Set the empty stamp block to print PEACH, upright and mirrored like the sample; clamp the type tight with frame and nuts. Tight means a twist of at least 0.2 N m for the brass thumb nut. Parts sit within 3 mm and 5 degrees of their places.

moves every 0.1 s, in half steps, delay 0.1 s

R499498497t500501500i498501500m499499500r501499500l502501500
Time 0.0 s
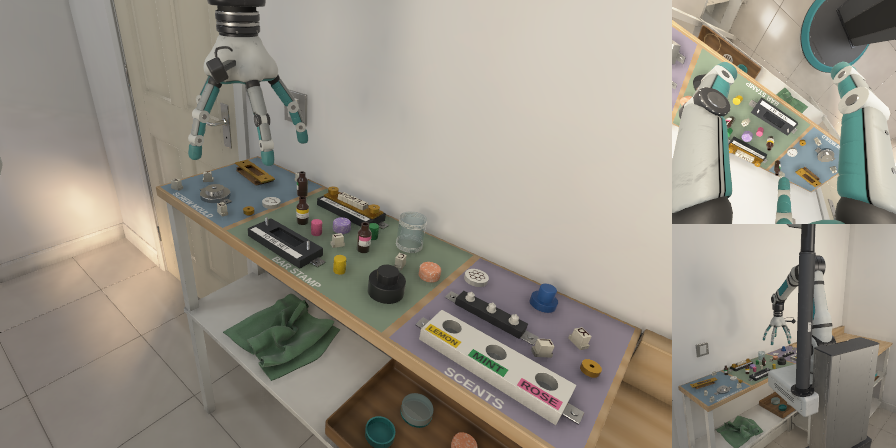C530 R465551410500600500450500586158t500410647i585472647m553573647r447573647l415472647e382442372

Rt500502500i496502501m497496501r503496501l504502501
Rt500522506i486504504m492488504r508488504l514504504
Rt500522506i486504504m492488504r508488504l514504504
Rt500522505i486504503m492488503r508488503l514504503
Rt500522502i486505502m491488502r509488502l514505502
Rt500518501i486505502m491488502r509488502l514505502
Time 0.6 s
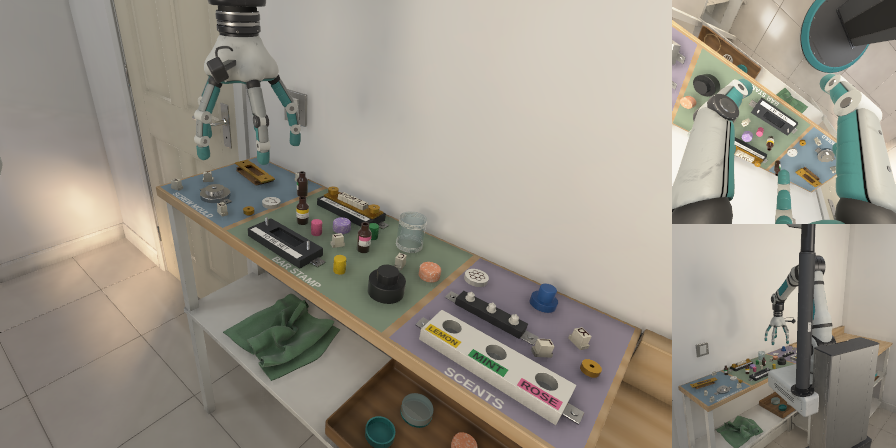C530 R465551410500600500450500586124t500435653i569477651m543559651r457559651l431477651e382442372

Rt500514500i486505501m491488501r509488501l514505501
Rt500510498i486504500m491488500r509488500l514504500
Rt500508498i486504500m491488500r509488500l514504500
Rt500508497i486504499m491489499r509489499l514504499
Rt500509496i487505498m492489498r508489498l513505498
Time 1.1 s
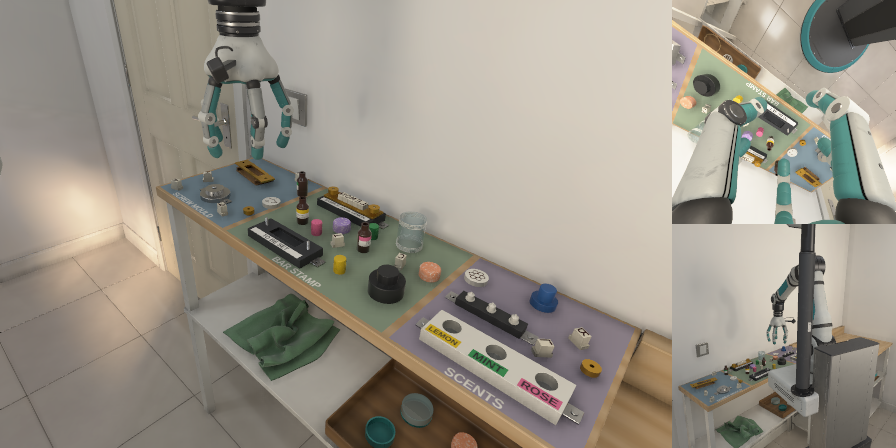C530 R465551410500600500450500586077t500457651i546485652m529539652r471539652l454485652e382442372

Rt500509496i487505498m492489498r508489498l513505498
Rt500507496i487505497m492489497r508489497l513504497
Rt500504498i487504496m493490497r507490497l510503497
R498498496i487504496m493491497r507491497l507502497
R496498495i488504495m494492498r506492498l504501498
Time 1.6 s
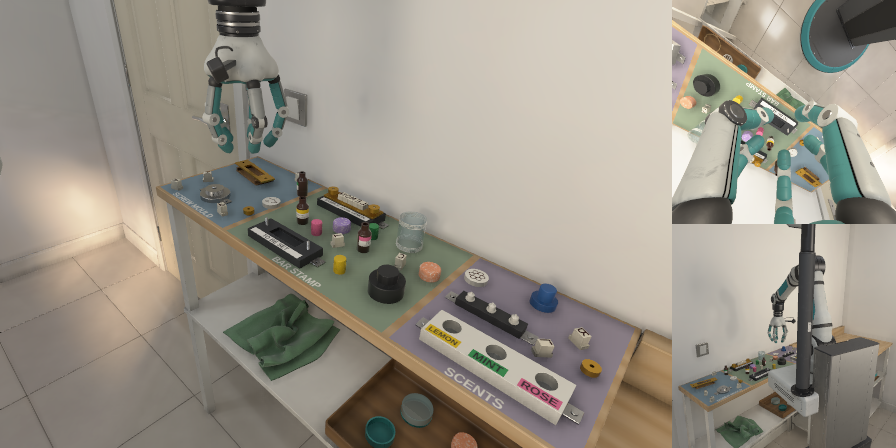C530 R465551410500600500450500586045t500467647i527491647m517524648r483524648l471490648e382442372

Ri488504495l502501499
Ri488504494
Ri489504494
Ri489503493
Ri489503493 B501499500
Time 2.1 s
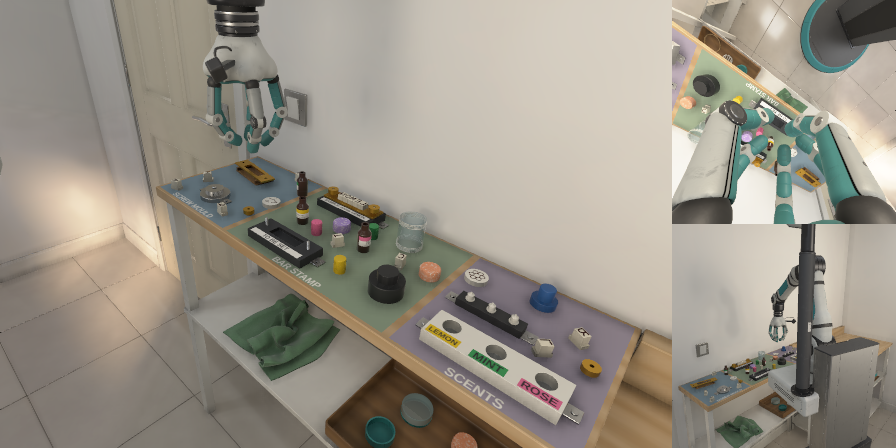C530 R465551409500600500450500586036t500467647i510497639m513519647r487519647l472491647e382442372

Ri490503492 B506494500
Ri490503492 B514486500
Ri491503491 B524477500
R509500494i491503491 B533468500
Ri492503491 B539461500
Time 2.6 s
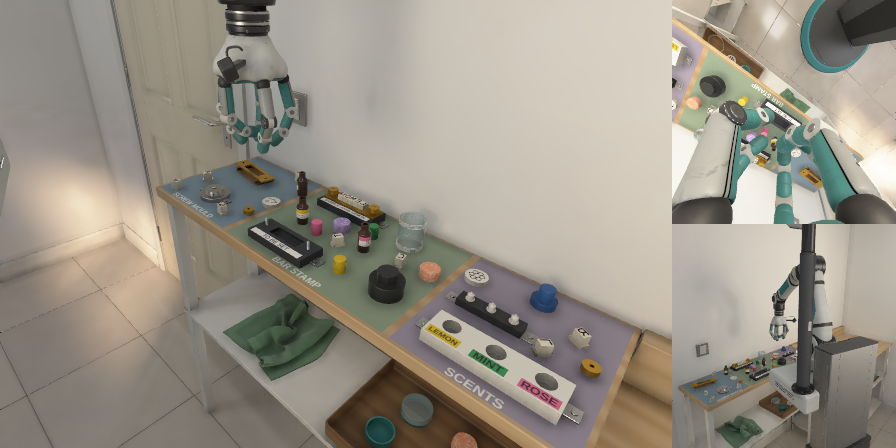C530 R474551407500600500450500586036t500468647i497501628m513519647r487519647l472491647e395442369

Ri492503490 B543457500
R500500500i493502490 B545456500
Ri493502490 B545456501
Ri494502490 B542459501
Ri494502489 B537463500
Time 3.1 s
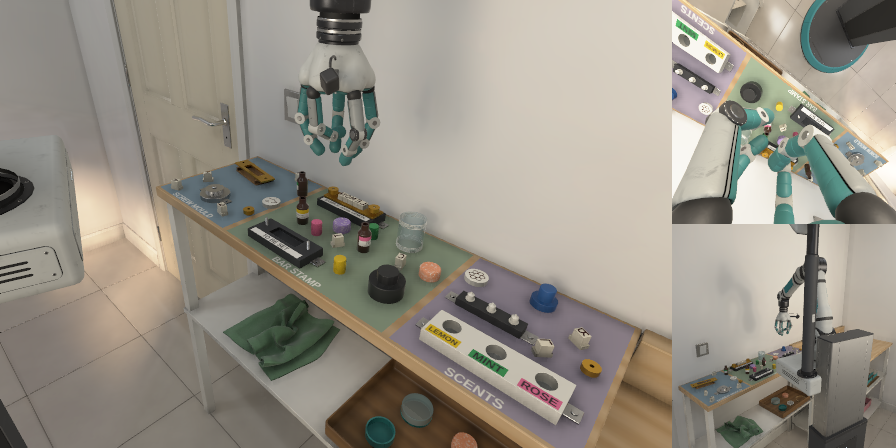C530 R509551398500600500449500586036t500468647i485505612m513519647r487519647l472491647e426442361

Ri495502489 B531470500
Ri496501491 B523478500
Ri498501493 B513487500
Ri499500494
Ri500500495
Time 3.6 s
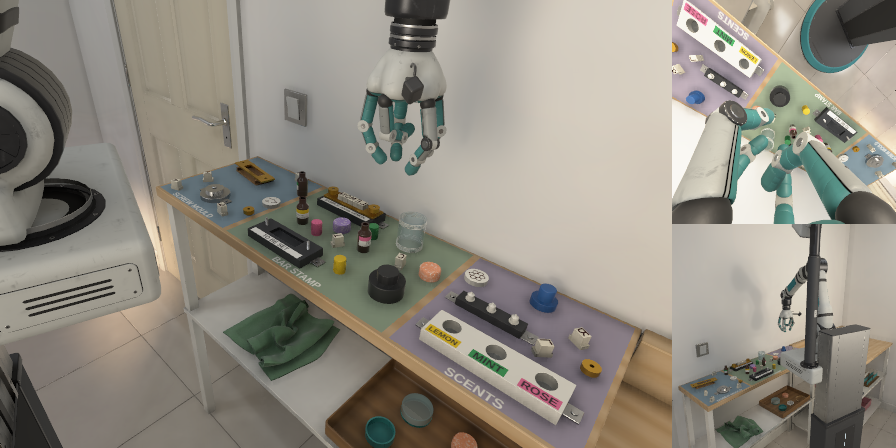C530 R524551394499600500449500586036t500468647i479507599m513518647r487519647l472491647e440442357

Ri500500496
Ri501500496
hold
hold
hold
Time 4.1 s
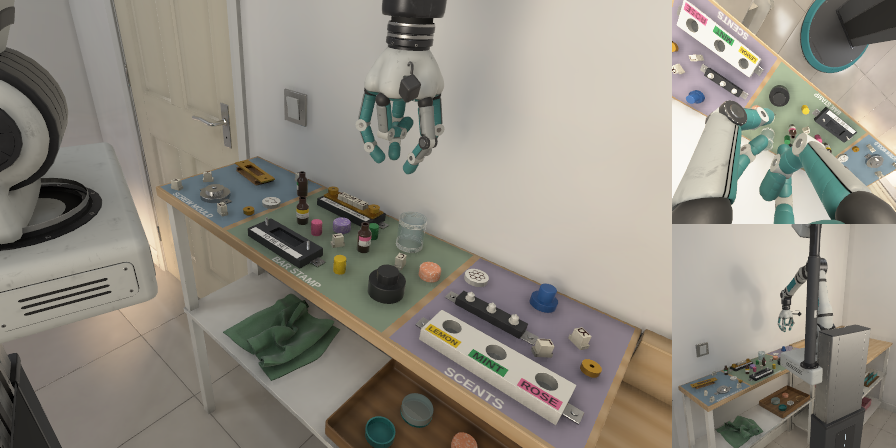C530 R523551395500600500449500586036t500468647i480507594m513518647r487519647l472491647e440442358

hold
R480508513500518500500
R459520530500540500500
R438530548500560500500
R427534557501574498500
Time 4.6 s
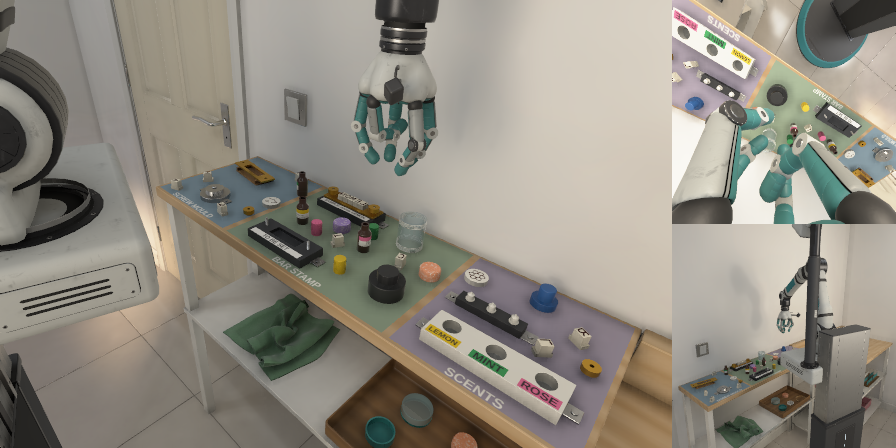C530 R518554399500600500467500594036t500468647i480507593m513518647r487518647l472491647e438442359

R421538563500580500500
R420540565502580501500
R421542563502582501500
R421540563502582501500
R421538563500582500500
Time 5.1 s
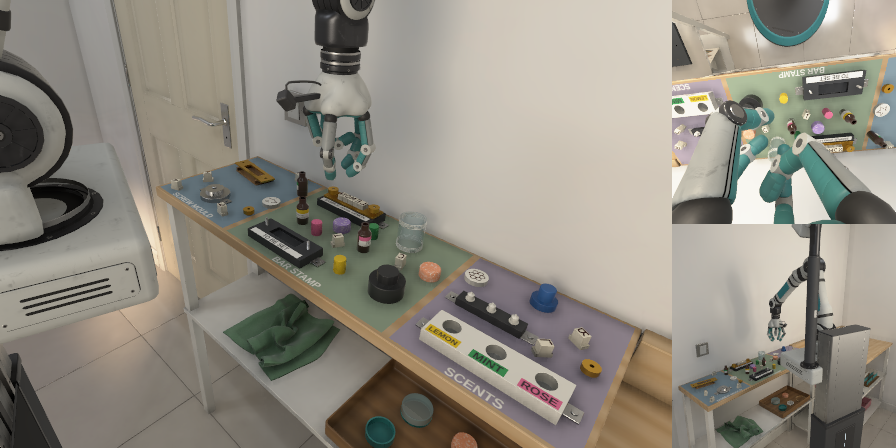C530 R495566419500600499545501589036t500468647i480507593m513518647r487518647l472491647e435442364

R421538563500580500500
R422540561503580499500
R422540561503580499500
R422540561502582501500
R421538563502582501500
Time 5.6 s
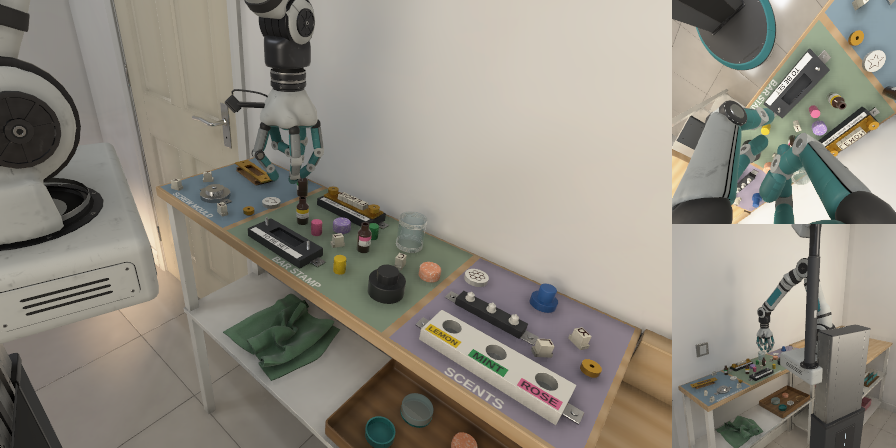C530 R474577436500600499594500535036t500468647i480507593m513518647r487518647l472491647e435444374

R421540563503582499500
R421540563503582499500
R423540564502582501500
R423540564503582502500
R423542564502580501500
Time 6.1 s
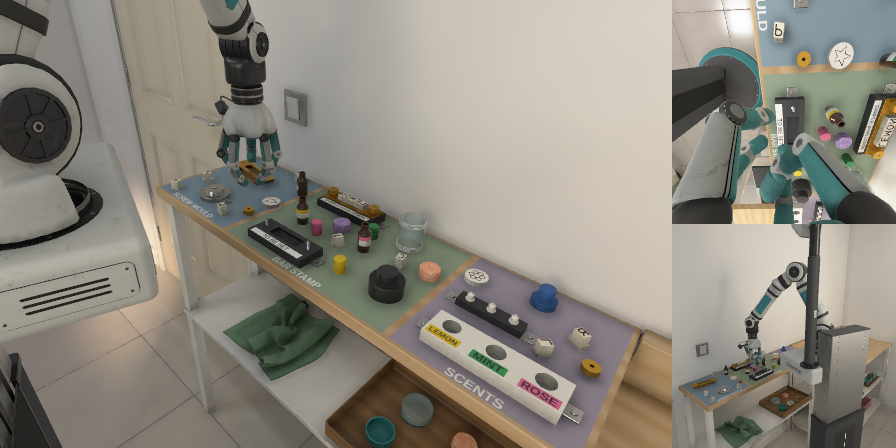C530 R455587452500600499595499469036t500468647i480507593m513518647r487518647l472491647e432450389

R425544561502578501500
R430550557503574499500
R446550543503558499500
R465546525502536501500
R483530511502518501500
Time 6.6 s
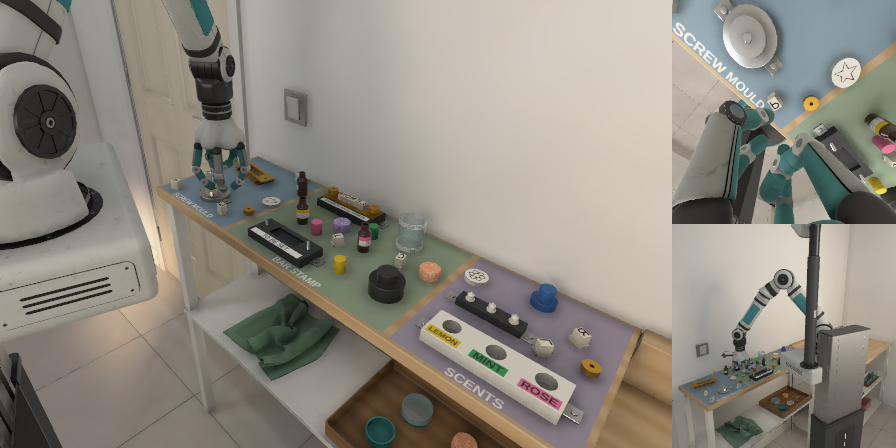C530 R438600467500600499560499420036t500468647i480507593m513518647r487518647l472491647e427460404

R494512501502508501500
hold
hold
hold
hold
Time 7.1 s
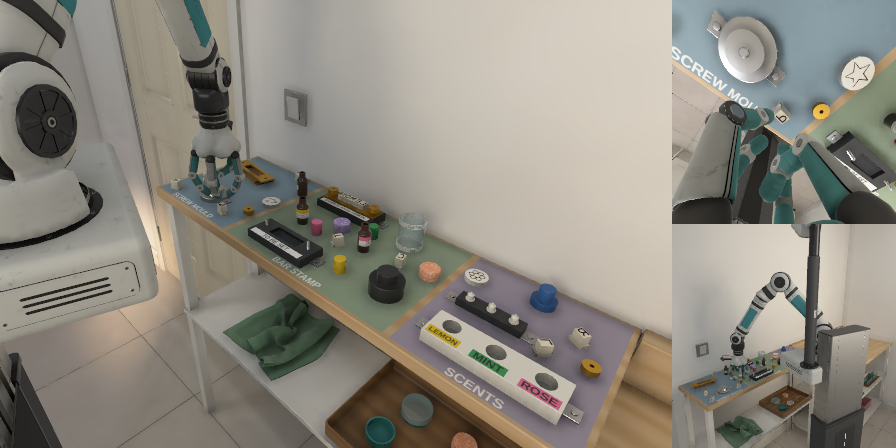C530 R436603468500600500555500416036t500468647i480507593m513518647r487518647l473491647e427461405

Rl506502501
Rl507502500
Rl512504495
Rl512504494
Rl512504494
Rl511504493
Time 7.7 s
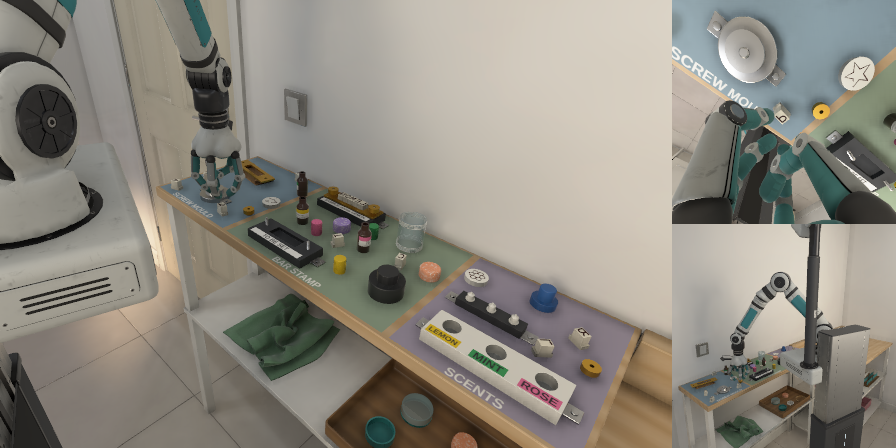C530 R437603468500600500555500416036t500468647i480507593m513518647r487518647l488496642e427461405

Rl511503493
Rl511503492
Rl510503492
Rl510503491
Rl509503491
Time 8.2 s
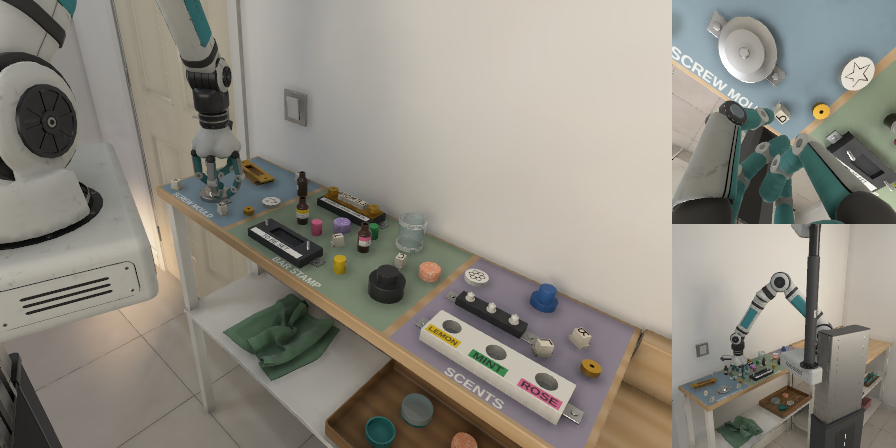C530 R437603468500600500555500416036t500468647i480507593m513518647r487518647l502501631e427461405

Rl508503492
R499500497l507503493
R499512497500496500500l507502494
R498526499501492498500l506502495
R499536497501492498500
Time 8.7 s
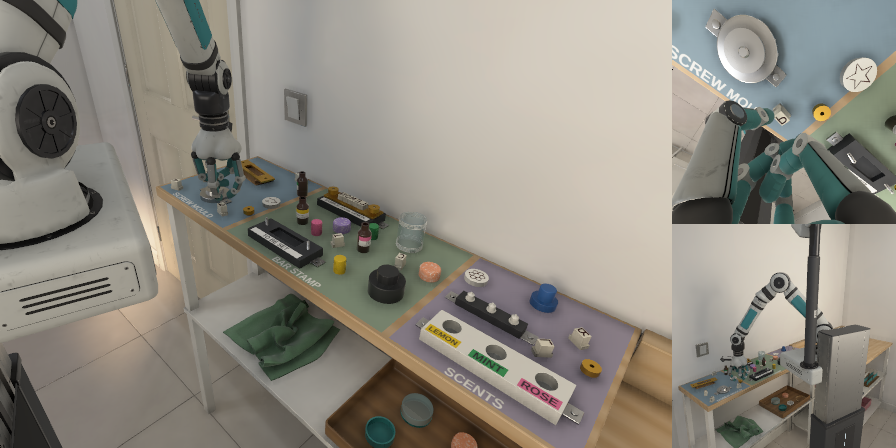C530 R436607468500600500558500418036t500468647i480507593m513518647r487518647l513504621e427462407

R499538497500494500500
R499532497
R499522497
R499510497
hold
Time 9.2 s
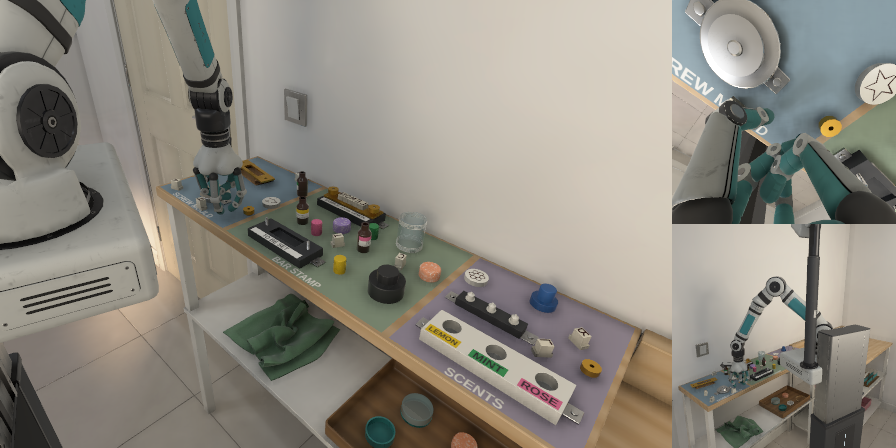C530 R436614468500600500559500420036t500468647i480507593m513518647r487518647l513504621e428467411

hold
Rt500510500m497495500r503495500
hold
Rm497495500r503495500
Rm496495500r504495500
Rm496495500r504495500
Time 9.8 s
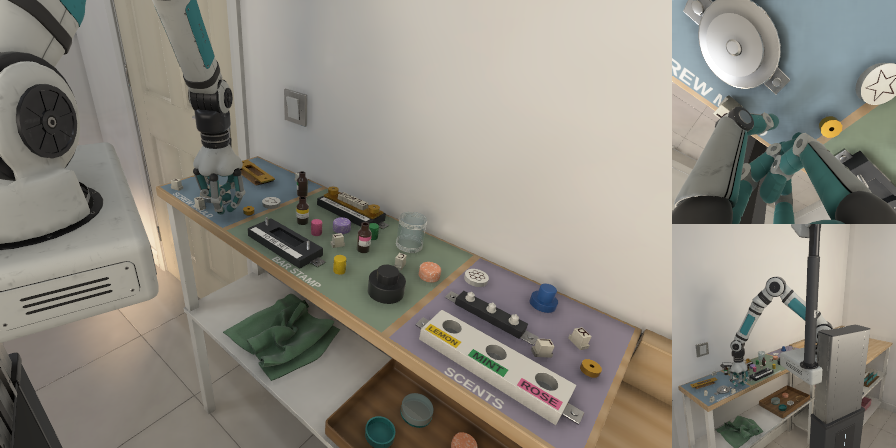C530 R436614468500600500559500420022t500477647i480507593m510514647r490514647l513504621e428467411

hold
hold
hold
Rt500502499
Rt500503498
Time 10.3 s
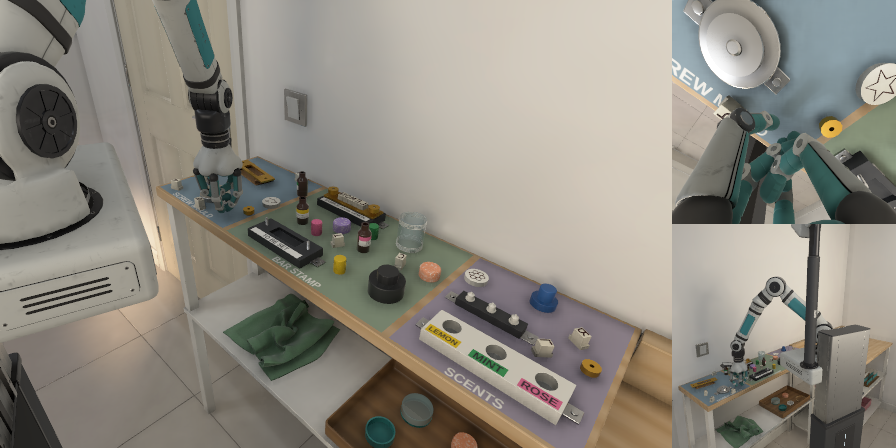C530 R436614468500600500559500420013t500480645i480507593m507510647r493510647l513504621e428467411

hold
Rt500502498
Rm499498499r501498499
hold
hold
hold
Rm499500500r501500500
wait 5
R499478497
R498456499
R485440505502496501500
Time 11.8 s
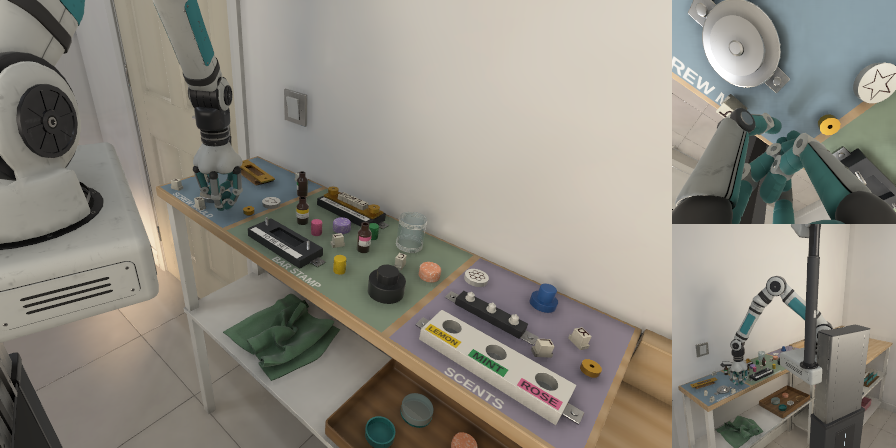C530 R436610469500600500559500420011t500481644i480507593m507508647r493508647l513504621e427464409

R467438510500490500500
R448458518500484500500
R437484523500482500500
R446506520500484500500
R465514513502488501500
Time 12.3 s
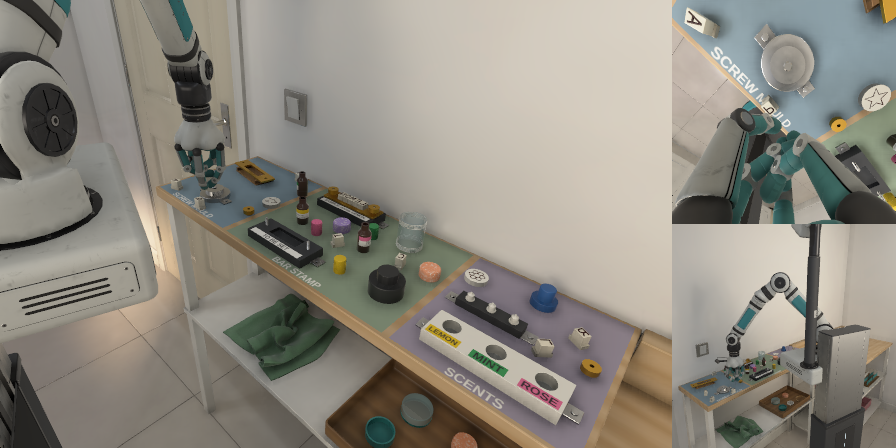C530 R423602474500600500570500429011t500481644i480507593m507508647r493508647l513504621e421462407

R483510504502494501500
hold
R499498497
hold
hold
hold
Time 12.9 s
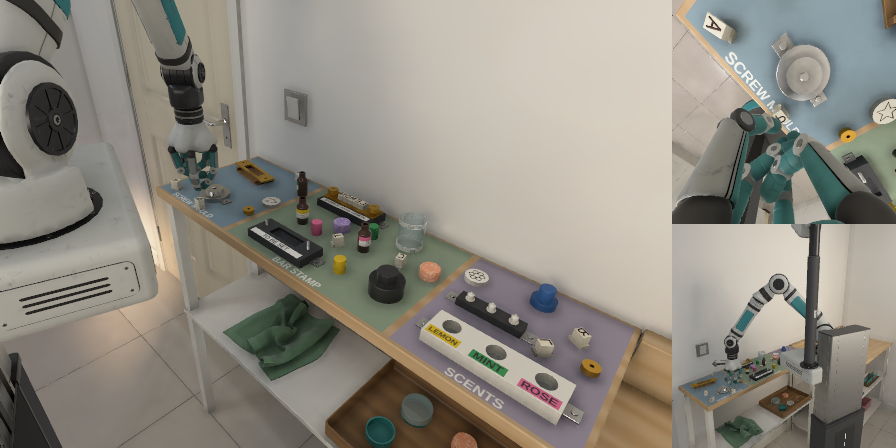C530 R422603475500600501571501430011t500481644i480507593m507508647r493508647l513504621e420463408

Rt500490500m503505500r497505500
hold
Rm503505500r497505500
Rm503505500r497505500
Rm503505500r497505500
hold
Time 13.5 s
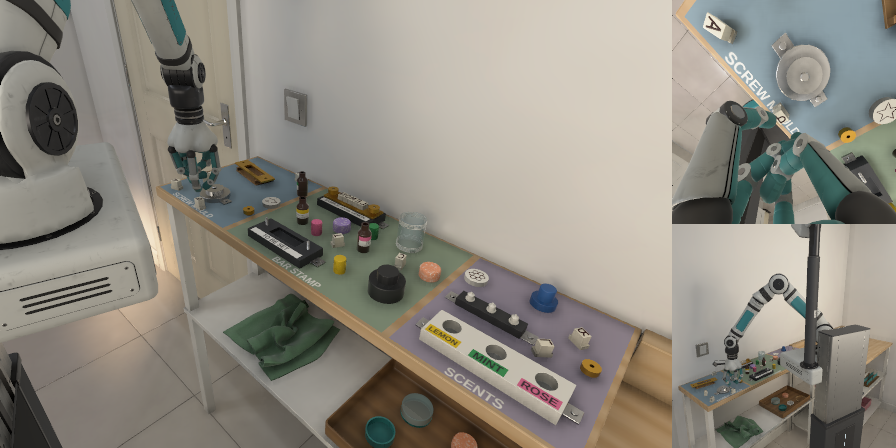C530 R422603475500600501571501430028t500471644i480507593m511515647r489515647l513504621e420462408

Rt500499501m502503500r498503500
hold
Rt500498502
Rt500497502
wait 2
R499512497500506500500
R498528496500510500500
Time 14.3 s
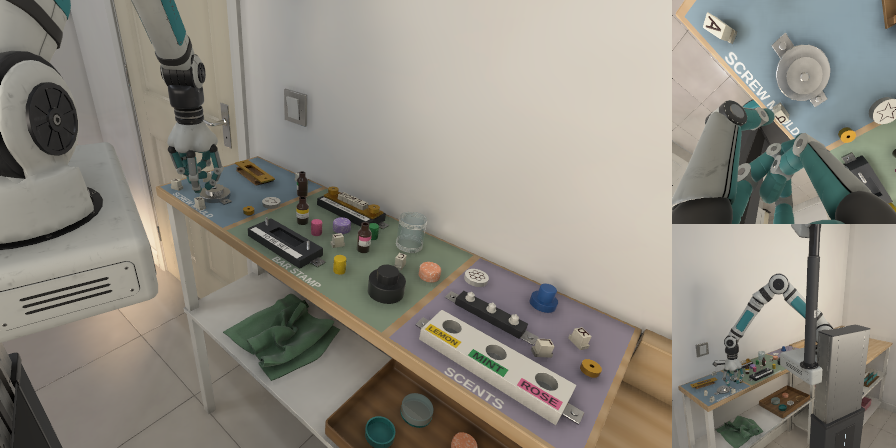C530 R422604475500600501571501429035t500468646i480507593m513518647r487518647l513504621e420463409

R498536496498510499500
R498536499500506500500
R499530497
R499522497
R499510497
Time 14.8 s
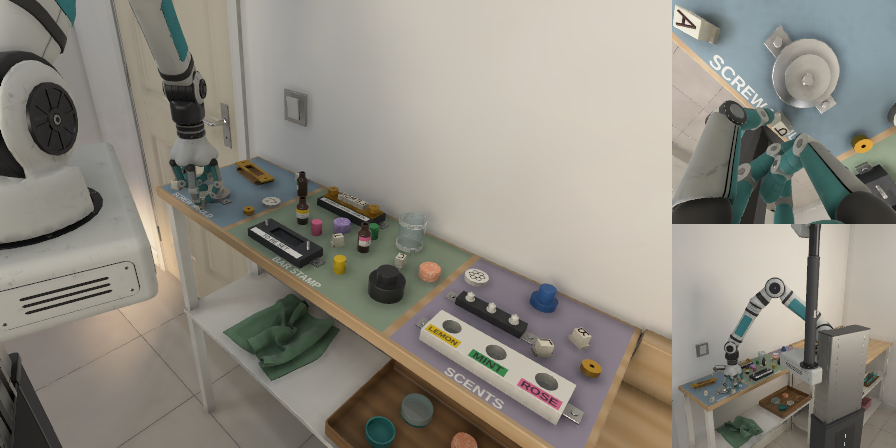C530 R422613474500600500566500425035t500468646i480507593m513518647r487518647l513504621e420468414

R499502497
hold
hold
Rt500510500m496495500r504495500
hold
hold
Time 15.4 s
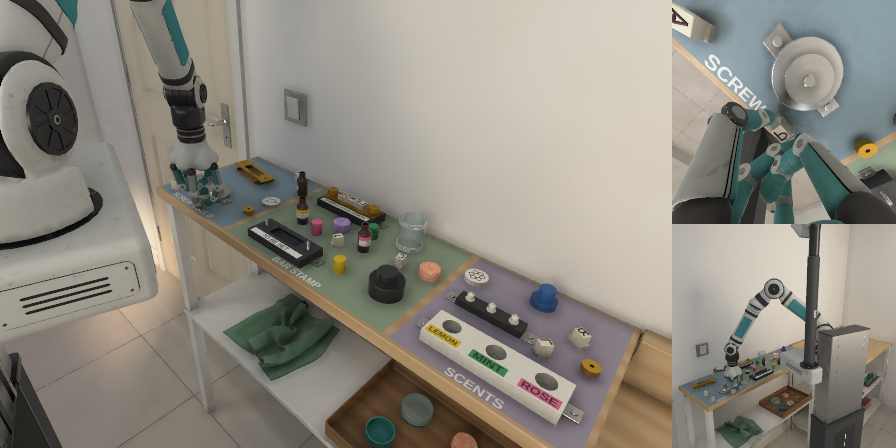C530 R422614475500600500567500425026t500475647i480507593m511515647r489515647l513504621e420468414

Rm497495500r503495500
Rm497496500r503496500
hold
Rt500502499m497496499r504495499
Rt500507496m497496498r504494497
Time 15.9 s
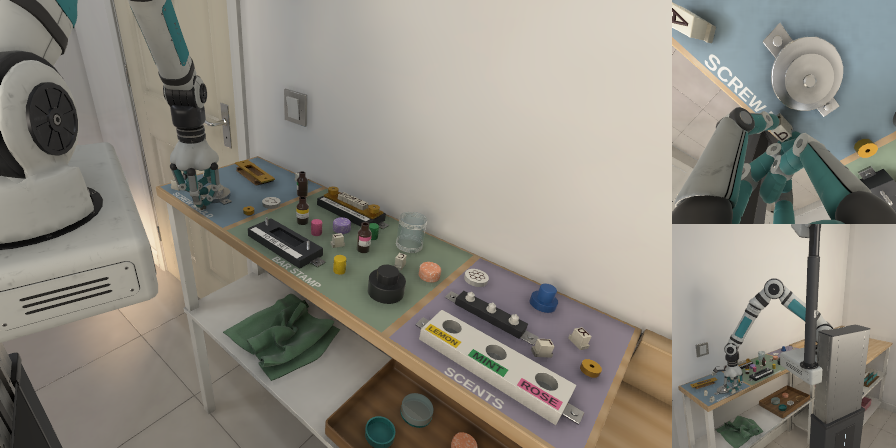C530 R422614475500600500567500425018t500476647i480507593m508511647r492511648l513504621e420468414

Rt500509495m496495497r505493497
Rt500510495m496495497r505493496
Rt500510495r505493495
Rt500506497m496495496r503494496
R499494497
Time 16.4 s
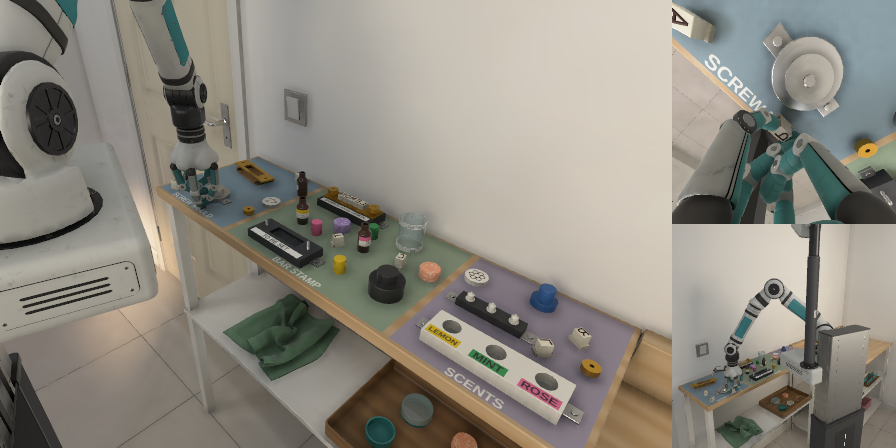C530 R422614475500600500567500425016t500478646i480507593m507510647r493511647l513504621e420468414

R499472497
R503446495500498500500
R524424482501484498500
R548418467501464498500
R575436451501444498500
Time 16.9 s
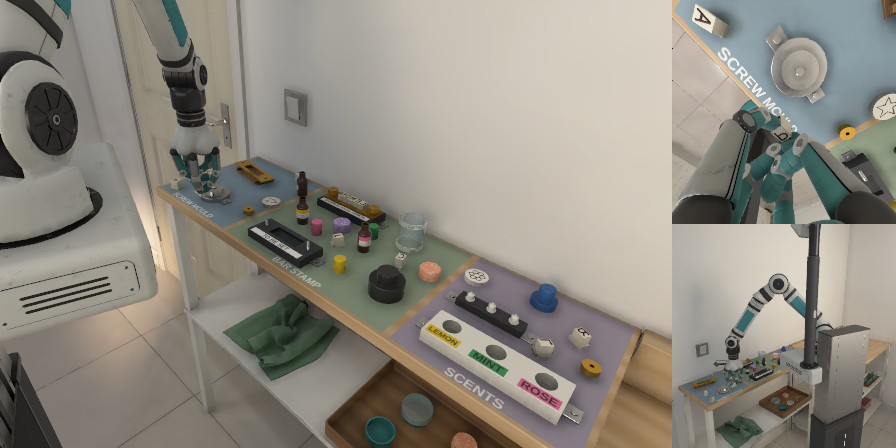C530 R426600471500600501575500434015t500477646i480507593m507510646r493510647l513504621e422459404

R594462437499428497500
R601484432499422497500
R602494435499422497500
R599498436501422496500
R596498436501424496500
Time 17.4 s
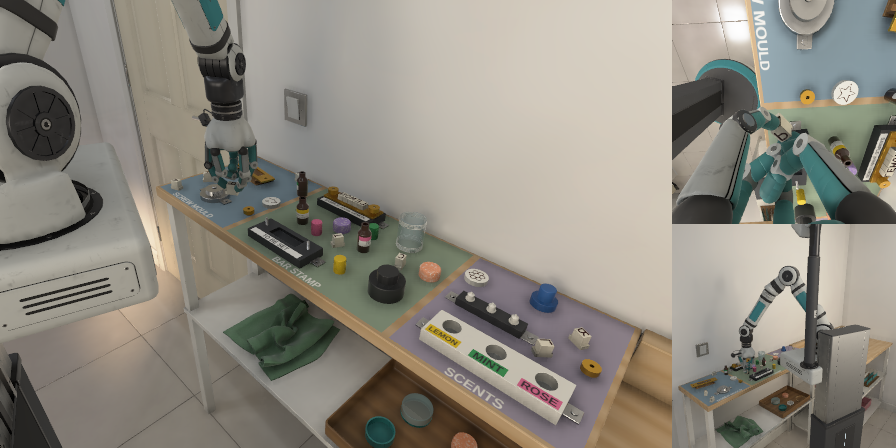C530 R452595455501600502600499497015t500477646i480507593m507510646r493510647l513504621e432452392

R595500435499426494500
R596500436499426494500
R594508437499426494500
R590520439499430494500
R572532451498442496500
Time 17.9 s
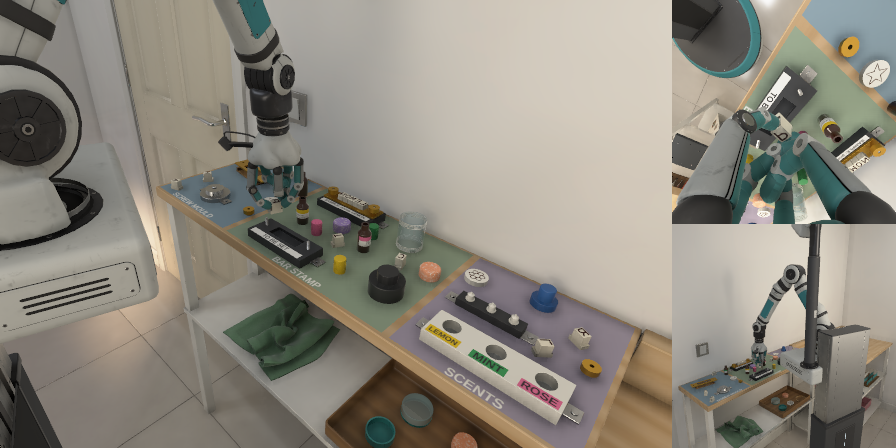C530 R480598437503600504577495564015t500477646i480507593m507510646r493510647l513504621e443452386

R546538470499462497500
R520532484499482497500
R504516493499494497500
hold
hold
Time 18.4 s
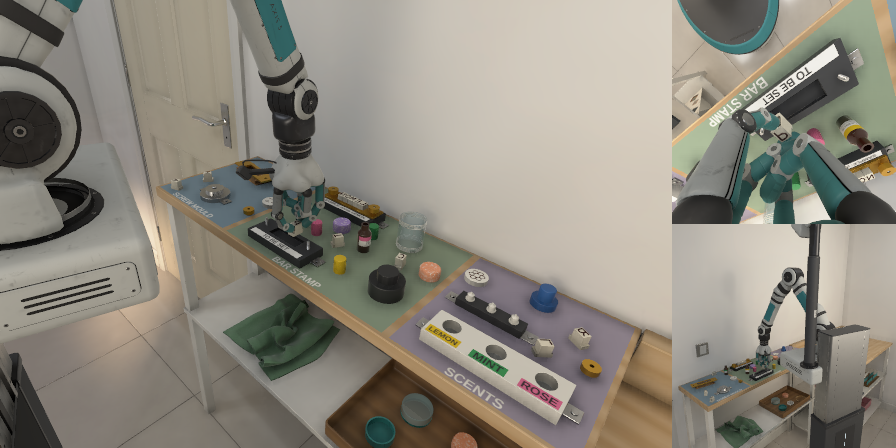C530 R484604435504600504568495573015t500477646i480507593m507510646r493510647l513504621e449455388

hold
R501500496499504497500
R501502496500508493500
R499504497502508494500
R499506497
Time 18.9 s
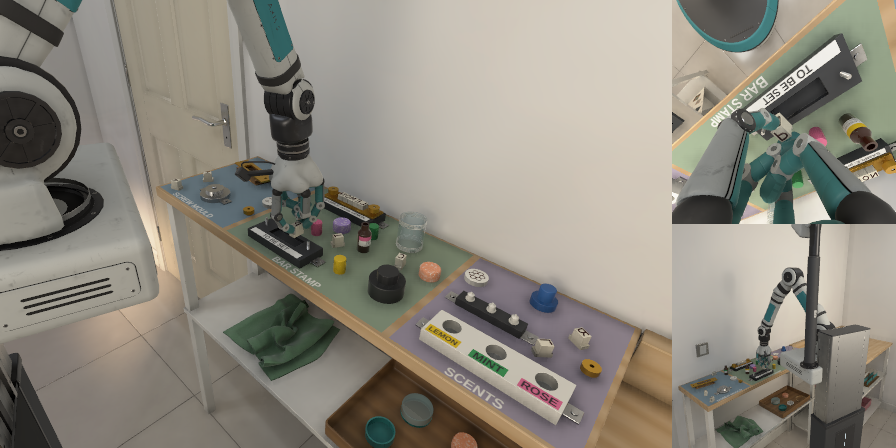C530 R484604434507600504571492570015t500477646i480507593m507510646r493510647l513504621e448455389

R499508497501502498500
R499508497
R499508497
R499508497
R499508497
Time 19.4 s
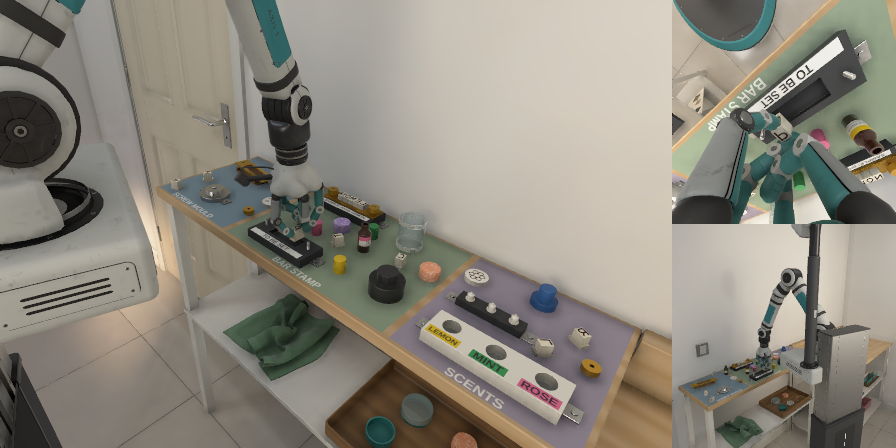C530 R484607434508600504572492569015t500477646i480507593m507510646r493510647l513504621e449456390

R499508497
R499510497
R499510497
R499508497
R502508494
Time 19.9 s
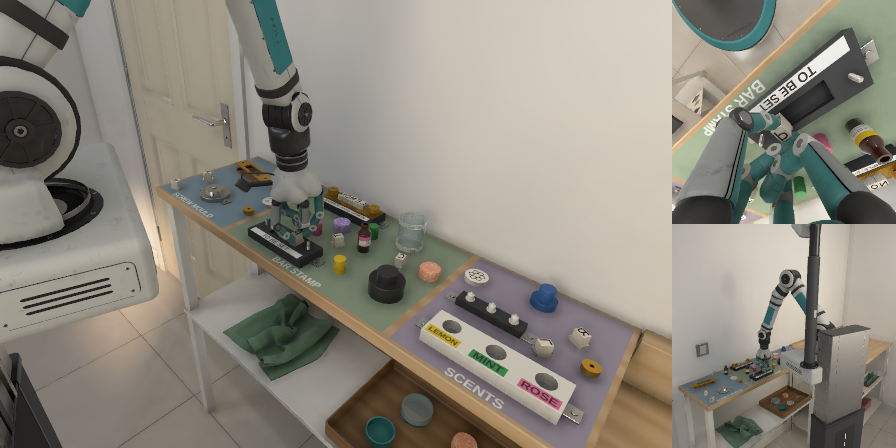C530 R484610434508600504572492569015t500477646i480507593m507509646r493510647l513504621e450458392

R503508495
R502506497
R499502497
hold
hold
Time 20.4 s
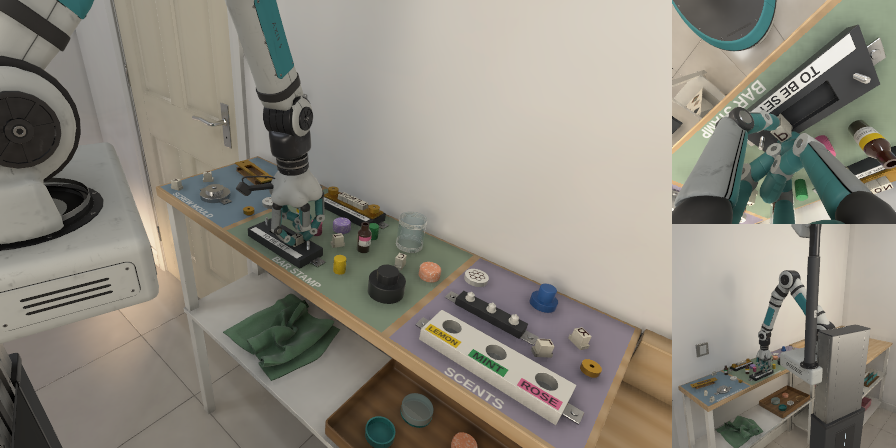C530 R485611434508600504572492569015t500477646i480507593m507510646r493510647l513504621e451459393

Rt500499500m504505500r496505500
Rt500499500
Rt500500501
Rt500501500m504505500r496505500
Rm504505500
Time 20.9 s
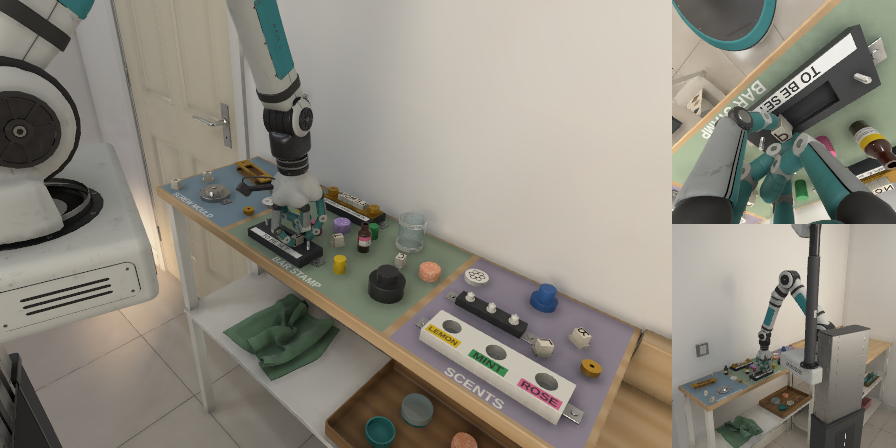C530 R485611434508600504572492569025t500476646i480507593m511516646r488516647l513504621e451459393

Rm502503500r499502500
hold
hold
hold
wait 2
R498474496
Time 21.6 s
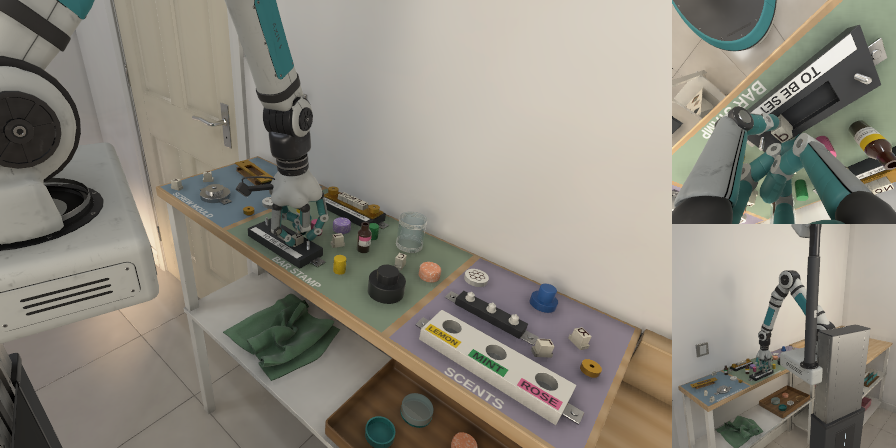C530 R485611434508600504572492569028t500477646i480507593m513518646r488517647l513504621e451459393

R496450499500498500500
R494434524502484497500
R493438555503468495500
R491458587504452491500r500501500
R486484606503442488500m500500501r499501500
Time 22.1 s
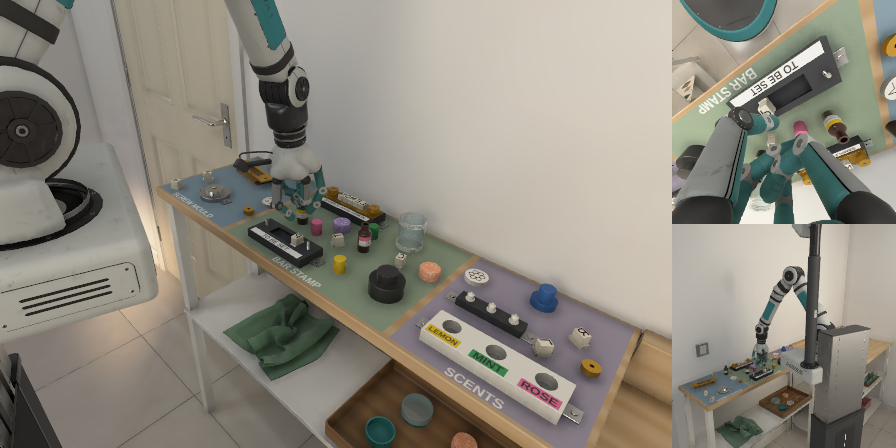C530 R483598445511599508555488583028t500477646i480507593m513518646r488517647l513504621e444454389

R482498615503438485500
R481500614504438483500
R482498612505438482500
R483496611503438481500
R483498611501438479500
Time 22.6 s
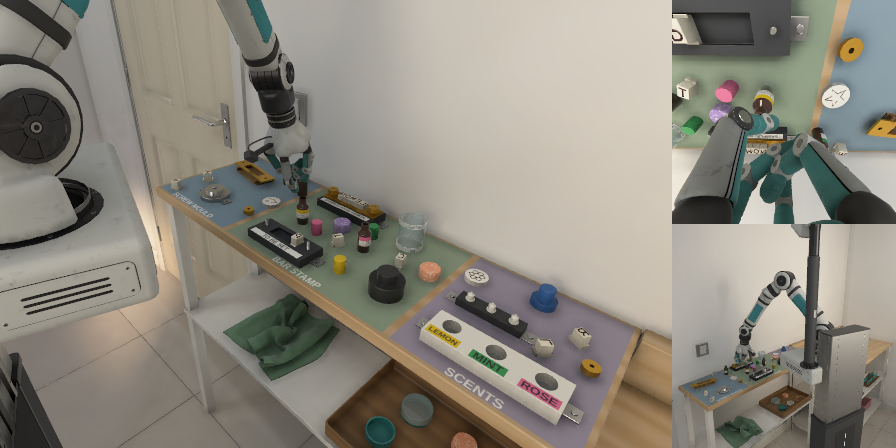C530 R479598476519597518499482598029t500477646i480507593m513518647r487518647l513504621e441461402

R482498612500438478500
R482498612500440478500
R483498611499442476500
R484504602499446476500
R484512590497452479500
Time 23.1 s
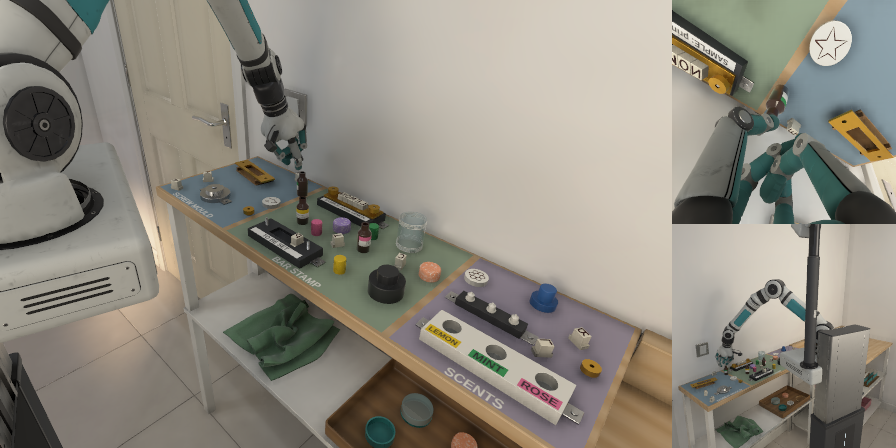C530 R475598507526592528445491583029t500477646i480507593m513518647r487518647l513504621e437473415

R490524560498466484500
R495530533501482491500
R498520511502492497500
hold
hold
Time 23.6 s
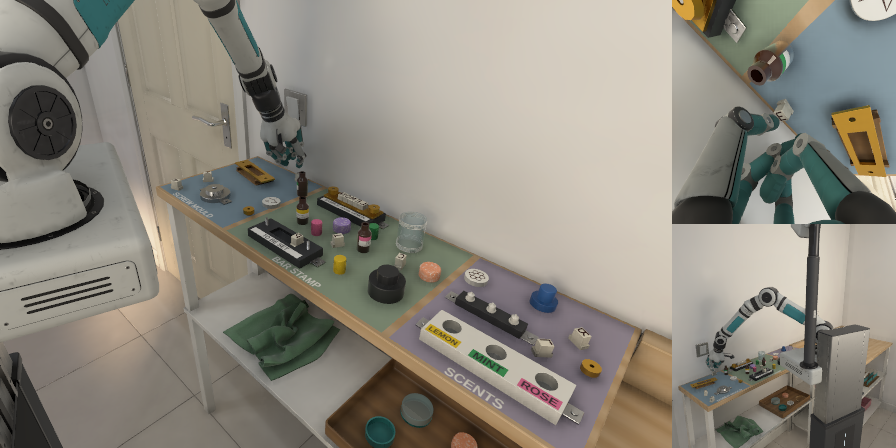C530 R474604516528591531431496572029t500477646i480507593m513518647r487518647l513504621e437481421

hold
hold
hold
R501496498
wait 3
Rt500490501
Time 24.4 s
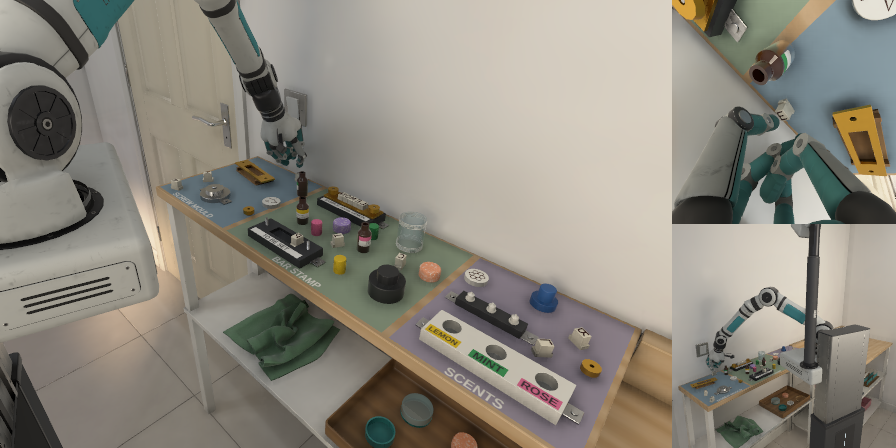C530 R474604517528591532431496572029t500477646i480507593m513518647r487518647l513504621e437481421

hold
hold
hold
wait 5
R503506502
R509514508
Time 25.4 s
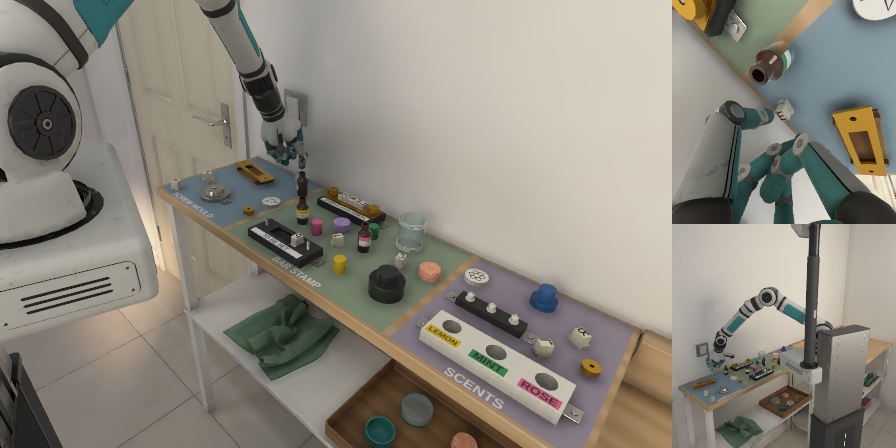C530 R474604517528591532431496572035t500467647i480507593m513518647r487518647l513504621e437481421

R514522511
R512526510
R507526504501500498500
R503524499
R499520497
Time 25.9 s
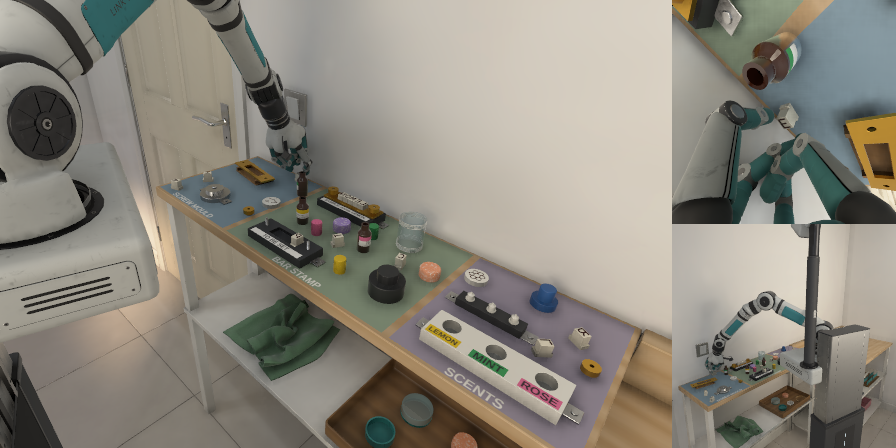C530 R477611520528591532431496572035t500467647i480507593m513518647r487518647l513504621e439488424

R499516497500500500500
R499508497
hold
hold
hold
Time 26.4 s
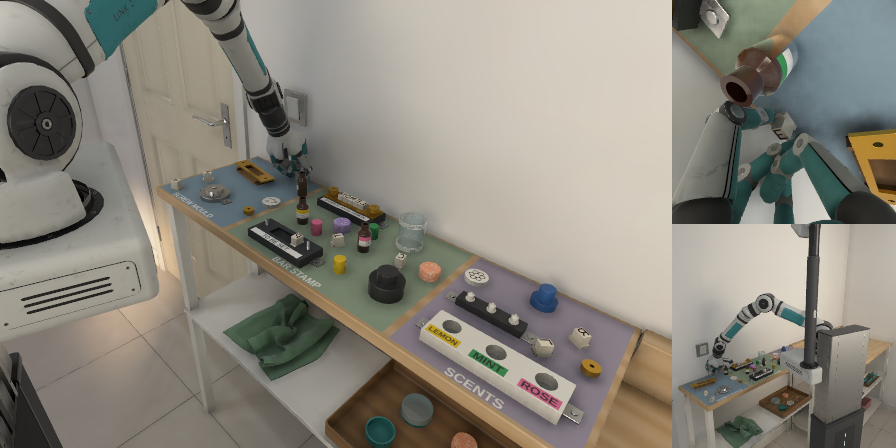C530 R477614519528591532431497572035t500467647i480507593m513518647r487518647l513504621e439490425

Rt500510500m497495500r504495500
hold
Rm497495500
Rm496495500r503495500
Rr503496500
Rt500501500m496495499
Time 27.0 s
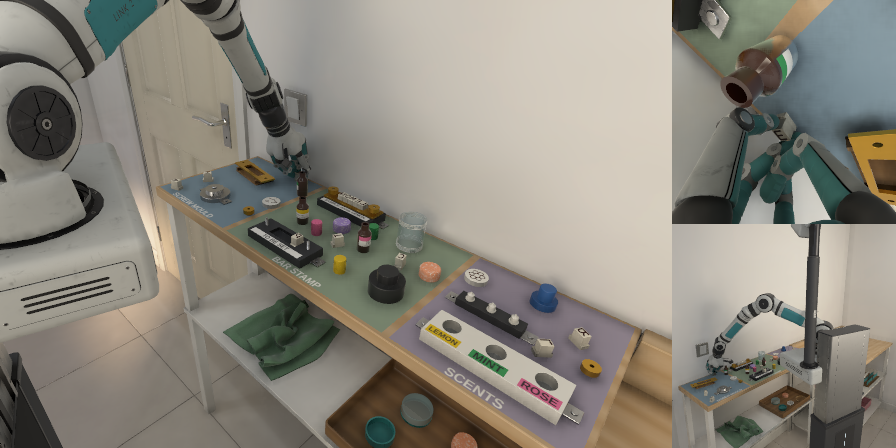C530 R477614519528591532431497572019t500476647i480507593m509512648r491512647l513504621e439490425

Rt500504498m495494497
Rt500507496m495492496
Rt500508495m495492495r501499499
Rt500509495m496491494
Rt500509495m497491495r502498498
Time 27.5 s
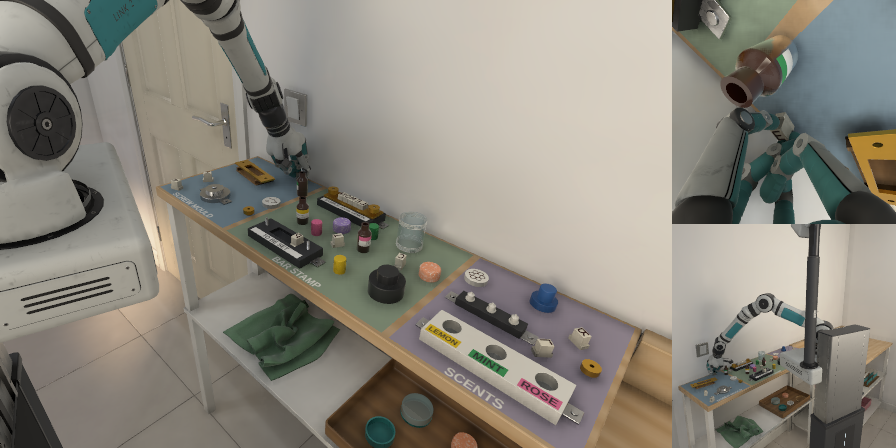C530 R477614519528591532431497572016t500477646i480507593m507511647r492511647l513504621e439490425

Rm498491495r502497498
R498492496
R492470487
R484446477500502500500
R489420466499510502500
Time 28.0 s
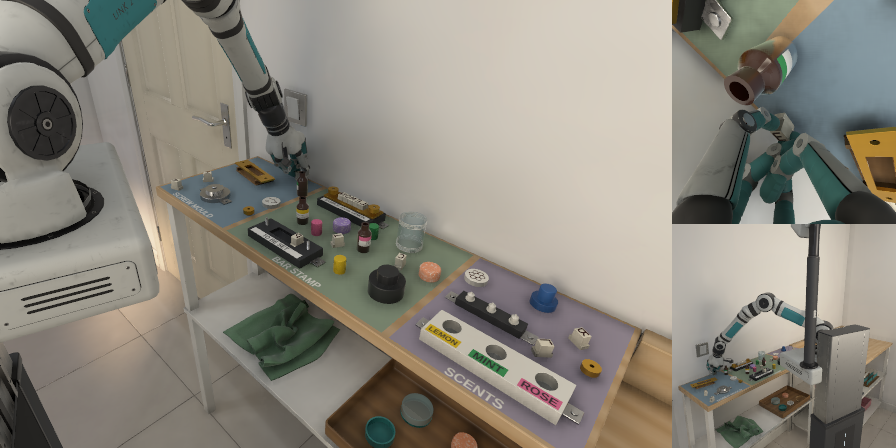C530 R475608518528591531431496572016t500478645i480507593m508511647r493511647l513504621e438484423

R497410453498520506500
R505422427496538509500
R509446401495554511500
R510472385493562510500
R510488378495566508500
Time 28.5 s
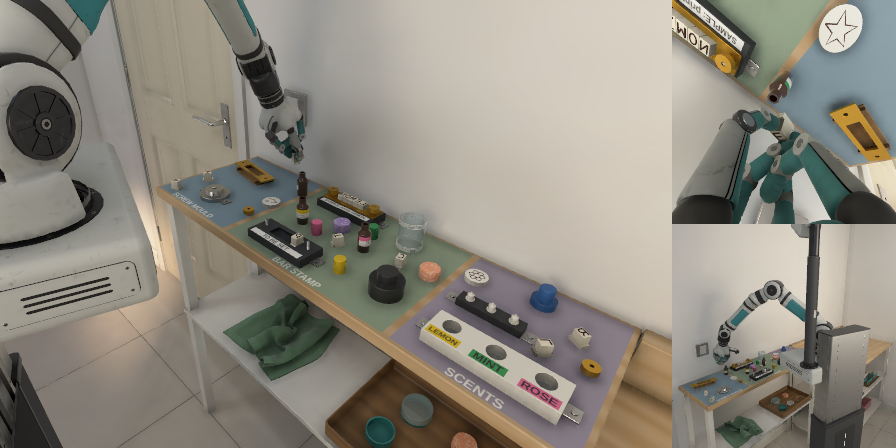C530 R476592500530593520457494590016t500478645i480507593m508511647r493511647l513504621e436467410

R510496378494568506500
R510498378493568503500
R510500378496568499500
R510500375496568495500
R509502377495568492500
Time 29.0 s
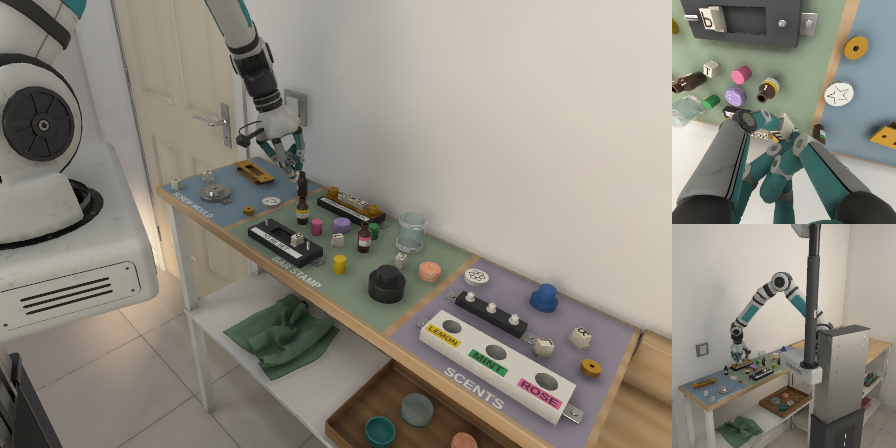C530 R479592467533594497517497598016t500478645i480507593m508511647r493511647l513504621e436458401

R508510381497564491500
R509526391496558488500
R508540407496550488500
R505546441497532493500
R501544469499516497500
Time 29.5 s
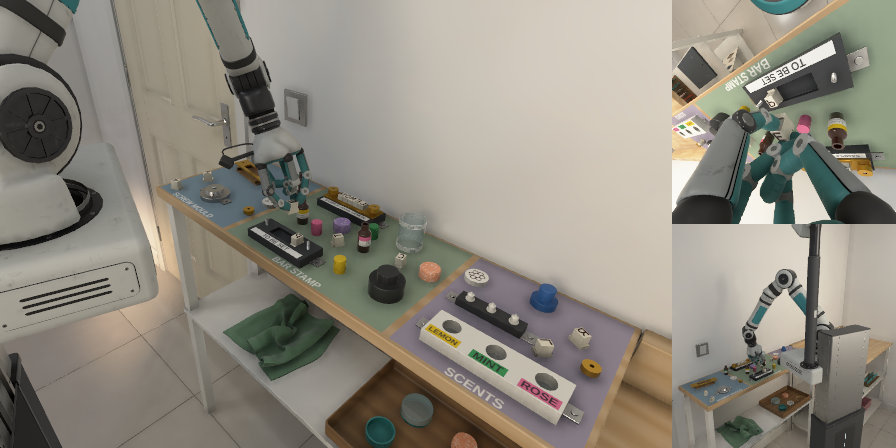C530 R481598439534591477564496577016t500478645i480507593m508511647r493511647l513504621e438458400

R500526488
R499508494
R499498497
hold
hold
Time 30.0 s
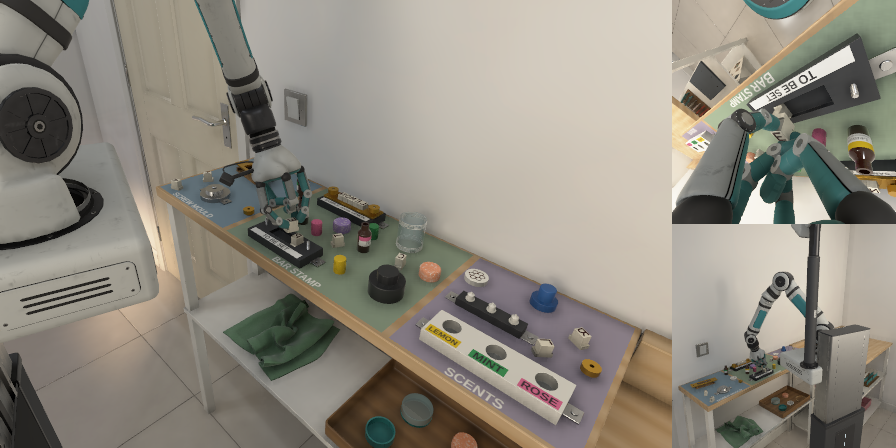C530 R481603437534591475567495574016t500478645i480507593m508511647r493511647l513504621e439460402

R499500497502496497500
R497500498506490494500
R495500497506488494500
R495498497506488494500
R496500495506488494500
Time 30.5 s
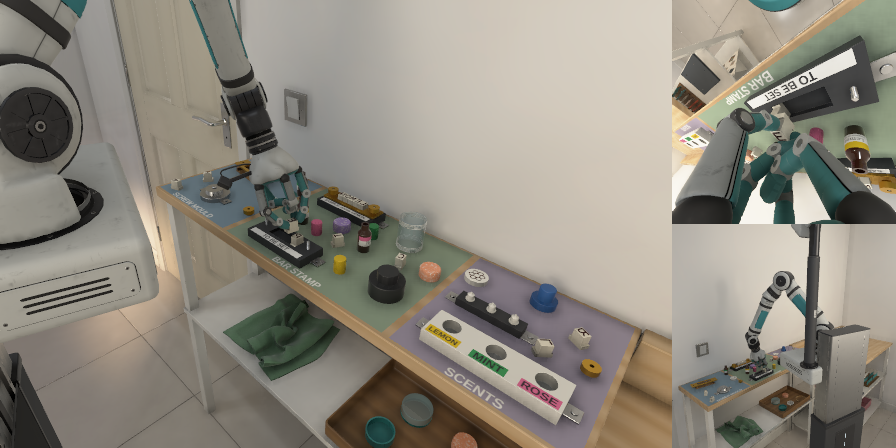C530 R480604437539590480561491578016t500478646i480507593m508511647r493511647l513504621e438459401

R497500498506488494500
R498504496503492495500
R499508497
R499510497
R499510497
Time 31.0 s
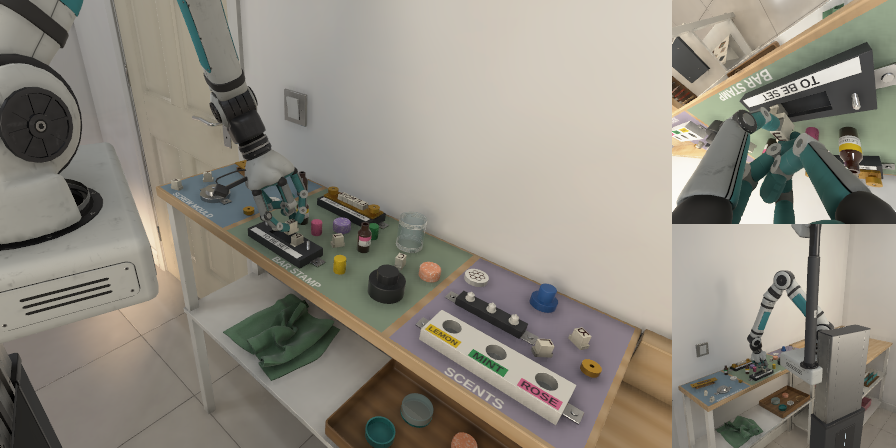C530 R480605437543589486555486582016t500478645i480507593m508511647r493511647l513504621e437459401

R499510497
R499510497
R499508497
R499508497
R499510497
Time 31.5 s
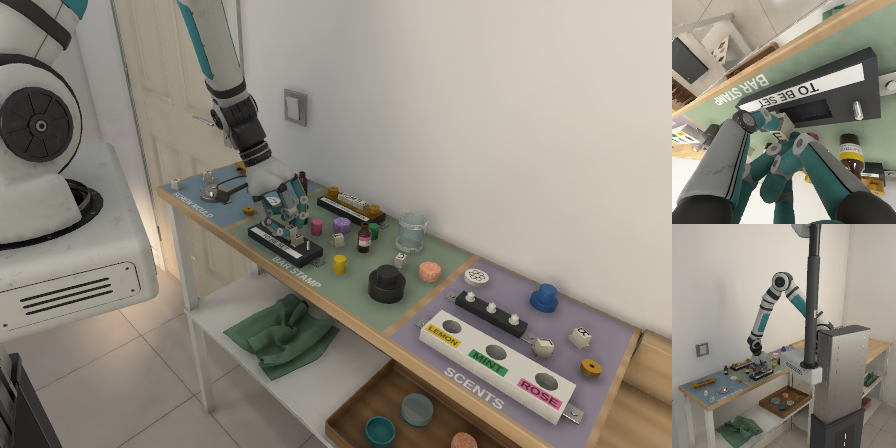C530 R480608437543589486555486582016t500478645i480507593m508511647r493511647l513504621e438461403

R499510497
R501508496
R502508494
R502506494
R501504496
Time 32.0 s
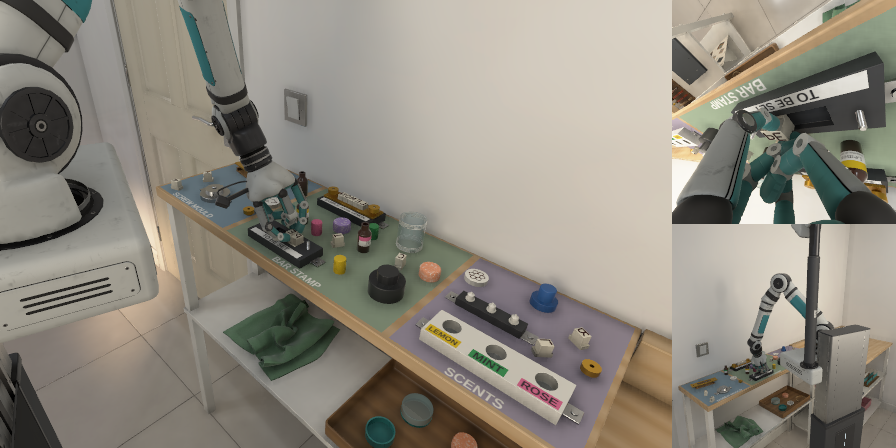C530 R481611437543589486555486582016t500478645i480507593m508511647r493511647l513504621e439463405

hold
hold
Rt500499500m503505500r497505500
Rt500500499
Rt500501500m504505500r496505500
Rt500501500m504504500r496504500
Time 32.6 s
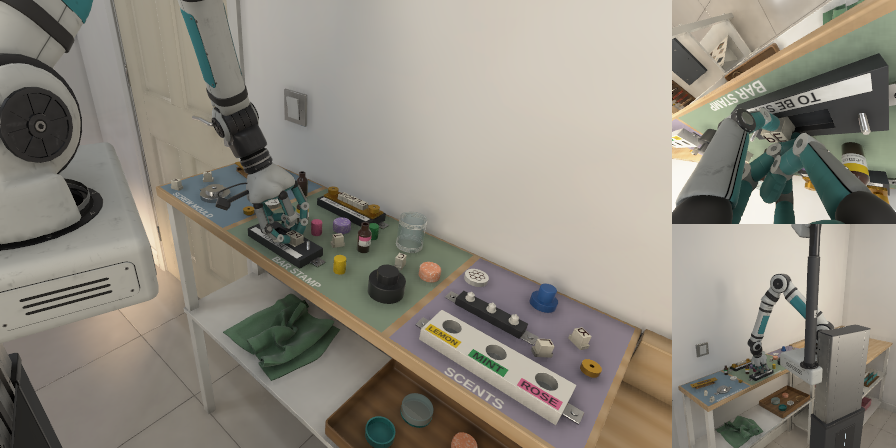C530 R481612437543589486555486582022t500478645i480507593m509514646r490515647l513504621e439463405

Rm505504500r497503500
Rm506504501
Rm508506502
Rm508506504
Rm506504503
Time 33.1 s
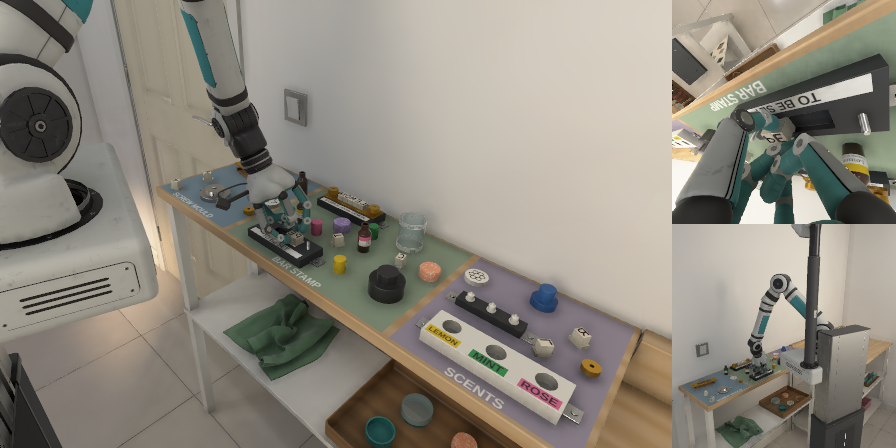C530 R480611437543589486555486582028t500478645i480507593m513518646r488518647l513504621e439463405

Rm503501502r501500500
Rm501498501
Rm499496501
R499496497m498495500
R499476494m498496500
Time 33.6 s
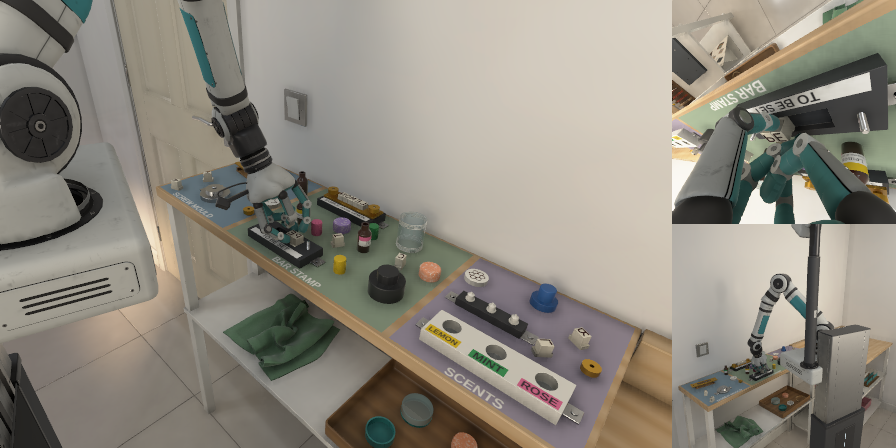C530 R480611437543589486555486582026t500478645i480507593m512516647r488518647l513504621e439463405

R492452497502502501500m500500501
R470438516507512504500m501503501
R446440543513524506500m502504500r499500500
R424458562519534508500
R411480571521542509500
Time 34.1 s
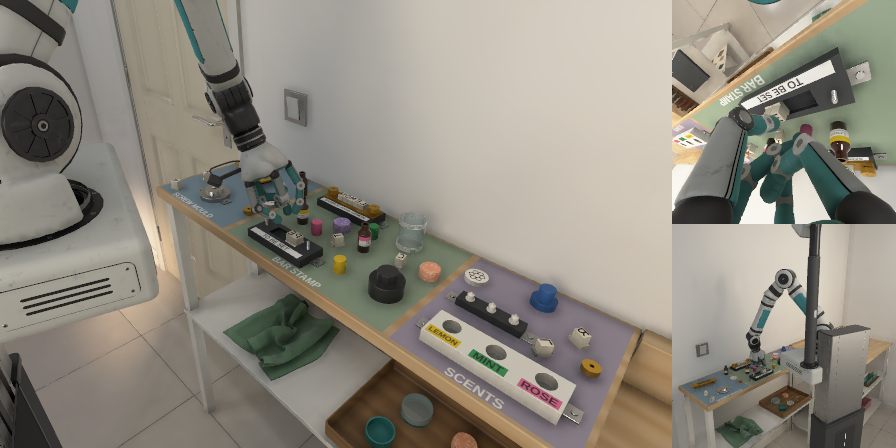C530 R472599443539591488565482574026t500478645i480507593m512516647r488518647l513504621e432456398

R407492570520544510500r499500500
R404496571521544511500
R404498571520544513500m500501500
R405500569517546514500
R405500572516546513500
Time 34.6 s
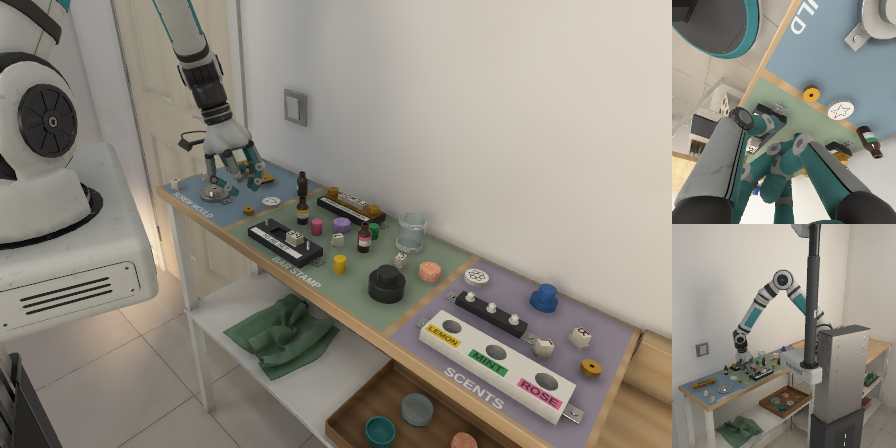C530 R444597465525597491592480534028t500478645i480507593m513518647r487518647l513504621e423459404

R405500572516546513500
R404498571515546514500
R404498571515546514500
R405500572512546515500
R407502570510546514500
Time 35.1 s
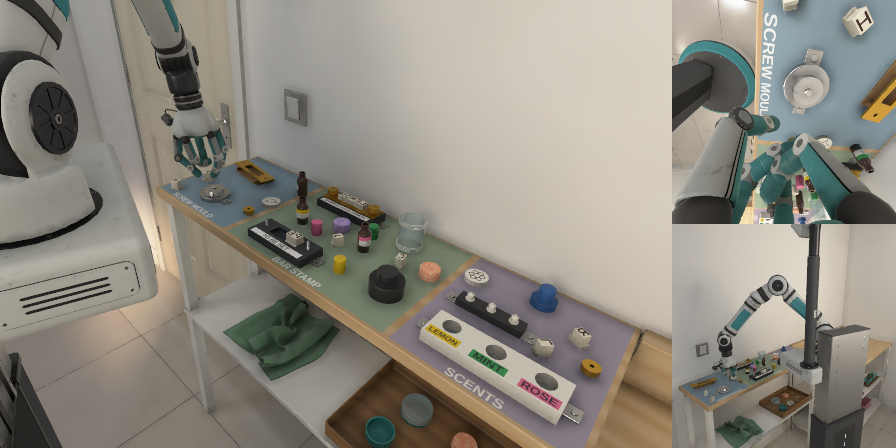C530 R421598483512599496599488495028t500478645i480507593m513518647r487518647l513504621e415467412

R413508565508544513500
R421514559508538513500
R444524542505528510500
R468528524503518507500
R487520508502508504500
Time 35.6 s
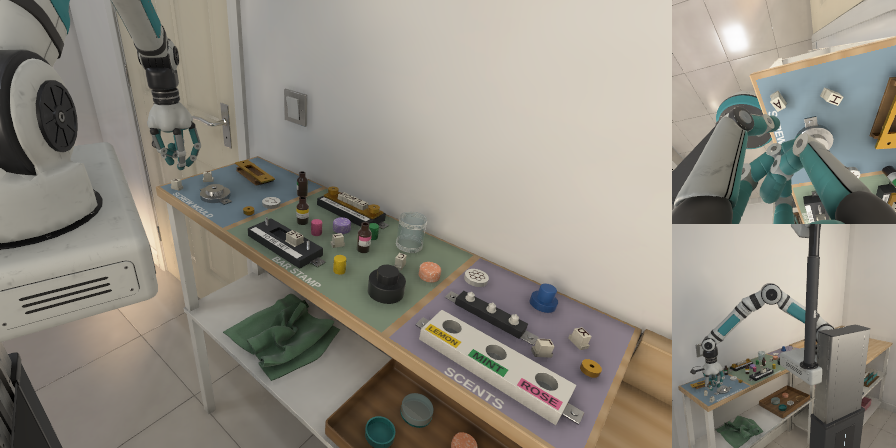C530 R400603499501600499592499461028t500478645i480507593m513518647r487518647l513504621e409477420

hold
R499498497
hold
Rt500497501
Rt500489501
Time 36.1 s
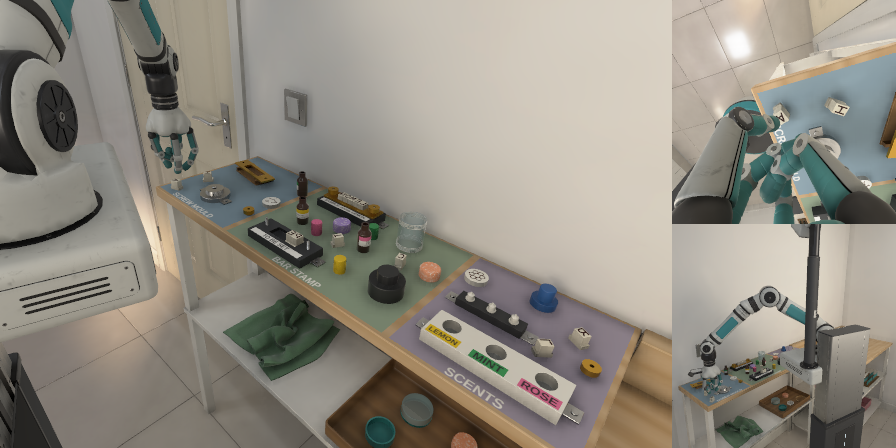C530 R400604500500600500592500460028t500478645i480507593m513518647r487518647l513504621e409477420

hold
hold
hold
hold
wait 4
R501512496500502500500
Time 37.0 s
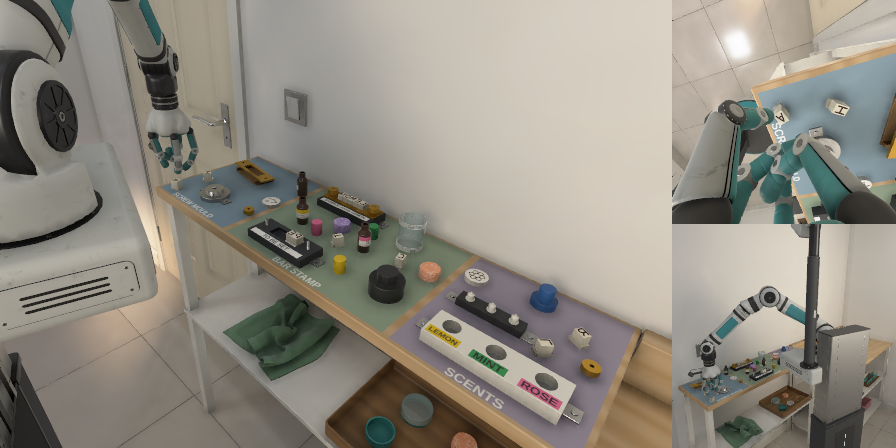C530 R400604500500600500592500460035t500468646i480507593m513518647r487518647l513504621e409477420

R501528496502504501500
R501536496
R499534497
R499530497
R499522497
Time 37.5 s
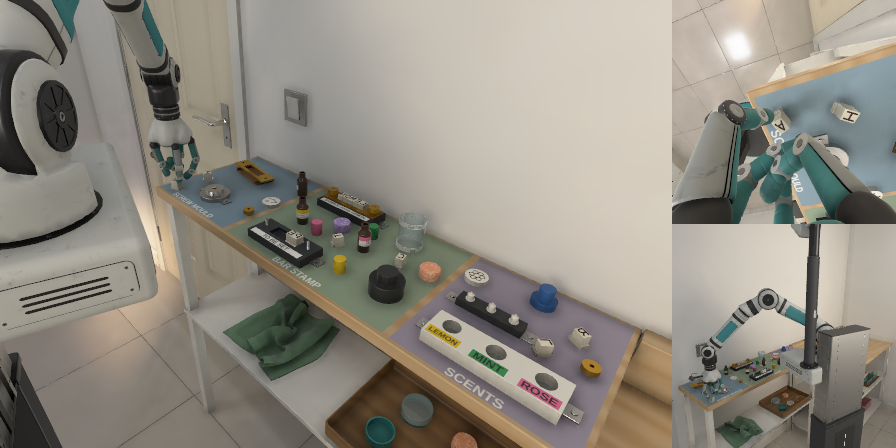C530 R400612500500600500591500459035t500467646i480507593m513518647r487518647l513504621e409482423

R499510497
hold
hold
Rt500510500m497495500r504495500
hold
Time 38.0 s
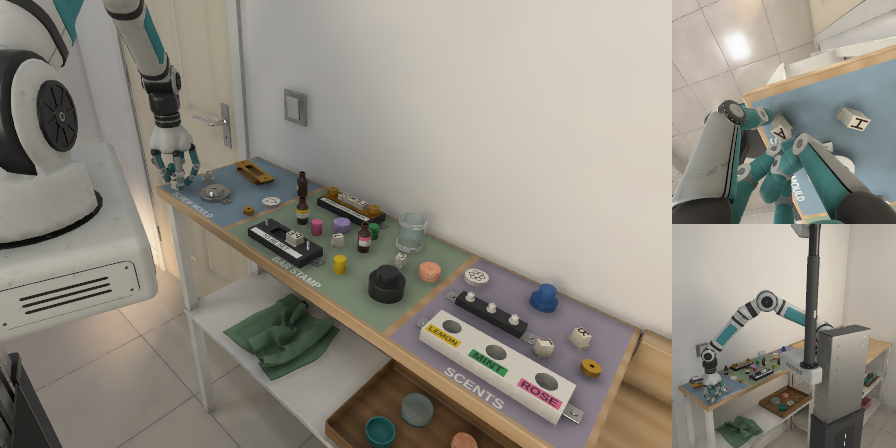C530 R400614500500600500591500459033t500469646i480507593m512518647r487517647l513504621e409483424

Rm497495500
Rm497495500r503495500
Rm497496500r503496500
hold
Rt500502500m497497499r503496499
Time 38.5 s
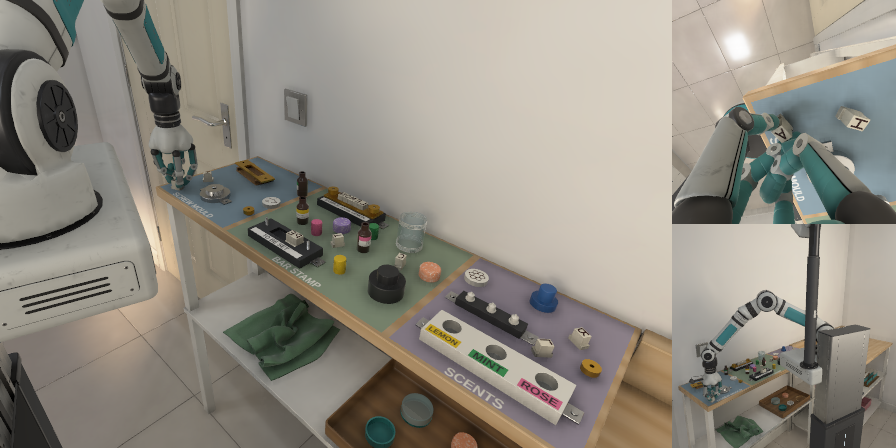C530 R400614500500600500591500459018t500476647i480507593m508511647r492511647l513504621e409483424

Rt500507497m496496498r504495498
Rt500511494m496495497r504494497
Rt500511494
Rm496494496r504493495
Rt500506497m496493495
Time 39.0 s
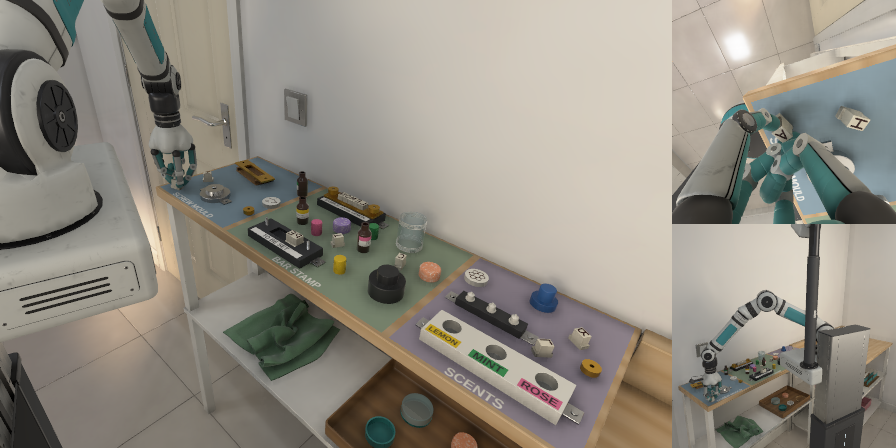C530 R400614500500600500591500459015t500478645i480507593m507511647r493511647l513504621e409483424

R501494498
R501472498
R503446495
R520424480501492498500
R543418463501480498500
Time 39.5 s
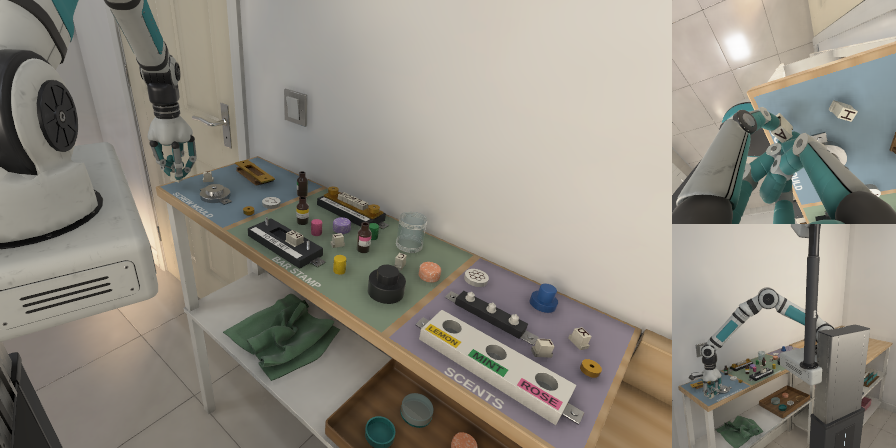C530 R401605498500600501592500461015t500477646i480507593m507510646r493510647l513504621e410476419

R568436447501468498500
R587462432500460500500
R596482426499458497500
R598492426499456497500
R598498423499454497500
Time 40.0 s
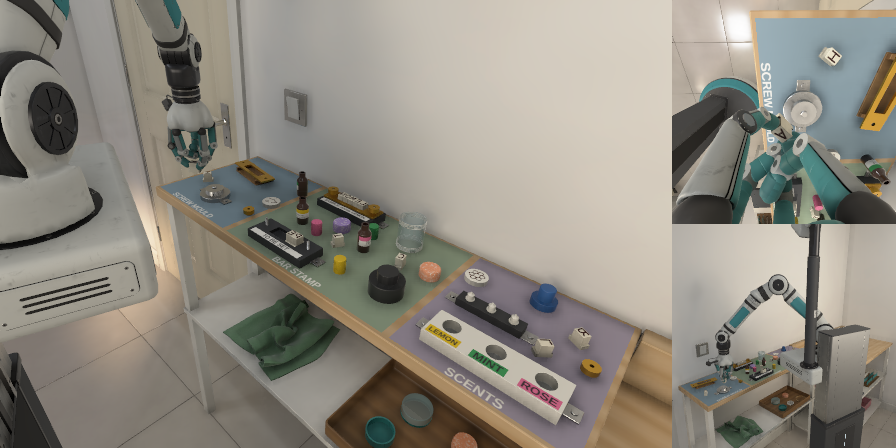C530 R426595480501600502600499499015t500477646i480507593m507509646r493510647l513504621e420461407

R598498423499454497500
R598498423499456497500
R598498423501456496500
R598498423501454496500
R598498423499454497500
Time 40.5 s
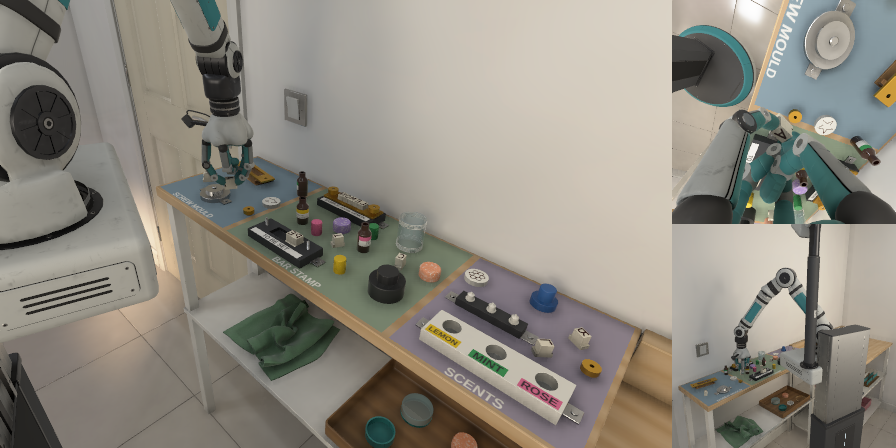C530 R450595462502600503593497536015t500477646i480507593m507509646r493510647l513504621e431454396

R597500425499454497500
R594504425501456496500
R589512429501458496500
R579524437498464496500
R553534456498474496500
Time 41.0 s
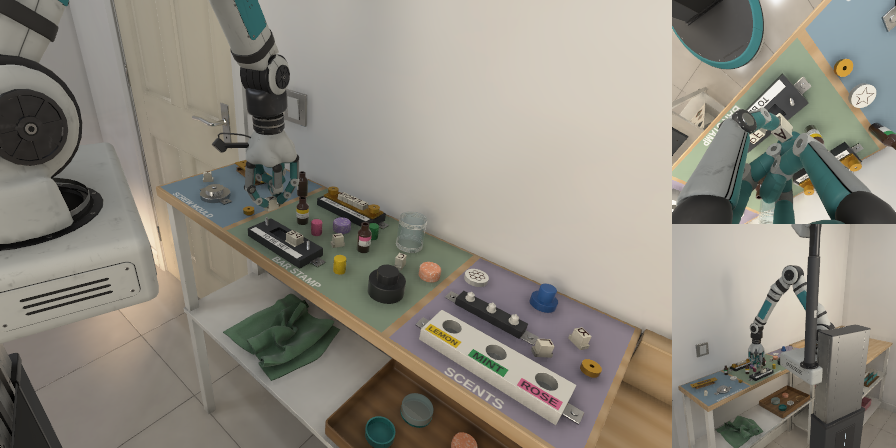C530 R474598443502600504573495568015t500477646i480507593m507509646r493510647l513504621e442453389

R528538475499486497500
R511524490
hold
R499498497
hold
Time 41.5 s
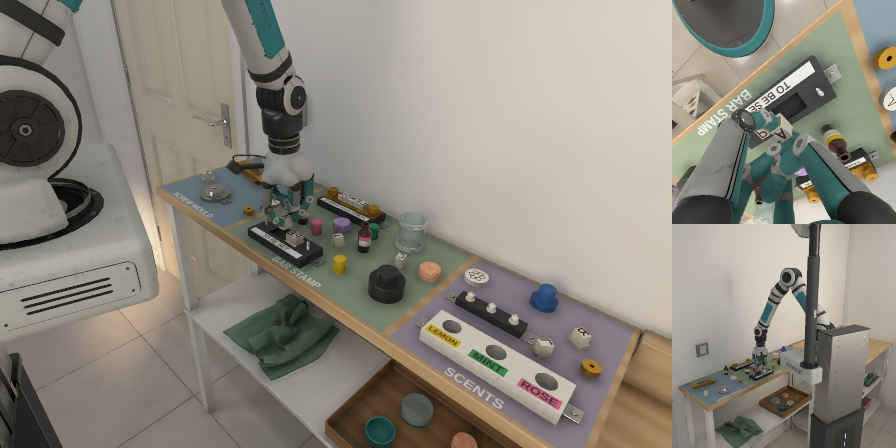C530 R478604440503600504569495573015t500477646i480507593m507509646r493510647l513504621e446455391

hold
hold
hold
R501498498497504501500
R501500498496508502500
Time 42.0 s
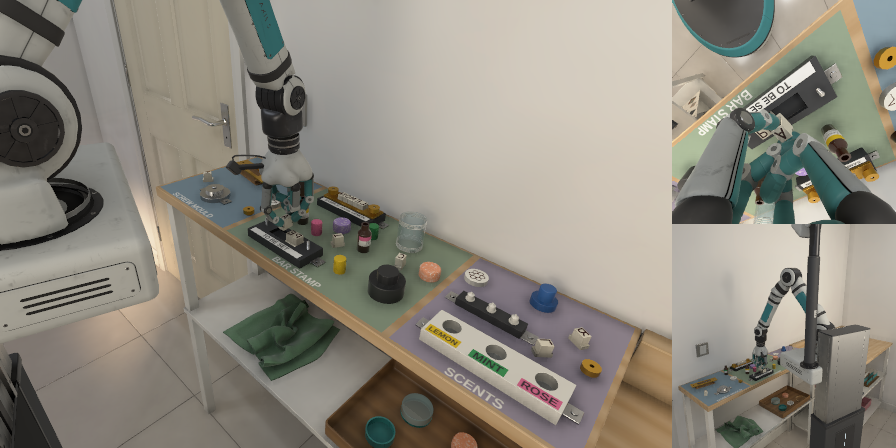C530 R478603440503600503569495572015t500477646i480507593m507509646r493510647l513504621e446455391

R501502498495508504500
R501504496496506502500
R501506496
R499508497
R499508497
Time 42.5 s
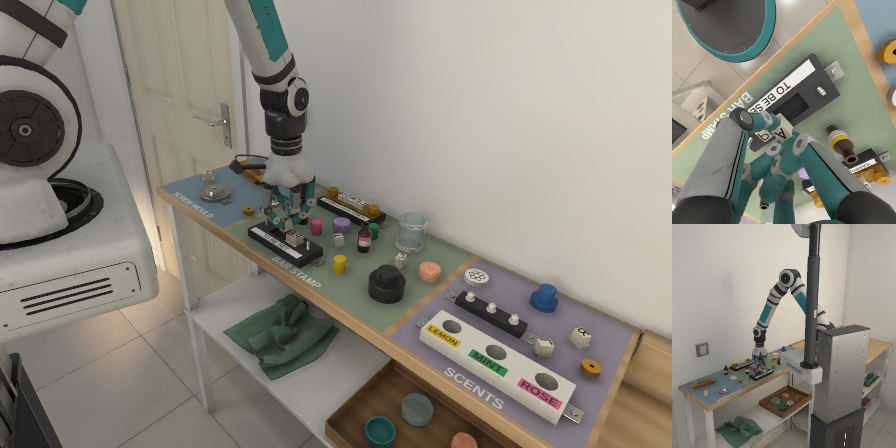C530 R479605440502600500573498569015t500477646i480507593m507509646r493510647l513504621e447457393

R499508497
R499510497
R499510497
R499510497
R499508497
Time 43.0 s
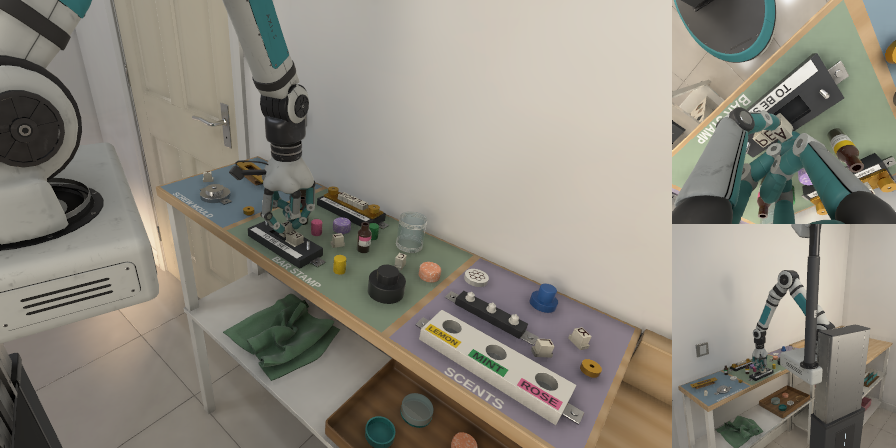C530 R479608440502600500573498569015t500477646i480507593m507509646r493510647l513504621e448459395

R498510496
R498510496
R501508496
R503506495
R503504495
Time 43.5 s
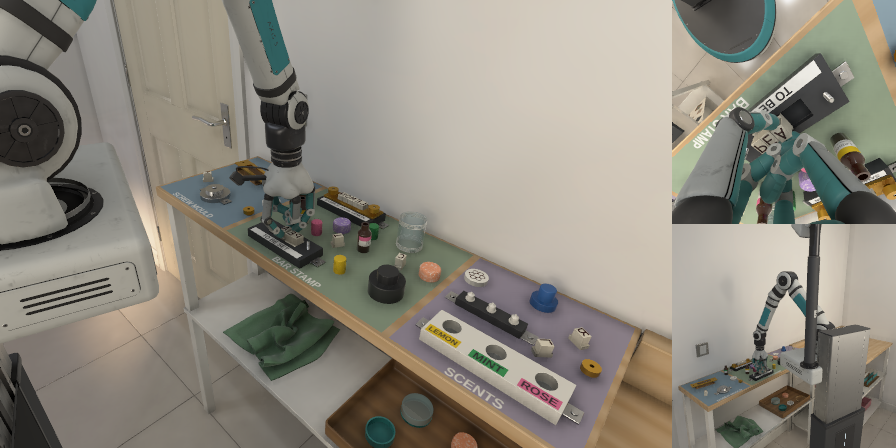C530 R479611440502600500573498569015t500477646i480507593m507509646r493510646l513504621e450460396

R501502496
R499500497
hold
R499500497
hold
Rt500499500m503505500r497505500
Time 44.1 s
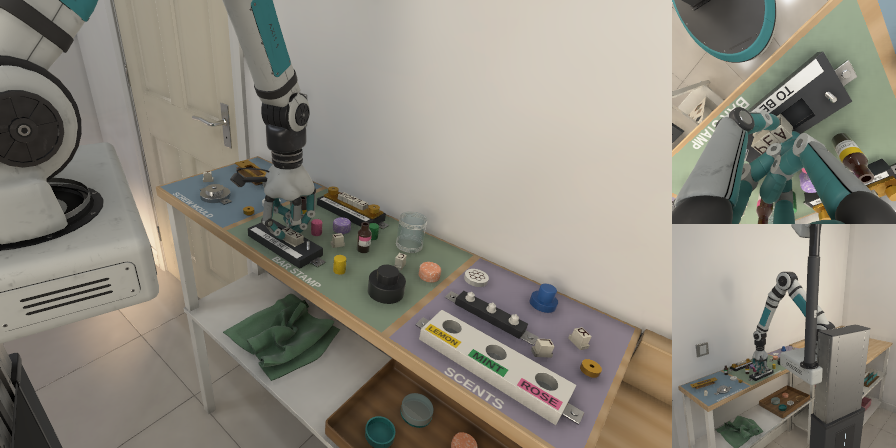C530 R479611439502600500573498569015t500477646i480507593m507509646r493510646l513504621e450460396

Rt500499500
Rt500501500m504505500r496505500
Rt500501500m504504500r496504500
Rm504505500r496505500
Rm503503500
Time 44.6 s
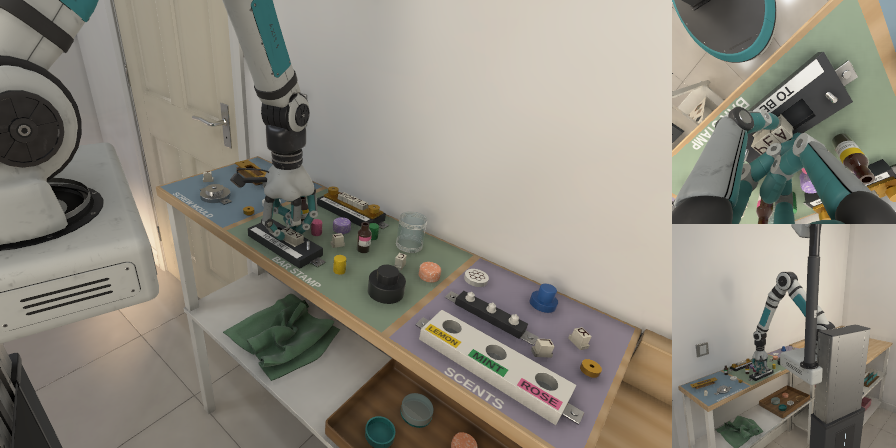C530 R479612439502600500573498569025t500476646i480507593m511515646r489515646l513504621e450460396

Rm501502500r499502500
hold
hold
hold
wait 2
R498474496
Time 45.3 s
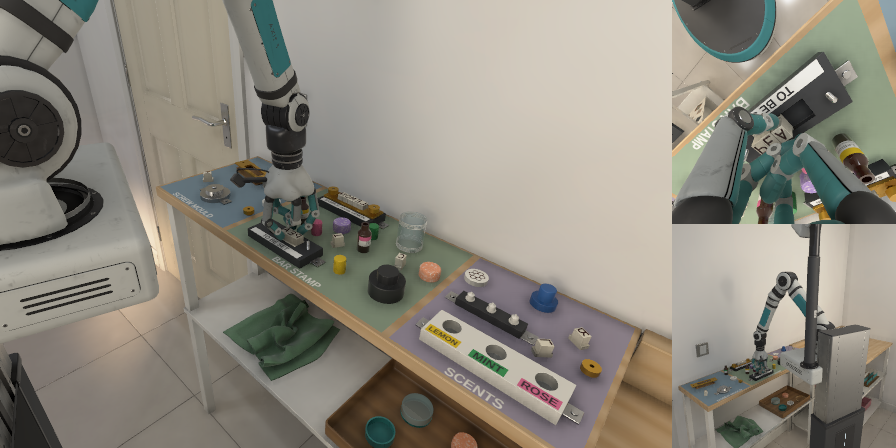C530 R479611439502600500573499569029t500476646i480507593m513517646r487518646l513504621e450460396

R502450494
R529438488501494498500
R564442479501490498500m500500501
R591460473502484497500r500500501
R606478469503482495500
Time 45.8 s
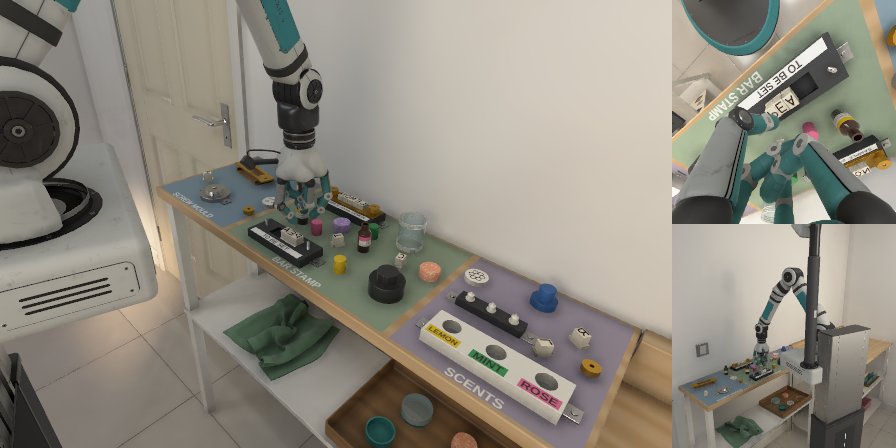C530 R491599436503600502567497574029t500477646i480507593m513518646r487518646l513504621e450455387

R610492467502480494500
R611496465502480494500
R611500465502480494500
R609502464503480492500
R601508466503482492500
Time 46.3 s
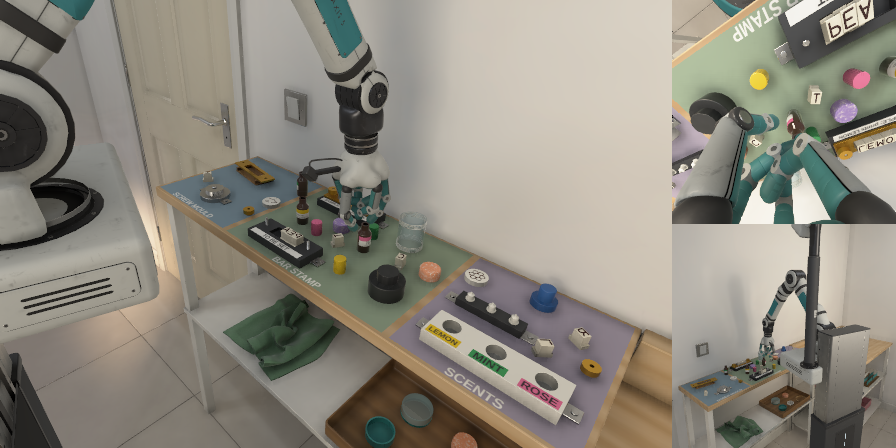C530 R523598426508600506551491586029t500477646i480507593m513518647r487518647l513504621e463459382

R590514472502484494500
R564522479501490496500
R539526485501494496500
R517516492
hold
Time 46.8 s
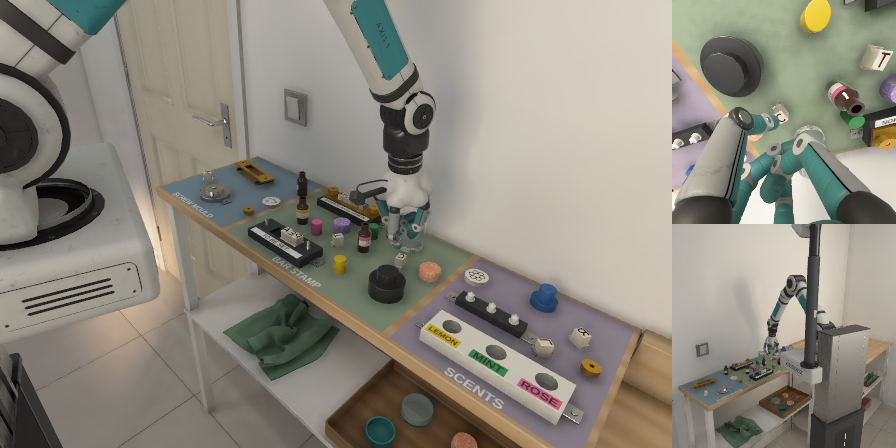C530 R536604423510599507544490589029t500477646i480507593m513518647r487518647l513504621e472466382

R498498499
hold
hold
hold
Rt500490500
R499498497
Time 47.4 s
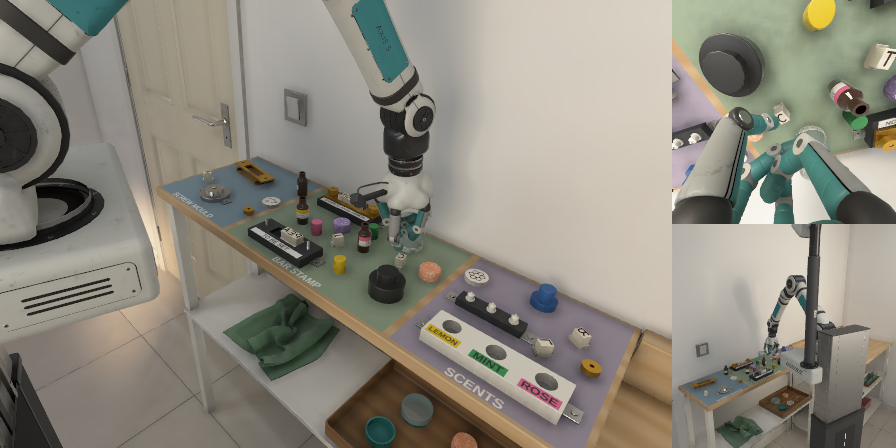C530 R536604423510599507544489589030t500475646i480507593m513518647r487518647l513504621e472466382

hold
hold
hold
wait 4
R503512499500504500500
R506526502502508501500
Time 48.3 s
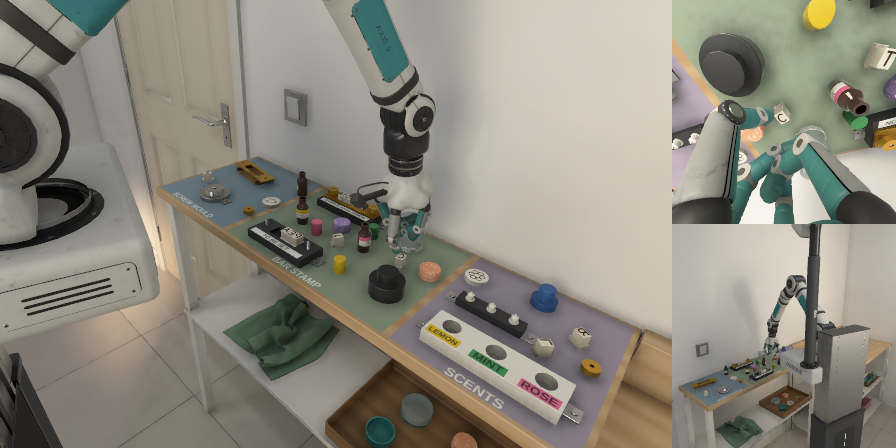C530 R536605423510599507546489588035t500467646i480507593m513518647r487518647l513504621e472466382

R505536503502506501500
R503536499502504501500
R499530497500502500500
R499520497
R498512496
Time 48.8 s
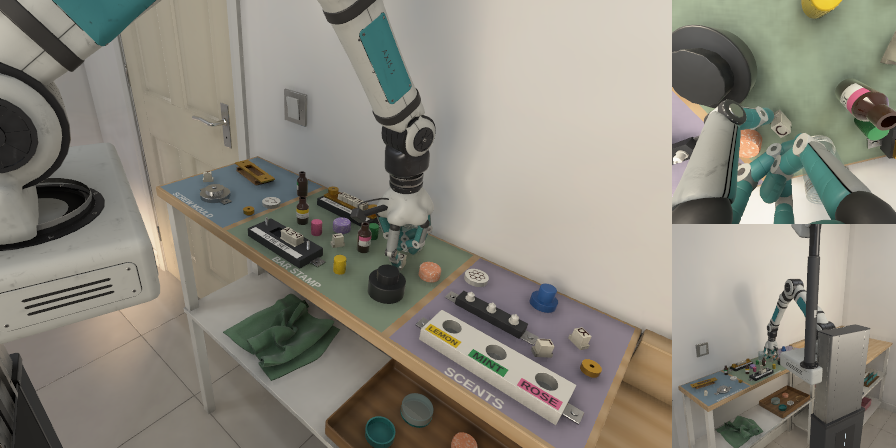C530 R537613424510599507549489587035t500467646i480507593m513518647r487518647l513504621e476472385

hold
R499498497
hold
Rt500510500m496495500r503495500
hold
Rt500509500r503495500
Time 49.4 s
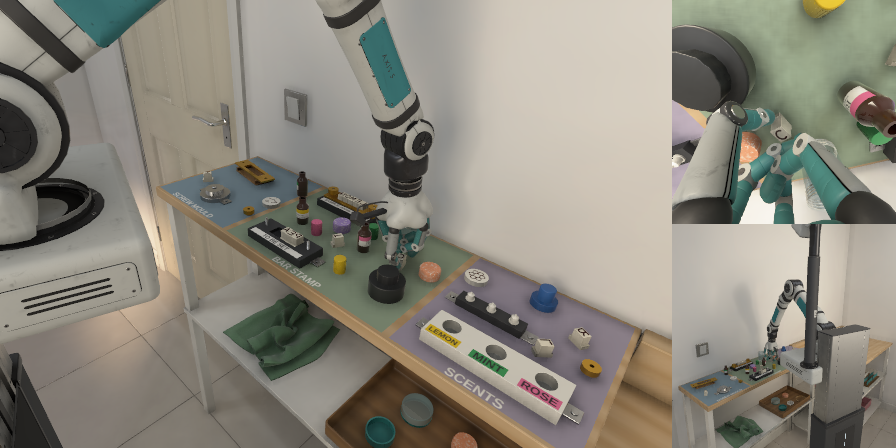C530 R537614424510599507549489587024t500475646i480507593m510514647r489515647l513504621e477472385

Rm497495499r504495499
hold
Rm497496499
Rt500503499m496495499r503496499
Rt500506497r504495499
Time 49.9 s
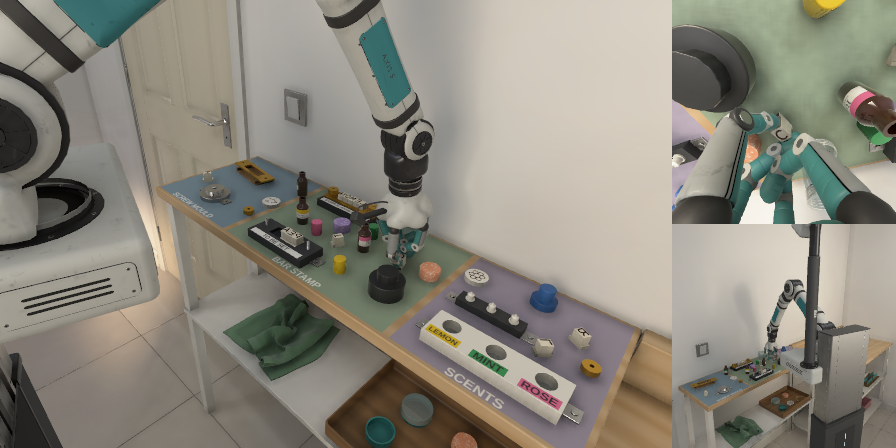C530 R537614424510599507549489587018t500476647i480507593m508511647r492511647l513504621e477472385

Rt500510495m496496499
Rm496495498r504495498
Rr504494497
Rt500504497m496494495r504492495
hold
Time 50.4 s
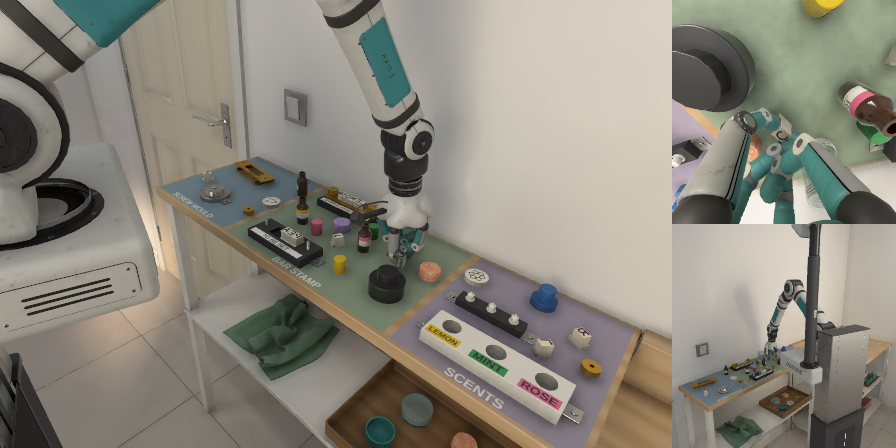C530 R537614424510599507549489587016t500478646i480507593m507511648r493511648l513504621e476472385

hold
hold
R499470497
R493440500
R468418508500504500500
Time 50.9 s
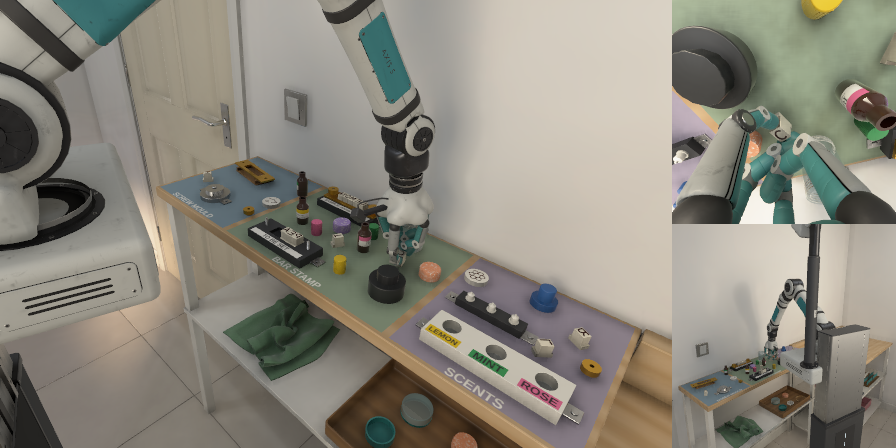C530 R536606424510599507549489587015t500476646i480507593m507509646r493509647l513504621e474468383

R437418516499508502500
R407438525499510502500
R386466533498512503500
R376488536498514503500
R374496535498514503500
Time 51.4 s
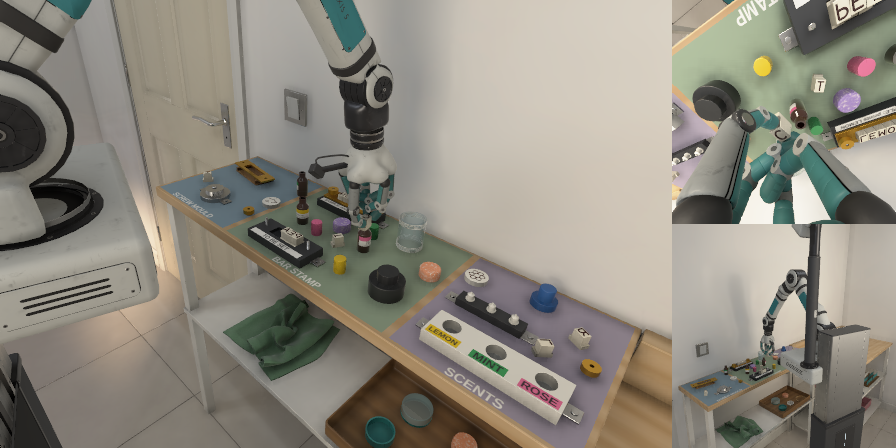C530 R509595433509599504558491581015t500476646i480507593m507509646r493509647l513504621e457456383

R374500535498514503500
R377502535498512503500
R383512534498512503500
R395522530499512502500
R425536520499508502500
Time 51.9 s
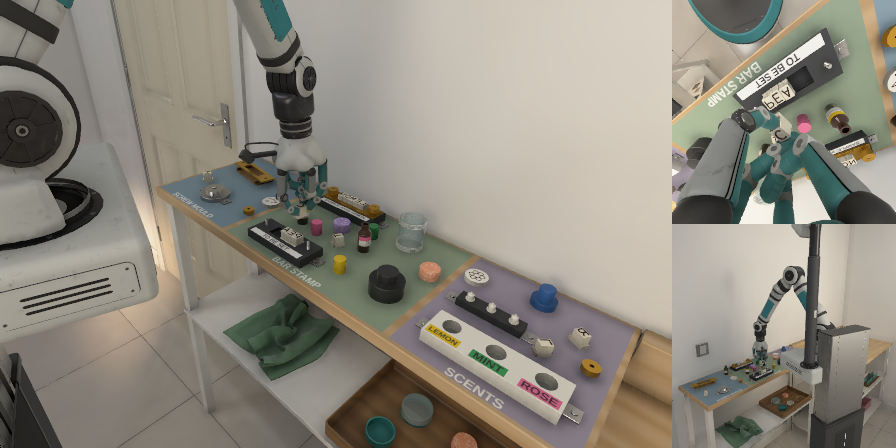C530 R481598441509600501566494574015t500476646i480507593m507509646r493509647l513504621e443453389

R457540510499504502500
R483526501
hold
R499498497502500501500
R499498497
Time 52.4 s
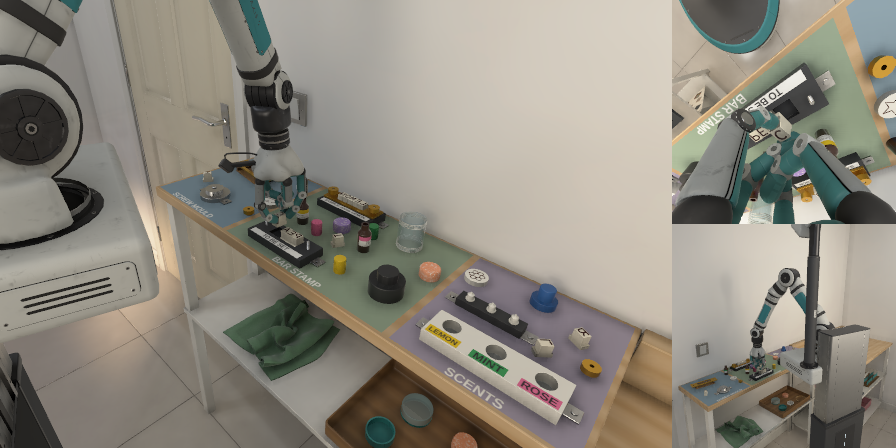C530 R475603443508600500568495573015t500476646i480507593m507509646r493509647l513504621e443456393

hold
hold
R499500497502502497500
R501500496504506491500
R501500496505506489500
R499500497504506491500
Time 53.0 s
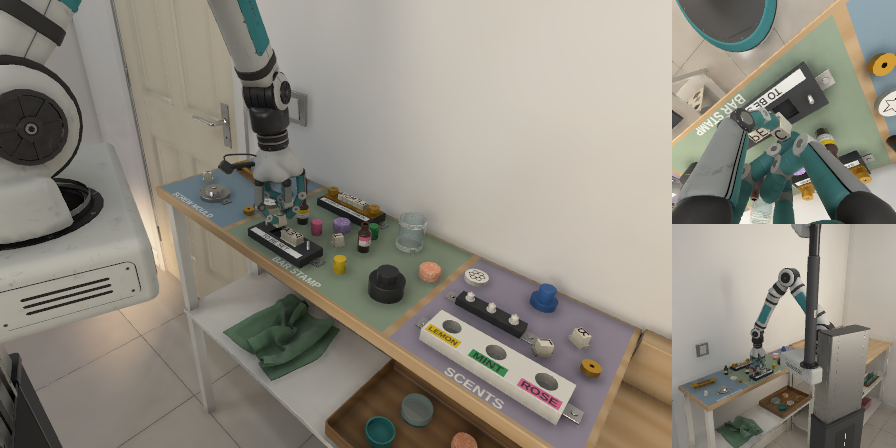C530 R475604443512599501569491571015t500476646i480507593m507509646r493509647l513504621e442455393

R499504497503504495500
R498508499
R499510497
R499508497
R499508497
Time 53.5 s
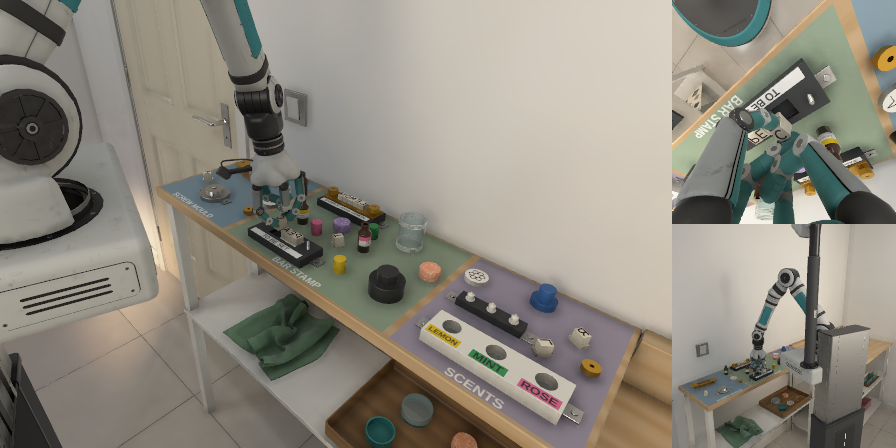C530 R475606443515599503571487570015t500476646i480507593m507509646r493509647l513504621e442456395

R499508497
R499510497
R499510497
R499510497
R499508497
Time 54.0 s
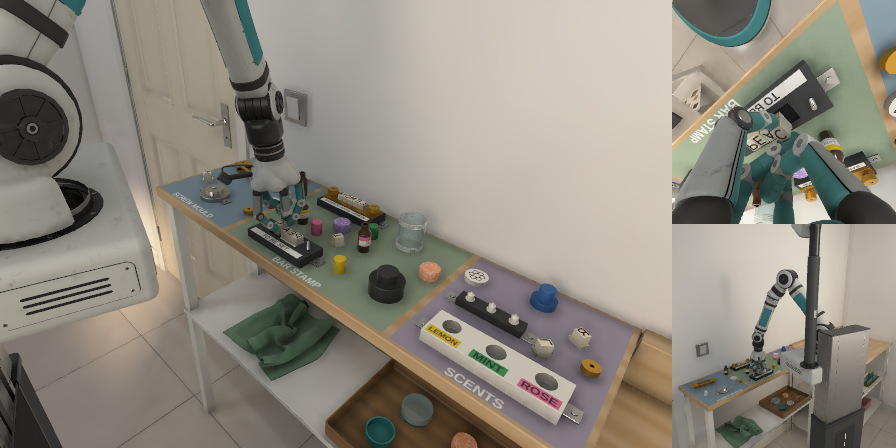C530 R475609443515599503571487570015t500476646i480507593m507509646r493509647l513504621e443458397

R501508496
R503508495
R503506495
R502506497m500502501r499502501
Rm500502501r498503501
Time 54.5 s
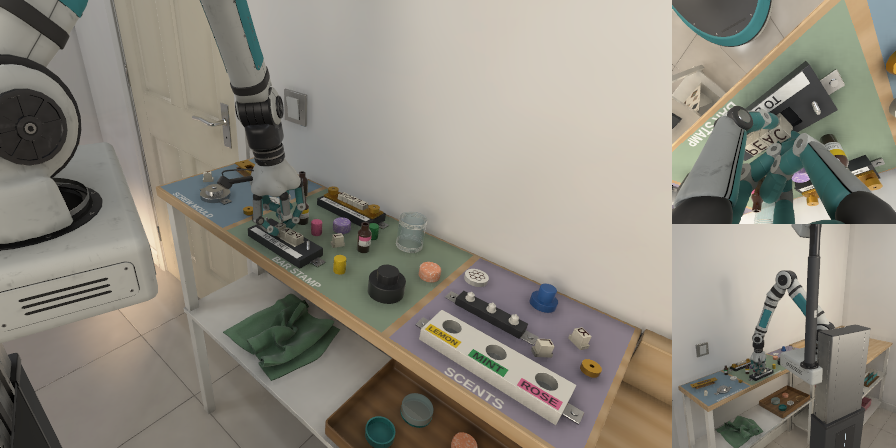C530 R475611442515599503571487570015t500476646i480507593m507508646r494509646l513504621e444459398

Rr496503502
Rt500504498
Rt500502498m500497499r499498499
R499498497m500496499r501498499
Rt500501498m500494498r502498498
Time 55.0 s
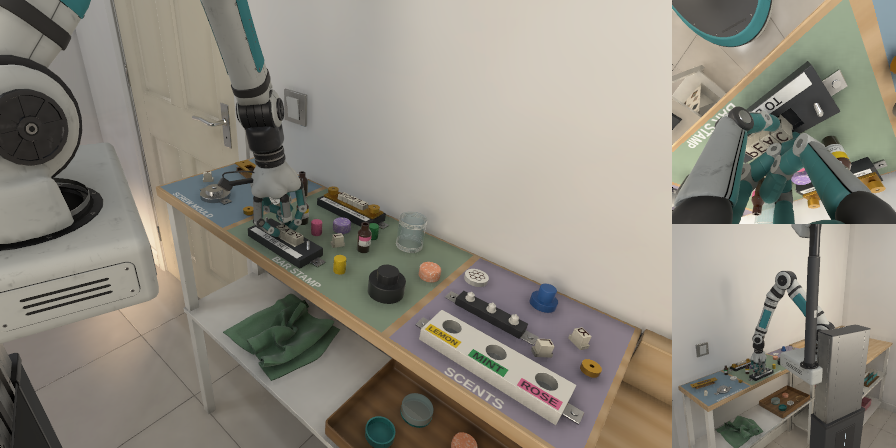C530 R476611442515599503571487570018t500477644i480507593m507511647r491512647l513504621e444459398

Rm499493497r504496498
Rt500501498r505495497
hold
hold
Rm498502500r499500500
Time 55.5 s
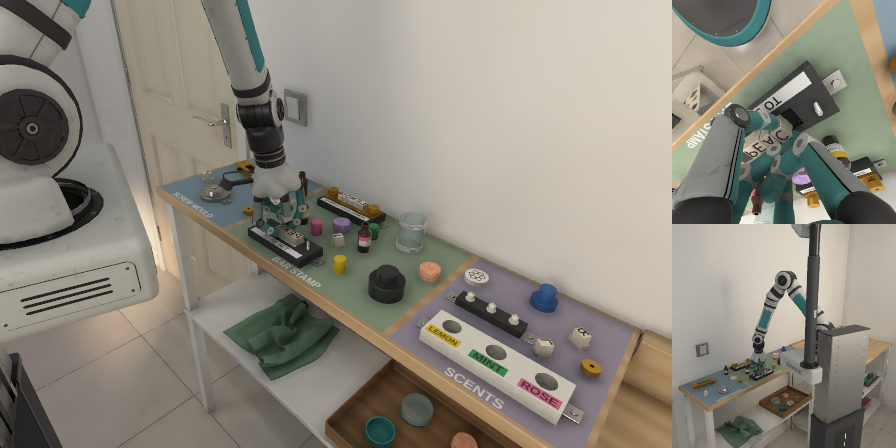C530 R476611442515599503571487570016t500475644i480507593m508508647r493510646l513504621e444459398

Rt500500501m503505500r496505500
Rt500500501
Rm505504500r497505500
Rt500500499m504504500r497505500
Rt500500499m503505500r497505500
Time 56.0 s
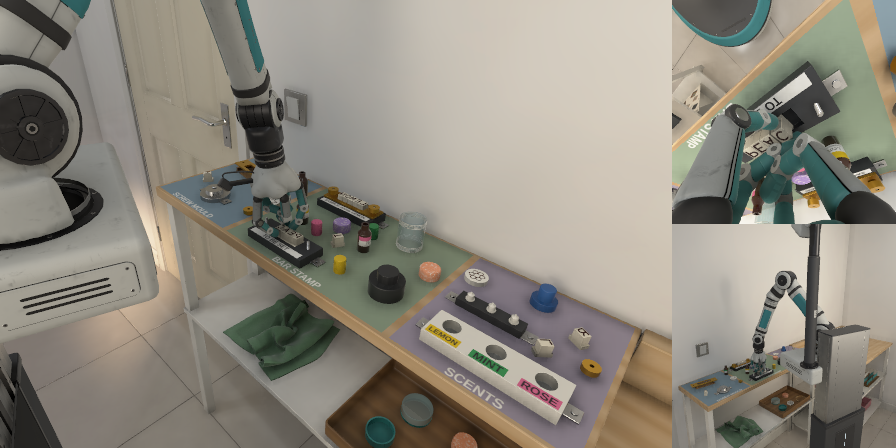C530 R476611442515599503571487570025t500475644i480507593m512514646r489515646l513504621e444459398

Rr498503500
hold
hold
Rm500501500
hold
Rm499500500
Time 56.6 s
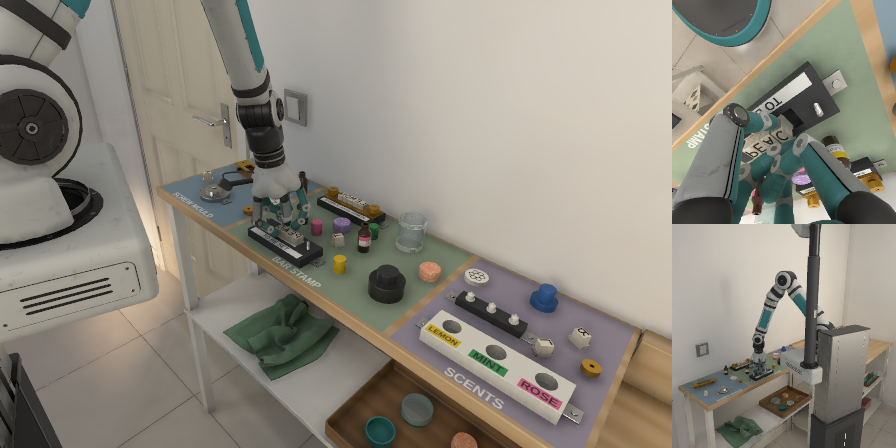C530 R476611442515599503571487570030t500475644i480507593m513518646r487518646l513504621e444459398

hold
hold
Rt500492503
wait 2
Rt500493502
Rt500492502
Rt500492502
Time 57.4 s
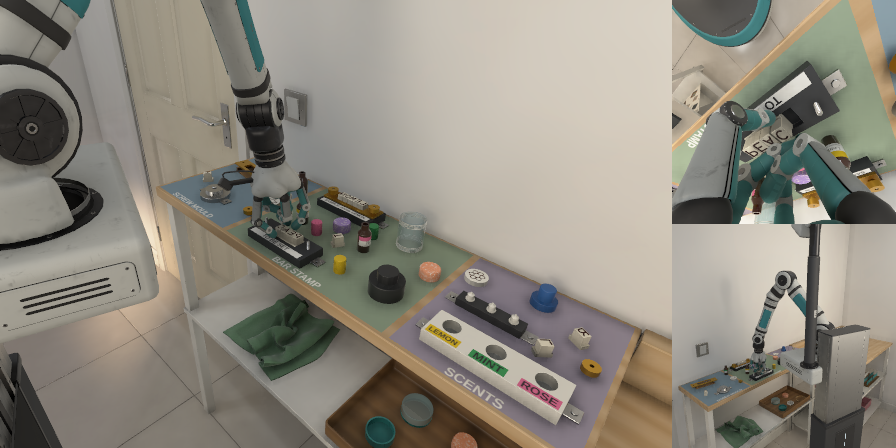C530 R476611442515599503571487570034t500469646i480507593m513518646r487518646l513504621e444459398

Rt500493502
Rt500495502
Rt500497502
Rt500499502
Rt500501502
Rt500502501
R501498498t500502500
R500476500t500501498
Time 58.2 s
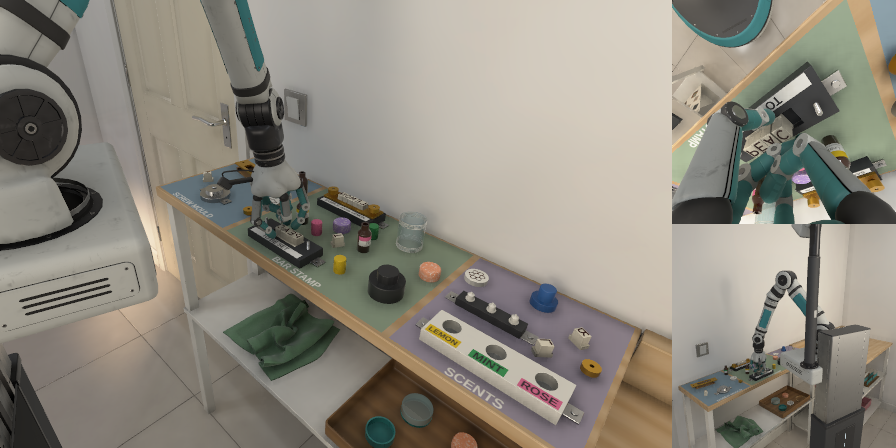C530 R475611442515599503571488570034t500470647i480507593m513518646r487518646l513504621e444459398

R495450504500502500500
R474438529502506501500t500498499
R450446558502512504500t500497501
R432466582501518506500
R423482593501520506500
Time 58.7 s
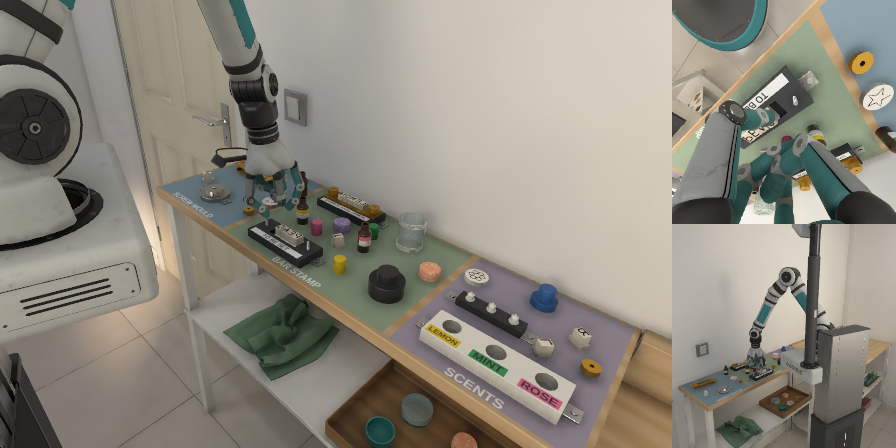C530 R466599454513599502576489563035t500468646i480507593m513518646r487518646l513504621e436455395

R421494596501520506500
R422498595502520508500
R422498595502520508500
R420498594503520507500
R420498594503520507500
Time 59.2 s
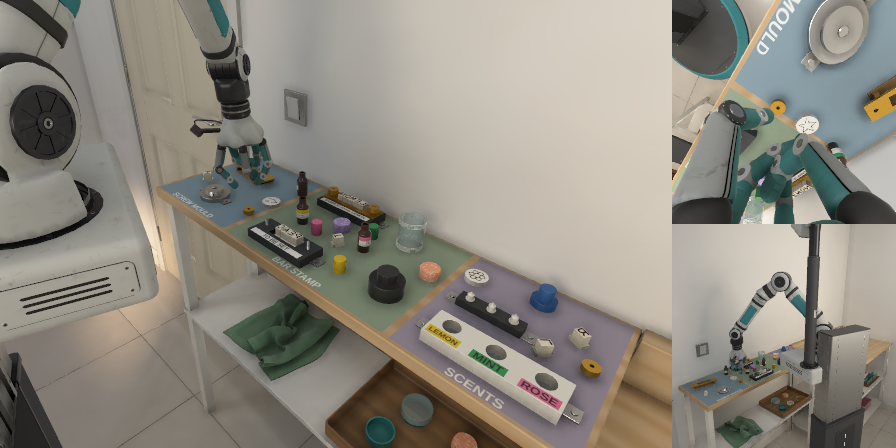C530 R445598480508600501587493548035t500467646i480507593m513518646r487518646l513504621e428463408

R420498594503520507500
R422498595500520507500
R423500593500520507500
R426506588501520506500
R434514579501518506500
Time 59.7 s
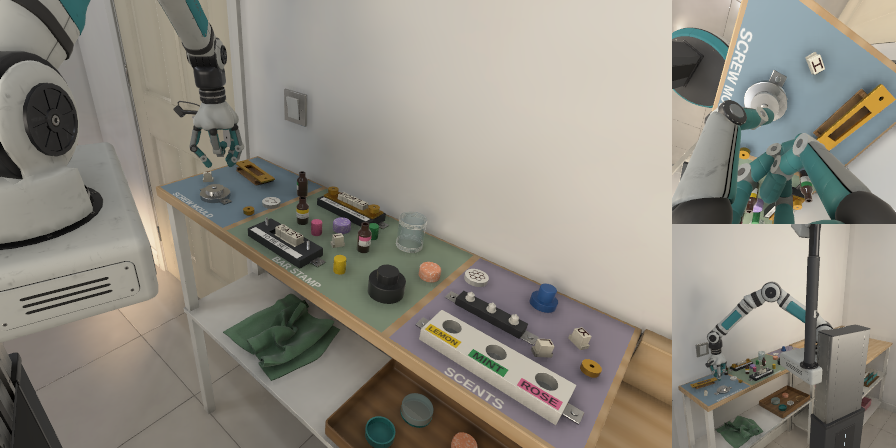C530 R426599503503600500595498532035t500467646i480507593m513518646r487518646l513504621e420478421

R451524557502512504500
R471528534501508503500
R487518513
hold
R499498497
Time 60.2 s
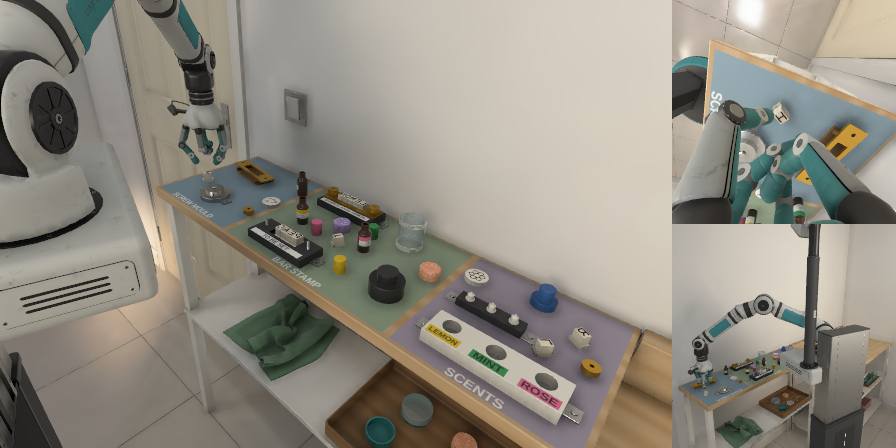C530 R417604515500600499597500524035t500467646i480507593m513518646r487518646l513504621e418489427

hold
R499500497
R498510496503502499500
R497524493
R497532493502502501500
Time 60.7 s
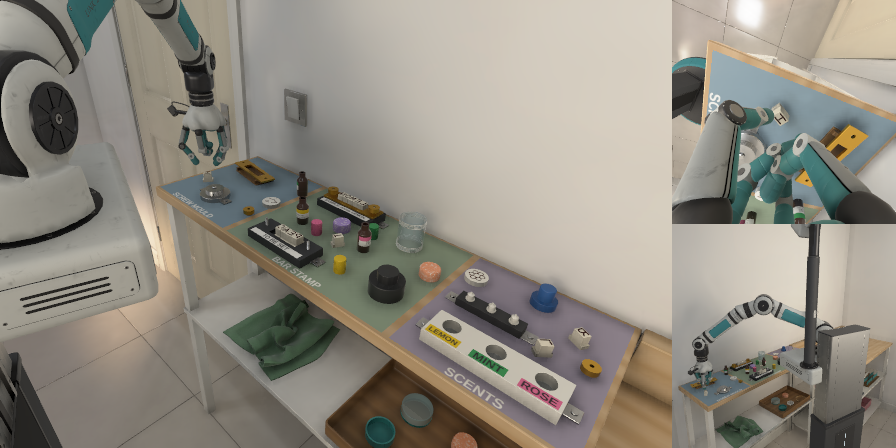C530 R417607515500600500597500523035t500467646i480507593m513518646r487518646l513504621e417489428

R499532497502502501500
R501528498
R499520497
R499510494
hold
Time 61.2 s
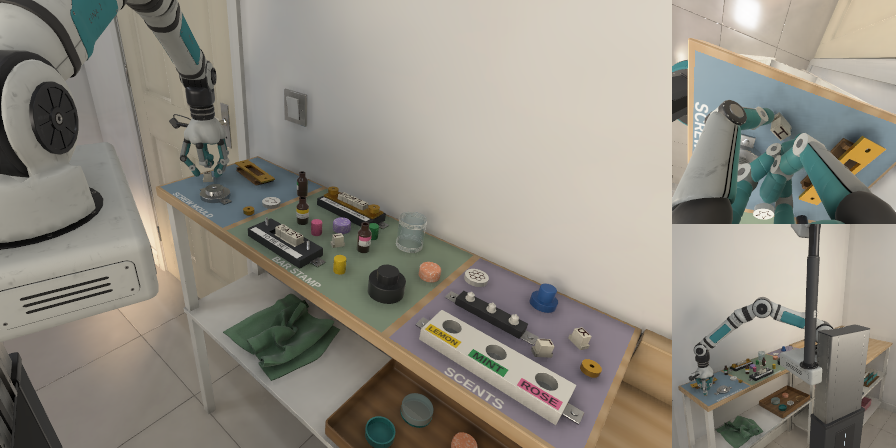C530 R417614515500600501597500522035t500467646i480507593m513518646r487518646l513504621e417493429

R499496497
hold
Rt500510500m496495500r503495500
R499498497
Rr503495500
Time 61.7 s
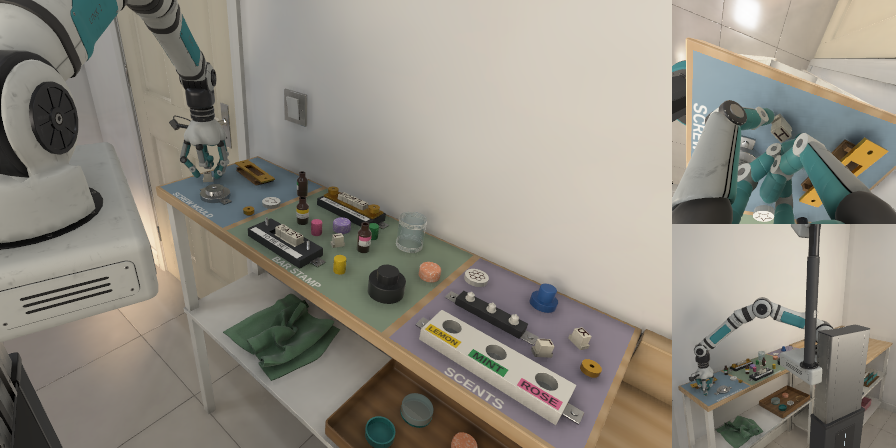C530 R417614515500600501597500522029t500472647i480507593m512516647r488516647l513504621e417493429

Rm496495500r503495500
Rr503495500
Rt500501500m498497500r502497500
Rt500503499m497496499r503497499
Rt500507496m497495498r503496498
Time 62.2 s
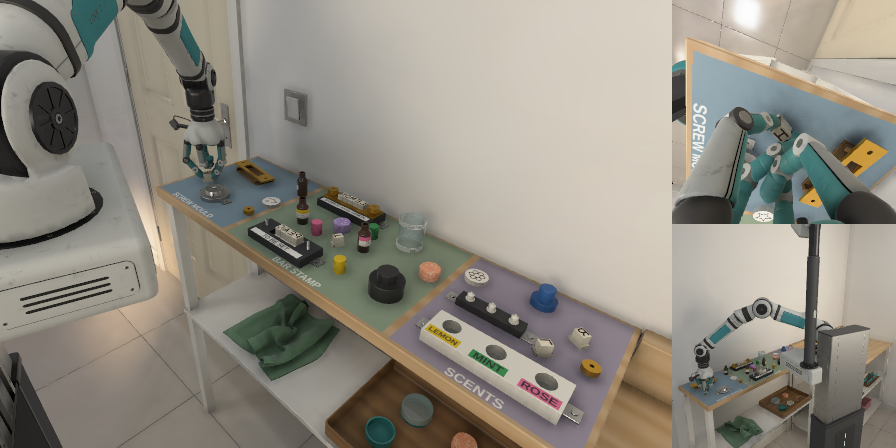C530 R417614515500600501597500522018t500476647i480507593m508511647r492511647l513504621e417493429

Rt500510494m496494497r504495498
Rt500511494
Rm496493496r505493497
Rt500507497m497493496r505492496
hold
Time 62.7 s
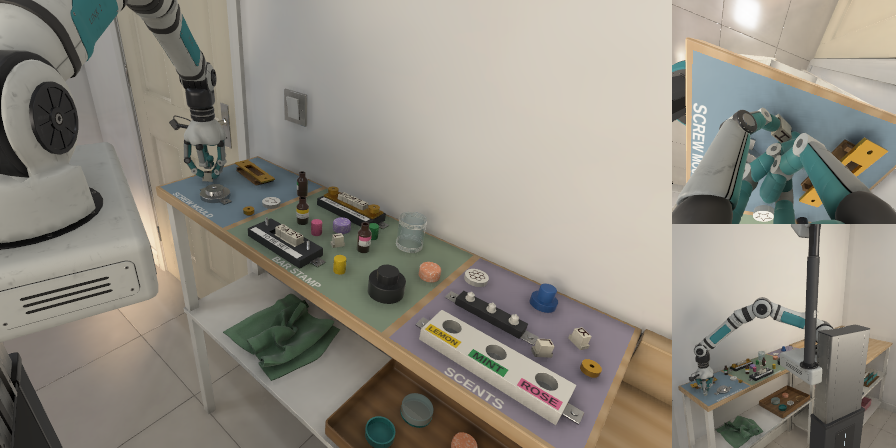C530 R417614515500600501597500522016t500478645i480507593m507511648r493511648l513504621e417493429

R499494497
R499470497
R503444492
R516422475500494500500
R536418452500488500500
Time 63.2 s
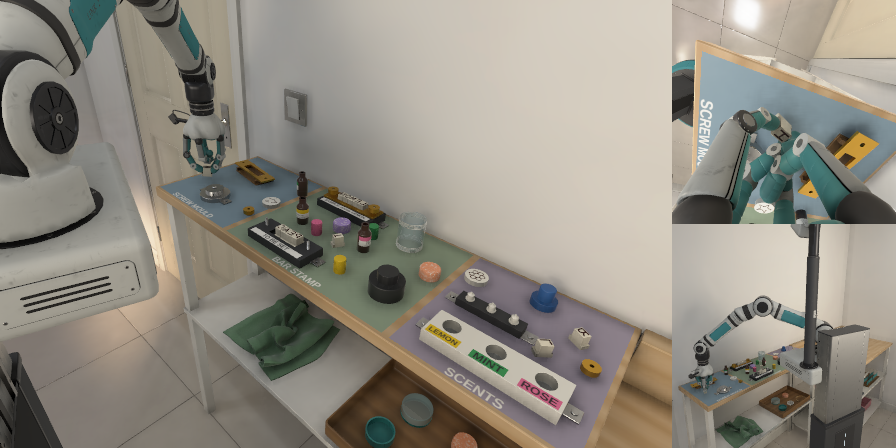C530 R418604513500600501597500524015t500478646i480507593m508510647r493510648l513504621e418486426

R556436429501484498500
R571462410501480498500
R577484400499476497500
R578494398499476497500
R577498400499476497500
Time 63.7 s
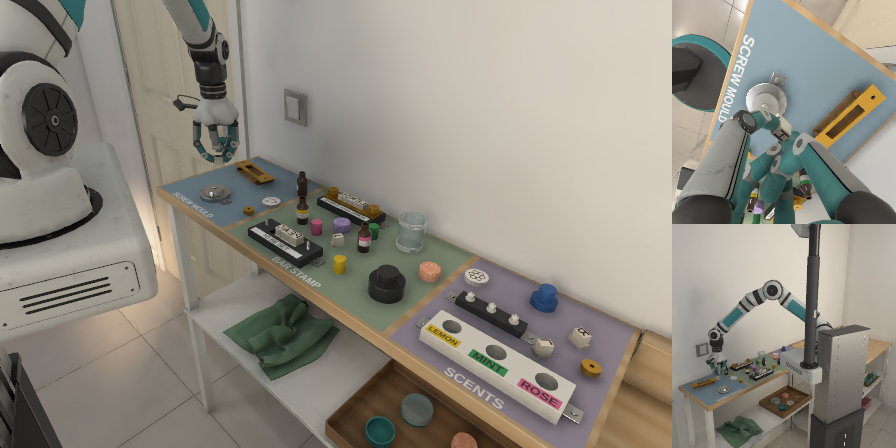C530 R436595490501600502591498542015t500478646i480507593m508510647r493510648l513504621e426466411

R579498401499476497500
R580498399499474497500
R578498398499476497500
R577498400499476497500
R576502401499476497500
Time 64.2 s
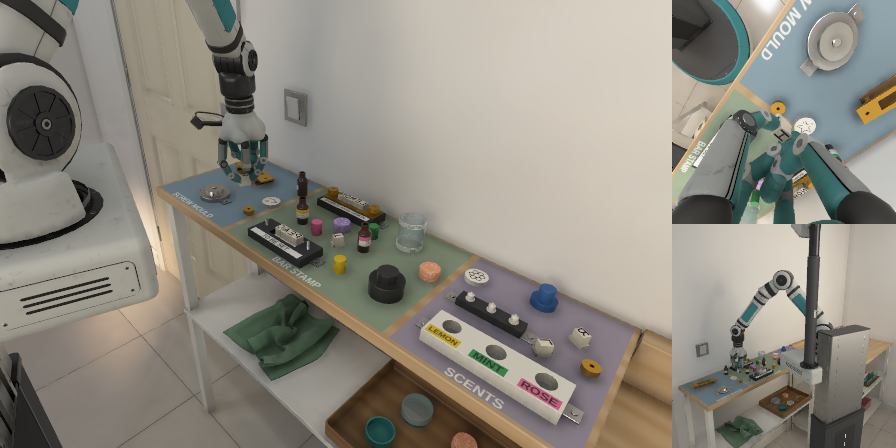C530 R455595467502600503581497559015t500478646i480507593m508510647r493510648l513504621e435456397

R573512407499478497500
R563524417499480497500
R544534443499486497500
R525538466499492497500
R510524485
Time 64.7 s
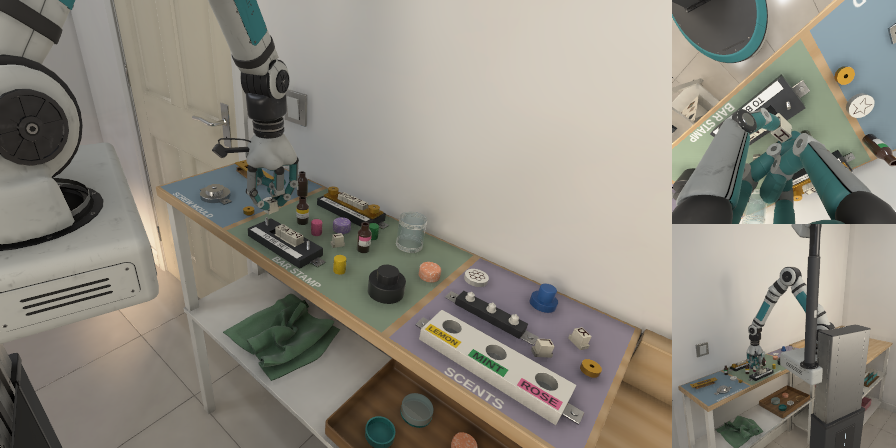C530 R471601447503600504569495572015t500478646i480507593m508510647r493510648l513504621e442455393

R502506494
hold
hold
hold
R499500497502502497500
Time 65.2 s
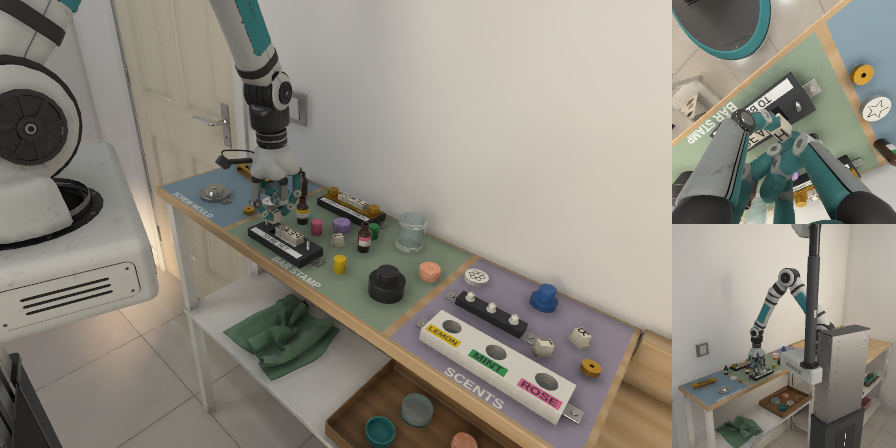C530 R472603446504600504569495573015t500478646i480507593m508510647r493510648l513504621e443456394

R499500497503504495500
R499500494503506495500
R499502494503506495500
R499504497503504495500
R499508497
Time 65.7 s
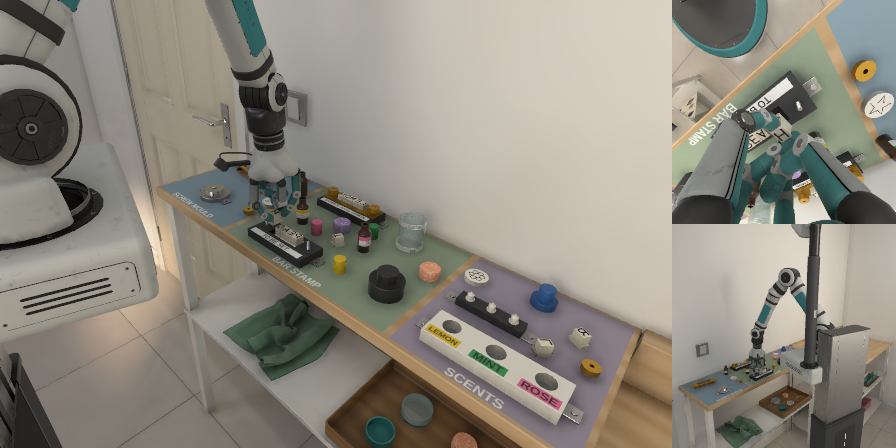C530 R472604446508599506571490569015t500477646i480507593m508509647r494510648l513504621e442455394

R499510497
R499510497
R499508497
R499508497
R501508496
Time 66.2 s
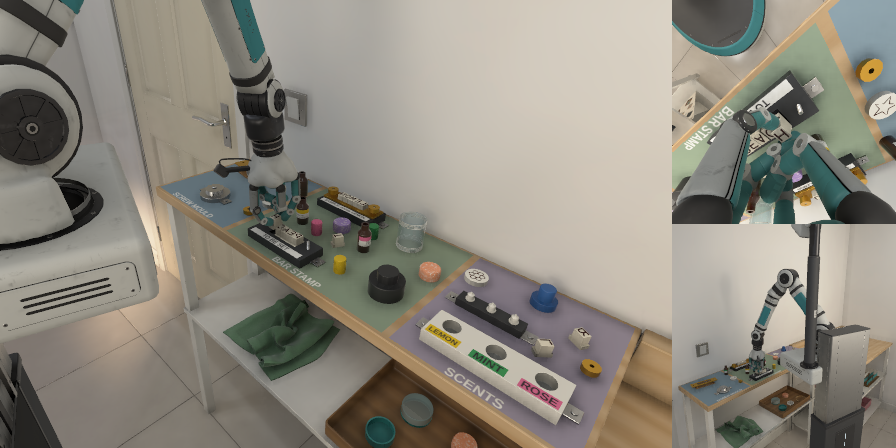C530 R472607445509599506571489569015t500477646i480507593m508509647r494510648l513504621e443457396

R502508494
R502508494
R499508497
R499506497
R499506497
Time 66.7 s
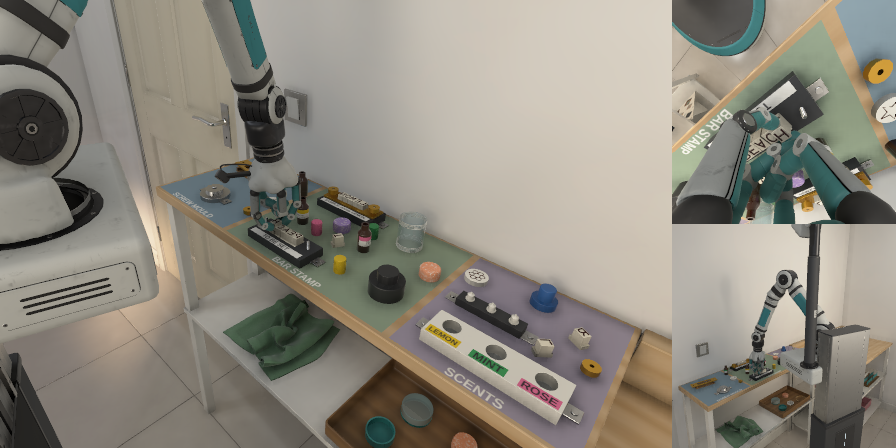C530 R472610445509599506571489569015t500477646i480507593m508510647r494510648l513504621e444458397

R499506497
R499506497
hold
R499500497
hold
hold
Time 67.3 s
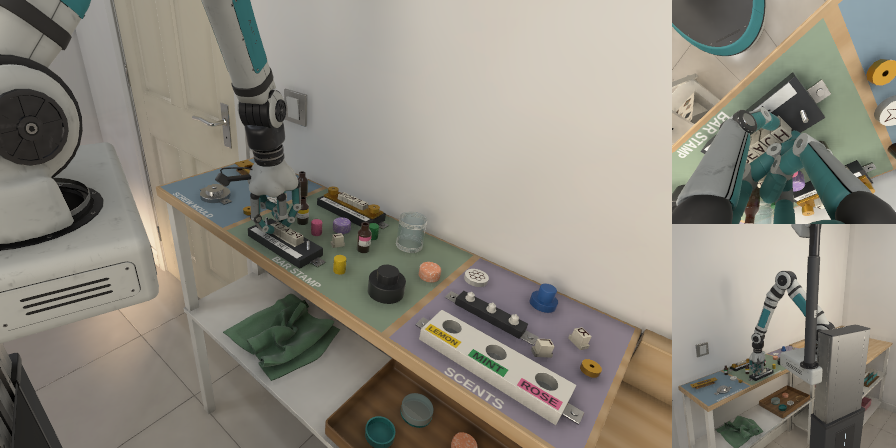C530 R472611445509599506571489569015t500478646i480507593m508510647r494510648l513504621e444459398

Rt500500501m503505500r497505500
Rt500500501
Rt500500499m504505500r496505500
Rt500501499m504504500r496504500
Rm504504500r496504500
Rm504505500r496505500
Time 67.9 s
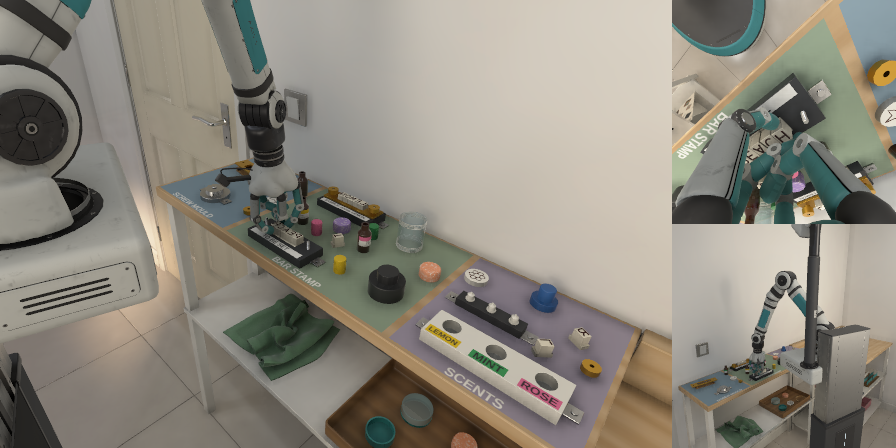C530 R472612445509599506571490569026t500477646i480507593m513516647r489516647l513504621e444459398

R499498497m503505500r497505500
Rm503505499r496505500
Rm504506500r496506500
Rm505507501r495507501
Rm506508501r495508501
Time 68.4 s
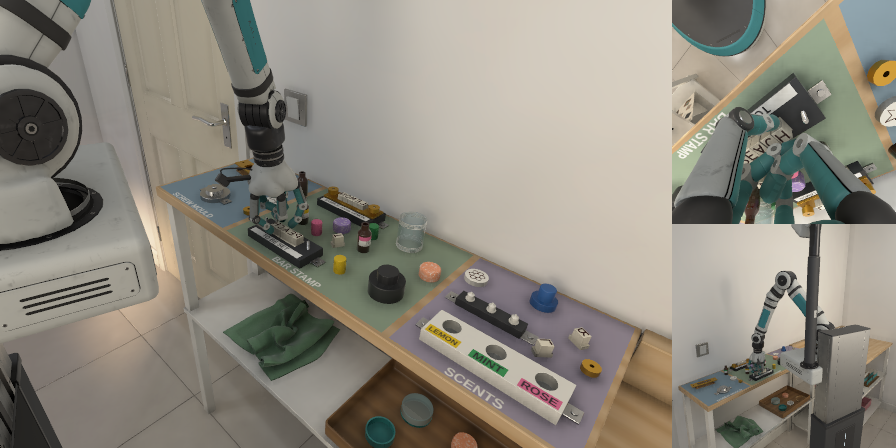C530 R472611445509599506571490569038t500477646i480507593m518524647r483524647l513504621e444459398

Rm506508501r494508501
R499494497m505507501r495507501
R498474496
R494452501
R487440527499502502500r499501500
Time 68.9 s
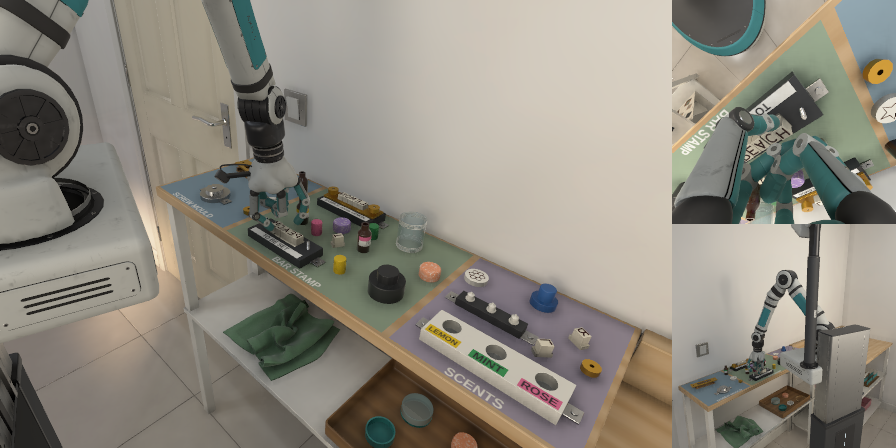C530 R472605446509599506571489569053t500478646i480507593m524532648r477533649l513504621e442456395

R480442561498504503500m501502499r498501499
R473460590498504503500
R466480604498504503500r498501498
R462492609498506503500r499501499
R462496609498506503500
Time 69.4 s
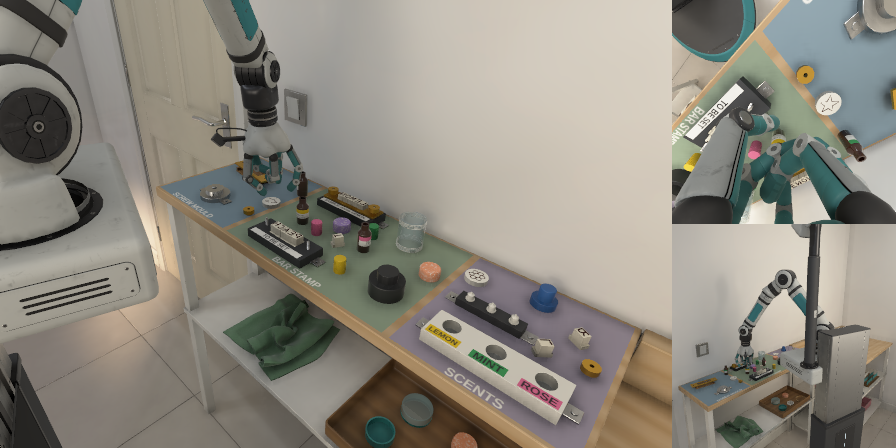C530 R465598469506600504574493566055t500478646i480507593m525534647r475534647l513504621e437460402

R461498608499504504500
R461498608499504504500
R462498609501506503500
R462498609501506503500
R461498608499506504500
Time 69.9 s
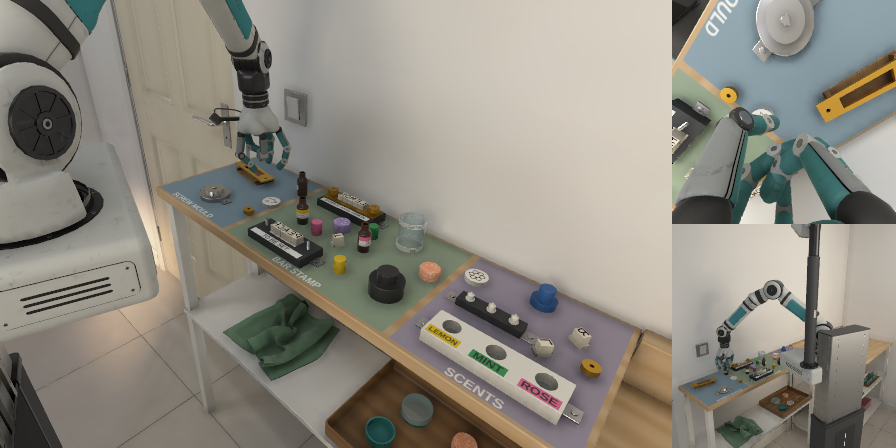C530 R455598499503600502578497563055t500478646i480507593m525534647r475534647l513504621e434475417

R462502606499504504500
R463510598501504503500
R466518585501504503500
R478526560
R490530537502502501500
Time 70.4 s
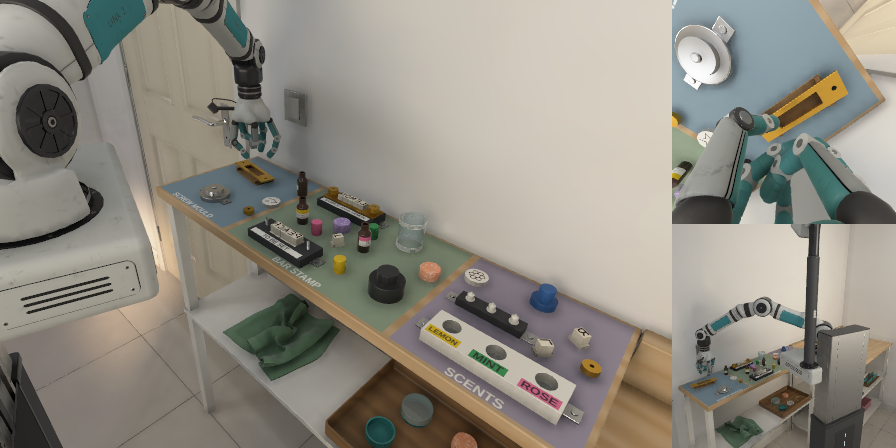C530 R446602523500600499580500560055t500478646i480507593m525534647r475534647l513504621e431498430

R497518515
hold
hold
hold
Rt500496501
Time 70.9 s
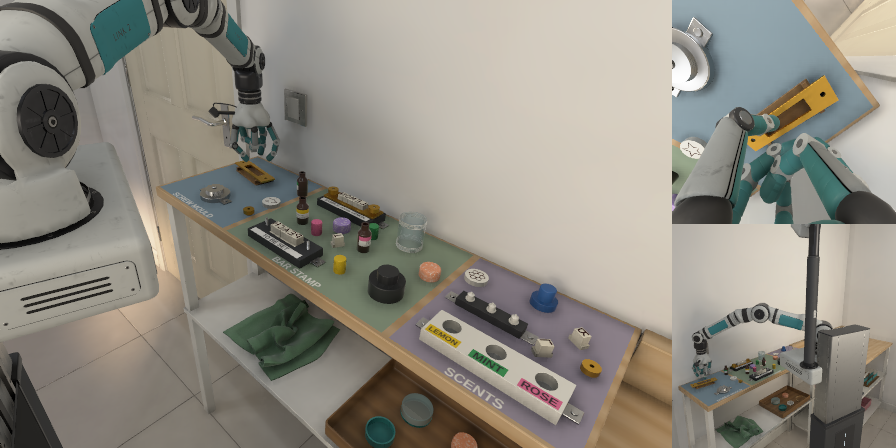C530 R445605525500600500580500559056t500477646i480507593m525534647r475534647l513504621e431502432

Rt500488501
Rt500488500
Rt500490500
hold
hold
hold
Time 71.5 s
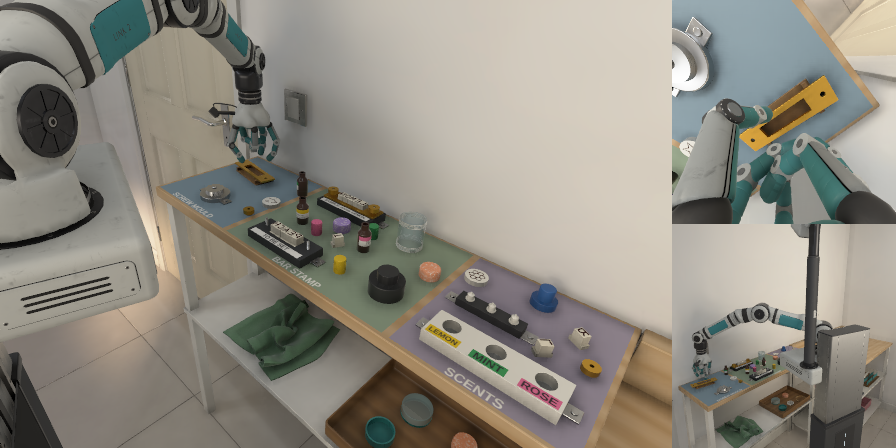C530 R446605525500600500580500559065t500464647i480507593m525534647r475534647l513504621e431502432

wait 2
R497512498500498500500
R497526498
R498536496500498500500
R498534496500498500500
R498530496
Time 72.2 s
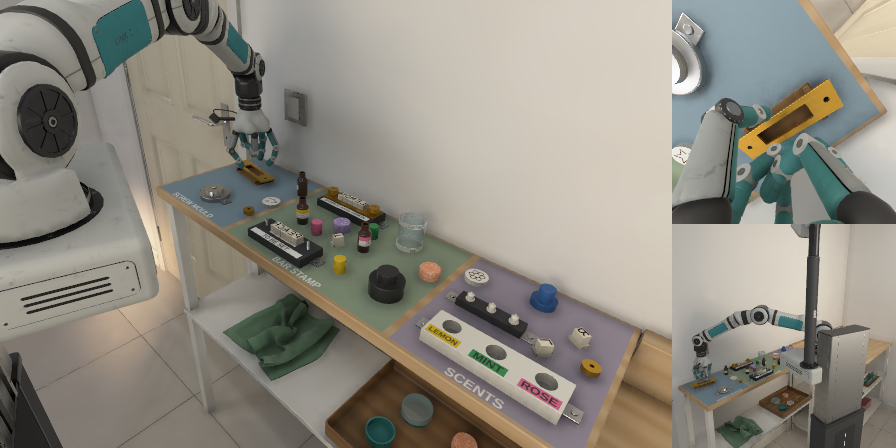C530 R445612525500600500580500561065t500464647i480507593m525534647r475534647l513504621e431507433

R499520497
R499510497
hold
hold
hold
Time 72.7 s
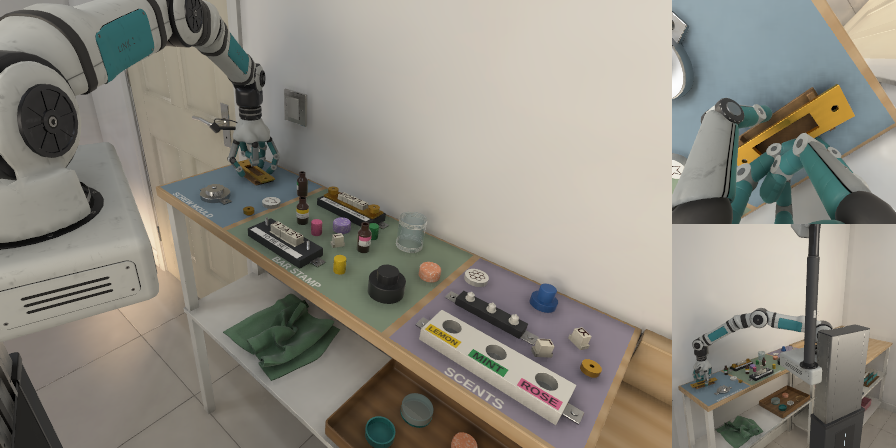C530 R445615526500600500579500561065t500464647i480507593m525534647r475534647l513504621e431509434

Rt500511500m495493500r505493500
hold
Rt500510500m495493500r505493500
hold
Rt500505499m496496499r503496499
Rt500507497m495495497r504494498
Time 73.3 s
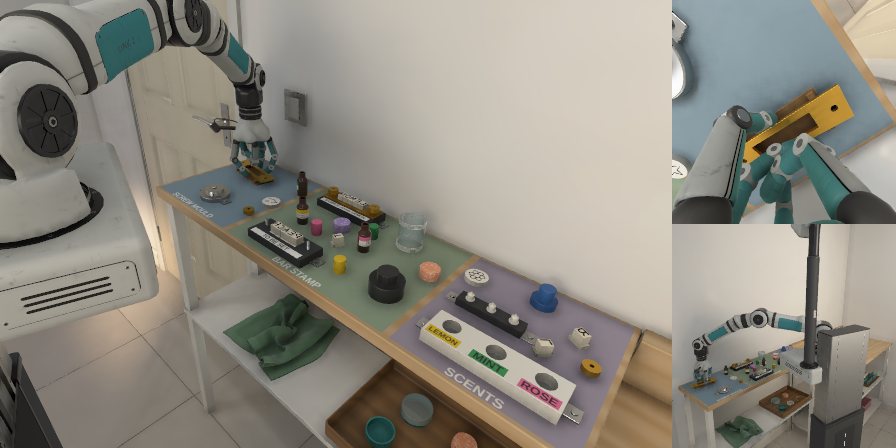C530 R445615526500600500579500561046t500474647i480507593m518528646r481528647l513504621e431509433

Rt500510496m494493496r505493497
Rt500512495m494492496r505491496
Rt500514494m495491497r505491496
Rt500515493m496490497r505490496
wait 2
R501472496
R500444493
R507418478
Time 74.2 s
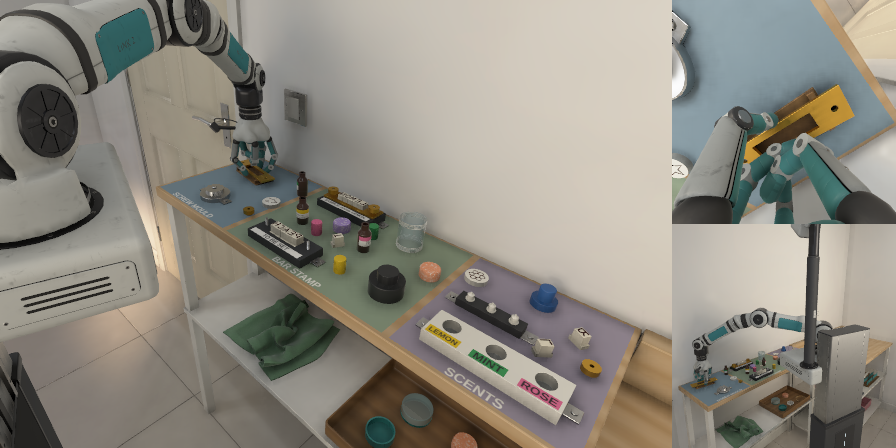C530 R445612526500600500579500561045t500475647i480507593m518528647r481528647l513504621e431505433

R515414455500498500500
R526428426500496500500
R532452404500494500500
R538474391500494500500
R541488386498494499500
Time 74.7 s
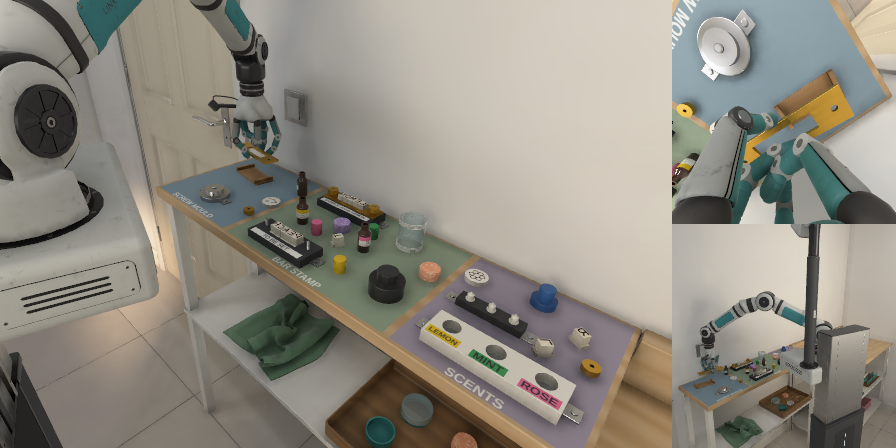C530 R451596509500600501577500563045t500475647i480507593m518528647r481528647l513504621e434479420

R542496384497494501500
R541496386499494502500
R541496386500494500500
R542496384498494499500
R542496384498494499500
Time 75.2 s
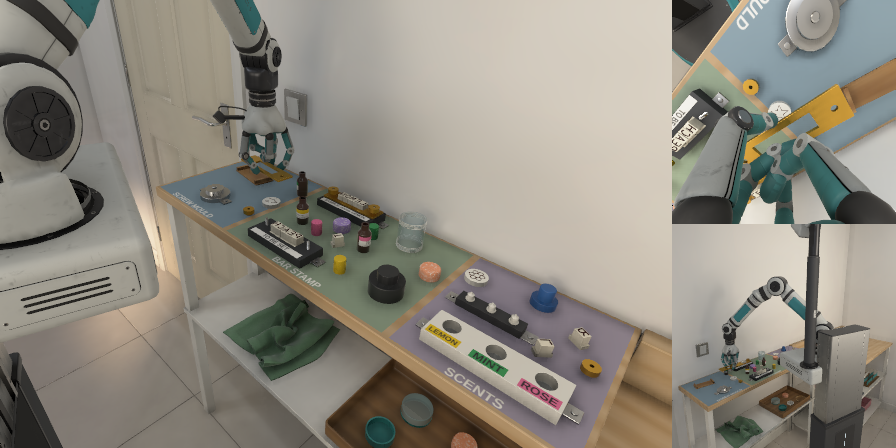C530 R463595476500600501573500568045t500475647i480507593m518528647r481528647l513504621e438463405

R542498384498494499500
R541500386498494499500
R540506387498494499500
R536520397499494502500
R531536413499496502500
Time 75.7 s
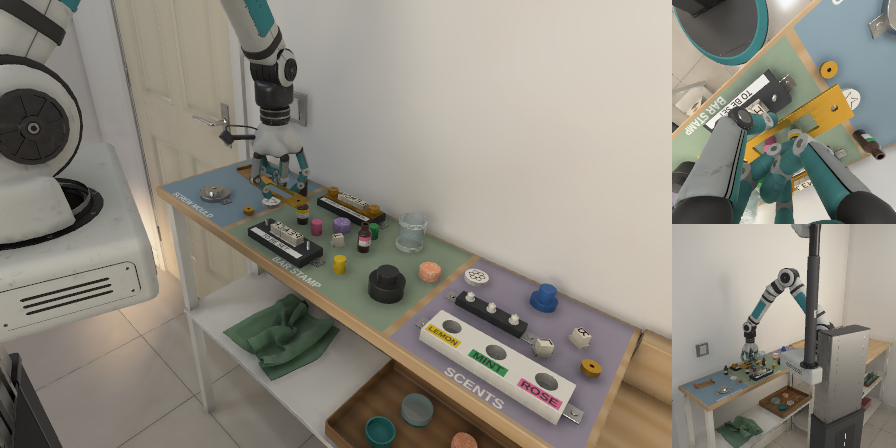C530 R473596449500600500570500572045t500475647i480507593m518528647r481528647l513504621e443454391

R521544442498498499500
R509544468
R502526487
hold
R499496497
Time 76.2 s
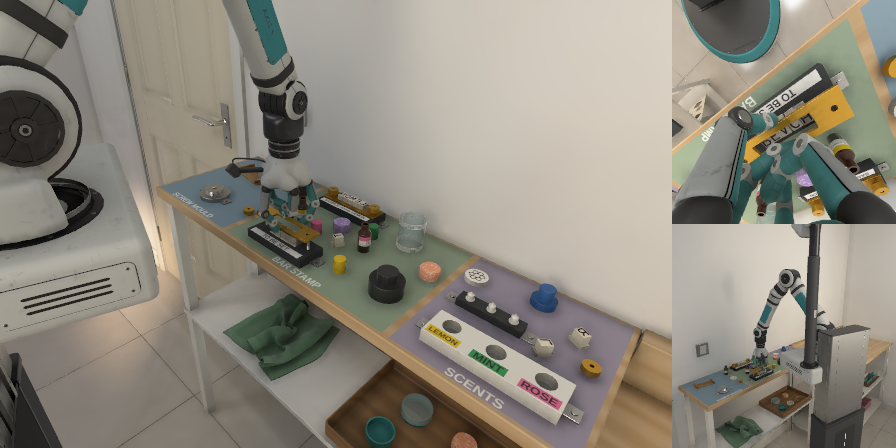C530 R477606438500600500569500573045t500475647i480507593m518528647r481528647l513504621e447457393

hold
R499498497
R499500497502498501500
R499502497
R499504497501500503500
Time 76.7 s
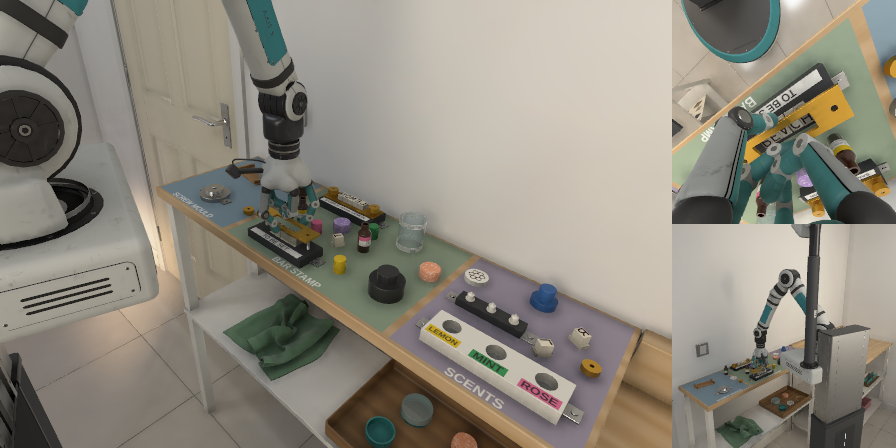C530 R477607438500600500568500573045t500475647i480507593m518528647r481528647l513504621e448457393

R499506497
R501508498
R501508498
R499508497
R499508497
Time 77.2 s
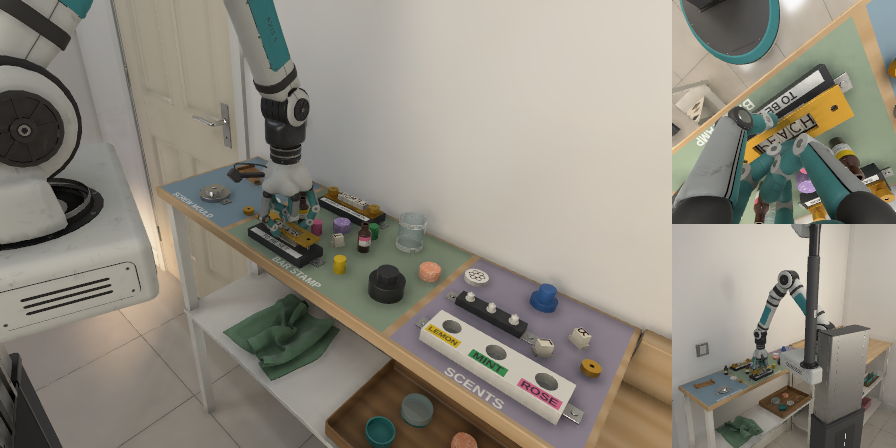C530 R477609438499600500568501573045t500475647i480507593m518528647r481528647l513504621e449459395

R499508497
R499506497
R499502497
hold
hold
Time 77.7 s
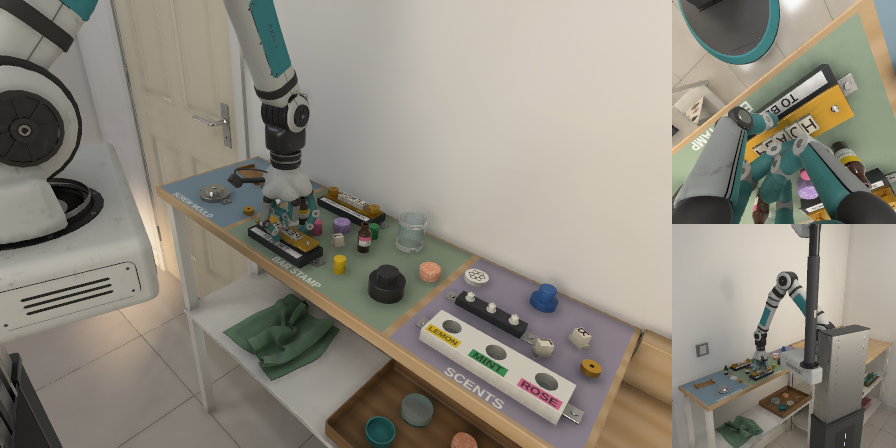C530 R477611438499600500568501573045t500475647i480507593m518528647r481528647l513504621e450460396

Rt500501499m505507500r495507500
Rt500502498m504506499r496506499
Rt500503498r496505499
R498498499t500504498m504505499r496506499
Rt500501500m503503500r497503500
R499500497t500499501m502501501r498501501
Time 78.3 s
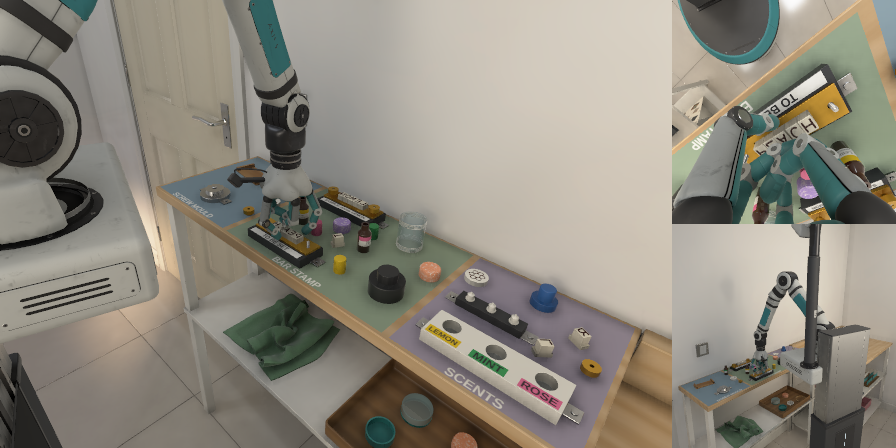C530 R477611439499600500568501573056t500478645i480507593m524535646r475536646l513504621e450460396

hold
Rt500498501
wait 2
Rt500488500
Rm501500500
Rt500490500
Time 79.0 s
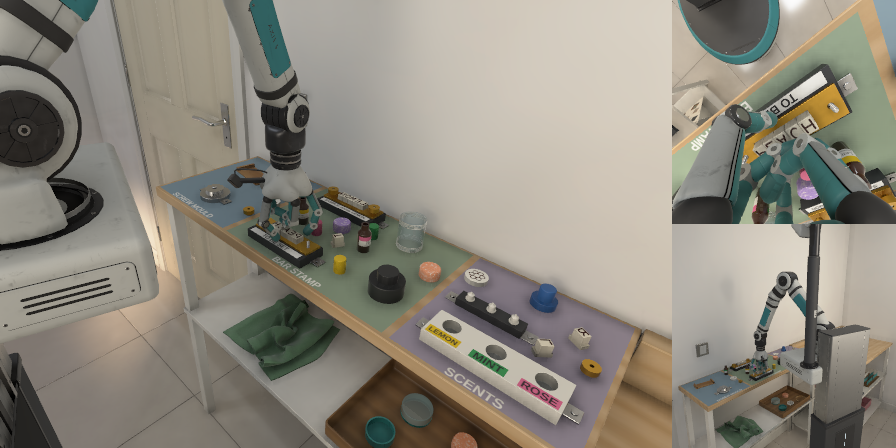C530 R477612439499600500568501573063t500467647i480507593m525535647r475535647l513504621e450460396

hold
hold
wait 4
R499470497
R505444492501502498500
R534436474501508498500
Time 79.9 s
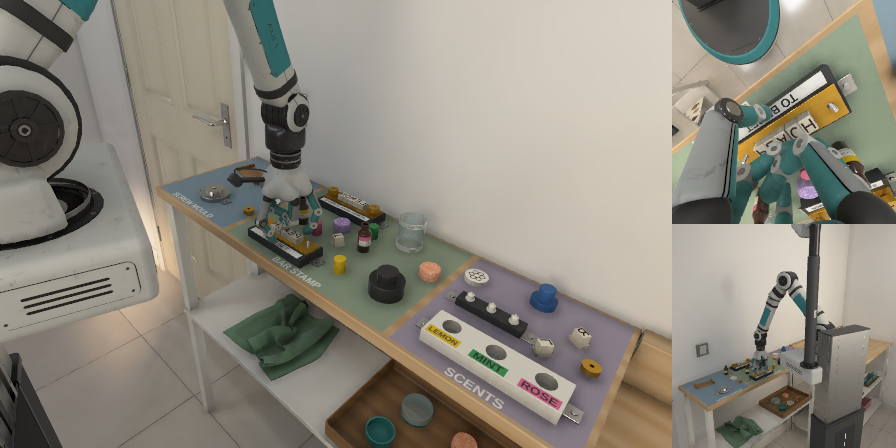C530 R477608439499600500568501573066t500463647i480507593m525535647r475535647l513504621e448457392

R565444454500516500500
R590462439499522502500
R601482432498524499500
R605494430498524499500
R605498430498526499500
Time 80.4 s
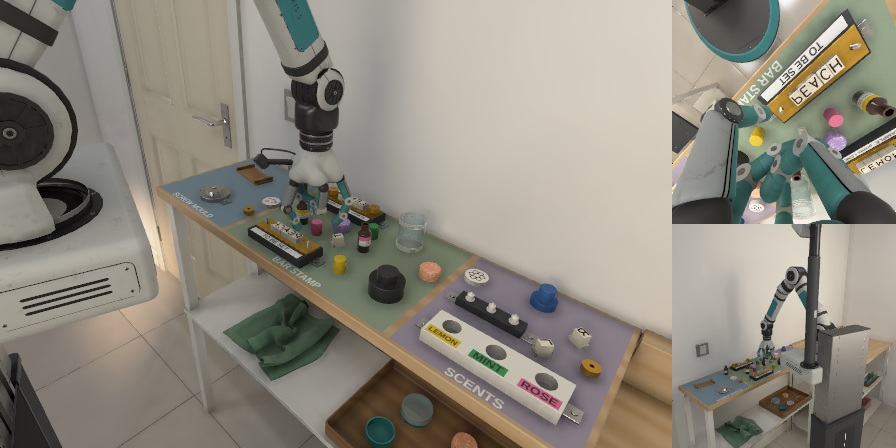C530 R498598425499600500580500560066t500463647i480507593m525535647r475535647l513504621e455454381

R605498427498526499500
R605498427499526497500
R605498427499524497500
R606500428498524499500
R606500428498526499500
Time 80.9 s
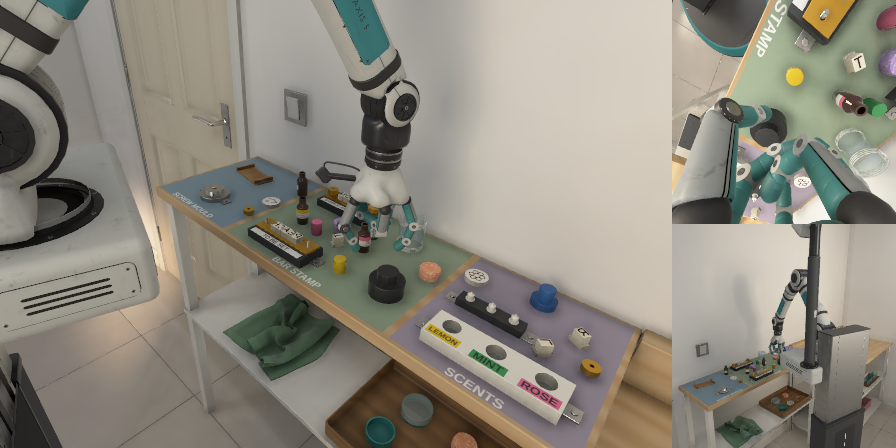C530 R526598406499600500592501540066t500463647i480507593m525535647r475535647l513504621e468459373

R605498430499526497500
R603498429499526497500
R603498429500526500500
R605498430500524500500
R605498430499524497500
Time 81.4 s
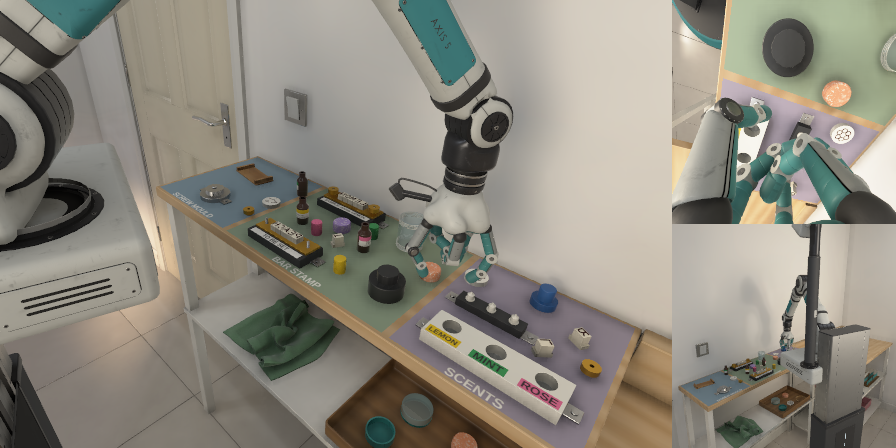C530 R554598388499600500599501517066t500463647i480507593m525535647r475535647l513504621e482469365

R605498430499526497500
R603498429499526497500
R603500429499524497500
R602502431498524499500
R595510438498524499500
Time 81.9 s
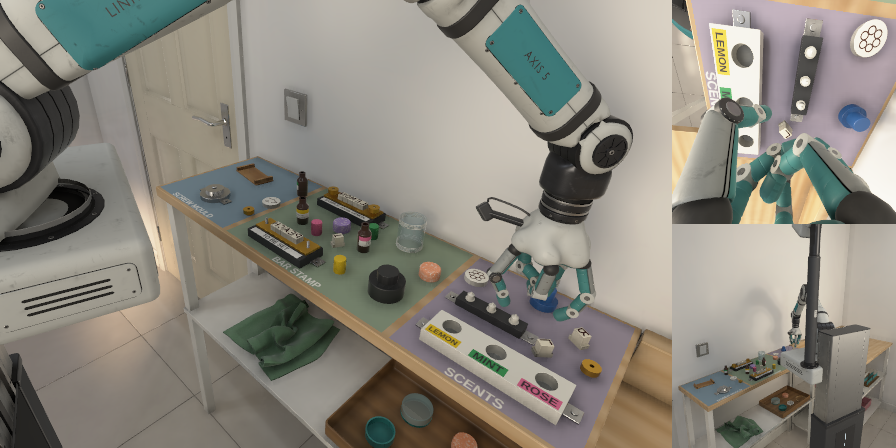C530 R585598367499600500600501492066t500463647i480507593m525535647r475535647l513504621e496486357

R585518446499522497500
R561528458499514497500
R535532475499508497500
R514522490
R504506498
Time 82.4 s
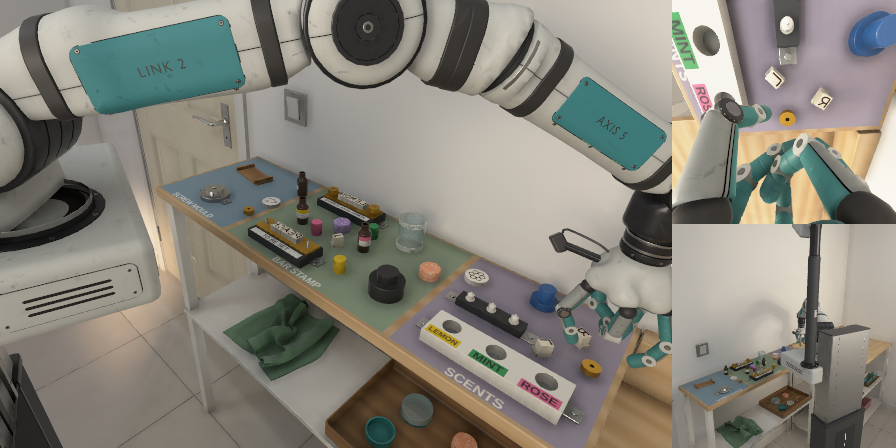C530 R599605357500600500598500480066t500463647i480507593m525535647r475535647l513504621e504506352

R499498502501500498500
hold
hold
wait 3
R496496502
hold
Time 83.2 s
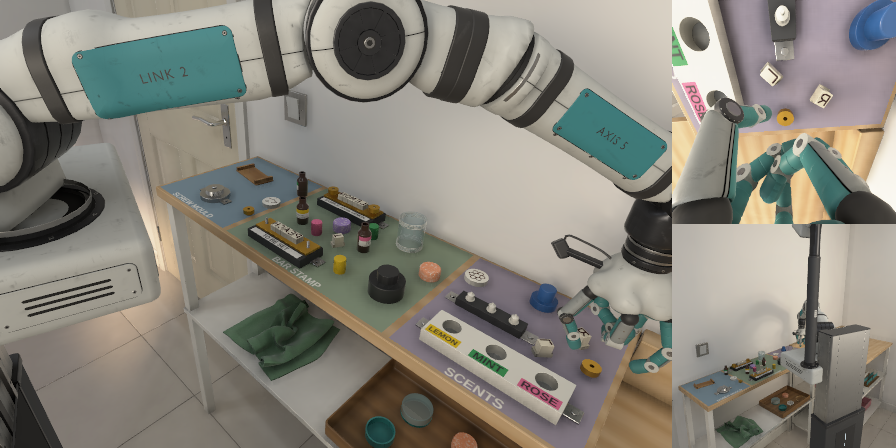C530 R600605358500600500598500480066t500463647i480507593m525535647r475535647l513504621e504506352

hold
hold
R497506501t500504500i526491543m498497500r502497500l468490523
R497512501t500505500i545485554m496494500r504494500l461487526
R497518501t500505500i544485546m494492500r506492500l465489520
R498516499t500506500m493491500r507491500
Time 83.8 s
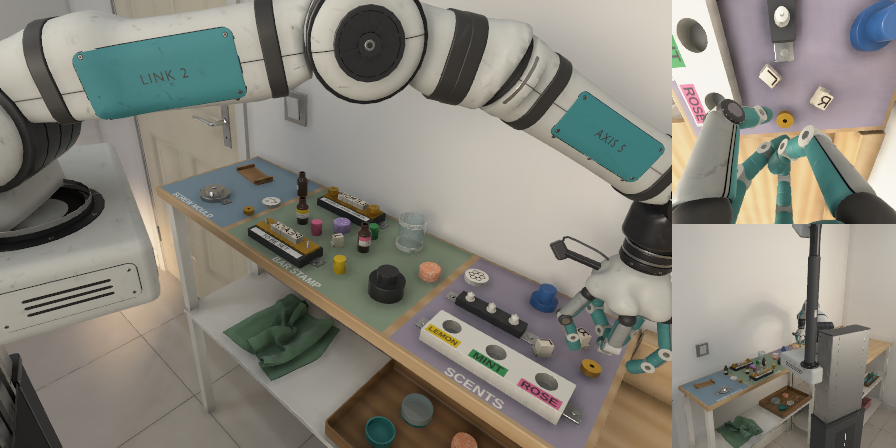C530 R600607358500600500598500480058t500467647i505499635m523531647r477532647l485495643e504508353

R497518501t500501500i512496506m497496500r503496500l494498502
R497518501t500507498i496501498m496494497r504494497l507502497
R497518501t500502500i502499501m499499500r501498500l499500501
R498518499t500501500i501500500m499499500r501498500l499500500
R498518499t500505498i494502497m494492497r506492497l506502497
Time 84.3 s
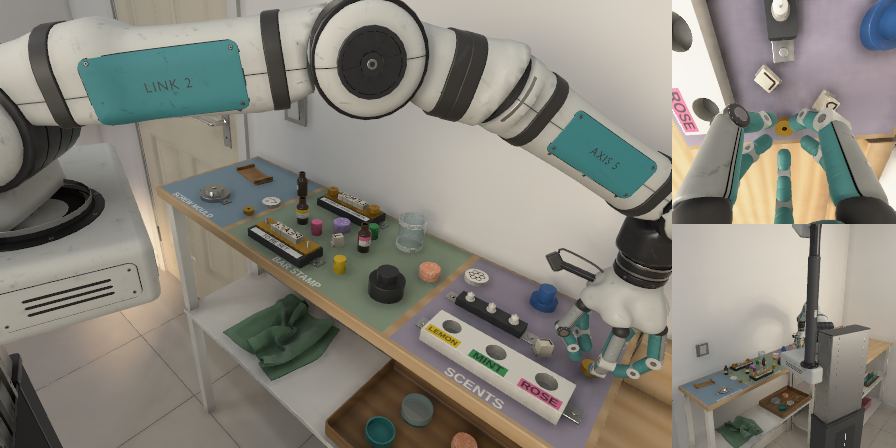C530 R600612358500600500598500480041t500473646i522493646m517524646r483524646l478493646e505511353

R497518501t500500501i502499500m500500501r500500501l498499500
R497512501t500499500i502500500m500500501r500500501l499499500
R497510501t500497502i506498503m501502502l494498503
Rl497499501
R496502499i502499501
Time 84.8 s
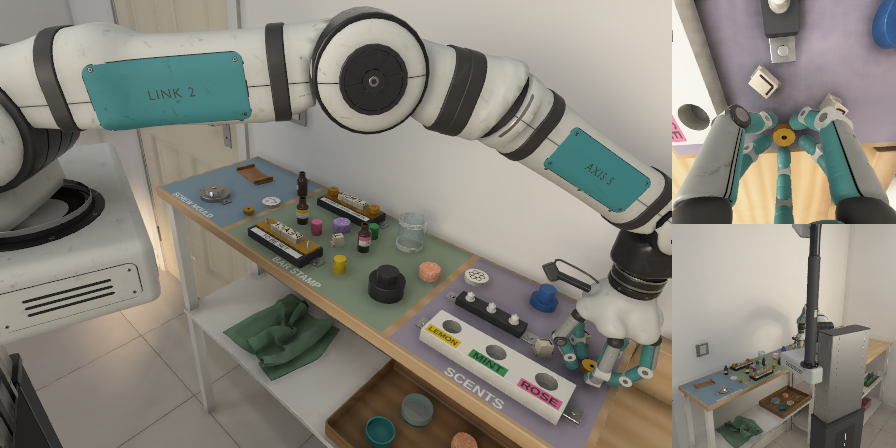C530 R600617358500600500598500480039t500473647i525492646m516522647r484522647l476492646e506514353

Rl499500500
hold
hold
Rt500500499
hold
R497498498
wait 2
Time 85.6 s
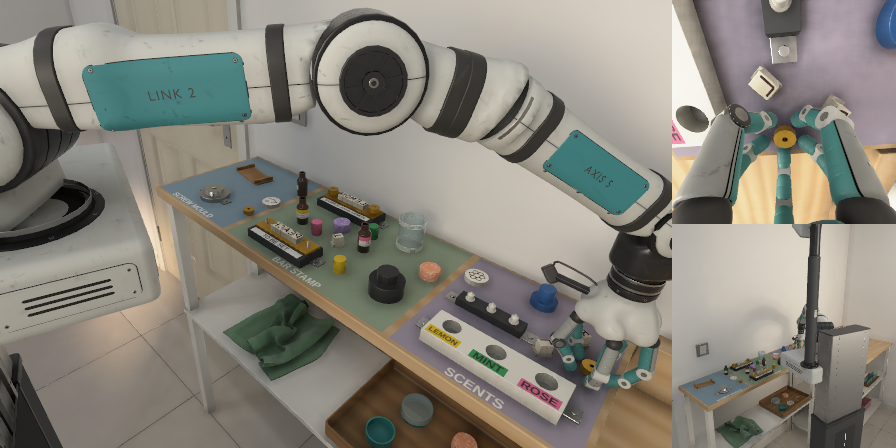C530 R600617358500600500598500480038t500473647i526491647m516522647r484522647l475492646e505514353

Rt500500501
hold
Rt500502500i497501500m498497500r502497500l503501500
Rt500506500i493502500m496494500r504494500l506502500
Rt500509500i490503500m494491500r506492500l509503500
Rt500511500i489504500m493491500r507491500l511503500
Rt500505500i495502500m497495500r504495500l505502500
Rt500502499i497501498m498497498r502497498l501500499
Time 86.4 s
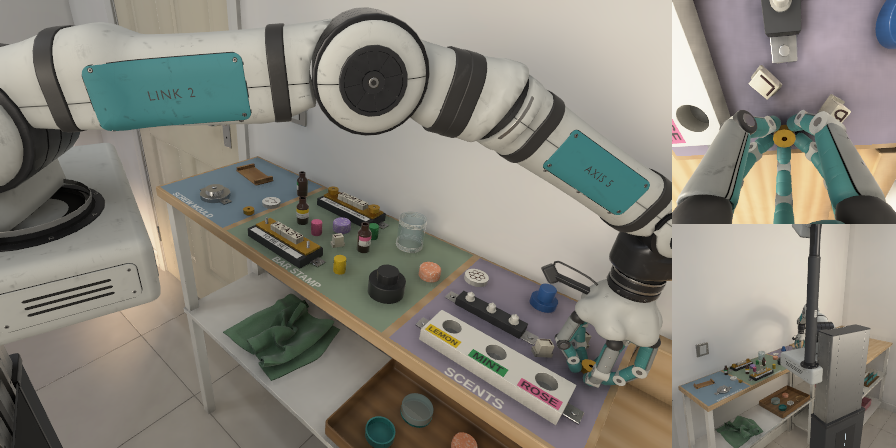C530 R600617358500600500598500480022t500481648i518494648m511516648r488516648l482494648e505514353

Rt500505497i493503495m495493495r505493495l506502496
Rt500509495i488504493m492489493r507490493l511503494
Rt500510494i486505492m491488492r509488492l513504493
Rt500510495i487505493
hold
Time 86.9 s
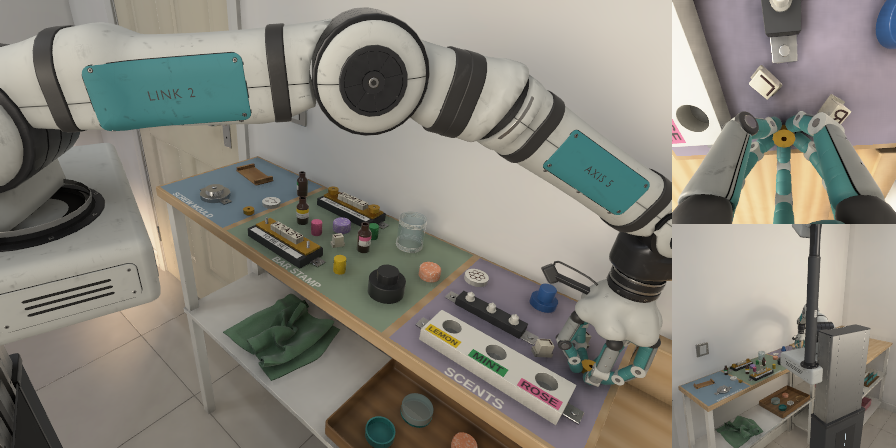C530 R600617358500600500598500480021t500482647i517493647m510515647r489515647l483495646e506514353

hold
R497472501
R493442503499498502500
R478412512500480500500
R458406525500460500500
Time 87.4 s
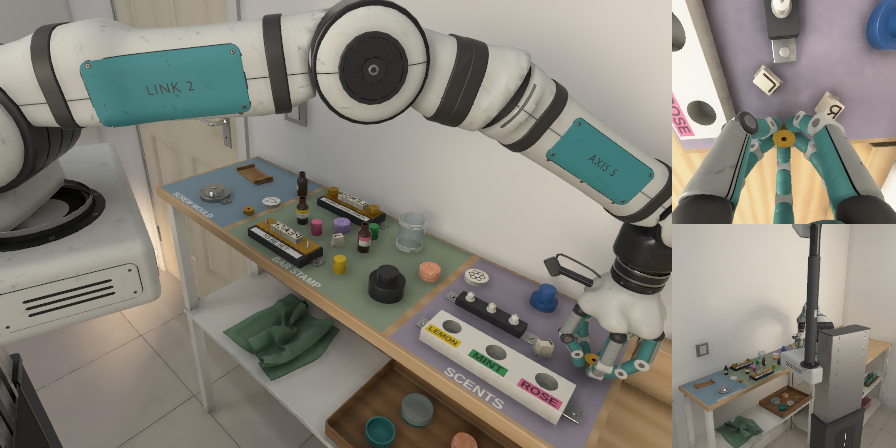C530 R599610358500600500598500482021t500481647i517493647m510515647r489515647l483495646e504505353

R433422540500434500500
R413452553499414502500
R402476558499404502500
R399488561499400502500
R399496561500398500500
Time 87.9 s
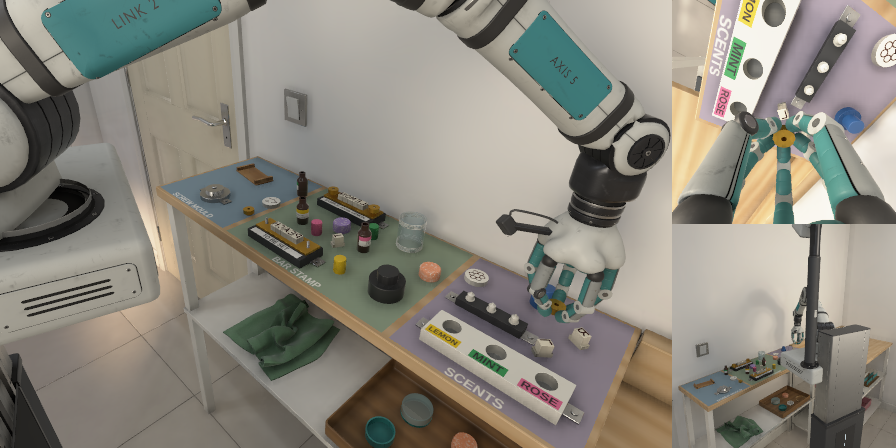C530 R579595371500600500586500550021t500481647i517493647m510515647r489515647l483495646e491478359

R399498561500398500500
R399498561499398502500
R400498559499398502500i488506493
R400498559499398502500
R400498559499400502500
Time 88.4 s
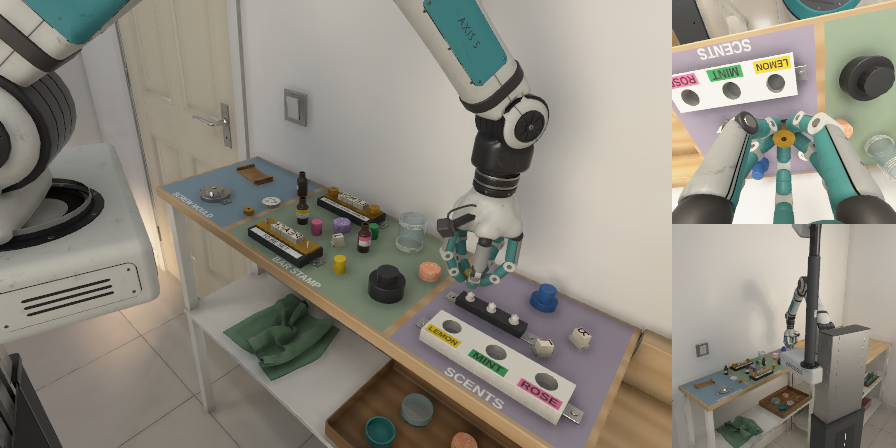C530 R552595388501600499510500599021t500482647i517494647m510515647r489515647l483495646e477464366

R401498560501400503500
R401498560501398503500
R400498559500398500500
R400498559500398500500
R400498559502398501500
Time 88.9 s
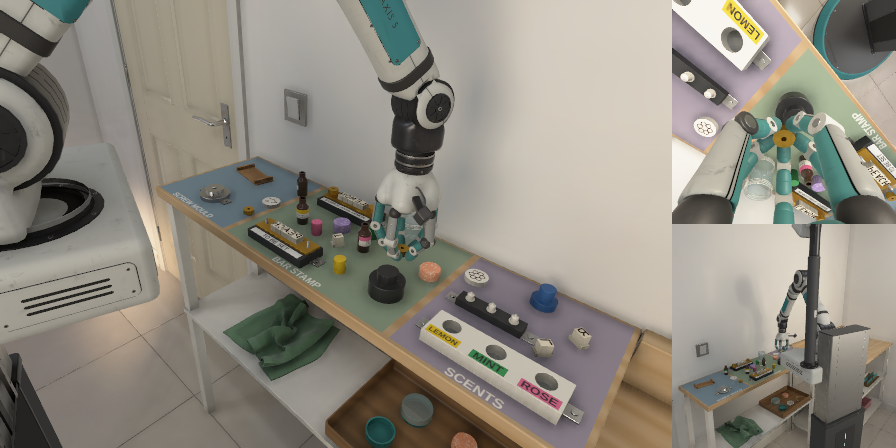C530 R523595406501600499420501560021t500482647i517494647m510515647r489515647l483495646e464456373

R401498560501398503500
R401500557499400502500
R401504557500400500500
R407516554502404501500
R416528548501414503500
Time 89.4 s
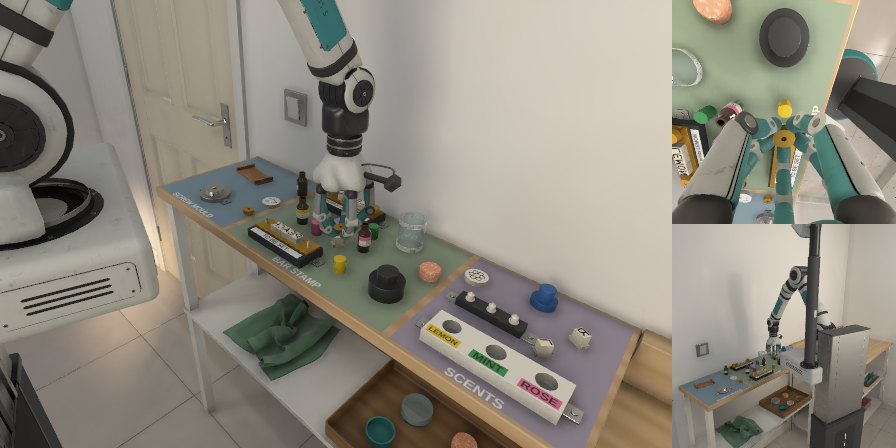C530 R500596421501600500402501480021t500482647i517494647m510515647r489515647l483495646e452452380

R440540533501438503500
R467544517502466501500
R488530504502486501500i488506494m493488493l512503493
R496510499
hold
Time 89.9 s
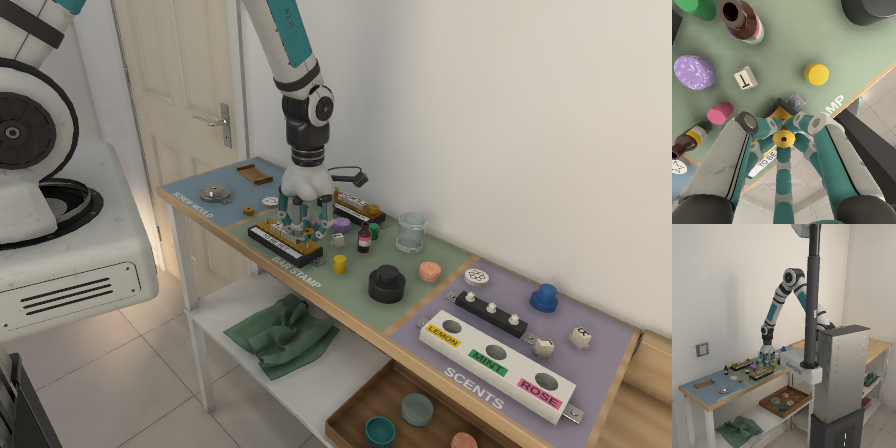C530 R489605428500600500417500443021t500482647i517494647m511515647r489515647l483494646e453456387

hold
hold
hold
R502498497
R503498495
R502498497
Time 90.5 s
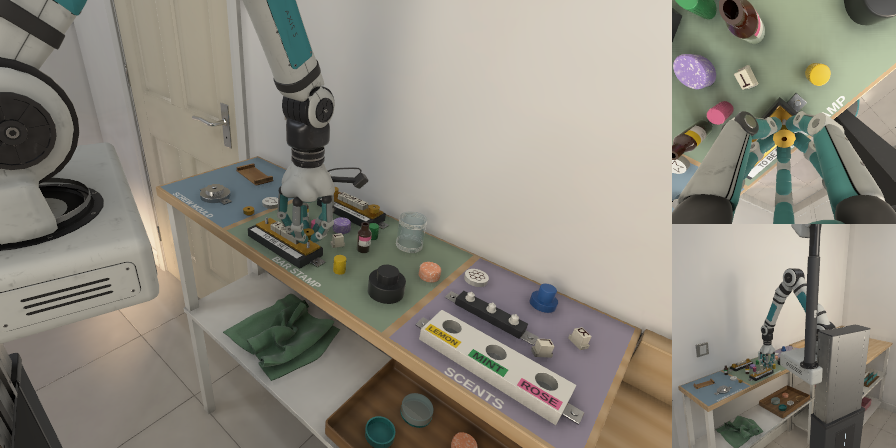C530 R489605427500600500417500444021t500482647i517494647m511515647r489515647l483495646e453456387

hold
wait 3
R499500497
R499502497
R499506497
R499508497
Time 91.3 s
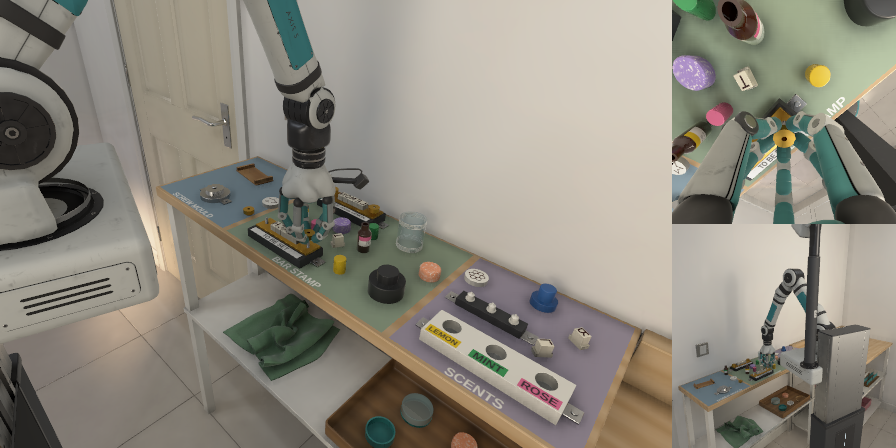C530 R489606427500600500417500444021t500482647i517494647m511515647r489515647l483495646e454457387

R499508497i488507493r510490493l511502495
R499506497
R499508497
R499508497
R499508497
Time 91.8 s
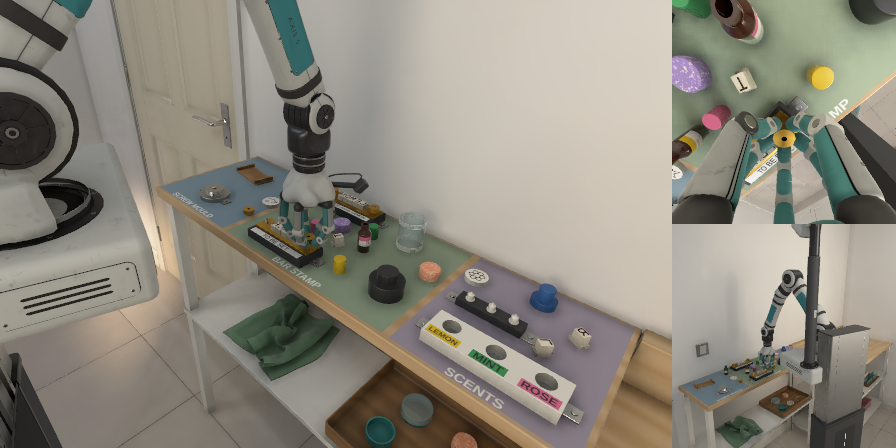C530 R489609428500600500417500444021t500482647i518494647m511515647r489515647l483494646e455458389

R499506497
hold
R499500497r508489493l512503494
hold
hold
R499500497500544500500t500511495i486507492m491487492r510487492l513503493
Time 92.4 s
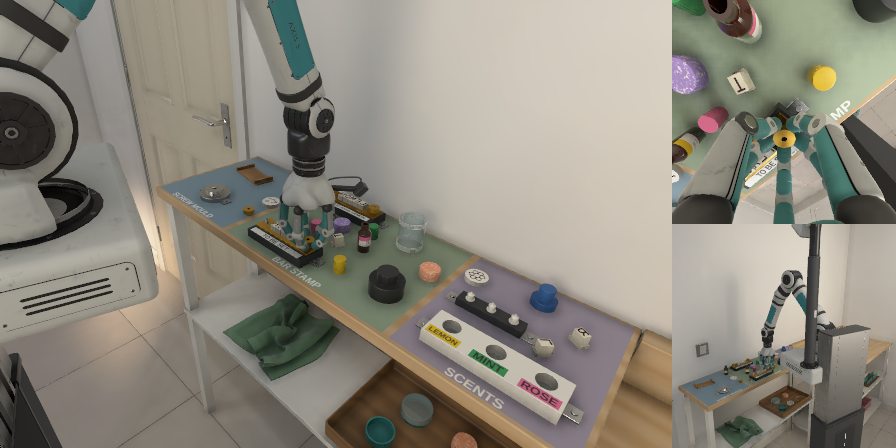C530 R489610427500600500417500444021t500482647i517494647m511515647r489515647l483494646e455459389

R499500497500588500500t500512494i485508491m490486491r510486491l514503492
R499500497500608500500m490486490
R499500497500610500500
R499500497500610500500
R499500497501610498500r506485492
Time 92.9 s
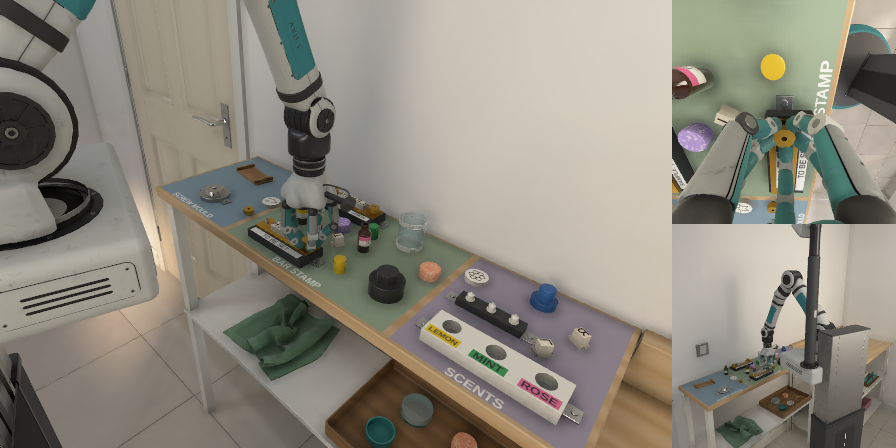C530 R489610427500600500408500539020t500482647i517494647m511514647r491516647l483495646e455459389

R499500497501610498500
R499500497500610500500
R499500497500610500500
R499500497500608500500
R499500497500608500500
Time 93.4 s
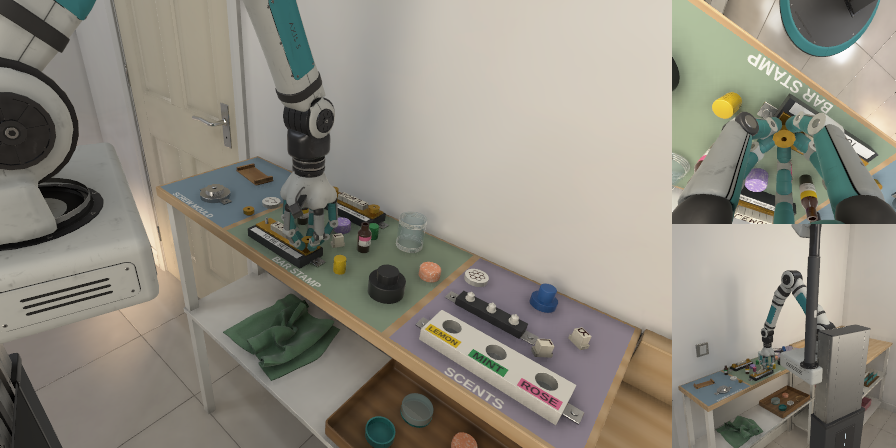C530 R489610427500600500483500599020t500482647i517494647m511514647r489515647l483494646e455459389

R499500497500610500500
R499500497500610500500
R499500497500608500500
R499498497500608500500
R499498497500608500500
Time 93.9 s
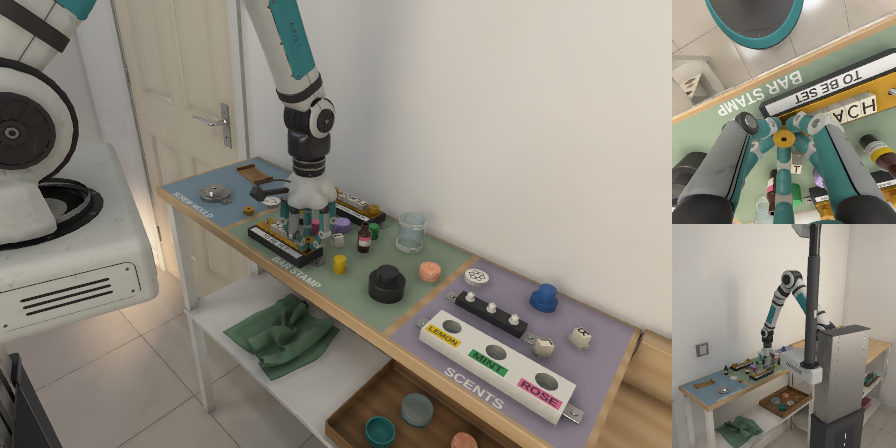C530 R489610427500600499574500568020t500482647i517494647m510514647r489515647l483494646e455459389

R499500497500610500500
R499500497500610500500
R499500497501608498500t500512493i487510492m490487491r509485490l515503492
R499500497501608498500
R499498497500610500500
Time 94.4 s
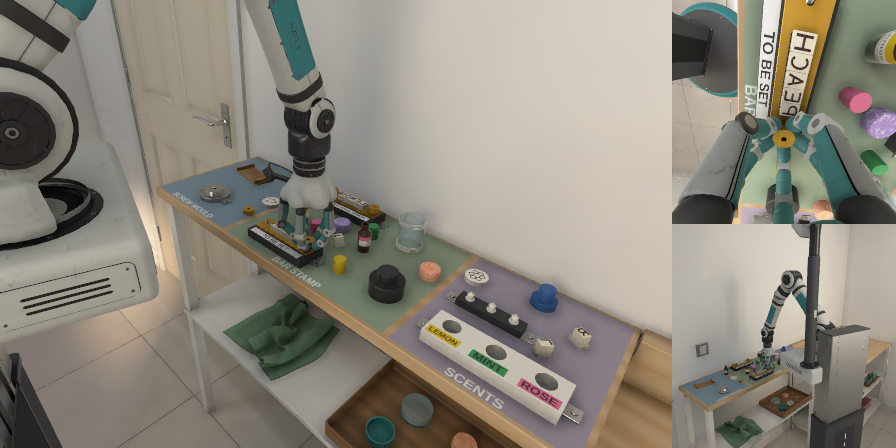C530 R489610427500600500599500485020t500482647i517494647m510515647r488515647l483494646e455459389

R499498497500610500500
R499498497500608500500
R499498497501608498500
R499498497501608498500
R499498497502608501500i486508492m492486492r510486491l515504492
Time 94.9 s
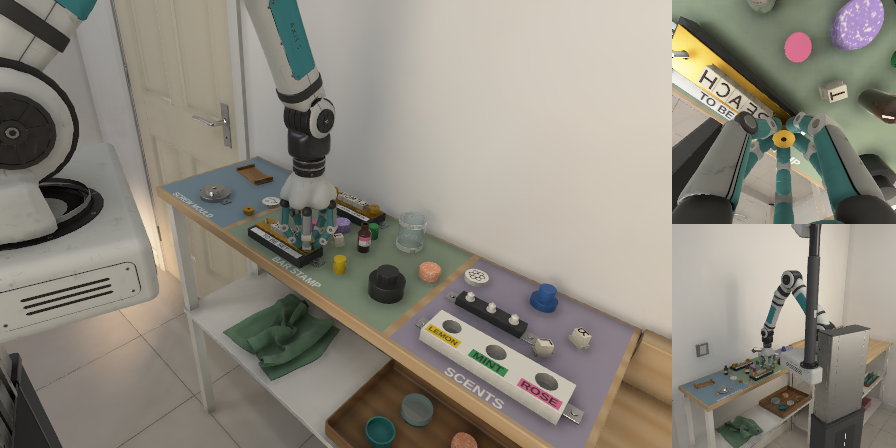C530 R489610427500600500541500409020t500482646i517494647m510515647r488515647l483494646e455459389

R499498497502608501500
R499498497500608500500
R499498497500608500500
R499498497500582500500
R499498497501540498500
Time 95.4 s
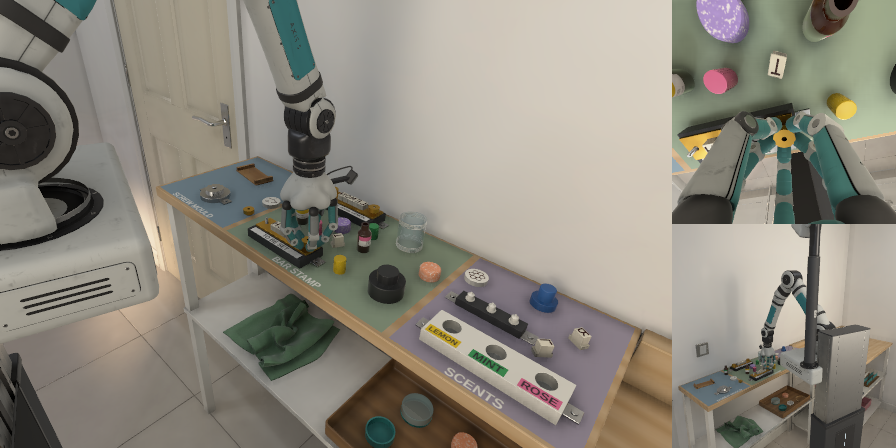C530 R489610427500600500449500414021t500482646i517494647m511515647r489515647l483496646e456459389

hold
hold
Rt500511494i486508491l513502493
R499488497t500505497i493504496m495493496r504493496l506501497
R499478497500494500500t500499500i500500501m500500501r500500501l500501500
R499478497500458500500i501500500m500501500r500501500l500501500
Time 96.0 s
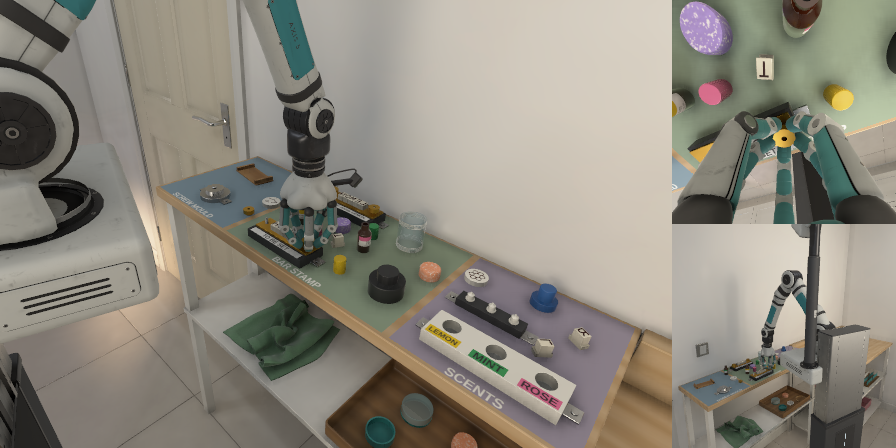C530 R489609427500600500448500414022t500481647i518494647m511515647r489516647l483494647e455458389

R499484497500418500500m500500499r500500499l500500499
R498496496498400499500t500499500i501500499m501500499r500500499l499500499
R499500497500396500500t500497500i503499500m502503500r498502500l497499500
R499500497500394500500t500496500i504499500m503504500r497503500l496498501
R501498496500394500500
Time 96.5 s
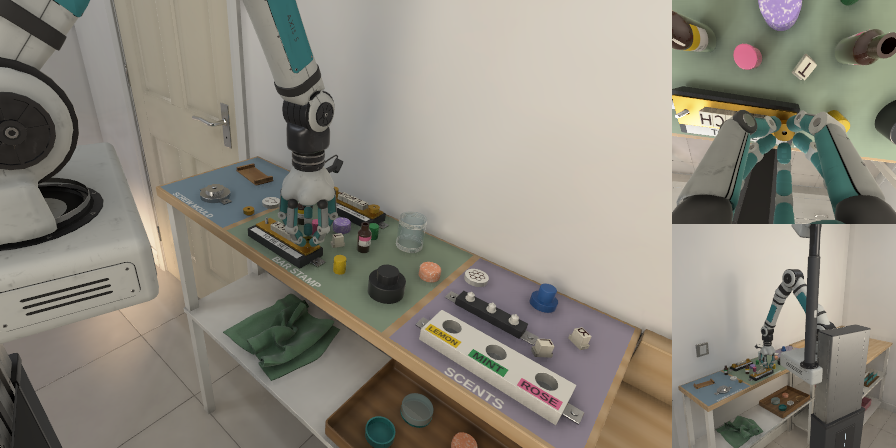C530 R489607427500600500533500405027t500478647i520493647m513518647r487518647l480494646e454457388

R499498497500392500500l498498500
R499498497500390500500r500501500l498499500
R499498497500390500500
R499498497500392500500
R499498497500392500500
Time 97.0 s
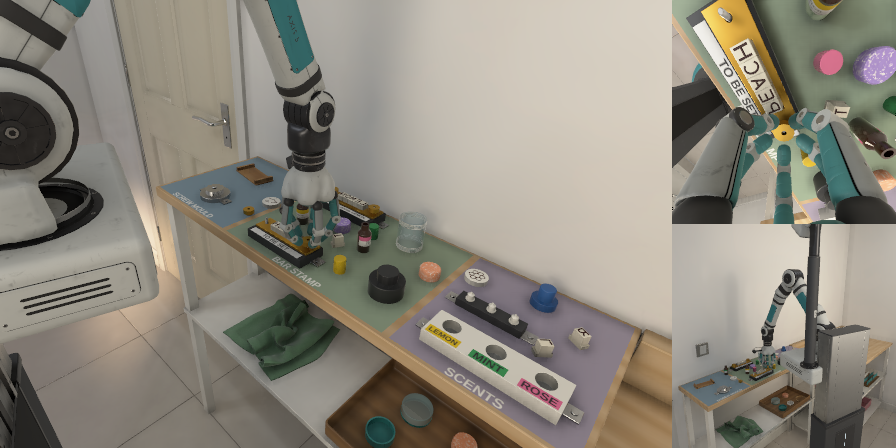C530 R489607427500600500594500467031t500477647i522493647m514519647r486519647l478493647e454457388

R499498497500390500500
R499498497500390500500
R499498497500392500500
R499498497500392500500
R499498497500390500500
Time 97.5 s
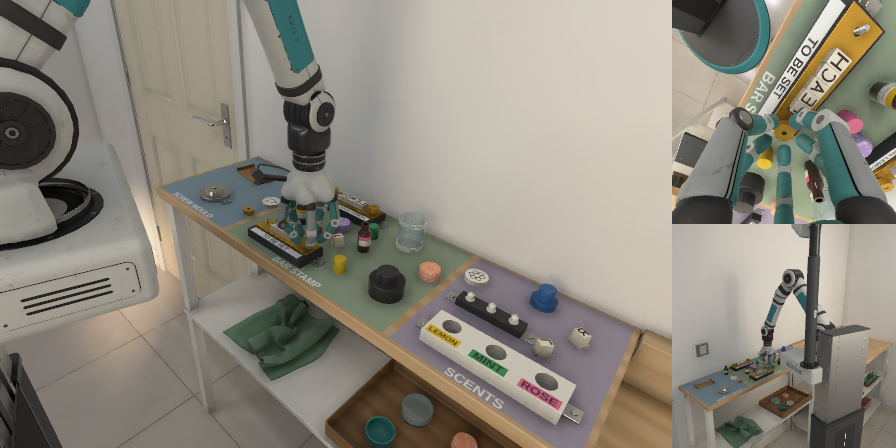C530 R489607427500600500579500561031t500477647i522493647m514519647r486519647l477493647e454457388

R499498497500390500500
R499500497500392500500
R499500497500392500500
R499498497500390500500
R499498497500390500500
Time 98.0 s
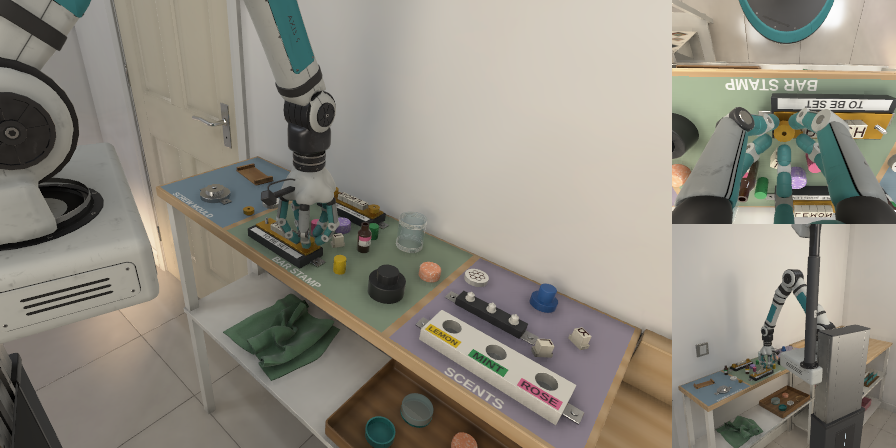C530 R489607427500600500491500600031t500477647i522493647m514519647r486519647l477493647e454457388

R499498497500392500500
R498498496500392500500
R498498496501390498500
R499498497501390498500
R499498497500392500500
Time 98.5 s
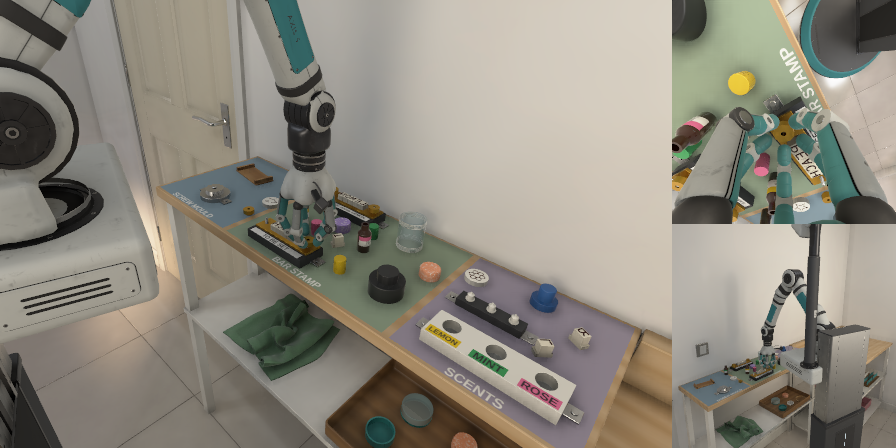C530 R489607427500600500411500546031t500477647i522493647m514519647r486519647l477493647e454457388

R499498497500394500500
R499500497500396500500
R499502497500396500500
R499504497500408500500
R499502497500446500500
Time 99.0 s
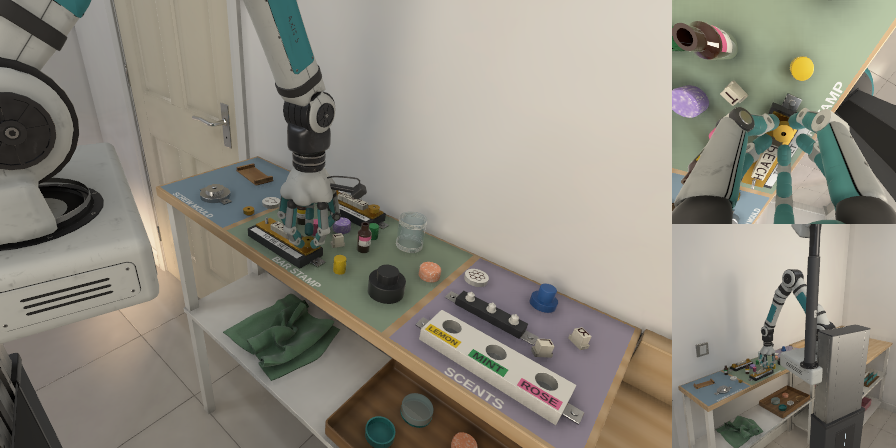C530 R489608427500600500412500453031t500477647i522493647m514519647r486519647l477493647e454457388

R499500497
hold
hold
R499502497t500502500i497501500m498497500r502497500l502501500
R498506496501508498500t500506500i493502500m496494500r504495500l506502500
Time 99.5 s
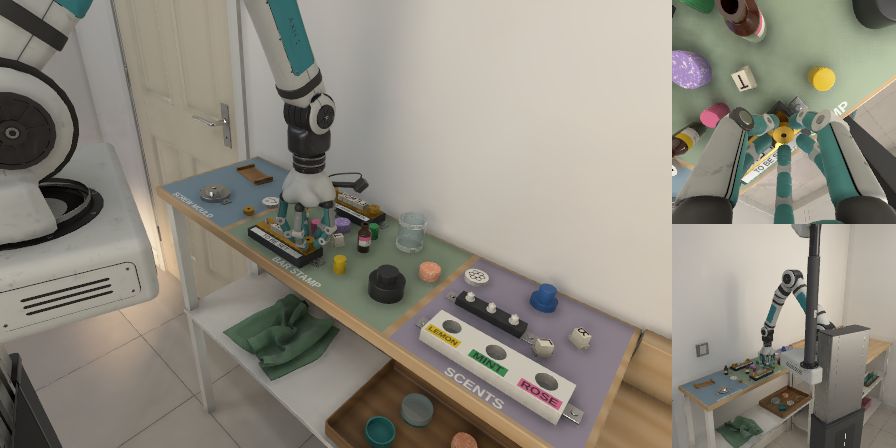C530 R489608427500600500420500440030t500477647i522493647m514519647r487519647l478493647e455458389

R498504496501542498500t500509500i490503500m494492500r505492500l509503500
R498500499500580500500t500511500i494502499m496495499r503495500l511503500
R499498497500600500500t500502499r501497499l503501499
R498500496500604500500t500506495i490503493m493491493r505492494l508502494
R498502496500606500500t500509493i484505490m489486490r508486490l513503490
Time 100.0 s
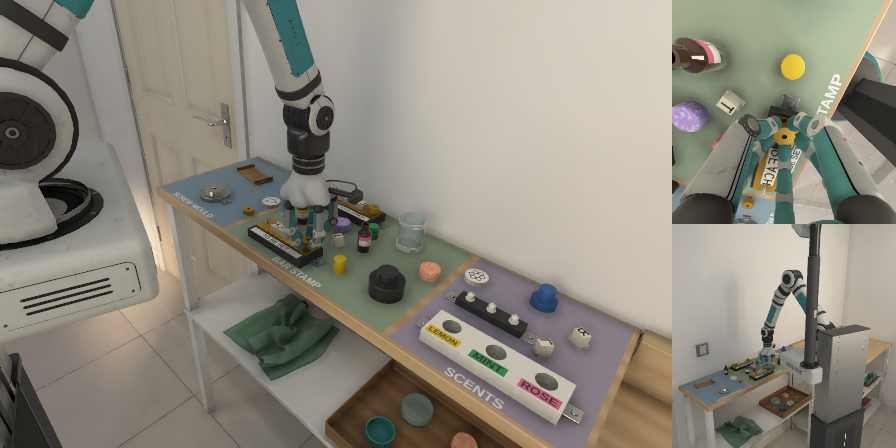C530 R489609427500600500401501514021t500481647i517494647m511515648r490515647l482494647e455458389

R499500497502608501500t500512493i483506490m489485490r510486490l516505490
R499498497502610501500
R499496497500610500500i484505491
R499496497500610500500r509487491
R499496497500608500500
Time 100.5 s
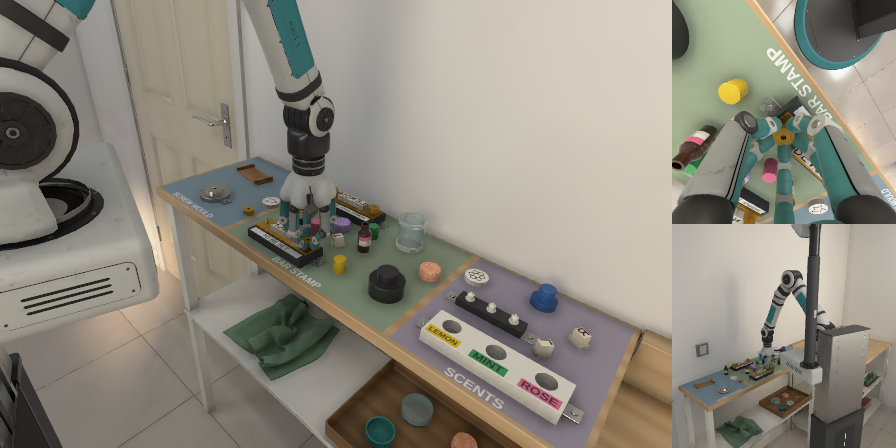C530 R489609427500600500458500591020t500481647i517495647m511515647r490515647l482494647e455458389

R499496497500608500500
R499496497500610500500
R499496497500610500500
R498496496500610500500
R498496496501610498500
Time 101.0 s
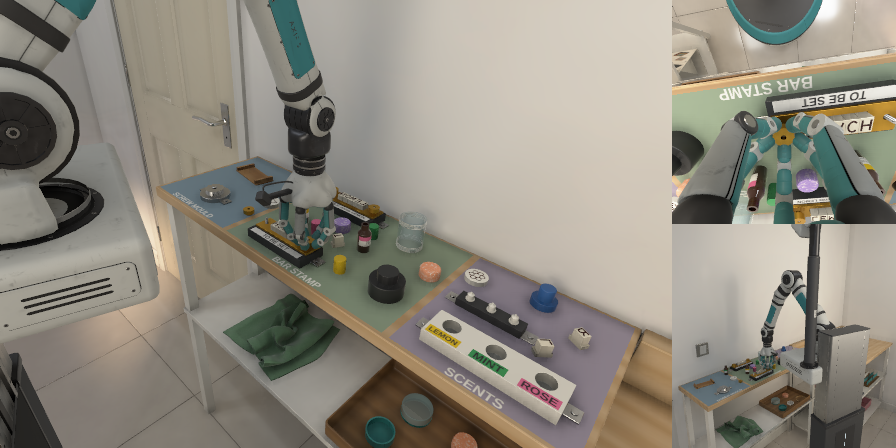C530 R489609427500600499554501584020t500481647i517495647m511515647r490515647l482494647e455458389

R498496496501608498500
R498496496500608500500
R498496496500610500500
R498496496500610500500
R498496496502610501500
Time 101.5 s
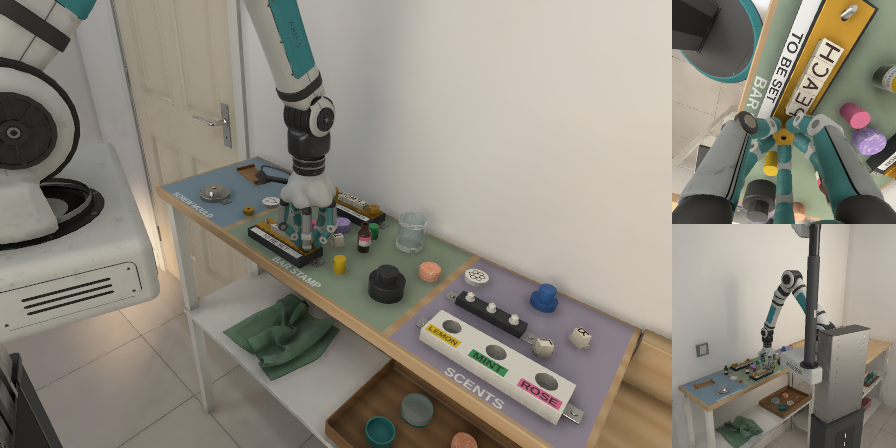C530 R489609427500600500600500510021t500482647i517495647m511515647r490515647l482494647e455458389

R498496496502610501500
R498496496500608500500
R498496496500608500500
R498496496500610500500
R498496496500610500500
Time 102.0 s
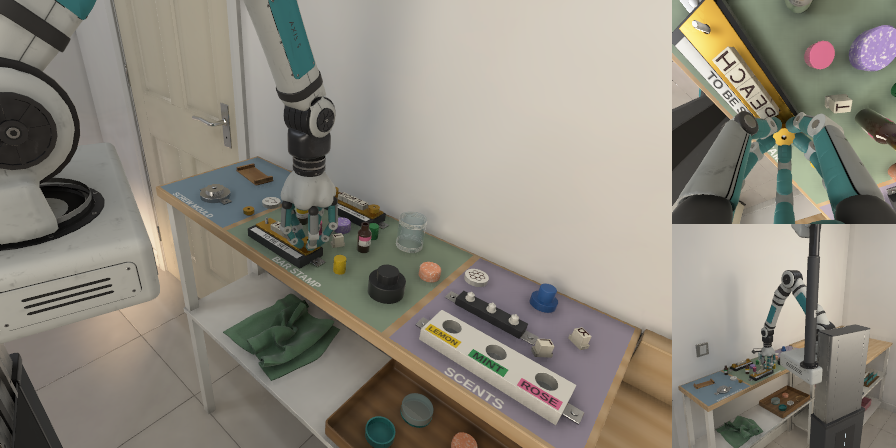C530 R489609427500600500562500421020t500482647i517495647m511515647r490515647l482494646e455458389

R498496496500608500500i483504491m490485490l514506492
R498496496500606500500
R499496497500604500500
R499496497500604500500
R499496497500592500500
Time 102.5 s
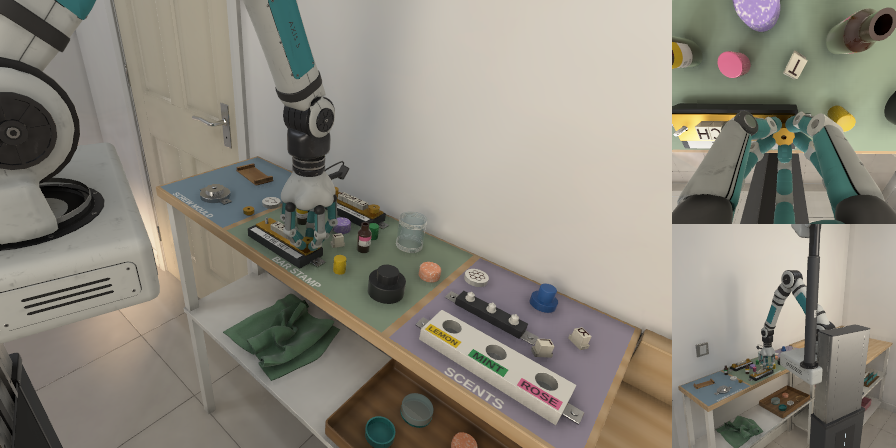C530 R489609427500600500462500408020t500481647i517494647m512515647r490515647l482495646e455458389

R499496497500554500500
hold
hold
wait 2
Rm489486490r507486492l514505492
R498494496
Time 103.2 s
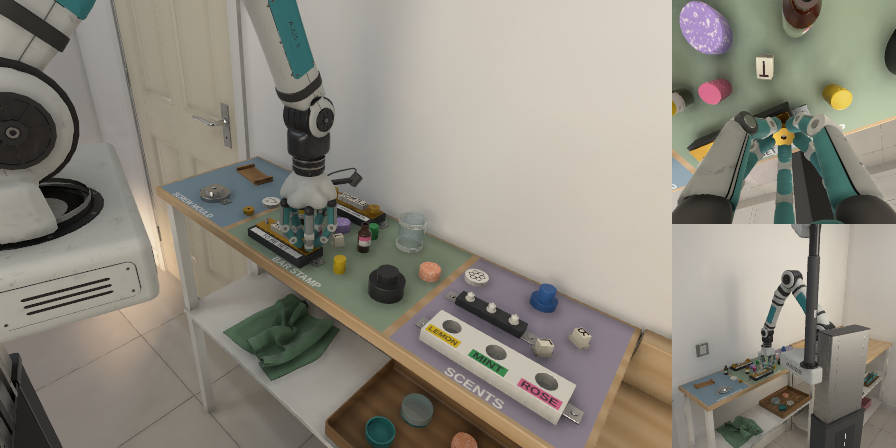C530 R489609427500600500448500414020t500481647i517494647m511515647r490515647l482495646e455458389

hold
hold
R498486496t500508496i489503494m493490494r505491495l510503495
R498480496500494500500t500502499i497501499m498498499r501498499l502501499
R498482496500458500500t500500499i501500500m500501500r500501500l500500499
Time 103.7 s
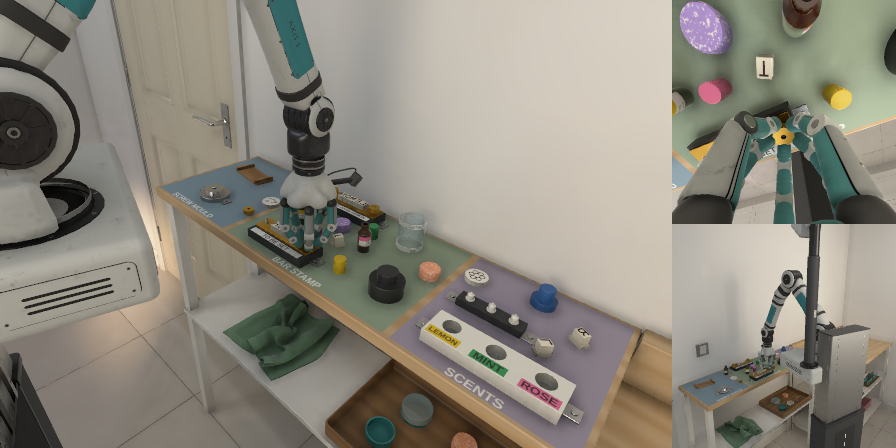C530 R489609427500600500450500413021t500480647i518494648m511515648r490514647l482493647e455458388

R499484497502420501500t500500499m500501500r500501500l499501500
R499494497502400501500t500499500m501501500r499501500l499500500
R501500498500396500500t500498501i502499500m502502500r498502500l498500501
R501500498500396500500t500496500i505498499m503504499r497504500l496499500
R499498497500396500500
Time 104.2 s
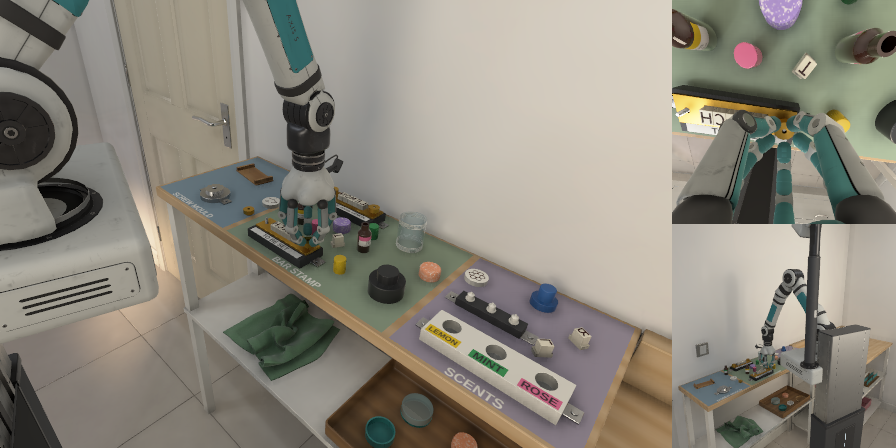C530 R489607427500600500523500403024t500480647i519494647m512516647r489516647l481494647e454457388

R498498496500394500500
R498498496500392500500t500499500i501500500r499501500
R499498497500392500500
R499498497500392500500
R499498497500390500500
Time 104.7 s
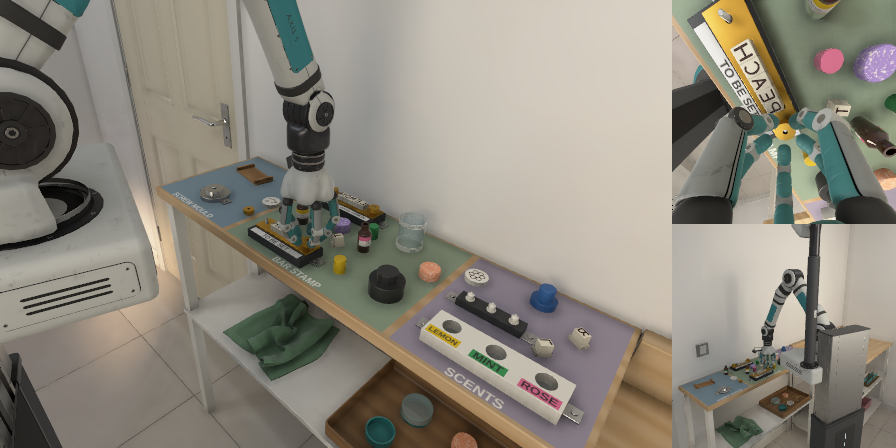C530 R489607427500600500594500465031t500476646i522493647m514519647r487519647l478493647e454457388

R499498497500390500500
R499498497500390500500
R499498497500392500500
R499498497500392500500
R499498497500390500500
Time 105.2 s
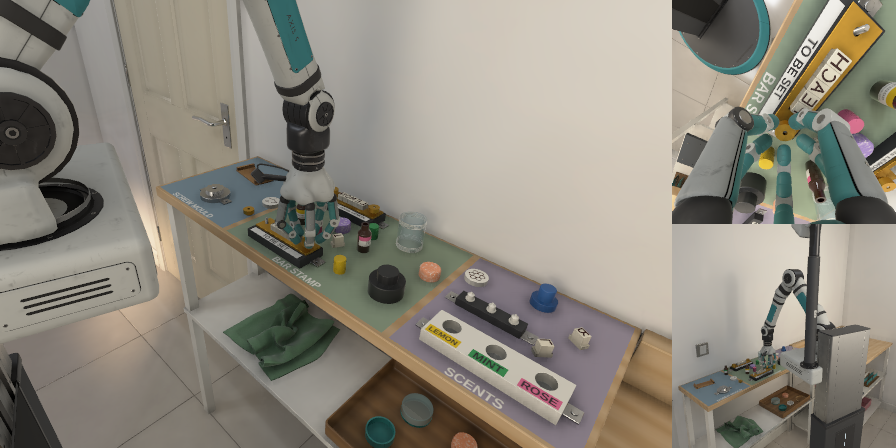C530 R489607427500600500573500568031t500476646i522493647m514519647r486519647l478493647e454457388

R499498497500390500500
R499498497500390500500
R499498497500392500500
R499498497500392500500
R499498497500390500500
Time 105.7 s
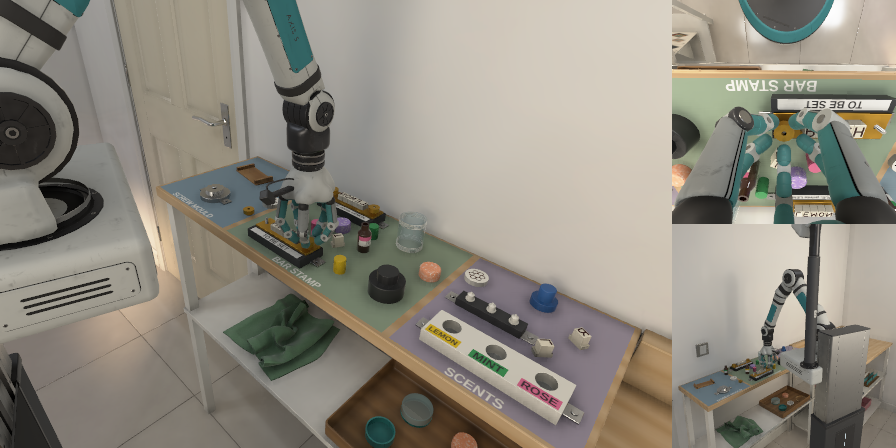C530 R489607427500600500492500600031t500476646i522493647m514519647r486519647l478493647e454457388

R499498497500390500500
R499498497500392500500
R498498499500392500500
R498498499500394500500
R499498497500396500500
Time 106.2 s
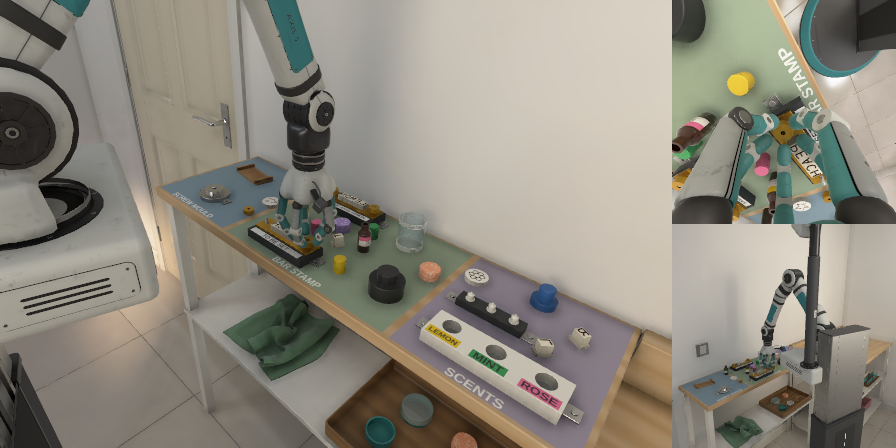C530 R489607427500600500412500547031t500476646i522493647m514519647r486519647l478493647e454457388

R499498497500396500500
R499500497501396498500
R499504497501396498500
R498504496500402500500
R499502497500438500500
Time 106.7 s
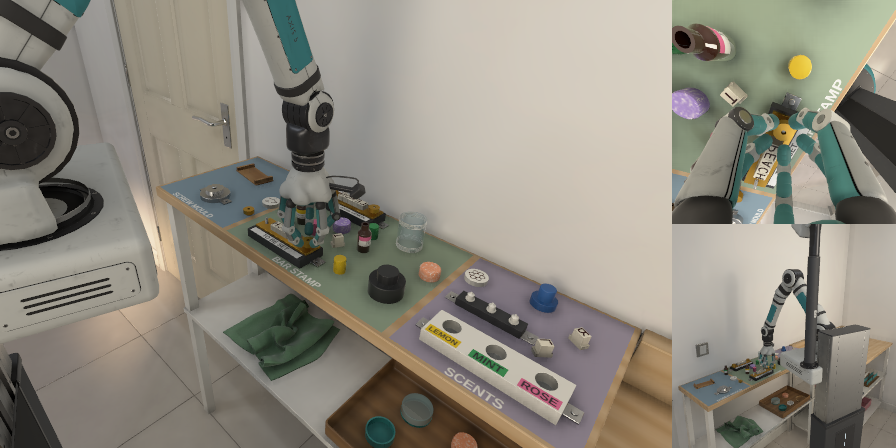C530 R489608427500600500410500456031t500476646i522493647m514519647r486519647l478493647e454457388

R499500497500476500500
hold
hold
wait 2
R499500497
hold
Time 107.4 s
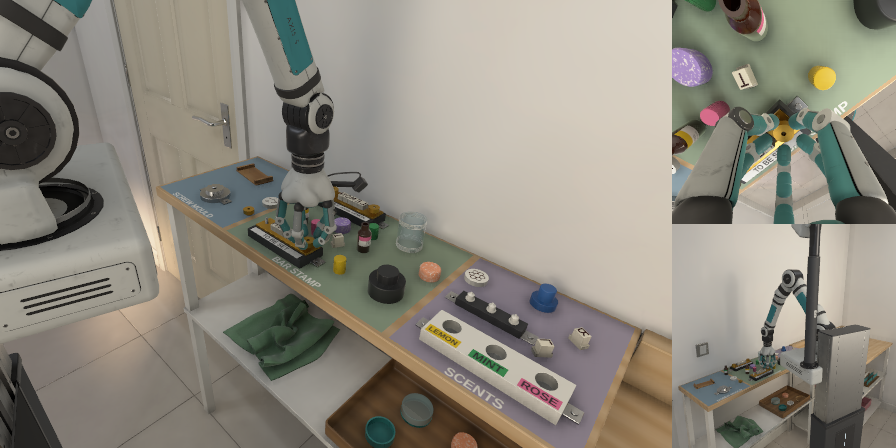C530 R489608427500600500420500440031t500476646i522493647m514519647r486519647l478493647e454457388

hold
hold
R499502497t500503500i497501500m498497500r502497500l503501500
R502506497500508500500t500507500i493502500m496495500r504494500l507502500
R502504497500542500500t500510500i491503500m494492500r506492500l510503500
R499500497500580500500t500510500i490503500m493491500r503495500
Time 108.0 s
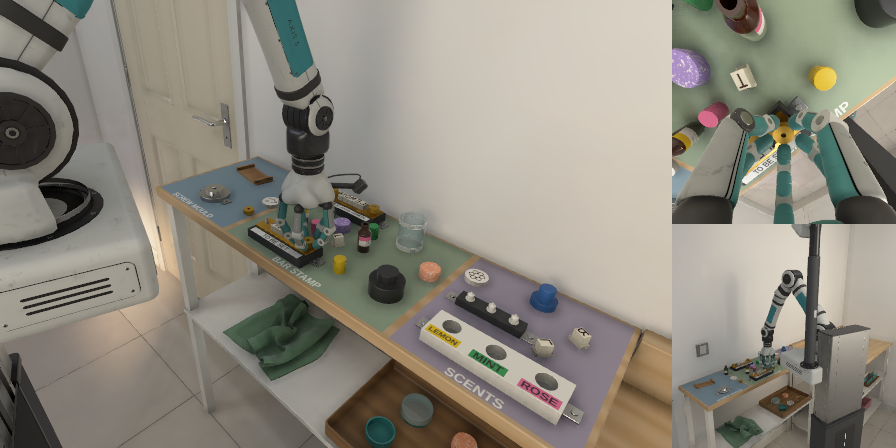C530 R489609427500600500417500444024t500480647i519494647m512516647r488516647l481494647e455458389

R498500496500600500500t500502498i495502497m498497498r503495496l505500497
R498502496500606500500t500505495i489504492m494493493r507489492l511502492
R498502496500608500500t500510492i484506488m491488489r510485488l517503488
R499498497501608498500t500510494i485506490m492489491r509486490l516503490
R499498497501608498500m492490493l515503492
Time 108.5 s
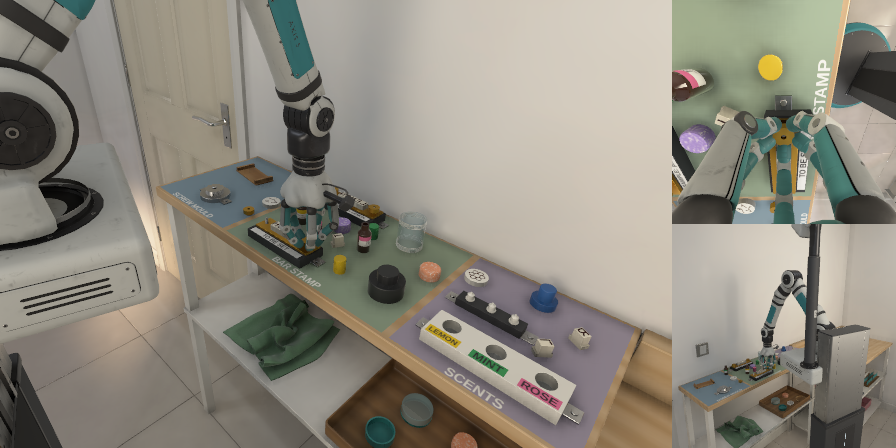C530 R489609427500600499405500532020t500482646i518494647m511514646r489515646l482495646e455458389

R499496497500608500500m492491493r509487492l515502492
R499496497502610501500
R499496497502610501500
R499496497500610500500
R499496497500608500500
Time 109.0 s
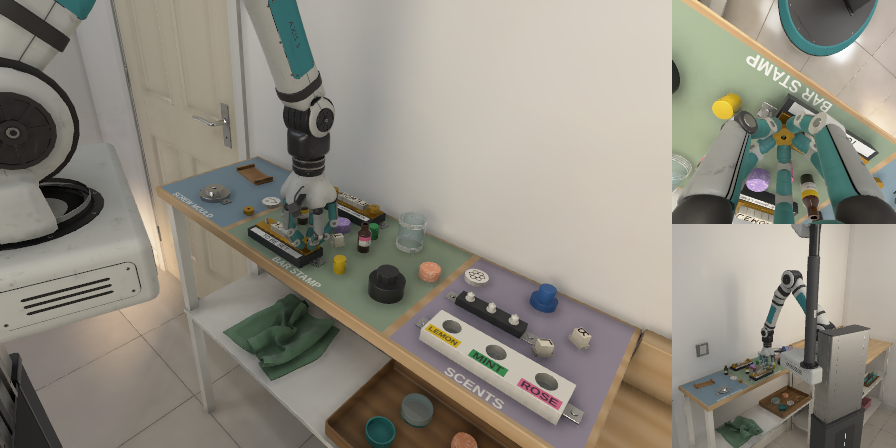C530 R489609427500600500486500599020t500482646i518494646m511514646r489515646l482495646e455458389

R499496497500608500500
R499496497500610500500
R499496497500610500500
R499496497500610500500
R499496497501610498500
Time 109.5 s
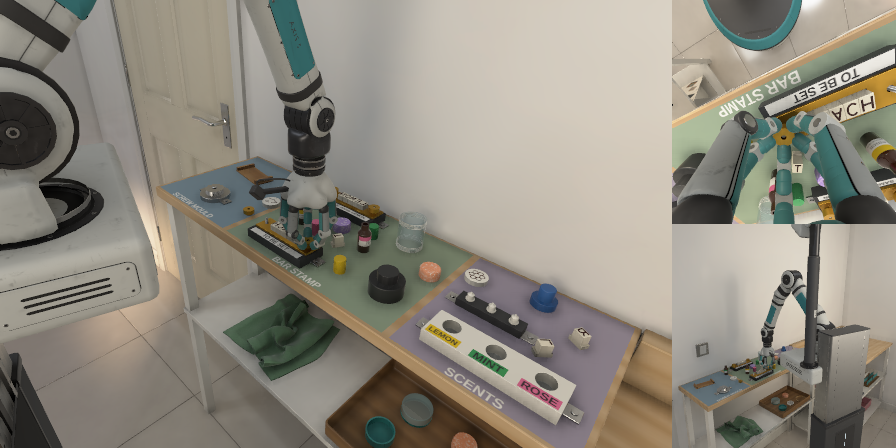C530 R489609427500600499569501572020t500482646i518494646m511514646r489515646l482495646e455459389

R498496496501608498500l516501492
R498496496502608501500t500506497i489505494m493494496r507490494l512499494
R501496496502610501500i489504494
R499496497500610500500t500508496i487504493m492492495r508488492l514500493
R498496496500610500500t500510495i485505491m491491493r509487491l515502492
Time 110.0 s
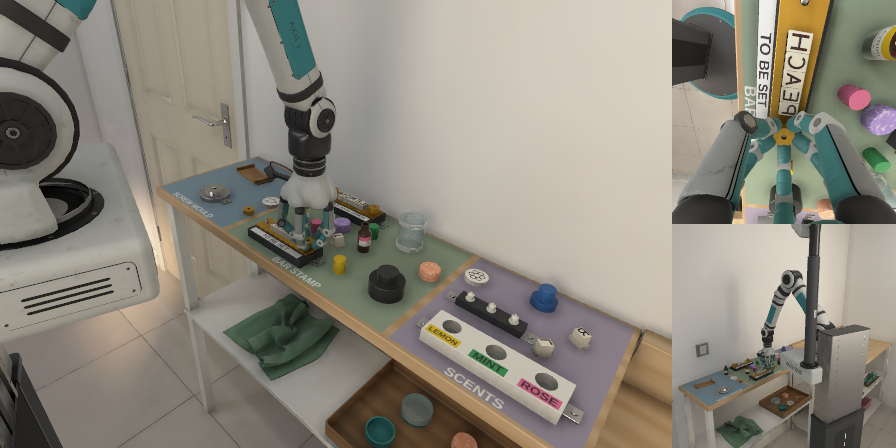C530 R489609427500600500596500471020t500482646i518494646m511515646r489515647l482494646e455458389

R498496496500610500500
R498496496500608500500m492491493
R498496496500608500500
R498496496500608500500
R499496497500606500500
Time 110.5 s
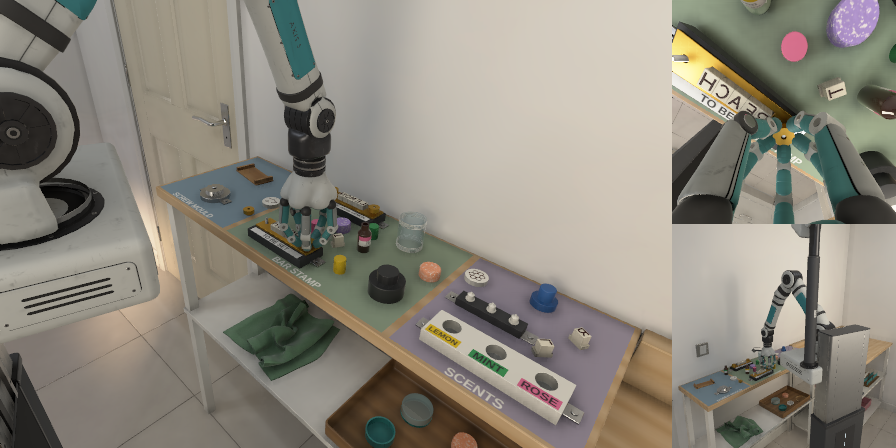C530 R489610427500600500528500404020t500482646i518494646m511514646r489515646l482495646e455458389

R499496497500606500500
R499496497501604498500
R499496497501592498500
R499496497500554500500
Rt500507496i488504494m494494496r507490494l512500494
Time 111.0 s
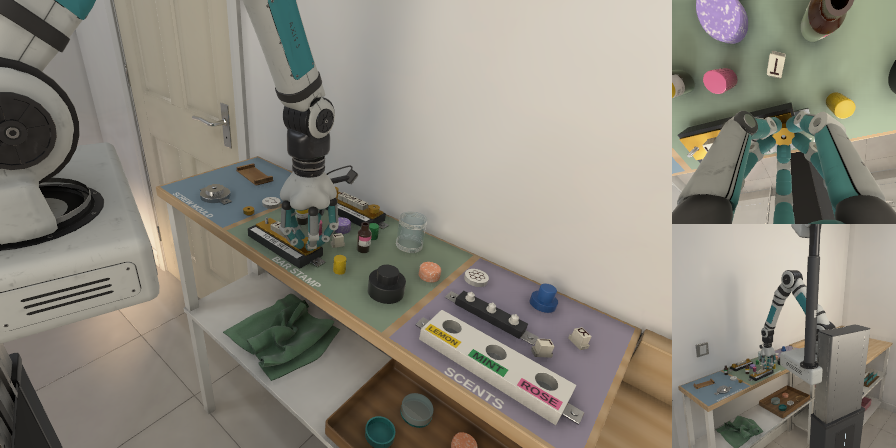C530 R489610427500600500450500413020t500482646i518494646m511514646r489515646l482495646e455458389

Ri489503495m495496497r506491495l511499495
Ri488504494m494495496r507490494l512500494
Rt500509495i486504492m493493495r508489492l514500493
R499496497t500510495i485505491m492492494r509488492l515501492
R499494497
Rt500509495m493492495
Rt500507497i489504494m495495497r507492495l511500495
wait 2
R499486497t500504498i493502497m497497498r505494497l508500497
R499480497500494500500t500501499i498501499m499499499r501498499l502500499
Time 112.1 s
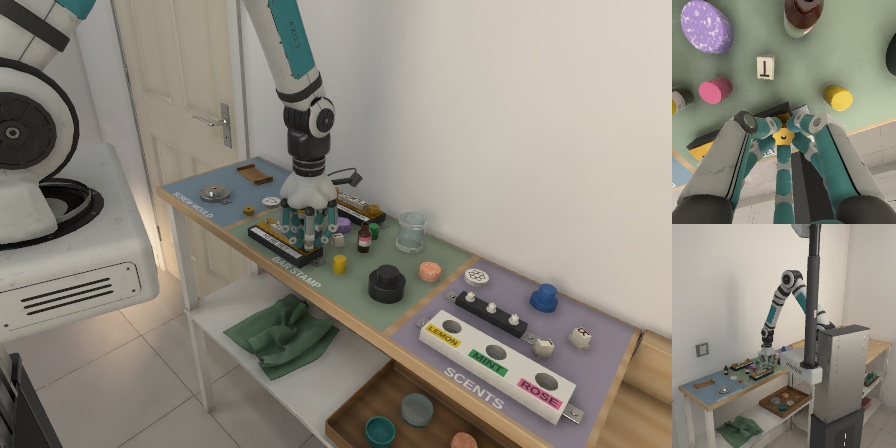C530 R489609427500600500449500414021t500481646i518494646m511515646r489515647l482494647e455458389

R499482497500458500500t500500499i500500499m501500500r500500499l500500499
R499488497500420500500t500499500i501500500m501501500
R499498497500400500500t500496501i504499501m502503501r497504501l496499501
R499500497500394500500t500496501i505499501m503504501r497505501l495499501
R499500497500390500500t500496500
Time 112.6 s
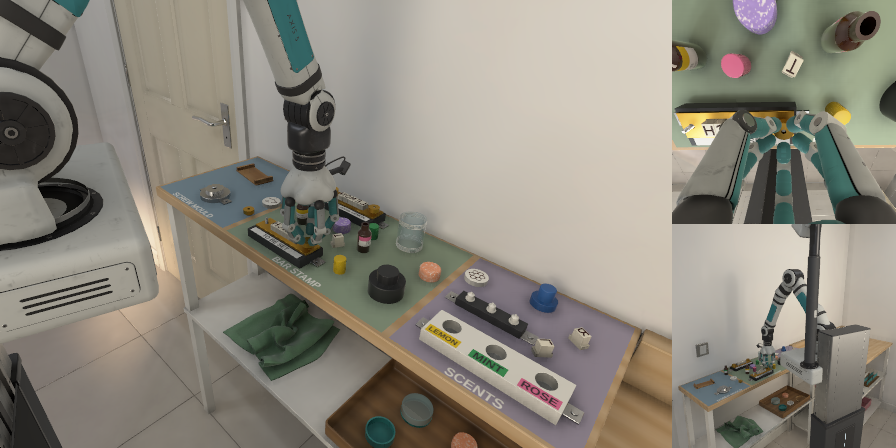C530 R489607427500600500505500400024t500480646i519494646m512516646r488516646l481494646e454457388

R498500496500390500500t500498500r499502500
R499498497500392500500
R499498497500392500500
R499498497500390500500
R499498497500390500500
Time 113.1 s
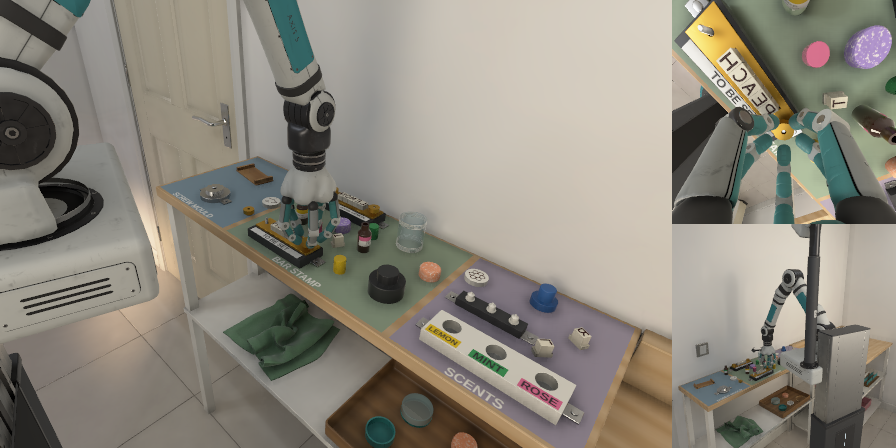C530 R489607427500600500587500451030t500477646i522493647m514519647r486519647l478493647e454457388

R499498497500392500500
R499498497500392500500
R499498497500392500500
R499498497500392500500
R499498497500390500500
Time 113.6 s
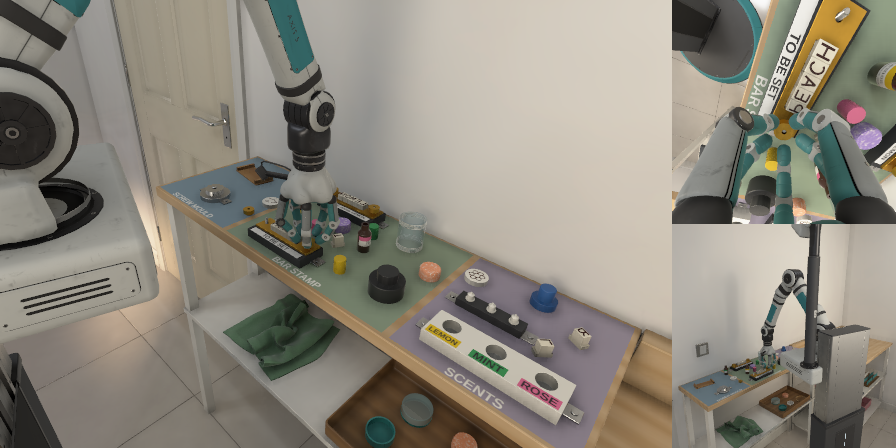C530 R489607427500600500588500547030t500477646i522493647m514519647r486519647l478493647e454457388

R499498497500390500500
R499498497500392500500
R499498497500392500500
R499498497500390500500
R499498497500390500500
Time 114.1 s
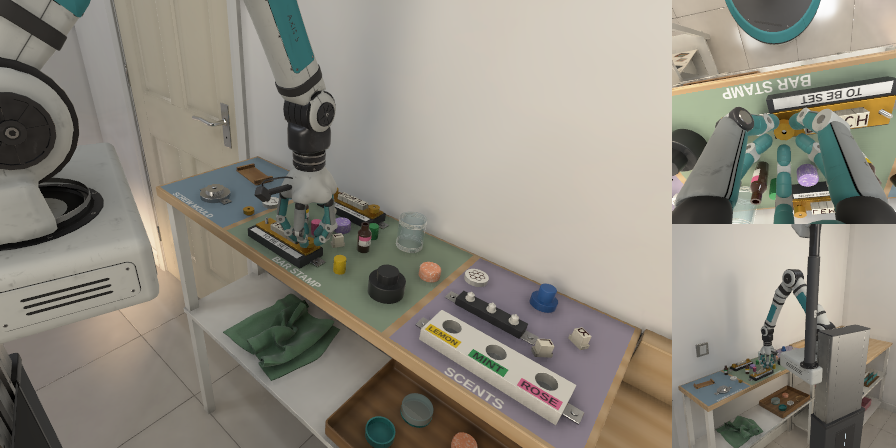C530 R489607427500600500498500600030t500477646i522493647m514519647r486519647l478493647e454457388

R499498497500392500500
R499498497498392499500
R498498496500392500500
R498498496500392500500
R499498497500390500500
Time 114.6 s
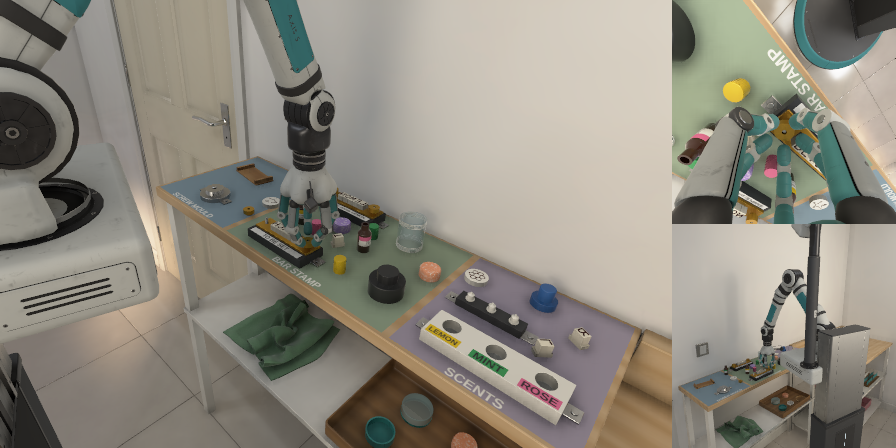C530 R489607427500600500421500561030t500477646i522493647m514519647r486519647l478493647e454457388

R499498497500390500500
R499498497500392500500
R499500497500392500500
R499504497500394500500
R499506497500416500500
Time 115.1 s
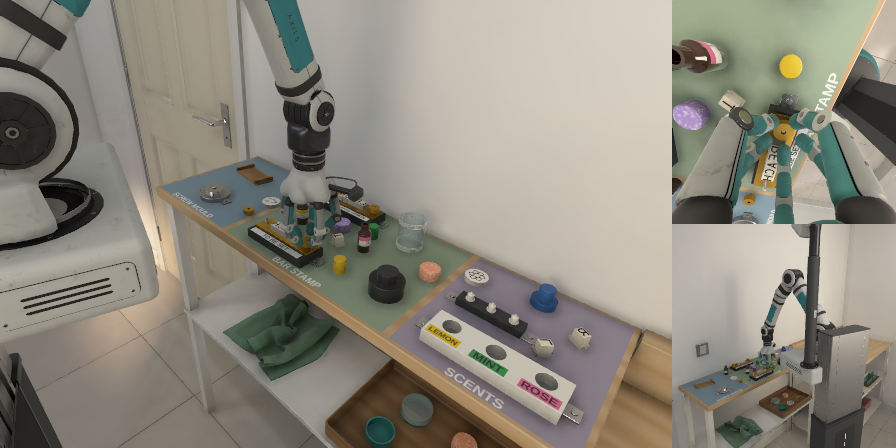C530 R489607427500600499406500466030t500477646i522493647m514519647r486519647l478493647e454457388

R499502497502456501500
hold
hold
R499498497501500498500
hold
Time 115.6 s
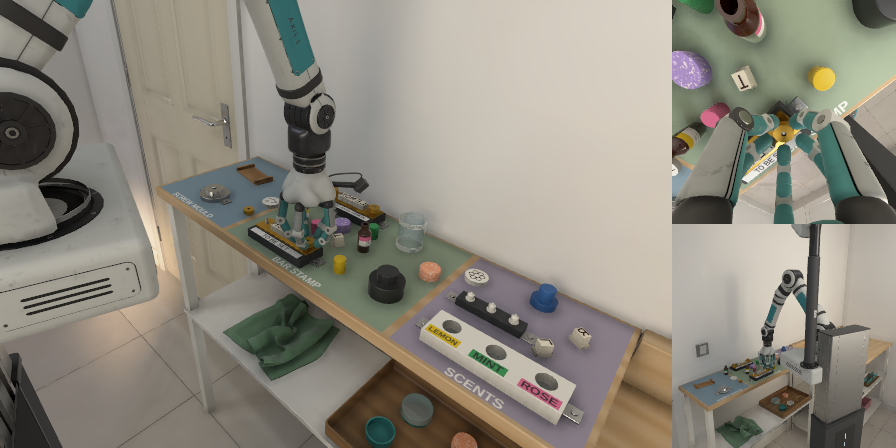C530 R489608427500600500419500441030t500477646i522493647m514519647r486519647l478493647e454457388

hold
R498504496t500503500i496501500m498497500r502497500l503501500
R498510496500508500500t500506500i493502500m496494500r504495500l507502500
R499508497500542500500t500509500i490503500m494492500r506492500l510503500
R499500497500580500500t500499500i494502500m496495500r503495500l506502500
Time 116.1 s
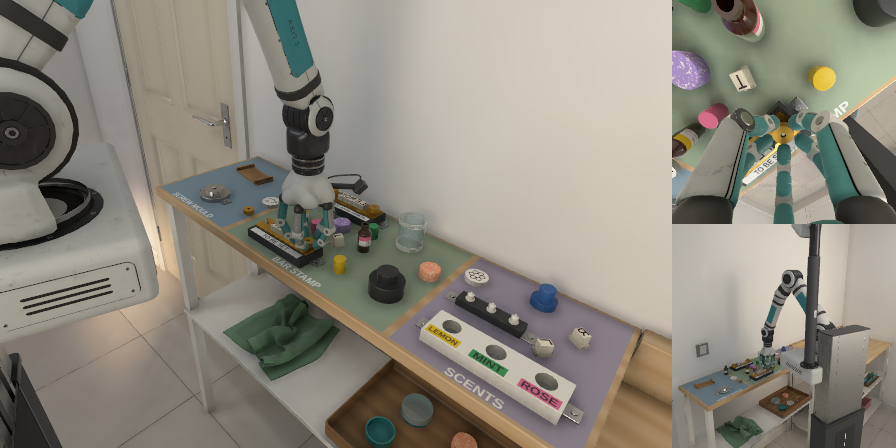C530 R489609427500600500416500445024t500480647i519494647m512516647r488516647l481494647e455458389

R498498496500600500500t500502498i496501497m497496497r502496497l504501497
R499502497500606500500t500507495i491503493m493492493r505491493l510502493
R499500497500606500500t500512494i486506491m491489491r508487491l516504490
R499498497500608500500t500512494i485507491m490488491r507487491l517504490
R499498497500608500500t500511495r506486492
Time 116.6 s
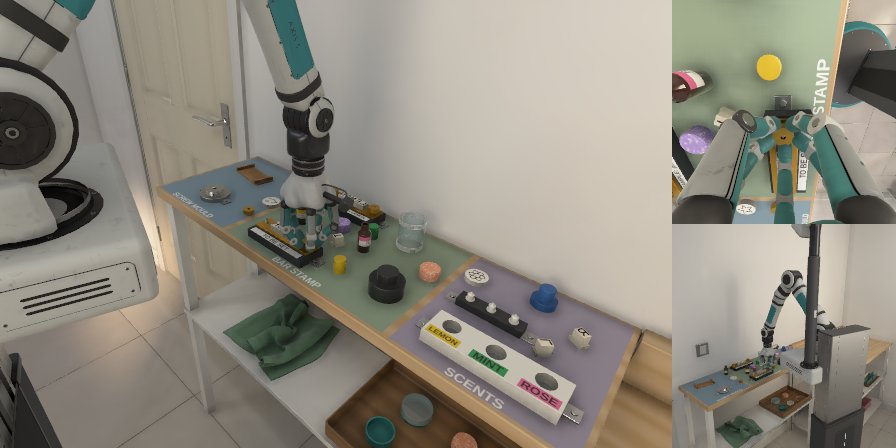C530 R489610427500600500406500533020t500481646i516493646m511514647r491515646l482495647e455458389

R499496497500608500500i486507492
R499496497501610498500
R499496497501610498500
R499496497500610500500
R501498496500610500500
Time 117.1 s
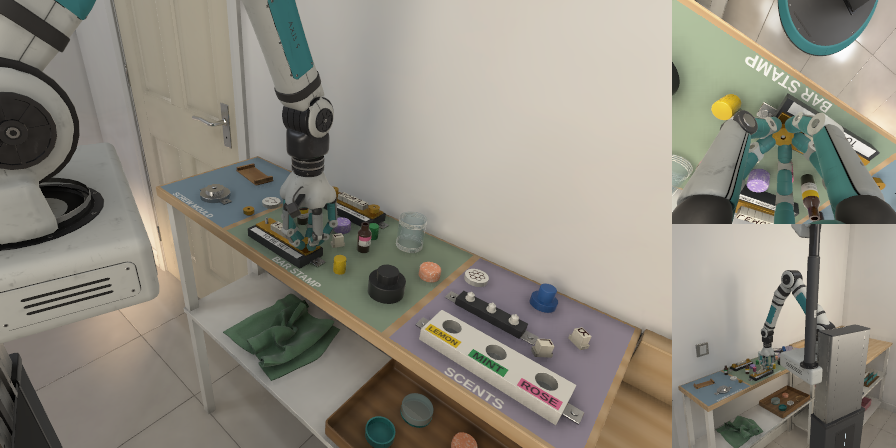C530 R489610427500600500487501599020t500481646i516494646m511514646r490516646l482495647e455458389

R501498496500610500500i487508492r506485491l517502491
R501496496500608500500
R501496496500608500500
R499496494500610500500
R499496494500610500500
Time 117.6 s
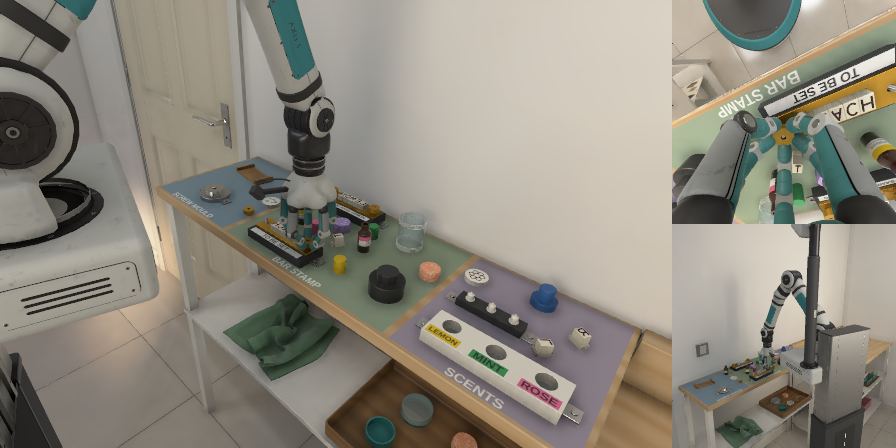C530 R489610428500600499576501564020t500481646i516494646m510514647r490515646l482495647e455459389

R499496494501610498500
R499498494501610498500
R498496496500610500500r505484492
R498496496500608500500
R499496494500608500500
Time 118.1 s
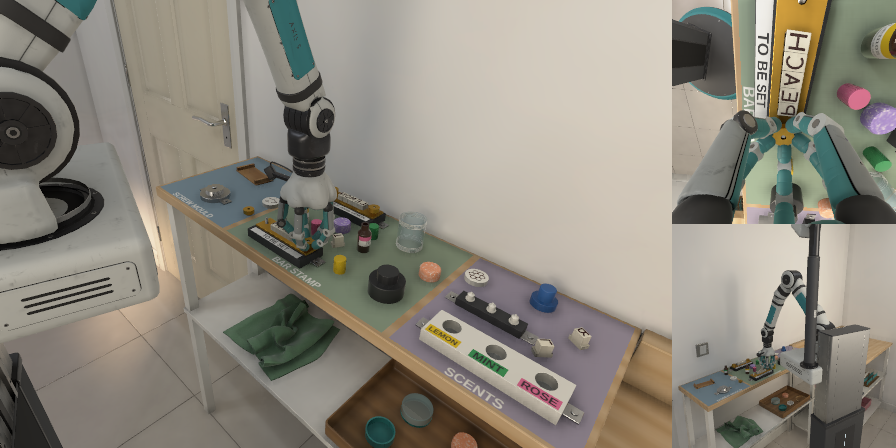C530 R489610428500600500598500480021t500481646i517495646m510514647r489515647l482494647e455459389

R496496495500610500500
R496496495500610500500
R496496495500610500500m492487492r507485491l516505491
R498496496500608500500
R498496496500606500500
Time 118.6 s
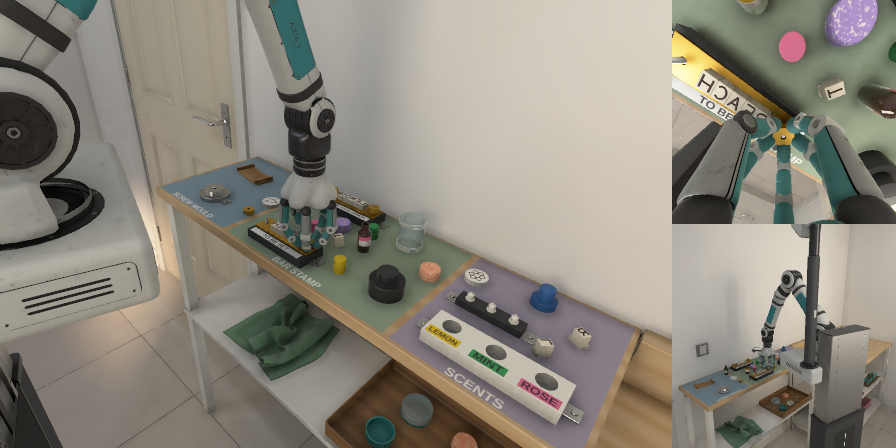C530 R489610427500600500536500407021t500481646i517495646m510515647r489515647l482494647e455459389

R498496496501604498500
R498496496501604498500
R497496498500592500500
R497496498500554500500
R497496498500518500500
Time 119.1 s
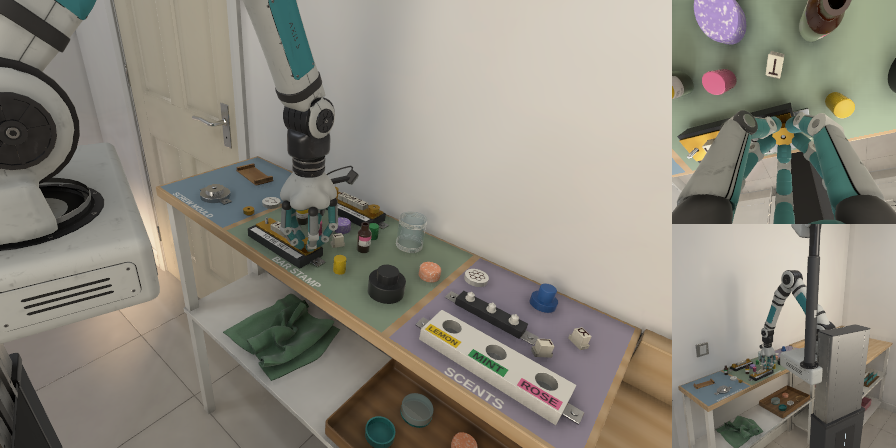C530 R489610427500600500449500414021t500481646i517494647m511514647r490515647l482495647e455458389

hold
R497496498500500500500
R497494498t500507497i491505495m494491495r504489495l511502495
R498486496t500502499i498501499m499498499r501497499l503500499
R497480498500486500500t500499500i501500500m500501500r500501500l499500500
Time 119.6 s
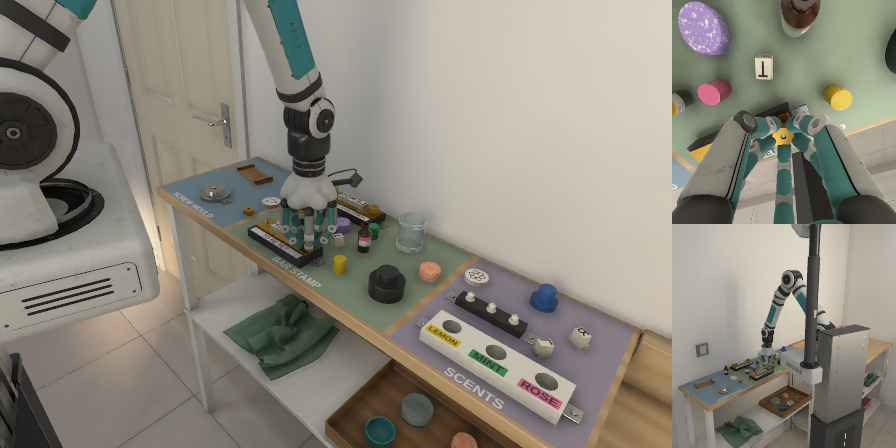C530 R489609427500600500449500414022t500479647i518494647m511515647r489515647l482494648e455458389

R498482499500446500500
R499490497500410500500t500500499i500500499m501501499r499501499l499500499
R499498497500394500500t500496500i504499500m503504500r497503500l496499500
R501500498500392500500t500497500r497503500l496498500
R499498497500392500500i504499500
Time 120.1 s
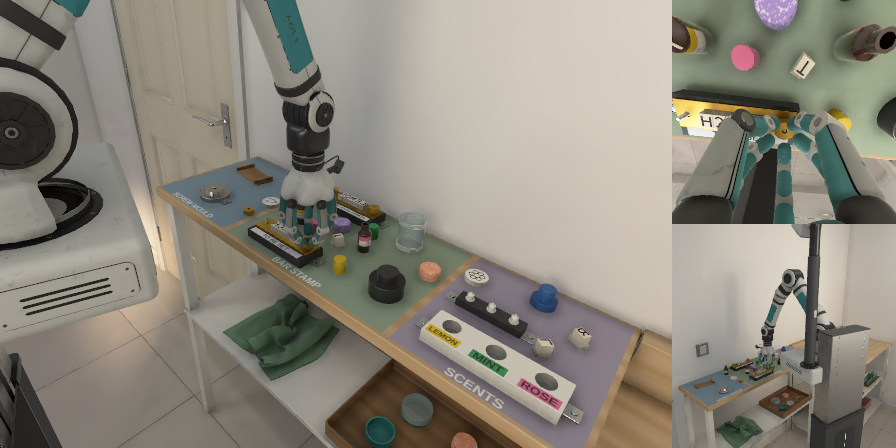C530 R489607427500600500530500405029t500477646i521493647m513518647r487518646l479494647e454457388

R499498497500392500500
R499498497500392500500
R499498497500392500500
R499498497500392500500
R499498497500392500500
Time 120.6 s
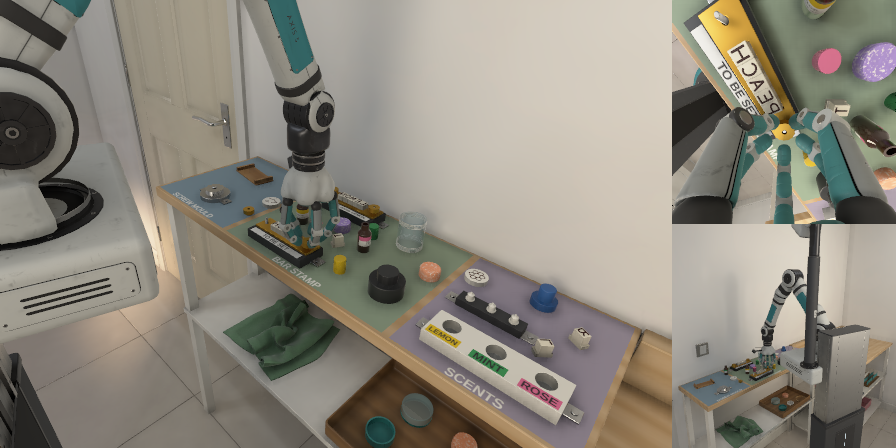C530 R489607427500600500593500463030t500477646i522493647m514519647r487519646l478493647e454457388

R499498497500392500500
R499498497500392500500
R499498497500390500500
R499498497500390500500
R499498497500392500500
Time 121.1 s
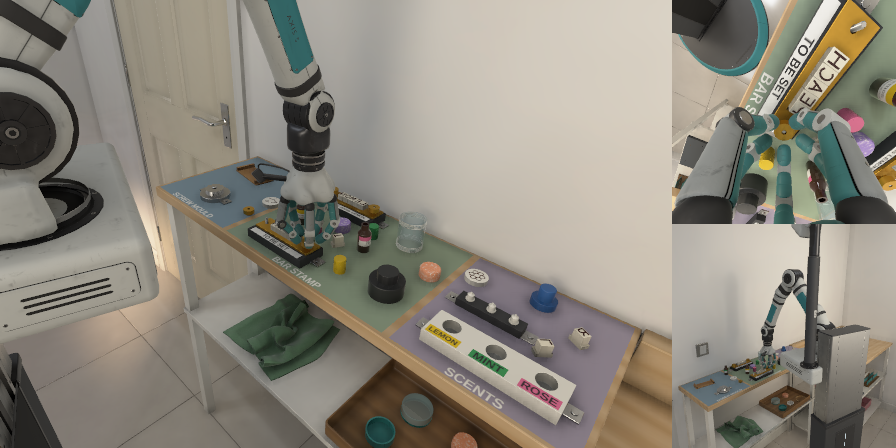C530 R489607427500600500581500559030t500477646i522493647m514519647r487519646l478493647e454457388

R499498497500392500500
R499498497500392500500
R499498497500392500500
R499498497500392500500
R499500497500392500500
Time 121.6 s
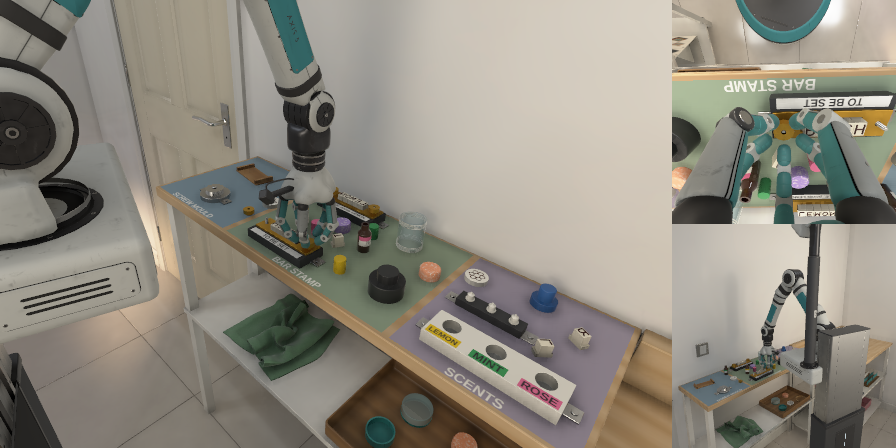C530 R489607427500600500485500599030t500477646i522493647m514519647r487519646l478493647e454457388

R499500497498392499500
R499498497498392499500
R498498496500392500500
R498498496500392500500
R499498497500392500500
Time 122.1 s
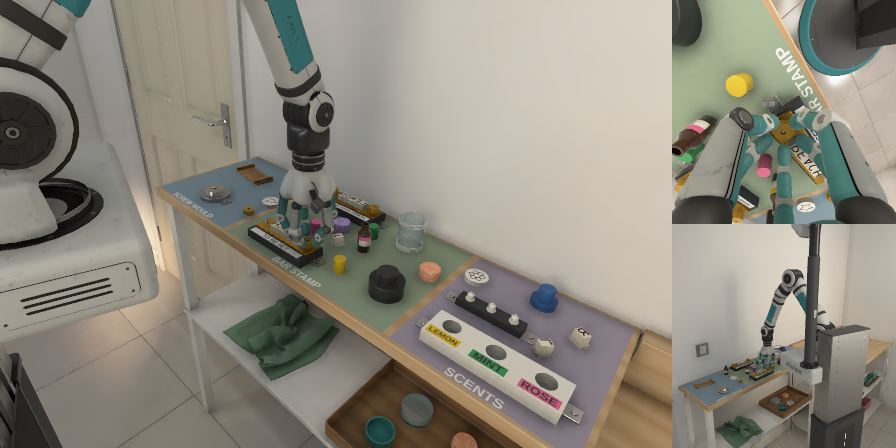C530 R489607427500600500414500551030t500477646i522493647m514519647r487519646l478493647e454457388

R499498497500392500500
R499500497500392500500
R499504497500392500500
R499504497500418500500
R499502497500462500500
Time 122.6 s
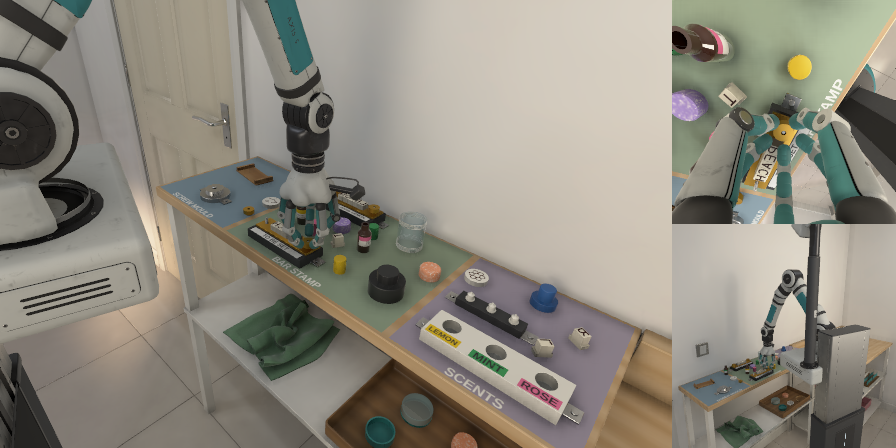C530 R489608427500600500409500459030t500477646i522493647m514519647r487519646l478493647e454458389

hold
hold
Rm499499500
R499502497t500504500i496501500m497497500r502497500l504501500
R501508496502506501500t500507500i493502500m495494500r504494500l507502500
R501506496502544501500t500510500i490503500m494492500r506492500l510503500
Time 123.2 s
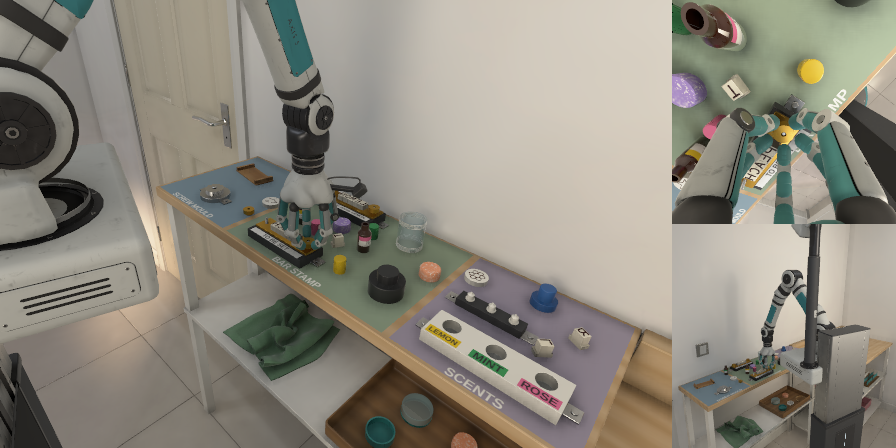C530 R489609427500600500409500459024t500480647i520494647m512517647r488517647l480494647e455458389

R499500497500584500500t500501500m499498500l506502500
R498500496500604500500t500506496i492502495m494491493r505492494l509503494
R498502496500608500500t500513491i483506487m488483486r510484487l518505487
R499502497500608500500t500519488i477508482m484478482r513479482l524507482
R499498497500608500500m485480484r512480484
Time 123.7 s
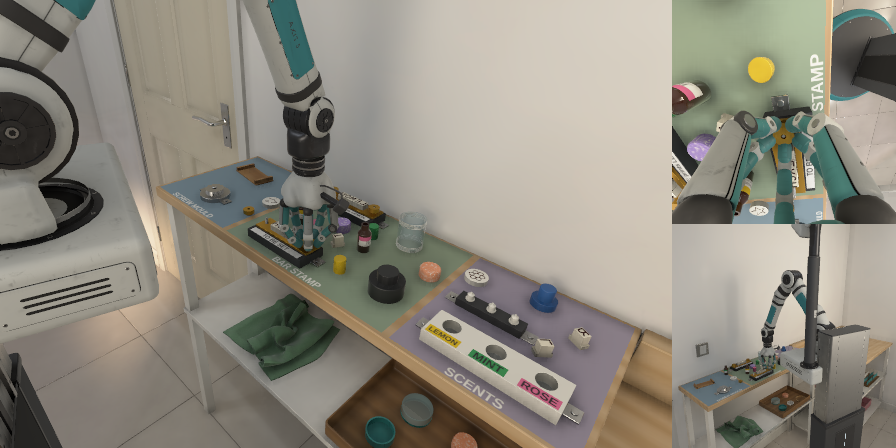C530 R489610427500600500411500545020t500481646i516494646m510515646r491515646l483494646e455459389

R499496497500608500500i479508485r512480485l523507485
R499496497500608500500t500517490
R499496497500608500500m486479484
R499496497500608500500
R499498497500608500500t500512493i486506491m490486490r507485491l516504490
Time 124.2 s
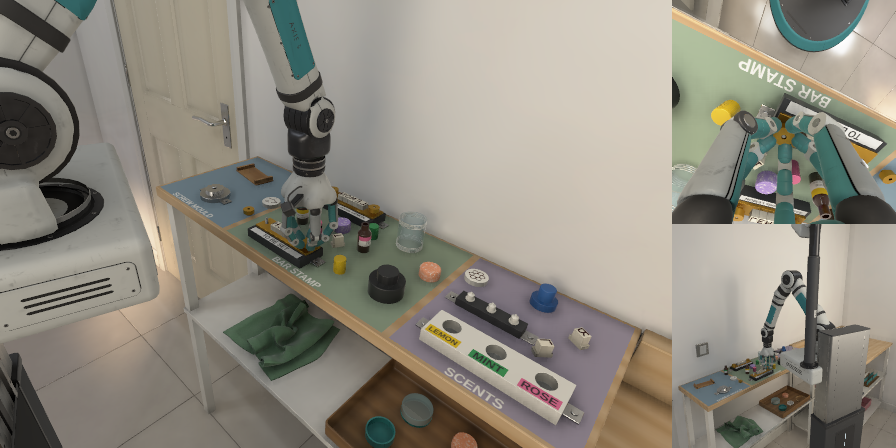C530 R489610427500600500488500599020t500481646i516494646m511514646r491515646l483495646e455459389

R501498496500608500500i486507491r506485491
R499496494500598500500i486509491r505484491l516502491
R498496496500576500500t500513493i485510490m486486489r504482490l518501490
R498496496500560500500t500514492i483512488m484485487r505479488l520500488
R498496496500554500500t500516491i481513486m482483485r506477486l523500486
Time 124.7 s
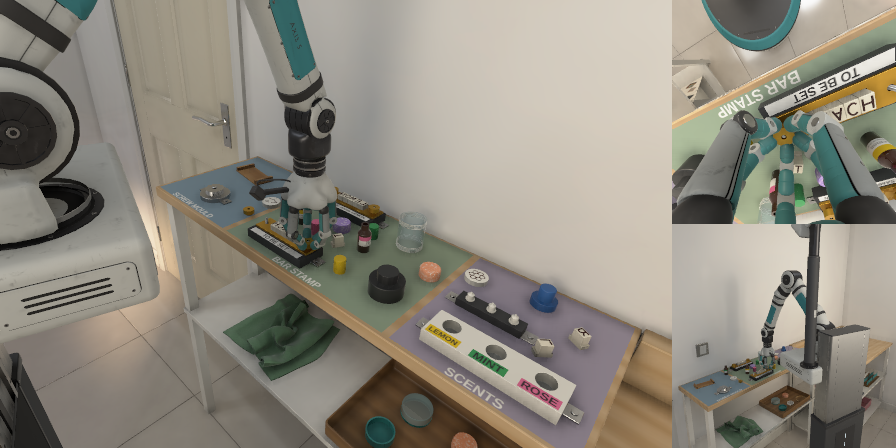C530 R489610427499600500566501575020t500482646i516492646m512513646r493516646l483497646e455459389

R498496496500554500500t500517490i480514485m482483484r506476485l524500485
R498496496500554500500i481514485m482483484r506476485l524500485
R499496494500554500500i481513486
R499496494500554500500
R499496494500554500500
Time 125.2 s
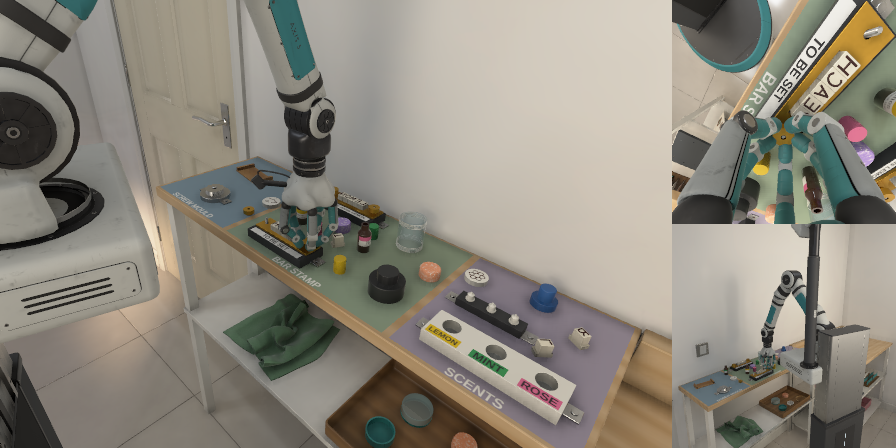C530 R489610428499600500592501540019t500482646i516493645m510514646r491516646l483495646e455459389

R499496494500554500500i482514487m484482485r507476485l525501485
R499496494500554500500
R499496494500554500500i482515486r506475485l525500485
R499496494500554500500
R498496496500554500500i482516486m482484485r504474485l525499485
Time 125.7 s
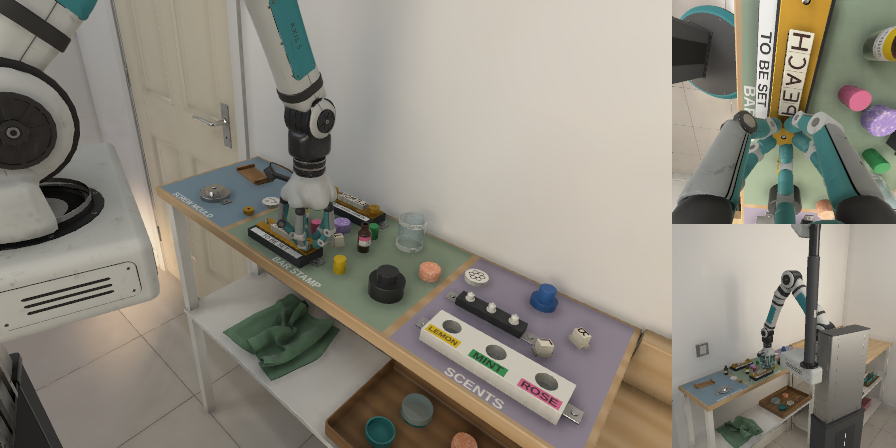C530 R489610427500600500600500492019t500482646i516493646m512513646r492516646l483496646e455459389

R498496496500554500500
R498496496500556500500
R498496496500550500500i482518486m481485485r503473484l525497485
R498496496500536500500
R498496496500524500500i483521485m479487485r501472484l526494484
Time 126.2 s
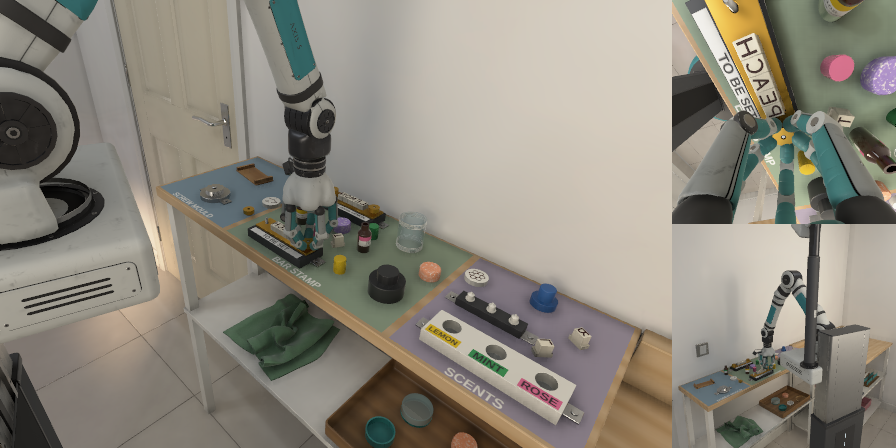C530 R489610427500600500588500452019t500482646i515491646m512512646r493516646l482497646e455459389

R498496496500520500500
R498496496500520500500t501517490i484522485r500471483l527493484
R498496496500520500500
R499498497500494500500t501517490i484523485m478488485l527492484
hold
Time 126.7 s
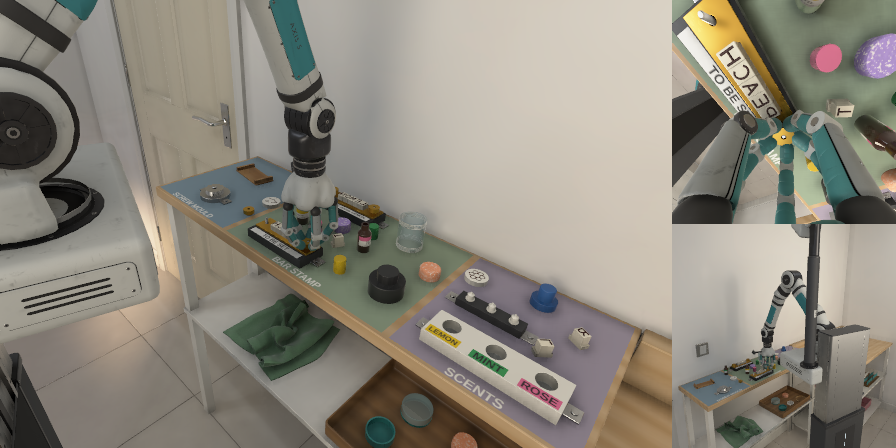C530 R489610427500600500583500445019t500482646i515491646m512512646r492516646l483496646e456459389

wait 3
Rt500510495i488509493m489492493r505485492l516497492
Rt500501500i499501500m499499500r500498500l502500500
Rt500499500i501500500m500501500r499500500l499500500
Rr498500500
Rt500499499i501501499m499501499l500499499
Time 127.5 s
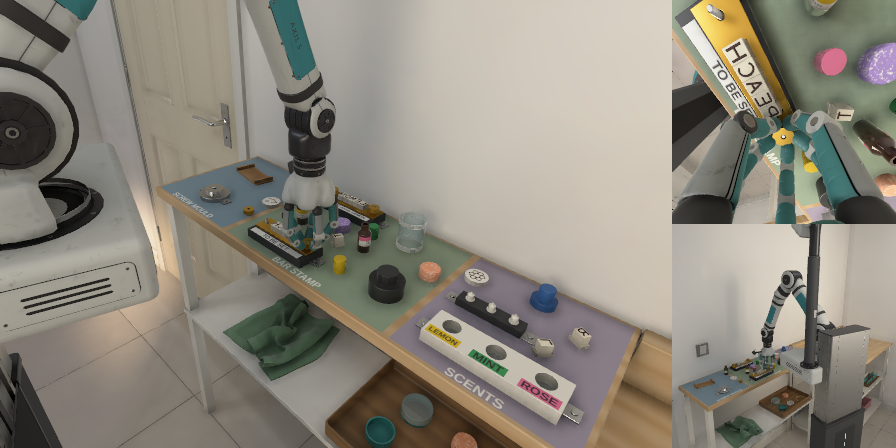C530 R489610427500600500585500447023t500480646i516490646m513513646r493518646l481496646e456459389

R499498497i501501499m500501499r498500499l500499499
Rt500495500i505501500m502504500r496502500l496497500
Rt500492500i509501500m503508500r493504500l494496500
Rt500491501i509501501
Rt500490502i505501501r496502501l497498501
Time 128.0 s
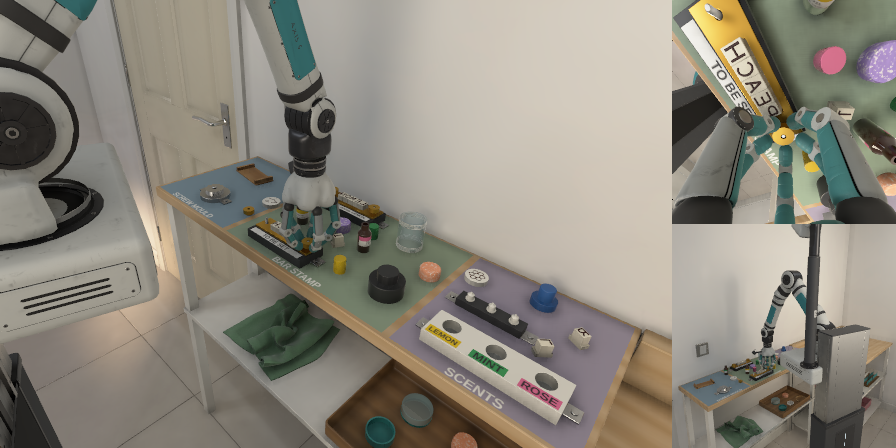C530 R490610427500600500584500446032t500478644i524491646m515520646r486521646l476492646e456459389

Rt500489503m501502501
Rt500489504
R496484499t500488504
R494460501500498500500t500488505
R486446510500480500500t500489504
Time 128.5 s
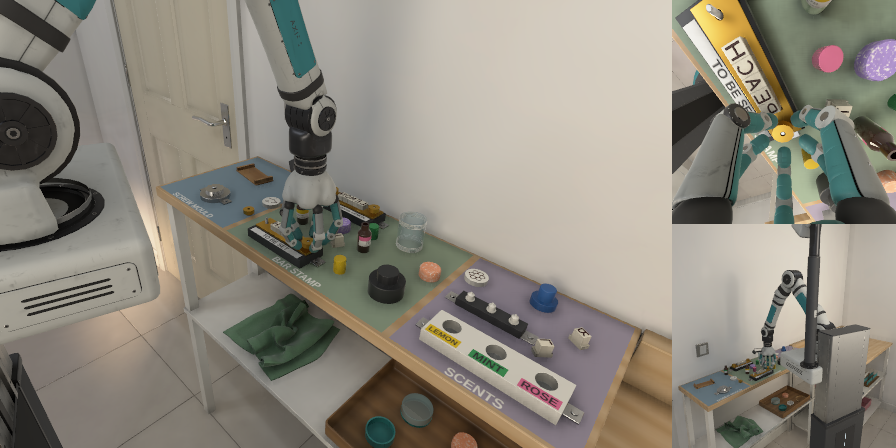C530 R489606427500600499584500446041t500468647i526492647m516522647r484522647l474491647e454457388

R473450527502446501500t500500501
R460464543502418501500t500506499
R453478550500404500500t500508498
R451488554500400500500
R449492553502400501500
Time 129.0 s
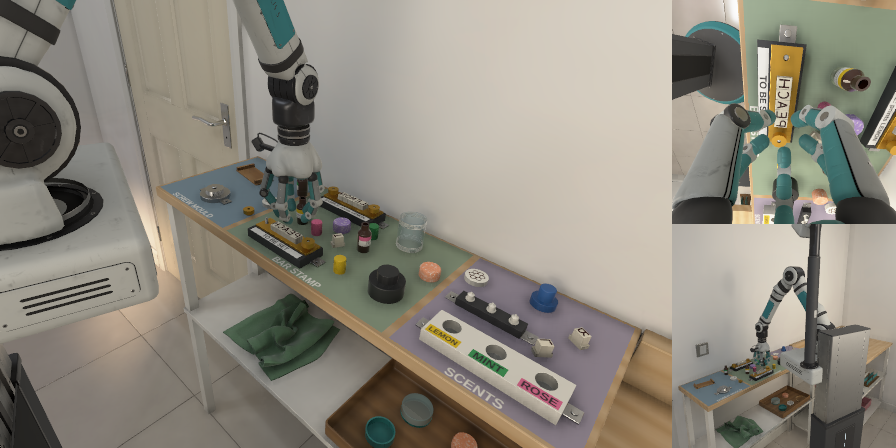C530 R479598439500600499599500515039t500472647i526492647m516522647r484522647l474491647e445454388

R450496551502400501500
R448498550500400500500
R449498553500400500500
R449498553502400501500
R450500551502398501500
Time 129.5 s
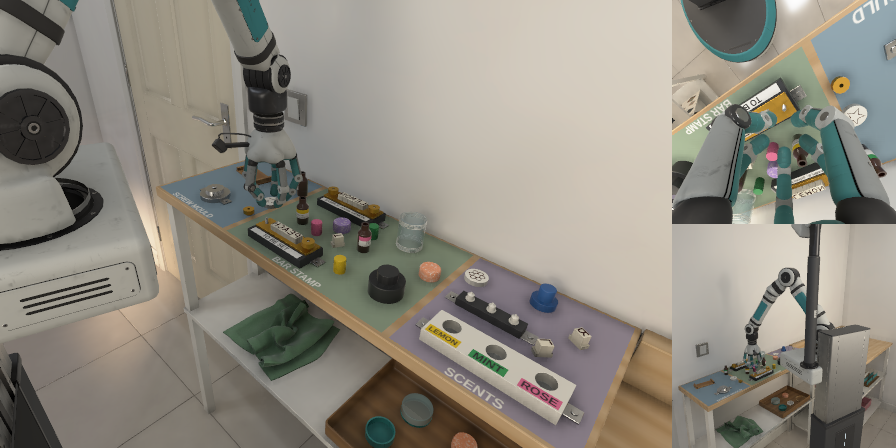C530 R464598455500600500539500592038t500473647i526492647m516522647r484522647l474491647e439456395

R450504551500398500500
R453506550500402500500
R454512549502408501500
R459522540502422501500
R471530526500444500500
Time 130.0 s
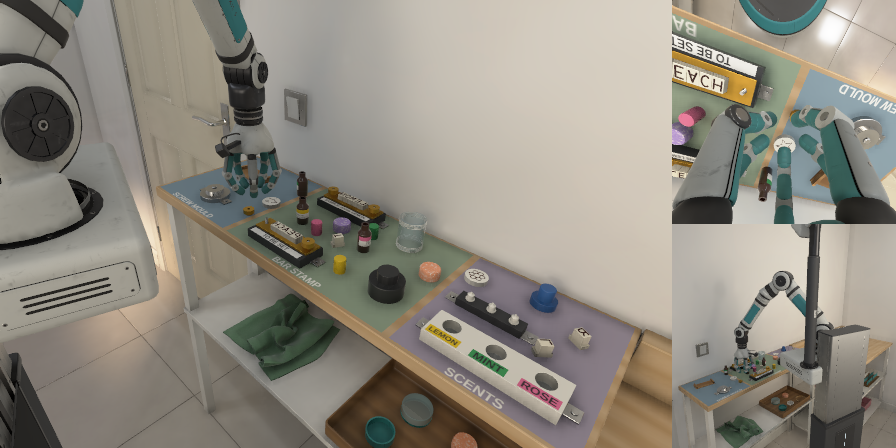C530 R454601467500600500465500594038t500473647i526492647m516522647r484522647l474491647e435461404

R483528515500466500500
R492514505
R499502497502496501500
R501496496
hold
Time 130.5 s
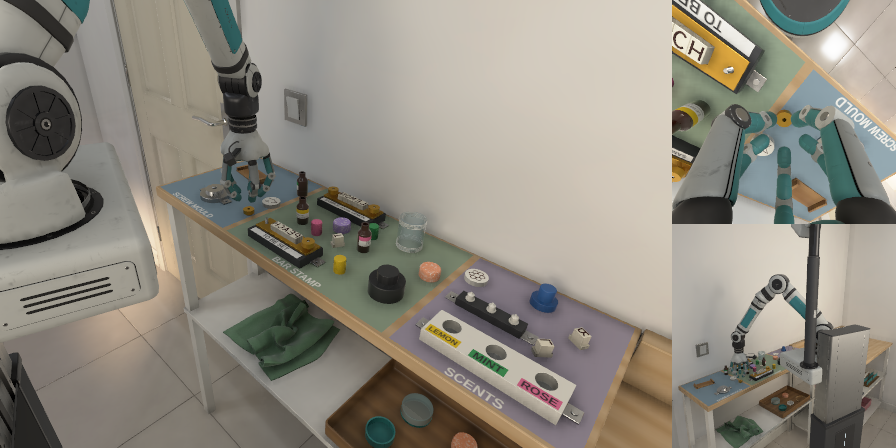C530 R452605470500600500450500587038t500473647i526492647m516522647r484522647l474491647e434464407

R499504497
R499520497
R499532497
R498538499501500498500
R498536499501498498500
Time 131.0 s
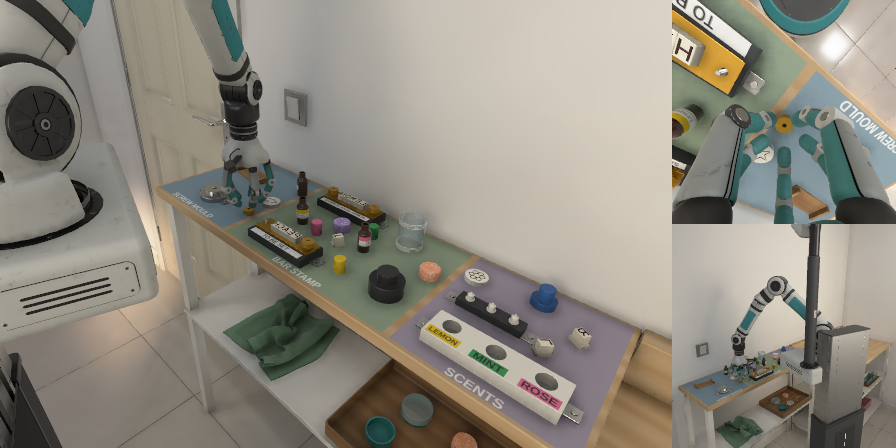C530 R451611470500600500450500587038t500473647i526492647m516522647r484522647l474491647e435467410

R498532496
R499522497
hold
R499500497
hold
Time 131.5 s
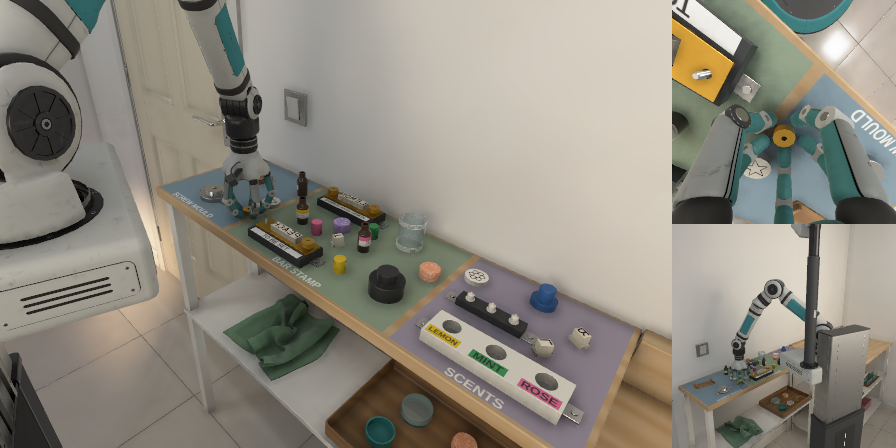C530 R451617470500600500450500586038t500473647i526492647m516522647r484522647l474491647e436470413

hold
Rt500503500i497501500m498497500r502497500l503501500
Rt500507500i494502500m496495500r504494500l507502500
Rt500510500i491503500m494492500r506492500l510503500
Rt500511500i489504500m493491500r506491500l511504500
Rt500505500i495502500m496495500r503495500l506502500
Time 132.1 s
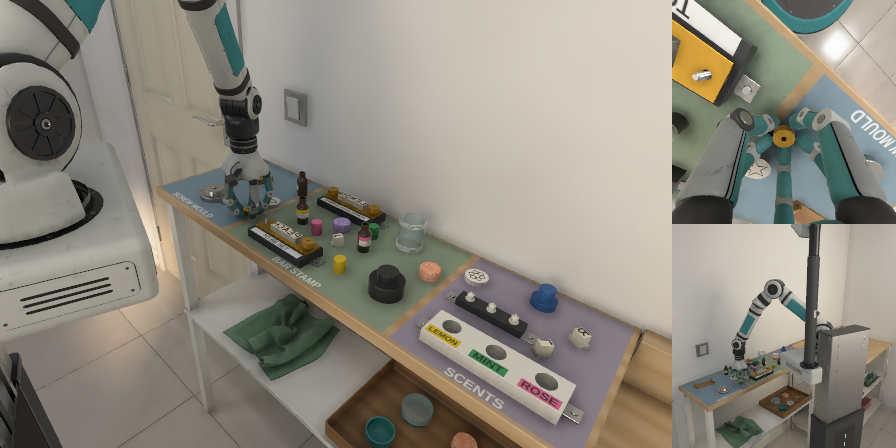C530 R451617470500600500450500586024t500481647i520494647m512517647r488517647l481493647e436470413

Rt500502499i497501498m498497498r502497498l504502498
Rt500505496i492502494m495493494r505493494l509503494
Rt500508495i488504492m492490492r508489492l513504492
Rt500509495i487504493m492489493l514504492
Rl513504492
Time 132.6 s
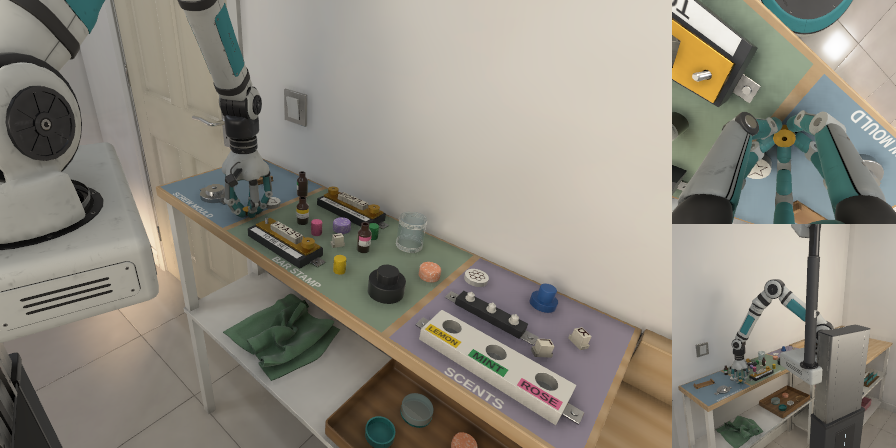C530 R451617470500600500450500586020t500482647i518494646m511515647r489515647l483494647e436470413

Rm492490494
hold
Rl513504493
R499486497
R499462497
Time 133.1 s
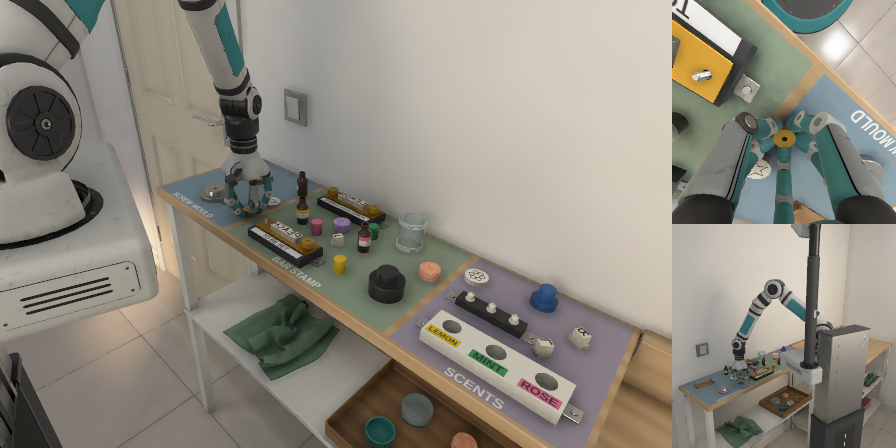C530 R451617470500600500450500586020t500483646i518494646m511515647r489515647l483494647e436470413

R502438494500490500500
R507418485500472500500
R514418478500448500500
R519436471500426500500
R520460465499412502500
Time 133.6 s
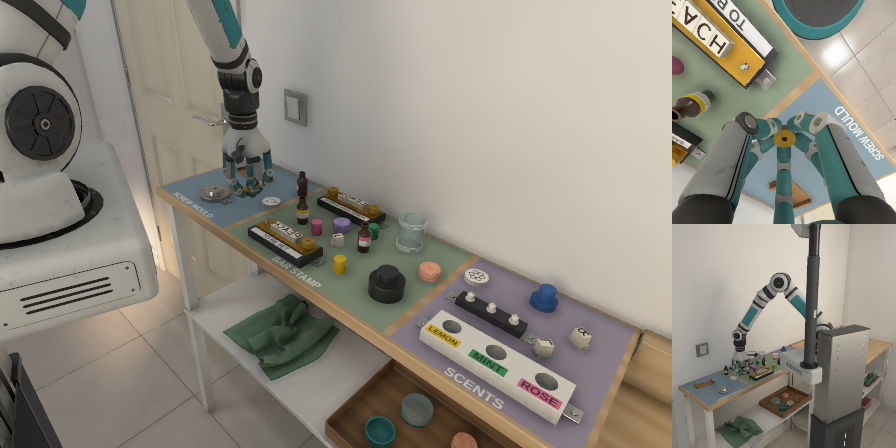C530 R453599467500600500428500570020t500483646i518494646m511515647r489515647l483494647e434459401

R523478465500406500500
R523488465498406499500
R523496465498406499500
R523500465500406500500
R521506464500406500500
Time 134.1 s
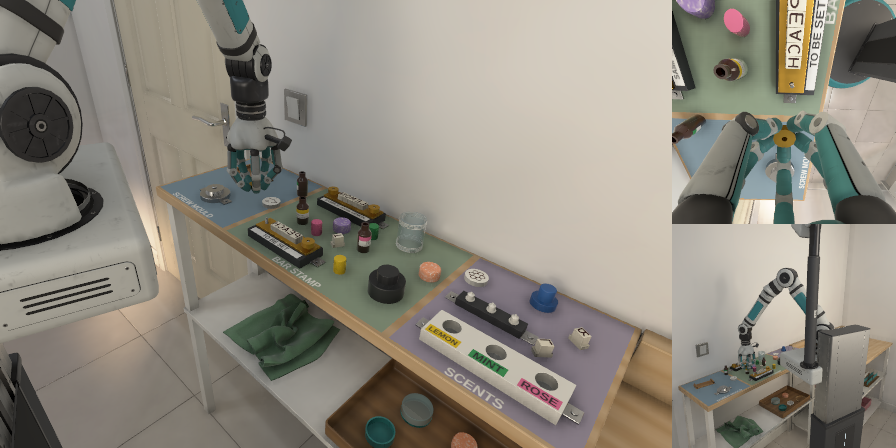C530 R460595458500600500400500492020t500483646i518494646m511515647r489515647l483494647e437455395

R523512465500410500500
R521522468500416500500i488503494r509490493l513503493
R516530472500432500500
R510538480501454498500
R505534489501474498500
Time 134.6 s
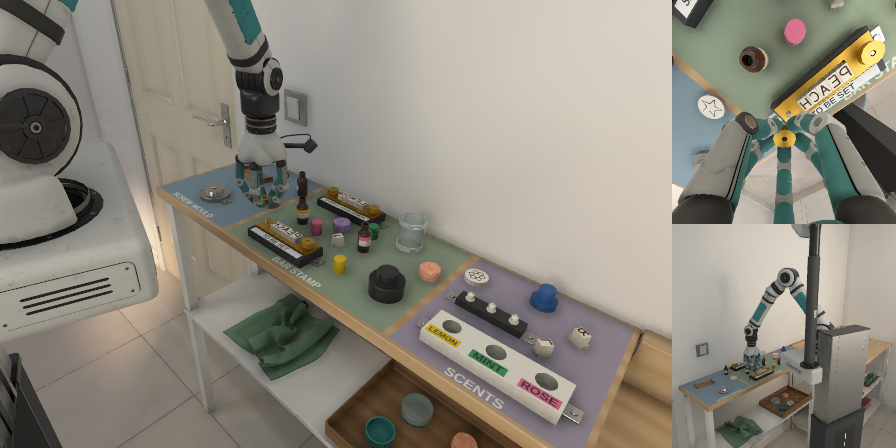C530 R465601451499600500431499428020t500483646i518494646m512515647r490515647l483494647e440457396

R502518494
R501502496500498500500
hold
hold
R498500499
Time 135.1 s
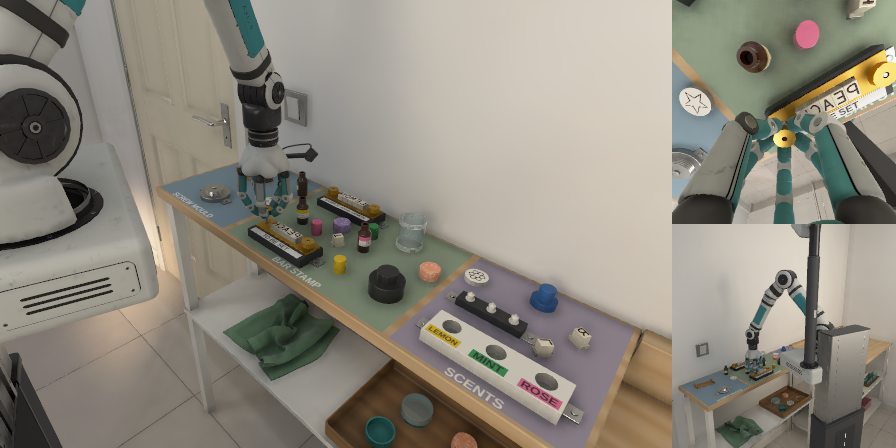C530 R465605450500600500437500422020t500483646i518494646m512515647r490515647l483494647e441458397

R496502499
R497502498
R499504497
R499508497i488504494m491490493
R499508497
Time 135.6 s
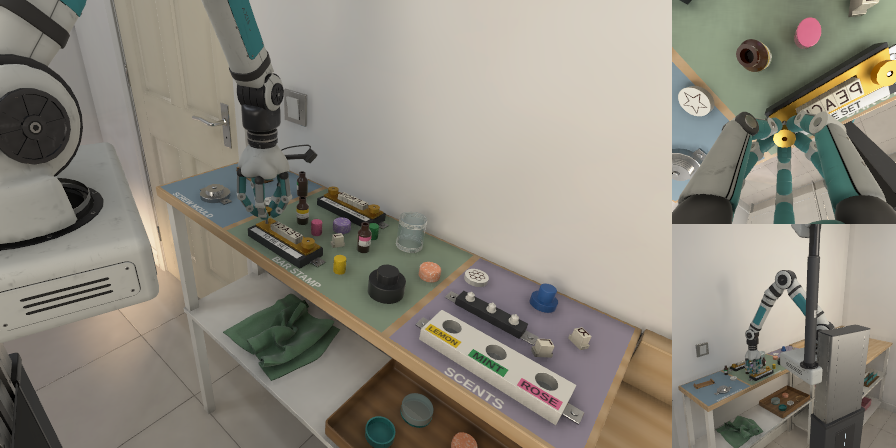C530 R465606450500600500437500423020t500483646i518494646m512515647r490515647l483494647e442459399

R499508497
R499508497
R499508497
R499508497
R499506497
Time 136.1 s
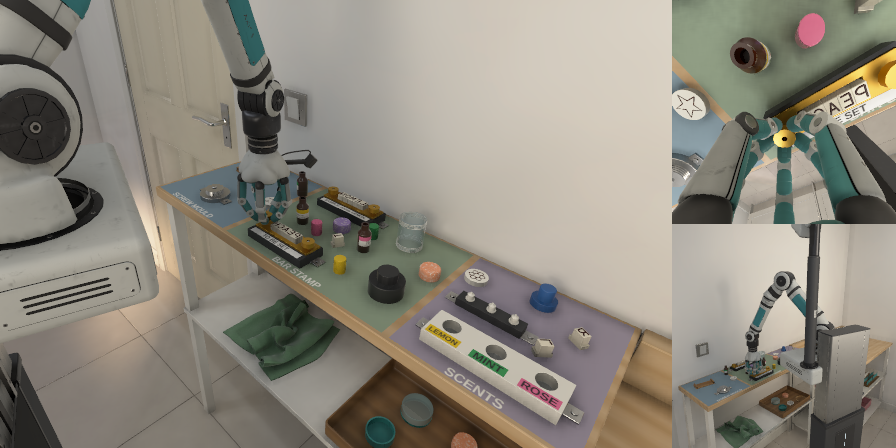C530 R465609450500600500437500423020t500483646i518494646m512515647r490515647l483494647e442460400

hold
hold
R499500497500544500500t500509495i486504493m490489492r509489493l514503493
R499500497500588500500t500510494i485504492m489488491r509488492l515504492
R498500496500606500500i485505492
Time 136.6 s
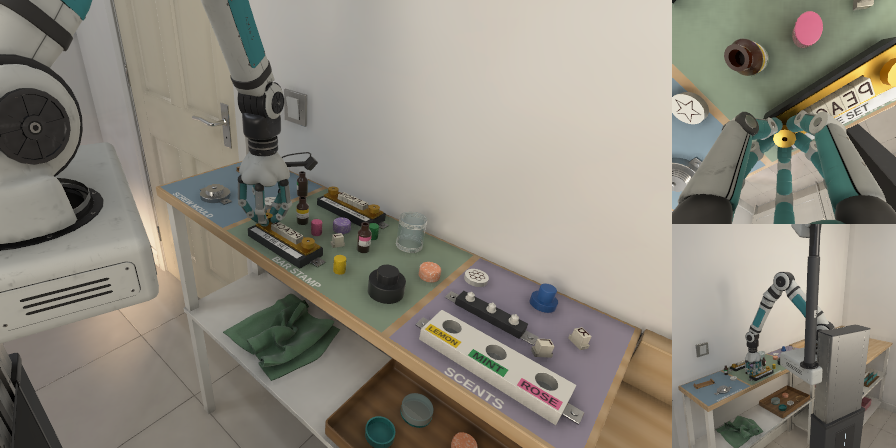C530 R465610450500600500416500445020t500483646i517493646m512515647r490515647l483494647e442461401

R498500496500610500500i486507492r509487492
R498500496500610500500i487508492l516503492
R497500498500610500500
R497500498500608500500
R499500497500608500500
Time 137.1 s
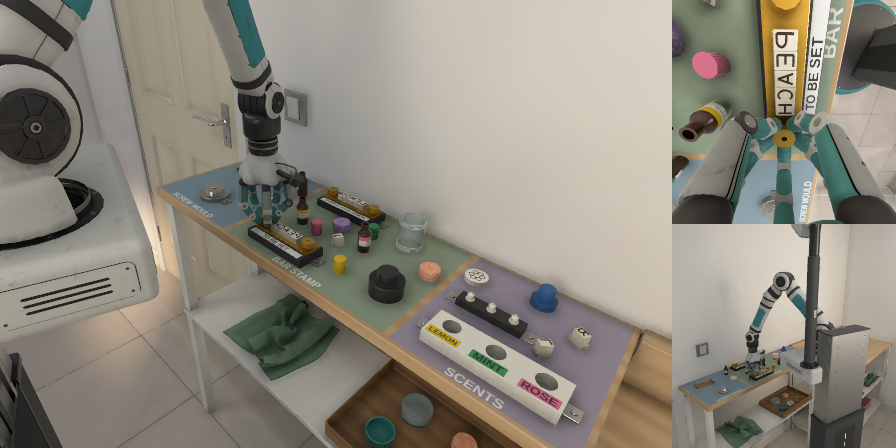C530 R465610450500600499405500531020t500482646i518494646m511514646r490514646l483493647e442461401

R499500497502608501500
R497500498502608501500
R497500498500610500500
R498500499500610500500
R498500499500608500500
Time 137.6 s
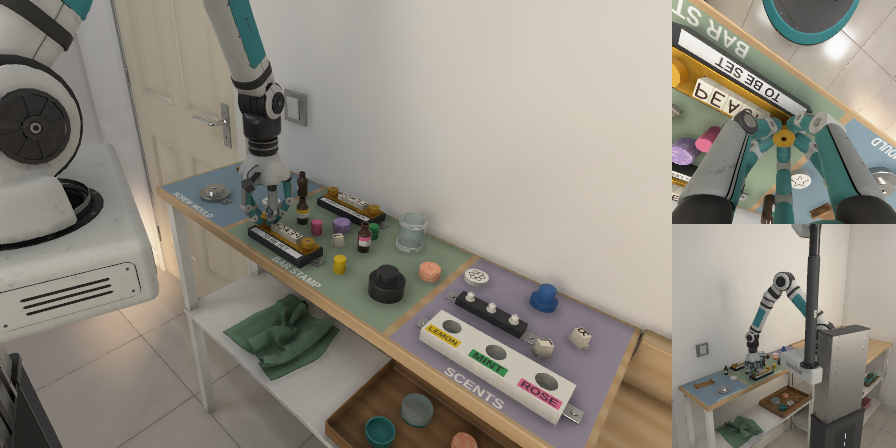C530 R465610450500600500475500597020t500482646i518494646m511514646r489514646l483493647e442461401

R498500499500608500500i485505492m490489492r510489492l516505491
R498500499500608500500
R498500499502608501500l516502491
R498500499502608501500l516500492
R498500499502608501500
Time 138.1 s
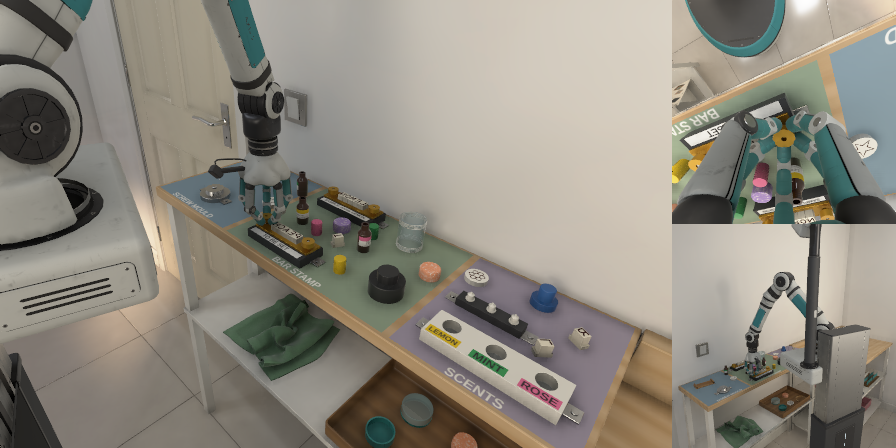C530 R465610450500600499567500575020t500482646i518493646m511514646r490514646l483495646e442461401

R498498499502610501500
R498498499503610499500
R498498499501608498500
R498498499500608500500
R498500499502608501500
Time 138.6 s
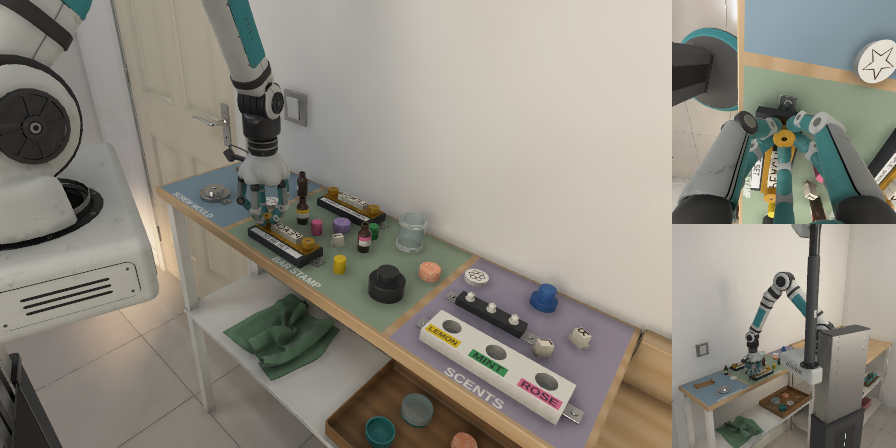C530 R465610450500600499599500485020t500482646i518494646m511514646r490515646l483494647e442461401

R498500499503608499500
R498498499503610499500
R498498499502610501500
R498498499502608501500
R498498499500608500500
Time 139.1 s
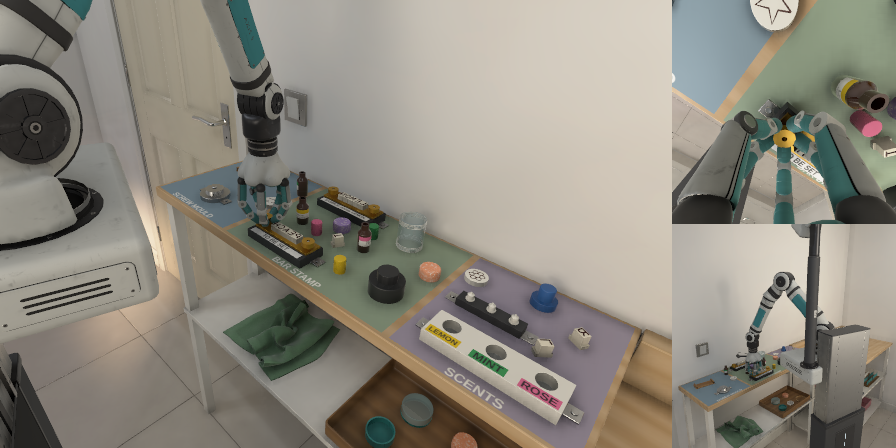C530 R465610450500600500541500409020t500482646i518494646m512514646r490515646l483494647e442461401

R498498499500608500500
R499500497500582500500m488491492l516503491
R499498497502538501500
hold
hold
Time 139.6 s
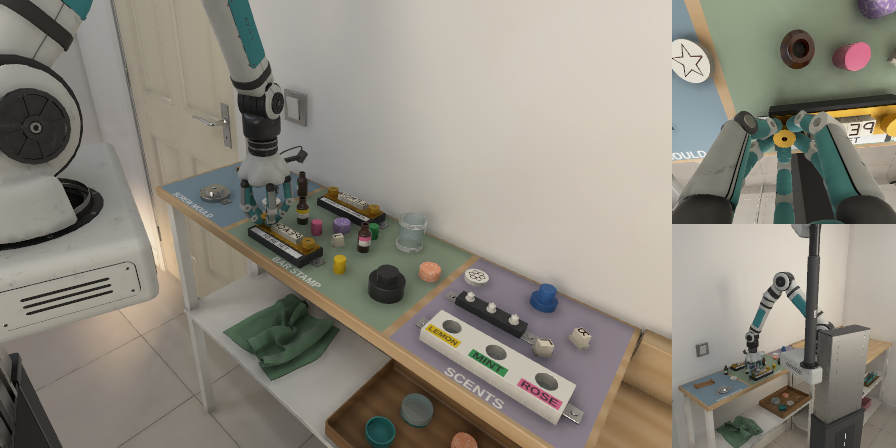C530 R465610450500600500476500403020t500482646i518494646m511515646r490515646l483494647e442461401

R499488497t500507497i489504495m492492495r506491495l511502495
R499478497500494500500t500502499i497501499m498498499r502497499l503501499
R499478497501456498500t500500499i500500499m500501500r500501500l500500499
R499482497501414498500t500500499i500500499l500500499
R499492494500394500500t500499500i501500499m501500499r501501499l499500499
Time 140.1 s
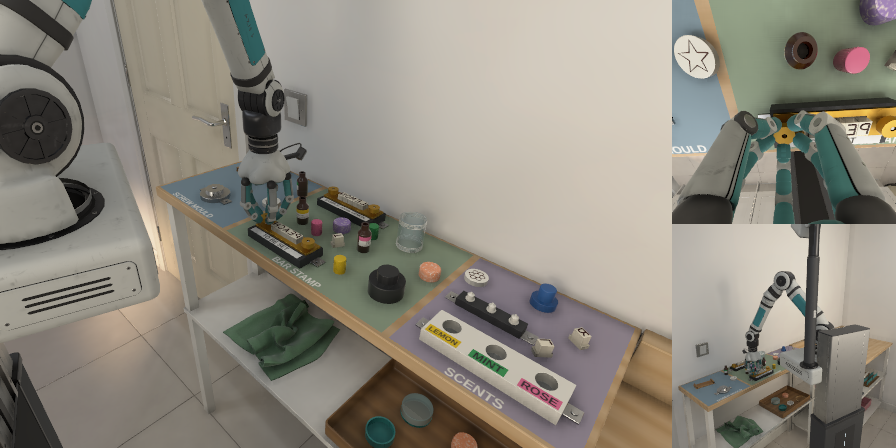C530 R465607450500600500498500400022t500482646i519494646m511516647r488515647l483494647e441459399

R499500497500392500500t500497501m502501500r499502500l497499501
R501500498500392500500t500496501i503499500m502503500r497503500l495499500
R499498497500392500500t500496500l496499500
R498498496500392500500t500497500m501502500r498502500
R499498497500390500500
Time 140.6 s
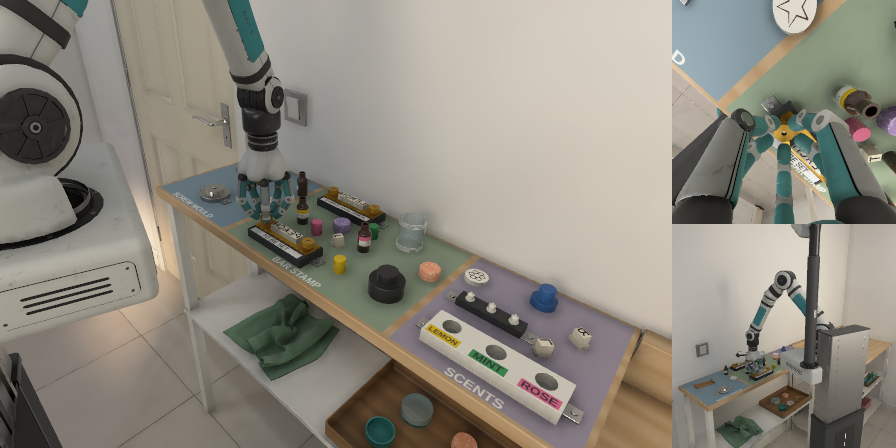C530 R465607450500600500582500443028t500478646i521493646m513518646r487518647l479493646e442459399

R499498497500390500500
R499500497500390500500
R499500497500392500500
R499498497500392500500
R499498497500390500500
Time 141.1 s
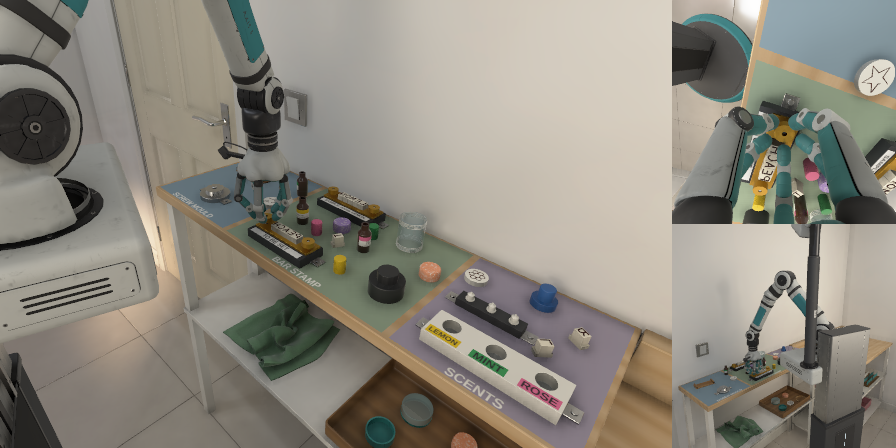C530 R465607450500600500592500539030t500477646i522493646m514519646r486519647l478492646e442459399

R499498497500390500500
R499498497500392500500
R499498497500392500500
R499498497500390500500
R499498497500390500500
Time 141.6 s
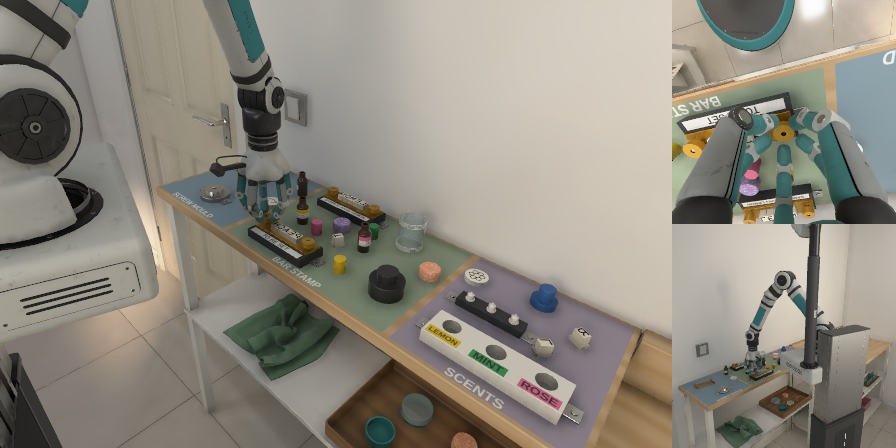C530 R465607450500600500506500600030t500477646i522493646m514519646r486519647l478492646e442459399

R499498497500392500500
R499498497500392500500
R499498497500390500500
R499498497501390498500
R499498497501392498500
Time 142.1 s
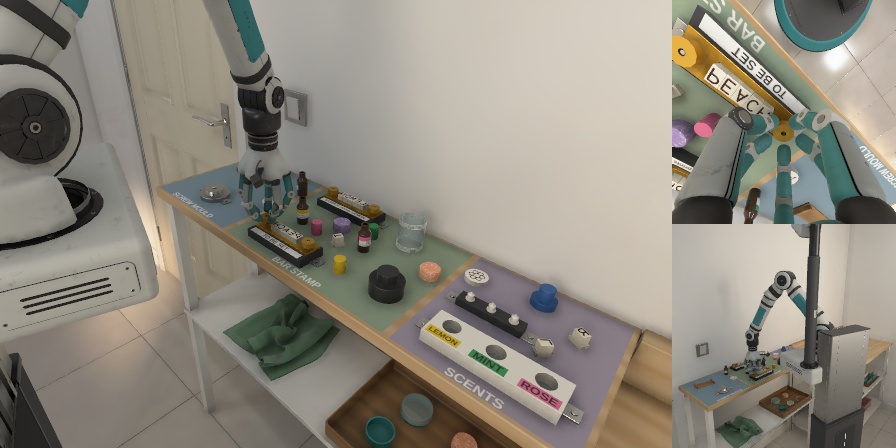C530 R465607450500600499426500567030t500477646i522493646m514519646r486519647l478492646e442459399

R498498496500392500500
R498498496500390500500
R499498497500390500500
R499498497500392500500
R499500497500392500500
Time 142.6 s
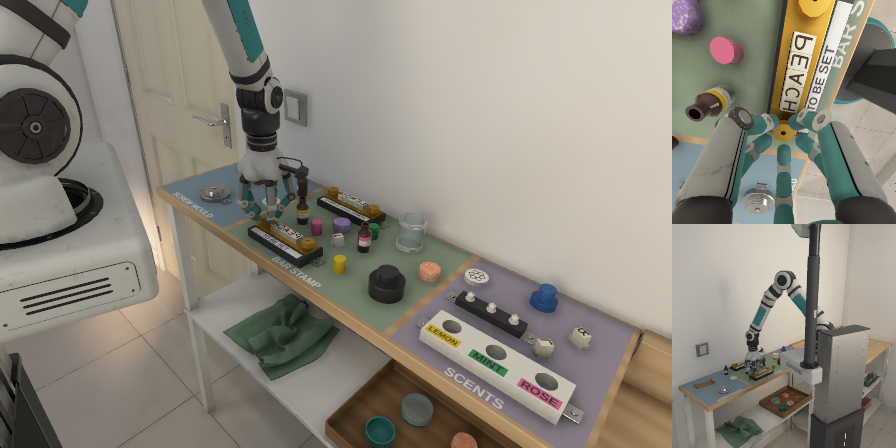C530 R465607450500600500404500473030t500477646i522493646m514519646r486519647l478492646e442459399

R501504496500392500500
R501504496500418500500
R499500497500462500500
hold
R499498497
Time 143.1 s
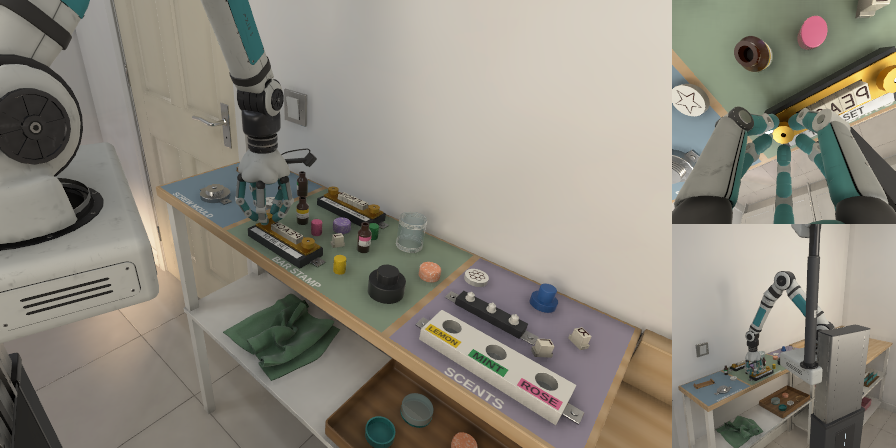C530 R465608450500600500441500419030t500477646i522493646m514519646r486519647l478492646e442459399

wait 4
R499500497
hold
hold
hold
R499500497t500503500i497501500m498497500r502497500l503501500
R499502497500506500500t500507500i494502500m496495500r505494500l507503500
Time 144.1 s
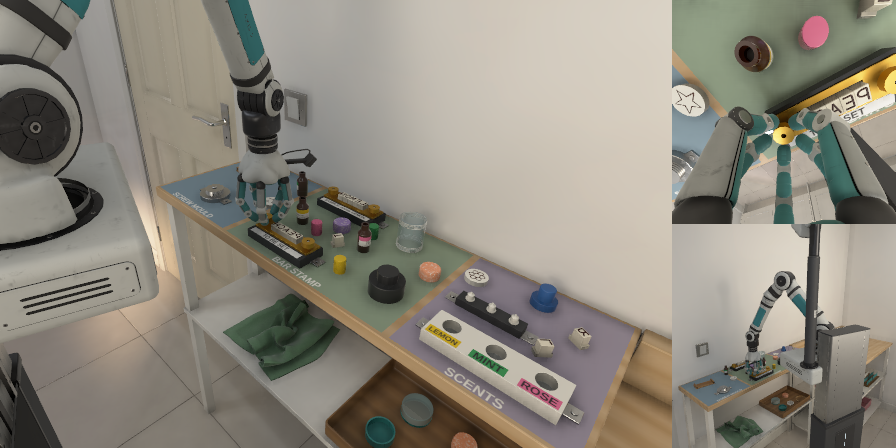C530 R465608450500600500440500420030t500477646i522493646m514519646r486519647l478492646e442460400

R499500497500544500500t500510500i491503500m494492500r506491500l510504500
R499498497500584500500t500505500i494502500m496495500r504495499l506502500
R499500497500604500500t500503497i495502496m497496496r503494495l504501496
R499502497500608500500t500507494i490504492m493491492r506489491l510502492
R499500497501610498500t500510493i487505490m491488490r508486489l513504490
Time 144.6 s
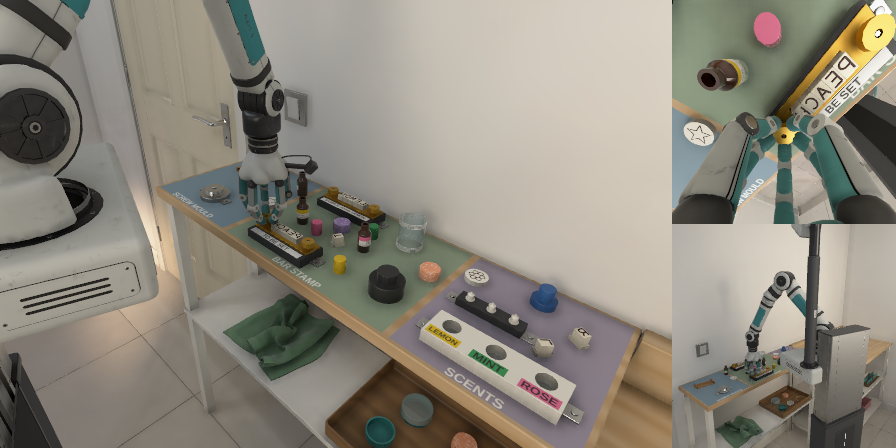C530 R465609450500600499403500477022t500481646i517494646m511515646r489516647l482494646e442460400

R499498497501610498500i488505492m492489492r508487491l513504492
R499496497502610501500t500509495r507488492
R499496497502608501500
R499496497500608500500l512503493
R499496497500610500500
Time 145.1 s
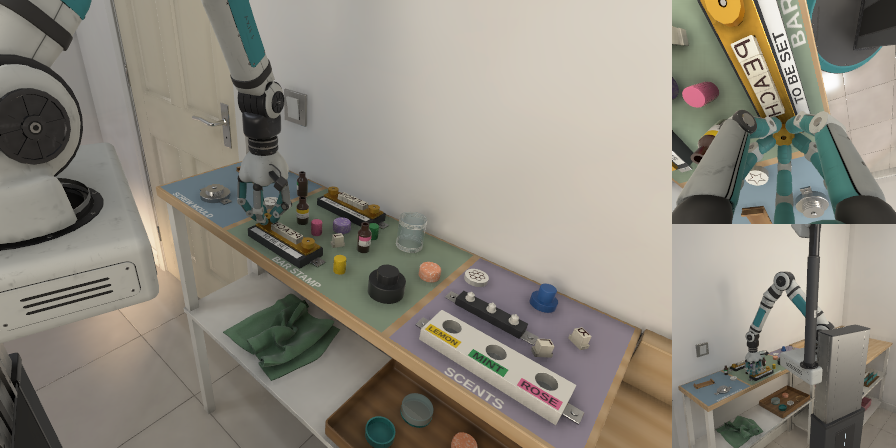C530 R465609450500600500422500562021t500481646i517494645m510515646r490515646l483495645e442460400

R499496497500610500500
R499496497500608500500
R499496497500608500500
R499494497500610500500
R499494497500610500500i489505494r506487493l512503494
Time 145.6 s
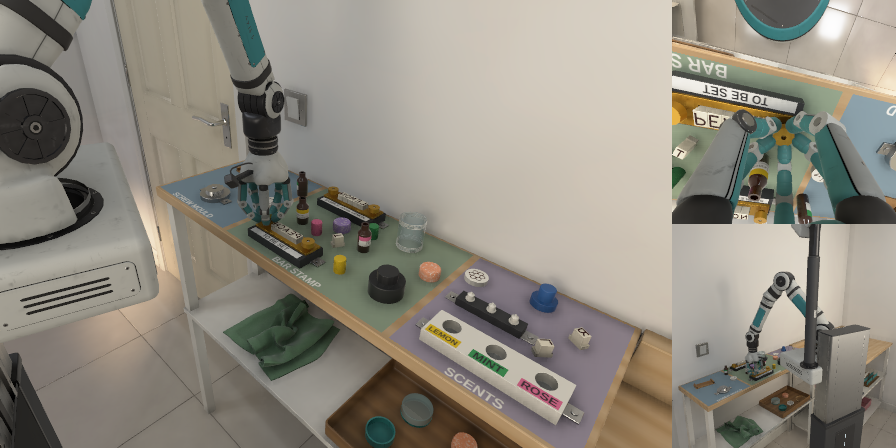C530 R465609450500600499520501598021t500481646i517494645m510515646r490515646l483494645e442460400

R499496497500608500500
R499496497501608498500
R499494497501610498500
R499494497502610501500
R499496497502610501500
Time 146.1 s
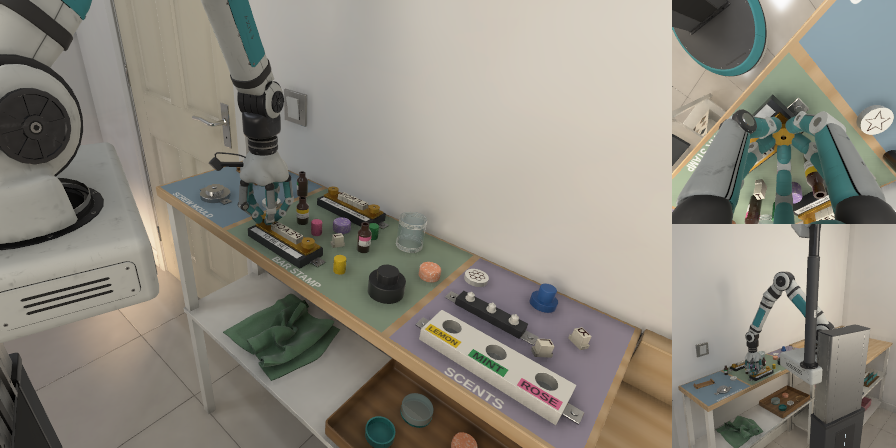C530 R465609450500600500589500545021t500481646i517494645m510515646r489515646l482494646e442460400

R498496496500608500500
R498494496500608500500
R498496496500608500500
R498496496500610500500
R498494496501610498500
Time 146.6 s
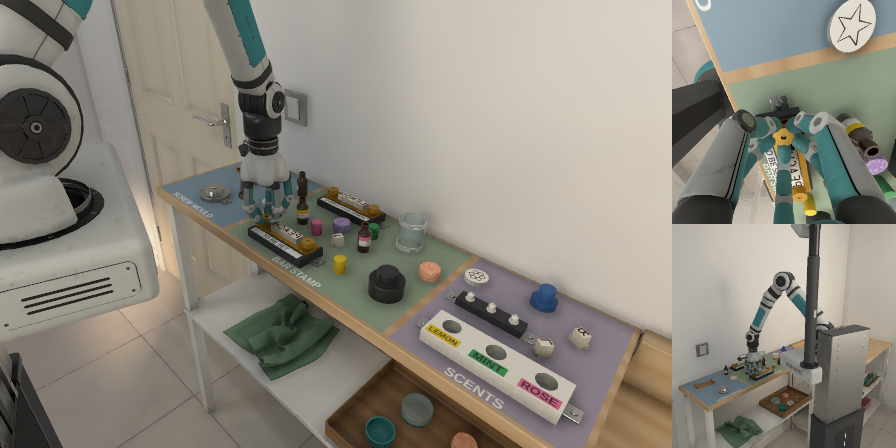C530 R465609450500600500586500449021t500481646i517494645m510515646r489515646l483494646e442460400

R499494497501610498500
R499494497500608500500
R499494497500608500500
R499494497500608500500
R498494496500582500500m494489493r506487492
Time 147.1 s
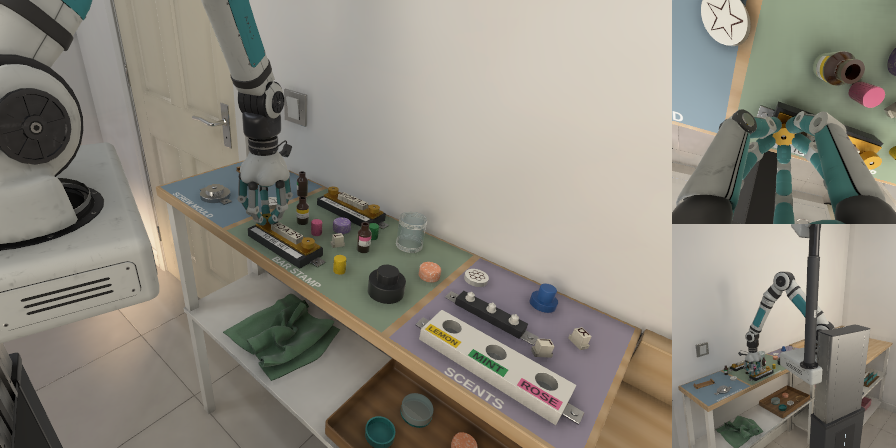C530 R465609450500600500504500400021t500481646i517494645m510515646r489515646l483494646e442460400

R499494497501540498500
hold
hold
hold
hold
hold
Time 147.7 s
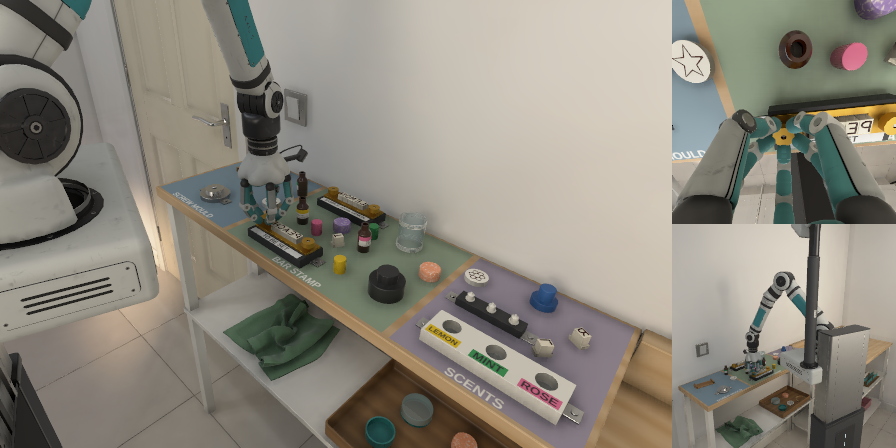C530 R465609450501600500477500403021t500481646i517494646m511515646r489515646l483494646e442460400

R498492499
R498490499
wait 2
R499484497502500501500t500505498i494503497m497494497r503493497l506502497
R499478497502492501500t500499500i499500500m500499500r500499500l500500501
R499478497500458500500i501500500m500501500r500501500l499500500
R499488497500420500500m501501500r500501500
R499500497500400500500t500497500i504498500m503504500r498504500l496499500
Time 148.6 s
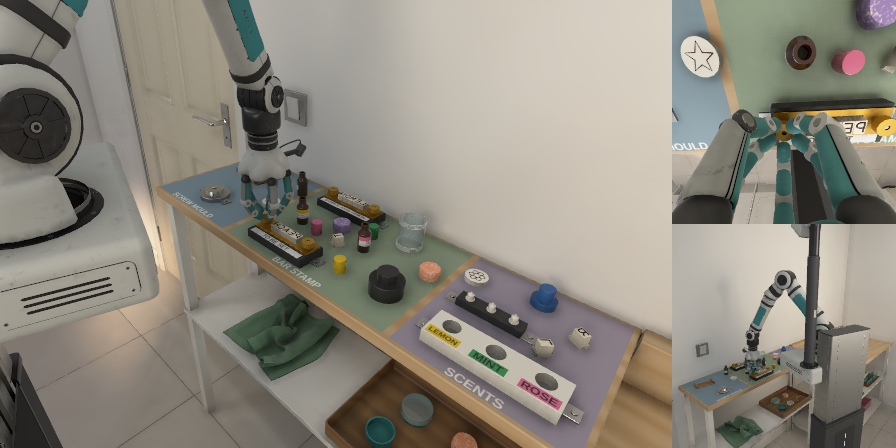C530 R465606450500600500507500400022t500480646i518494646m511515646r489515646l482494646e441458398

R499500497500396500500t500497501i504499501m503504501l496499501
R498500496500396500500r498503501
R498498496500396500500r498502501
R499498497500396500500t500499500i502499500l499500500
R499498497500396500500l499500500
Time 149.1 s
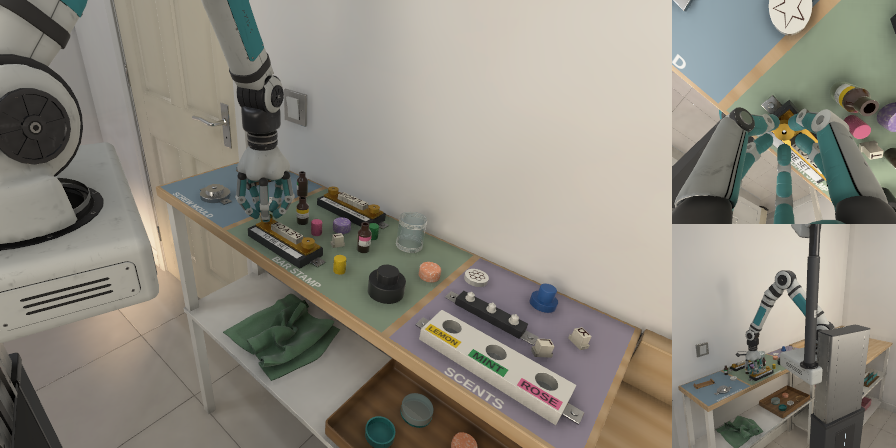C530 R465606450500600500580500440030t500477647i521493646m514519647r487519647l479493647e441459398

R499498497500394500500
R501498496500392500500
R499498497500392500500
R499498497500392500500
R499498497500390500500
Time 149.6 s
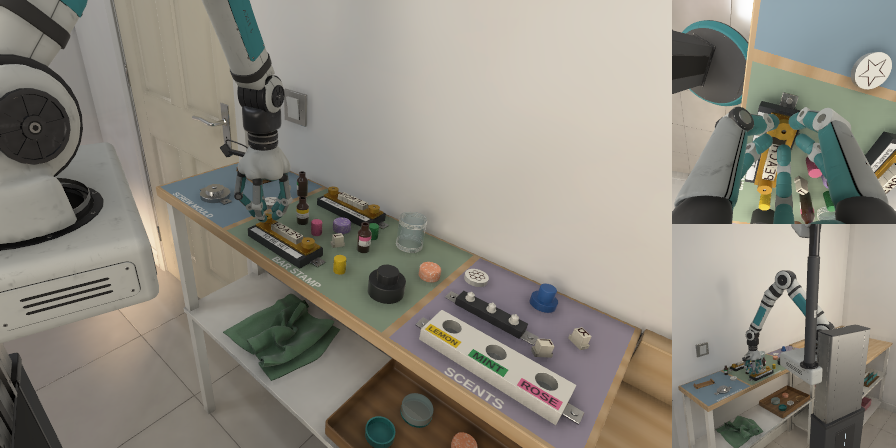C530 R465606450500600500594500533031t500477646i523493646m514519647r486519647l478493647e442459398

R499498497500390500500
R499498497500390500500
R499498497500390500500
R499498497500392500500
R499498497501392498500
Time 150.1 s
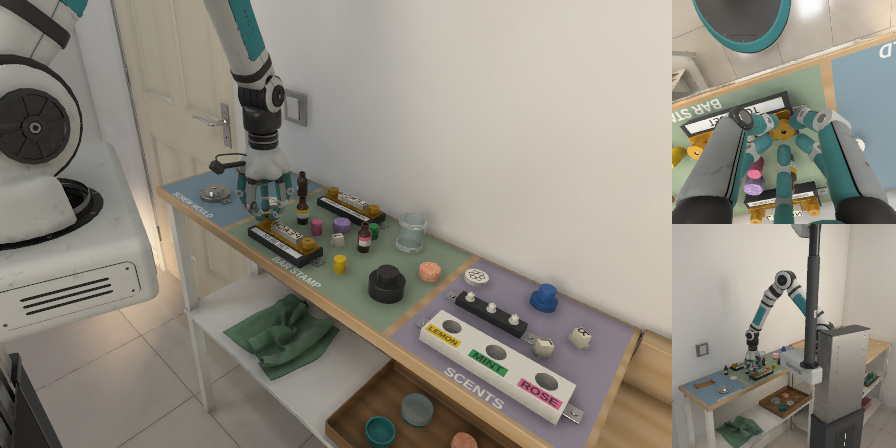C530 R465607450499600500513500599031t500477646i523492646m514519647r486519647l478493647e442459399

R498498496501390498500
R498498496500390500500
R499498497500392500500
R501498498500392500500
R499498497500390500500
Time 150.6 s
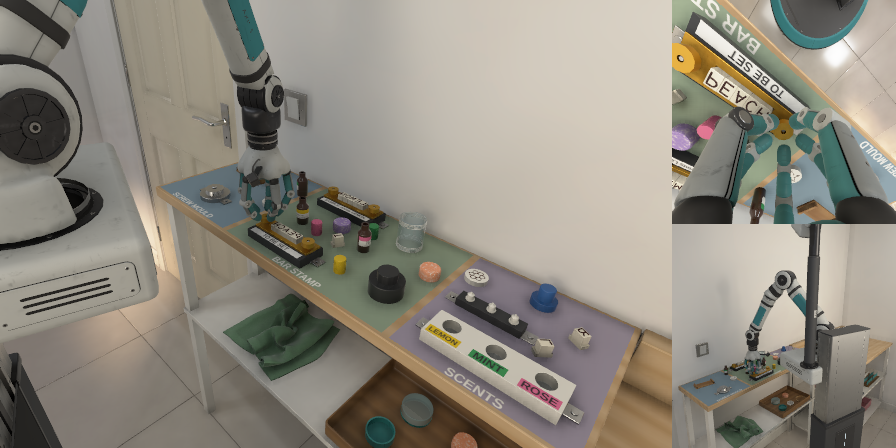C530 R465607450500600500423500564031t500477646i523492646m514519647r486519647l478493647e442459399

R499498497500390500500
R499498497500390500500
R499498497500390500500
R499498497501392498500
R498498496501392498500
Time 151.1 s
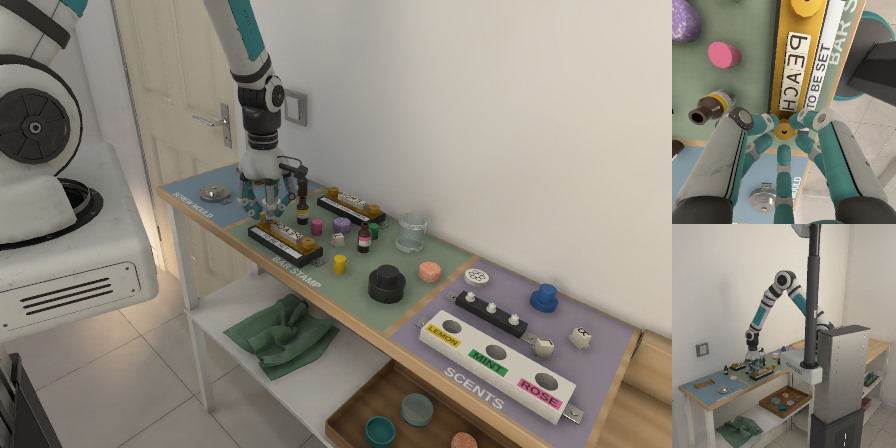C530 R465607450500600500402500479031t500477646i523492646m514519647r486519647l478493647e442459399

R498502496500394500500
R499504497500404500500
R501504498500442500500
hold
hold
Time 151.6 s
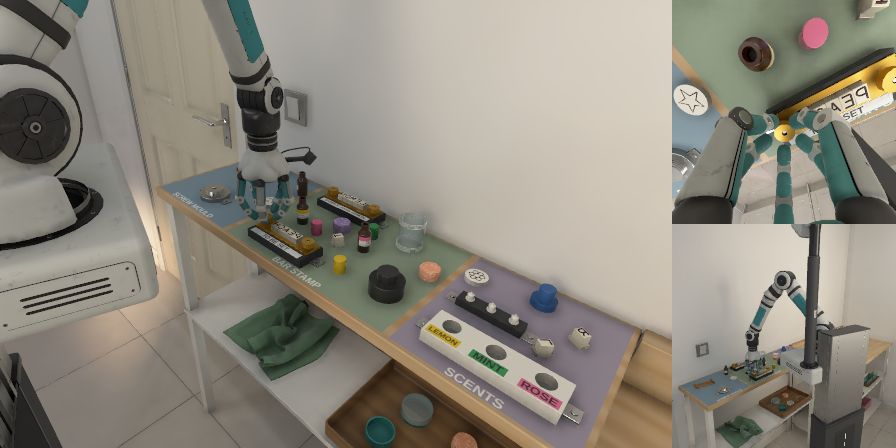C530 R465608450500600500443500418031t500477646i523492646m514519647r486519647l478493647e442459399

hold
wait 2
R498500496
hold
R501500496
hold
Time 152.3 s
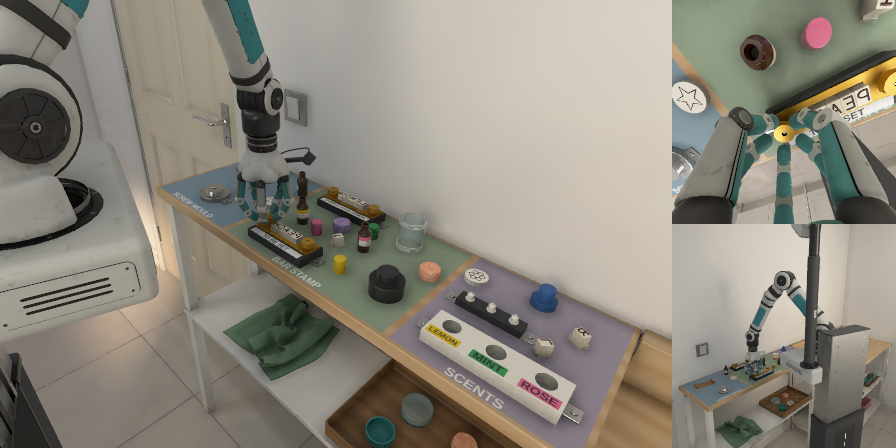C530 R465608450500600500442500418031t500477646i523492646m514519647r486519647l478493647e442459399

R499498497
Rt500502500i499501500m499498500r502498500l502501500
R499504497t500505500i496502500m497496500r504495500l506502500
R499506497500508500500t500508500i492503500m495493500r506492500l509503500
R499504497500546500500t500510501i490503501m493491500l510503500
R499500497500584500500t500501499i495501499m498498498r502497498l504501498
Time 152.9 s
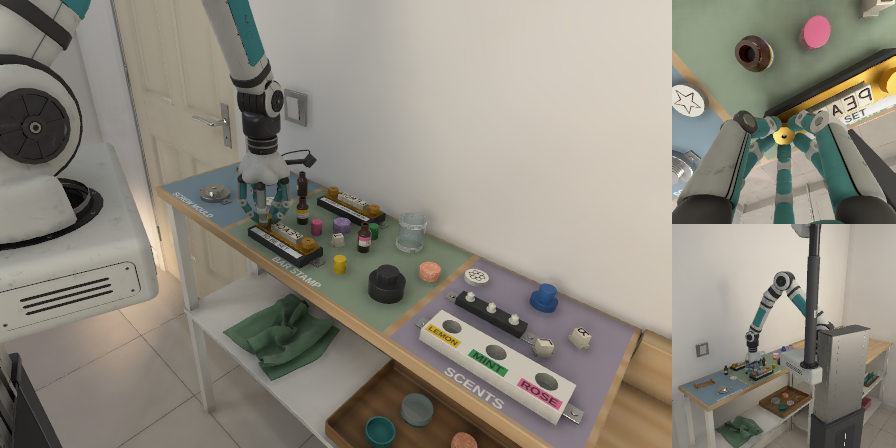C530 R465609450500600500432500427021t500482648i519494648m512515648r490515648l482495649e442460400

R499502497500604500500t500504496i494502495m494493494r504492494l509502494
R499504497500608500500t500508493i488504491m491489490r508487490l515503490
R499500497500610500500t500511493i486505490m489487490r509486490l517504489
R499498497500610500500t500510495i487504492r509487492l516504491
R501498496500610500500m490489492
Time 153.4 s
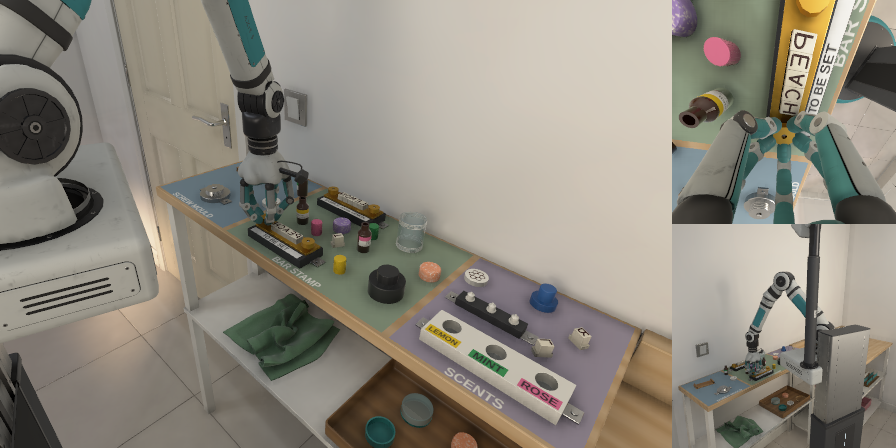C530 R465609450500600499401500515020t500482646i518495646m511514646r490514646l482495647e442460400

R501498496501610498500
R498498496501610498500l516503491
R498498496500610500500
R498498496500608500500
R498498496500608500500
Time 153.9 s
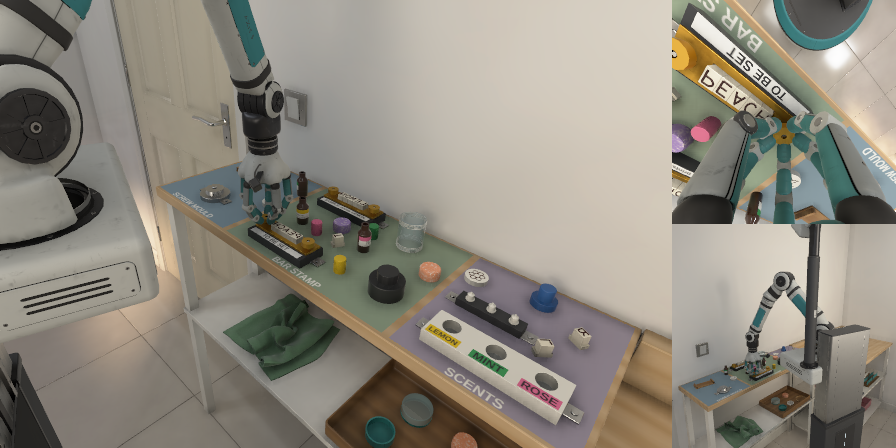C530 R465609450500600500469501595020t500482646i518495646m511514646r490514647l482495647e442460400

R498498496502610501500
R498498496502610501500
R498498496500610500500
R498498496500610500500
R498498496500610500500
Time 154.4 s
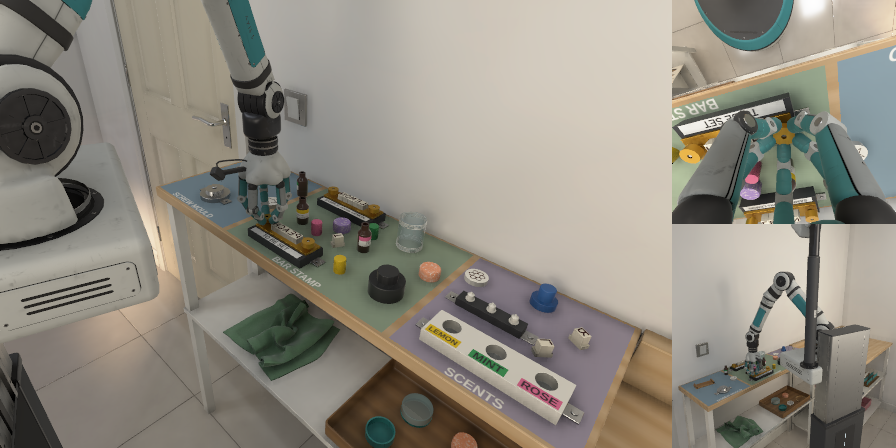C530 R465609450500600500556500583020t500482646i518495646m511514646r490514647l482495647e442460400

R498498496502610501500
R498498496502610501500
R498496496502610501500i487503493m489489492l516503491
R498498499500608500500
R498498499500606500500
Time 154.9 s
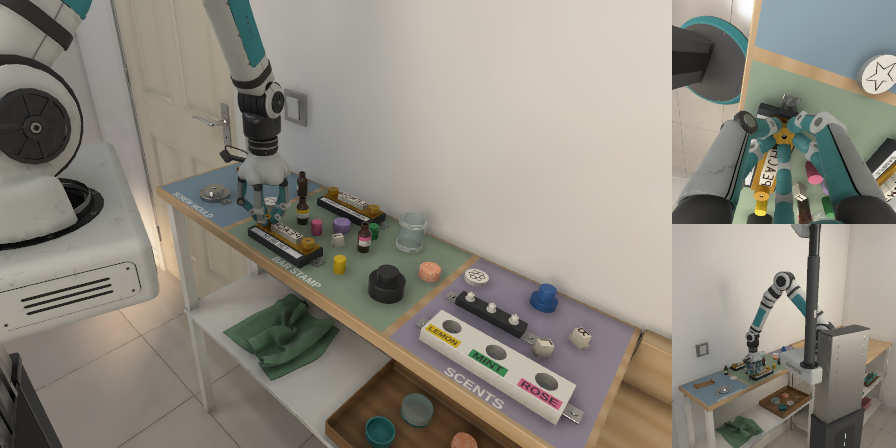C530 R465609450500600500600500497020t500482646i518495646m511515646r490514647l482495647e442460400

R498496499500606500500
R498496499502606501500
R498498499503604499500
R499496497501604498500
R498496499500604500500
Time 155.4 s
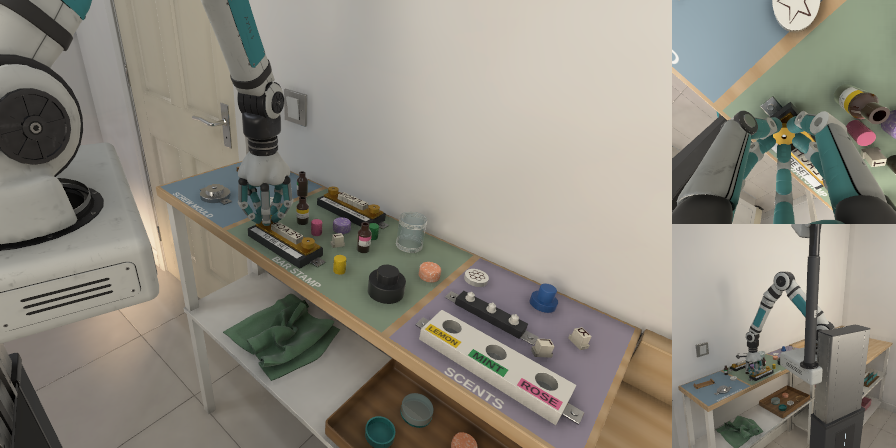C530 R465609450500600500555500417020t500482646i518495646m511515646r490514647l482495647e442460400

R498498499500606500500
R499496497500606500500
R499496497501592498500
R499496497501554498500
hold
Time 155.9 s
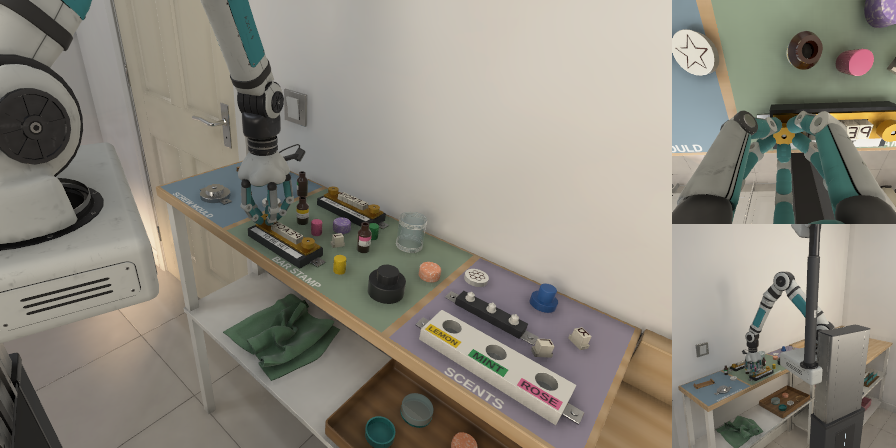C530 R465609450500600500478500403020t500482646i518495646m511515646r490514647l482495647e442460400

Rt500508496i490501495m491492494r508491494l513501494
Rt500507497i491501496m491493495r507492495l512501495
hold
Rt500506497i492501496m492494495r506493495l511501495
R499492497t500503499i496501499m496497498r503497498l505501498
R499484497t500500499i500500499m500500499r500500499l500500499
R499484497502470501500t500500499i500500499m501500500r500501500
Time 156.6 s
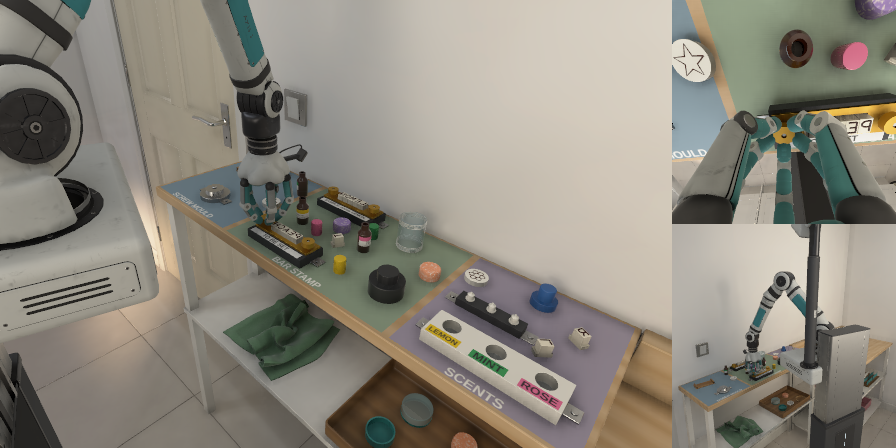C530 R465609450500600500477500403022t500481647i519494647m511516647r489515647l481494648e442460400

R499488497502428501500t500499499i501500499m500500499l500500499
R499496497500404500500t500497500i503499500m502502500r498502500l497499500
R499498497498396499500t500496501i504498501m502504500r497504500l495499500
R499500497500396500500i503499501
R499500497500396500500i501499501
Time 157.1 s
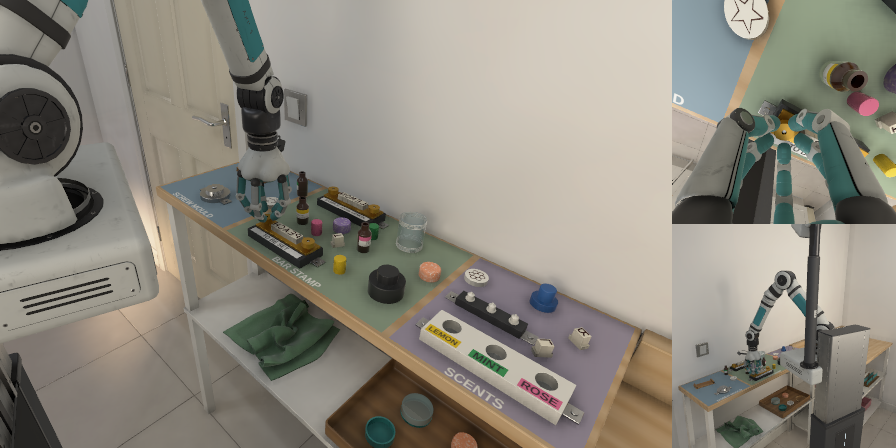C530 R465607450500600500563500422029t500477646i522493646m513518646r487518647l478493646e442459399

R499498497500396500500
R499498497500396500500
R499498497500396500500
R499498497500394500500
R499498497500392500500
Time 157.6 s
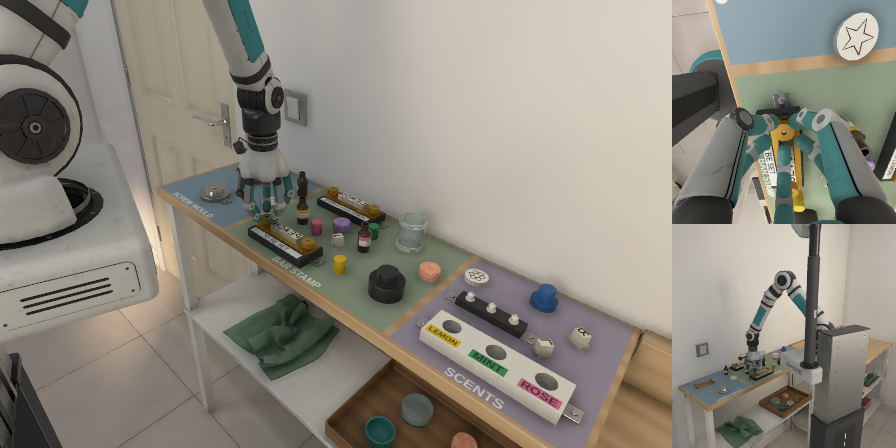C530 R465607450500600500600500507030t500477647i522493647m513519646r487519647l477493646e442459399

R499498497500390500500
R499498497500390500500
R499498497500390500500
R499498497500392500500
R499498497500392500500
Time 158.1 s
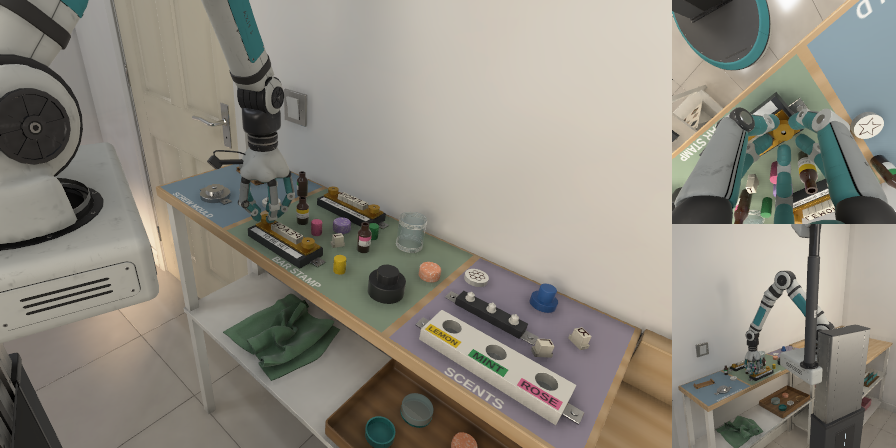C530 R465607450500600500547500588030t500477647i522493647m513519646r487519647l477493646e442459399

R499498497500390500500
R499498497500390500500
R499498497500390500500
R499498497500392500500
R499498497500392500500
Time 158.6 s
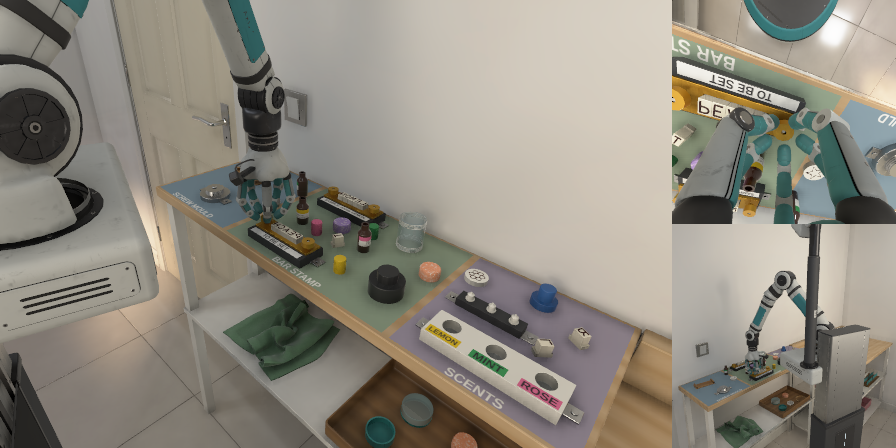C530 R465607450500600500451500587030t500477647i522493647m513519646r487519647l477493646e442459399

R498498496500390500500
R498498496501390498500
R499498497501390498500
R499498497500390500500
R499498497500392500500
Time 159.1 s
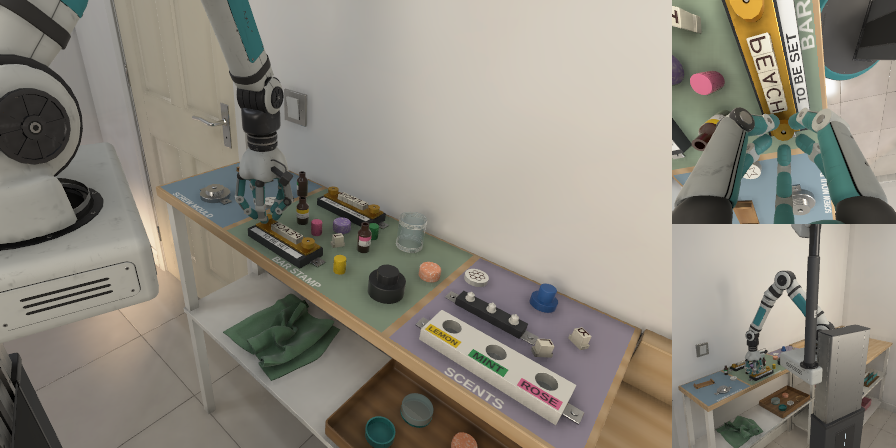C530 R465607450500600500400500505030t500477647i522493647m513519646r487519647l477493646e442459399

R499498497500392500500
R499498497500390500500
R499502497500390500500
R499504497500396500500
R499504497500432500500
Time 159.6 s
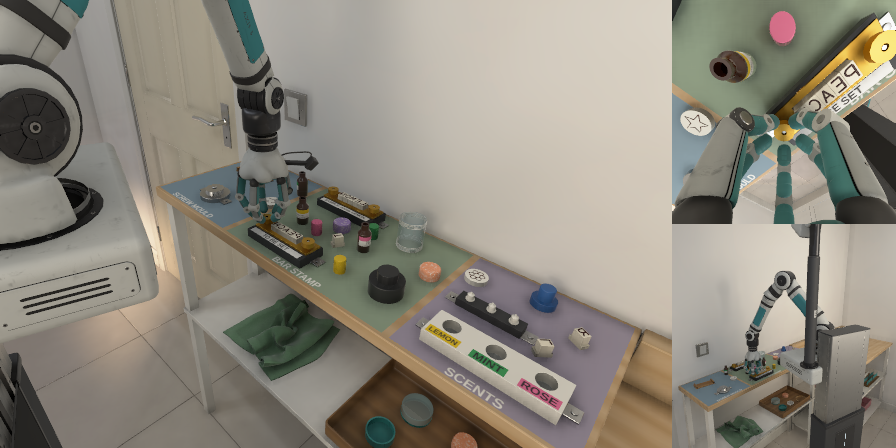C530 R465608450500600500433500426030t500477647i522493647m513519646r487519647l477493646e442460399

R499500497500472500500
hold
hold
R501502496t500501500i499501500m500499500r501498500l501500500
R501506496503508499500t500505500i495502500m498496500r503496500l504501500
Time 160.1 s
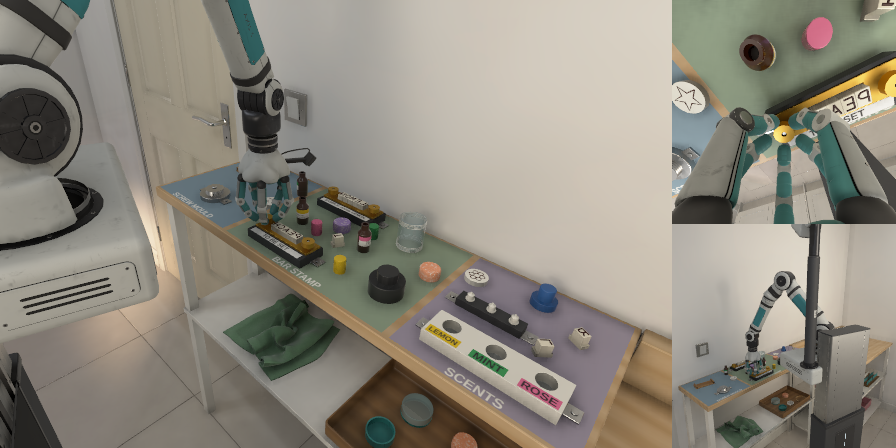C530 R465608450500600499443500418030t500477647i522493647m513519646r487519647l477493646e442460400

R499504497501544498500t500508500i492503500m496494500r505493500l508502500
R499500497500582500500t500510500i490503500m494492500r506491500l510503500
R499498497500600500500t500502499i498501499m497497500r501497499l505501500
R499500497500604500500t500505496i492503495m496495496r504491494l505502496
R499502497500606500500t500509493i487505490m493490491r508486489l511503491
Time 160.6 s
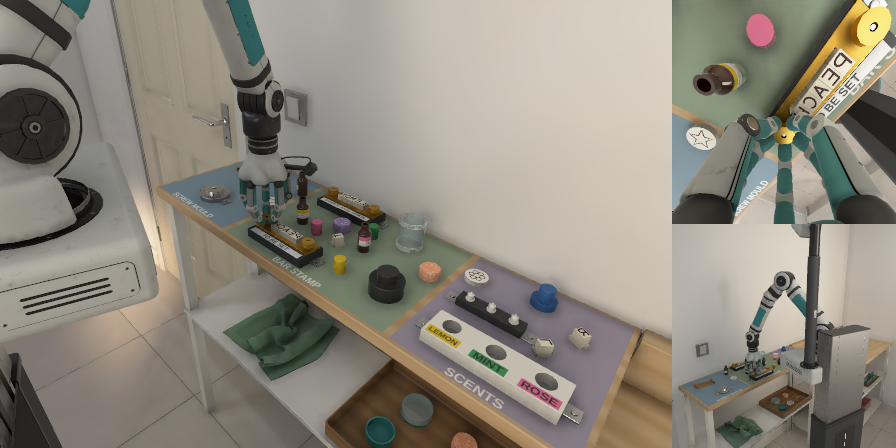C530 R465609450500600500404500473022t500481648i518494648m511515648r489516648l482494648e442460400

R499500497500608500500t500512493i485506490m492489490r509485489l513504490
R499498497500610500500t500511494m492489492l513504492
R499496497500610500500m493490493r508486491
R499496497501610498500
R499496497501610498500
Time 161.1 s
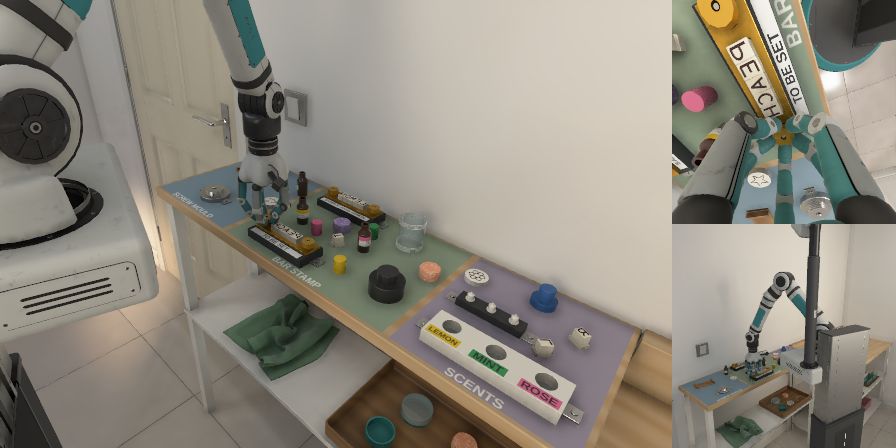C530 R465610450500600499425501566021t500482646i517494646m511514645r490516647l482495645e442460400

R499496497502610501500
R499496497502610501500
R499496497500610500500i487507492r507485491l512503493
R499496497500608500500
R499496497500608500500
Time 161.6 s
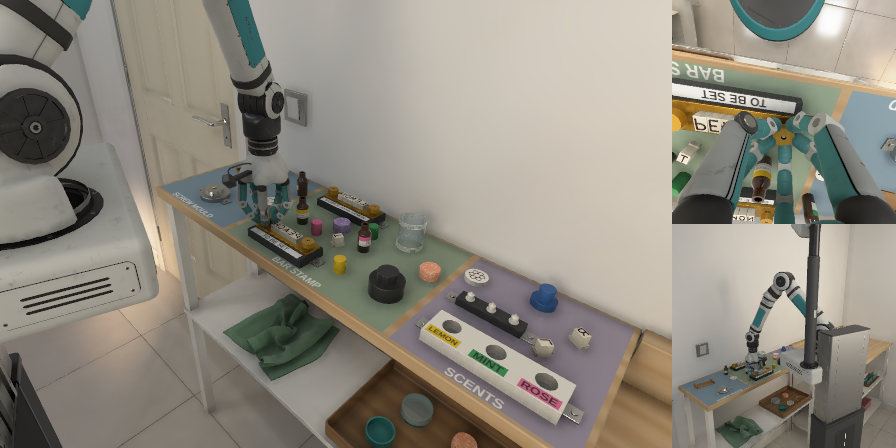C530 R465610450500600500516500599021t500482646i517494646m510515645r489516647l482494645e442460400

R501496496500610500500
R501496496500610500500
R501496496500610500500
R501496496501610498500
R501496496501608498500
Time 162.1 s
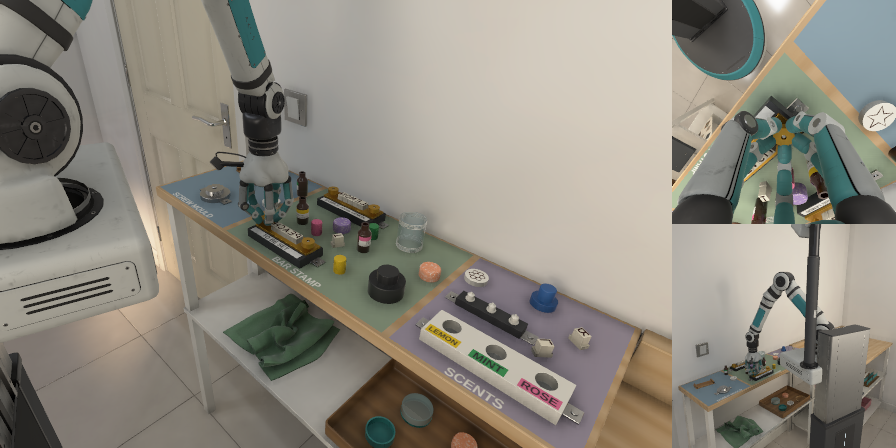C530 R465610450500600500592500540021t500482646i517494646m511515645r490516646l483494645e442460400

R501496496502606501500
R501496496502606501500
R501496496500606500500m493490494r506484492l512503494
R501496496500604500500
R498496496500604500500
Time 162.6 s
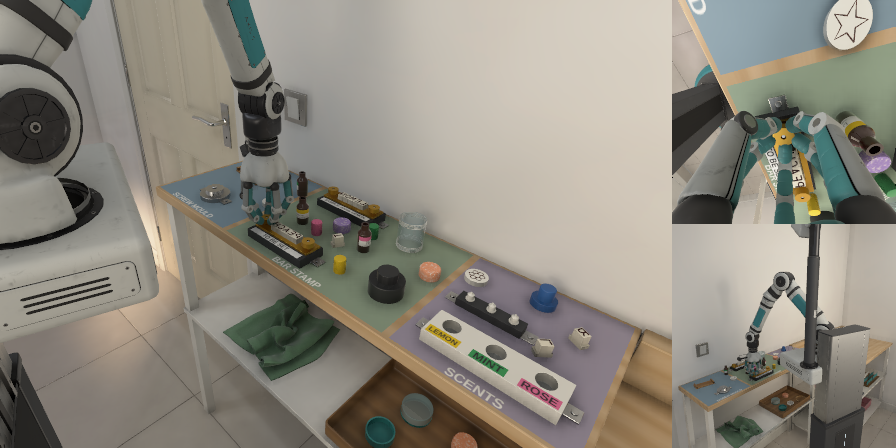C530 R465610450500600500585500447020t500482646i517494646m510514645r489516647l482494646e443460400

R498496496500604500500
R498496496500604500500
R499496494500606500500
R498496496500606500500
R498496496500600500500m495490494r507484490l512504493
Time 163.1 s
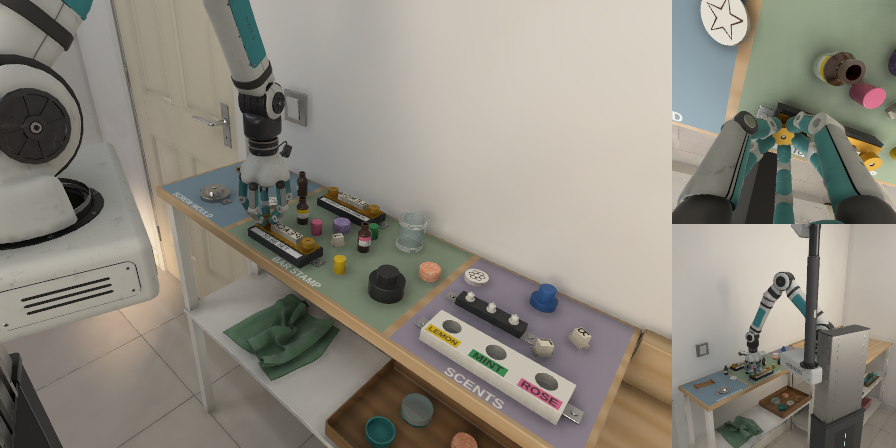C530 R465610450500600500505500400020t500482646i517494646m510514646r489515647l482494646e442460400

R499496497501566498500
R499496497501526498500
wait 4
R499494497
hold
hold
R499484497t500506497i492504496m497494497r504491495l506503497
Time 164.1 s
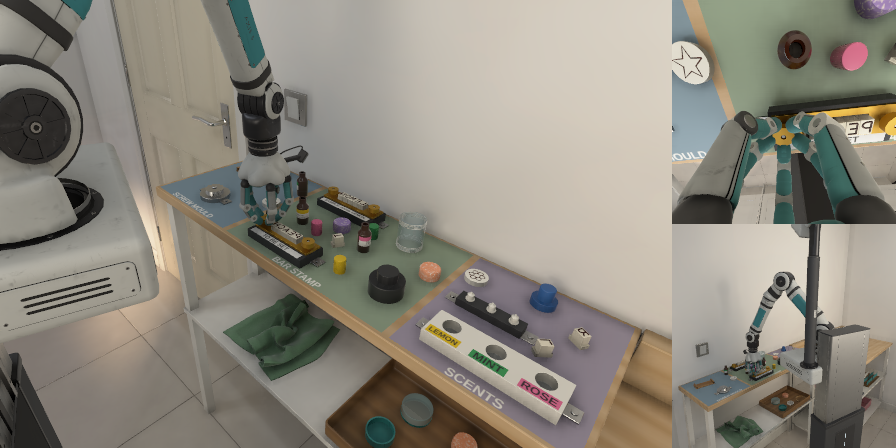C530 R465610450500600500476500403021t500482646i517494646m510514646r489515647l482494646e442460400

R499478497500494500500t500501500i499500500m500499500r500499500l501500500
R499478497500456500500t500499500i501500500m500501500r500501500l499500500
R498484496500416500500m501501500
R498498496500396500500t500496500i505499500m502504500r498503500l496499500
R500500500500392500500t500496500i505499500m503504500r497503500l496499500
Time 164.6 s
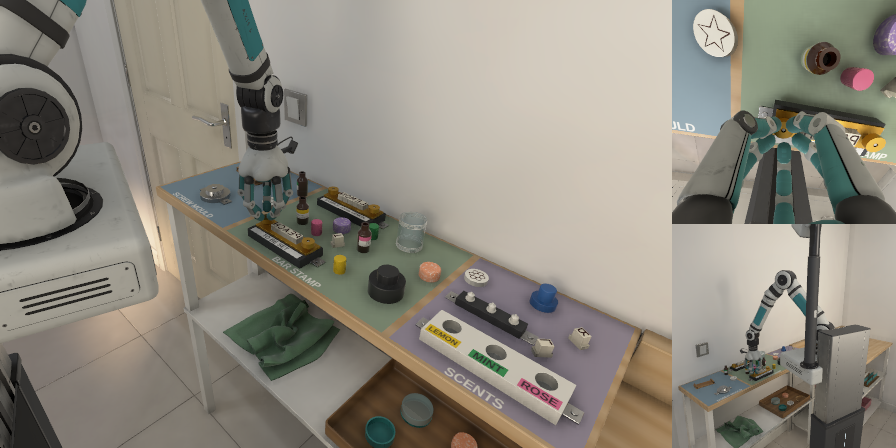C530 R465607450500600500536500407025t500479646i519494646m512516646r488517647l480494646e441459398

R501500498500392500500i504499500m502503501l497499501
R501500496500392500500t500498500
R499498494500392500500m501501501
R498498496500392500500
R499498497500390500500
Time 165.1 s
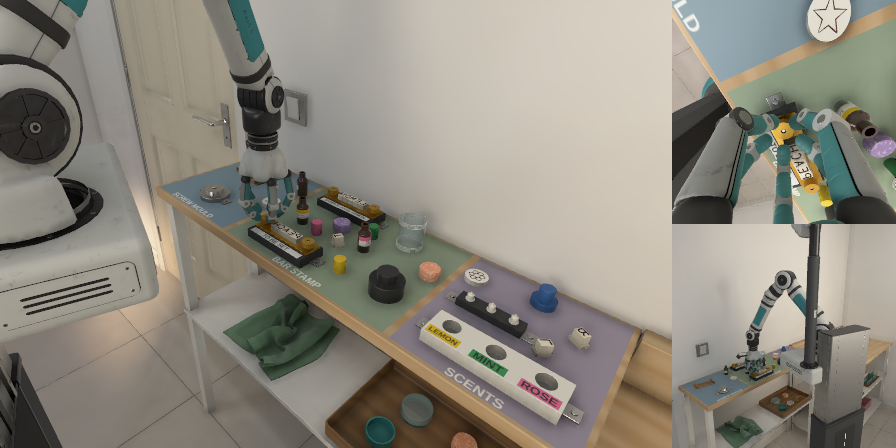C530 R465607450500600500595500469030t500477646i522493646m513519647r486519647l478493647e442459398

R499498497500390500500
R499498497500392500500
R499498497500392500500
R499498497500392500500
R499498497500392500500
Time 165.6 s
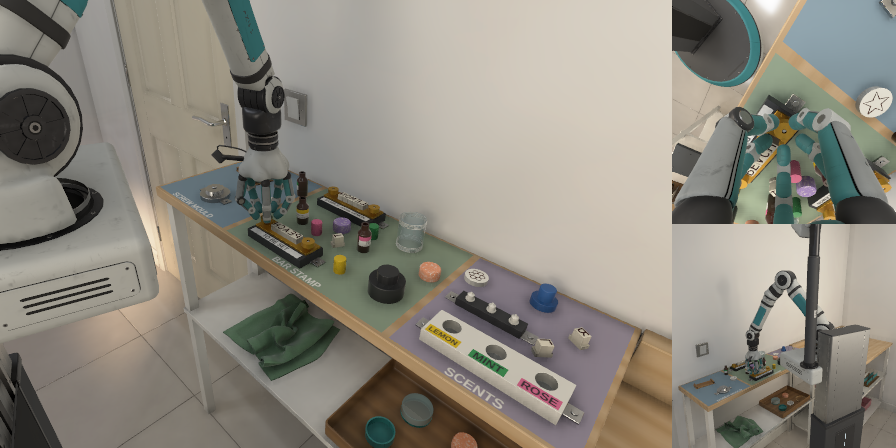C530 R465607450500600500571500571030t500477646i522493646m514519647r486519647l478493647e442459399

R499498497500392500500
R499498497500392500500
R499498497500390500500
R499498497500390500500
R499498497501392498500
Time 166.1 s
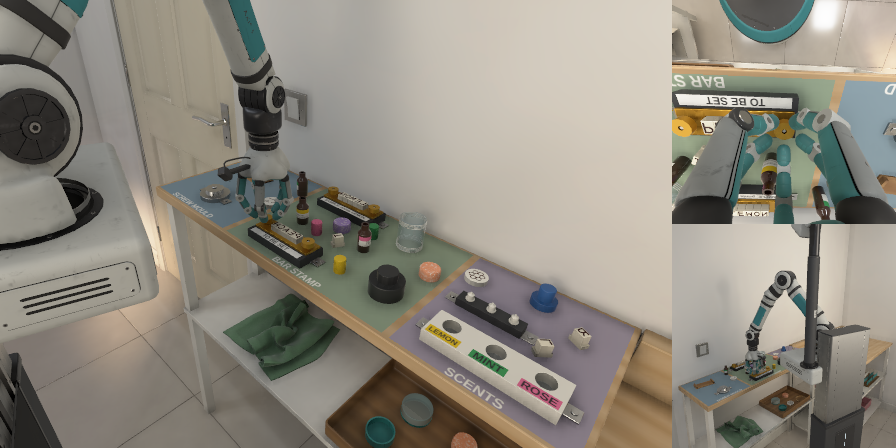C530 R465607450499600500488500599030t500477646i522493646m514519647r486519647l478493647e442459399

R499498497501392498500
R498498496500392500500
R499498497500392500500
R499502497500392500500
R499504497500394500500
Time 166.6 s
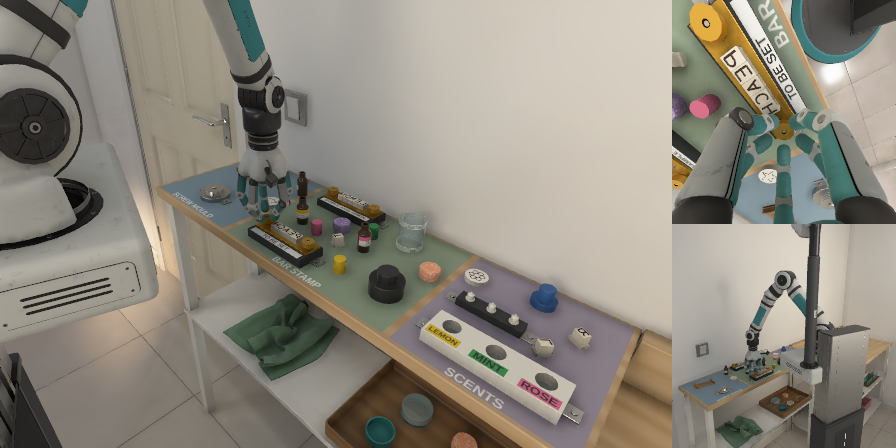C530 R465607450500600500407500536030t500477646i522493646m514519647r486519647l478493647e442459399

R499504497500426500500
hold
R499498497501494498500
hold
hold
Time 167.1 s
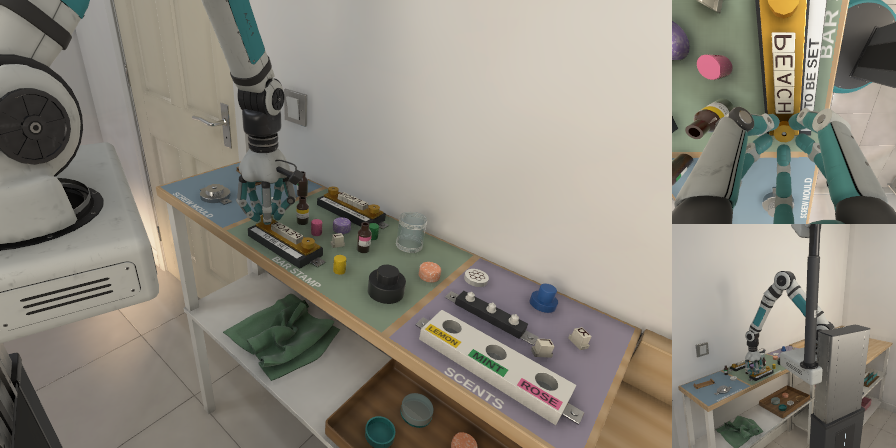C530 R465608450500600500401500513030t500477646i522493646m514519647r486519647l478493647e442459399

hold
hold
hold
R499500497
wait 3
R498504496t500502500i498500500m498498500r502498500l503501500
R498508496500508500500t500506500i495501500m496495500r504495500l506502500
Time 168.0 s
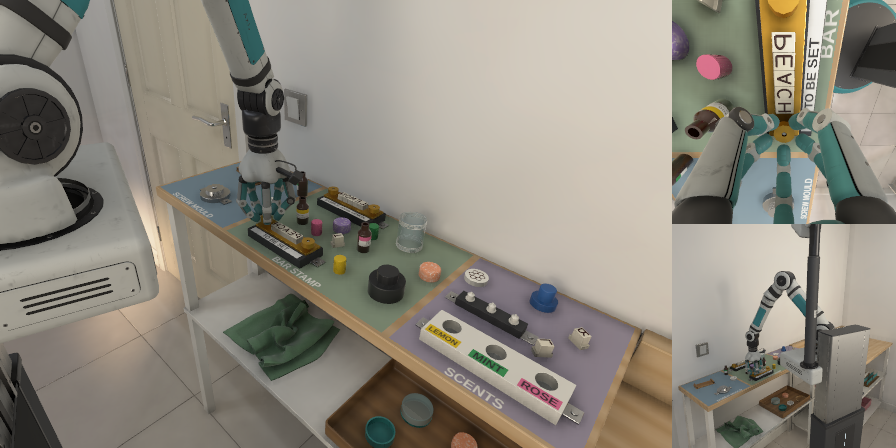C530 R465608450500600500401500513030t500477646i522493646m514519647r486519647l478493647e442460400

R498506496500544500500t500509500i492503500m494492500r506493500l509503500
R499500497500582500500t500511500i490503500r507491500l506502500
R499500497500602500500t500503498i497501498m497496497r502495497l505501497
R499502497500606500500t500509493i488504491m491488490r508487490l515504490
R499502497500606500500t500516488i480507484m485481483r513479482l524506483
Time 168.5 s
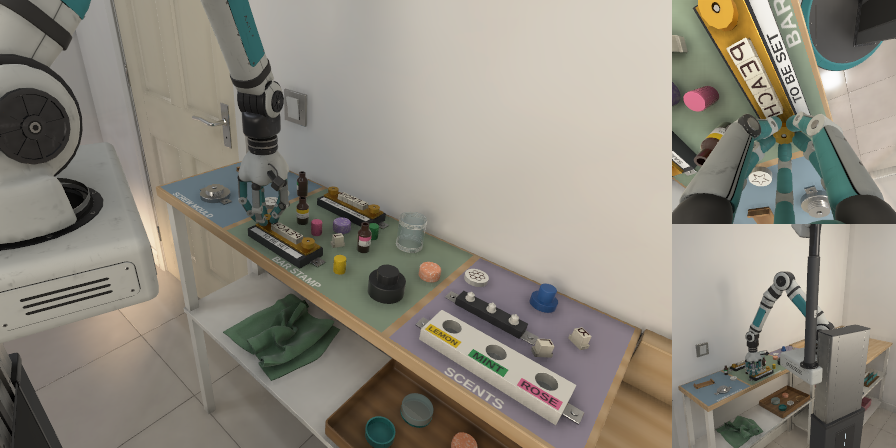C530 R465609450500600500432501573021t500481647i518494647m511514647r490516647l482495647e442460400

R501500496502606501500t500518489i477508484m484480483r514477482l525507483
R501498496502606501500i478509486r513478484
R501496496500606500500t500517490i479509486m485481484r511478484l524506484
R499496497500606500500
R498498496500606500500r511477484
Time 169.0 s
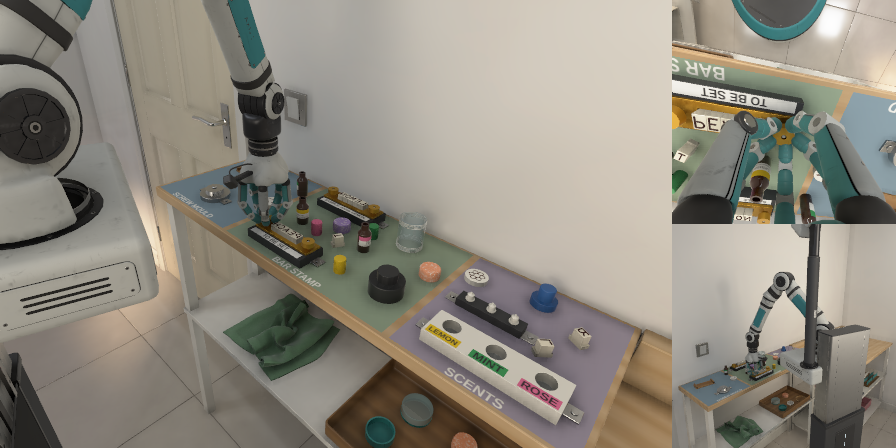C530 R465610450500600500513500599019t500482646i517494645m510514646r491516646l483495646e442461400

R499496494500606500500
R499496494500606500500
R499498494502596501500
R499496494502576501500
R499496494500562500500
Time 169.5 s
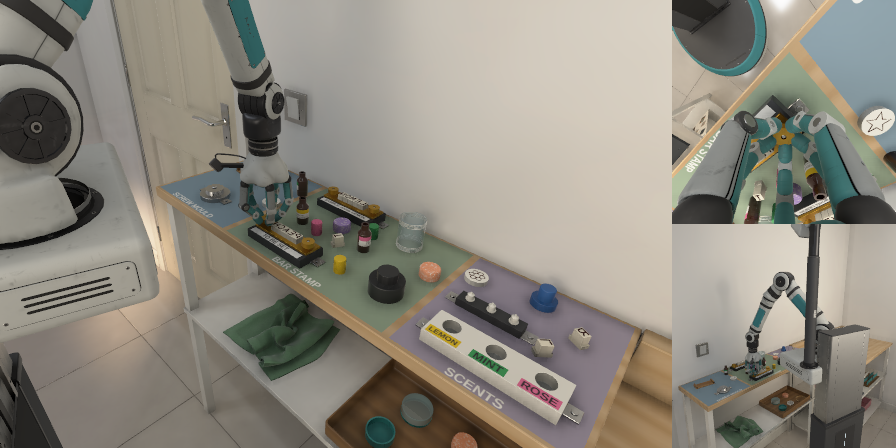C530 R465610450500600500589500545019t500482646i517494645m510514646r491516646l483495646e443460400

R498496496500554500500i479510486r510477484l524505484
R498496496500552500500
R499496494500554500500
R498496496500554500500
R498496496500554500500r509476485
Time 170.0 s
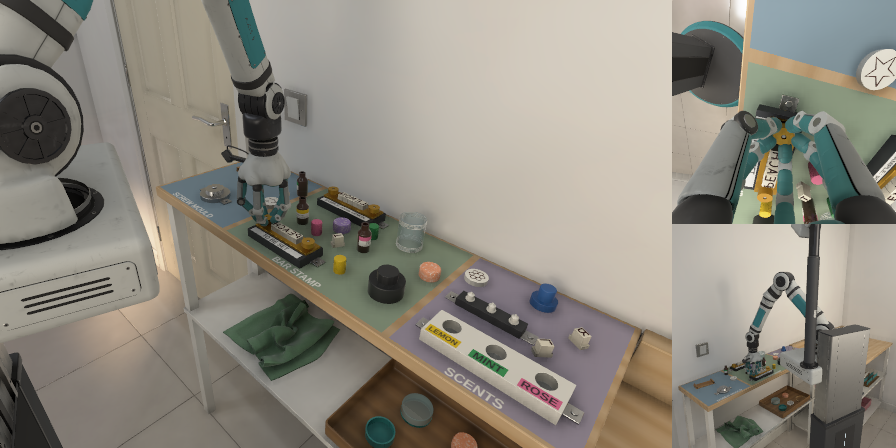C530 R465610450500600500600500497019t500482646i517493645m510514646r492516646l483495646e442460400

R498496496500554500500
R498498496502554501500i480512486r506475485
R498498496502554501500l525503485
R498496496500554500500
R498496496500548500500i480514486m483483485r504474485l525502485
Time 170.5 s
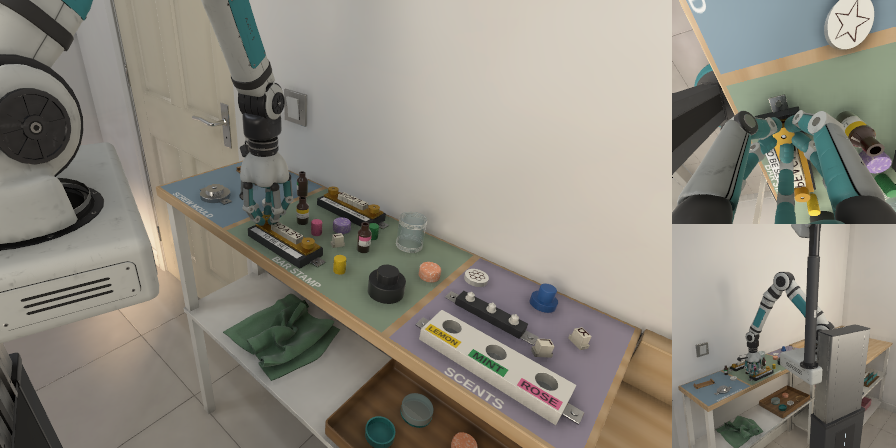C530 R465610450500600500589500455019t500482646i517492646m512512646r493516646l483496646e442460400

R499496497502534501500i480516485m481484484l525500485
R499496497502524501500i481517485m479484484r509478485l525497485
R499496497500520500500
R499496497501520498500i481518485m478485484r510480486l525496485
R499496497501520498500
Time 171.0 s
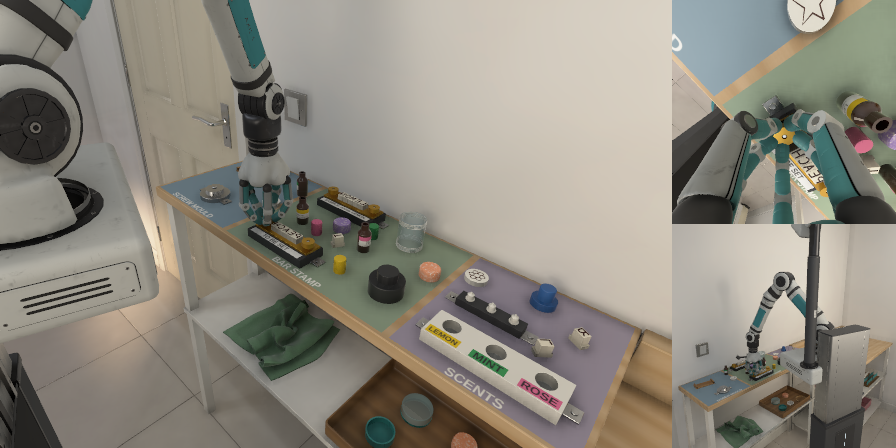C530 R465610450500600500575500434019t500482646i517491646m513512646r488512646l483497646e442460400

R499496497500520500500r511480486l526495485
R499496497500520500500
R499496497500520500500i480519485m477486484r511480486l526493485
R499496497500520500500
R499496497500520500500i480519484m476486484r511480486l526492485
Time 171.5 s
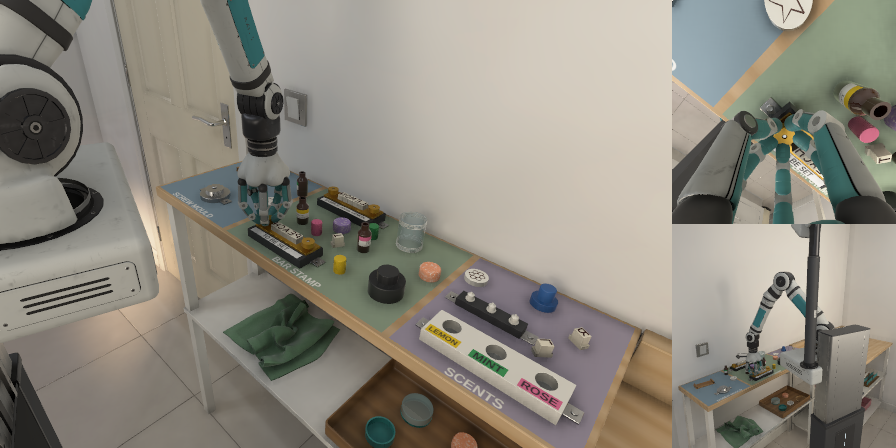C530 R465610450500600500562500422019t500482646i518492646m513512646r489513646l483497646e442460400

R499496497500520500500m475487484l526491485
R499496497500522500500
R499498497500494500500t501517490i478510485r511481487l527490485
Rt501517490i478509485m474488483
hold
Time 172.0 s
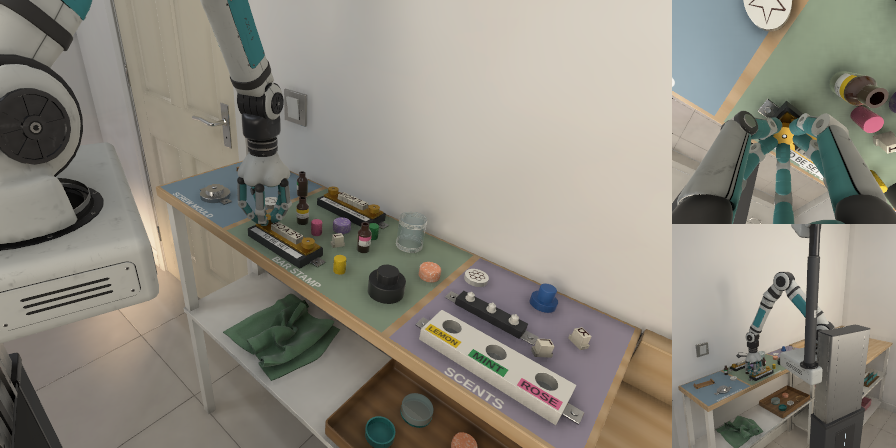C530 R465610450500600500560500420019t500482646i519499645m513512646r489512645l484496646e442460400

Ri478507485r513483486
Rt501517490i478506486r513483487
Rt500509495i488503494m488491493r507491494l514498493
Rt500501500i500501500m500499500r500499500l501500500
Rt500499500i500501500m500501500r499500500l500499500
Ri501501500m500501500r499500500l500499500
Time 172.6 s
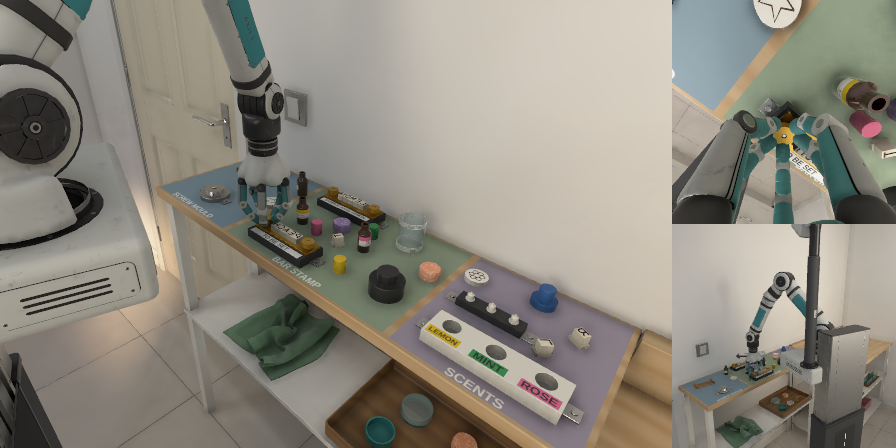C530 R465610450500600500560500420022t500480647i520498646m514513647r488513646l482497647e442460400

R499498497t500499499i500500499m499501499r499500499l500498499
Ri501500499m499501499r499500499l499498499
Rt500495499i504498499m501505499r497504499l496497499
Rt500492500i508495500m504510500r494509500l490495500
Rt500492501i508494501m505510500r495509501l490495500
R499498497i505495501m505510501r497507501l493497501
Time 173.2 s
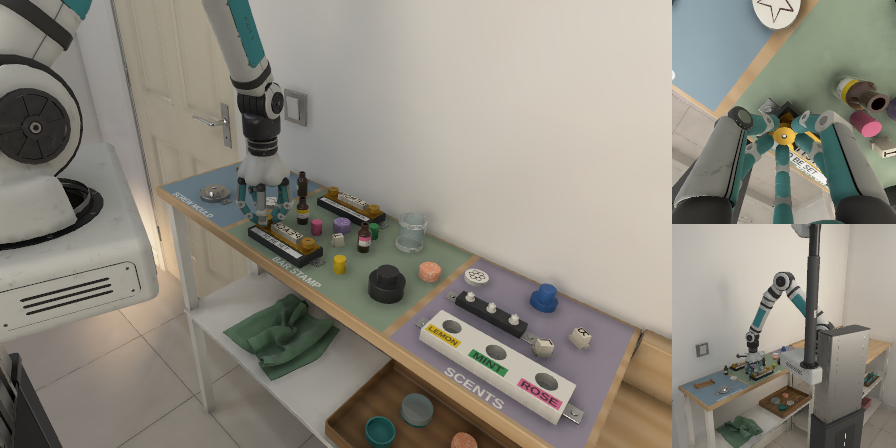C530 R465610450500600500559500419033t500474646i525495645m515518645r484519645l476493646e442460400

Ri502497501m504510502
Rt500499500m504511502
Rm504511503
R501496496i500499500m504512504
R502486494m505513505
R502468494m505514505
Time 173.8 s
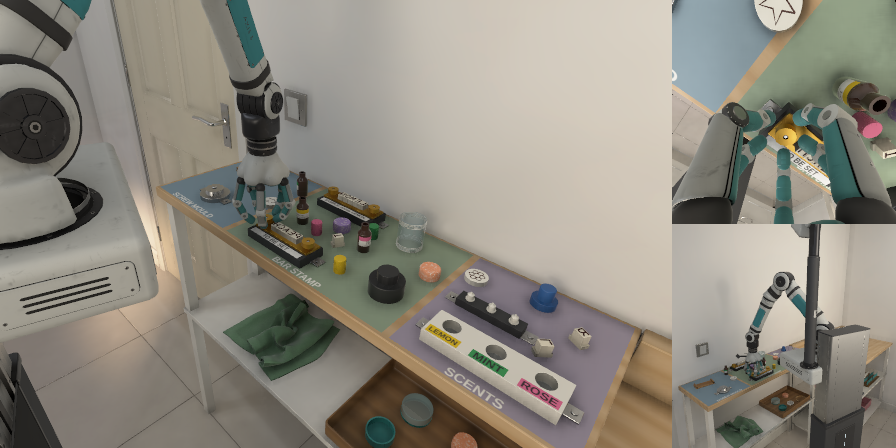C530 R465609450500600500559500420042t500470646i529491647m517522645r482524646l471491647e442460400

R500448493
R495432492m501502501
R486422484m498494499
R472422470m497492498
R461432458
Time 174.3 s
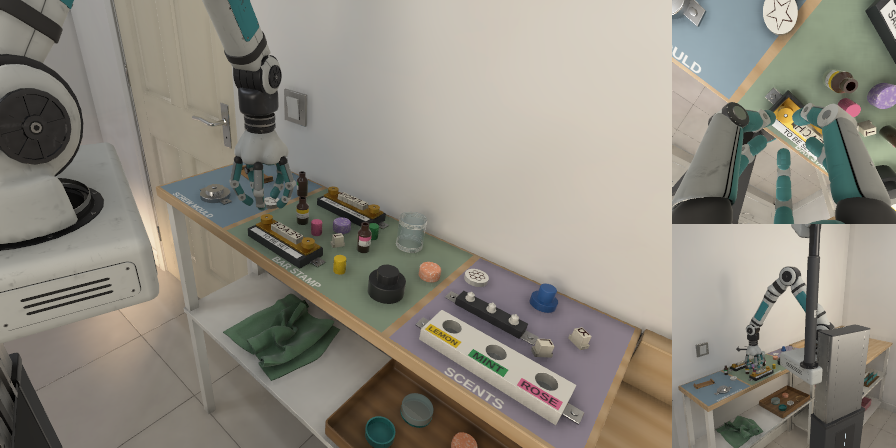C530 R462592446500600500559500419046t500470646i529491647m519528648r482524646l471491647e436450387

R458448451
R462464456
R470474466
R481484478
R493492488
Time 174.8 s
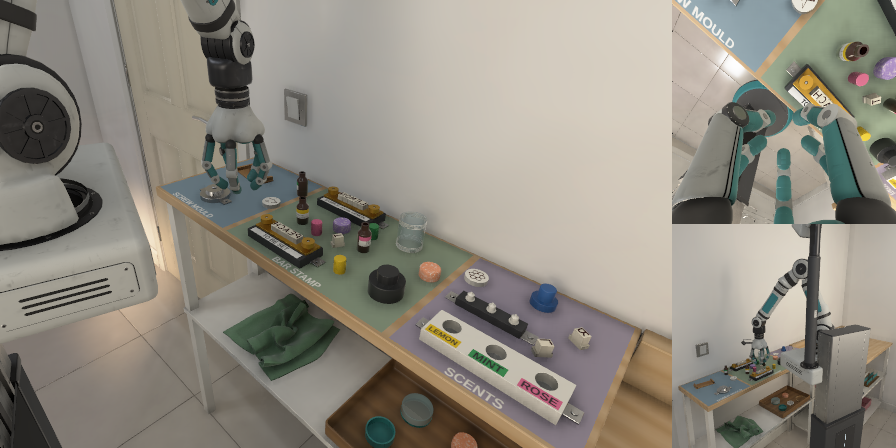C530 R453583437500600500559500419044t500470646i529491647m518525647r482524646l471491647e428443374

hold
hold
hold
hold
hold
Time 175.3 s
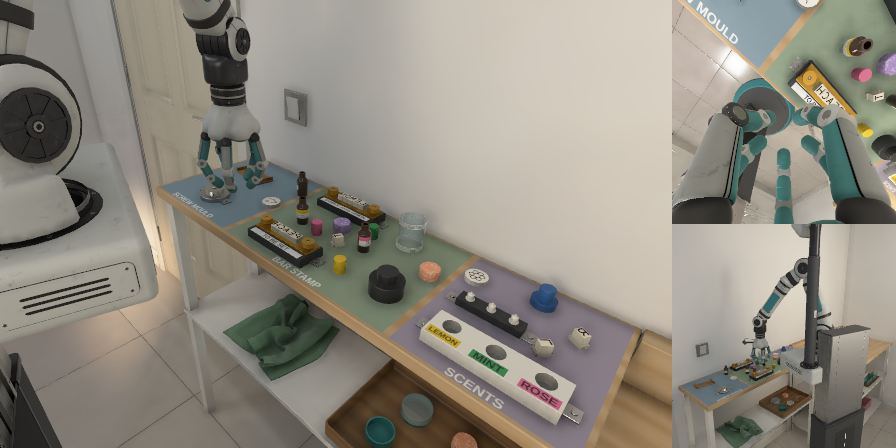C530 R453582437500600500559500419044t500470646i529491647m518525647r482524646l471491647e428443374

hold
hold
hold
hold
hold
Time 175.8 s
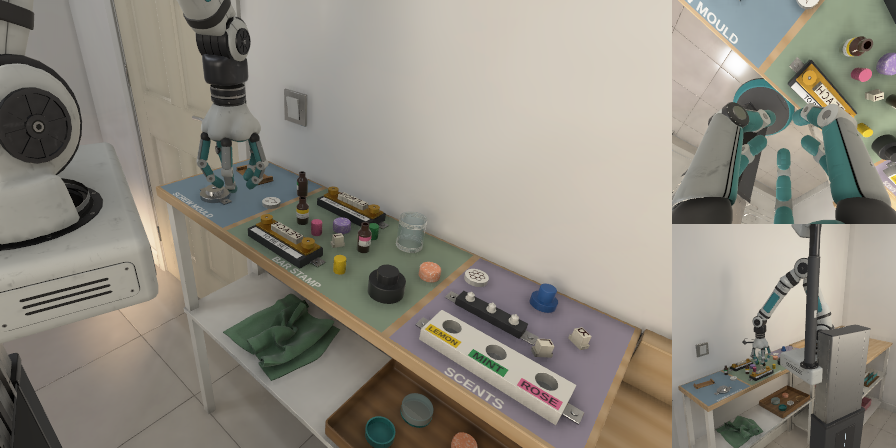C530 R453582437500600500559500419044t500470646i529491647m518525647r482524646l471491647e428443374

hold
hold
hold
hold
hold
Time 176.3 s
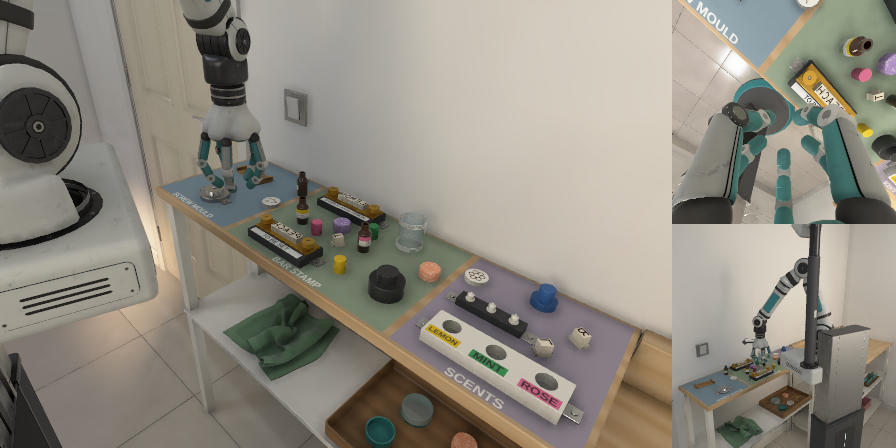C530 R453582437500600500559500419044t500470646i529491647m518525647r482524646l471491647e428443374

done
